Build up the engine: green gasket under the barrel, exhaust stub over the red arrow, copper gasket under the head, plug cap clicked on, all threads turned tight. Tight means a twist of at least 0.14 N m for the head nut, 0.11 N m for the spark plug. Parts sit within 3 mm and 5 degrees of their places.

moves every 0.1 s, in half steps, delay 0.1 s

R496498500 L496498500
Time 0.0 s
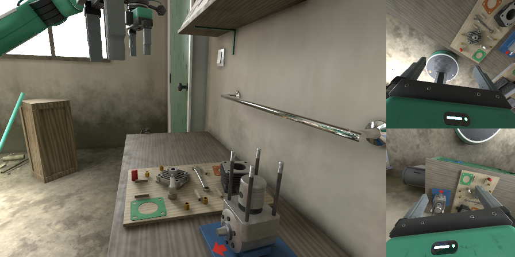C516 R467501332500600500441500581110e445473246 L455492431499600500558500419110e367451458

B501504500
B505516500
B511530500
B515543500
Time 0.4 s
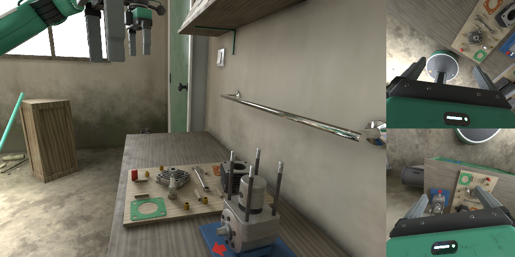C516 R466502335499600500441499581110e444473249 L454491433499600501558501419110e366451461

B517551500
B518555500
B518552500
B515544500
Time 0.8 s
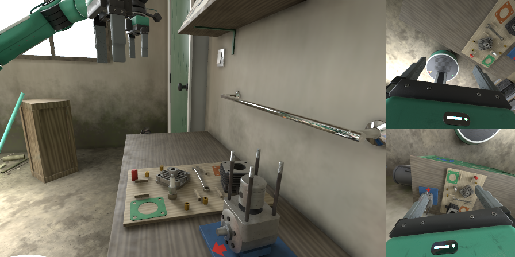C516 R458501359500600499441500581110e438473270 L447492458499600500558500419110e359451482

B511533500
B506518500
hold
hold
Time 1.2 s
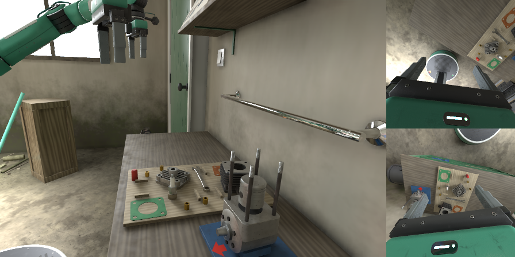C516 R454501371500600499441500581110e433474284 L443492470499600500558500419110e355451496

hold
hold
hold
hold
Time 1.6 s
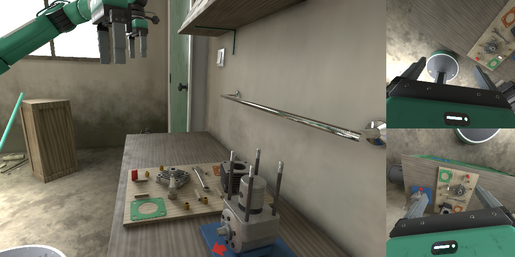C516 R455501370499600500441500581110e433473284 L444492468499600500558501419110e355451496

hold
hold
R512528496500516500500e512524500
R526558495500534500496e520548497 L496498502
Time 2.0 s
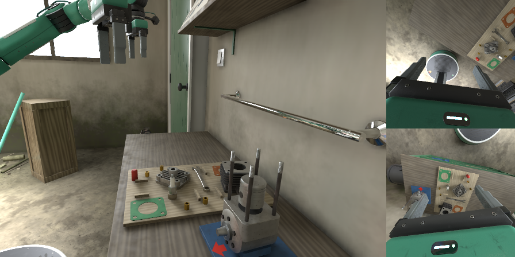C516 R455502370500600500442500581110e433473284 L443492469499600500558501419110e355451496

R538586495500560500500
R540598492500580498500e514556489
R538606493500592498500
R534606493500594498500
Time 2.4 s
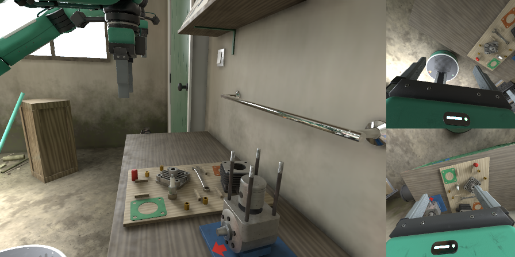C516 R463521369500600500486500599106e436484283 L444492469499600500558501419110e355451496

R532608493500594498500
R528610495500594500500e508544496
R524612495502594500500e508548498
R520612495502594498500e506540498
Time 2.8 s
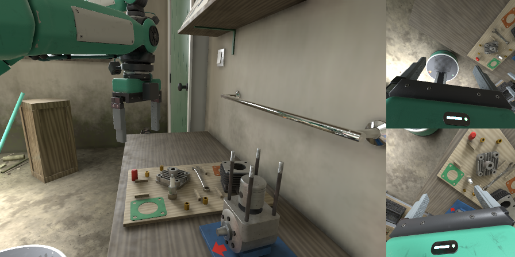C516 R470545367499600499553501585106e438494281 L443492469499600500558501419110e355451497

R512608498500588498500e508536502
R508602500500580498500e508524504
R504592500500558498500e508518506
R500576502500536498500e510518510
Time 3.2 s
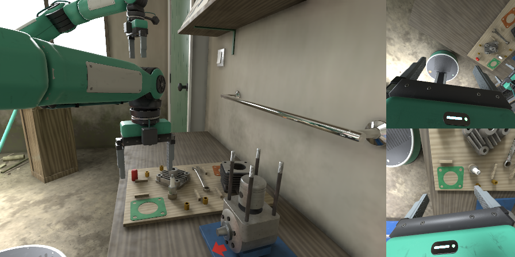C516 R473569366500600500593501538106e439501281 L443492469499600500558501419110e355451497

R498560500
R498544500502504500500
R498522500
hold
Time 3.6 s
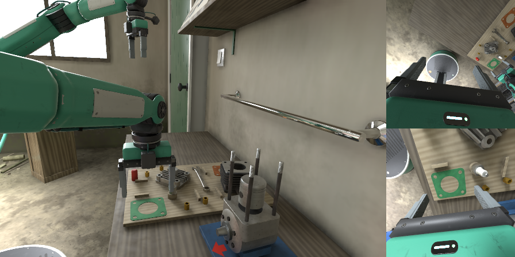C516 R473581366499600500596501527106e440505282 L443492469499600500558501419110e355451497

hold
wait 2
R496496502
R494496502
hold
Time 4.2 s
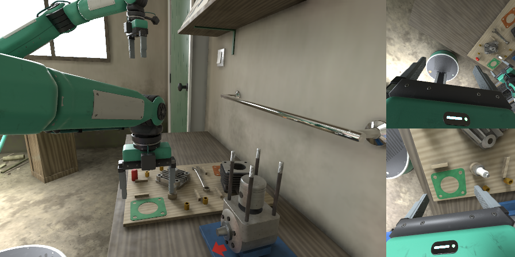C516 R473581366500600500596500528106e440505282 L443492469499600500558501419110e355451497

hold
R498496500
hold
R498500500
R498504500
R496508500
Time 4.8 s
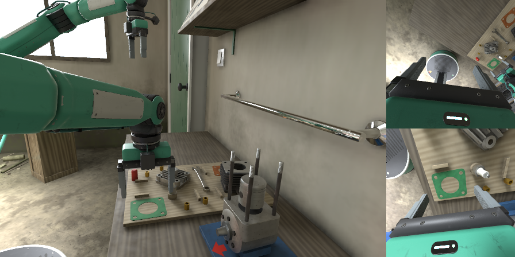C516 R473581367500600500596500528106e440505282 L443492469499600500558501419110e355451497

R496510502
R496510502
R498508500498500498500
R498508500
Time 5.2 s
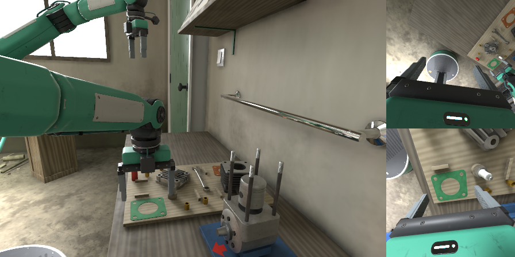C516 R473583367500600500596500528106e441505283 L443492469499600500558501419110e355451496

R496510500
R496510500
R498510500
R498508500
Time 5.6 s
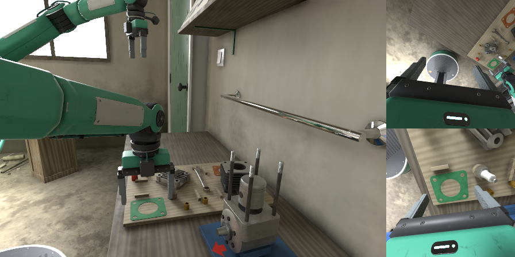C516 R473586367500600499596500528106e441505283 L443492469499600500558501419110e355451497

R498508502
R498508502
R498510500
R498510500
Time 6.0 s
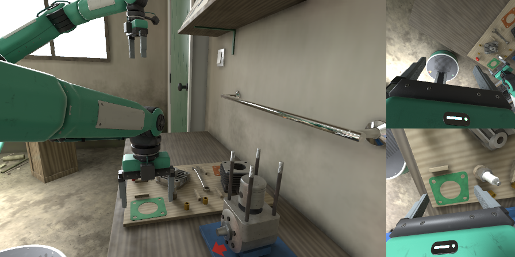C516 R473588367500600499596500528106e442506284 L443492469499600500558501419110e355451497

R498508500
R498508500
R498508500
R498508500
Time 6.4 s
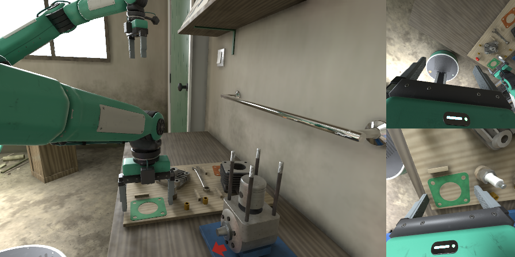C516 R473591367500600499596500528106e442506284 L443492469499600500558501419110e355451497

R498506500
hold
hold
hold
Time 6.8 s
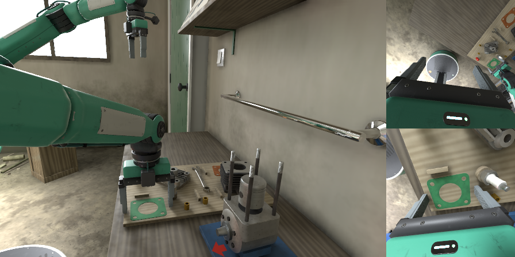C516 R473592367500600499596500528106e443506285 L443492469499600500558501419110e355451497

R498500500500500498480
hold
hold
hold
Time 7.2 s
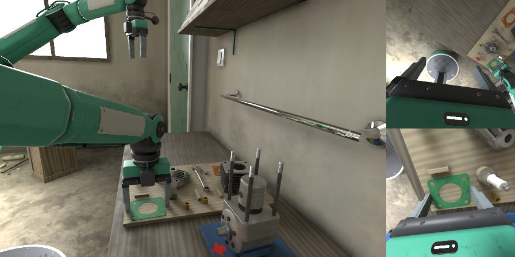C516 R473592367500600499596500528089e443506285 L443492469499600500558501419110e355451496

hold
hold
R498470500
R496438500502502498500
R494406502502510500500
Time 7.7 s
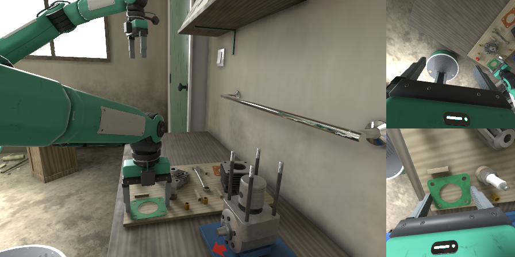C516 R473590367500600499596500528089e442506284 L443492469499600500558501419110e355451496

R496388500500522500500
R512382494498542500500
R529384485500558500500
R551396474500564500500
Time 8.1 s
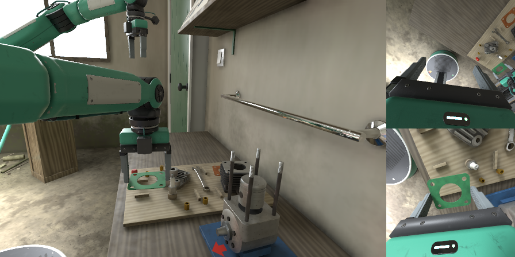C516 R474568367501600500599499511089e439504281 L443492469499600500558501419110e355451497

R567404465500566500500e502476506
R576416459500566500500
R582424457500566500500
R588434455500566500500
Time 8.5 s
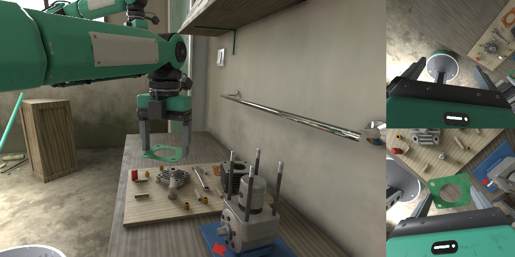C516 R488548360500600500593500463089e439500281 L443492469499600500558501419110e355451496

R592440454500566498500
R594450452498566498500
R596456452498564498500
R592466456500556498500e526470543
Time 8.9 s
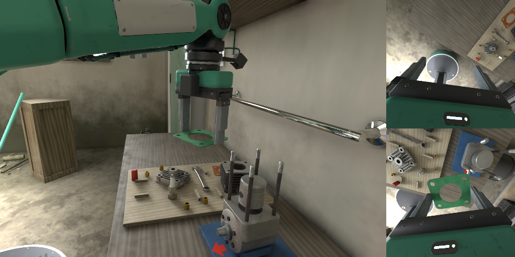C516 R508536349500600500564500423089e442496285 L443492469499600500558501419110e355451497

R585478463500546498500
R573492471498530498500
R557510480498516498500
R534526489
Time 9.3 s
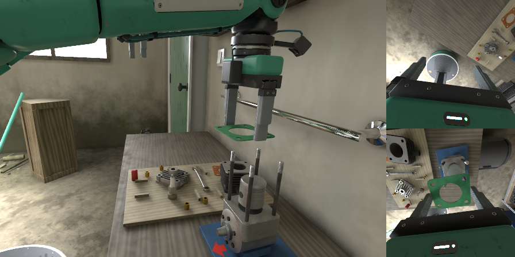C516 R526531341499600500534500406089e447491294 L443492469499600500558501419110e355451497

R512534496500502498500
R500522500
hold
hold
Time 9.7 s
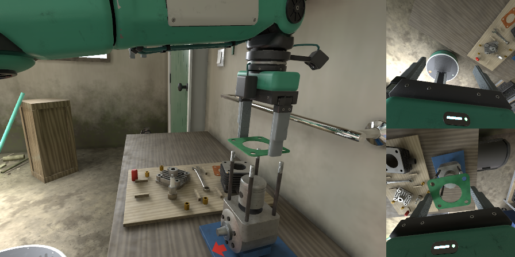C516 R531537339500600500531500405089e449493296 L443492469499600500558501419110e355451497

hold
hold
hold
R498512500498498500500
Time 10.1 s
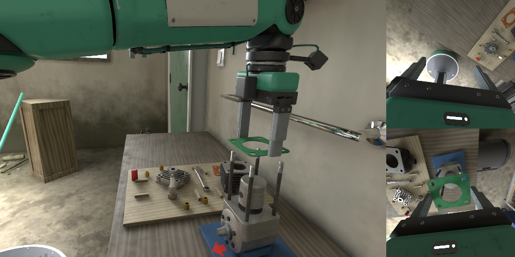C516 R531537340500600500531500405089e449493296 L443492469499600500558501419110e355451497

R500524500
R500518502
hold
R498496500
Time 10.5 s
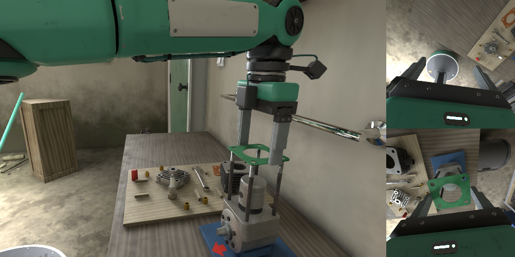C516 R532540340500600499532499405089e449494297 L444492469499600500558501419110e355451497

hold
hold
hold
R496500502
R496504502502500502500
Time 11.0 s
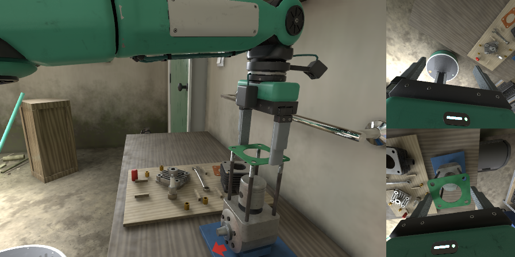C516 R532540340500600499532499405089e449494297 L443492469499600500558501419110e355451497

R496506502
R496508500
R496508500
R496508500
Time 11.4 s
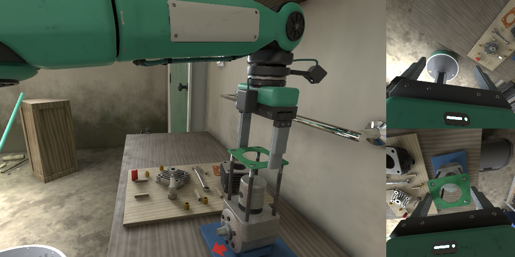C516 R532542340499600500532500405089e449494297 L443492469499600500558501419110e355451497

R496508500
R496510500
R496506500
hold
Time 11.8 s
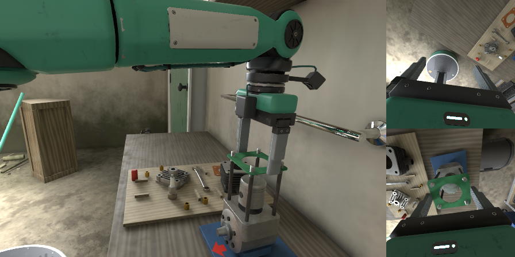C516 R531545340499600500532500405089e449495296 L443492469499600500558501419110e355451497

hold
R498510500
R498526500
R498540500
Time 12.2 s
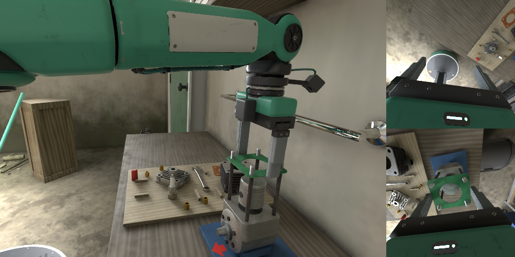C516 R532547340499600500532500405089e449496296 L443492469499600500558501419110e355451497

R496548500
R496550502
R496548502e504508506
R498544500
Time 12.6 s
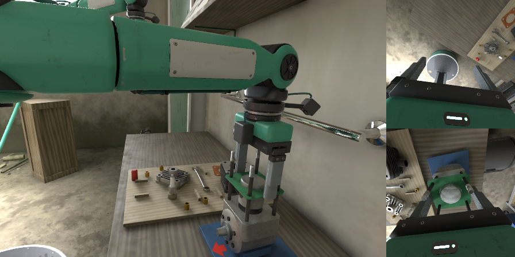C516 R531558340499600500532500405089e450499296 L443492469499600500558501419110e355451497

R498540500
R498536500
R496528500
R496520500
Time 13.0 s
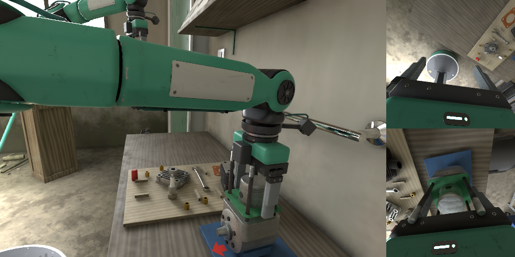C516 R532567340499600500532500405089e450501296 L443492469499600500558501419110e355451497

R498512500
R498506500
hold
hold
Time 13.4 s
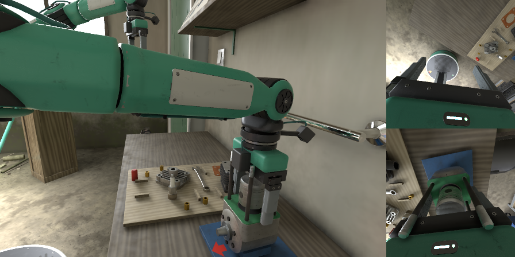C516 R532569340499600500532500405089e450502296 L443492469499600500558501419110e355451497

R496500500500500500515
hold
hold
hold
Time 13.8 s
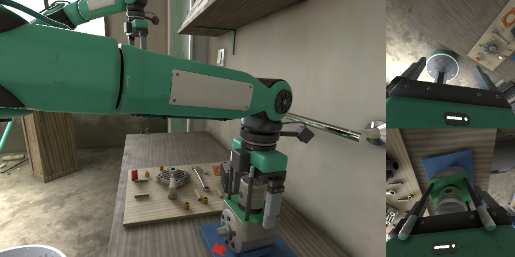C516 R531570340499600499532500405104e450502296 L443492469499600500558501419110e355451497

hold
hold
R498462500
R498426500
R496396500
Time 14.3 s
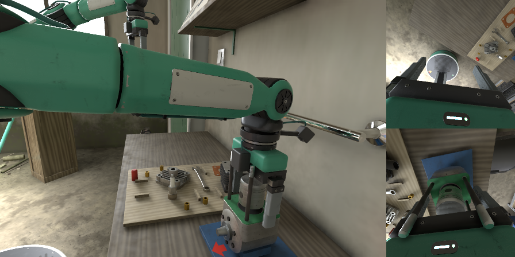C516 R531567340499600500532500405104e450501296 L443492469499600500558501419110e355451497

R492380502
R486372509e500458512
R479382523500500500504
R466416561502496500500
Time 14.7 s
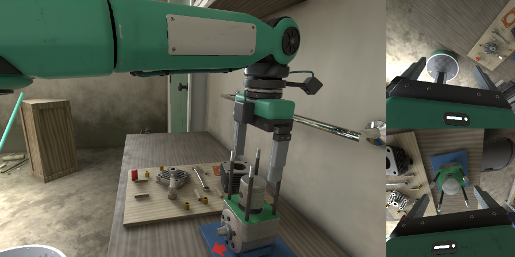C516 R531544340499600500532500405104e449495296 L443492469499600500558501419110e355451497

R460460598504486500500
R467502621514464499500
R479530629524440497500
R493554622528426495500e524516541
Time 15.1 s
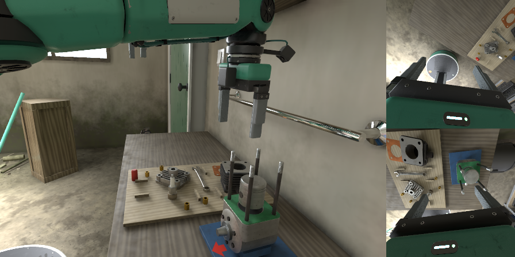C516 R524533359500600505544504410108e451491300 L443492469499600500558501419110e355451497

R504566616530422491500
R516578607531424485500
R524586597533426481500
R531590579531430477500
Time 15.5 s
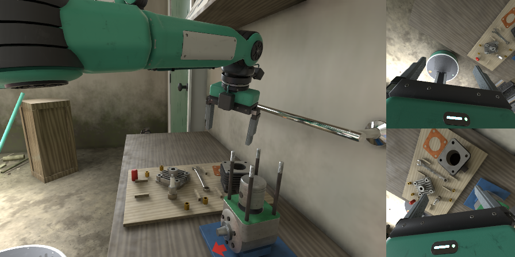C516 R525547384497597525585515449108e456496309 L443492469499600500558501419110e355451497

R536586563529438477500
R536578543523450479500
R533568529519462481500
R527554519514476487500
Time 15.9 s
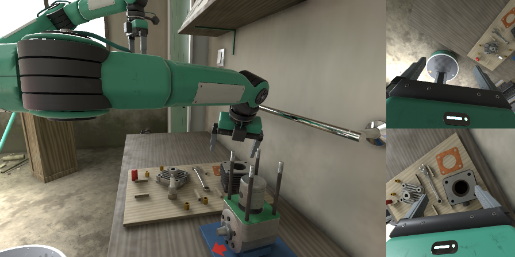C516 R532565398496591542600507494108e460507318 L443492469499600500558501419110e355451497

R518540509506490494500
R506520506
R500504500500500498500
hold
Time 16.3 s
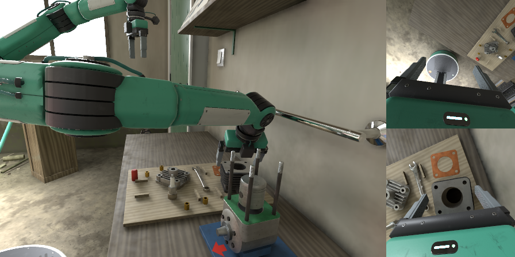C516 R537575401495588547600502506108e462513324 L443492469499600500558501419110e355451497

hold
R498516500
R500532500500502498500
R500538500e505512516
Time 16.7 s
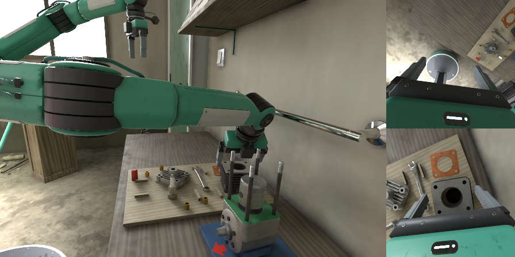C516 R537576400496588547600501506108e462514324 L443492469499600500558501419110e355451497

R498530500e503508514
R496524500e502514512
R496516500
R496506500
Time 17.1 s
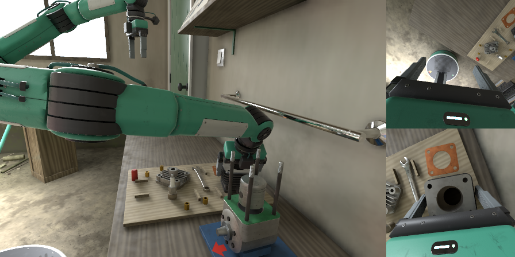C516 R537583400497588547600501505108e462516325 L443492469499600500558501419110e355451497

hold
hold
R498496500498500500468
hold
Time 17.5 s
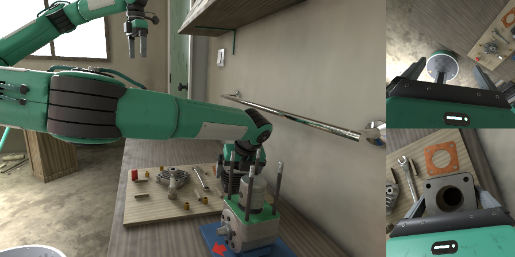C516 R537585400497588547600501505108e462516324 L443492469499600500558501419110e355451496

hold
R498498498
hold
hold
R492472496500504500500
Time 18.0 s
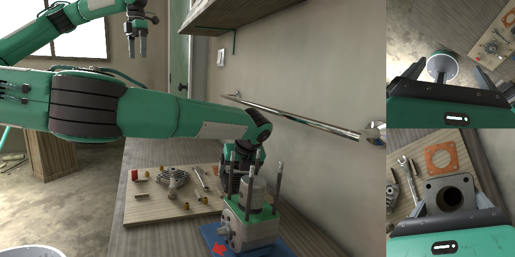C516 R537585400497589546600501505092e462516325 L443492469499600500558501419110e355451496

R484444493498508500500
R476410489496520500500
R467390483494530502500
R467380471492538502500
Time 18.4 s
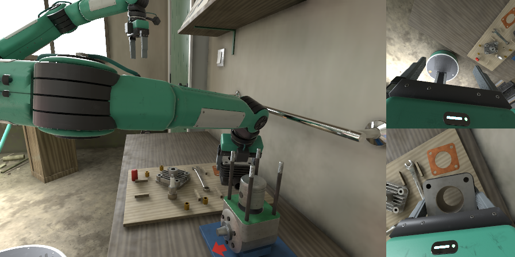C516 R534575398501590543600502494092e461512319 L444492469499600500558501419110e355451496

R471386465490542504500
R476394459492544502500
R482402455494544502500e481460463
R486402445496544500500e478464461
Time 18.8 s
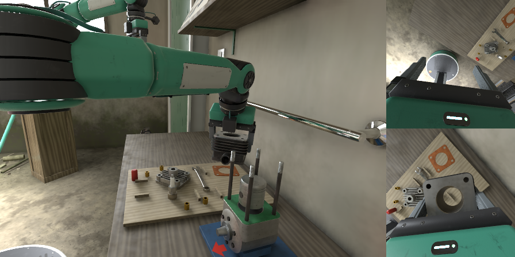C516 R529555390511593535593503464092e456502307 L444492469499600500558501419110e355451496

R488404440496544500500e479470465
R491410432496544498500
R497414428498544498500
R501424422500544496500
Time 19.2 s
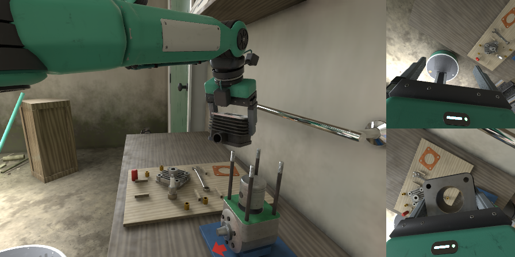C516 R527538377521594526576501436092e450496298 L444492469499600500558501419110e355451497

R505430418500544496500
R509438412502544496500
R511446410502544494500
R513464411502538492500
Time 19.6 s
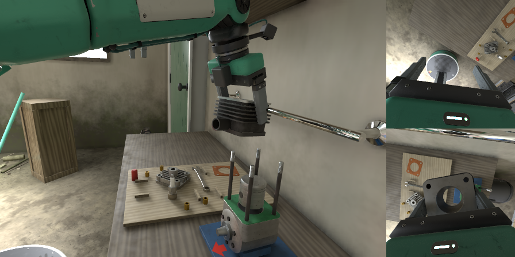C516 R530527359531593518551500414092e445495289 L444492469499600500558501419110e355451497

R513480419504530494500
R509498434504520496500
R506512450502512498500
R501520474500506498500
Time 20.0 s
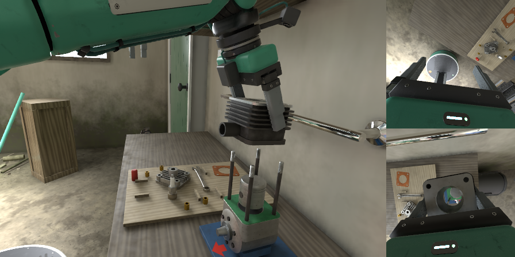C516 R533527343538592513533500406092e440499282 L444492469499600500558501419110e355451497

R498518490
R494508500
hold
hold
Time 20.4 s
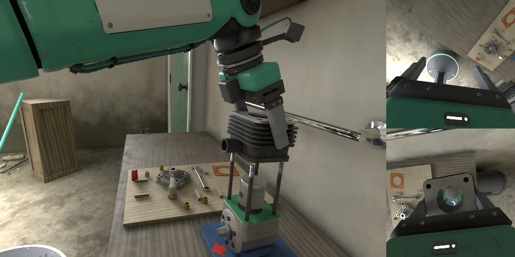C516 R534532340538592512532500405092e438501280 L444492469499600500558501419110e355451497

hold
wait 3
R492486500
hold
R492484500
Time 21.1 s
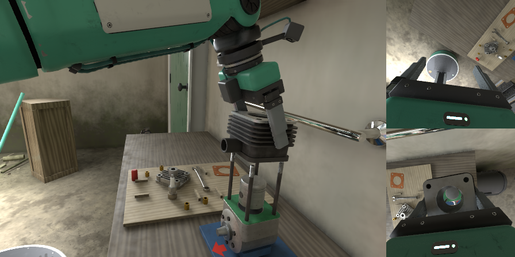C516 R533532340538592512532500405092e438501280 L444492469499600500558501419110e355451497

hold
hold
R494488502
R494490502e504490506
R494494502500500502500
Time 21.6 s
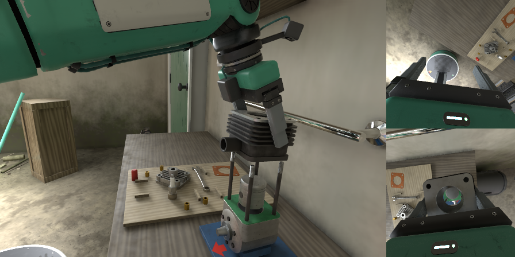C516 R533532340538592512532500405092e438501280 L444492469499600500558501419110e355451497

R494498502
R494500502
R494500500
R492500498
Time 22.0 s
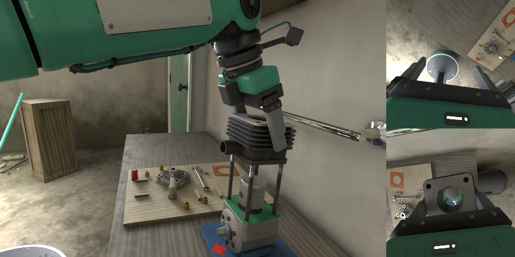C516 R533534341537592513532500405092e438501280 L444492469499600500558501419110e355451497

R494504498
R494510500
R496490500500500500500
R498488500500500502500
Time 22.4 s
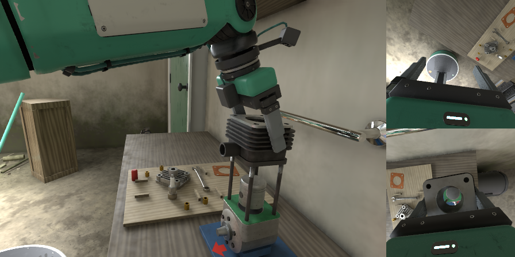C516 R533534341539591513532499405092e438501279 L443491469499600500558500419110e355451497

hold
hold
hold
hold
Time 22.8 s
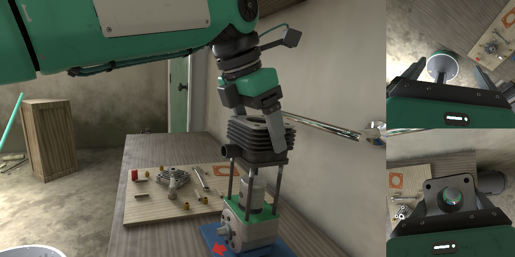C516 R533534341538592512532499405092e438501280 L444492469499600500558501419110e355451497

hold
R494490502500500502500
R494492502
hold
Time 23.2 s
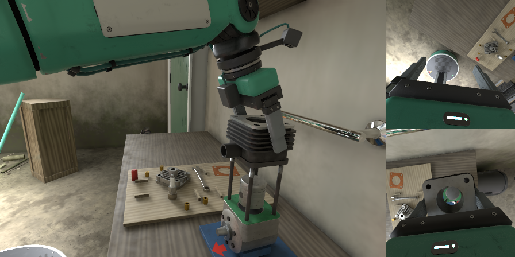C516 R533534341538592512532499405092e438501280 L444492469499600500558501419110e355451497

R494494500500500502500
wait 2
R494496500
hold
R492494500
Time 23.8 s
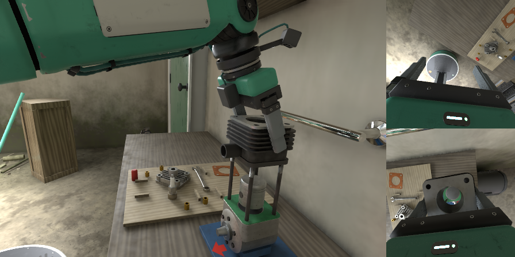C516 R533534341538592512531499405092e438501280 L443492469499600500558501419110e355451497

hold
R494494502
hold
R496492502
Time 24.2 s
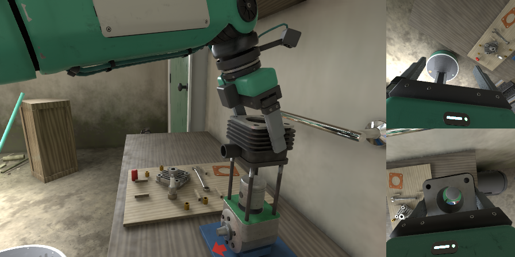C516 R533534341538592512531499405092e438501280 L443492469499600500558501419110e355451497

hold
R498494500
R496494498
R496492498
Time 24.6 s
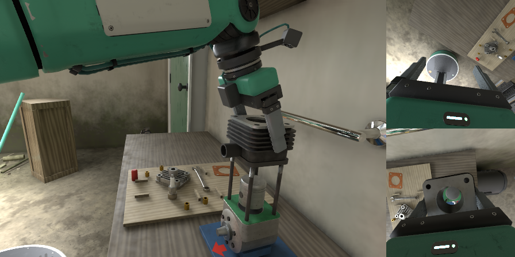C516 R533534341538592512532499405092e439501281 L443492469499600500558501419110e355451497

R496492496
R494494496
hold
R492492498
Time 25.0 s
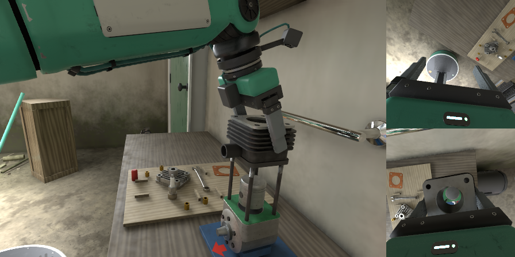C516 R533534341538592512532499405092e438501280 L444492469499600500558501419110e355451497

R490492498
R488494500
hold
R488492502
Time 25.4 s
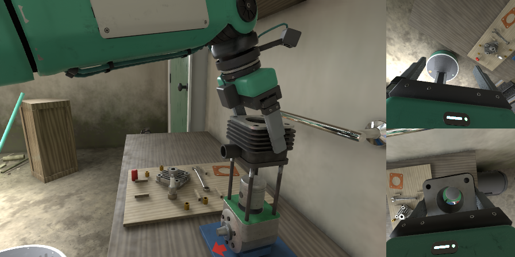C516 R533534341539591512531499405092e438502279 L444492469499600500558501419110e355451497

R494492502
hold
hold
R498494500
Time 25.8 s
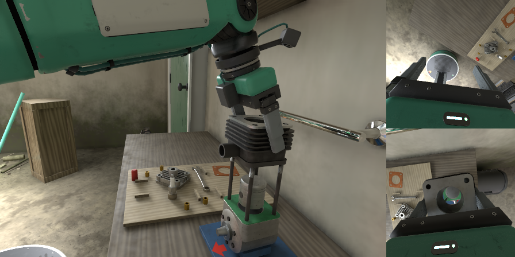C516 R533534341537592512531499405092e438501280 L443492469499600500558501419110e355451497

R496494500
hold
R498494504
R500494506
R502492506
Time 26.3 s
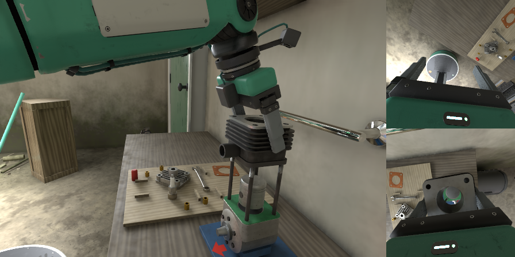C516 R533534341538592512531499405092e438501280 L443492469499600500558501419110e355451497

R500494506
R498494502
hold
hold
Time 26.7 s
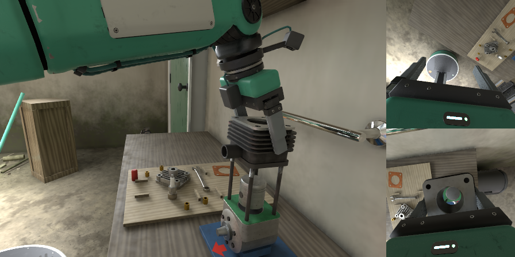C516 R534535341536592512532499405092e439501281 L444492469499600500558501419110e355451497

R492486500
R492488500500500500500
R494494502
R494500502500498500500
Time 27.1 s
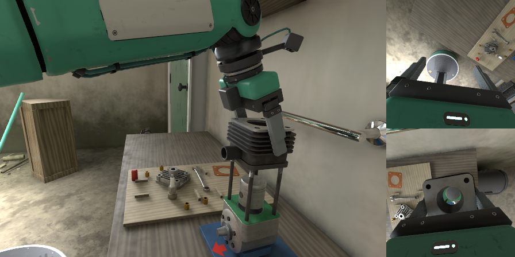C516 R534536341536592511532499405092e439501281 L444492469499600500558501419110e355451497

R494502502500498500500
R494500500
R494500500
R494502500500500502500
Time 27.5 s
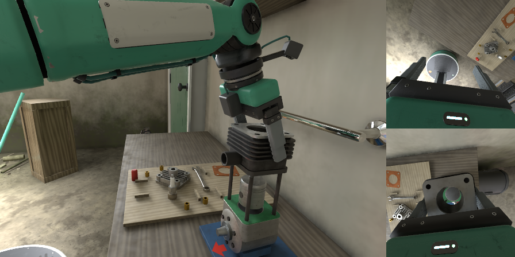C516 R534539341536593512533499405092e439501281 L444492469499600500558501419110e355451497

R494502500
R494500500
R494500500500498500500
R494500500
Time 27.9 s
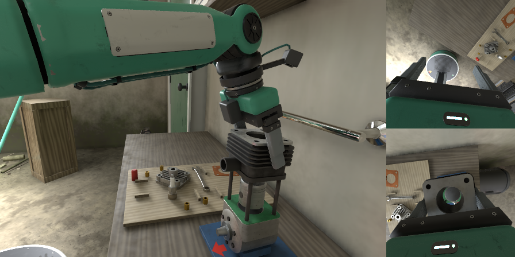C516 R534542341535593512533500406092e439502281 L444492469499600500558501419110e355451497

R494502500
R494502500
R494502500500500502500
R494496500
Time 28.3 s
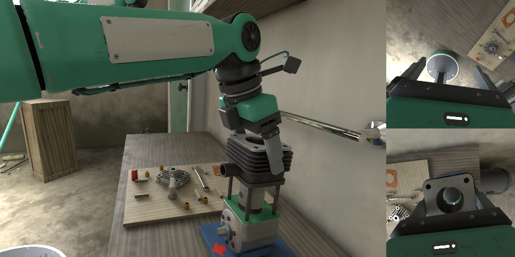C516 R534544341535593512533500405092e439503280 L444492469499600500558501419110e355451497

R494494500500500500500
R494496500
R494496500500502500500
R496494500
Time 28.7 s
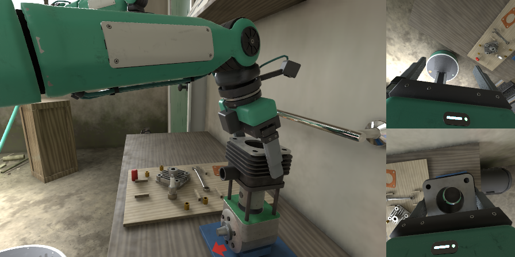C516 R534546341535593512532500405092e439503280 L444492469499600500558501419110e355451497

R496494500
R496496500500500500500
R494496500
R494496500500498500500
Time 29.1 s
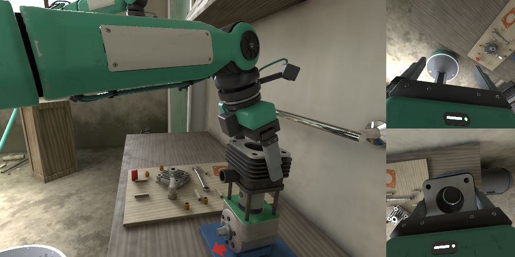C516 R534547341535593512532500405092e438503280 L443492469499600500558501419110e355451497

R494496500502498500500
R494498500
R496496502500500500500
R496492502
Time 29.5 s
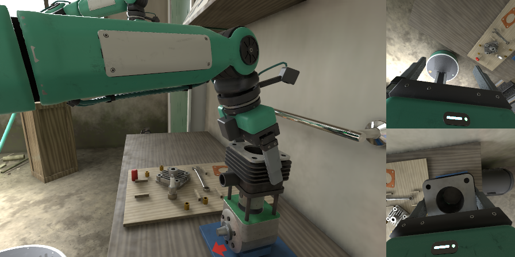C516 R533549341536593513533500406092e438504279 L444492469499600500558501419110e355451497

R496492502500498498500
R494496500
R494498500
R494500500
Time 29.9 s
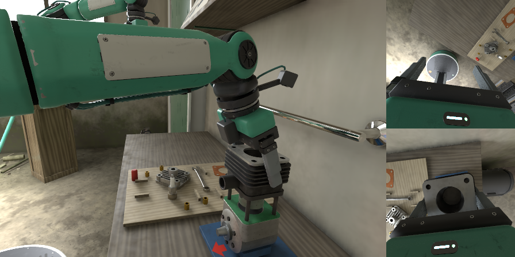C516 R533550341536592513533500406092e438504279 L444492469499600500558501419110e355451497

R494500502500500500500
R494500502
R494500502
R494500500
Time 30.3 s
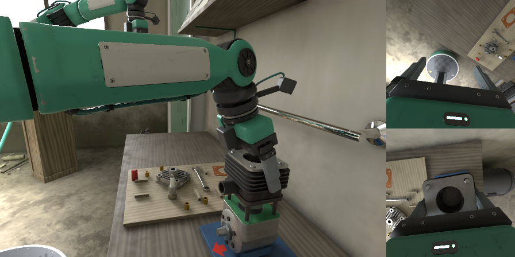C516 R533553341536592512533500406092e438505279 L444492469499600500558501419110e355451497

R494496500
hold
R494486500500500500500
hold
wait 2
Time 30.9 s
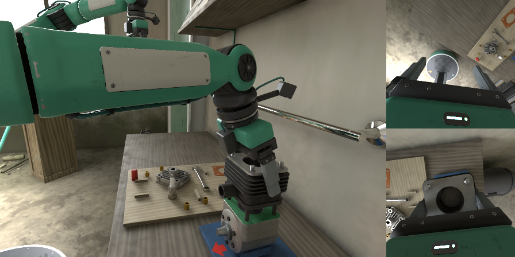C516 R533554341536593513533500406092e438505279 L444492469499600500558501419110e355451497

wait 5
R494488500500500502500
hold
hold
R494488502500500500500
hold
hold
R494486500
hold
hold
hold
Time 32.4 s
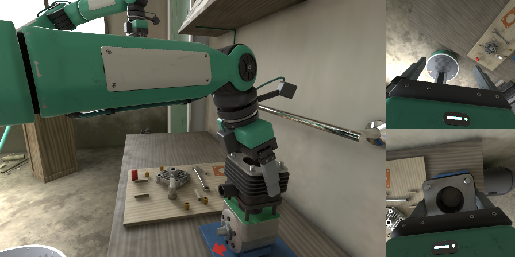C516 R533554341535593512533500405092e438505279 L444492469499600500558501419110e355451497

R494486500500500498500
hold
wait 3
R494488500500500502500
hold
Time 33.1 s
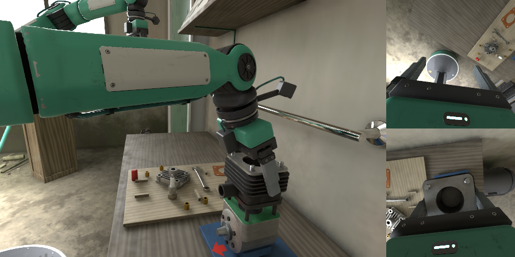C516 R533554341536593512533500405092e438505279 L444492469499600500558501419110e355451497

hold
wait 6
R494498500
R494510500
R494516500
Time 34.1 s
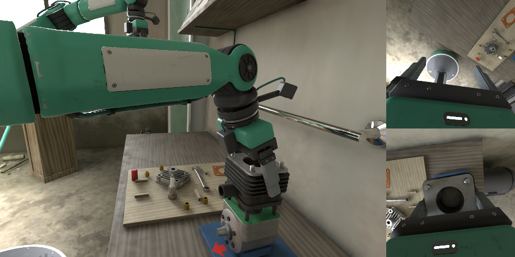C516 R533555341535593512532500405092e438505279 L444492469499600500558501419110e355451497

R494514500
R494508500
R494500502
R494496500502500500500
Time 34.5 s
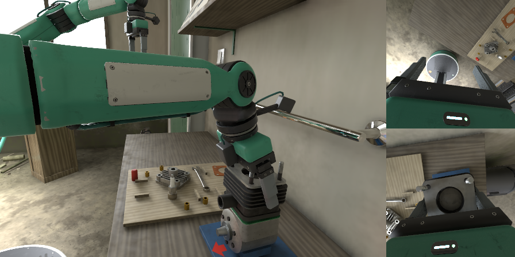C516 R533560341535593512533500405092e438506279 L444492469499600500558501419110e355451497

hold
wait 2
R496488500500500500500
hold
hold
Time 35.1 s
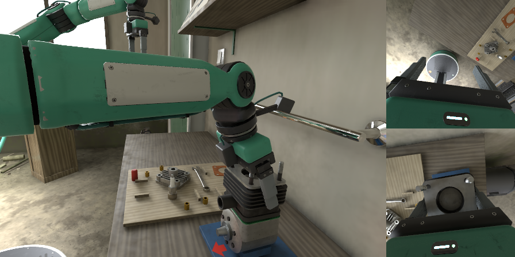C516 R533561341535593512532500405092e438506279 L444492469499600500558501419110e355451497

hold
R494488500500500500500
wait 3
R494488500500500500509
hold
R494488500500500500514
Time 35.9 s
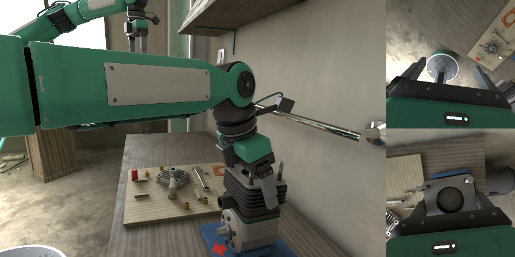C516 R533561341535593512532500405092e438506279 L444492469499600500558501419110e355451497

R496500500
hold
hold
hold
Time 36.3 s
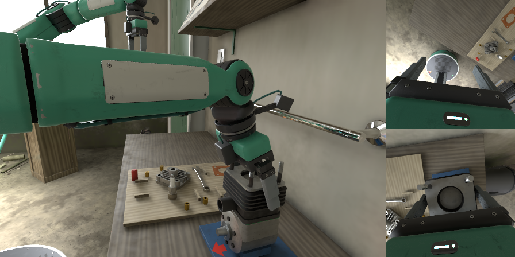C516 R533560341535593512532500405106e438506279 L443492469499600500558500419110e355451497

hold
hold
hold
R498498500
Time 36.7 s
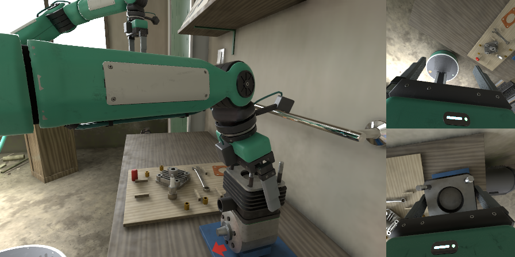C516 R533560341535593512532500405106e438506279 L443492469499600500558501419110e355451497

R500498500502498500500
R498498500
hold
hold
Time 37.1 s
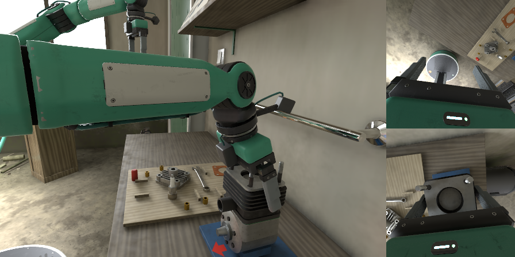C516 R533560341535593513533501406106e438506279 L443492469499600500558501419110e355451497

R498492500
R498468500
R498436500
R496402502
R494382510500502500492
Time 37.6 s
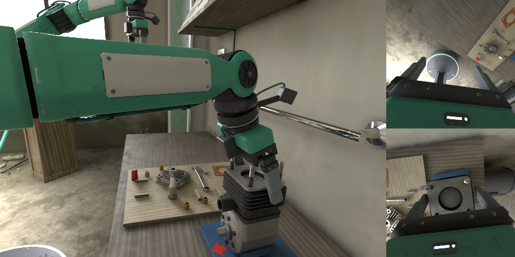C516 R533555340535593513533501406106e438506279 L444492469499600500558501419110e355451497

R490402548500504504500
R484438593498504508500e542460558
R473480619498506512500e547462568
R463514622499510514500e543472568
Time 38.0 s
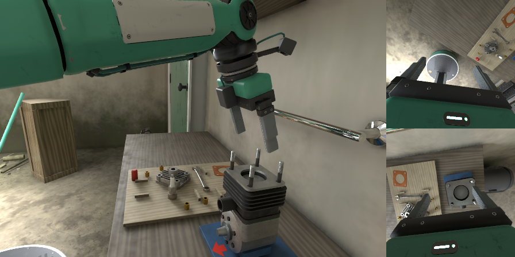C516 R532535351533594512531501405098e443500286 L443492469499600500558501419110e355451497

R456542614499510514500
R456556608499510514500
R458570602497510514500
R462576600497510514500
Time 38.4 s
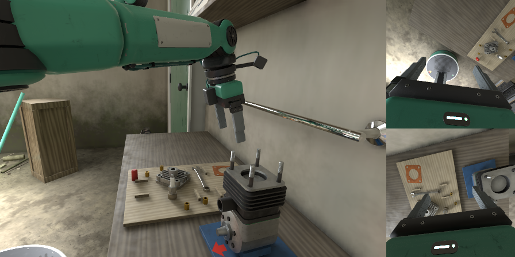C516 R524543375523597509523503403098e451496299 L443492469499600500558501419110e355451496

R468582597497510514500
R474586595499510514500
R480588593499510514500e534522597
R489588590497512514500e530522609
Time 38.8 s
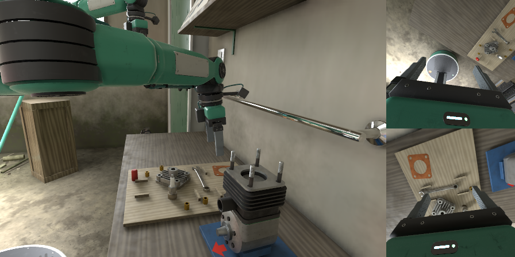C516 R517561396513599505516502401098e459499316 L443492469499600500558501419110e355451496

R501582586496510512500
R511576580496508510500
R521562565498506508500
R526548553498506506500
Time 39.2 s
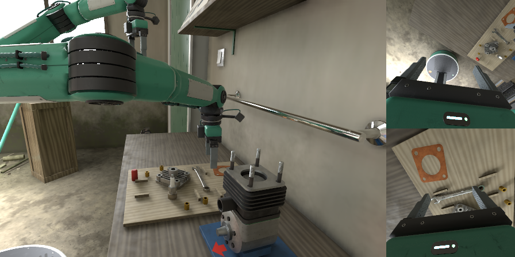C516 R518579414503600501508501400098e464505338 L443492469499600500558501419110e355451496

R528532539500504504500
R523522529
R513510516
hold
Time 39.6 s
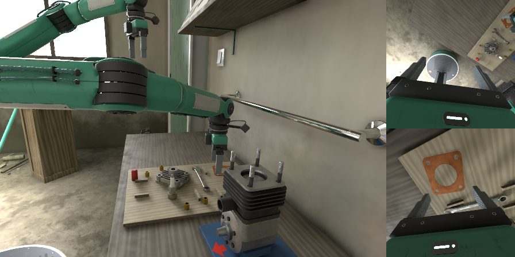C516 R524588424499600500505500400098e464511354 L443492469499600500558501419110e355451496

hold
hold
hold
R504498500500500498500
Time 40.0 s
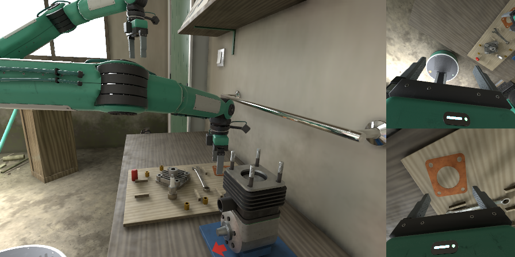C516 R524588424500600500505500400098e464512355 L443492469499600500558501419110e355451496

R508498500500500494500
R510500500500500492500
R510500500500500492500
R510500500500500492500
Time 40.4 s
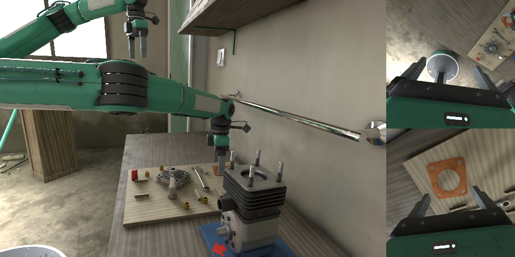C516 R526589424503600500505500400098e464512356 L443492469499600500558501419110e355451496

R510500502500500492500
R510500502500500494500
R510500500500500494500
R510500500500500492500
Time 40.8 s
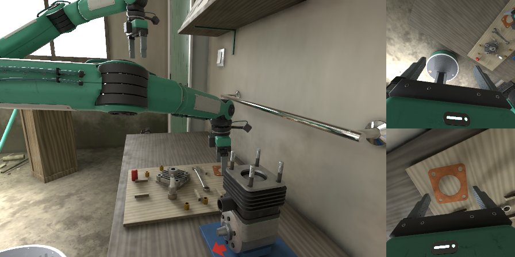C516 R529589424508600500505500400098e464512356 L443492469499600500558501419110e355451496

R510500500500500492500
R508500500500500494500
R506504500500500496500
R504508500
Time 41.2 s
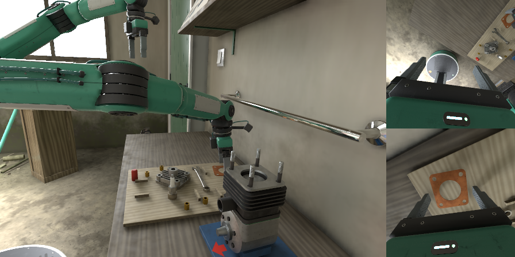C516 R532590424513599500505499400098e464512357 L443492469499600500558501419110e355451496

R500508500
R498502500
hold
hold
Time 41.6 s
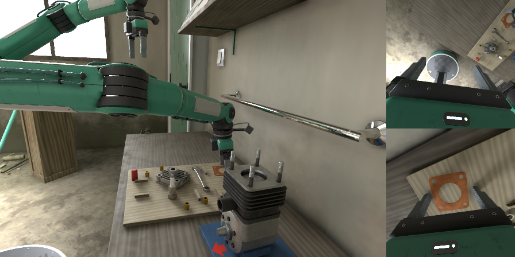C516 R533592424514599500505500400098e464513357 L443492469499600500558501419110e355451496

R498498500500500498480
hold
R498498500500500500500
hold
hold
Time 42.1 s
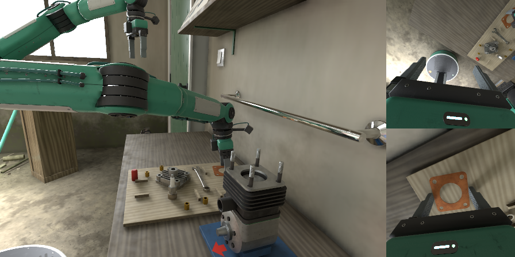C516 R533592424514599500505500400081e464513357 L443492469499600500558501419110e355451496

R496498500
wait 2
R482476495500504500500
R465454485500510500500
R445436464502522500500
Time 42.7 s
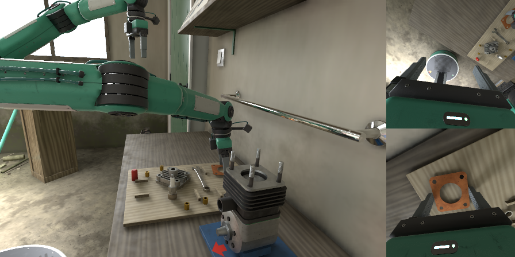C516 R531589424514599500503499400081e464512356 L444492469499600500558501419110e355451496

R430430443502536502500
R435422424500544504500
R451418414500550506500
R468416409500552504500e483458421
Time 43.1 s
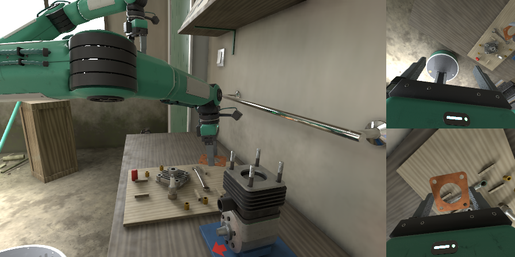C516 R518574411513599498477501403081e464502337 L443492469499600500558501419110e355451496

R482416407498552504500
R492416402498552502500
R498418400498550502500
R508420400498550502500
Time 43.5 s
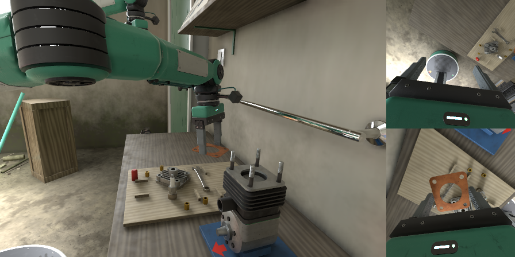C516 R515558391510599493442500419081e459494319 L443492469499600500558501419110e355451496

R514422399498552500500
R518424399498552498500
R522426397498550498500
R528432397498546500500e485484475
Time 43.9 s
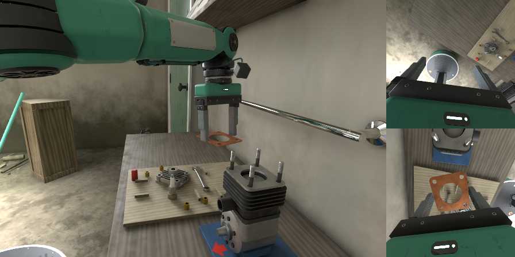C516 R519542369507599490416500445081e454492306 L443492469499600500558501419110e355451496

R534440397498540500500
R536456405498526498500
R537474413498512498500
R531504433
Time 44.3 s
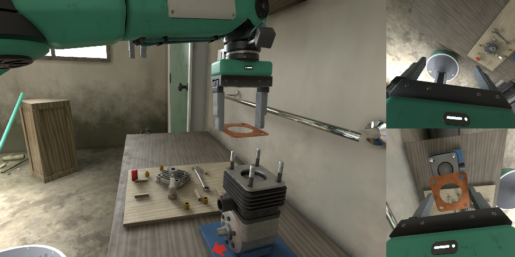C516 R526531348504599488405500468081e450490300 L443492469499600500558501419110e355451497

R524530457
R513542479
R504538494
R498520500
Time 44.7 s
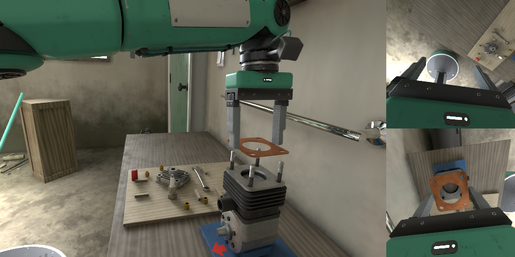C516 R531538340504599487405500468081e450492298 L444492469499600500558501419110e355451497

hold
R496496502
hold
hold
hold
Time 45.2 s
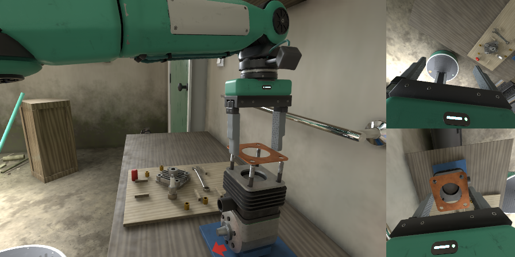C516 R531540340504599487405500468081e450493298 L443492469499600500558501419110e355451497

R498498500
R500504500
R500508500500502500500
R498508500
R496508500
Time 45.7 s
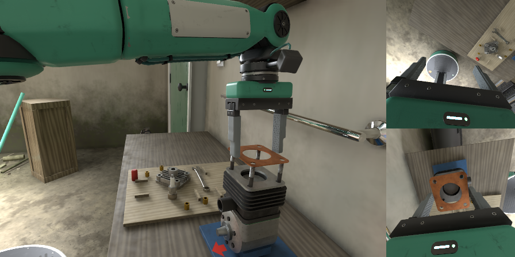C516 R532541340504599487405500468081e450494298 L443492469499600500558501419110e355451497

R496508500
R496508500
R498508500
hold
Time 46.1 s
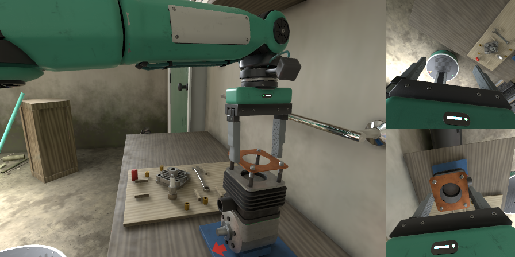C516 R532544340504599487405500469081e450495298 L443492469499600500558501419110e355451497

hold
R496496500
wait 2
R498506500
R498518500
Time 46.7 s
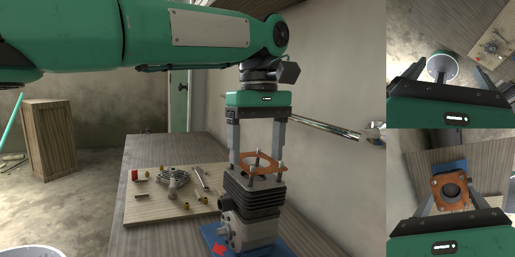C516 R532544340504599487405500469081e450495298 L443492469499600500558501419110e355451497

R496522500
R496522500e502502504
R496516500e504500506
R498510502500500498500e504502506
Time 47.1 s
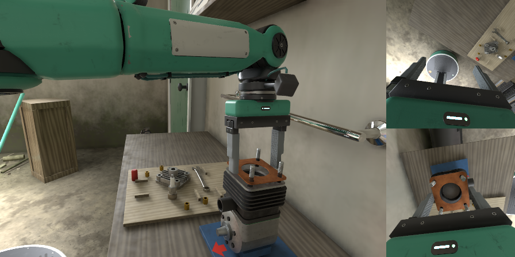C516 R532549340504599487405499469081e450496297 L443492469499600500558501419110e355451497

R496506500e504500506
Re504500506
hold
hold
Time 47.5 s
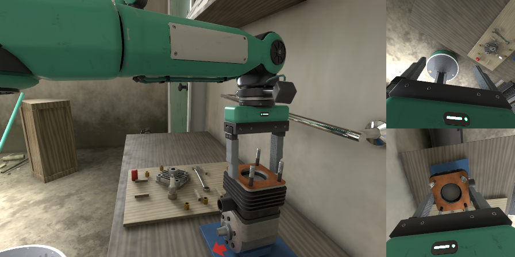C516 R532551340504599487405500469081e450496297 L443492469499600500558501419110e355451497

R498498500500500500515
hold
hold
hold
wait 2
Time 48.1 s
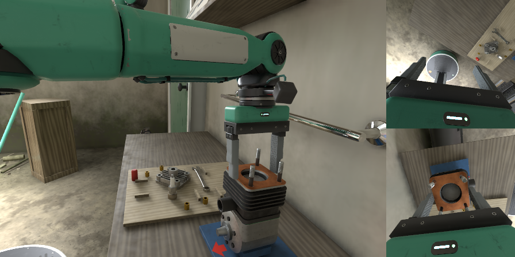C516 R532551340504599487405500469081e450496297 L443492469499600500558501419110e355451497

hold
hold
R487488529
R478480557
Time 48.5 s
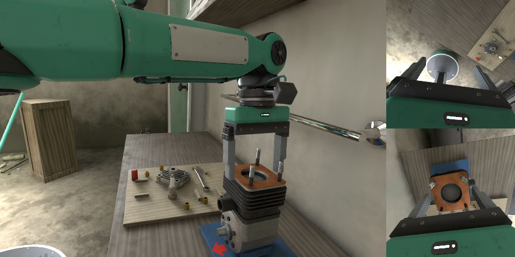C516 R532551340504599487405500469096e450496297 L443492469499600500558501419110e355451497

R467482589
R460488608500498500500
R448494612500488502500
R438496610502476504504e513484538
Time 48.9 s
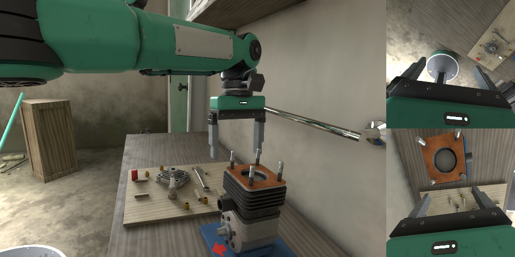C516 R525549360504599487406500467096e453494303 L443492469499600500558501419110e355451497

R426500603504468506500
R418502599506462506500
R412510595506458506500
R411520591506458506500
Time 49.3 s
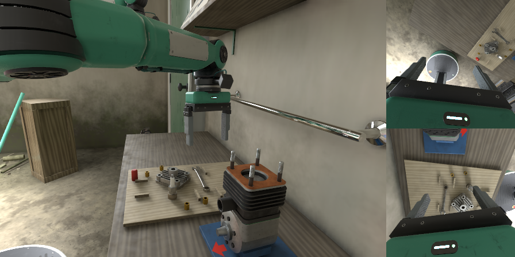C516 R509550382503600491417498445100e455492309 L443492469499600500558501419110e355451497

R413536583506458506500
R417552575508460506500e513512530
R432568561508462506500e511516524
R450576544506466504500
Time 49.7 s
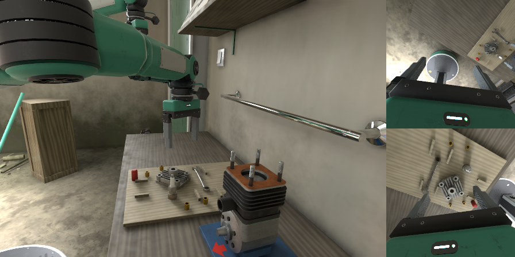C516 R492559399501600496437498422100e457494314 L443492469499600500558501419110e355451496

R469578525504474502500
R484570513504482502500
R492556504
R496544502
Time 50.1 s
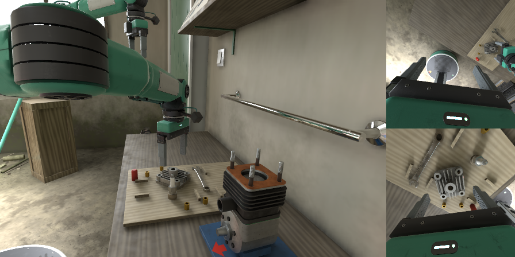C516 R486575404500600499452499412100e459499317 L443492469499600500558501419110e355451496

R498522502
R498506500
hold
hold
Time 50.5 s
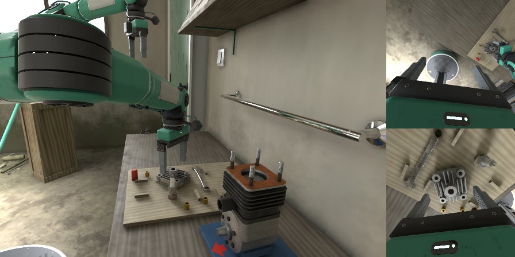C516 R486580404500600499452499413100e460501318 L443492469499600500558501419110e355451496

R498512500
R498526500500498498500
R498532500
R498530500
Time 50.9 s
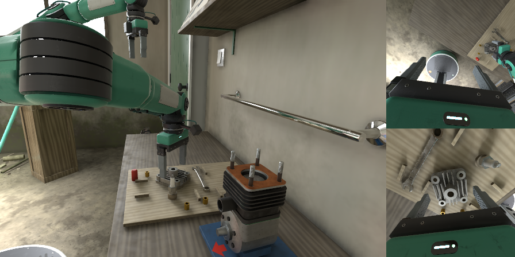C516 R486583404500600499452500412100e460503318 L443492469499600500558501419110e355451496

R498528500
R498522500e502506506
R496516500e502500508
R498510500
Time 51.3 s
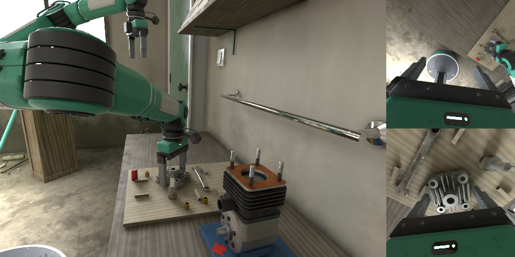C516 R486589404501600499452500412100e460505319 L443492469499600500558501419110e355451496

R498504500
hold
R496498500500500500468
hold
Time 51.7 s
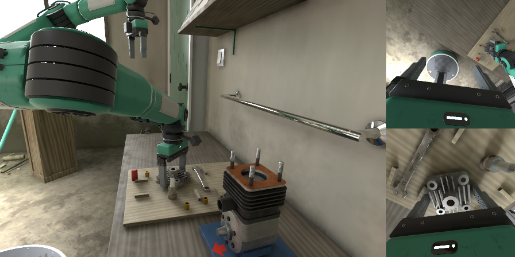C516 R486591404501600499452500412100e461505320 L443492469499600500558501419110e355451496

R498498500
hold
hold
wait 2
R498466498500502500500
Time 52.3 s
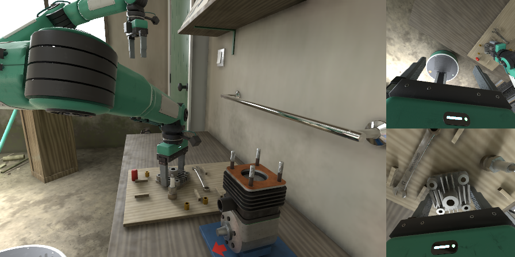C516 R486591404500600499452500412084e461505320 L443492469499600500558501419110e355451496

R502432494500504500500
R511400484502512500500
R521386467502520500500
R532388451500524500500
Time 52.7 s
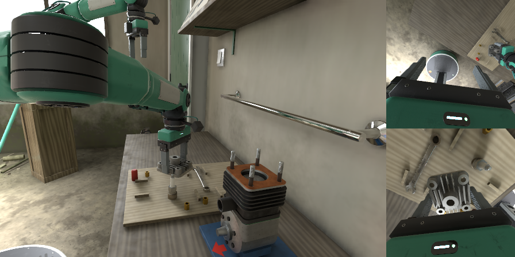C516 R488576401500600500447500415084e459501316 L443492469499600500558501419110e355451496

R544396438500528500500e480474459
R551408428500530500500e481474463
R553414422500530500500
R557420418500528500500
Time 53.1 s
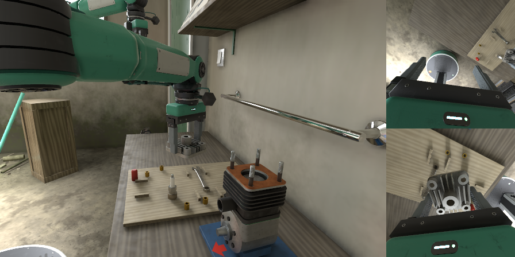C516 R498556387500600500431500428084e455496306 L443492469499600500558501419110e355451496

R559426416500528500500
R563434412500530500500
R565438409500530498500
R564444405500530498500e492492488
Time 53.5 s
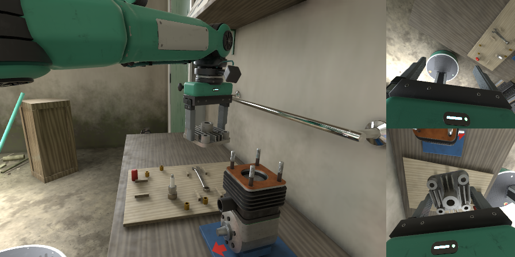C516 R511542369500600501417500445084e451494299 L443492469499600500558501419110e355451497

R564448405500528500500e496486498
R561460412500526500500e502490506
R557472418498522500500e504492512
R545492432498516498500
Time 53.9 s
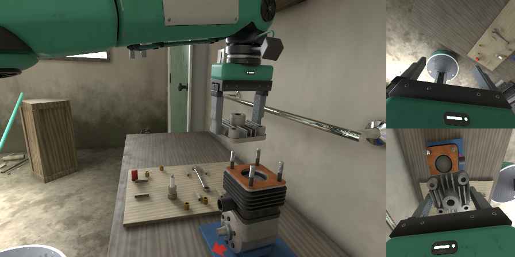C516 R525533349499600501407500462084e449492297 L443492469499600500558501419110e355451497

R534508447498510498500
R517524471
R504530490
R498520500
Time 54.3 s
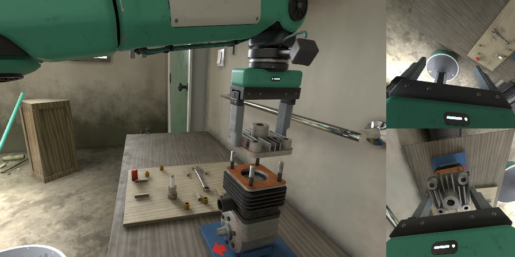C516 R532537340500600500405500468084e449493297 L443492469499600500558501419110e355451497

hold
hold
hold
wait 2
R494498502
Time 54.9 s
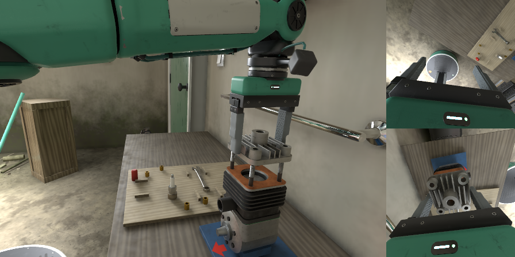C516 R532539340500600500405500468084e449494297 L443492469499600500558501419110e355451497

R494502502
R494504500
R496504498
R496506500
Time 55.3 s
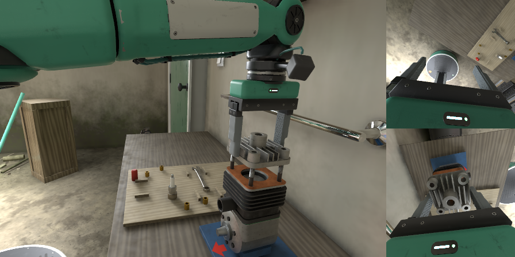C516 R532540340500600500405500468084e449495296 L443492469499600500558501419110e355451497

R496506500
R498506500
R498504500
hold
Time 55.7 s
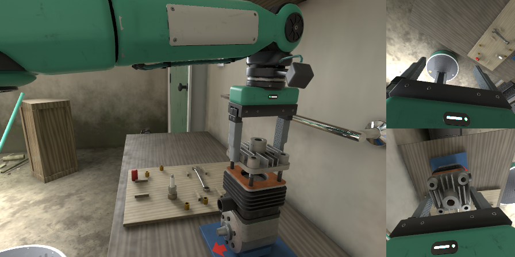C516 R532543340500600500405500468084e449496296 L443492469499600500558501419110e355451497

R496496500
hold
hold
R496506500
R496516500
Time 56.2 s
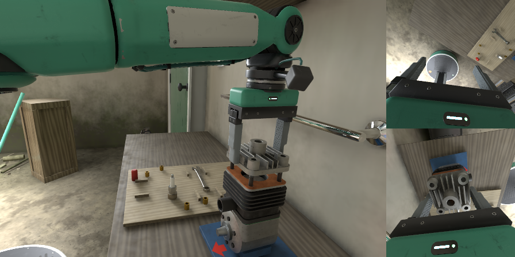C516 R532544340500600500405500468084e449496296 L443492469499600500558501419110e355451497

R496520500
R498518500
R496514500
R496508500
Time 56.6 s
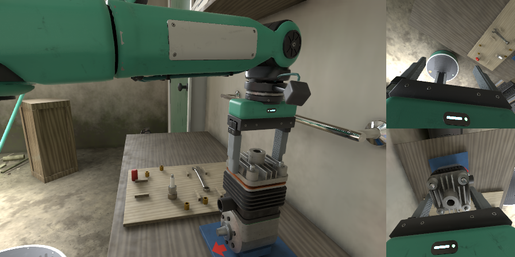C516 R532549340500600500405500468084e449498295 L443492469499600500558501419110e355451497

hold
R498498500
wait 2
R498494500500500500500
hold
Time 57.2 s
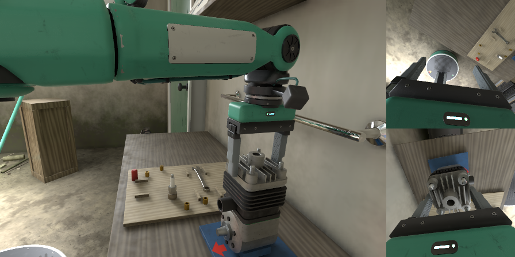C516 R532550340500600500405500468084e449498296 L443492469499600500558501419110e355451497

hold
hold
R496498500500500500514
hold
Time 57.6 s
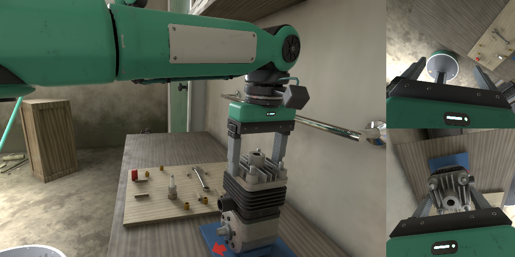C516 R532550340500600499405500468084e449498296 L443492469499600500558501419110e355451497

hold
hold
hold
hold
R487488527502500500500
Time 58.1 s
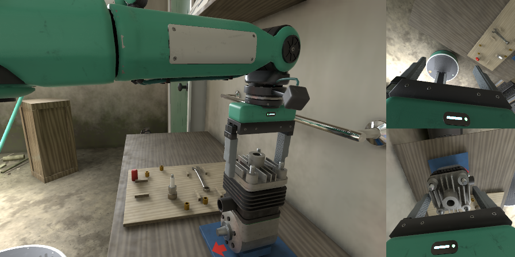C516 R532550340500600499405500468098e449498296 L443492469499600500558501419110e355451497

R478482555
R469484581
R464494593500496500500
R455508584500478500500
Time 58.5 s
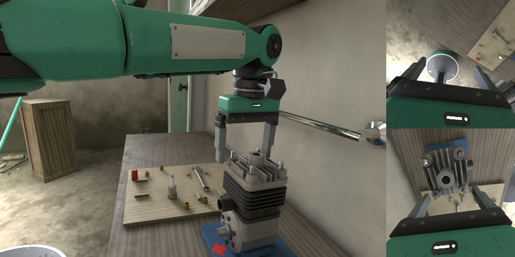C516 R527548353500600500405500468098e451497298 L443492469499600500558501419110e355451497

R448522564500456500460
R444532544502436500460e498506494
R443538530502420500460
R445542522500414500466
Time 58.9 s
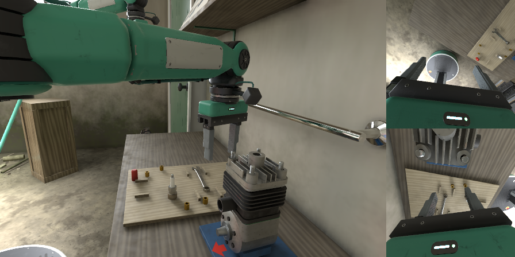C516 R517553365500600501423500436058e451498299 L443492469499600500558501419110e355451497

R447548518500412500500
R450552514502412500500
R454552508500412500500
R458556504500412500500e494512488
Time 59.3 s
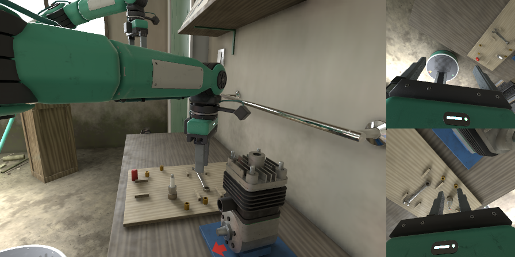C516 R506564369499600501478500402030e450502295 L443492469499600500558501419110e355451497

R462560499500414500500e496510492
R472562495500424500500
R482562491500438500500
R490552492500462500500
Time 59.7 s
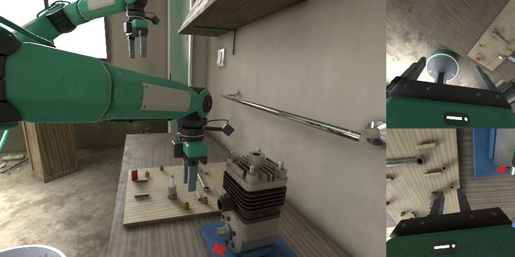C516 R499578368499600500536500407030e448505293 L443492469499600500558501419110e355451496

R494540496
R496520500
hold
hold
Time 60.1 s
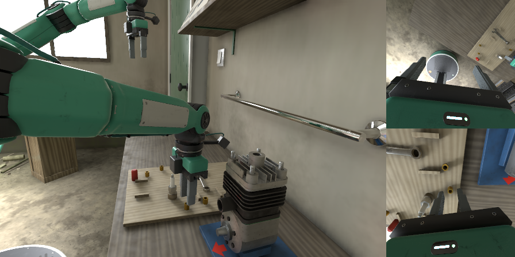C516 R499585367499600500547500412030e448507293 L443492469499600500558501419110e355451496

R496510500502504500500
R496524500502508498500
R498524500
R498516502
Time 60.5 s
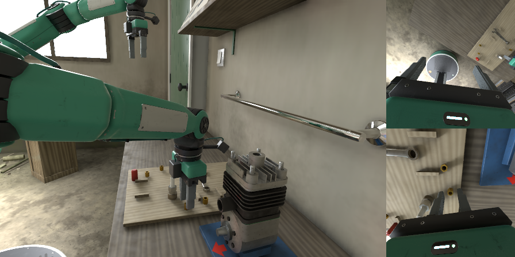C516 R498589367500600501544501410030e448508293 L443492469499600500558501419110e355451496

hold
hold
hold
R498498498500502500470
hold
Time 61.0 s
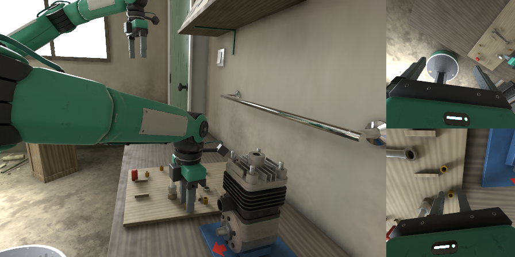C516 R498590368500600501543501410030e449508293 L443492469499600500558501419110e355451496

R498498500
hold
hold
hold
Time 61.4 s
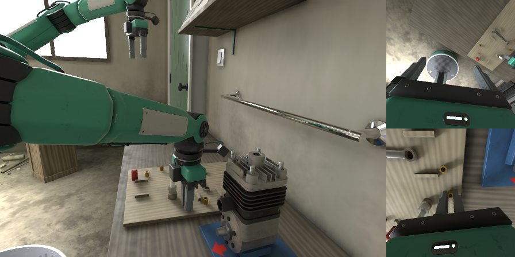C516 R498590367500600501543501410012e449509293 L443492469499600500558501419110e355451496

R496464500500496500500
R498430500500488500500
R500412498500460498500
R502412496500430498500e496476496
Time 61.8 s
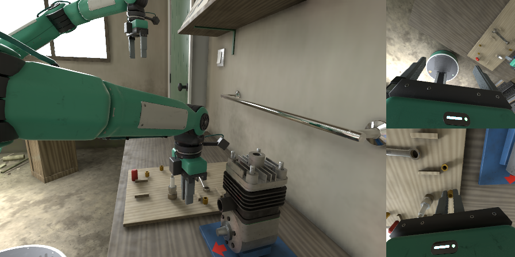C516 R498584367500600501546501411012e448507292 L444492469499600500558501419110e355451496

R506418492500414500500
R510424488498408500500
R513428483498406500500
R517428481500406500500
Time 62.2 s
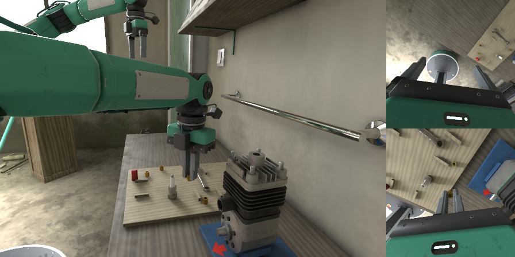C516 R500567366500600501588500452012e446503290 L443492469499600500558501419110e355451497

R521430479500406500500
R523432477500406498500e502484506
R525434475500406498500e502482506
R527436471500406498500e502484506
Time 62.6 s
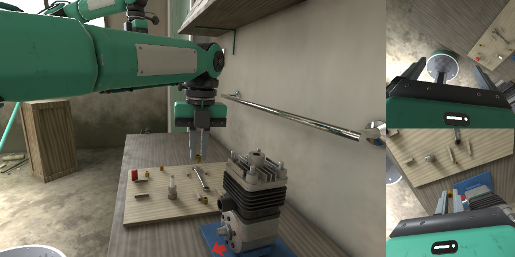C516 R505552361500600501598500519012e446501289 L443492469499600500558501419110e355451497

R531438469500406500500
R531442467498408500500
R535444465498406498500
R537452463500408498500
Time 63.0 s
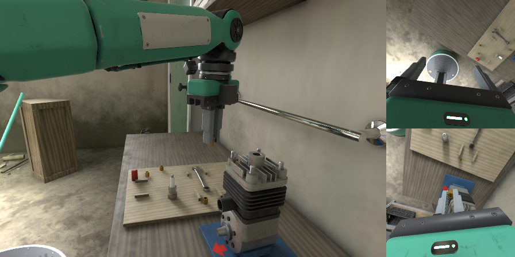C516 R512539355499600501564500577012e446498290 L443492469499600500558501419110e355451497

R537470461500420500500
R535494465500438500500e506494512
R521518477500464498500e504498506
R506530492500486498500
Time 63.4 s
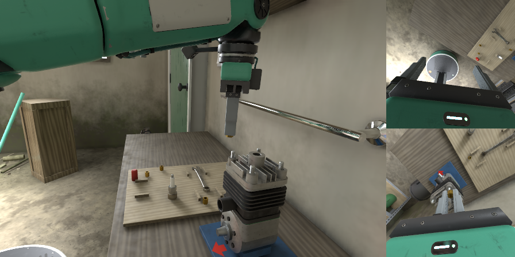C516 R521533347499600501511500599012e447497292 L443492469499600500558501419110e355451497

R498522500
R496508502
hold
hold
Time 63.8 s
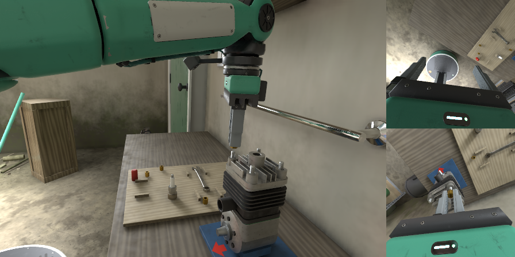C516 R522538346500600500505500600012e447498292 L443492469499600500558501419110e355451497

hold
R498498498
R498502498498500498500
R498506498
R498508500
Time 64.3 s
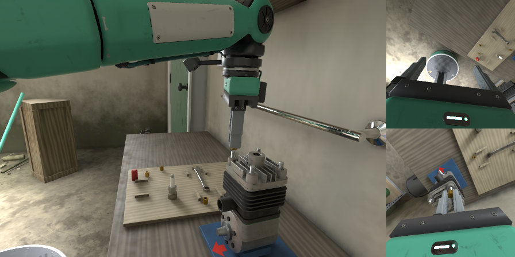C516 R522539345500600500505500600012e447498292 L443492469499600500558501419110e355451497

R498510500500502500500
R498510500
R496512500
R498514498
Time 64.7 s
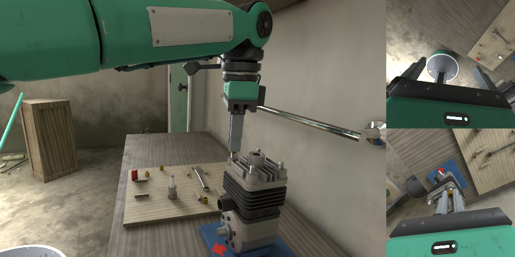C516 R522541345500600500506500600012e447498291 L443492469499600500558500419110e355451497

R498510500
hold
hold
hold
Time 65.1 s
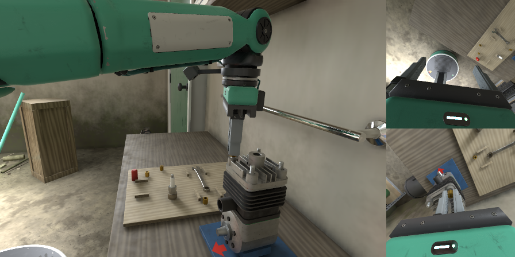C516 R522543346500600500506500600012e447499291 L443492469499600500558501419110e355451497

R498502498500528500500
R498502498500560500500
R498502498500590500500
R498502498500612500500e502494504
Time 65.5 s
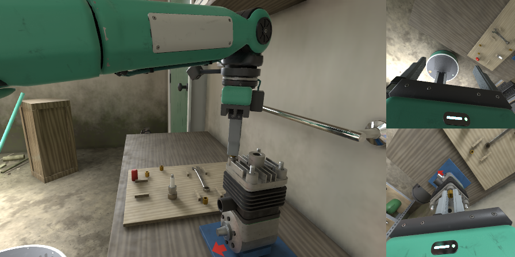C516 R522543346500600500534500594012e447499291 L443492469499600500558501419110e355451496

R498502498500622500500
R498502498500622500500
R498502498500622502500
R498502498500622502500
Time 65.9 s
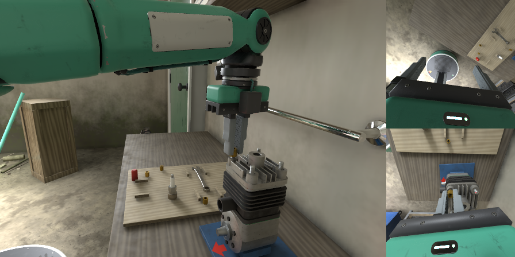C516 R522543346500600500594500534012e447499291 L443492469499600500558501419110e355451496

R498502498500622500500
R498502498500624500500e502492504
R498502498500624502500
R498504498500624502500
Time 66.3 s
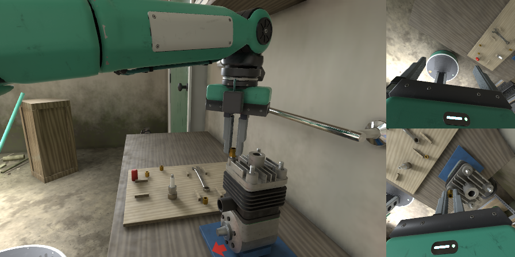C516 R522543346500600500585500448012e447499291 L443492469499600500558501419110e355451496

R498504498500622500500
R498504498500622500500
R498504498500622502500
R498504498500624502500e504494506
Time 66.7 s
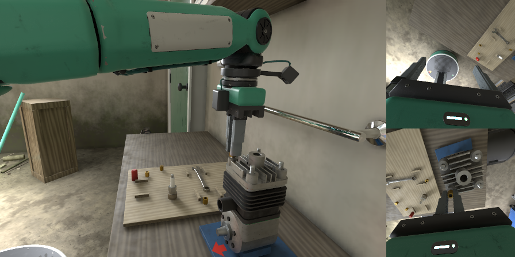C516 R522543346500600501513501401012e447499291 L443492469499600500558501419110e355451496

R498504498500622502500
R498504498500622502500
R498504498500624502500
R498504498500624502500
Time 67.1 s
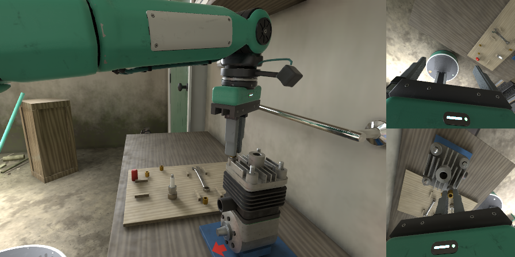C516 R522543346500600501431501428012e446498291 L443492469499600500558501419110e355451497

R498504498500622502500e504496506
R498504498500622502500
R498504498498618500500
R498504498498604500500
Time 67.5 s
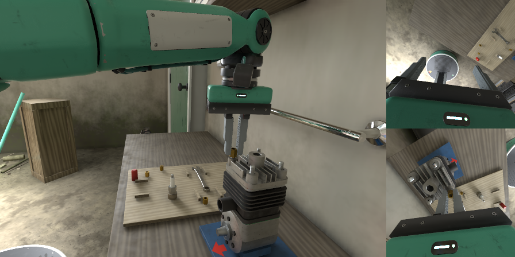C516 R522543346500600501400500508012e446498291 L443492469499600500558501419110e355451497

R498504498500576500500
R498504498500544500510
R498504498500520502500e502492506
hold
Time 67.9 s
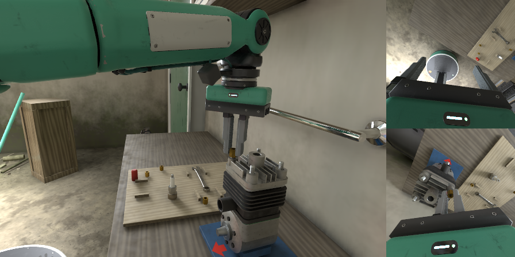C516 R522544345501600500415500553022e446498291 L443492469499600500558501419110e355451497

hold
hold
hold
hold
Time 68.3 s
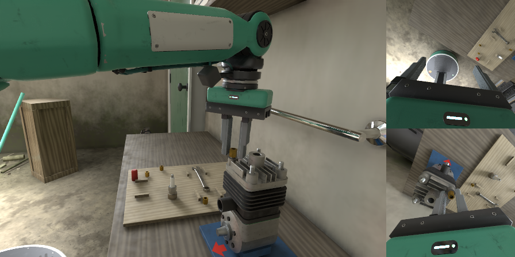C516 R522544345500600500416500554022e446497291 L443492469499600500558501419110e355451497

hold
R498496500500472498500
R498496500500440498500
R496496500500410500500
R496498502498390500500
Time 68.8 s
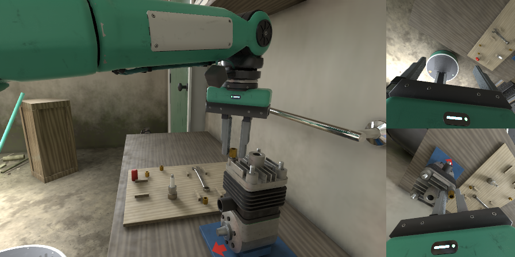C516 R522544345500600500406500535022e446498291 L443492469499600500558501419110e355451497

R498498502500380498500
R498496500500378498500e502498504
R496496500500378500500
R496496502500380500500
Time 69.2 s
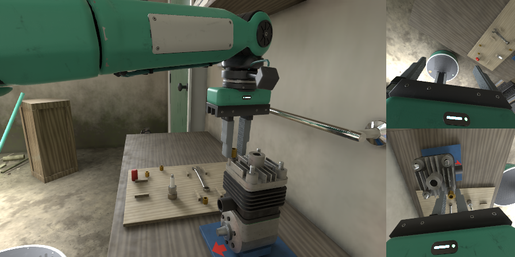C516 R522544345500600500412500452022e446498291 L443492469499600500558501419110e355451497

R496498500500378498500
R498496500500378498500e502498504
R496496500500380500500
R496496500500378500500
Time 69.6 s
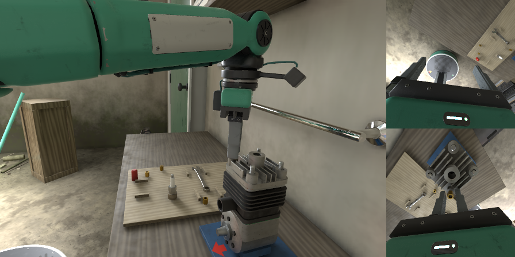C516 R522544345500600500482500402022e447499291 L443492469499600500558501419110e355451497

R496496500500378500500
R498498500500378498500e502498504
R498496500502380498500
R496494500500380500500
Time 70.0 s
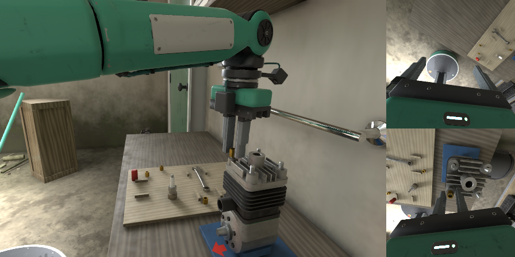C516 R522544345500600500566500425022e447499291 L443492469499600500558501419110e355451497

R496498500500380500500
R498498500500378500500e502494506
R498496500500378498500
R498494502500378498500
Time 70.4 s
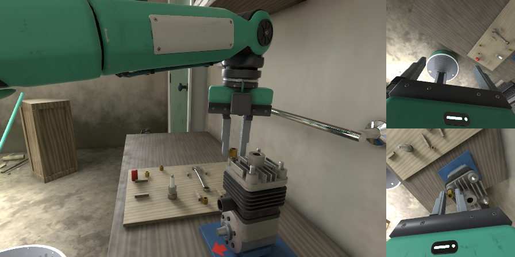C516 R522544345499600500600501504022e447499291 L443492469499600500558501419110e355451497

R496496500500378500500
R496498498500378500500
R498496500500386500500
R498496500500398500500e502494506
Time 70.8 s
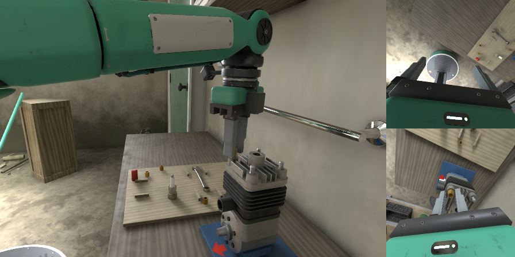C516 R522543345500600500559500581022e447499291 L443492469499600500558501419110e355451497

R496496502500426500500
R496496500500456498478
R496498500500482500500
R498498500500494500500
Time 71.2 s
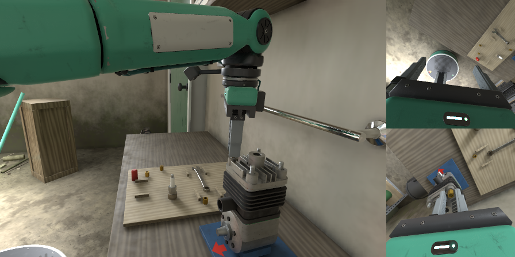C516 R522543345500600500507500600019e447499291 L443492469499600500558501419110e355451496

hold
hold
hold
R498498498500528500500
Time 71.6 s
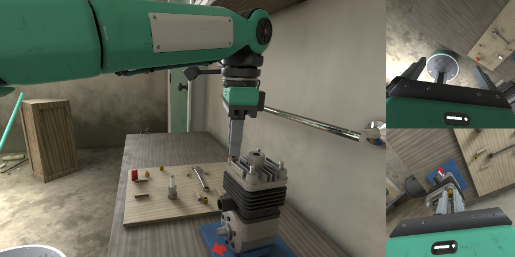C516 R522543346500600500504500600012e447499291 L443492469499600500558501419110e355451496

R498498498500558500500
R498498498500586500500
R498498498500602500500
R498498498500610500500
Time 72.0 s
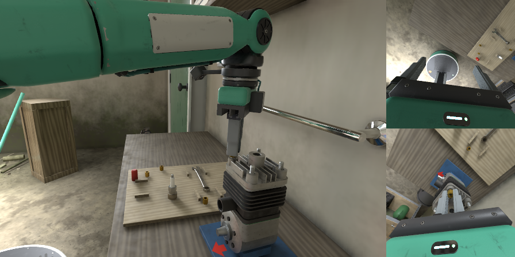C516 R522543346500600500548500587012e447499291 L443492469499600500558501419110e355451496

R498498500500614500500e504494506
R498498500500614502500
R498498500500614502500
R498498500498612500500
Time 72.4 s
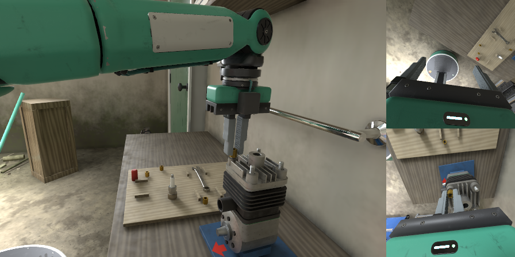C516 R522543345499600500597500524012e447499291 L443492469499600500558501419110e355451497

R498498500498614500500
R498498500500614500500e504494506
R498498500500614500500
R498498500500614500500
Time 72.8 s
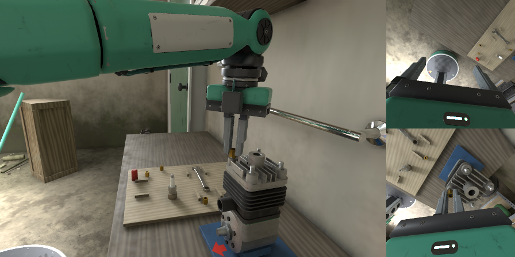C516 R522543345499600500583500444012e447499291 L443492469499600500558501419110e355451497

R498498500500612500500
R500498500500612500500e502492506
R500498500500612500500
R500498498500614500500
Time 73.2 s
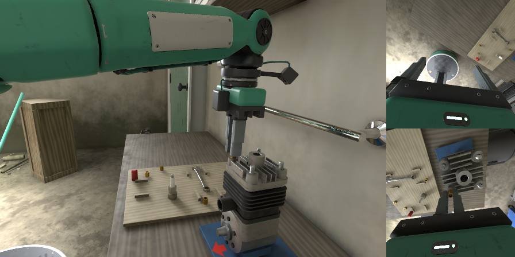C516 R522543346500600500516500401012e447498291 L443492469499600500558501419110e355451497

R500498498500614500500
R500498498500614500500
R500498498500612500500
R500498498500612500500e504496506
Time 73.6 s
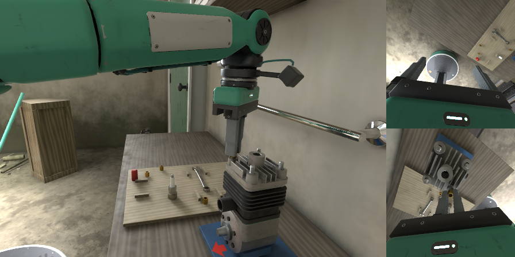C516 R522543346500600500437500422012e446498291 L443492469499600500558501419110e355451496

R500498498500612500500
R500498498500614500500
R498498498500614500500
R498498498500606500500e504494506
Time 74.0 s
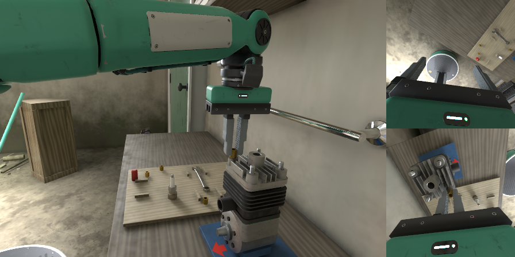C516 R522543346501600500400501492012e446498291 L443492469499600500558501419110e355451496

R498498498500596502500
R498498498500568502500
R498498498500540500510
R498498498500520500500
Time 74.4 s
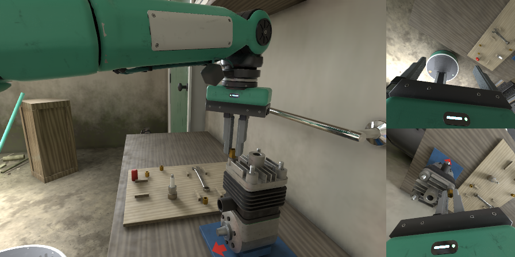C516 R522543346500600500413500550013e446498291 L443492469499600500558501419110e355451497

hold
hold
hold
hold
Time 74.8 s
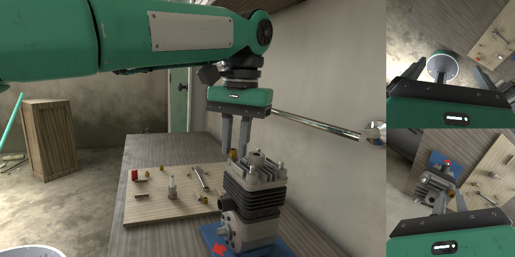C516 R522543345500600500416500555022e446498291 L443492469499600500558501419110e355451497

hold
hold
R498496500500472500500
R498496500500438500500
R496498500500410498500e502494504
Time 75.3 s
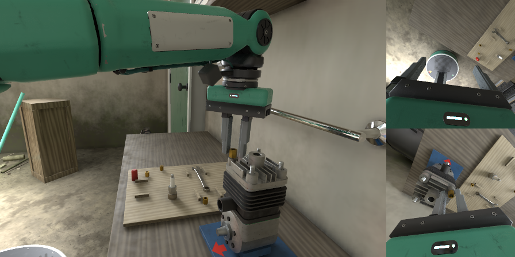C516 R522543345500600500412500548022e446498291 L443492469499600500558501419110e355451497

R496498500500390498500
R496496500500380498500
R498496500500380498500
R498498500500380498500
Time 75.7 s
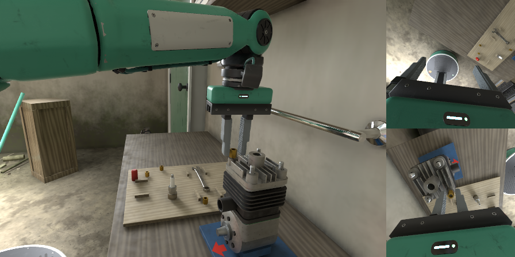C516 R522543345500600501403500474022e446498291 L443492469499600500558501419110e355451497

R496498500500378500500
R496496500500378500500e502494506
R496496502500380498500
R498496502500378498500
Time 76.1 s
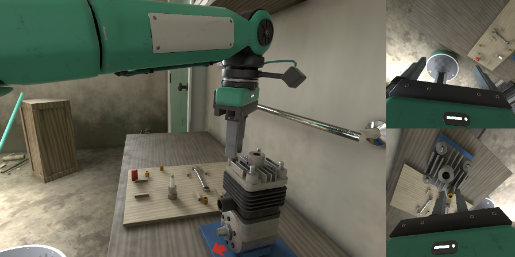C516 R522543345499600501460500408022e447498291 L443492469499600500558501419110e355451497

R498498500500378498500
R498498498500378500500
R496496500500380500500e502500504
R496498500500378498500
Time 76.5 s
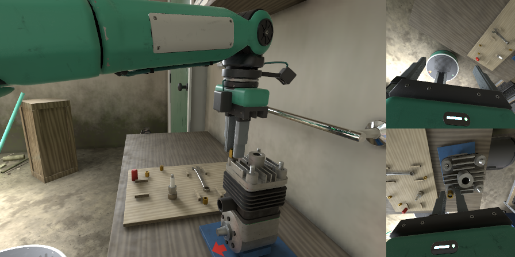C516 R522543345499600500546500411022e447499291 L443492469499600500558501419110e355451497

R496496500500378498500
R496498500500378500500e502496506
R498498502500378500500
R498496500500378500500
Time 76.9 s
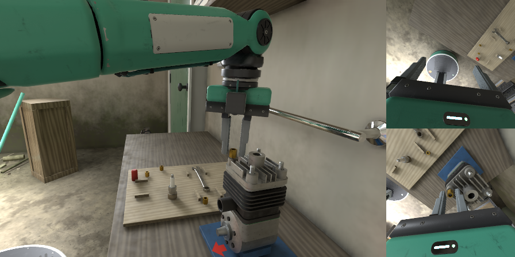C516 R522543345499600500598501481022e447499291 L443492469499600500558501419110e355451497

R496496500500380500500
R496498500500378500500
R498496500500380498500e502496504
R498496500500386498500
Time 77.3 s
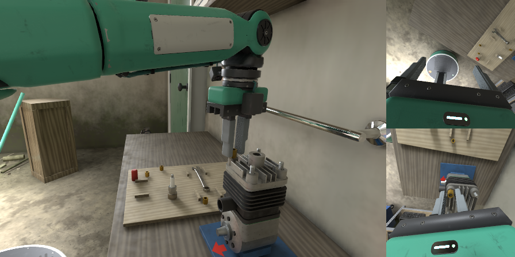C516 R522543345499600499576501565022e447499291 L443492469499600500558501419110e355451497

R498496500500396500500
R496498500500426500500
R498498500500458500478
R498496500500480500500
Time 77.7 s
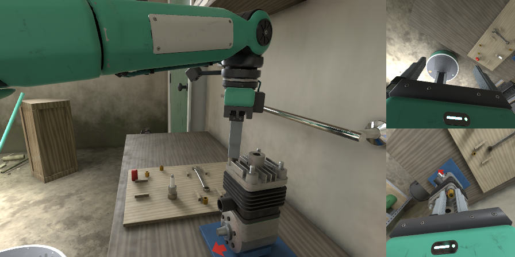C516 R522543345500600499514501599022e447499291 L443492469499600500558501419110e355451497

R496496500
hold
hold
hold
R496496498500530500500
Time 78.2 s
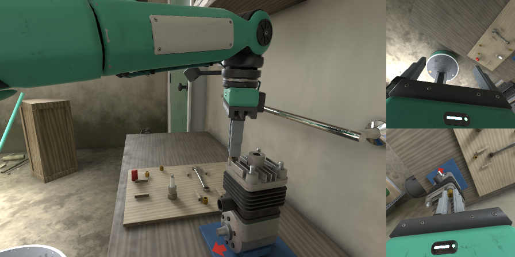C516 R522543346500600500505500600012e447499291 L443492469499600500558501419110e355451497

R496496498500562500500
R496496498500592500500
R496496500500612500500e504496506
R496496500500622500500
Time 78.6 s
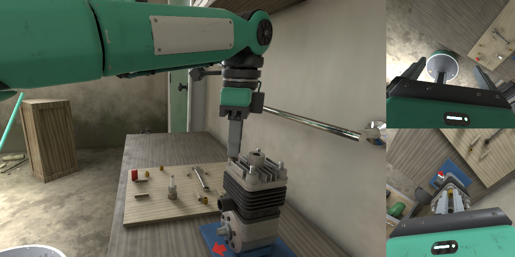C516 R522543345500600500542500591012e447500291 L443492469499600500558501419110e355451497

R496496500500622500500
R496496500500622500500e502492506
R496496500500622500500
R498496500500622500500
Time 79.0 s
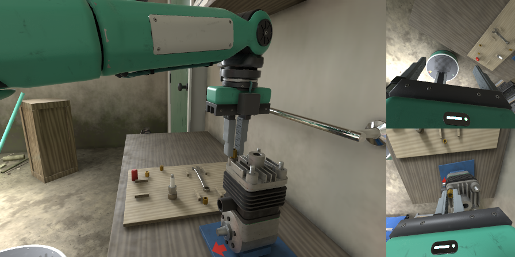C516 R522543345500600500597500523012e447499291 L443492469499600500558501419110e355451497

R498496500500620500500
R498496500500622500500
R500496500500622500500
R500496500500622500500e502496504
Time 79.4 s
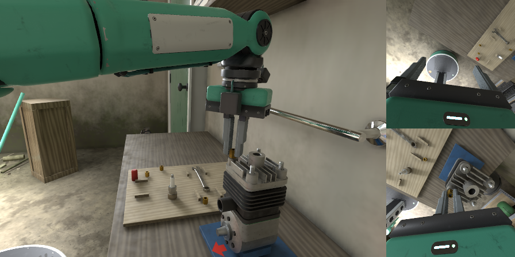C516 R522543345499600500579500439012e447499291 L443492469499600500558501419110e355451496

R500496500500620500500
R500496500500622500500
R500496500500622500500e500492504
R500496498500622500500
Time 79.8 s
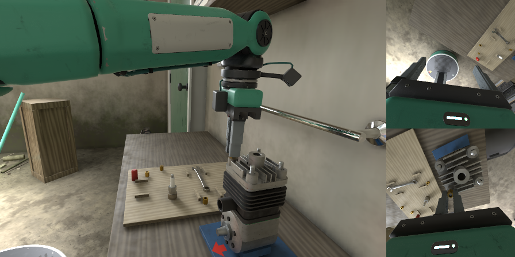C516 R521543346499600501501501400012e447499291 L443492469499600500558501419110e355451497

R500496498498622500500
R500496498498622500500
R500496498498622500500
R500496498498624500500
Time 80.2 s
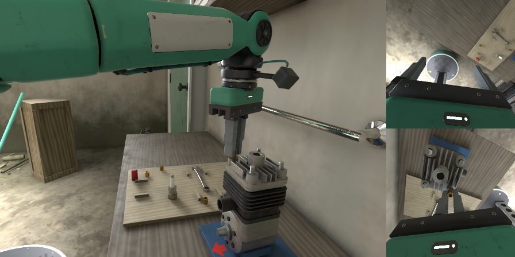C516 R522544346500600501423500436012e446498291 L443492469499600500558501419110e355451496

R500496496498622500500e502492506
R500496496498614500500
R498496496498602500500
R498496496498574500500
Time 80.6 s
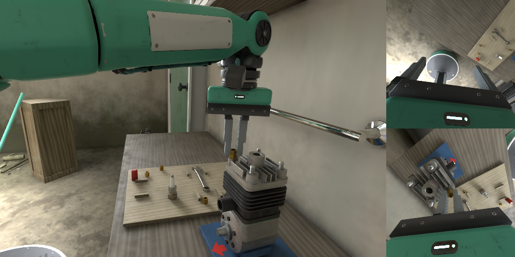C516 R522544346500600500402500519012e446498291 L443492469499600500558501419110e355451496

R498496496500544500510
R498496496500520500500
hold
R496498502498500500500
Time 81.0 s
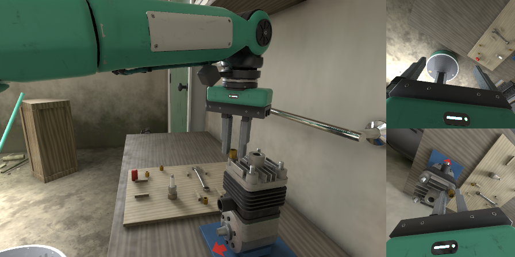C516 R522543345501600501416500554022e446498291 L443492469499600500558501419110e355451496

hold
hold
hold
hold
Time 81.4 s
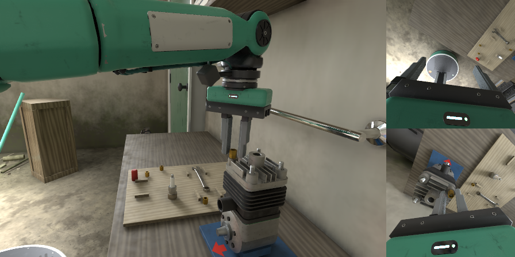C516 R522544345500600500416501554022e446498291 L443492469499600500558501419110e355451497

R498496500500472500500
R498496500500440500500
R498498500500412500500
R496498500500394500500e502496504
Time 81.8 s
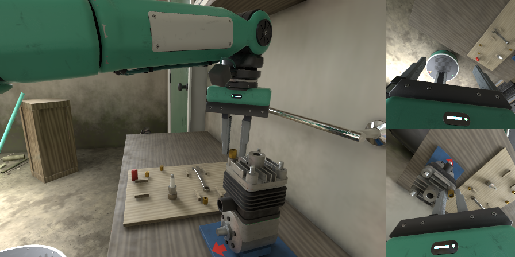C516 R522543345500600500404500528022e447498291 L443492469499600500558501419110e355451497

R496498500500386500500
R496496500500384498500
R496498500500382498500
R498496500500382500500
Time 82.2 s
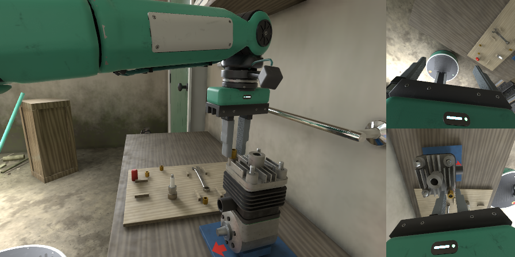C516 R522544345500600500415500447022e446498291 L443492469499600500558501419110e355451497

R498496502500382500500e504496508
R496498502500384500500
R496496500500382498500
R496496498500382498500
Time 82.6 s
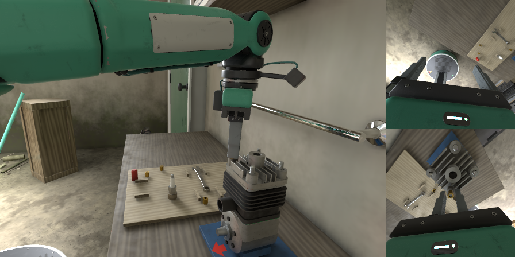C516 R522544346500600500486500401022e447498291 L443492469499600500558501419110e355451497

R498496500500384500500e500496504
R498498500500382500500
R498496502500382500500
R496498500500384500500
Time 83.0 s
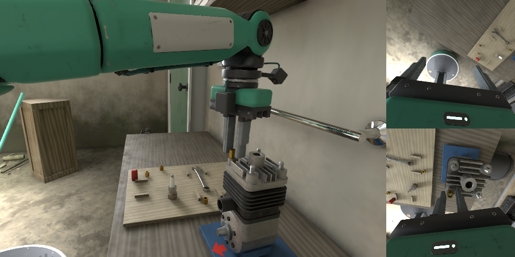C516 R522544345500600500566500425022e447498291 L443492469499600500558501419110e355451497

R496498500502384500500
R496498498500384500500e502498504
R498496500500390498500
R498494502500400498500
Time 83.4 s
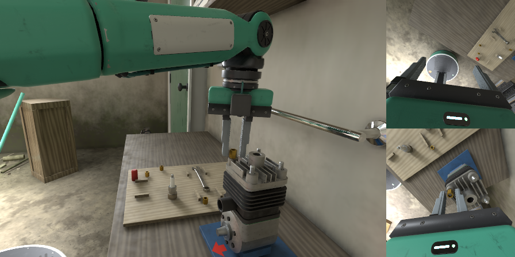C516 R522544345499600499600501501022e447499291 L443492469499600500558501419110e355451497

R496498500500428500500
R496498500500458500478
R498498500500482500500
hold
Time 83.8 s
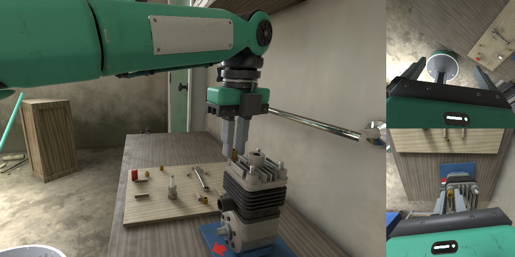C516 R522544345500600500589500545013e447499291 L443492469499600500558501419110e355451497

hold
hold
R498496500500500500500
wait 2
R498496500500528500500
R498496500500558500500
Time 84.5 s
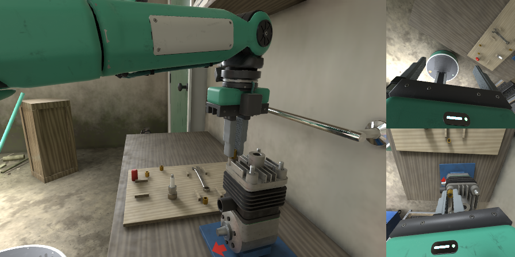C516 R522544345500600500590501544012e447499291 L443492469499600500558501419110e355451497

R498496500500586500500e502492506
R498496500500606500500
R498496500500614500500
R498496500500616500500
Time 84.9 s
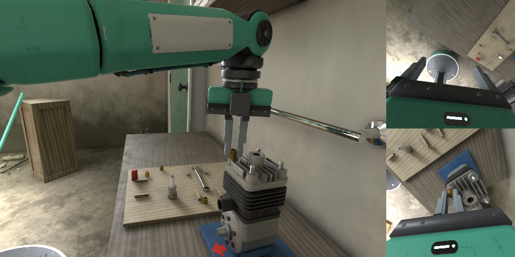C516 R522544345500600500598500479012e447499291 L443492469499600500558501419110e355451496

R498496500500616500500
R500496500500616500500e504496506
R500496500500616500500
R500496500500616500500
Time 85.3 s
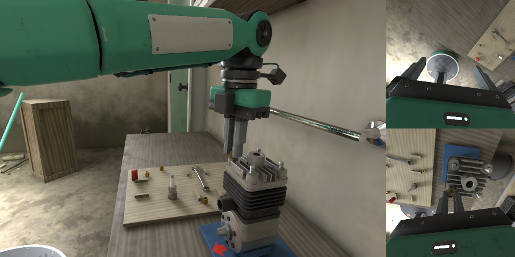C516 R522544345500600500550500413012e447499291 L443491469499600500558501419110e355451496

R500496500500616500500e502492506
R500496500500616500500
R500496498500616500500
R500496498500614500500
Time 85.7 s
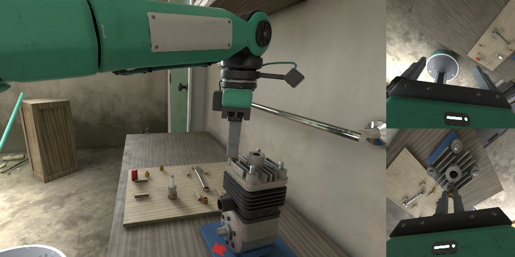C516 R521544346500600500468500405012e446498291 L443492469499600500558501419110e355451496

R500496498500602500500
R500496498500588500500
R500496498500570500500
R500496498500554500500
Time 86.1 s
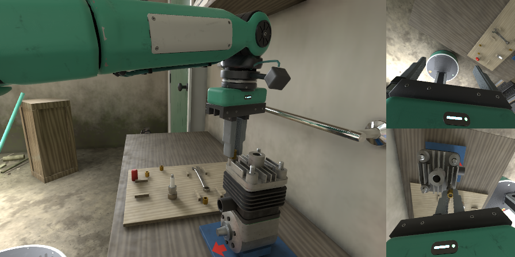C516 R522544346500600501415500448012e446499291 L443492469499600500558501419110e355451496

R500496498500540500500
R500496498500532500500e502490506
hold
R500496498498508498500
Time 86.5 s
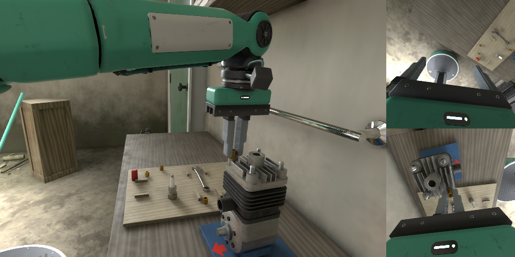C516 R522544346500600501404500471012e446498291 L443492469499600500558501419110e355451496

hold
hold
R498498500500500500500
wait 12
R498498500500500500514
hold
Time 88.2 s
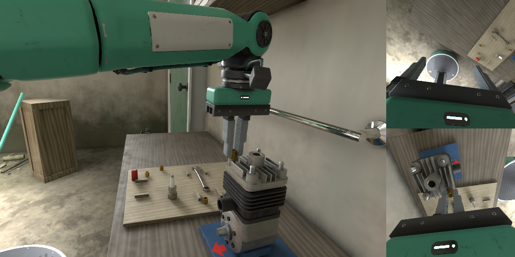C516 R522544346499600500404500472012e447498291 L443492469499600500558501419110e355451497

hold
hold
hold
hold
R492464504500502498500
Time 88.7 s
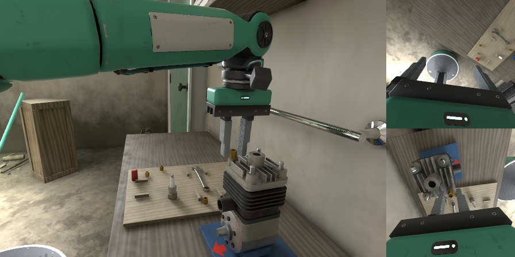C516 R522544346499600500404500472026e447498291 L443492469499600500558501419110e355451497

R482436513500498498504
R456438544500484498500
R427462575500470500500
R413486591498460500500
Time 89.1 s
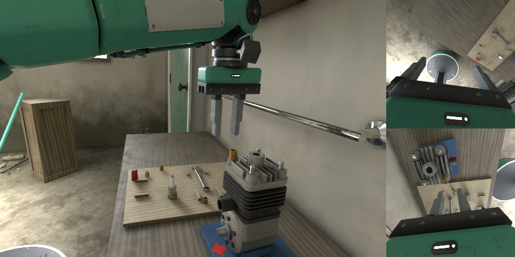C516 R516534352501600501406501465030e446496291 L443492469499600500558501419110e355451497

R410506596500456500500e506494512
R410522596500454500500e511490520
R410528594500452500500
R410536596500452500500
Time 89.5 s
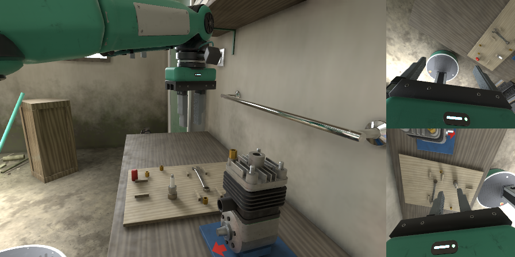C516 R497536372501600500422501437030e447494293 L443492469499600500558501419110e355451497

R414544593500454500500
R415552589500454500500
R419560587502454502500e526500551
R423568583502454502500e526500555
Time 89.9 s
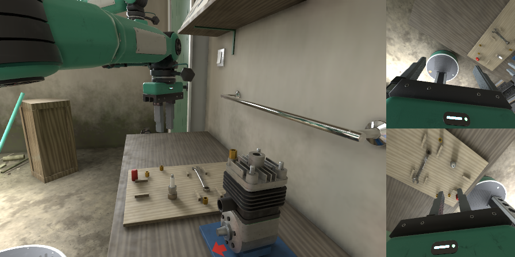C516 R479546391501600500449501414030e452494301 L443492469499600500558501419110e355451496

R427578577500454500500
R438586564500456500500
R452588550500462500500
R469582531502472500500
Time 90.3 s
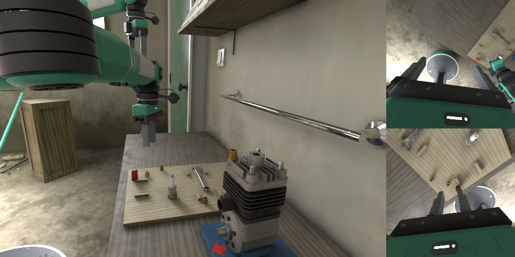C516 R466564406500600500479500402030e457496313 L443492469499600500558501419110e355451496

R481574519502482500500
R492560508500492500500e509520520
R496546502e504510512
R498524500e502506504
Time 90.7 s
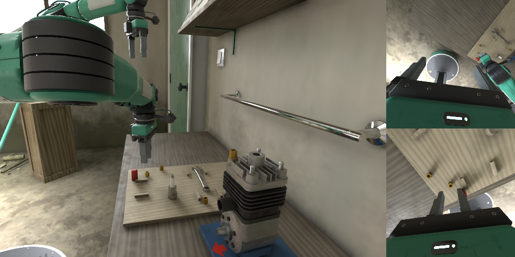C516 R462579410500600500491500400030e460501319 L443492469499600500558501419110e355451496

R498506500
hold
hold
R498514500500496500495
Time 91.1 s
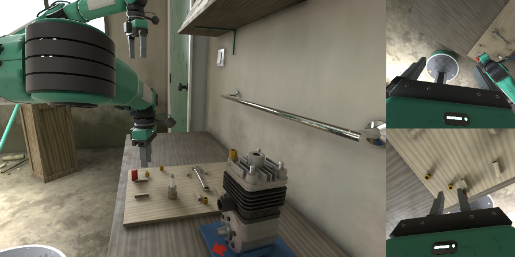C516 R462581410500600501490501400030e460502320 L443492469499600500558501419110e355451496

R500530500500494500500
R500536500500494500500
R500532500
R498524500
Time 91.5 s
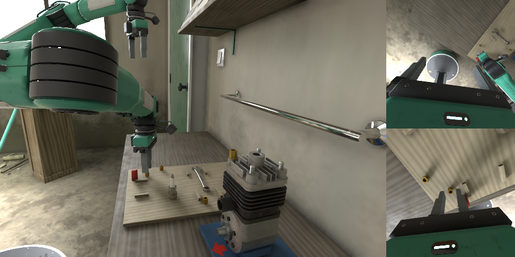C516 R463587410500600501494501400025e461505321 L443492469499600500558501419110e355451496

R496516500
hold
R498500500
R498498500500500500475
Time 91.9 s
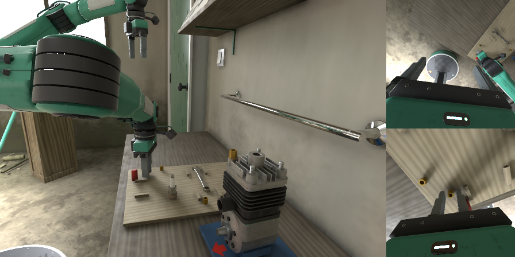C516 R462590410500600501494501400025e461506321 L443492469499600500558501419110e355451496

hold
hold
hold
hold
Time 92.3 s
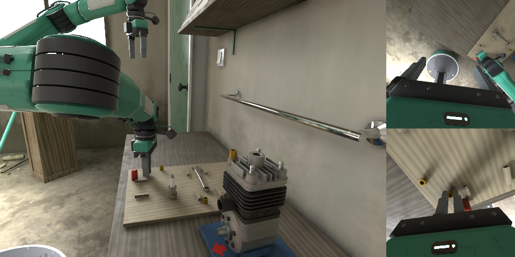C516 R462590410500600501494501400012e461506321 L443492469499600500558501419110e355451496

hold
R498466500500496498500
R502432496500488498500
R515402485500468500500e491464478
R531392471498448500500e487462468
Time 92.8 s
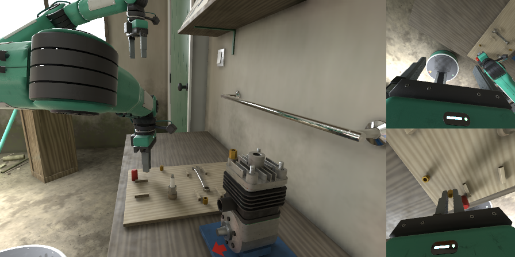C516 R463584410501600501498501400012e460504320 L444492469499600500558501419110e355451496

R548396456498430500500e480466453
R560408442498418500500
R569416433500414500500
R573426429500414500500
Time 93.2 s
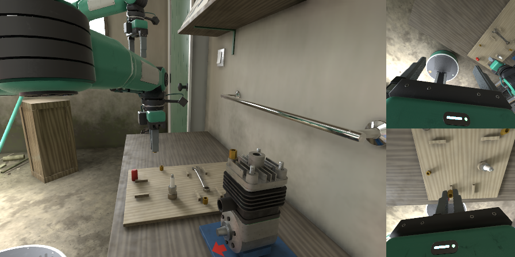C516 R473563401500600501545500411012e456497310 L443492469499600500558501419110e355452496

R577436425500412498500
R579442423498412498500e483494467
R581446421498412498500
R581450421500412498500
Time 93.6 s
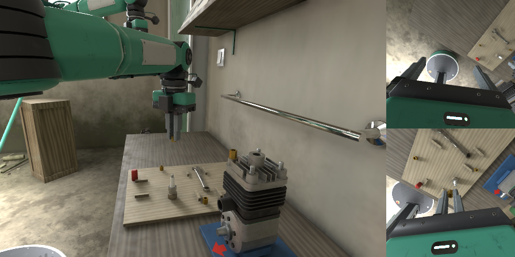C516 R490549385500600501589501455012e451497300 L443492469499600500558501419110e355451496

R583456417500410498500
R585458415498412498500
R585462417498412498500
R585464417500412498500e504490510
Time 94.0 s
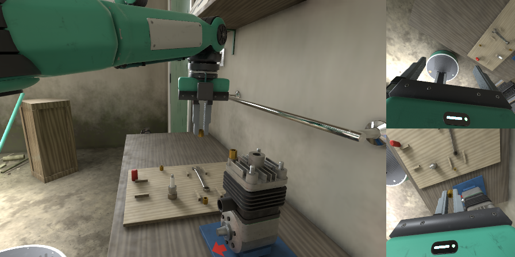C516 R508539367500600501598500518012e449497296 L443492469499600500558501419110e355451497

R585470417500412498500e509484520
R585472417498414498500
R579478421498424498500
R573486427500434498500
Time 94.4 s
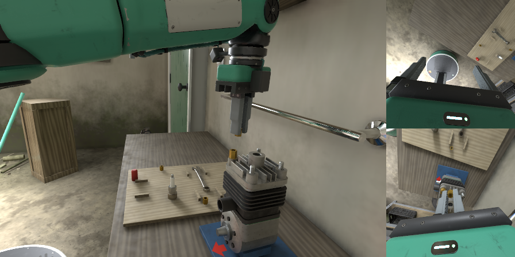C516 R527533349499600501568500573012e450495299 L443492469499600500558501419110e355451496

R558500440500452498500
R542514454498470496500
R523528475498484496500
R506534494
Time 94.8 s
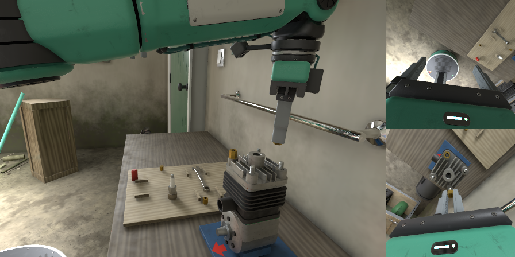C516 R540533335499600501538500592012e454494305 L443492469499600500558501419110e355451496

R498522500
R496506502
hold
hold
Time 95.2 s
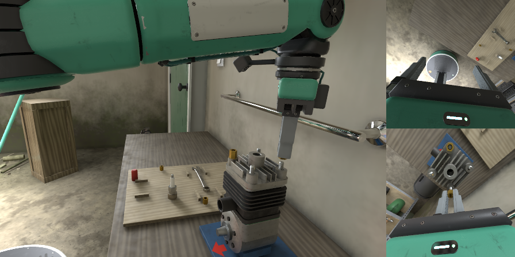C516 R542538334500600501535500594012e454496304 L443492469499600500558501419110e355451497

hold
R498498500
R498502500
R498506498498500500500
R498508498
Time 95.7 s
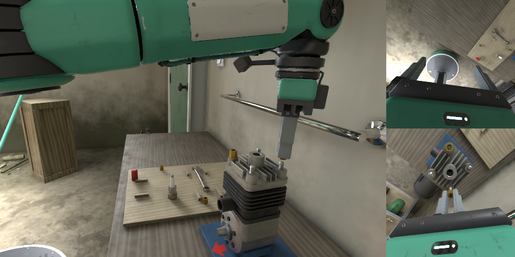C516 R542539334500600501535500594012e454496305 L443492469499600500558501419110e355451496

R496508500
R496508502
R496510500
R498510500
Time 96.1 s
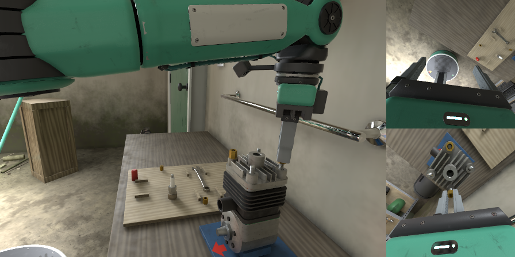C516 R542541334500600500535500594012e454497305 L443492469499600500558501419110e355451496

R498508500
R496504500
R498502498
hold
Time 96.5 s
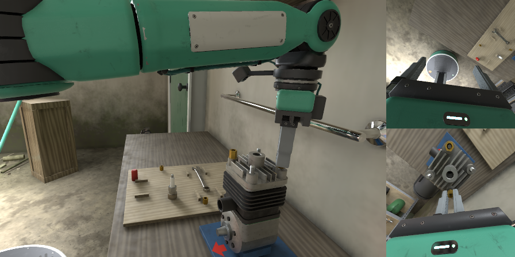C516 R542543334499600500535501594012e454498304 L443492469499600500558501419110e355451496

hold
R498502500500530500500
R498502500500562500500
R498502500500590500500e502496506
R498502500500610500500
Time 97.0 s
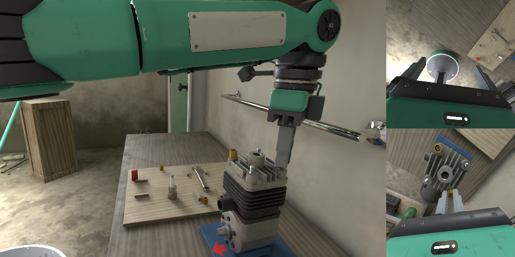C516 R542543334499600500561500579012e454498304 L443492469499600500558501419110e355451496

R498502500500622500500
R498504500500624500500
R498504500500624500500
R498504500500620502500
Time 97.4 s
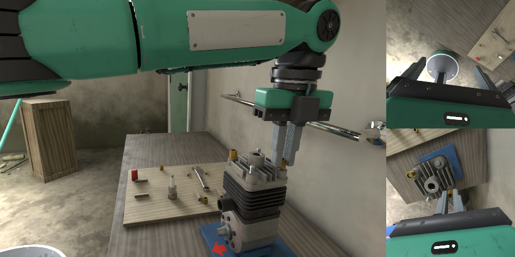C516 R542543334500600500600500504012e454498304 L443492469499600500558501419110e355451496

R498504500500622502500e500496506
R498504500500622500500
R500504500500622500500
R500504500500624502500
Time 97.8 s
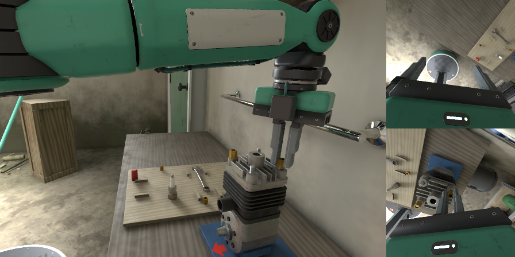C516 R541543334500600500566500425012e454497304 L443492469499600500558501419110e355451496

R500504500500624502500
R500504500500622502500
R500504500498622500500
R500504498498624500500e502494506
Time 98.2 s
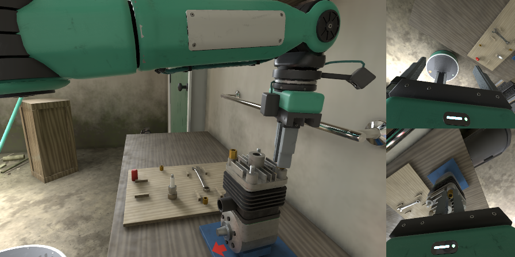C516 R541543334500600501482501402012e454497304 L443492469499600500558501419110e355451496

R500504498500622500500
R500504498500622500500
R500504498500622502500
R500504498500624502500
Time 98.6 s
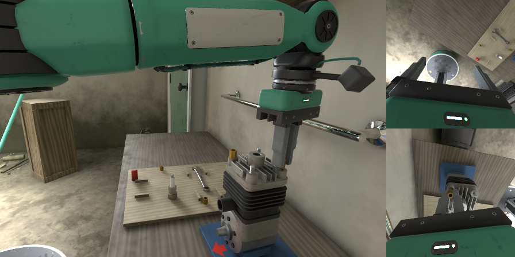C516 R541543334500600500412500452012e453496304 L443492469499600500558501419110e355451496

R500504498500624502500
R500504498500622500500
R498504498498616500500e504494508
R498504498500604502500
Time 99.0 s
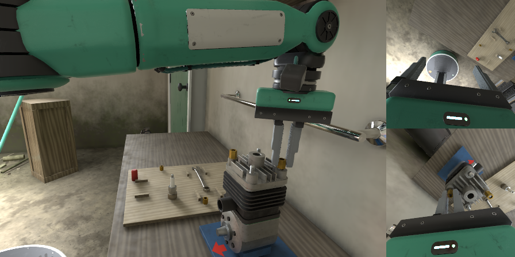C516 R542543334500600500407500538012e454497304 L443492469499600500558501419110e355451496

R498504498500574502500
R498504498500546500510
R498504498500522500500
hold
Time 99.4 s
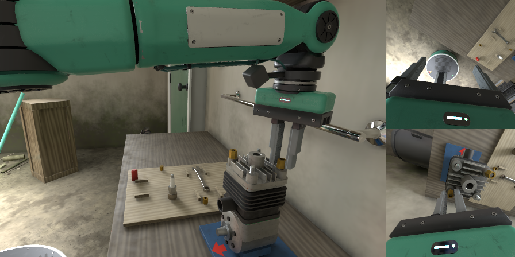C516 R542544334501600500435500576022e453496304 L443492469499600500558501419110e355451496

hold
hold
hold
hold
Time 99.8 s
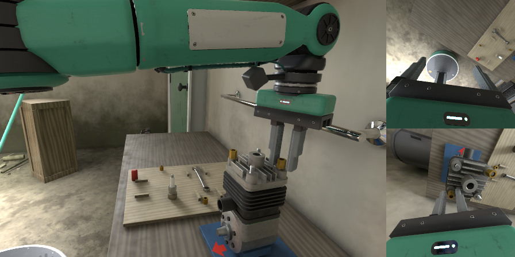C516 R542544334500600500436500577022e453496304 L443492469499600500558501419110e355451497

hold
R496498500500470500500
R496496500500438500500
R496496500500410498500
R498496502500392498500
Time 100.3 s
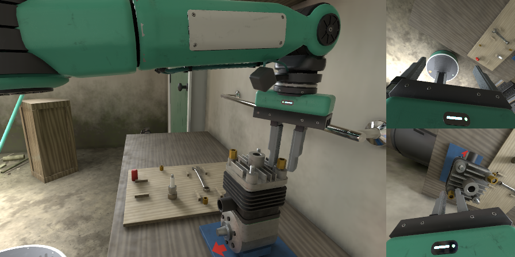C516 R542544334500600500421500561022e453496304 L443492469499600500558501419110e355451497

R498496500500380498500
R496496500500378498500e504496508
R496496500500378498500
R496494500500378498500
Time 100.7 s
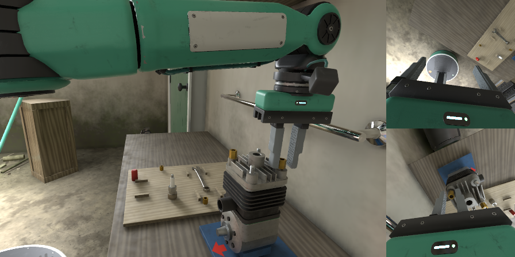C516 R542544334500600500402500482022e453497304 L443492469499600500558501419110e355451497

R496496500500378498500
R496498500500378498500
R498498500500378498500
R496496500500378498500
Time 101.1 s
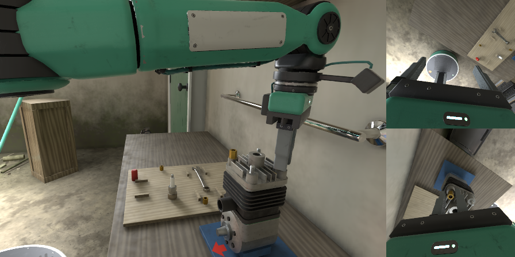C516 R542544334500600501453501412022e453497303 L443492469499600500558501419110e355451497

R496496500500378498500e504498508
R496496500500378498500
R496496502500378498500
R496496500500380500500
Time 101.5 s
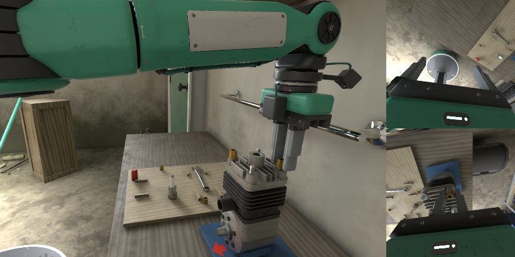C516 R542543334500600500540500408022e454497303 L443492469499600500558501419110e355451497

R498496500500378500500
R498496500500380498500
R496496500500378498500e504496508
R496496500500378498500
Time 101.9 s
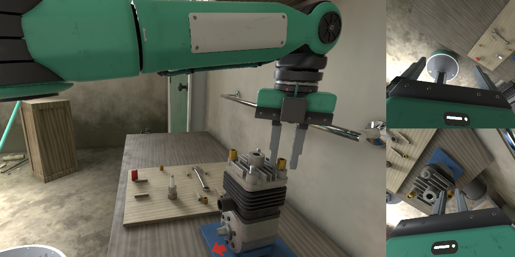C516 R542543334500600500596500473022e454498304 L443492469499600500558501419110e355451497

R496496500500378498500
R496496500500380500500
R496496500500386500500
R496496502500398500500
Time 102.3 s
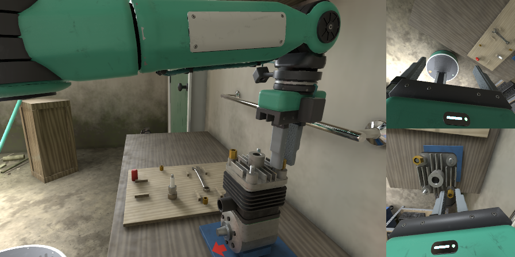C516 R542543334500600500581500559022e454498304 L443492469499600500558501419110e355451497

R496496500500426500500
R496498500500456500478
R498498500
R498498500500496498500
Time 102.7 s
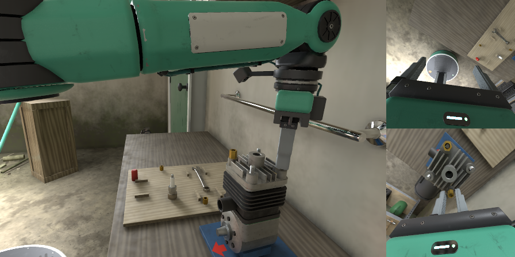C516 R542543334499600500537500593016e454498304 L443492469499600500558501419110e355451497

hold
R498496500500500500500
hold
hold
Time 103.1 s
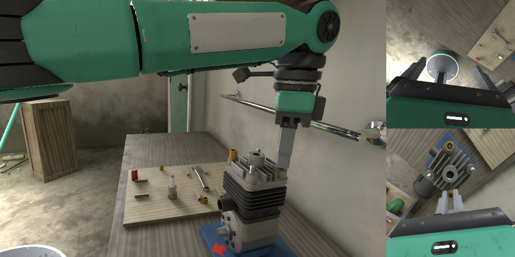C516 R542543334500600500534500594012e454498304 L443492469499600500558501419110e355451497

R496496500500530500500
R496496500500562500500e500492506
R496498500500592500500
R498498500500610500500
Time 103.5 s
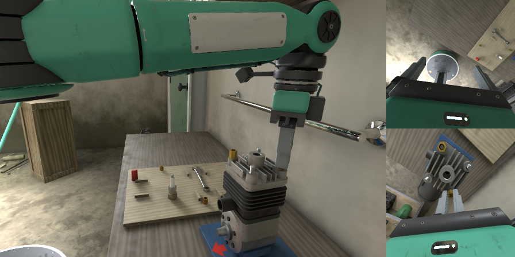C516 R542543334500600500554500584012e454498304 L443492469499600500558501419110e355451497

R498498500500618500500
R498498500500620500500
R498498500500622502500
R498498500500622502500
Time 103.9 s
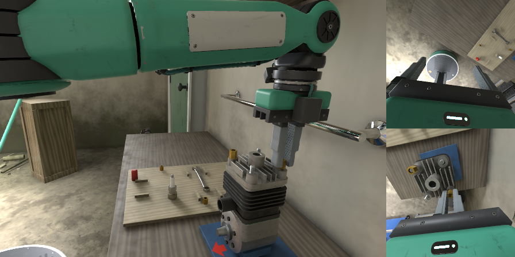C516 R542543334500600500599500516012e454498304 L443492469499600500558501419110e355451497

R498496500500622500500e502494506
R500496500500622500500
R500496500500622500500
R500496500500622500500
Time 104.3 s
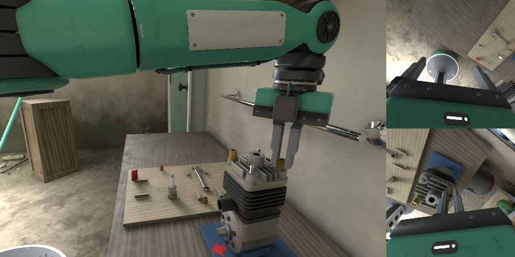C516 R541543334500600500574501433012e453497304 L443492469499600500558501419110e355451497

R500496500500622500500
R500496500500622502500
R500496500500622502500e507494514
R500496500500622500500
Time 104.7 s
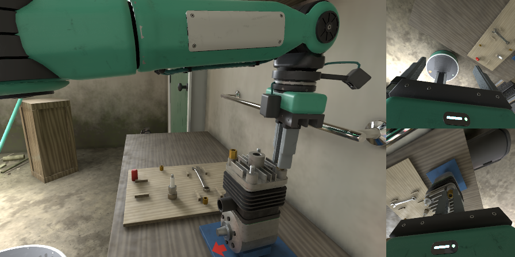C516 R541543334500600500494500400012e454497304 L443492469499600500558501419110e355451497

R500496498498620500500
R500496498498620500500
R500496498498622500500
R500496498498622500500
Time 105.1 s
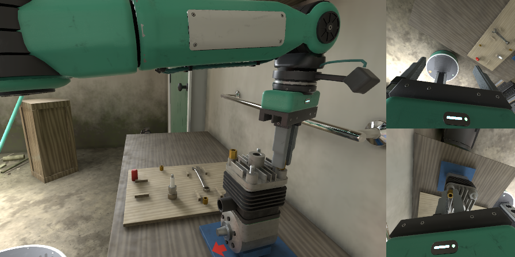C516 R541543334499600500418500442012e454497304 L443492469499600500558501419110e355451496

R500496498498622500500e502494510
R500496498498622500500
R500496498498616500500
R498496498498602500500
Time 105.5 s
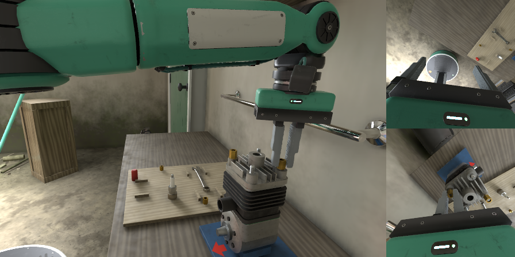C516 R542543334500600500404500528012e453496304 L443492469499600500558501419110e355451496

R498496498500574500500
R498496498500544500510
R498496498500520500500
hold
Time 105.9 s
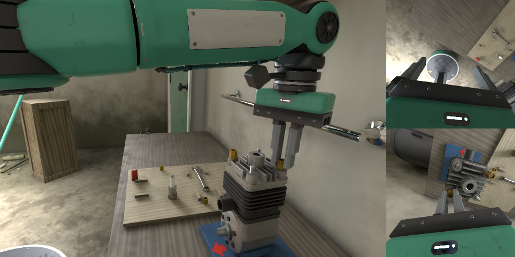C516 R542543334500600500434500575022e453496304 L443492469499600500558501419110e355451496

hold
hold
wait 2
R496498500500470500500
R496498500500438500500
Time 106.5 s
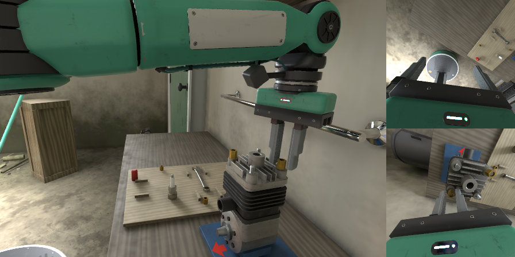C516 R542543334500600500436500577022e453496304 L443492469499600500558501419110e355451497

R496496500500410498500e506498508
R498496500500390498500
R496496500500380498500
R496498500500380498500
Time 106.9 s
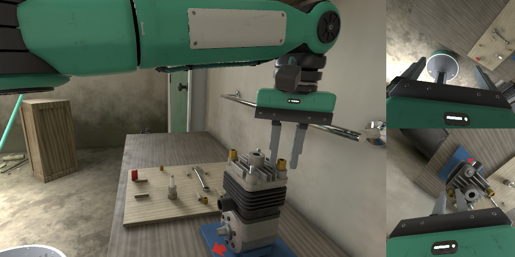C516 R542543334500600500403500525022e453496304 L443492469499600500558501419110e355451497

R496498500500380498500
R496498500500378498500e504496508
R496496500500378500500
R498494500500378498500
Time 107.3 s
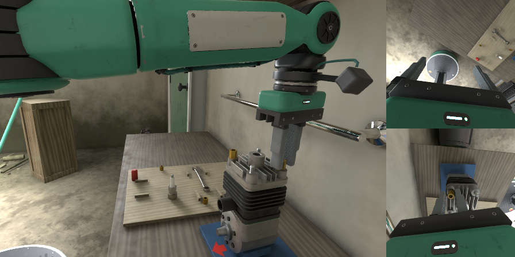C516 R542544334500600500420500441022e453497303 L443492469499600500558501419110e355451497

R496496502500378498500
R496498500500378498500
R496498500500378498500
R496498500500378498500
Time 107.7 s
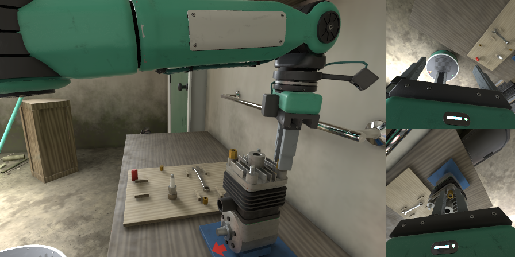C516 R542543334500600500497500400022e454497304 L443492469499600500558501419110e355451497

R496496500500378500500
R498496500500378500500e507496514
R498498500500378498500
R496496500500378498500
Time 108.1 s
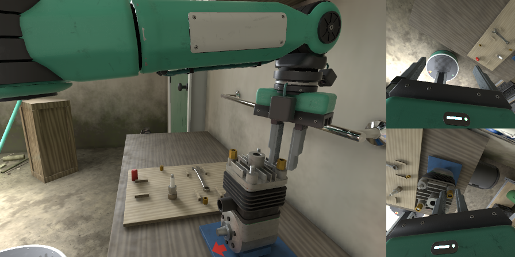C516 R542543334499600500576500435022e454497304 L443492469499600500558501419110e355451497

R496496500500380500500
R496496500500378500500
R496498500500378498500
R496498500500380498500e504498506
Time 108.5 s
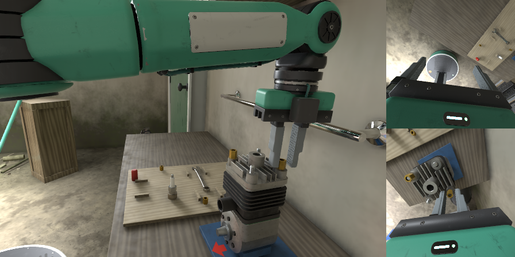C516 R542543334500600500598501519022e454498304 L443492469499600500558501419110e355451497

R496496500500386500500
R496496502500396500500
R496498502500426500500
R498498500500456500478
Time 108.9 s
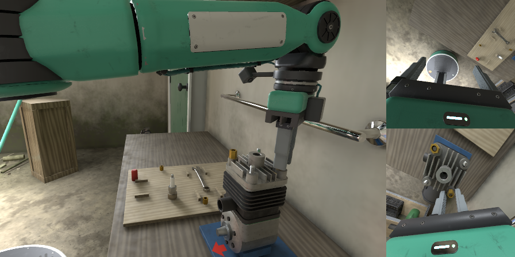C516 R542543334500600500552500585022e454498304 L443492469499600500558501419110e355451497

R498496500500480500500
R496496500
hold
hold
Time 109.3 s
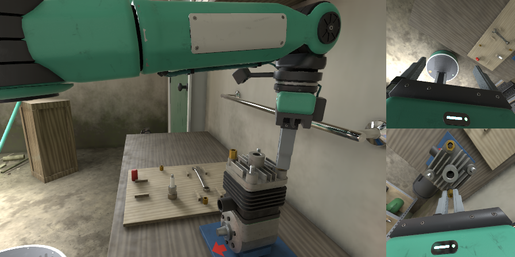C516 R542543334500600500534500594012e454498304 L443492469499600500558501419110e355451497

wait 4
R494496498
hold
hold
hold
R494496500500530500500
R494496500500562500500
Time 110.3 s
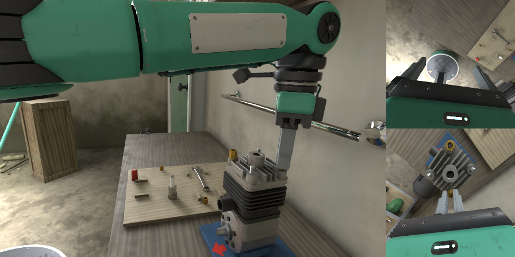C516 R542543334500600500536500593012e454498304 L443492469499600500558501419110e355451497

R494496500500590500500
R494496500500610500500e504496508
R494496500500622502500
R496496500500622502500
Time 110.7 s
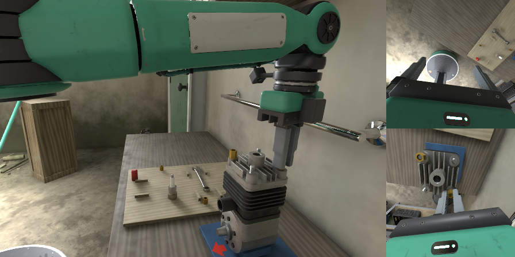C516 R542544334500600500588500548012e454498303 L443492469499600500558501419110e355451497

R496496500500622502500
R496496500500620500500
R498496500500622500500e500494506
R498496500500622500500
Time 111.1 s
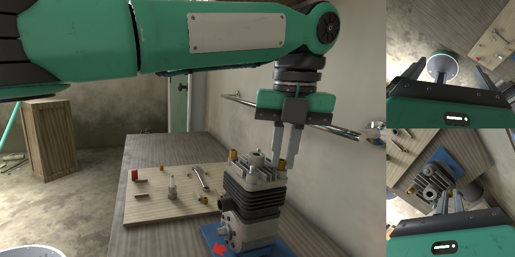C516 R541544334500600500592500462012e454498303 L443492469499600500558501419110e355451497

R498496500500622500500
R500496500500622502500
R500496500500622502500
R500496500500622500500
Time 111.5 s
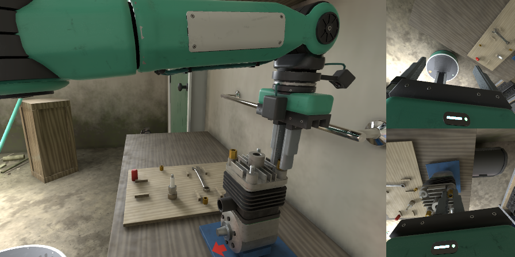C516 R541544334499600500527500404012e453497303 L443492469499600500558501419110e355451497

R500496498500622500500
R500496498500622500500e502492508
R500496498498622500500
R500496498498620500500
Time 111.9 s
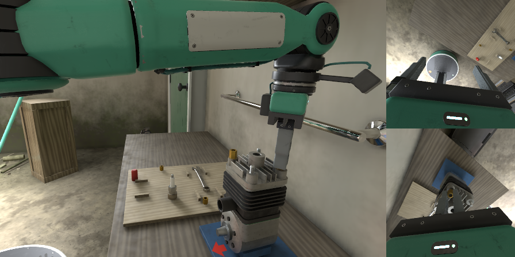C516 R541544334500600501442500419012e453497303 L443492469499600500558501419110e355451497

R500496496498622500500
R500496496498622500500
R498496496498622500500
R498496496498622500500
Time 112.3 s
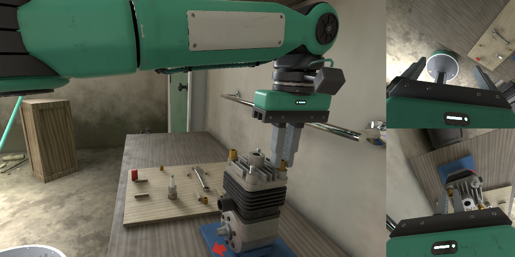C516 R542544334500600500400500494012e453497304 L443492469499600500558501419110e355451496

R498496496500614500500e504496508
R498496496500604502500
R496496496500574502500
R496496496498544500510
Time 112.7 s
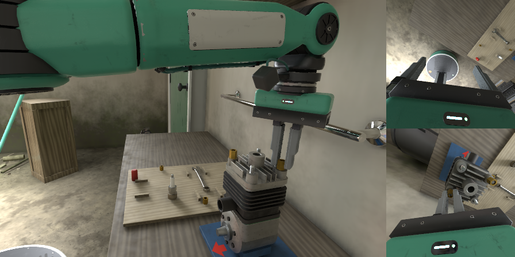C516 R542544334500600500426500567012e453496304 L443492469499600500558501419110e355451497

R496496496498520500500
hold
hold
hold
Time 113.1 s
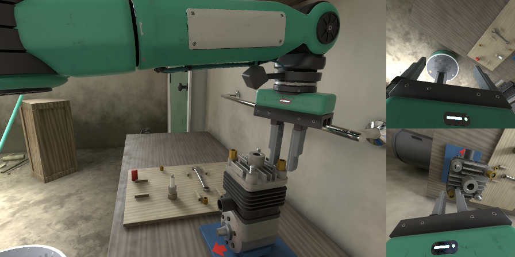C516 R542544333500600500435500576022e453496303 L443492469499600500558501419110e355451497

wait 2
R496496500
hold
R496496500500496500500
R496496500500472500500
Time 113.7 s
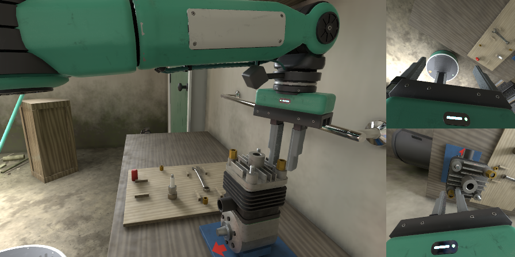C516 R542544334500600499435500576022e453496304 L443492469499600500558501419110e355451497

R496496500500444500500
R498498500500414500500
R498498500500394498500e504496508
R496496502502384498500
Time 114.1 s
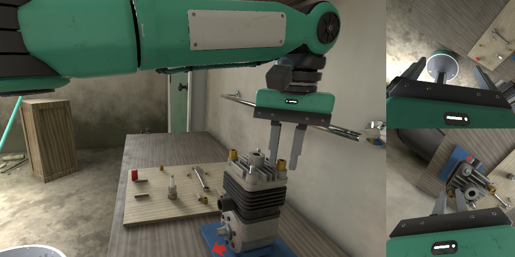C516 R542544334500600499407500537022e454497304 L443492469499600500558501419110e355451497

R496494500500384498500
R496498500500382500500
R496498500500384500500
R496496500500382498500
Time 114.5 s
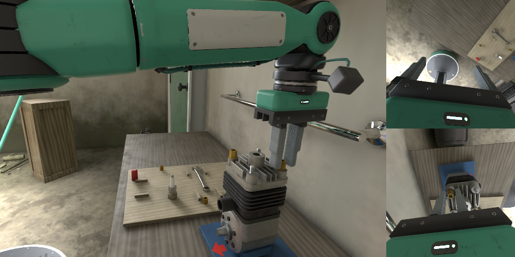C516 R542544334500600500411500454022e453496304 L443492469499600500558501419110e355451497

R496496500500382498500
R496496500500382498500
R498498502500382498500e502496508
R498498500500384500500
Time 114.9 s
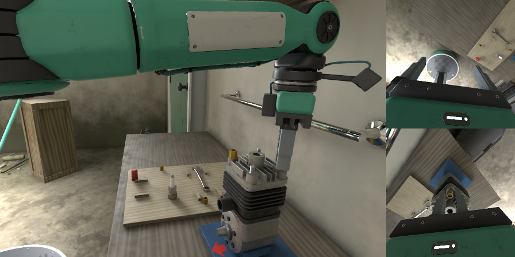C516 R542543334500600500478500402022e453497303 L443492469499600500558501419110e355451497

R496496500500384500500
R496496500500382498500
R496496500502382498500
R496496500500384500500
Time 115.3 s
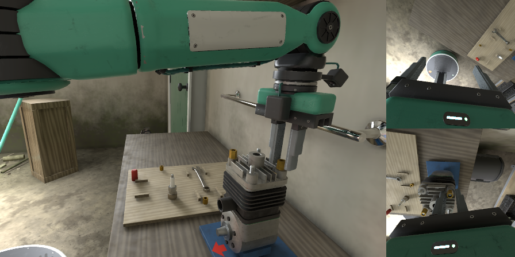C516 R542543334500600500560500420022e453497303 L443492469499600500558501419110e355451497

R496496500500384500500
R496496502500388498500
R496498500500400498500e502494506
R496498500500430500500
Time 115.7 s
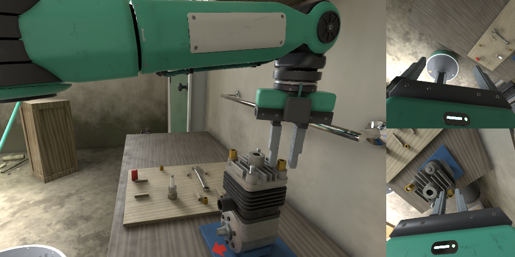C516 R542543334500600500600500490022e454498303 L443492469499600500558501419110e355451497

R498496500500458500478
R498496502500480500500
hold
hold
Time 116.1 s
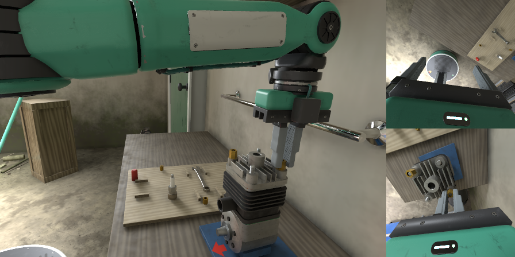C516 R542543334499600500598501519012e454497304 L443492469499600500558501419110e355451497

R496496500
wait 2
R496496500500528500500
R496496500500560500500
R496496500500586500500
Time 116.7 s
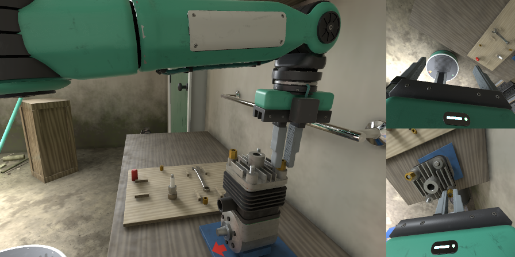C516 R542543334500600500600500505012e454497304 L443492469499600500558501419110e355451497

R498496500500604500500
R498496500500614500500
R498496500500616500500
R498496500500616500500
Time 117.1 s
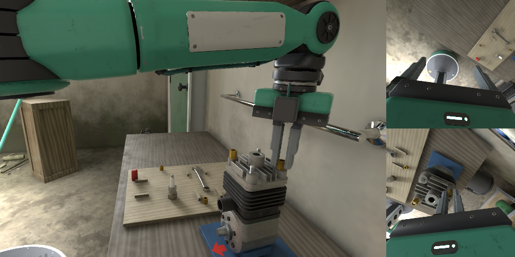C516 R541543334500600500575500434012e454497303 L443492469499600500558501419110e355451497

R500496500500616500500e504494510
R500496500500616500500
R500496500500616500500
R500496498500616500500
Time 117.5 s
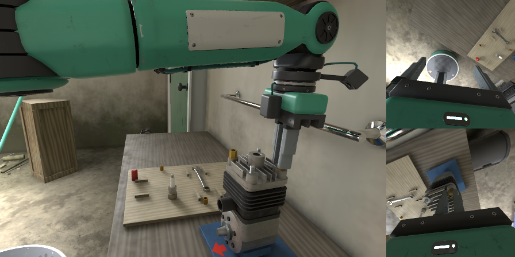C516 R541543334500600500500500400012e453497303 L443492469499600500558501419110e355451497

R500496498500614500500
R500496498500614500500
R500496498500614500500e504494510
R500496496500604500500
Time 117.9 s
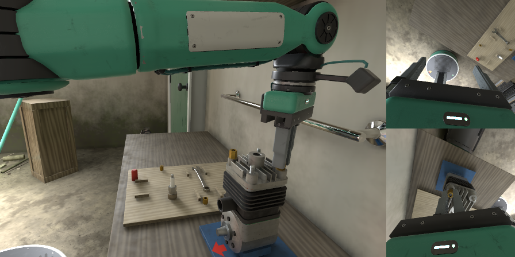C516 R541543334500600500425500434012e453497303 L443492469499600500558501419110e355451497

R500496496500586500500
R498496496500568500500
R498496496498554500500
R498496496498540500500
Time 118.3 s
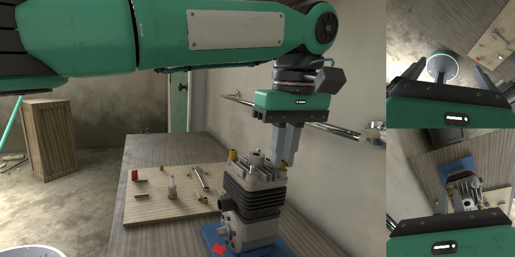C516 R541544334500600500401500486012e453497303 L443492469499600500558501419110e355451497

R498496496500530500500
R498496496500518500500
hold
hold
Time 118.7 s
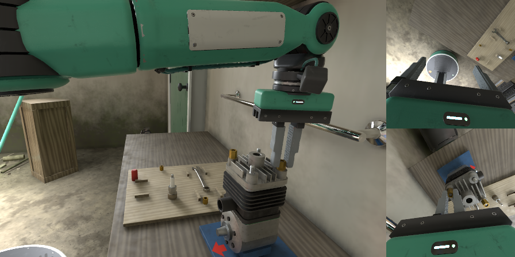C516 R542544334500600500400500503012e453497303 L443492469499600500558501419110e355451497

R496496500500500500500
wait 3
R496496500500500500514
hold
hold
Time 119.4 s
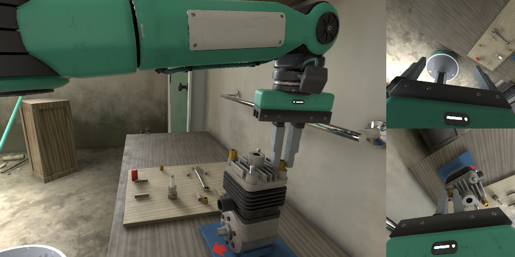C516 R542544334500600500400500503022e453497303 L443492469499600500558501419110e355451497

hold
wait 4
R498498500500502500500
hold
hold
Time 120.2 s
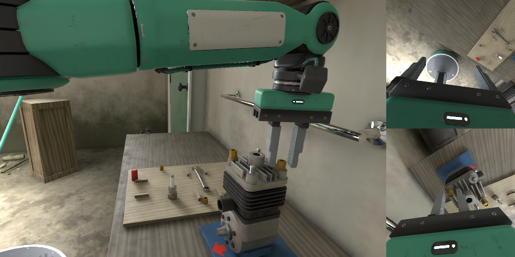C516 R542544334500600500400500503026e454497304 L443492469499600500558501419110e355451497

hold
R492468504
R483442515498496498504
R458442548498488498500
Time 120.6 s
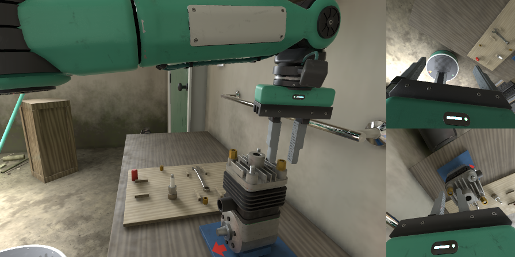C516 R541540335500600500400500504026e453496304 L444492469499600500558501419110e355451497

R435462579500480500500
R424484593500474500500
R420500597500470500500
R418510601500466500500e500500500
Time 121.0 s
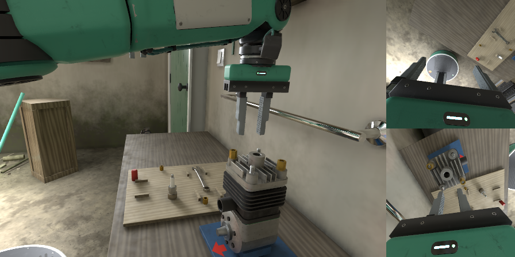C516 R528534351501600500401501488030e451494301 L443492469499600500558501419110e355451497

R420518599500466502500e504496510
R420522601500466502500
R420528599500466502500
R422532599502466500500
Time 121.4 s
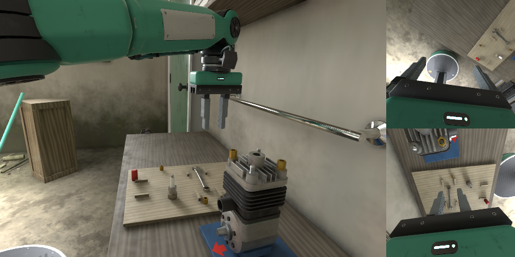C516 R512538373501600499407500464030e452494301 L443492469499600500558501419110e355451497

R422536597502466500500
R424542595500466500500e520498545
R424546595500468500500
R425550591500468500500
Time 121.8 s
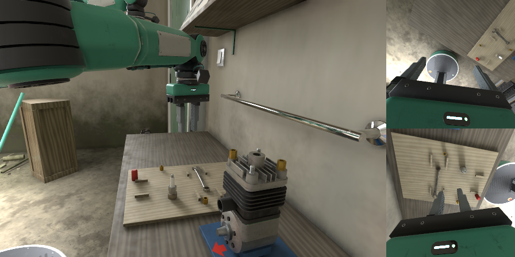C516 R496547393501600499419501442030e455494308 L443492469499600500558501419110e355451497

R427558589500466502500
R433566585500466502500
R439572578502468500500
R447578566502472500500e516520557
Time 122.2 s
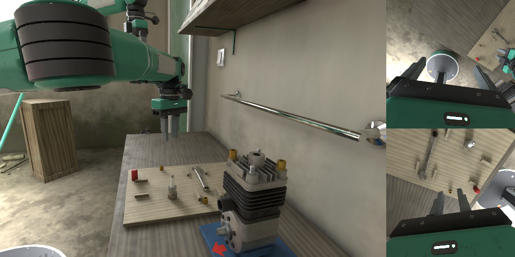C516 R481560412500600499435500424030e460497320 L443492469499600500558501419110e355451496

R456580552500476500500
R473576533500482500500
R485570519502488500500
R492558506
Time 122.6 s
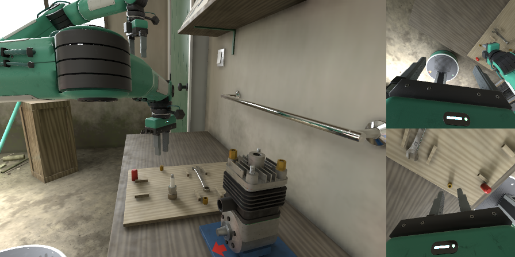C516 R474577421500600500449500414030e463502330 L443492469499600500558501419110e355451496

R496542502
R498522500
R498506500
hold
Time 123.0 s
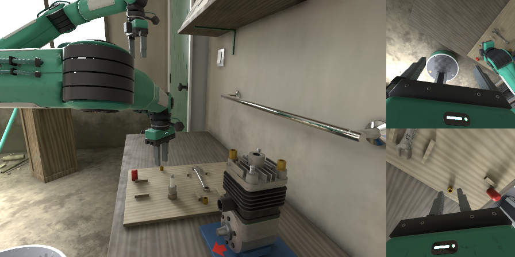C516 R473585422500600500450500414030e463506332 L443492469499600500558501419110e355451496

hold
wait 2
R498506502498498500500
R498516502498496500500
R498520502
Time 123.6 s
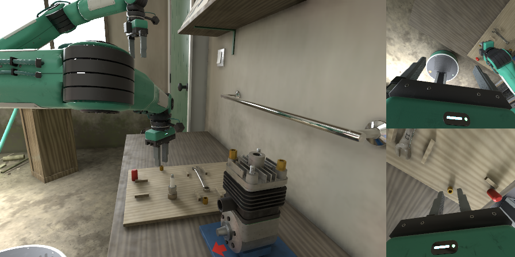C516 R473586422500600500451500413030e463507332 L443492469499600500558501419110e355451496

R498516502
R498512500
R498508500
hold
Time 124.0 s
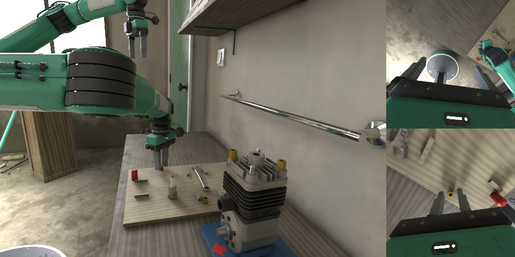C516 R473590422500600500451500413030e464508333 L443492469499600500558501419110e355451496

hold
R498498500500500498470
hold
hold
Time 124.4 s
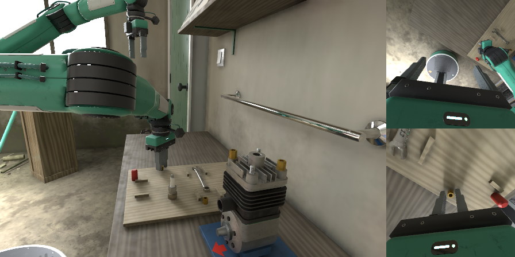C516 R473590422501600500451500413013e464509334 L443492469499600500558501419110e355451496

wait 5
R498498500
hold
hold
R500468498500494500500
R504436492500484500500e498472490
R517414475500458500500e493462472
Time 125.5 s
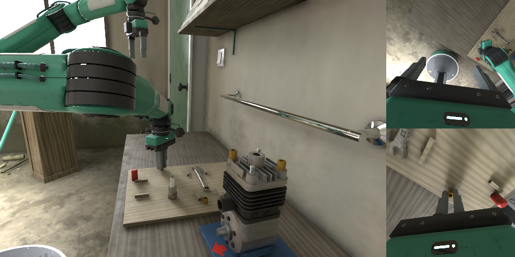C516 R474588422501600500453500412012e463508333 L443492469499600500558501419110e355451496

R531412461500432500500
R540420450498418502500
R544430446498414502500
R546440444498410500500
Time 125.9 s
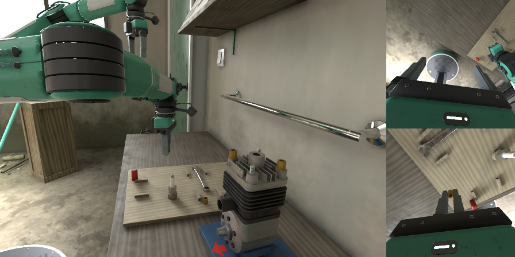C516 R480571415500600500495500400012e461501325 L443492469499600500558501419110e355452496

R548444442500408500500e489486462
R550446440500408500500
R552448438500408500500
R552454438500410498500
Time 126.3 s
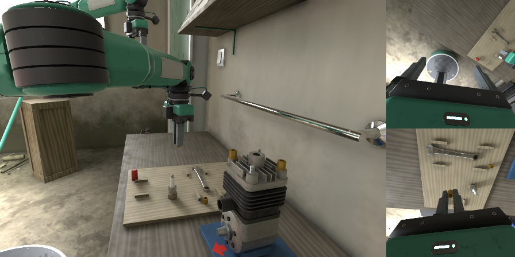C516 R491559402500600500557500418012e458498315 L443492469499600500558501419110e355451496

R552454438500408498500
R552456438498410500500
R554458436498410500500e491494482
R554460436500408500500e491490484
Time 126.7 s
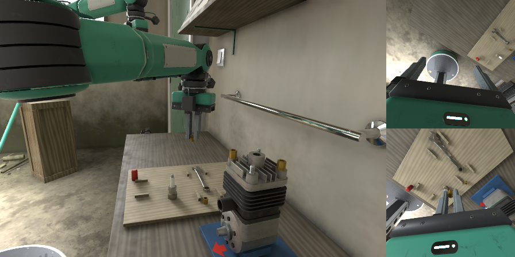C516 R503550389500600500596500471012e456498308 L443492469499600500558501419110e355451496

R554462436500408498500
R553462434500408498500
R555462434500408500500
R556466436498410500500
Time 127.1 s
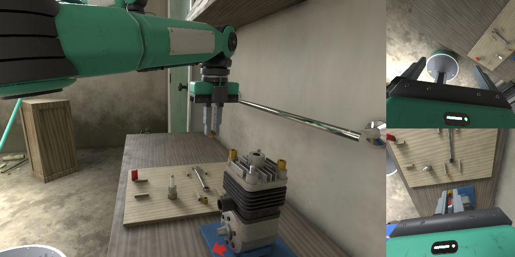C516 R515542375500600500593500537012e454497304 L443492469499600500558501419110e355451497

R556468436500410498500
R555468434500412498500e502490510
R555472432500418498500e505486516
R548484440498438498500
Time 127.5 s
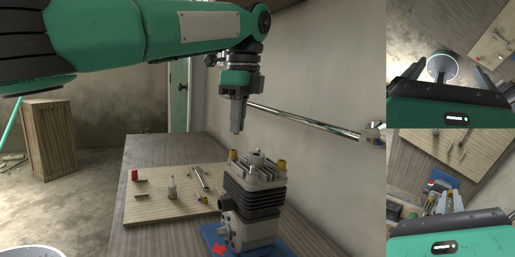C516 R528535360500600501551500586012e454496305 L443492469499600500558501419110e355451497

R538498452498458498500
R521518473500478498500
R506530492500492500500
R496522500
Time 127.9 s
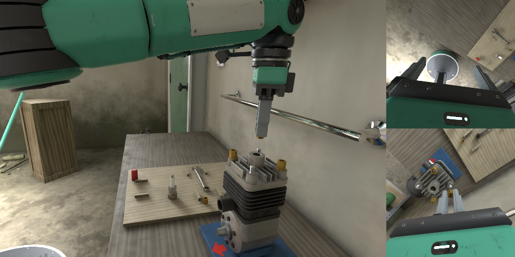C516 R536535350500600500519500598012e455495307 L443492469499600500558501419110e355451497

hold
R496496500
hold
hold
hold
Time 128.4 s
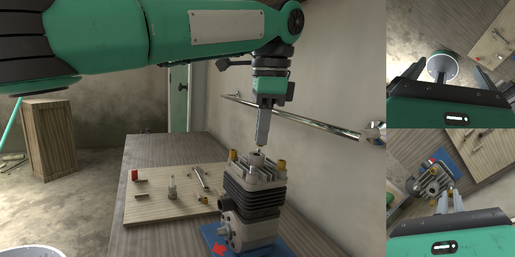C516 R536538350500600500519500598012e455497306 L443492469499600500558501419110e355451497

R496500502
R496504502
R496506500500502498500
R496508500
R496508500500500500500
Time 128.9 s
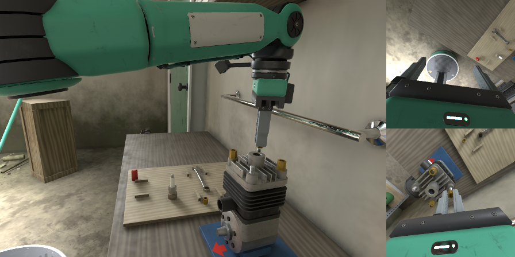C516 R536539350500600500519500598012e455497306 L443492469499600500558501419110e355451497

R498508500
R498510500
R498510500
R498508500
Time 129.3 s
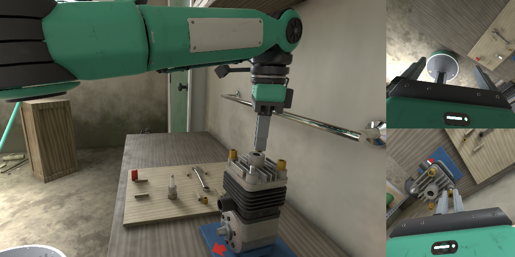C516 R536542350500600500519500598012e455498306 L443492469499600500558501419110e355451497

hold
hold
R498502498500504500500
R498502498500530500500
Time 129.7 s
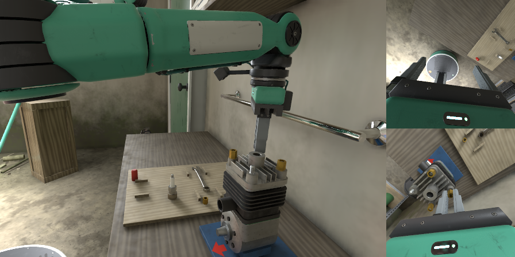C516 R536543350500600500519500598012e455498306 L443492469499600500558501419110e355451496

R498502498500560500500
R498504498500588500500
R498504498500610500500
R498504498500620500500e504498506
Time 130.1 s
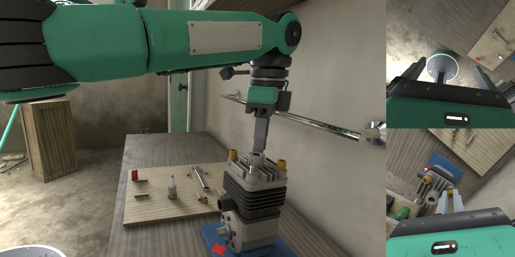C516 R536543350500600500555500583012e455499306 L443492469499600500558501419110e355451496

R498504500500622500500
R498504500500622500500
R498504498500622502500
R498504498500624502500e504498508
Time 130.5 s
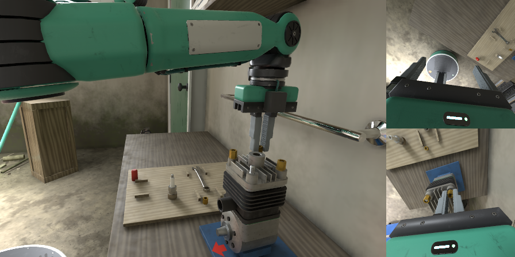C516 R536543350500600500599500510012e455498306 L443492469499600500558501419110e355451496

R498504498498622502500
R498504500498624500500
R498504500498624500500
R498504498500622500500e504496506
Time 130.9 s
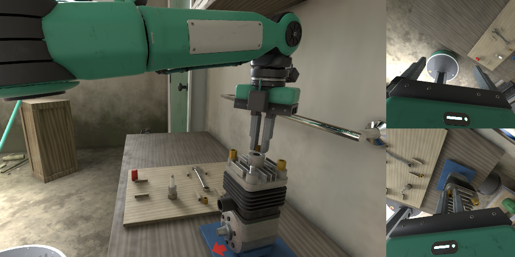C516 R536543350500600500570500429012e455498306 L443492469499600500558501419110e355451497

R498504498500622500500
R498504498498622502500
R498504498500624502500
R498504500500622502500
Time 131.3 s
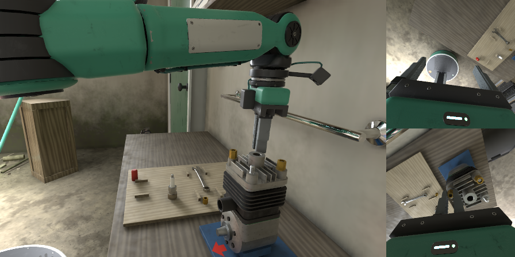C516 R536543350500600500489500401012e455497306 L443492469499600500558500419110e355451496

R498504498500622502500
R498504498498624502500e500496506
R498504498498622502500
R498504498500622502500
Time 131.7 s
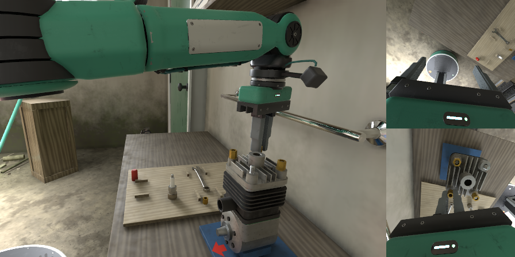C516 R536543350500600501415500447012e455497306 L443492469499600500558501419110e355451496

R498504498500622502500
R498504498498616502500
R498504498498604502500
R498504498500576502500e500494506
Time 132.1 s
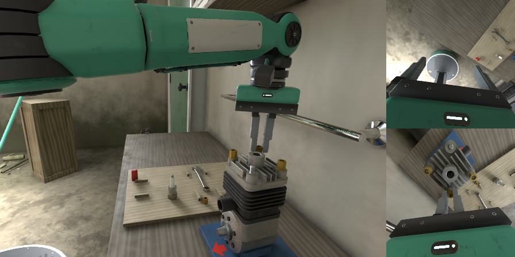C516 R536543350500600501405500530012e454497305 L443492469499600500558501419110e355451496

R498504498500544500510
R498504498500520500500
hold
R496494502500502500500
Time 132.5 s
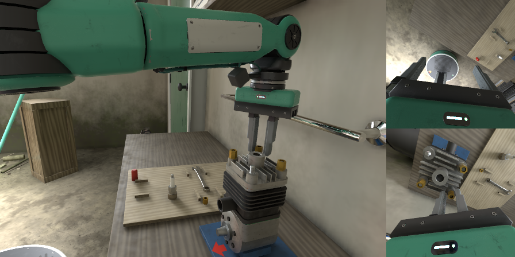C516 R536544350500600500423500564022e454496305 L444492469499600500558501419110e355451496

hold
hold
hold
hold
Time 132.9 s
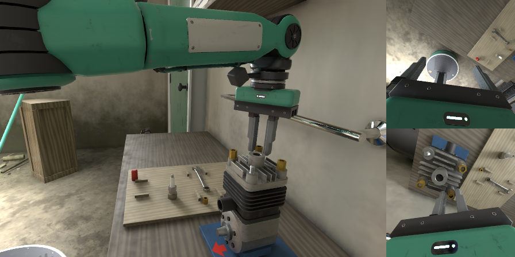C516 R536544350500600500424500564022e454496305 L443492469499600500558501419110e355451496

R496498500500470500500
R496498500500438500500
R496496500500410500500
R496496500500392498500
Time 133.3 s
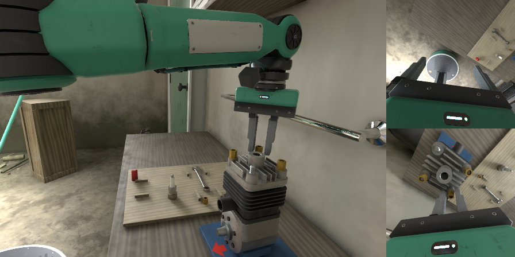C516 R536544350500600501408500539022e454497305 L443492469499600500558501419110e355451496

R496496500500380498500
R498496500500378498500
R498496500500378498500
R496498500500380500500e504496510
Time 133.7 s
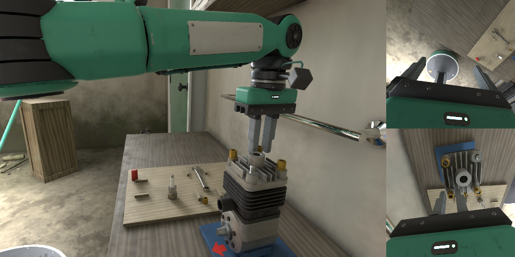C516 R536544350500600500411500454022e454498306 L443492469499600500558501419110e355451496

R496498500500378500500
R496496500500378498500
R496496500500378498500
R498496500500380500500
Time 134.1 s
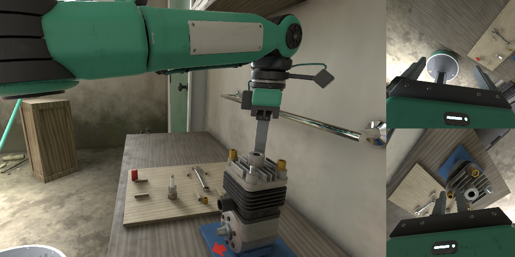C516 R536544350499600500481500402022e455497306 L443492469499600500558501419110e355451497

R498496500500378500500
R496496500500378498500e504500506
R496496500502378498500
R496496500502378500500
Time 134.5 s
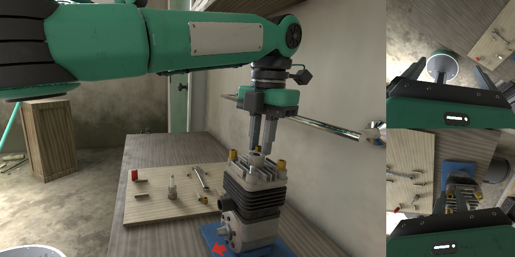C516 R536543350500600499564500424022e455498306 L443492469499600500558501419110e355451497

R498498500500380500500
R498496500500378498500e504494508
R496496500500378498500
R496494500500378498500
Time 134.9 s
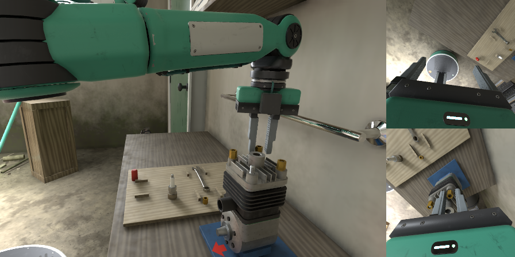C516 R536543350500600499600500502022e455498306 L444492469499600500558501419110e355451497

R496496500500378500500
R498498500500378500500
R498498502500386500500
R496496500500398500500
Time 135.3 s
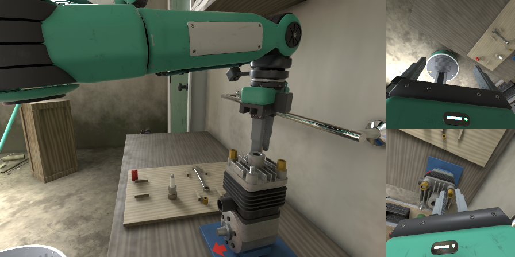C516 R536543350500600500561500579022e455498306 L443492469499600500558501419110e355451497

R496496500500426500500
R496496500500456498478
R496496502500480500500
hold
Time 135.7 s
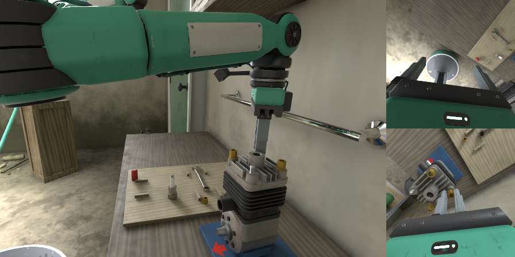C516 R536543350501600500518500598013e455499305 L443492469499600500558501419110e355451497

hold
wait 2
R498498498500530500500e500494506
R498498498500562500500
R498498498500592500500
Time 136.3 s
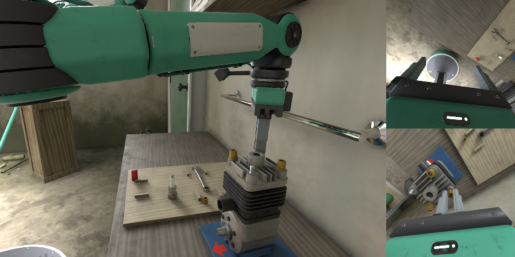C516 R536543350500600500525500597012e455498306 L443492469499600500558501419110e355451497

R498498500500610500500
R498498500498618500500
R498498500498622500500
R498498500500622500500e504496508
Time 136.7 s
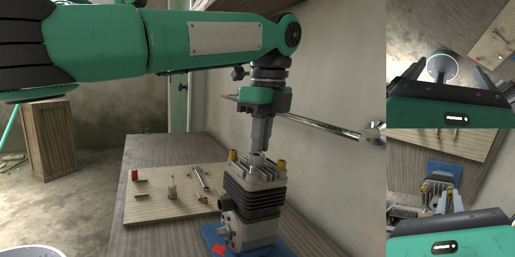C516 R536543350500600500585500553012e455498306 L443492469499600500558501419110e355451496

R498498500500622500500
R498498500500622500500
R498498500500624500500
R498498500500622500500
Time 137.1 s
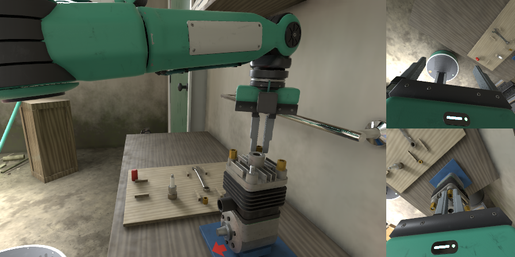C516 R536543350500600500594500467012e455498306 L443492469499600500558501419110e355451497

R498498500500622502500e502492510
R498498500500622502500
R500498500500622500500
R500498500500622500500
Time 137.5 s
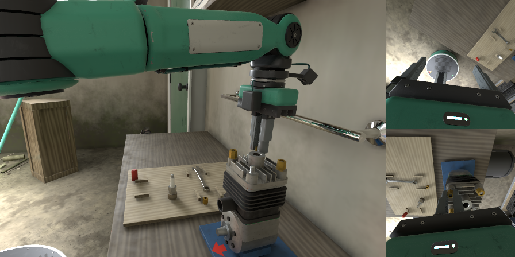C516 R536543350499600500533500406012e455497306 L443492469499600500558501419110e355451496

R500498498500622500500
R500498498500624500500
R500498498500624502500
R500498498500622502500e502494508
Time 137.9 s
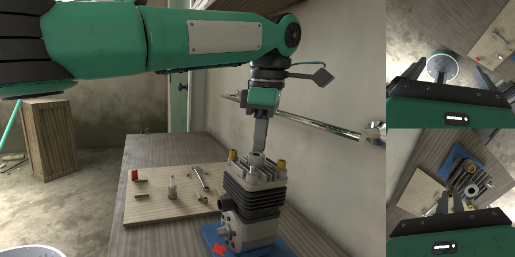C516 R536543350500600500447500415012e455498306 L443492469499600500558501419110e355451496

R500498498498622500500
R498498498498622500500
R498498498498620500500
R498498498500614500500
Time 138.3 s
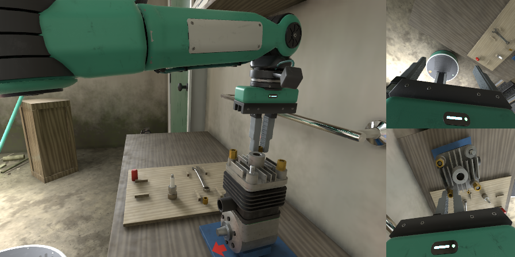C516 R536543350500600501401500489012e454497305 L443492469499600500558501419110e355451496

R498498498500604502500
R498498498500574502500
R498496498500544500510e502490508
R498496498500520500500
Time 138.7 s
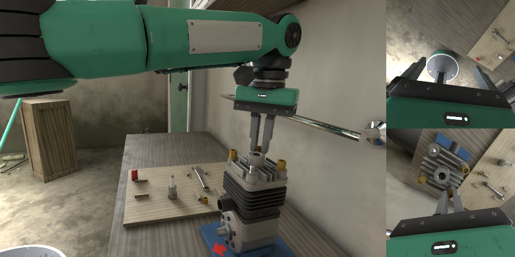C516 R536543350500600501418500557012e454497305 L443492469499600500558501419110e355451497

hold
hold
hold
hold
hold
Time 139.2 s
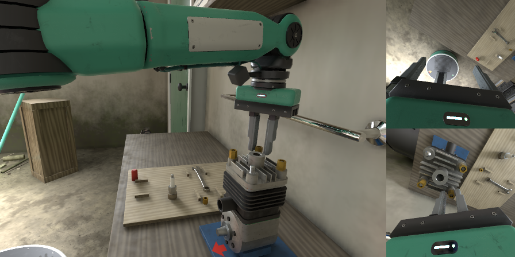C516 R536543350500600501423500564022e454496305 L443492469499600500558501419110e355451497

hold
hold
R496496502
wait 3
R496498500500472500500
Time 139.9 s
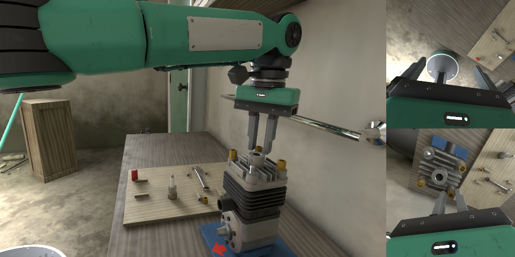C516 R536543350500600501423500564022e454496305 L443492469499600500558501419110e355451497

R496498500500438500500
R496498500500410498500
R496498500500390498500
R496496500500380498500
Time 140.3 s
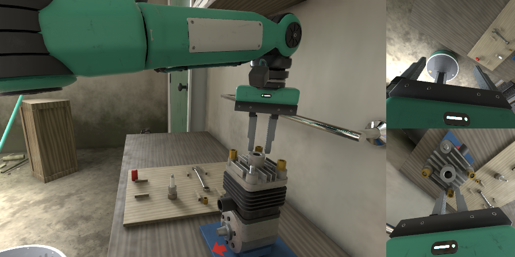C516 R536543350500600501402500520022e454496305 L443492469499600500558501419110e355451497

R498496500500378498500
R498498500500378498500
R496498500500378500500e504500510
R496496500500378500500
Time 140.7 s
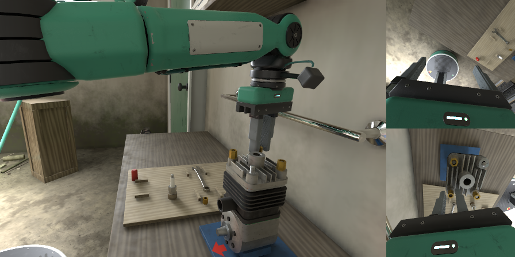C516 R536543350500600501424500435022e455498305 L443492469499600500558501419110e355451497

R496496500500380498500
R496498500500380498500
R496498500500378498500e502498506
R498496500500378498500
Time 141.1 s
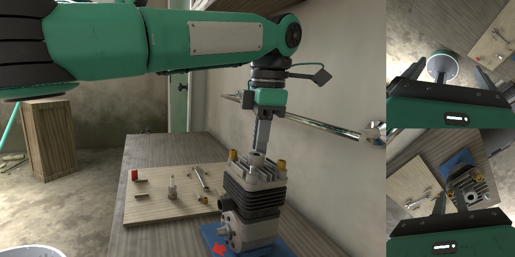C516 R536543350499600500503500400022e455498306 L443492469499600500558501419110e355451497

R498496500500378498500
R496496500500378500500
R496498500500378500500
R498498500500378500500
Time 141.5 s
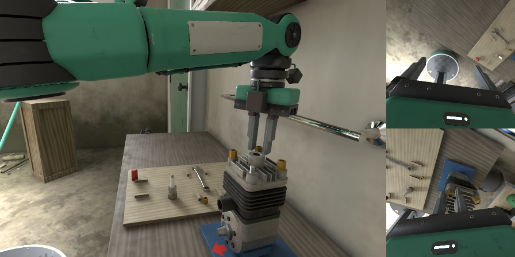C516 R536543350500600499580500440022e455498306 L443492469499600500558501419110e355451497

R498496500500380498500e502498506
R496496500500380498500
R496496500500378500500
R496498500500378500500
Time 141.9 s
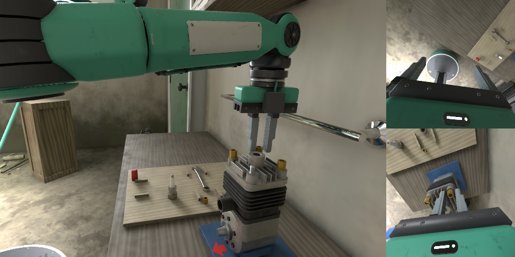C516 R536543350501600499597500524022e454498305 L443492469499600500558501419110e355451496

R498498502500378500500
R498496500500386500500e500496506
R496496502500398500500
R496496500500426500500
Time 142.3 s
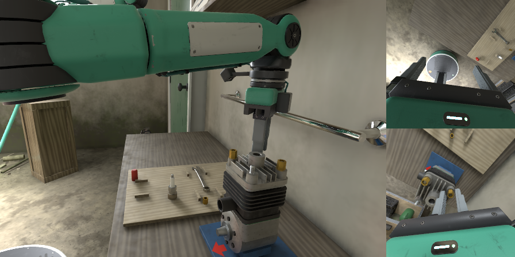C516 R536543350500600500544500590022e455498306 L443492469499600500558501419110e355451496

R496498500500458500478
R498496500500482500500
hold
hold
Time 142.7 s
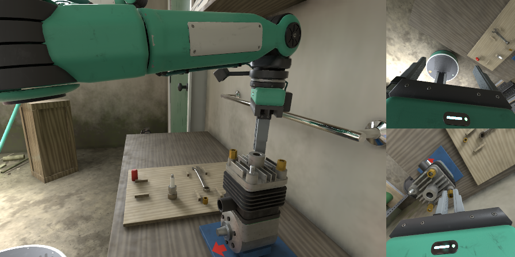C516 R536543350500600500517500598012e455498306 L443492469499600500558501419110e355451497

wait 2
R496496500500528500500
R496496500500560500500
R496496500500590500500
R496496500500610500500
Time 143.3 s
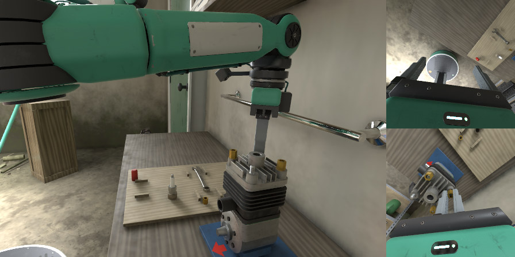C516 R536543350500600500538500593012e455498306 L443492469499600500558501419110e355451497

R496496500500620500500
R496496500500622500500e504496508
R496496500500624500500
R496496500500622502500
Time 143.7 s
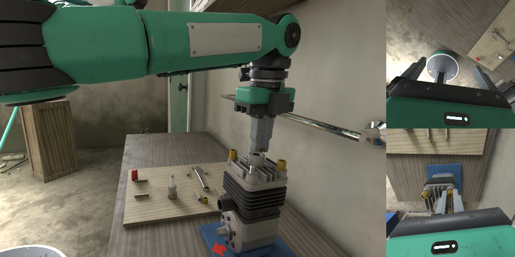C516 R536543350500600500594500533012e455499305 L443492469499600500558501419110e355451497

R496496500500622502500
R496496500500622500500e506496510
R496496500500622500500
R496496500500622502500
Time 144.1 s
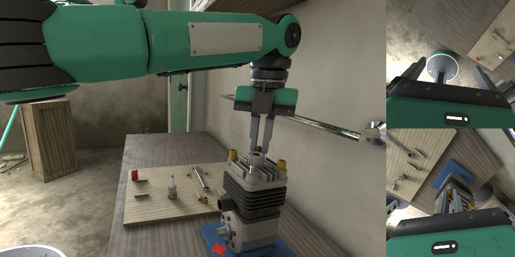C516 R536543350500600500585500447012e455498305 L443492469499600500558501419110e355451497

R496496500500620502500
R496496500500620502500e504496510
R498496500500620500500
R498496500498622500500
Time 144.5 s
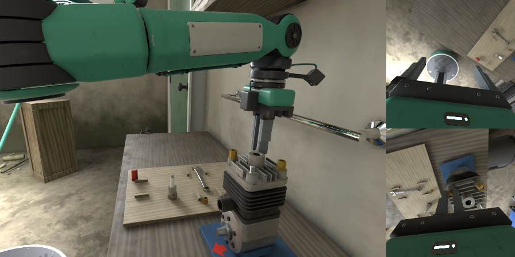C516 R536543350500600500512500401012e455498306 L443492469499600500558501419110e355451497

R498496500498624502500
R498496500500622502500e500492508
R498496500500622500500
R498496500500620500500
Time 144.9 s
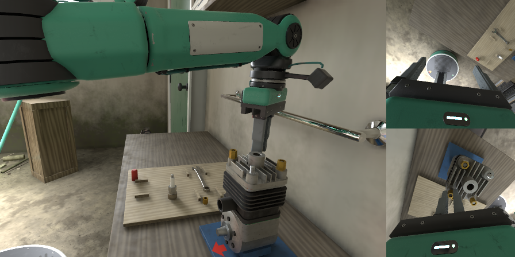C516 R536543350499600500429500429012e455497306 L443492469499600500558501419110e355451497

R496496500500620500500
R496496500500620500500
R496496500500614502500
R496496500500602502500
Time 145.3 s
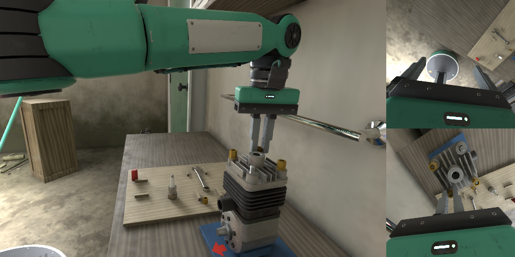C516 R536543350500600501401500510012e454497305 L443492469499600500558501419110e355451496

R496496500500574502500
R496496500500544500510
R496496500500520500500
hold
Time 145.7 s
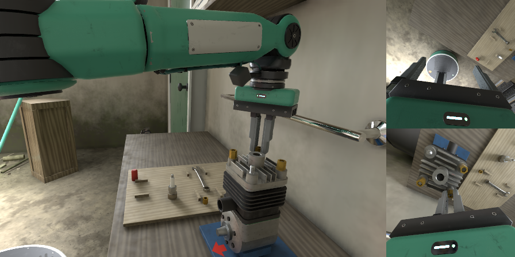C516 R536543350501600500422500562018e454497305 L443492469499600500558501419110e355451497

hold
hold
R498498500
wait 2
R496496500500472500500
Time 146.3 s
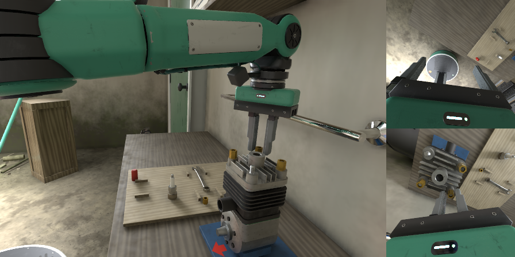C516 R536544350500600501423500564022e454497305 L443492469499600500558501419110e355451497

R496496500500440500500e504494510
R496498500500412500500
R496496500500394498500
R496498500500386498500
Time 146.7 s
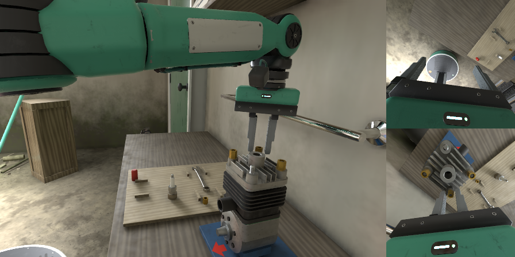C516 R536543350500600501402499520022e454496305 L443492469499600500558501419110e355451497

R498498500500384498500
R498498500500384500500
R496496502500382500500e504500510
R496496500500382498500
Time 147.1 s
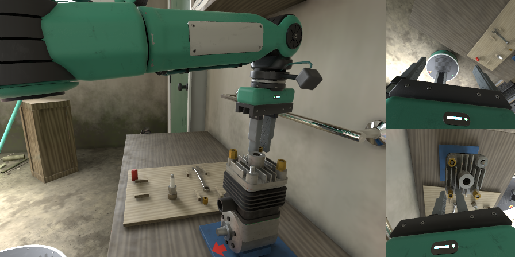C516 R536544350499600500421500439022e455498306 L443492469499600500558501419110e355451497

R496496500500384498500
R496498498500382500500
R498498500500382500500e502498510
R498496500500384498500
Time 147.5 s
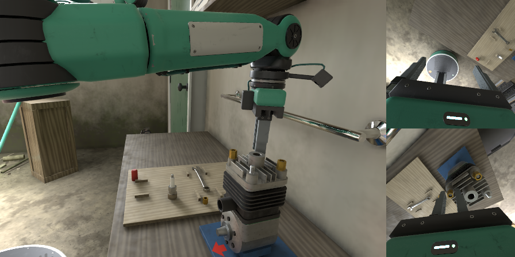C516 R536544350499600500495500400022e455498306 L443492469499600500558501419110e355451497

R496494500502382498500
R496496500502382500500
R498498500500384500500
R498498502500382498500
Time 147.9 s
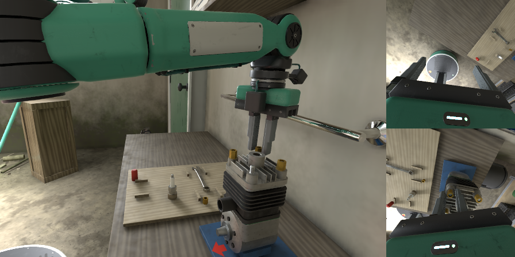C516 R536543350499600500573500432022e455498306 L443492469499600500558501419110e355451496

R496496500500384498500e502496504
R496496500500390498500
R496496500500402500500
R496498500500428500500
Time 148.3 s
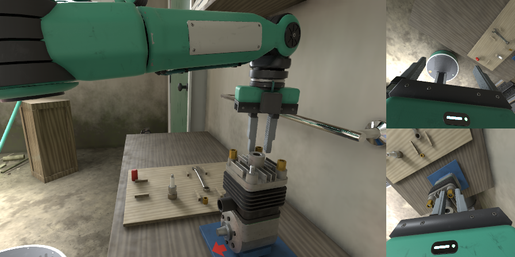C516 R536543350500600499600500508022e455498305 L443492469499600500558501419110e355451497

R498498500500458500478
R498498500500482500500
R496496502500494500500
hold
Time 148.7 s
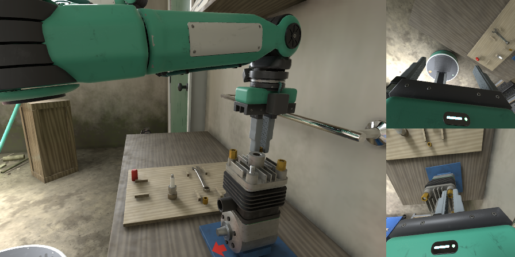C516 R536544350500600499594500535012e455498306 L443492469499600500558501419110e355451497

hold
hold
R496496500500528500500
R496496500500560500500
R496496500500586500500
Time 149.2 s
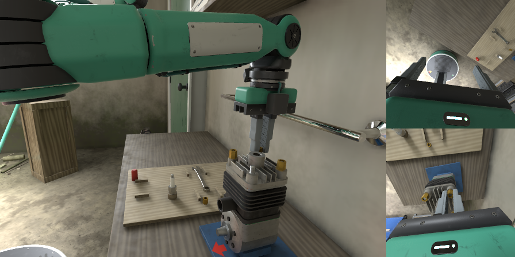C516 R536544350500600499596500528012e455498306 L443492469499600500558501419110e355451497

R496496500500604500500
R496496502500614500500e502494508
R498496502500616500500
R498496502500616502500
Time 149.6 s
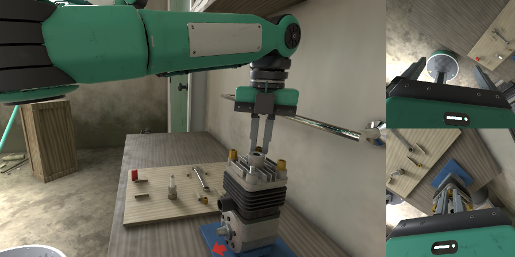C516 R536544350500600500590500457012e455498305 L443492469499600500558501419110e355451497

R498496500500614502500
R498496500500614500500
R498496500500616500500e502498506
R498496500500618500500
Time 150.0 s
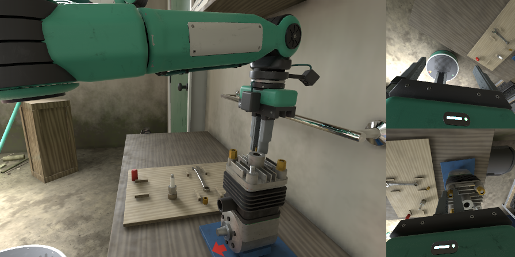C516 R536544350499600500528500404012e455498306 L443492469499600500558501419110e355451497

R498496500500616500500
R498496500500614500500
R498496500500614502500e504496510
R498496500500602502500
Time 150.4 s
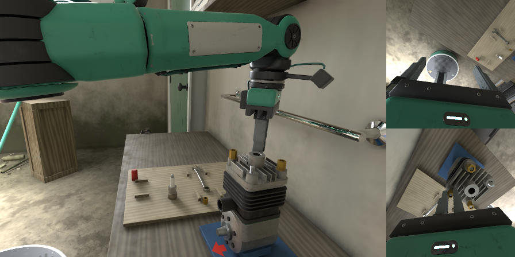C516 R536544350500600500446500416012e454498305 L443492469499600500558501419110e355451497

R498496500500586500500
R498496500500568500500
R498496498500552500500
R498496498500538500500
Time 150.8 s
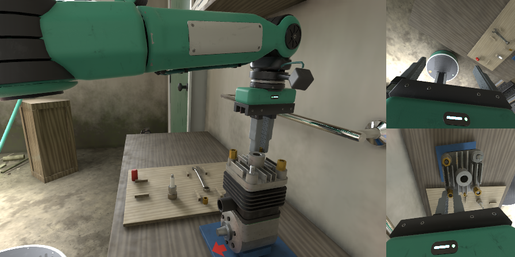C516 R536544350500600501406500466012e454497305 L443492469499600500558501419110e355451497

R498496498500530500500
R498496498500518500500
hold
hold
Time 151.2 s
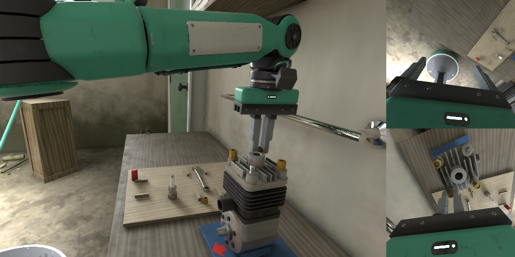C516 R536544350500600501401500486012e454498305 L443492469499600500558501419110e355451497

R498496500498502500514
hold
hold
R496498498
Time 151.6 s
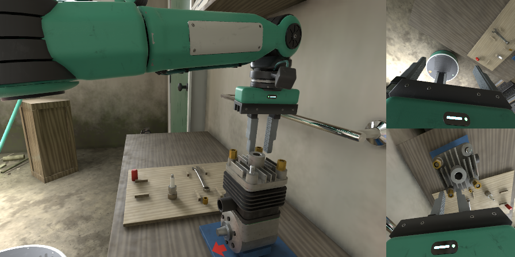C516 R536544350500600500401500487026e455497306 L443492469499600500558501419110e355451497

hold
hold
hold
R492472504500490500500
R484450509502476500504
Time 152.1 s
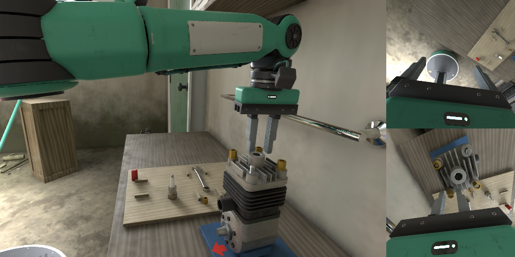C516 R536543350500600500401499487026e455498306 L443492469499600500558501419110e355451497

R473456519502450500500e496482500
R463478527500426498500
R461494532500414498500
R465504529500412500500
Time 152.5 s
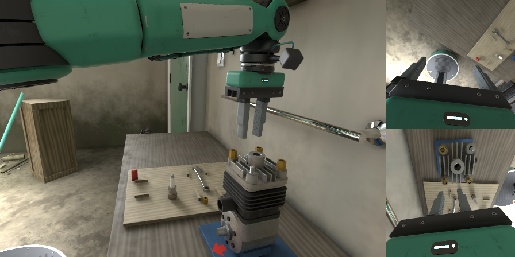C516 R530536355500600500415500447030e453495304 L443492469499600500558501419110e355451497

R467510529500410500500
R467512529500410500500
R469514527500410500500
R469516527500410500500e500504500
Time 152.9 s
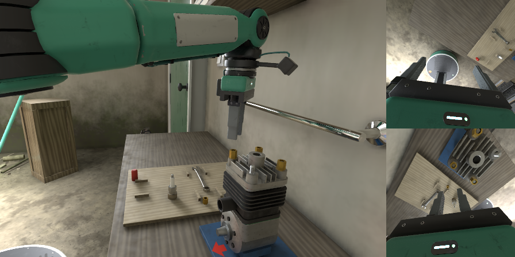C516 R524539361499600500465500406030e453496302 L443492469499600500558501419110e355451497

R471520525500410500500e500504500
R473520525502412500500e502506502
R475524525502410500500e502510502
R475526523500410498500e502510502
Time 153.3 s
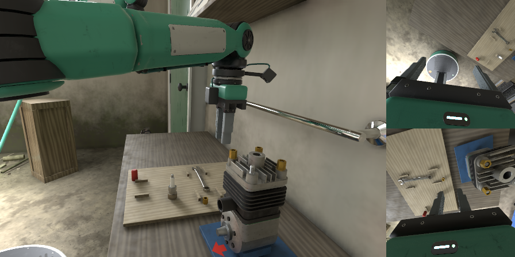C516 R518544366499600500531500405030e453498301 L443492469499600500558501419110e355451497

R477530521500410498500e502510502
R477532519500410500500
R481532517500410500500
R483534515500410500500
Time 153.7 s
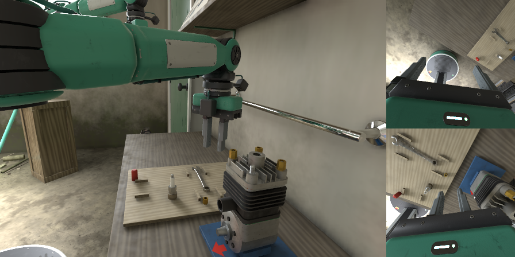C516 R514551371500600499583500445030e453500301 L443492469499600500558501419110e355451497

R484536513500410500500
R488538510502412500500
R492540506502412500500e504510506
R494546504500414500500e502508504
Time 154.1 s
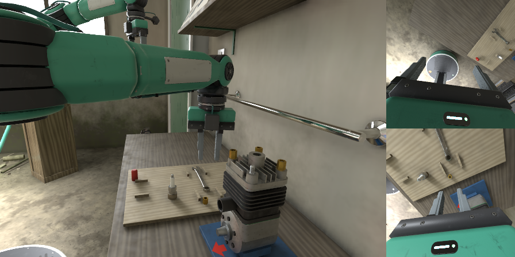C516 R512560373500600500600500507030e453503301 L443492469499600500558501419110e355451497

R496558504500428498500
R498570502500450500500
R498574500500474500500
R498568500
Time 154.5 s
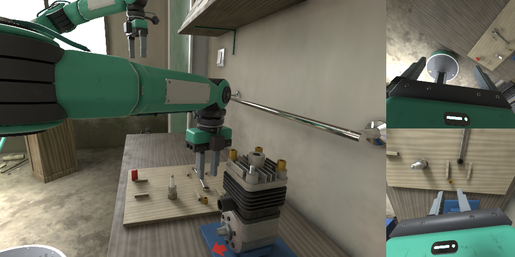C516 R511573374500600500586501552030e454506302 L443492469499600500558501419110e355451497

R498556500
R498540500
R496522500500500500500
hold
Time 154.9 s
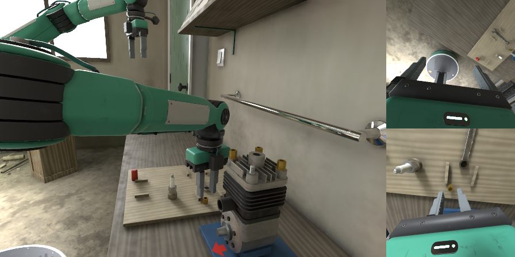C516 R511585374500600500585500553030e454510303 L443492469499600500558501419110e355451497

hold
hold
R498510502500502498500
R496522504
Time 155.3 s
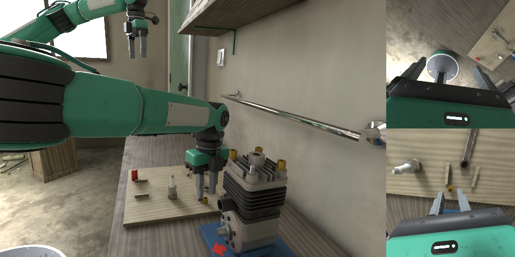C516 R511585374500600500585500553030e454511303 L443492469499600500558501419110e355451497

R496524504
R498516502
R498508500
hold
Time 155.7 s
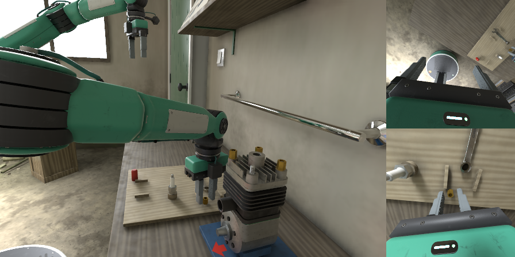C516 R511590374500600500585500552030e455512303 L443492469499600500558501419110e355451497

hold
R498496500502500500470
hold
hold
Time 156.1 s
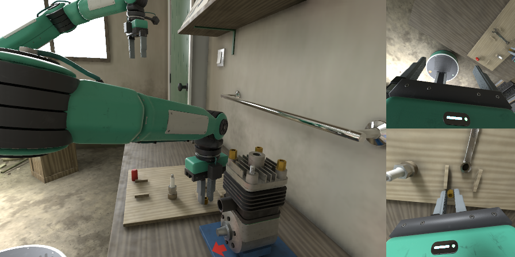C516 R511590374500600500585500552012e455512303 L443492469499600500558501419110e355451497

hold
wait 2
R496466500
R496432500e500476498 Le506504496
R498402500500492500500
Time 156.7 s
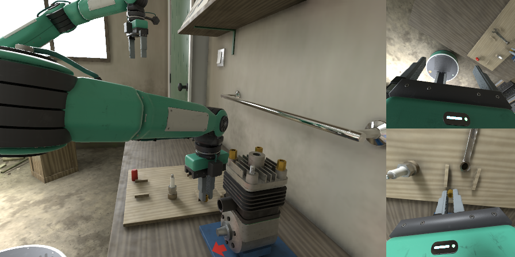C516 R511586374500600501585499552012e454512303 L444492469499600500558501419110e355451497

R498388498498482500500
R502380490498474500500
R507378478500466500500
R514386459500462500500
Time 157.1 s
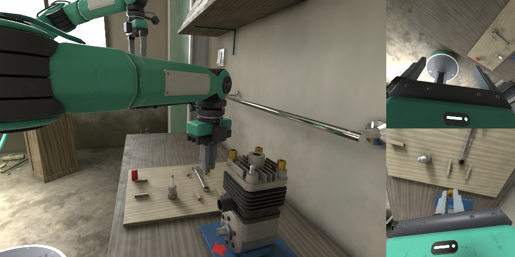C516 R512563373501600500577500564012e453505301 L443492469499600500558501419110e355451496

R518394443500462500500e489470486
R523404429498462500500
R527414417498462500500
R530430407500462500500
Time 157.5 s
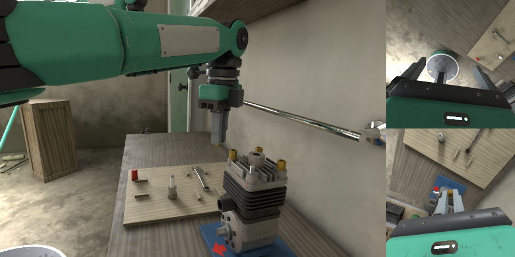C516 R517541360500600500555500583012e450499297 L443492469499600500558501419110e355451496

R532442401500462500500
R532460401498466498500
R529478411498470498500
R521502427498478498500
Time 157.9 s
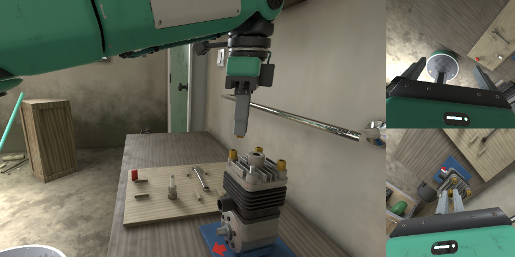C516 R524531339500600500532500595012e447498292 L443492469499600500558501419110e355451496

R514522447500484500500
R507534472
R502534490
R498522500
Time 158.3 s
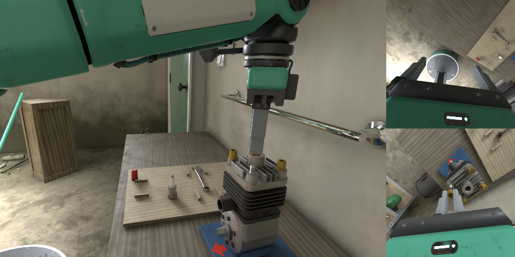C516 R528536329500600500522500597012e446500289 L443492469499600500558501419110e355451496

hold
hold
hold
R496496500
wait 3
R496502502
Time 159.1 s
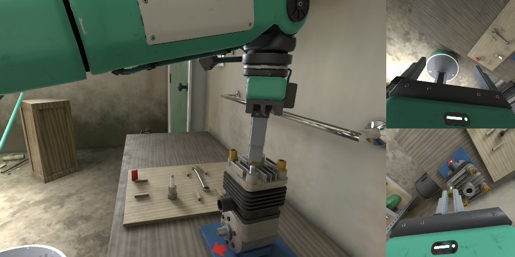C516 R527538329500600500523500597012e445501289 L443492469499600500558501419110e355451496

R496506502498498500500
R496508500
R496508500
R498510500
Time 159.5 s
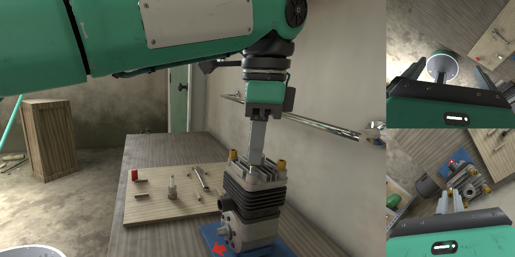C516 R527540329500600499522501598012e445502289 L443492469499600500558501419110e355451496

R498508502
R498508500
R496508500
R496506500
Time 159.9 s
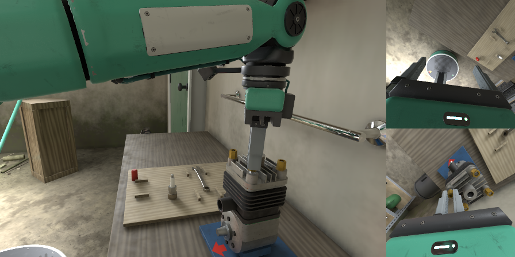C516 R527542329500600499522501598012e445502288 L443492469499600500558501419110e355451496

hold
hold
R498502500500530500500
R498502500500562500500e502496504
R498502500500590500500
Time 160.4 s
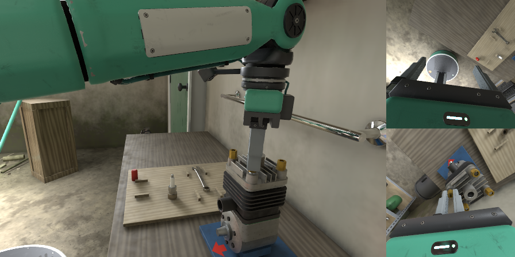C516 R527543329500600500529500596012e445502288 L443492469499600500558501419110e355451496

R498502500500610500500
R498502500500620500500
R498504500500622500500e502494504
R498504500500624500500
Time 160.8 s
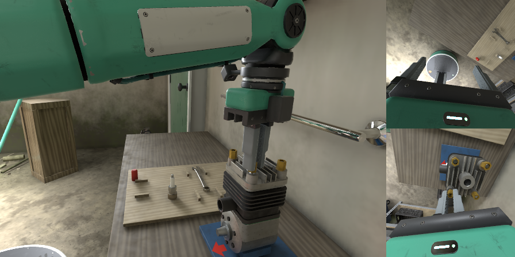C516 R527543329500600500587500550012e445502288 L443492469499600500558501419110e355451496

R498504500500624502500
R498504500500624502500
R498504500500622500500
R498504500500622500500
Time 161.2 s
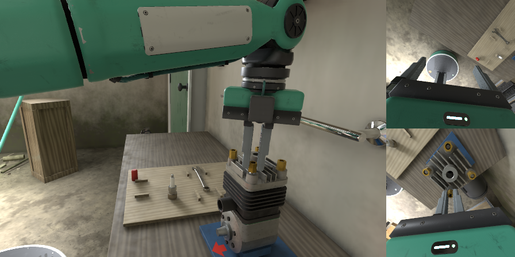C516 R527543329499600500593500463012e445502288 L443492469499600500558501419110e355451496

R498504500500622502500
R498504500500624502500e502496504
R498504500500622502500
R498504500500622502500
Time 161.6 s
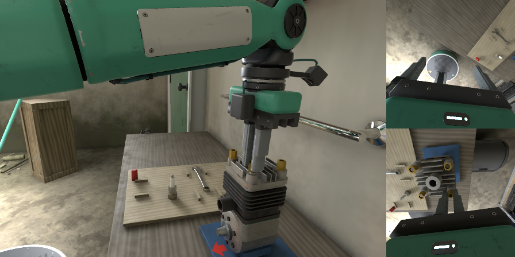C516 R527543329500600500530500405012e445502288 L443492469499600500558501419110e355451496

R498504500500622502500
R498504500500624502500
R498504500500624502500e502494504
R498504500500624502500
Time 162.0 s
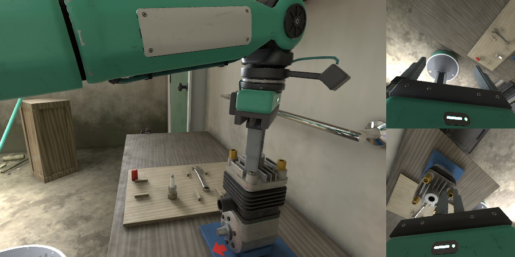C516 R527543330500600501444500417012e445502288 L443492469499600500558501419110e355451496

R498504500498622502500
R498504500498624502500
R498504500500622500500
R498504500500616500500
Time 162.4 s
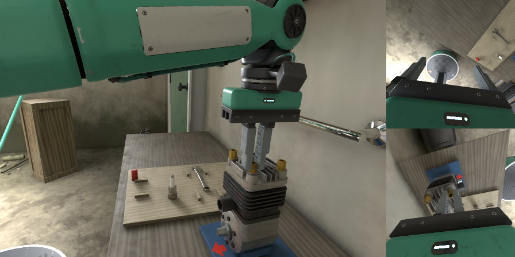C516 R527543330500600500400500492012e445502288 L443492469499600500558501419110e355451496

R498504498500604502500
R498504500500574502500
R498504500500546500510
R498504500500522500500
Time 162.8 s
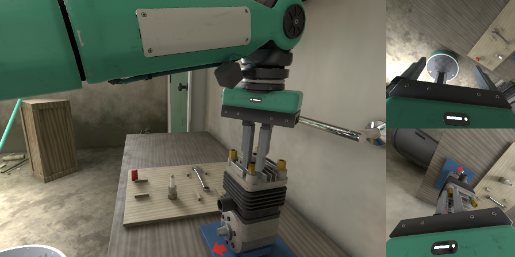C516 R527543330500600500420500559012e445502288 L443492469499600500558501419110e355451496

hold
hold
hold
hold
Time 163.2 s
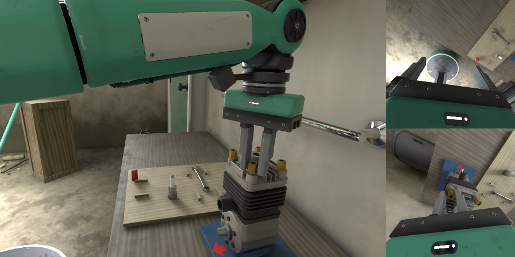C516 R528544329500600500426500567022e445503288 L444492469499600500558501419110e355451496

hold
hold
hold
R496496500500470500500e504492506
R496496500500438500500
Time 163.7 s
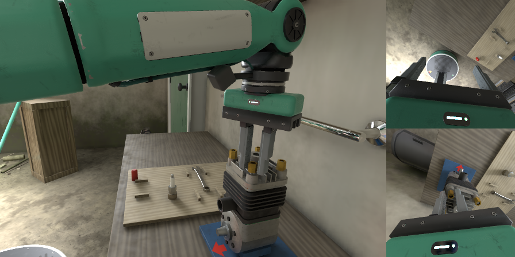C516 R527544329500600500424500565022e445502288 L443492469499600500558501419110e355451496

R496496500500410498500
R498498500500390498500
R498498500500380500500
R496498500500380500500
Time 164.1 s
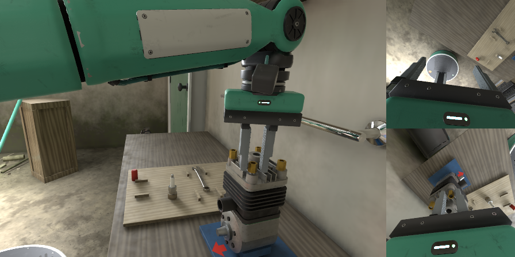C516 R527544329500600501400500500022e445502288 L443492469499600500558501419110e355451496

R496496502500378498500e504492506
R496496500500378498500
R496494500500378498500
R496496500500380500500
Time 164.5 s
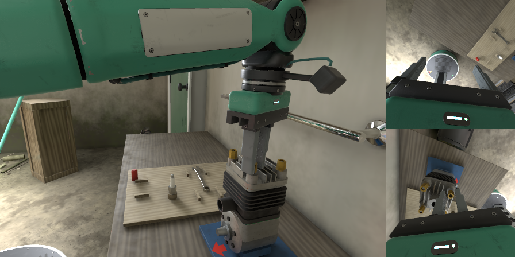C516 R527543329500600500438500422022e445501288 L443492469499600500558501419110e355451496

R498496500500380500500
R498498500500378498500
R498498500502378498500
R496496500500378500500e506494508
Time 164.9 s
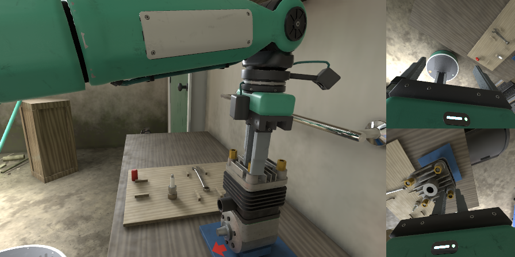C516 R527543329499600500522500402022e445502288 L443492469499600500558501419110e355451496

R496496500500380500500
R498494502500380498500
R498496500500378498500
R496496500500378500500
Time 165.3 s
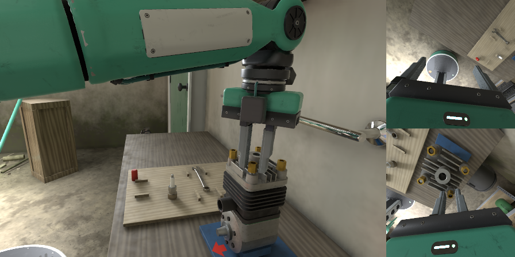C516 R527543329500600499590500456022e445502288 L443492469499600500558501419110e355451496

R496496500500378500500e502496504
R498496500500378500500
R498496500500378500500
R496498500500380500500
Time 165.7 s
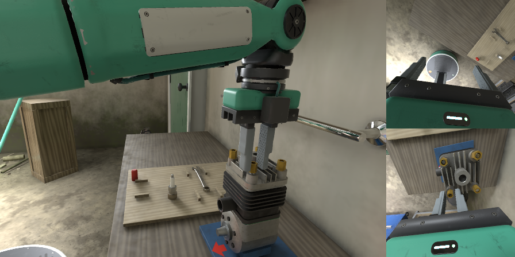C516 R527543329500600499590501543022e445502288 L443492469499600500558501419110e355451497

R496496500502386500500
R498496500502398500500e504496506
R498496500500426498500
R496496502500458498478
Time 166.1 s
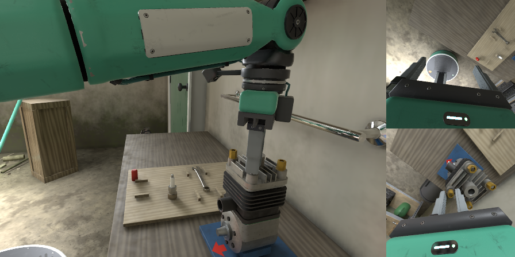C516 R528543329500600500533500594022e445502288 L443492469499600500558501419110e355451497

R496498500500482500500
hold
R498498500
hold
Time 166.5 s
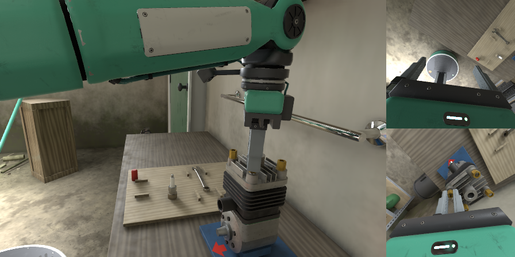C516 R527543329500600500521500598012e445502288 L443492469499600500558501419110e355451497

hold
R498498500500528500500
R498498500500560500500
R498498500500590500500
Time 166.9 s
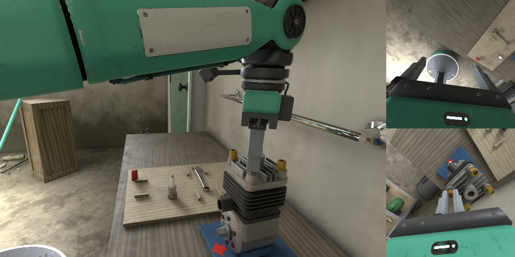C516 R527543329500600500534500594012e445502288 L443492469499600500558501419110e355451496

R498498500498610500500
R498498500498620500500e502492506
R498498500500622500500
R498498500500620500500
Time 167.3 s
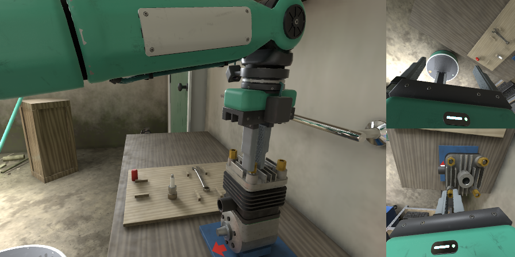C516 R527543329500600499592500540012e445502288 L443492469499600500558501419110e355451496

R498498500500622500500
R498498500500622500500
R498498500500620502500
R498498500500622502500
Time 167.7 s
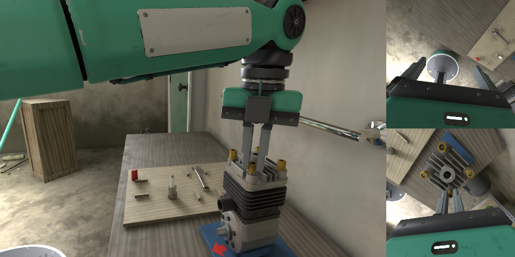C516 R527543329500600500589500454012e445502288 L443492469499600500558501419110e355451496

R498498500500622500500e502496504
R498498500500622500500
R498498500500622500500
R498498500500622502500
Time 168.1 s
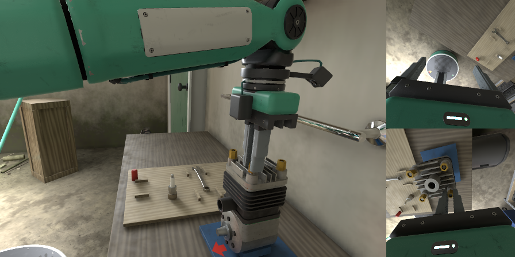C516 R527543329500600500519500402012e445502288 L443492469499600500558501419110e355451496

R498498500500622502500e506494508
R498498500500622500500
R498498500498622500500
R498498500498622500500
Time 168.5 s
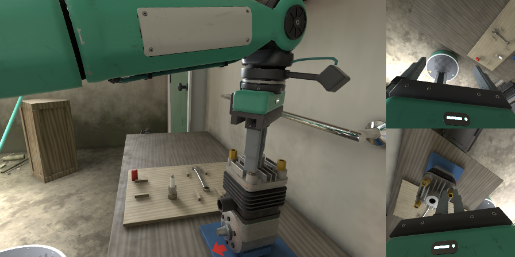C516 R527543330500600501435500424012e445502288 L443492469499600500558501419110e355451496

R498498500500620500500
R498498500500620500500
R498498500500620500500e502494504
R498498500500616502500
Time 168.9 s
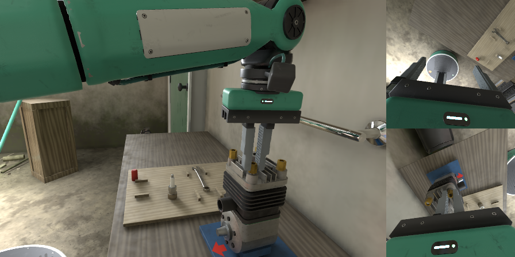C516 R527543330500600500400500503012e445502288 L443492469499600500558501419110e355451496

R498498500500602502500
R498498500500574500500
R498498500500544500510
R498498500500520500500
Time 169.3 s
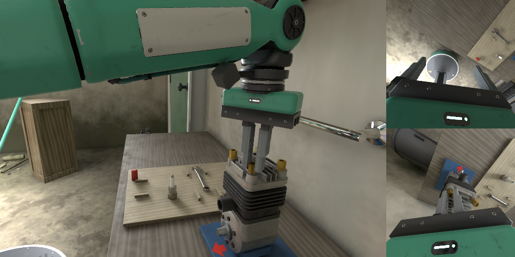C516 R527543330500600500422500563012e445502288 L443492469499600500558501419110e355451496

hold
R496496500
hold
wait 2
R498498500500470500500
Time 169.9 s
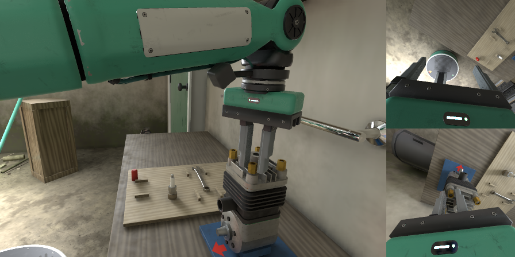C516 R527543329500600500426500567022e445502288 L443492469499600500558501419110e355451496

R496498500500438500500
R496496502500410500500
R496496500500390498500e502494504
R498496500500380498500
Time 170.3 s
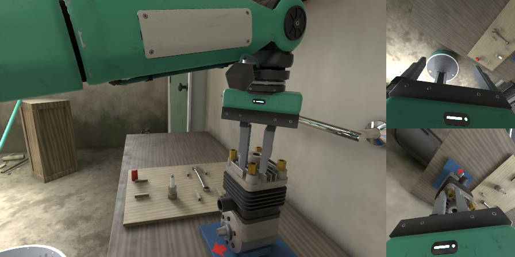C516 R527543329500600500406500533022e445502288 L443492469499600500558501419110e355451496

R498496500500378498500
R496498500500378500500
R496498500500378500500
R498496502500380498500
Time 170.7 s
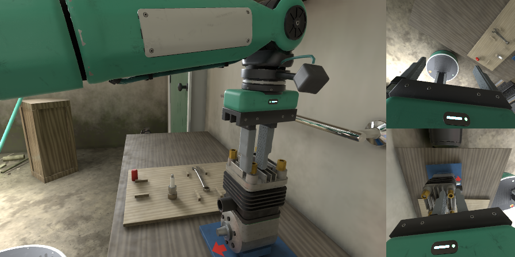C516 R527543329499600500415500447022e445502288 L443492469499600500558501419110e355451496

R498496502500378498500e506496508
R496496500500378500500
R496496500502378500500
R496498500502380500500
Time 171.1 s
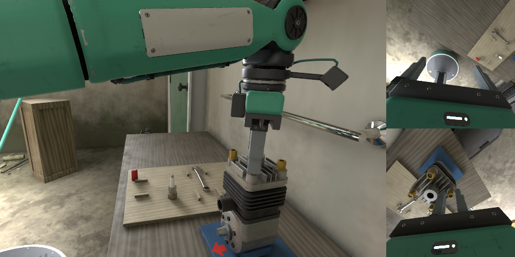C516 R527543329499600500489500401022e445502288 L443492469499600500558501419110e355451496

R498498500500380498500e502496504
R498496500500378498500
R496496500500378498500
R496498500500378500500
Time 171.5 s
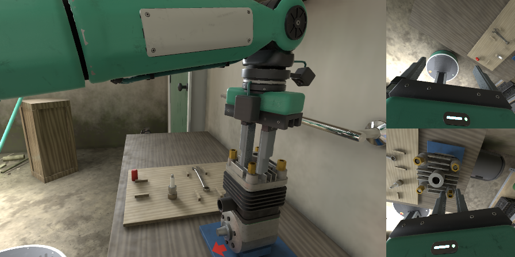C516 R527543329499600500570500429022e445502288 L443492469499600500558501419110e355451496

R498498500500378500500
R498496500500378500500
R496496500500380500500e504494506
R496496500502378500500
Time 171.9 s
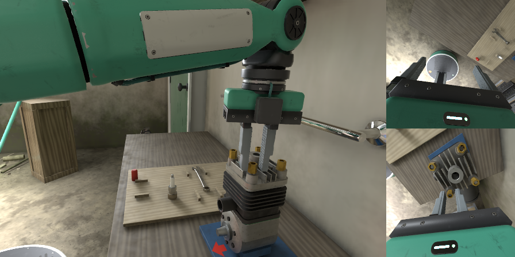C516 R527543329500600499599501511022e445502288 L443492469499600500558501419110e355451496

R498496500502378498500
R498498500500386498500
R496498500500398498500
R496498502500428500500
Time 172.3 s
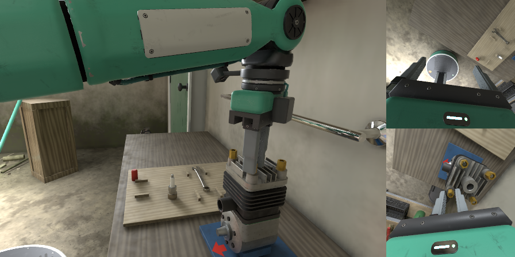C516 R527543329500600500555500583022e445502288 L443492469499600500558501419110e355451496

R496498500500456500478
R498496500500480500500
hold
hold
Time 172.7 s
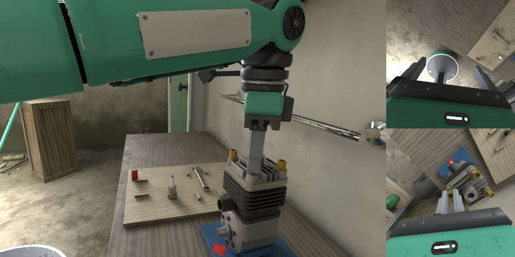C516 R527543329500600500520500598012e445503288 L443492469499600500558501419110e355451496

hold
hold
R498496500500528500500e506492508
R498496500500556500500
R498496500498584500500
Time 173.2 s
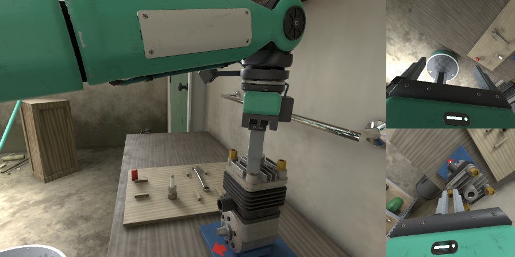C516 R527543329500600500533500594012e445502288 L443492469499600500558501419110e355451496

R498496500498604500500
R498496500500612500500
R498496500500612500500
R498496500500614500500e504496506
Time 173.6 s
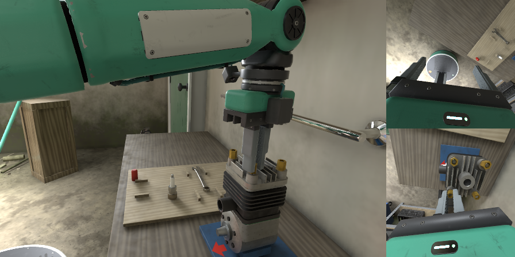C516 R527543329500600499588500548012e445502288 L443492469499600500558501419110e355451496

R498496500500614500500
R498496500500614500500
R498496500500614500500
R498496500500614500500e506492508
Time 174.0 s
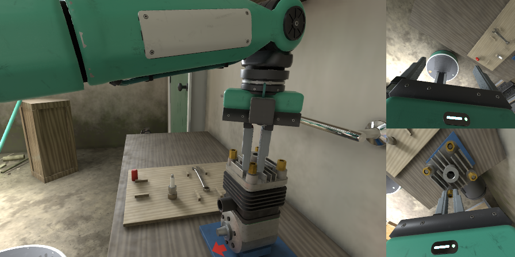C516 R527543329500600500595500467012e445502288 L443492469499600500558501419110e355451497

R498496500500612502500
R498496500500614502500
R498496500500614500500
R498496500500614500500
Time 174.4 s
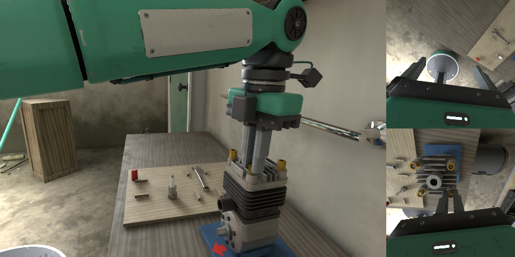C516 R527543329499600500540500408012e445502288 L443492469499600500558501419110e355451496

R498496500500614500500
R498496500500612500500
R498496500500612500500e502494504
R498496500500614502500
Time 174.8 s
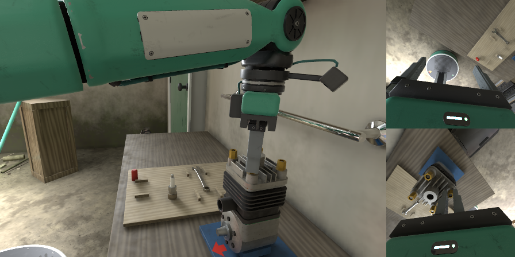C516 R527543330500600501460500408012e445503288 L443492469499600500558501419110e355451496

R498496500500616502500
R498496500500614502500
R498496500498614500500
R498496500498614500500
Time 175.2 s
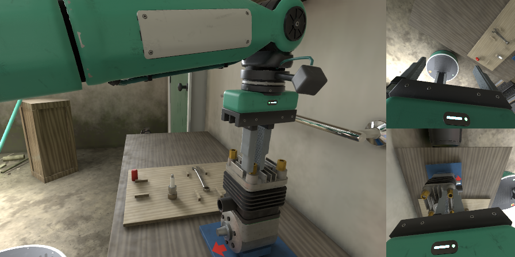C516 R527543330500600501405500468012e445502288 L443492469499600500558501419110e355451496

R498496500500612500500e502494504
R498496500500606500500
R498496500500594500500
R498496500500568500500
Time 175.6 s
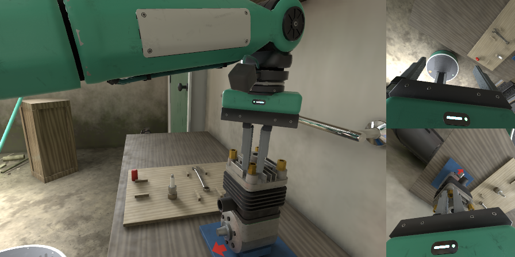C516 R527543330501600500411500545012e445502288 L443492469499600500558501419110e355451496

R498496500500540502510
R498496500500518500500
hold
R496498500500500500500
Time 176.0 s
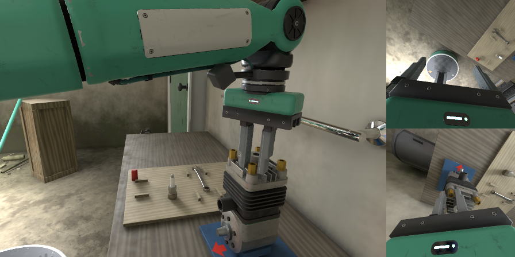C516 R528543330501600500426500567022e445502288 L443492469499600500558501419110e355451496

hold
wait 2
R496496500500472500500
R496496500500440500500
R496496500500412500500
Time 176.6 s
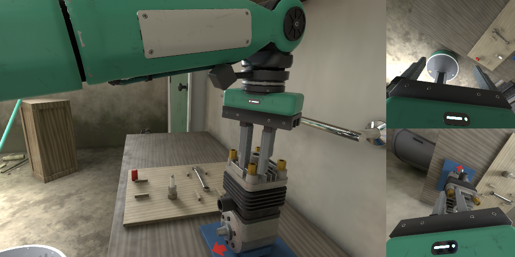C516 R527543329500600500421500561022e445502288 L443492469499600500558501419110e355451497

R498496500500394498500e504494506
R498496500500384498500
R496496502500384498500
R496498500500382500500
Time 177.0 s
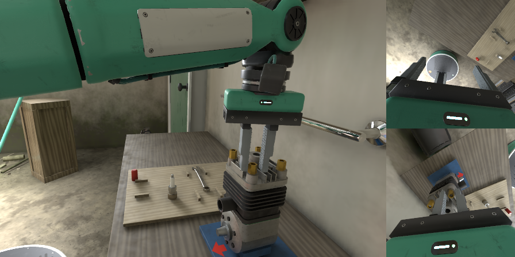C516 R527543329500600500400500492022e445502288 L443492469499600500558501419110e355451496

R498498500500382500500
R498498500500384498500
R496496500502384498500e500494502
R496496500500382500500
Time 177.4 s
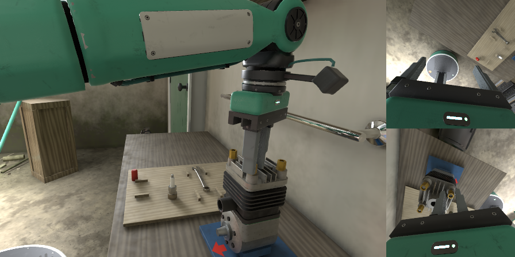C516 R527544329500600500441500419022e445502288 L443492469499600500558501419110e355451496

R496494500500382500500
R498496500500384498500
R498496500502382498500
R496498500500382500500
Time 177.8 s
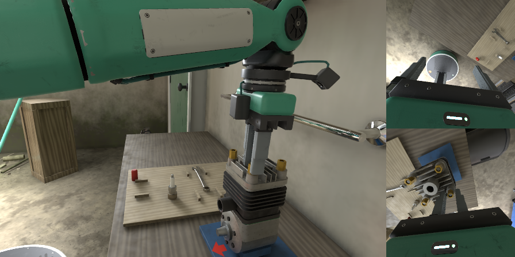C516 R527543329499600500524500403022e445502288 L443492469499600500558501419110e355451496

R496498500500382500500
R498496502500384498500e502496504
R498496500500386498500
R496496500500390500500
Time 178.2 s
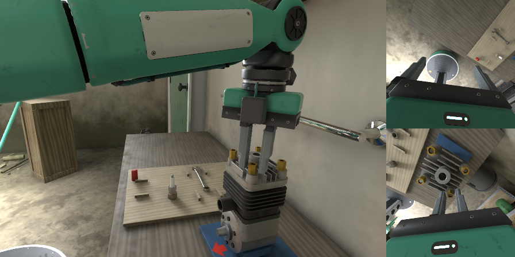C516 R527543329499600499589500455022e445502288 L443492469499600500558501419110e355451496

R496498500500400500500
R498498500500428500500
R498496500500458500478
R496496500500482500500
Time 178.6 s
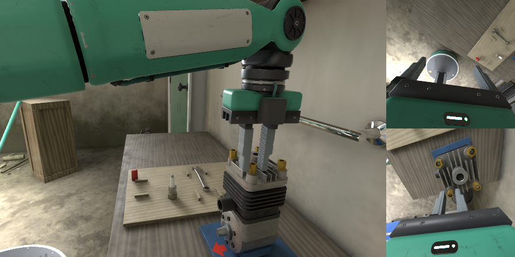C516 R527543329500600499597500523022e445502288 L443492469499600500558501419110e355451497

hold
hold
hold
hold
R498496502500528500500
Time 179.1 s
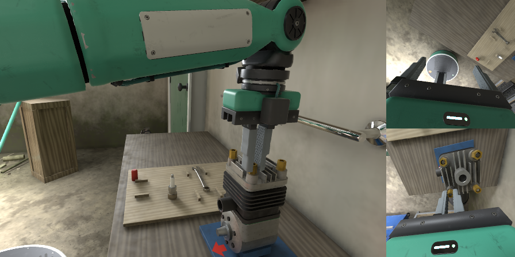C516 R527543329500600499595501531012e445502288 L443492469499600500558501419110e355451497

R498496502500558500500e502494506
R498496502500586500500
R498496500500604500500
R498496500500614500500
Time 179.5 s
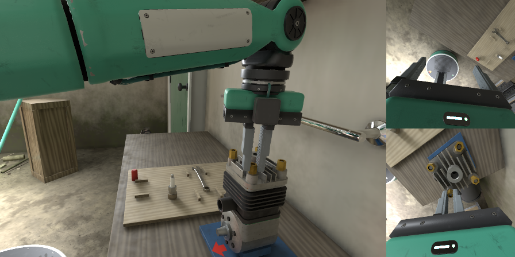C516 R527543329499600499599501484012e445502288 L443492469499600500558501419110e355451496

R498496500500614500500
R498496502500614500500e504494506
R498496502500616500500
R498496500500616500500
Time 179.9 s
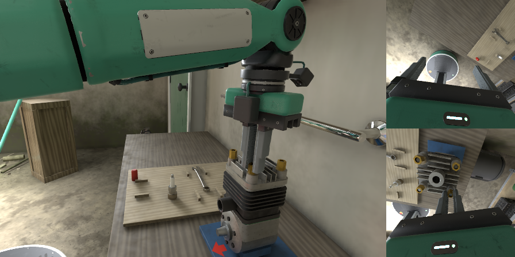C516 R527543329499600500554500416012e445502288 L443492469499600500558501419110e355451496

R500496500500616500500
R500496500500616502500
R500496500500616500500e506494508
R500496500500616500500
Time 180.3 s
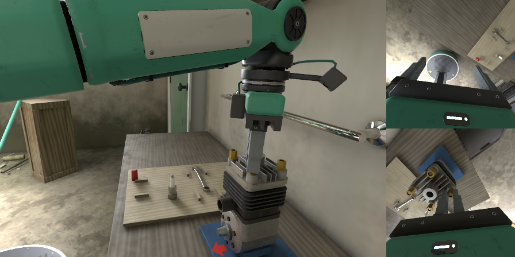C516 R527543330499600500472500404012e445502288 L443492469499600500558501419110e355451497

R500496500500614500500
R500496500500602500500
R500496500498586500500
R498496498498566500500
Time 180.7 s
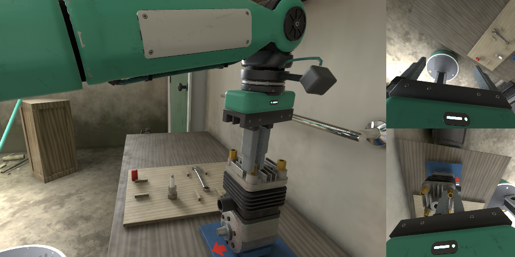C516 R527543330500600501413500451012e445502288 L443492469499600500558501419110e355451496

R498496498500552500500
R498496498500540500500
R498496498500530500500
R498496500500518500500
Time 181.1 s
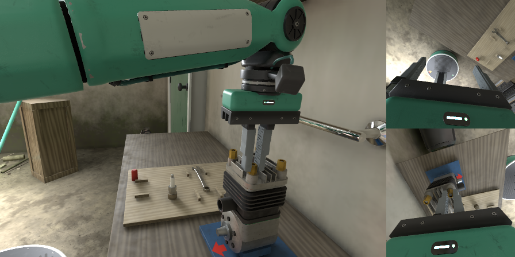C516 R527543330500600501401500484012e445502288 L443492469499600500558501419110e355451496

hold
hold
R498496498500502498514
hold
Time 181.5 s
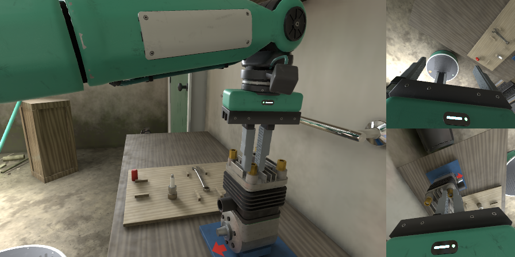C516 R527543330500600501401500489012e445502288 L443492469499600500558501419110e355451496

hold
hold
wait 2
R494470504500496500500e506484510
R488442512500490500513
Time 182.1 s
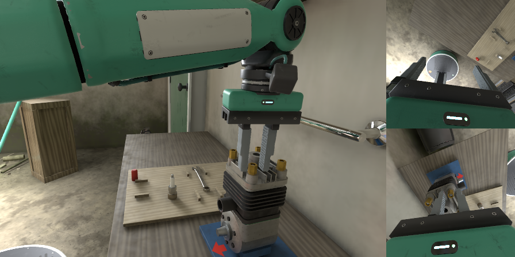C516 R527543329500600501401500490026e445502288 L443492469499600500558501419110e355451496

R466438541500470500500
R443454568498448500500
R429480585498432500500
R425500591500424500500
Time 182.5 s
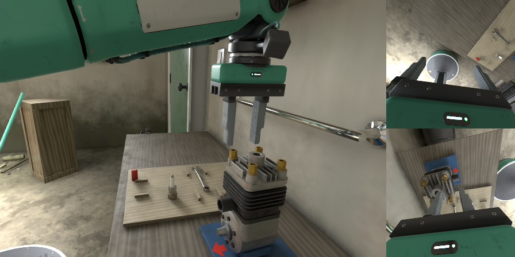C516 R521533337500600500405500469039e445499288 L443492469499600500558501419110e355451497

R425520591500422500500
R427532591500422500500
R429542589500422500500e511498516
R431552587500422500500
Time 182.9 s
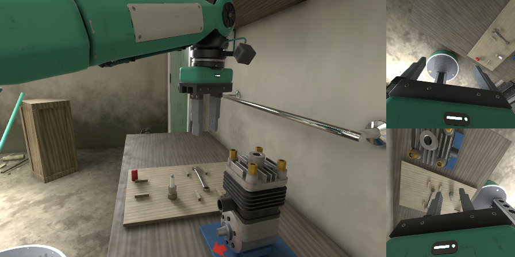C516 R506536357500600500437500423039e445500289 L443492469499600500558501419110e355451496

R437562578500422500500
R443574570500424502500
R454578558500432502500
R466578541502442500500
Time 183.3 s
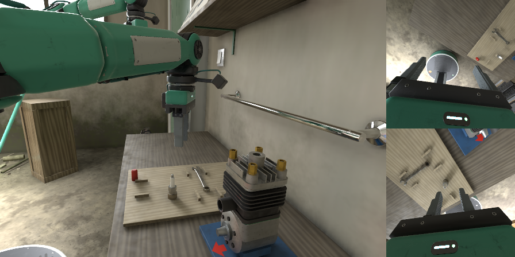C516 R493550374500600499490499401039e448502293 L443492469499600500558501419110e355451496

R477572525502456500500
R486564513500472500500
R492552506500486500500
R498540502e504502508
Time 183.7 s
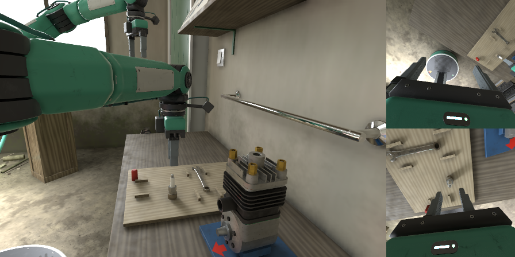C516 R488566380500600499523499403039e450506295 L443492469499600500558501419110e355451496

R498520500e502498504
R498502500
hold
hold
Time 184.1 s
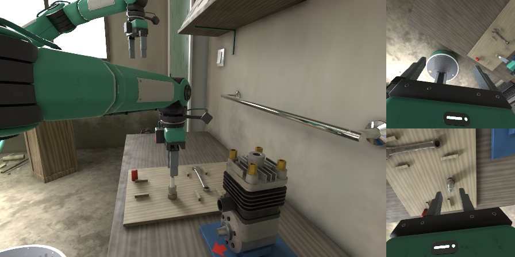C516 R488571380500600500525500403039e450506296 L443492469499600500558501419110e355451496

R498498500
hold
R498498500
R498498500
hold
R498498500
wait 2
R496516500
R496534500
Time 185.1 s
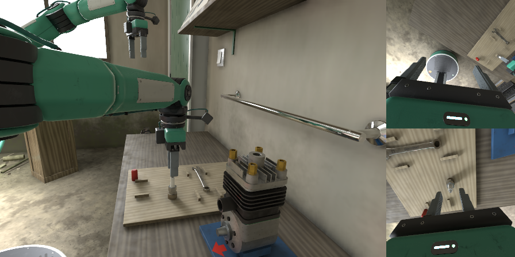C516 R488572380500600500525500403039e450506296 L443492469499600500558501419110e355451496

R498544500500502500500
R498544502
R498540500
R498530500
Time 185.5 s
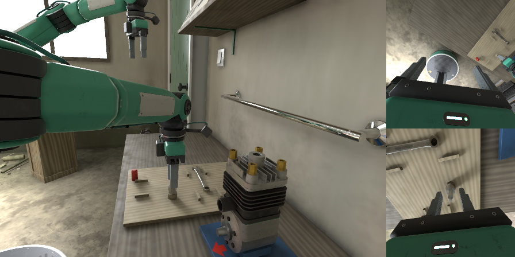C516 R488582380500600500524500403039e451509296 L443492469499600500558501419110e355451496

R498522500502500498500
R496514500
R496506500
hold
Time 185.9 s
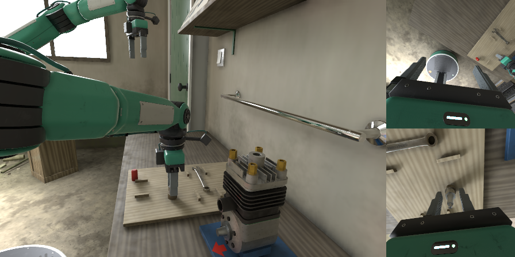C516 R487586380500600500524500403039e451510297 L443492469499600500558501419110e355451496

hold
R498498500500500500469
hold
hold
hold
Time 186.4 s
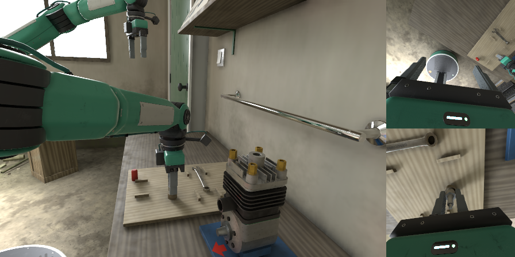C516 R488587380500600501524500403020e451510297 L443492469499600500558501419110e355451496

hold
hold
R498468500
R498436500500496500500
R502410496500474500500
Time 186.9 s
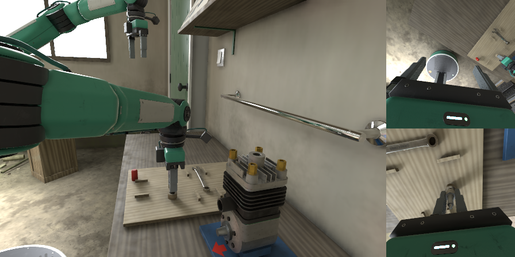C516 R488583380500600501524501403020e451510296 L444492469499600500558501419110e355451496

R506400488498450500500e494476490
R513404481498430500500e494472492
R521416477500420500500
R527426473500414500500
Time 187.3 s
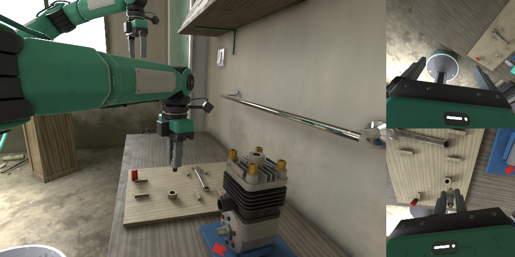C516 R490563377500600500560500420020e449505294 L443492469499600500558501419110e355451496

R533428467500412500500
R539432462500412498500
R541436460500412498500
R543442460498412498500e500486502
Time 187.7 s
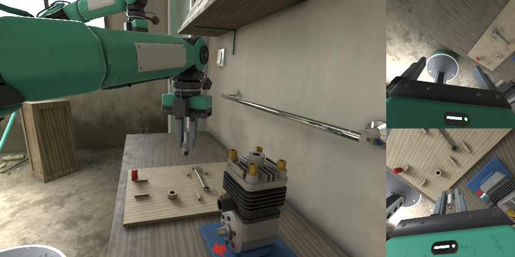C516 R498549370500600501596500472020e448503292 L443492469499600500558501419110e355451496

R546446458498412500500e500482504
R550450456500412500500
R552454452500412500500
R554460450500412498500
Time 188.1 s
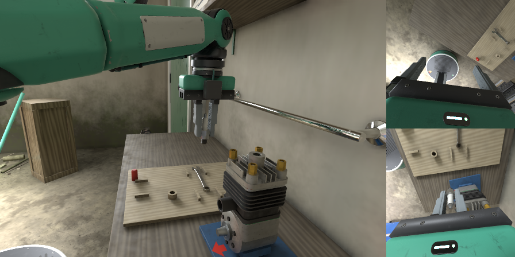C516 R509538360500600501593500536020e447500292 L443492469499600500558501419110e355451496

R554464450500412498500
R556470448500414498500
R556474448500416498500
R552486450498430498500
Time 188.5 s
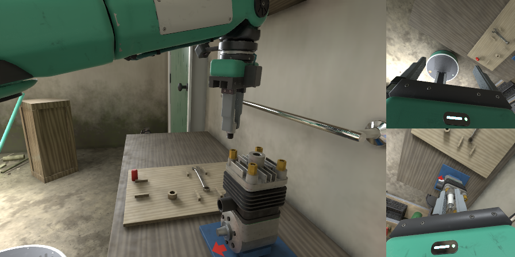C516 R522531349499600501553499585020e449499295 L443492469499600500558501419110e355451496

R546498456498446498500e509486522
R531512469500466498500e511496516
R515518481500486498500e504506506
R506516492
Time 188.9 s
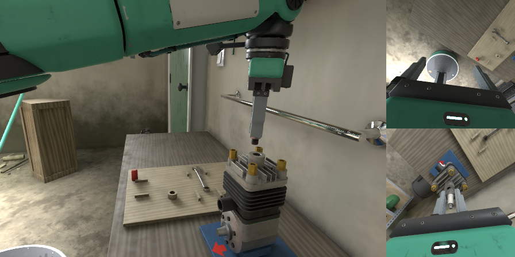C516 R531532341500600501522500598020e450497298 L443492469499600500558501419110e355451496

R500504498500498500500
hold
hold
hold
hold
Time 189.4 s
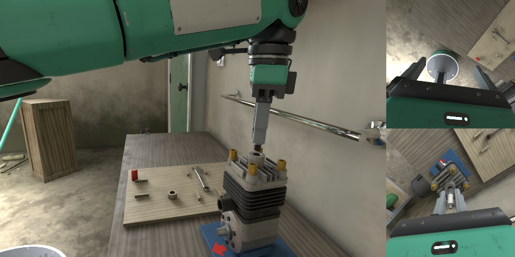C516 R532534340499600500521500598020e451498298 L443492469499600500558501419110e355451496

hold
hold
R496496500
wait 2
R496498500
R496502500500500498500
R498506500
R498508500
R496510500498500500500
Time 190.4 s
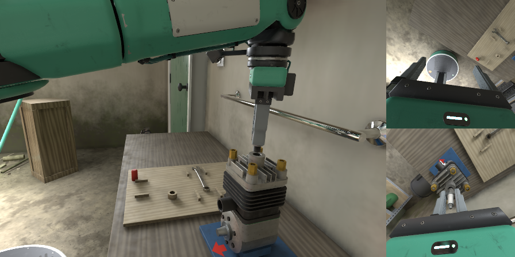C516 R532535340500600500521500598020e450498297 L443492469499600500558501419110e355451496

R496510500
R496508500
R496508500
hold
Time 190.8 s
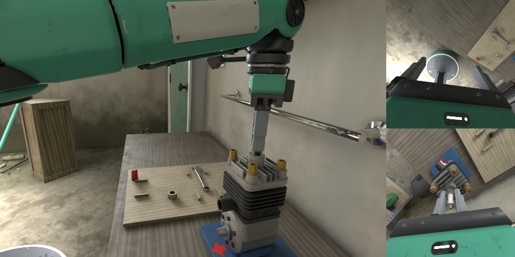C516 R532538340501600499521500598020e450499297 L443492469499600500558501419110e355451496

hold
R496500502500530500500
R496500502500562500500
R496500502500590502500
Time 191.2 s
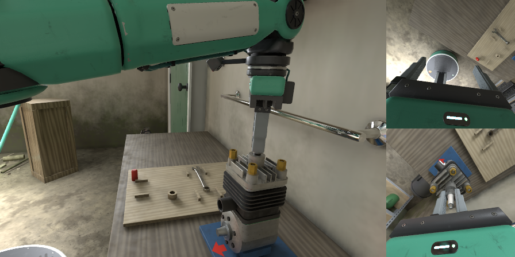C516 R532538340501600499528500596020e450499297 L443492469499600500558501419110e355451496

R496500500500610502500
R496500500500620500500e504498506
R496502500500622500500
R496502500500624502500
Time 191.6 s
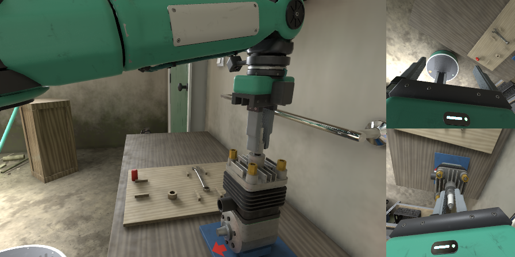C516 R532538340500600499586500551020e450499297 L443492469499600500558501419110e355451497

R496502500500622502500
R496502500500622502500e500494506
R496502500500622502500
R496502500500622502500
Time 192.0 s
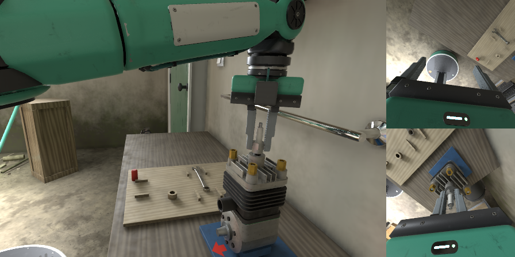C516 R532538340500600499593500464020e451499297 L443492469499600500558501419110e355451497

R496502500500620502500
R496502500502622502500
R496502500502622502500
R496502500502622502500
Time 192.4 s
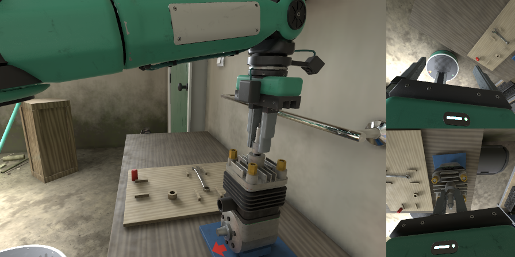C516 R532538340500600499531499405020e451499298 L443492469499600500558501419110e355451496

R496502500502622502500e500498502
R496502500502622502500
R494502500502624500500
R494502500500624500500
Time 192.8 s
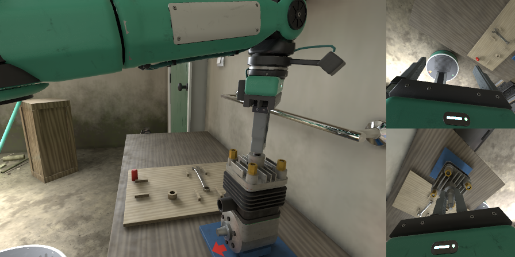C516 R532538340500600500446500416020e450499297 L443492469499600500558501419110e355451496

R494502500500622502500
R494502500502622502500e504500504
R494502500500620502500
R494502500500614502500
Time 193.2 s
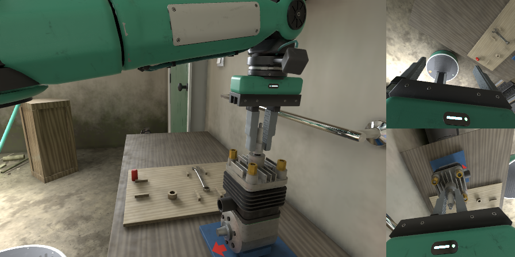C516 R532538340500600500400500490020e450499297 L443492469499600500558501419110e355451496

R496502502502602502500
R496502502502574502500
R496502500500544500512e504496506
R496502500500520500500
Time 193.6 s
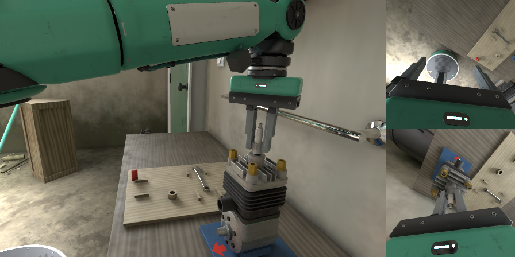C516 R532538340500600500418500558020e450499297 L443492469499600500558501419110e355451497

R496502500502506502500
hold
R496496502
hold
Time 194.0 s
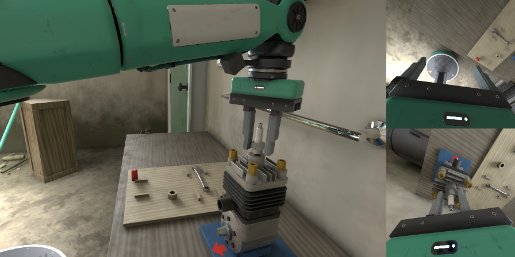C516 R532539339500600500424499565032e450499297 L444492469499600500558501419110e355451496

hold
hold
R496498500500472498500
R496496500500440498500
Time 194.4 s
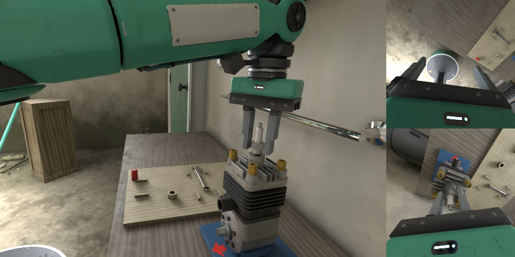C516 R532539340500600500424499565032e450499297 L443492469499600500558501419110e355451496

R498496500500410500500
R498496500500390500500
R496498502500380498500e504498506
R496496500500378498500
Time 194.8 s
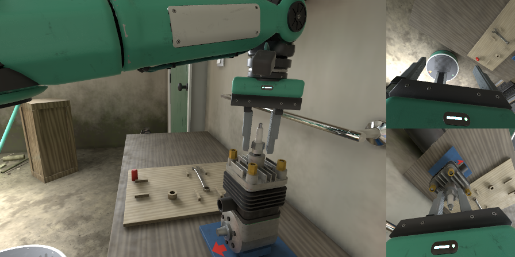C516 R532539340499600500401499510032e450499297 L443492469499600500558501419110e355451497

R496496500500378498500
R496496500500378500500
R498496500500378500500
R498498500500378500500e502496508
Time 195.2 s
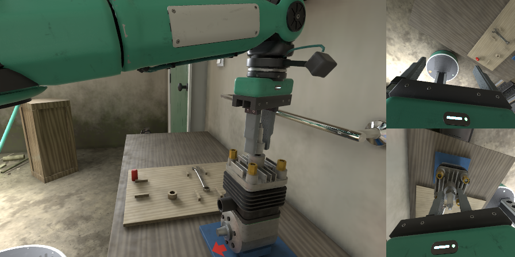C516 R532539340499600500431500428032e450499297 L443492469499600500558501419110e355451497

R496498500502378498500
R496496500502378498500
R496496500500380498500
R498496502500378500500
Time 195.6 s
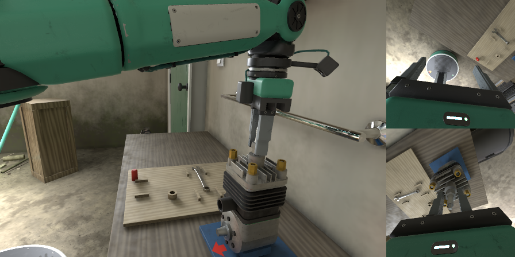C516 R532539340499600500513500401032e450499297 L443492469499600500558501419110e355451496

R498496502500378500500e502494508
R496498500500378498500
R496496498500380498500
R496496498500378500500
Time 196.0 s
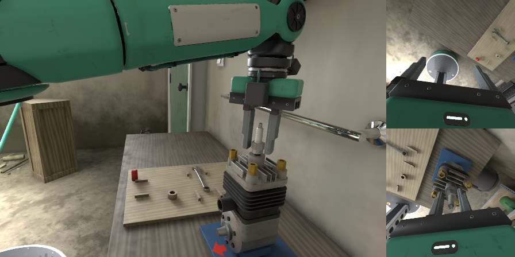C516 R532539340500600499586500448032e450499297 L443492469499600500558501419110e355451496

R498496500500378500500
R498496502502378500500
R498496502502378500500e502494506
R496498500500378498500
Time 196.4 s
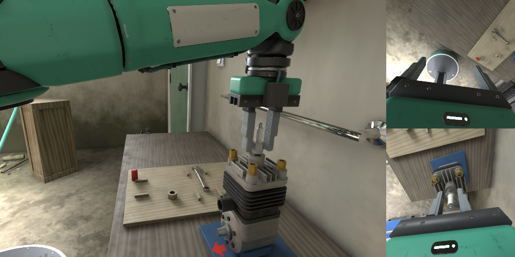C516 R532538340500600500594500534032e450500297 L443492469499600500558501419110e355451496

R496496500500386498500
R496496500500398500500
R498496500500426500500
R498496502500456500476
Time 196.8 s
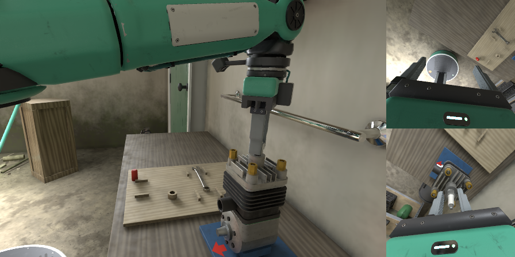C516 R532538340500600500538500593032e450499297 L443492469499600500558501419110e355451496

R496496500500480500500
hold
R496498500
hold
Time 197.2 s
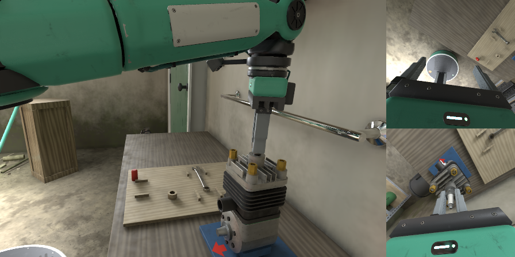C516 R532538340500600500518500598020e450500297 L443492469499600500558501419110e355451496

hold
R496498500500528500500
R496498500500558500500
R496498500500584500500
R496498500500602500500
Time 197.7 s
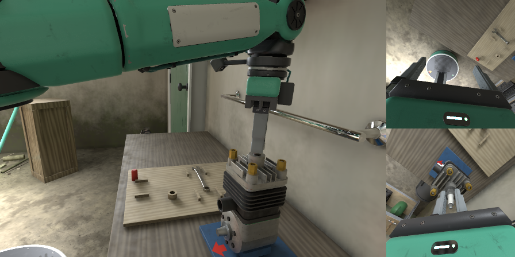C516 R532538340500600500544500590020e450500297 L443492469499600500558501419110e355451496

R496498500498610500500e504494508
R496498500498610500500
R496498500500612502500
R496498500500612502500
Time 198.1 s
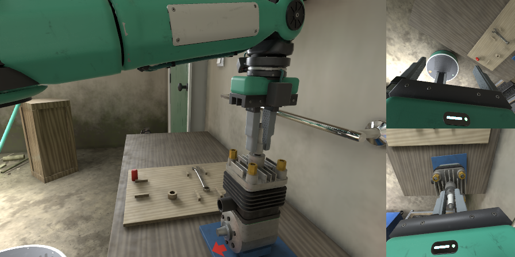C516 R532538340500600499595500530020e450499297 L443492469499600500558501419110e355451497

R496498500500612502500
R496498500500612502500e506496510
R494498500500614502500
R494498500500612502500
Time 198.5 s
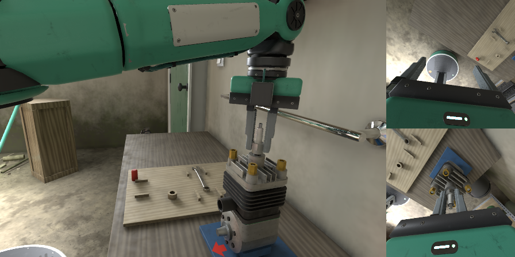C516 R532538340500600499587499450020e450499297 L443492469499600500558501419110e355451497

R494498500500612502500
R494498500500612502500
R494498500500612502500e506494510
R494498500502612502500
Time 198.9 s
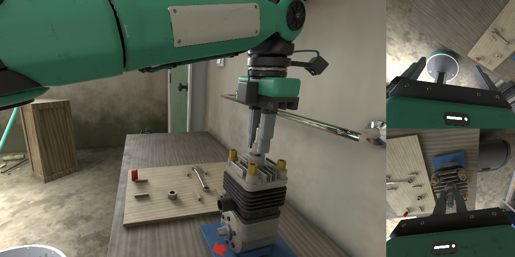C516 R532538340500600499522499402020e450500297 L443492469499600500558501419110e355451497

R494498500502612502500
R494498500502612502500
R494498502502614502500
R494498502502612502500
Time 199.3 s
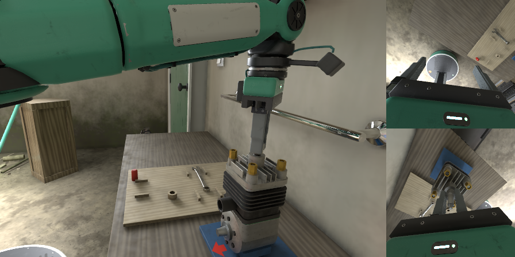C516 R532538340500600500443500418020e450499297 L443492469499600500558501419110e355451496

R494498502502612502500e504498506
R494498502502612502500
R496498502502612502500
R496498502502610502500
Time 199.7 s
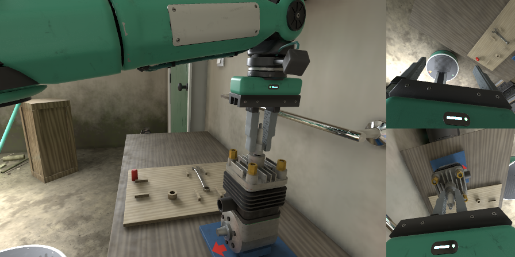C516 R532539340500600500401500487020e450499297 L443492469499600500558501419110e355451496

R496498502502606502500e502494506
R496498502502596502500
R496498502502568500500
R496498502502538500511
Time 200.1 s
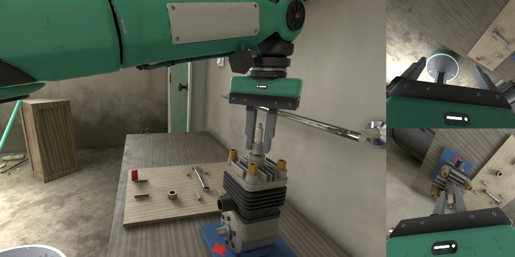C516 R532539340500600500417501556020e450498297 L443492469499600500558501419110e355451496

R496498500502518500500
hold
R496496500
hold
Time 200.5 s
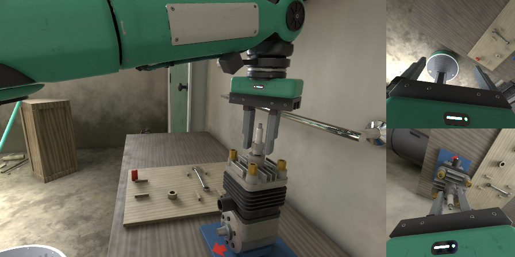C516 R532539340500600500425500566031e450499296 L443492469499600500558501419110e355451496

hold
R498496500500470500500
R498498500500438500500
R496498500500408500500
R496496500500390500500
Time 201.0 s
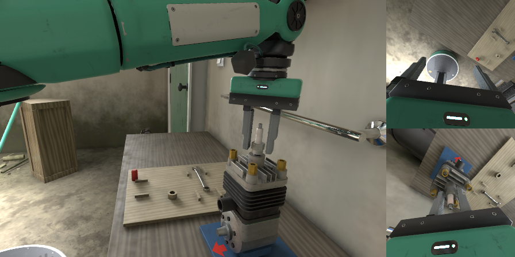C516 R532539340500600501409500541031e450499297 L443492469499600500558501419110e355451496

R496496500500380498500
R496496502500378498500e502496506
R496496502500380498500
R498496500500378498500
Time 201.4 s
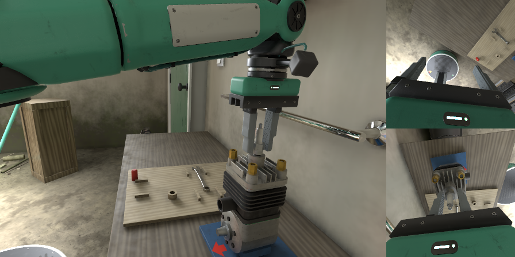C516 R532539340500600500410500456031e450499297 L443492469499600500558501419110e355451496

R498498500500378500500
R496498500500378500500
R496496500500378498500e504494506
R496496500500380498500
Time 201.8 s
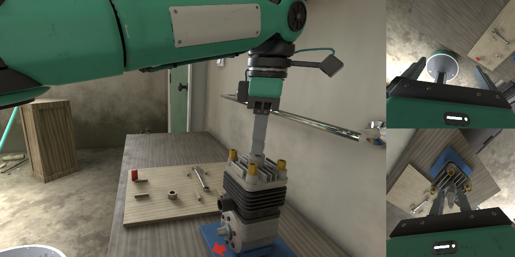C516 R532539340499600500479500402031e451499297 L443492469499600500558501419110e355451496

R496496500502378500500
R496498500500378500500
R498498500500378498500
R498496500500378498500
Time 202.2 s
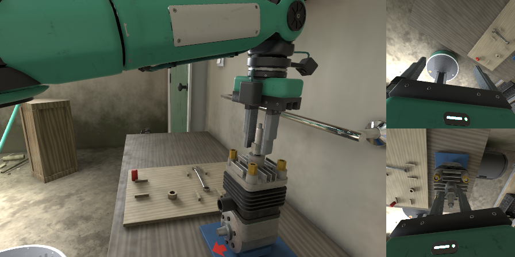C516 R532539340499600499563500422031e450499297 L443492469499600500558501419110e355451496

R498496500502378500500
R496496500500380500500e502494506
R496498500500378498500
R496496502500378498500
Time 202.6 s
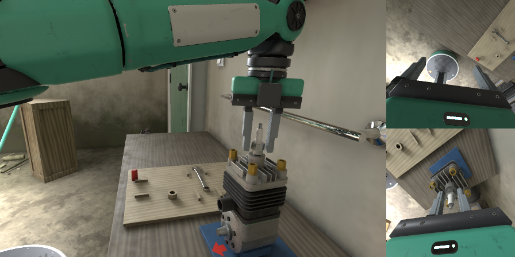C516 R532539340500600499600500501031e450499297 L443492469499600500558501419110e355451496

R498496500500378500500
R498496500500380500500
R498496500500386500500
R496498500500398500500e500494504
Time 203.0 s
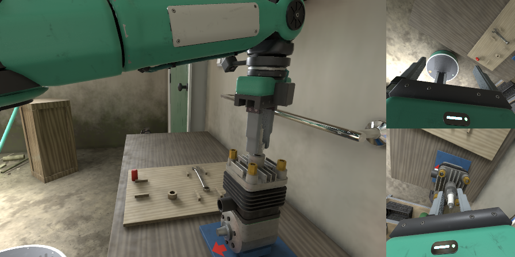C516 R532538340500600500562500578031e450500297 L443492469499600500558501419110e355451496

R496498500500426500500
R496496500500458500477
R496496500500482500500
hold
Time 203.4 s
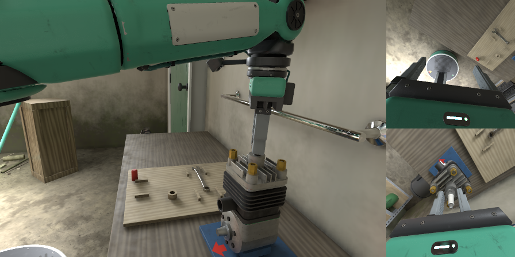C516 R532538340500600500520500598021e450499297 L443492469499600500558501419110e355451496

hold
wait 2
R498498500500528500500
R498498500500562500500
R496498500500590500500
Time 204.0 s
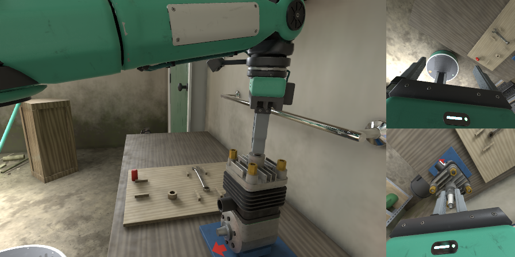C516 R532538340500600500527500596020e450499297 L443492469499600500558501419110e355451496

R496498500500610500500
R496498500500620500500
R496498500500620500500
R496498500500622502500e506494510
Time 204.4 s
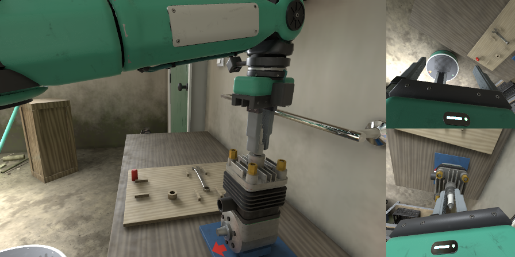C516 R532538340500600500586500552020e450500297 L443492469499600500558501419110e355451496

R496498500500622502500
R496498500500622502500
R496498500500622502500
R494498500500620502500
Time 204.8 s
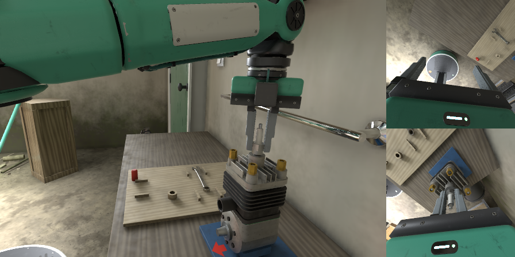C516 R532538340500600499594499465020e450499297 L443492469499600500558501419110e355451496

R494498500500620502500
R494498500500622502500e504494508
R494498500502622502500
R494498500502622502500
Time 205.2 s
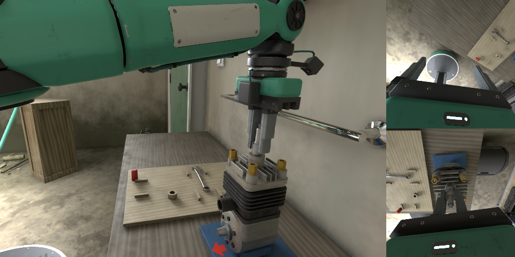C516 R532539340500600499532499405020e450499297 L444492469499600500558501419110e355451497

R494498500502622502500
R494498502502622502500
R494498502502622502500
R494498502502622502500e502496506
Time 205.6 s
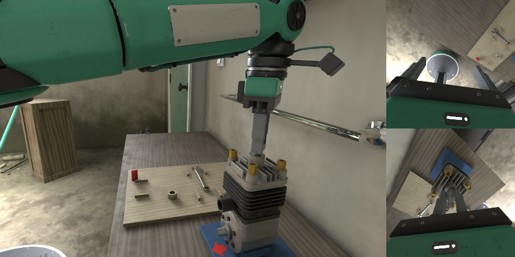C516 R532539340500600499446499416020e450499297 L443492469499600500558501419110e355451497

R494498502502622502500
R494498502502622502500
R494498502502620500500
R496498502502614500500
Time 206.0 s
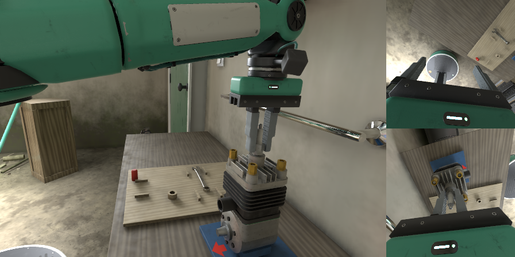C516 R532539340500600499400500490020e450499297 L443492469499600500558501419110e355451496

R496498502502602500500e502498504
R496498502502574500500
R496498502502542500512
R496498502502520500500
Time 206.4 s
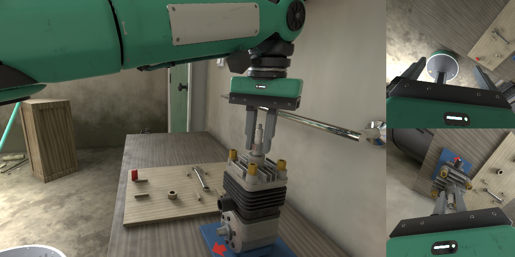C516 R532539340500600500419500558020e450499297 L443492469499600500558501419110e355451497

hold
hold
hold
hold
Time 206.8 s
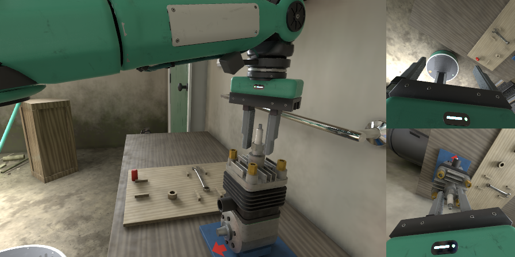C516 R532539340500600500424500565032e450499297 L443492469499600500558501419110e355451497

R498496500500470500500
R498496500500438500500
R496496500500410498500
R496496500500390498500
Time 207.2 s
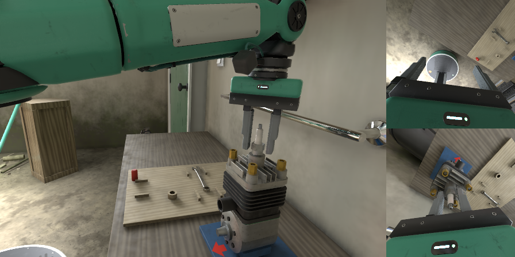C516 R532539340500600500408499540032e450499297 L443492469499600500558501419110e355451497

R496496500500380498500e500496504
R496498502500378500500
R496496502500378500500
R498498500500378500500
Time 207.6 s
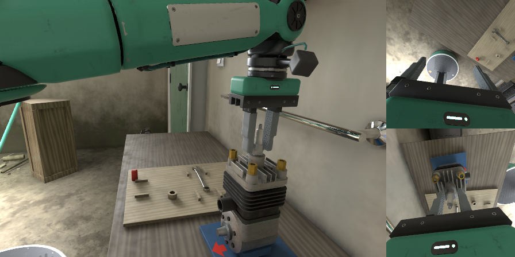C516 R532539340499600500411499455032e450499297 L443492469499600500558501419110e355451496

R498498500500378498500
R496498500502378498500e500496502
R496496500502378498500
R496496500500378498500
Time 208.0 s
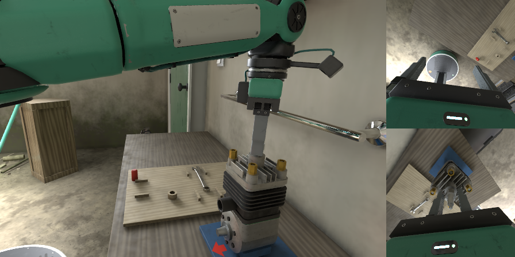C516 R532539340499600500480500402032e450499297 L443492469499600500558501419110e355451496

R496498500500380500500
R498498500500380500500
R498496500500380498500
R496496500500378498500
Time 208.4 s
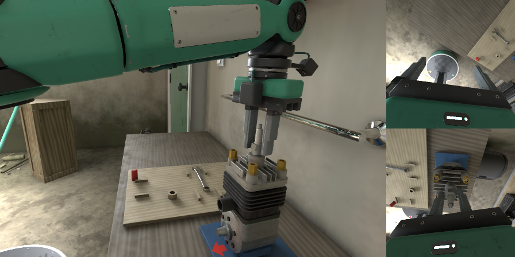C516 R532539340499600499563500423032e451499297 L443492469499600500558501419110e355451496

R496496500500378500500e502496506
R498498500500378500500
R498496502502378500500
R496496500502378500500
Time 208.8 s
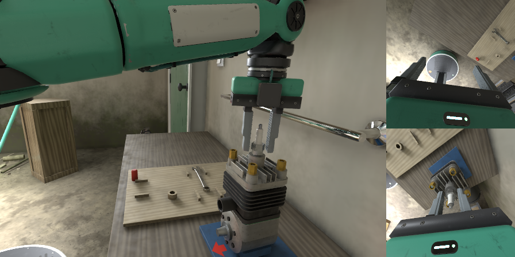C516 R532539340500600499600500501032e450499297 L443492469499600500558501419110e355451496

R496496500500380498500
R496498500500380498500e502496504
R498498500500384500500
R498496500500396500500
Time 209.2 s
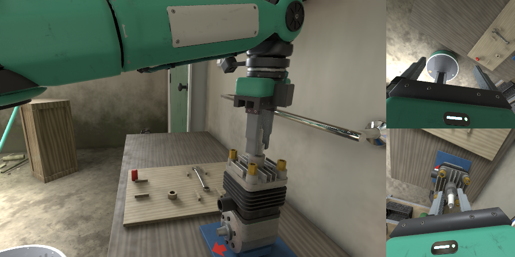C516 R532539340500600500562500578032e450500297 L443492469499600500558501419110e355451496

R496496502500426500500
R496496500500456498476
R496498500500482498500
hold
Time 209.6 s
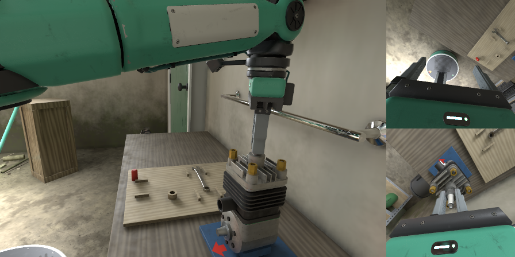C516 R532539340501600500519500598020e450500297 L443492469499600500558501419110e355451496

R498498500500500500500
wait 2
R498498500500530500500
R498498500500562500500
R498498500500590500500
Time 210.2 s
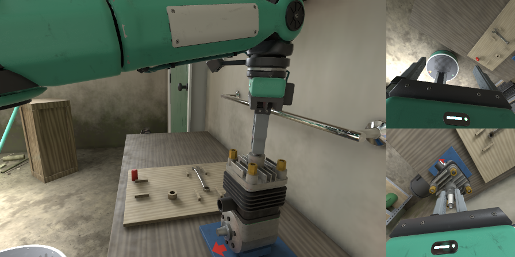C516 R532539340501600500526500596020e450500297 L443492469499600500558501419110e355451496

R496498500500610502500e504494508
R496498500500620502500
R496498500500622502500
R496498500500622502500
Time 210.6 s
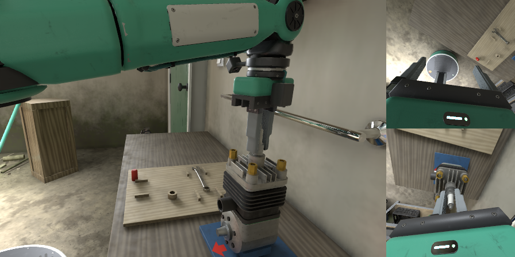C516 R532539340501600499585500552020e450499297 L443492469499600500558501419110e355451496

R496498500500622502500
R496498500500622502500e502494508
R496498500500620502500
R494498500502620502500
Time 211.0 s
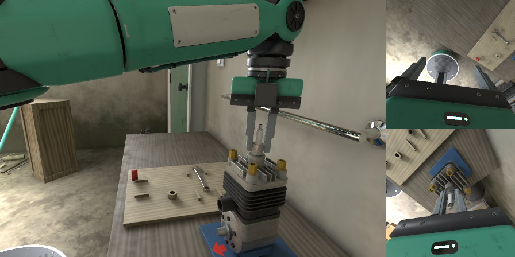C516 R532539340500600499594499465020e450499297 L443492469499600500558501419110e355451496

R494498500502622502500
R494498500500622502500
R494498500500622502500
R494498500502620502500
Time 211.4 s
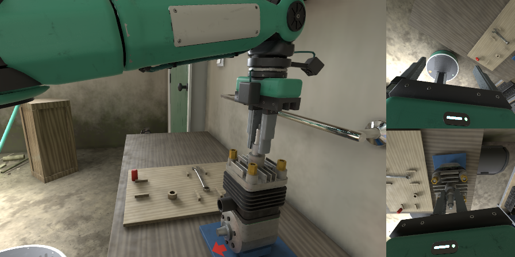C516 R532539340500600499531499405020e451499297 L443492469499600500558501419110e355451496

R494498500502620502500e504496506
R494498500502620502500
R494498502502622502500
R494498502502622502500
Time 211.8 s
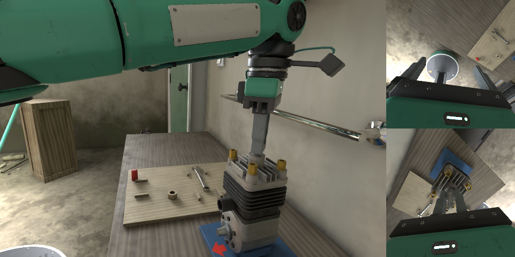C516 R532539340500600499446499416020e450499297 L443492469499600500558501419110e355451496

R494498502502622502500
R494498502502622500500e504498504
R494498502502620500500
R496498502502614500500
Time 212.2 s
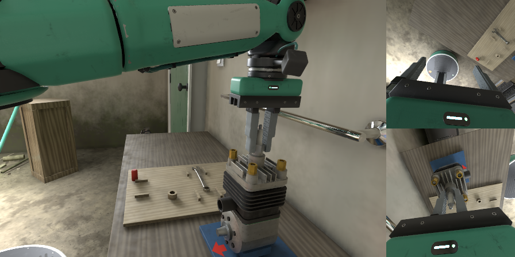C516 R532539339500600500400500490020e450499297 L443492469499600500558501419110e355451496

R496498502502604500500
R496498502502574500500
R496498502502542500512e504494506
R496498502502520500500
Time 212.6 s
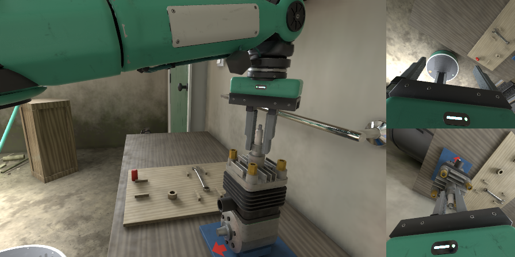C516 R532539340500600500419500558020e450500297 L443492469499600500558501419110e355451497

hold
hold
hold
hold
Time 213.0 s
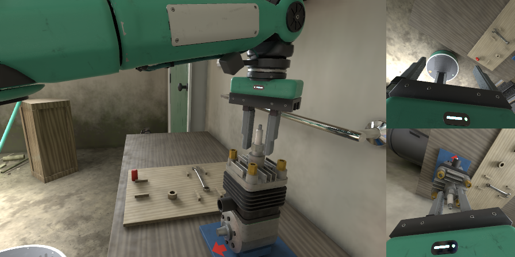C516 R532539340500600501424500565032e450499297 L443492469499600500558501419110e355451496

R498496500500470500500
R498496500500438500500
R496498502500410498500
R496498500500390498500
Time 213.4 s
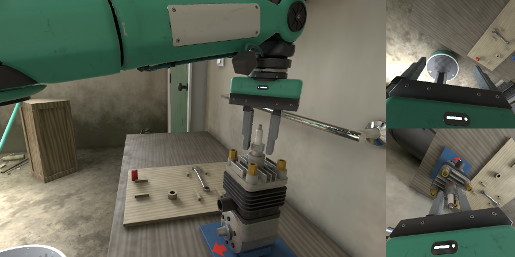C516 R532539340500600501408499540032e450499297 L443492469499600500558501419110e355451496

R496496500500380498500
R496496500500378500500e506496510
R496498502500380500500
R498496500500380498500
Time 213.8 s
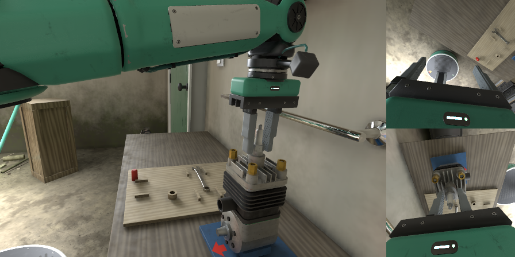C516 R532539340499600500411499455032e450499297 L443492469499600500558501419110e355451496

R496498500500380498500
R496496500500378498500
R496498500500378500500e504496508
R498498500500378500500
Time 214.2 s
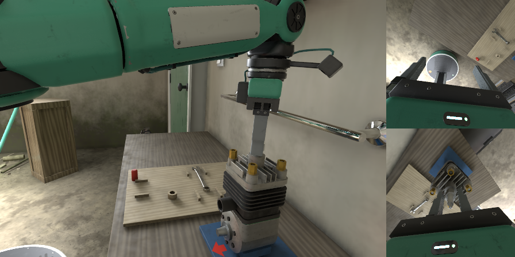C516 R532539340499600500479500402032e450500297 L443492469499600500558501419110e355451497

R498496500502378500500
R496496500502380498500
R496496500500378498500
R496498500500378498500e504496506
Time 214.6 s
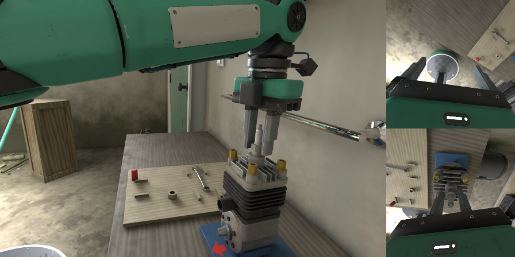C516 R532539340500600500564500423032e450500297 L443492469499600500558501419110e355451497

R498498500500378500500
R498496500500378500500
R496496500500380500500
R496496500502380498500
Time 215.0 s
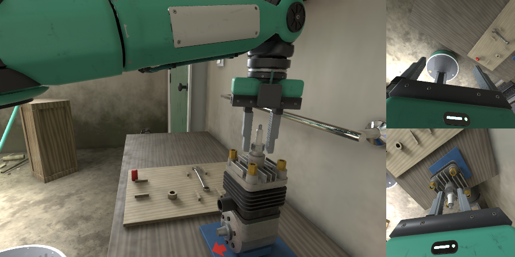C516 R532539340500600499600500502032e450499297 L443492469499600500558501419110e355451497

R498498500502378498500
R498498500500380500500e500494506
R496496502498386500500
R496496502500396500500
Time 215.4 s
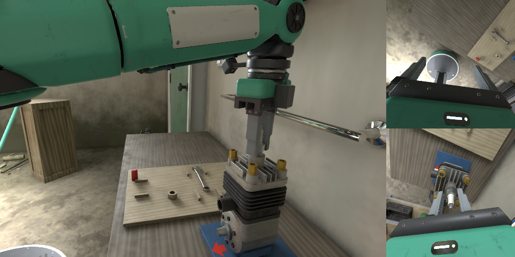C516 R532539340500600500562500578032e450500297 L443492469499600500558501419110e355451496

R496498500500426500500
R498498498500458500476
R498496500500480498500
hold
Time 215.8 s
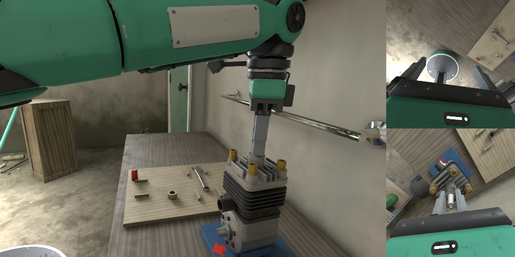C516 R532539340500600500519500598020e450500297 L443492469499600500558501419110e355451496

hold
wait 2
R496496500500528500500
R496496500500560500500
R496496500500588500500
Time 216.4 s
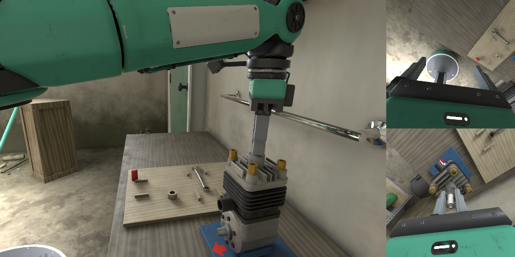C516 R532539340500600500526500597020e450500297 L443492469499600500558501419110e355451496

R496496500500606500500
R496496500500616500500e502492506
R496496500500618500500
R496496500500618502500
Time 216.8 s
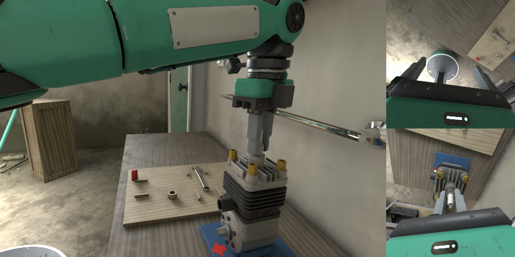C516 R532539340500600499584500555020e450499297 L443492469499600500558501419110e355451496

R496496500500618502500
R496496500500618502500
R496496500500618502500
R496496500500618502500
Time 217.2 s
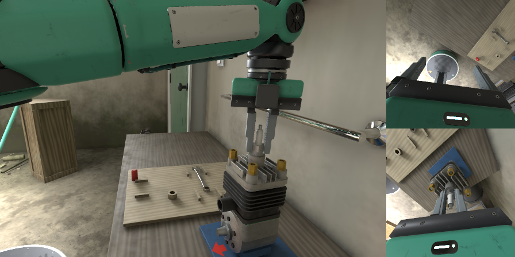C516 R532539340500600499596500471020e450500297 L443492469499600500558501419110e355451496

R494496500500618502500e502496506
R494496500500618502500
R494496500500618502500
R494496500500618502500
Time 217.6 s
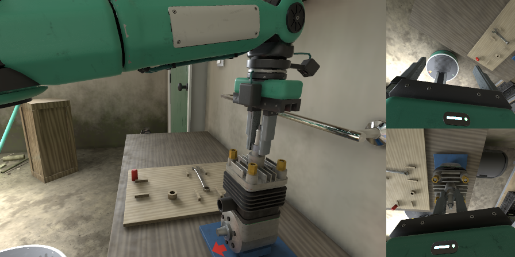C516 R532539340500600499540499408020e450499297 L444492469499600500558501419110e355451496

R496496500502618502500
R496496502502618502500e504496508
R496496502502616502500
R496496502500604502500
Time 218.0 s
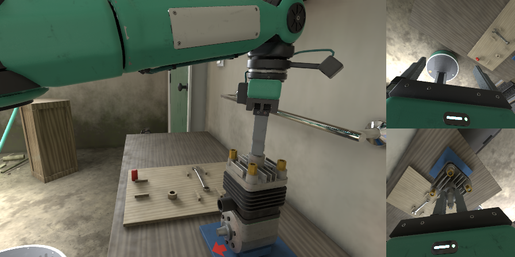C516 R532539340500600500456500410020e450499297 L443492469499600500558501419110e355451497

R496496500500586502500
R496496500502568500500
R496496500502554500500
R496496500502540502500
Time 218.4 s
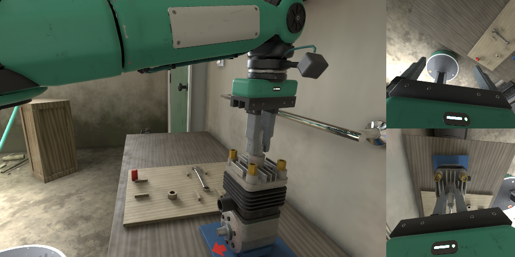C516 R532539340500600500410500456020e450500297 L443492469499600500558501419110e355451497

R496496502502530500500
R496496502502518500500
R496496500500498500500
hold
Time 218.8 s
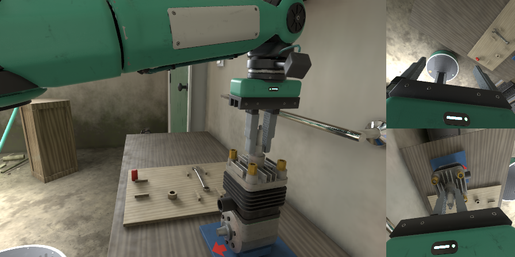C516 R532539340500600501403500475020e450500297 L443492469499600500558501419110e355451497

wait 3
R496496500500502500500
R496496500500506500500
hold
hold
R496496500500506500516
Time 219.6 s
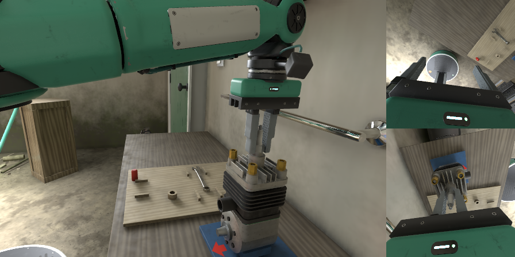C516 R532539340500600501404500473020e450500297 L443492469499600500558501419110e355451497

hold
hold
R498498500
hold
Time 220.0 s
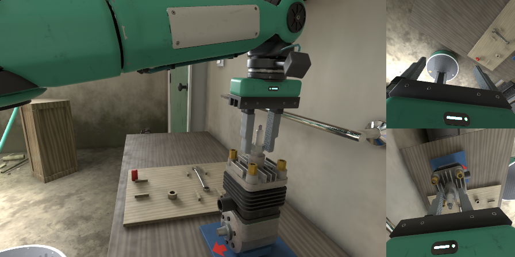C516 R532539340500600501403500475036e450500297 L443492469499600500558501419110e355451497

hold
hold
R489488528
R480480557
R461482584496498498500
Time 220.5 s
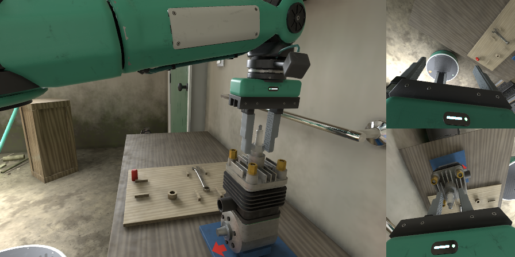C516 R531539342500600501403500475036e451500297 L443492469499600500558501419110e355451497

R444492594494494496500
R424500595492490492500
R411506585490488490500e502496504
R401510576486486491500e500494502
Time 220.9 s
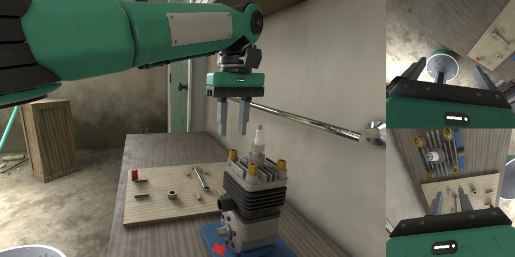C516 R521537360503600496404502471036e452499300 L443492469499600500558501419110e355451497

R397514572486484491500e504494510
R397518570486484491500
R396522566484484491500
R396528564484484493500
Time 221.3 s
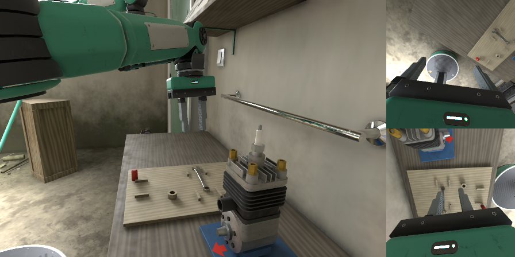C516 R500541376511598487408505460036e452498301 L443492469499600500558501419110e355451496

R396532562484484493500
R396540558484484493500e524496559
R398548556484484493500e525494569
R406558554484486493500
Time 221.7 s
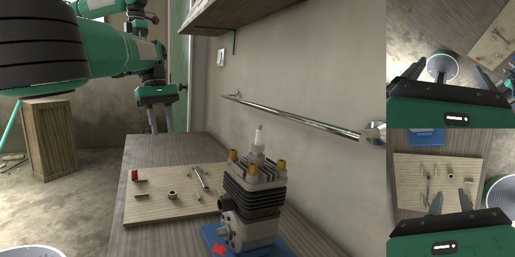C516 R478548389520595477414505449036e457497310 L443492469499600500558501419110e355451496

R414566547482486495500
R427576539484488497500
R443582528486490497500
R463578517490492496500
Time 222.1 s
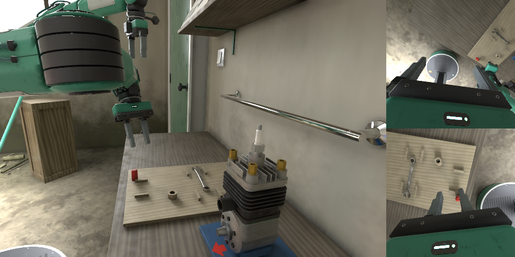C516 R460562399527590467420502440036e462499327 L443492469499600500558501419110e355451496

R480570509494494498500e507528538
R492558504
R496544502
R496524500
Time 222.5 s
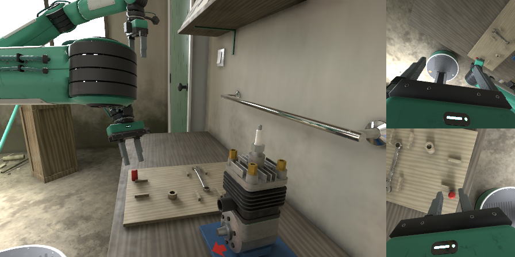C516 R455578402530588463423500437036e464505336 L443492469499600500558501419110e355451496

R498506500
hold
hold
R498512500500484500500
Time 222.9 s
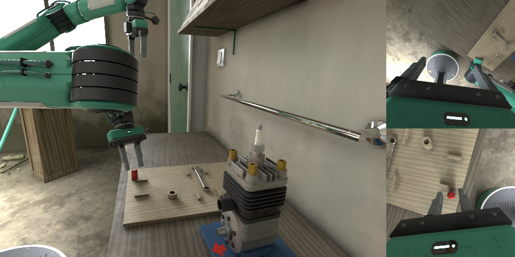C516 R455581402530588464423500436036e464507336 L443492469499600500558501419110e355451496

R500526502500470500500
R500530500500474498500
R500524500500488498500
R498518500
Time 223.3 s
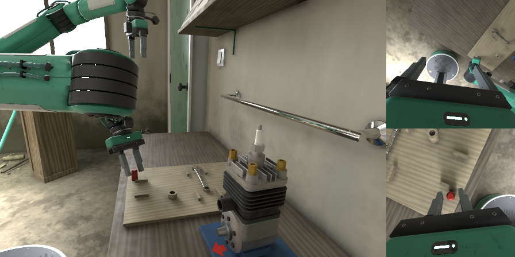C516 R455587402536588469434500425036e464509335 L443492469499600500558501419110e355451496

R498512502
R496506500
hold
R498498500
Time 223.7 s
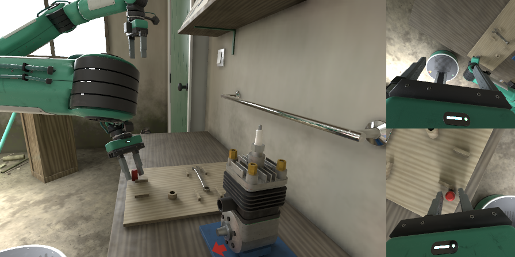C516 R455589402536588469434500425036e464511336 L443492469499600500558501419110e355451496

R498498502500500500471
hold
hold
hold
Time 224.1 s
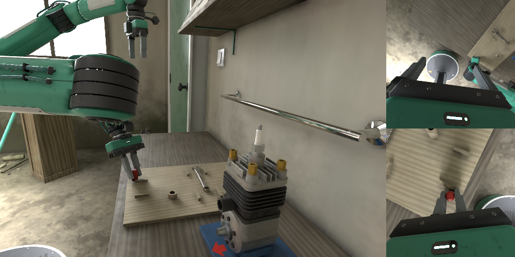C516 R455589402536588469434500425019e464511336 L443492469499600500558501419110e355451496

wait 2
R500466498
R502434496e497466486
R509408486500496500500e495450464
R521394473500494500500e488448448
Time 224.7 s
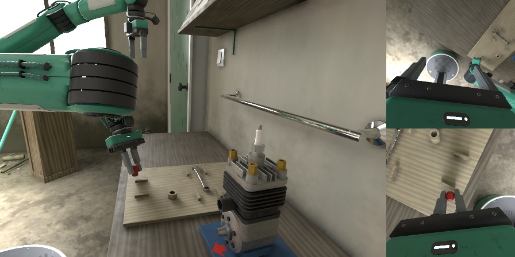C516 R456583402536588469434500425019e464507334 L443492469499600500558501419110e355451496

R537390463500492500500e483454431
R548400454500490502500e477466423
R560406450500490500500e473470423
R566410445500490500500e469476425
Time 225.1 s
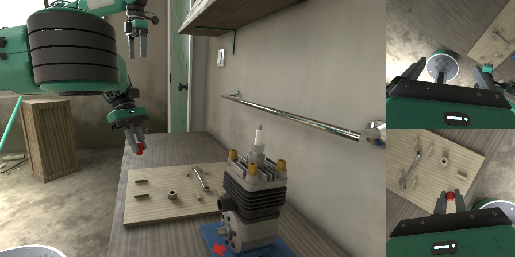C516 R463561394537589472439500421019e460498320 L443492469499600500558501419110e355451496

R570416443498490500500
R572422439498490500500
R576426437500490498500
R578432437500490498500
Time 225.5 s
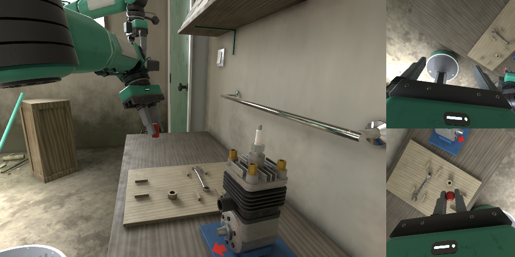C516 R479543382538589475445500416019e453494304 L443492469499600500558500419110e355451496

R582436435500490498500
R582440435500490498500e477496463
R581444433500488498500
R585446433500488498500
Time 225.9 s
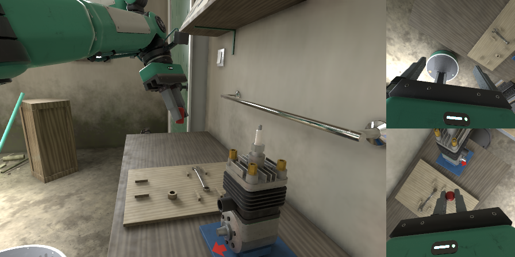C516 R496530368540589478451500413019e447495293 L443492469499600500558501419110e355451496

R587452431498490498500
R585458433498490498500
R580468435500490498500
R574476441500492498500
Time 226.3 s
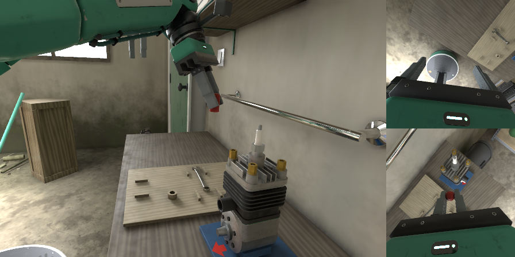C516 R516520353542589481459500409019e444496288 L443492469499600500558501419110e355451496

R564488449500494498500
R552500458e502496504
R537516471498498498500
R519522483
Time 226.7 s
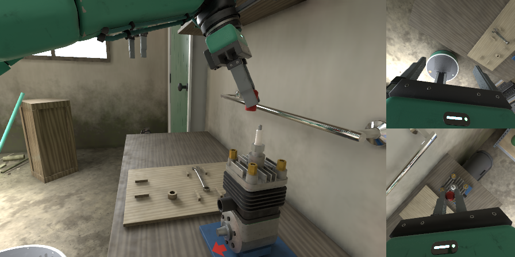C516 R530518342543589483463500407019e444496288 L443492469499600500558501419110e355451496

R508516492
hold
hold
hold
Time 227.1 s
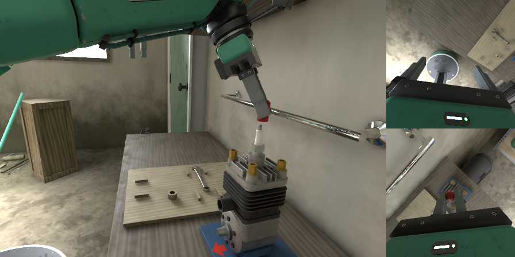C516 R533522339544588483463500407019e443497287 L443492469499600500558501419110e355451496

hold
R496498502
R496502502
R494506504502498500500
R494508504
R496508502
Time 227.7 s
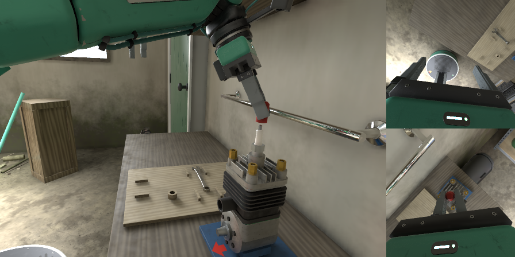C516 R533523340544588483464500407019e443497287 L443492469499600500558501419110e355451496

R496508500
R496508500
R498508500
R498508500
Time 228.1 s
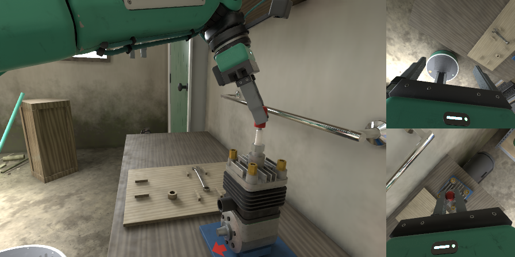C516 R533525340544588484464501407019e443498286 L443492469499600500558501419110e355451496

R496508500
R496508500
R496512500500500500500
R496510502
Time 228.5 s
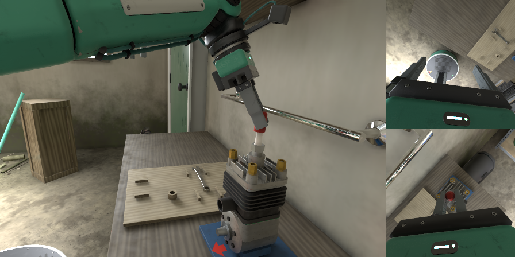C516 R533527340544588484464500407019e443499286 L443492469499600500558501419110e355451496

R496508502
R496508500
R496508502
R496512502
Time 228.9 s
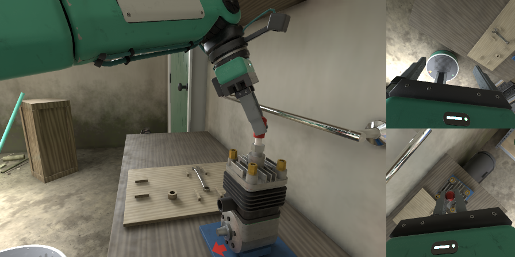C516 R533529340544588483464501407019e443499286 L443492469499600500558501419110e355451496

hold
hold
R498514500
R498518500
R498524500
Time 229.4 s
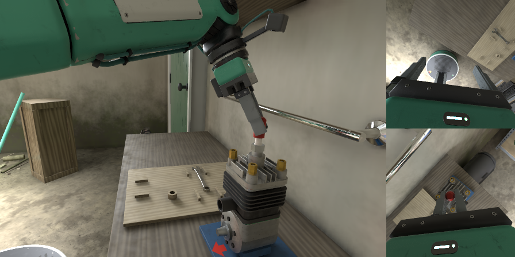C516 R533529340545588483464501407019e443499285 L443492469499600500558501419110e355451496

R498528500
R498530500
R496532502
hold
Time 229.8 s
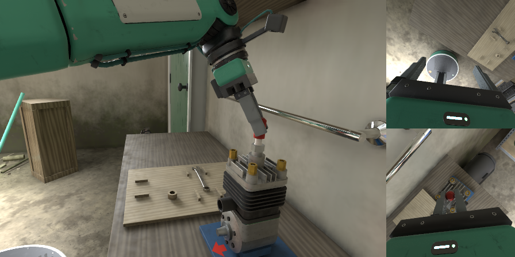C516 R533530340546587483464501407019e443500285 L443492469499600500558500419110e355451496

hold
hold
R496534502
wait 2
R498508502500500502500
R498512502500500506500
R496508502
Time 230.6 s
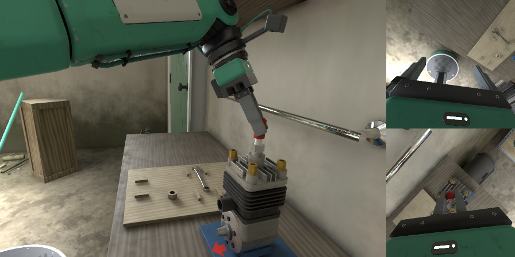C516 R533530340545587483464500407019e443500286 L443492469499600500558501419110e355451496

R496502502502498502500
hold
hold
hold
hold
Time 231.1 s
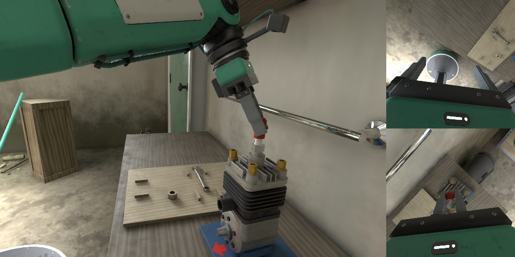C516 R533530340545588483464500407019e443500286 L443492469499600500558501419110e355451496

hold
R498498500500500500500
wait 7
R496498500500500500531
hold
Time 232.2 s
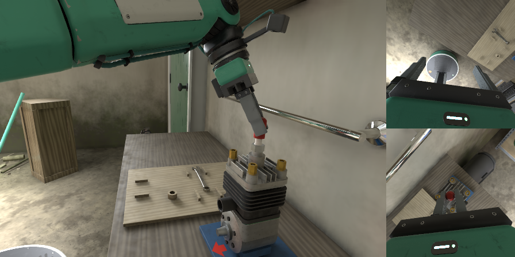C516 R533530340545588483464500407019e443500285 L443492469499600500558501419110e355451496

hold
R498496500
hold
hold
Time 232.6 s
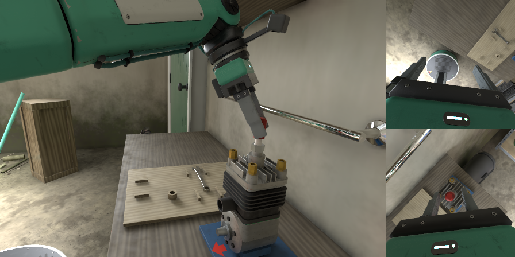C516 R533530339545588483464500407050e443500285 L443492469499600500558501419110e355451496

R492496502
R468490511502500502500
R441484520
R423474523500500500500
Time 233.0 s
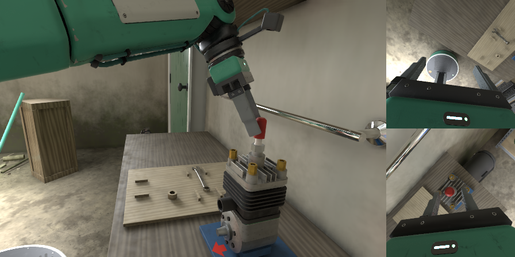C516 R529529341544588484464501407050e442500285 L444492469499600500558501419110e355451496

R417468521
R415464521
R415464517
R421464515
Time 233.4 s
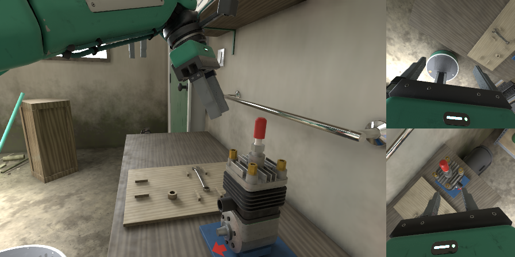C516 R512522346545588484464501407050e439501281 L443492469499600500558501419110e355451496

R428466513
R440472510
R454478508
R474486505
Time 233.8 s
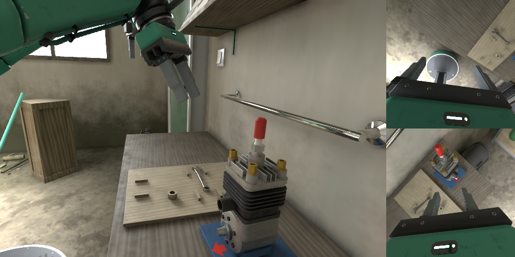C516 R499516348545588484464501407050e437501279 L443492469499600500558501419110e355451496

hold
hold
hold
hold
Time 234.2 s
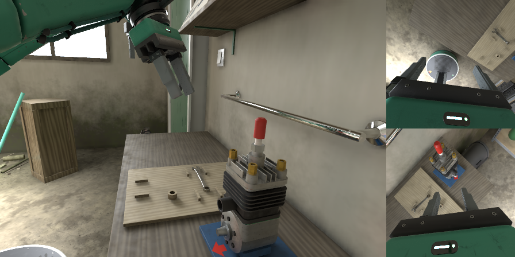C516 R497515348544588484464501407050e437501279 L443492469499600500558501419110e355451496

R496498500
hold
hold
hold
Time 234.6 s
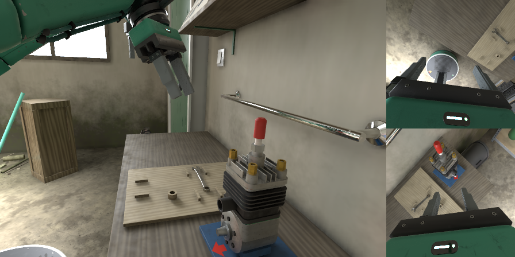C516 R497515348544588484464501407050e437501279 L443492469499600500558501419110e355451496

hold
hold
hold
hold
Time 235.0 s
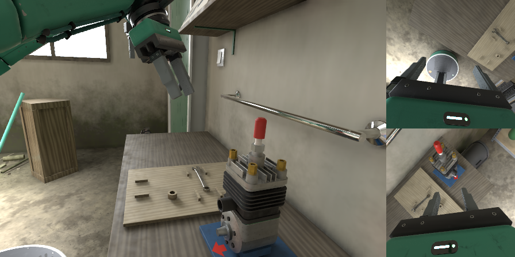C516 R497515348544588484464501407050e437501279 L443492469499600500558501419110e355451496

done
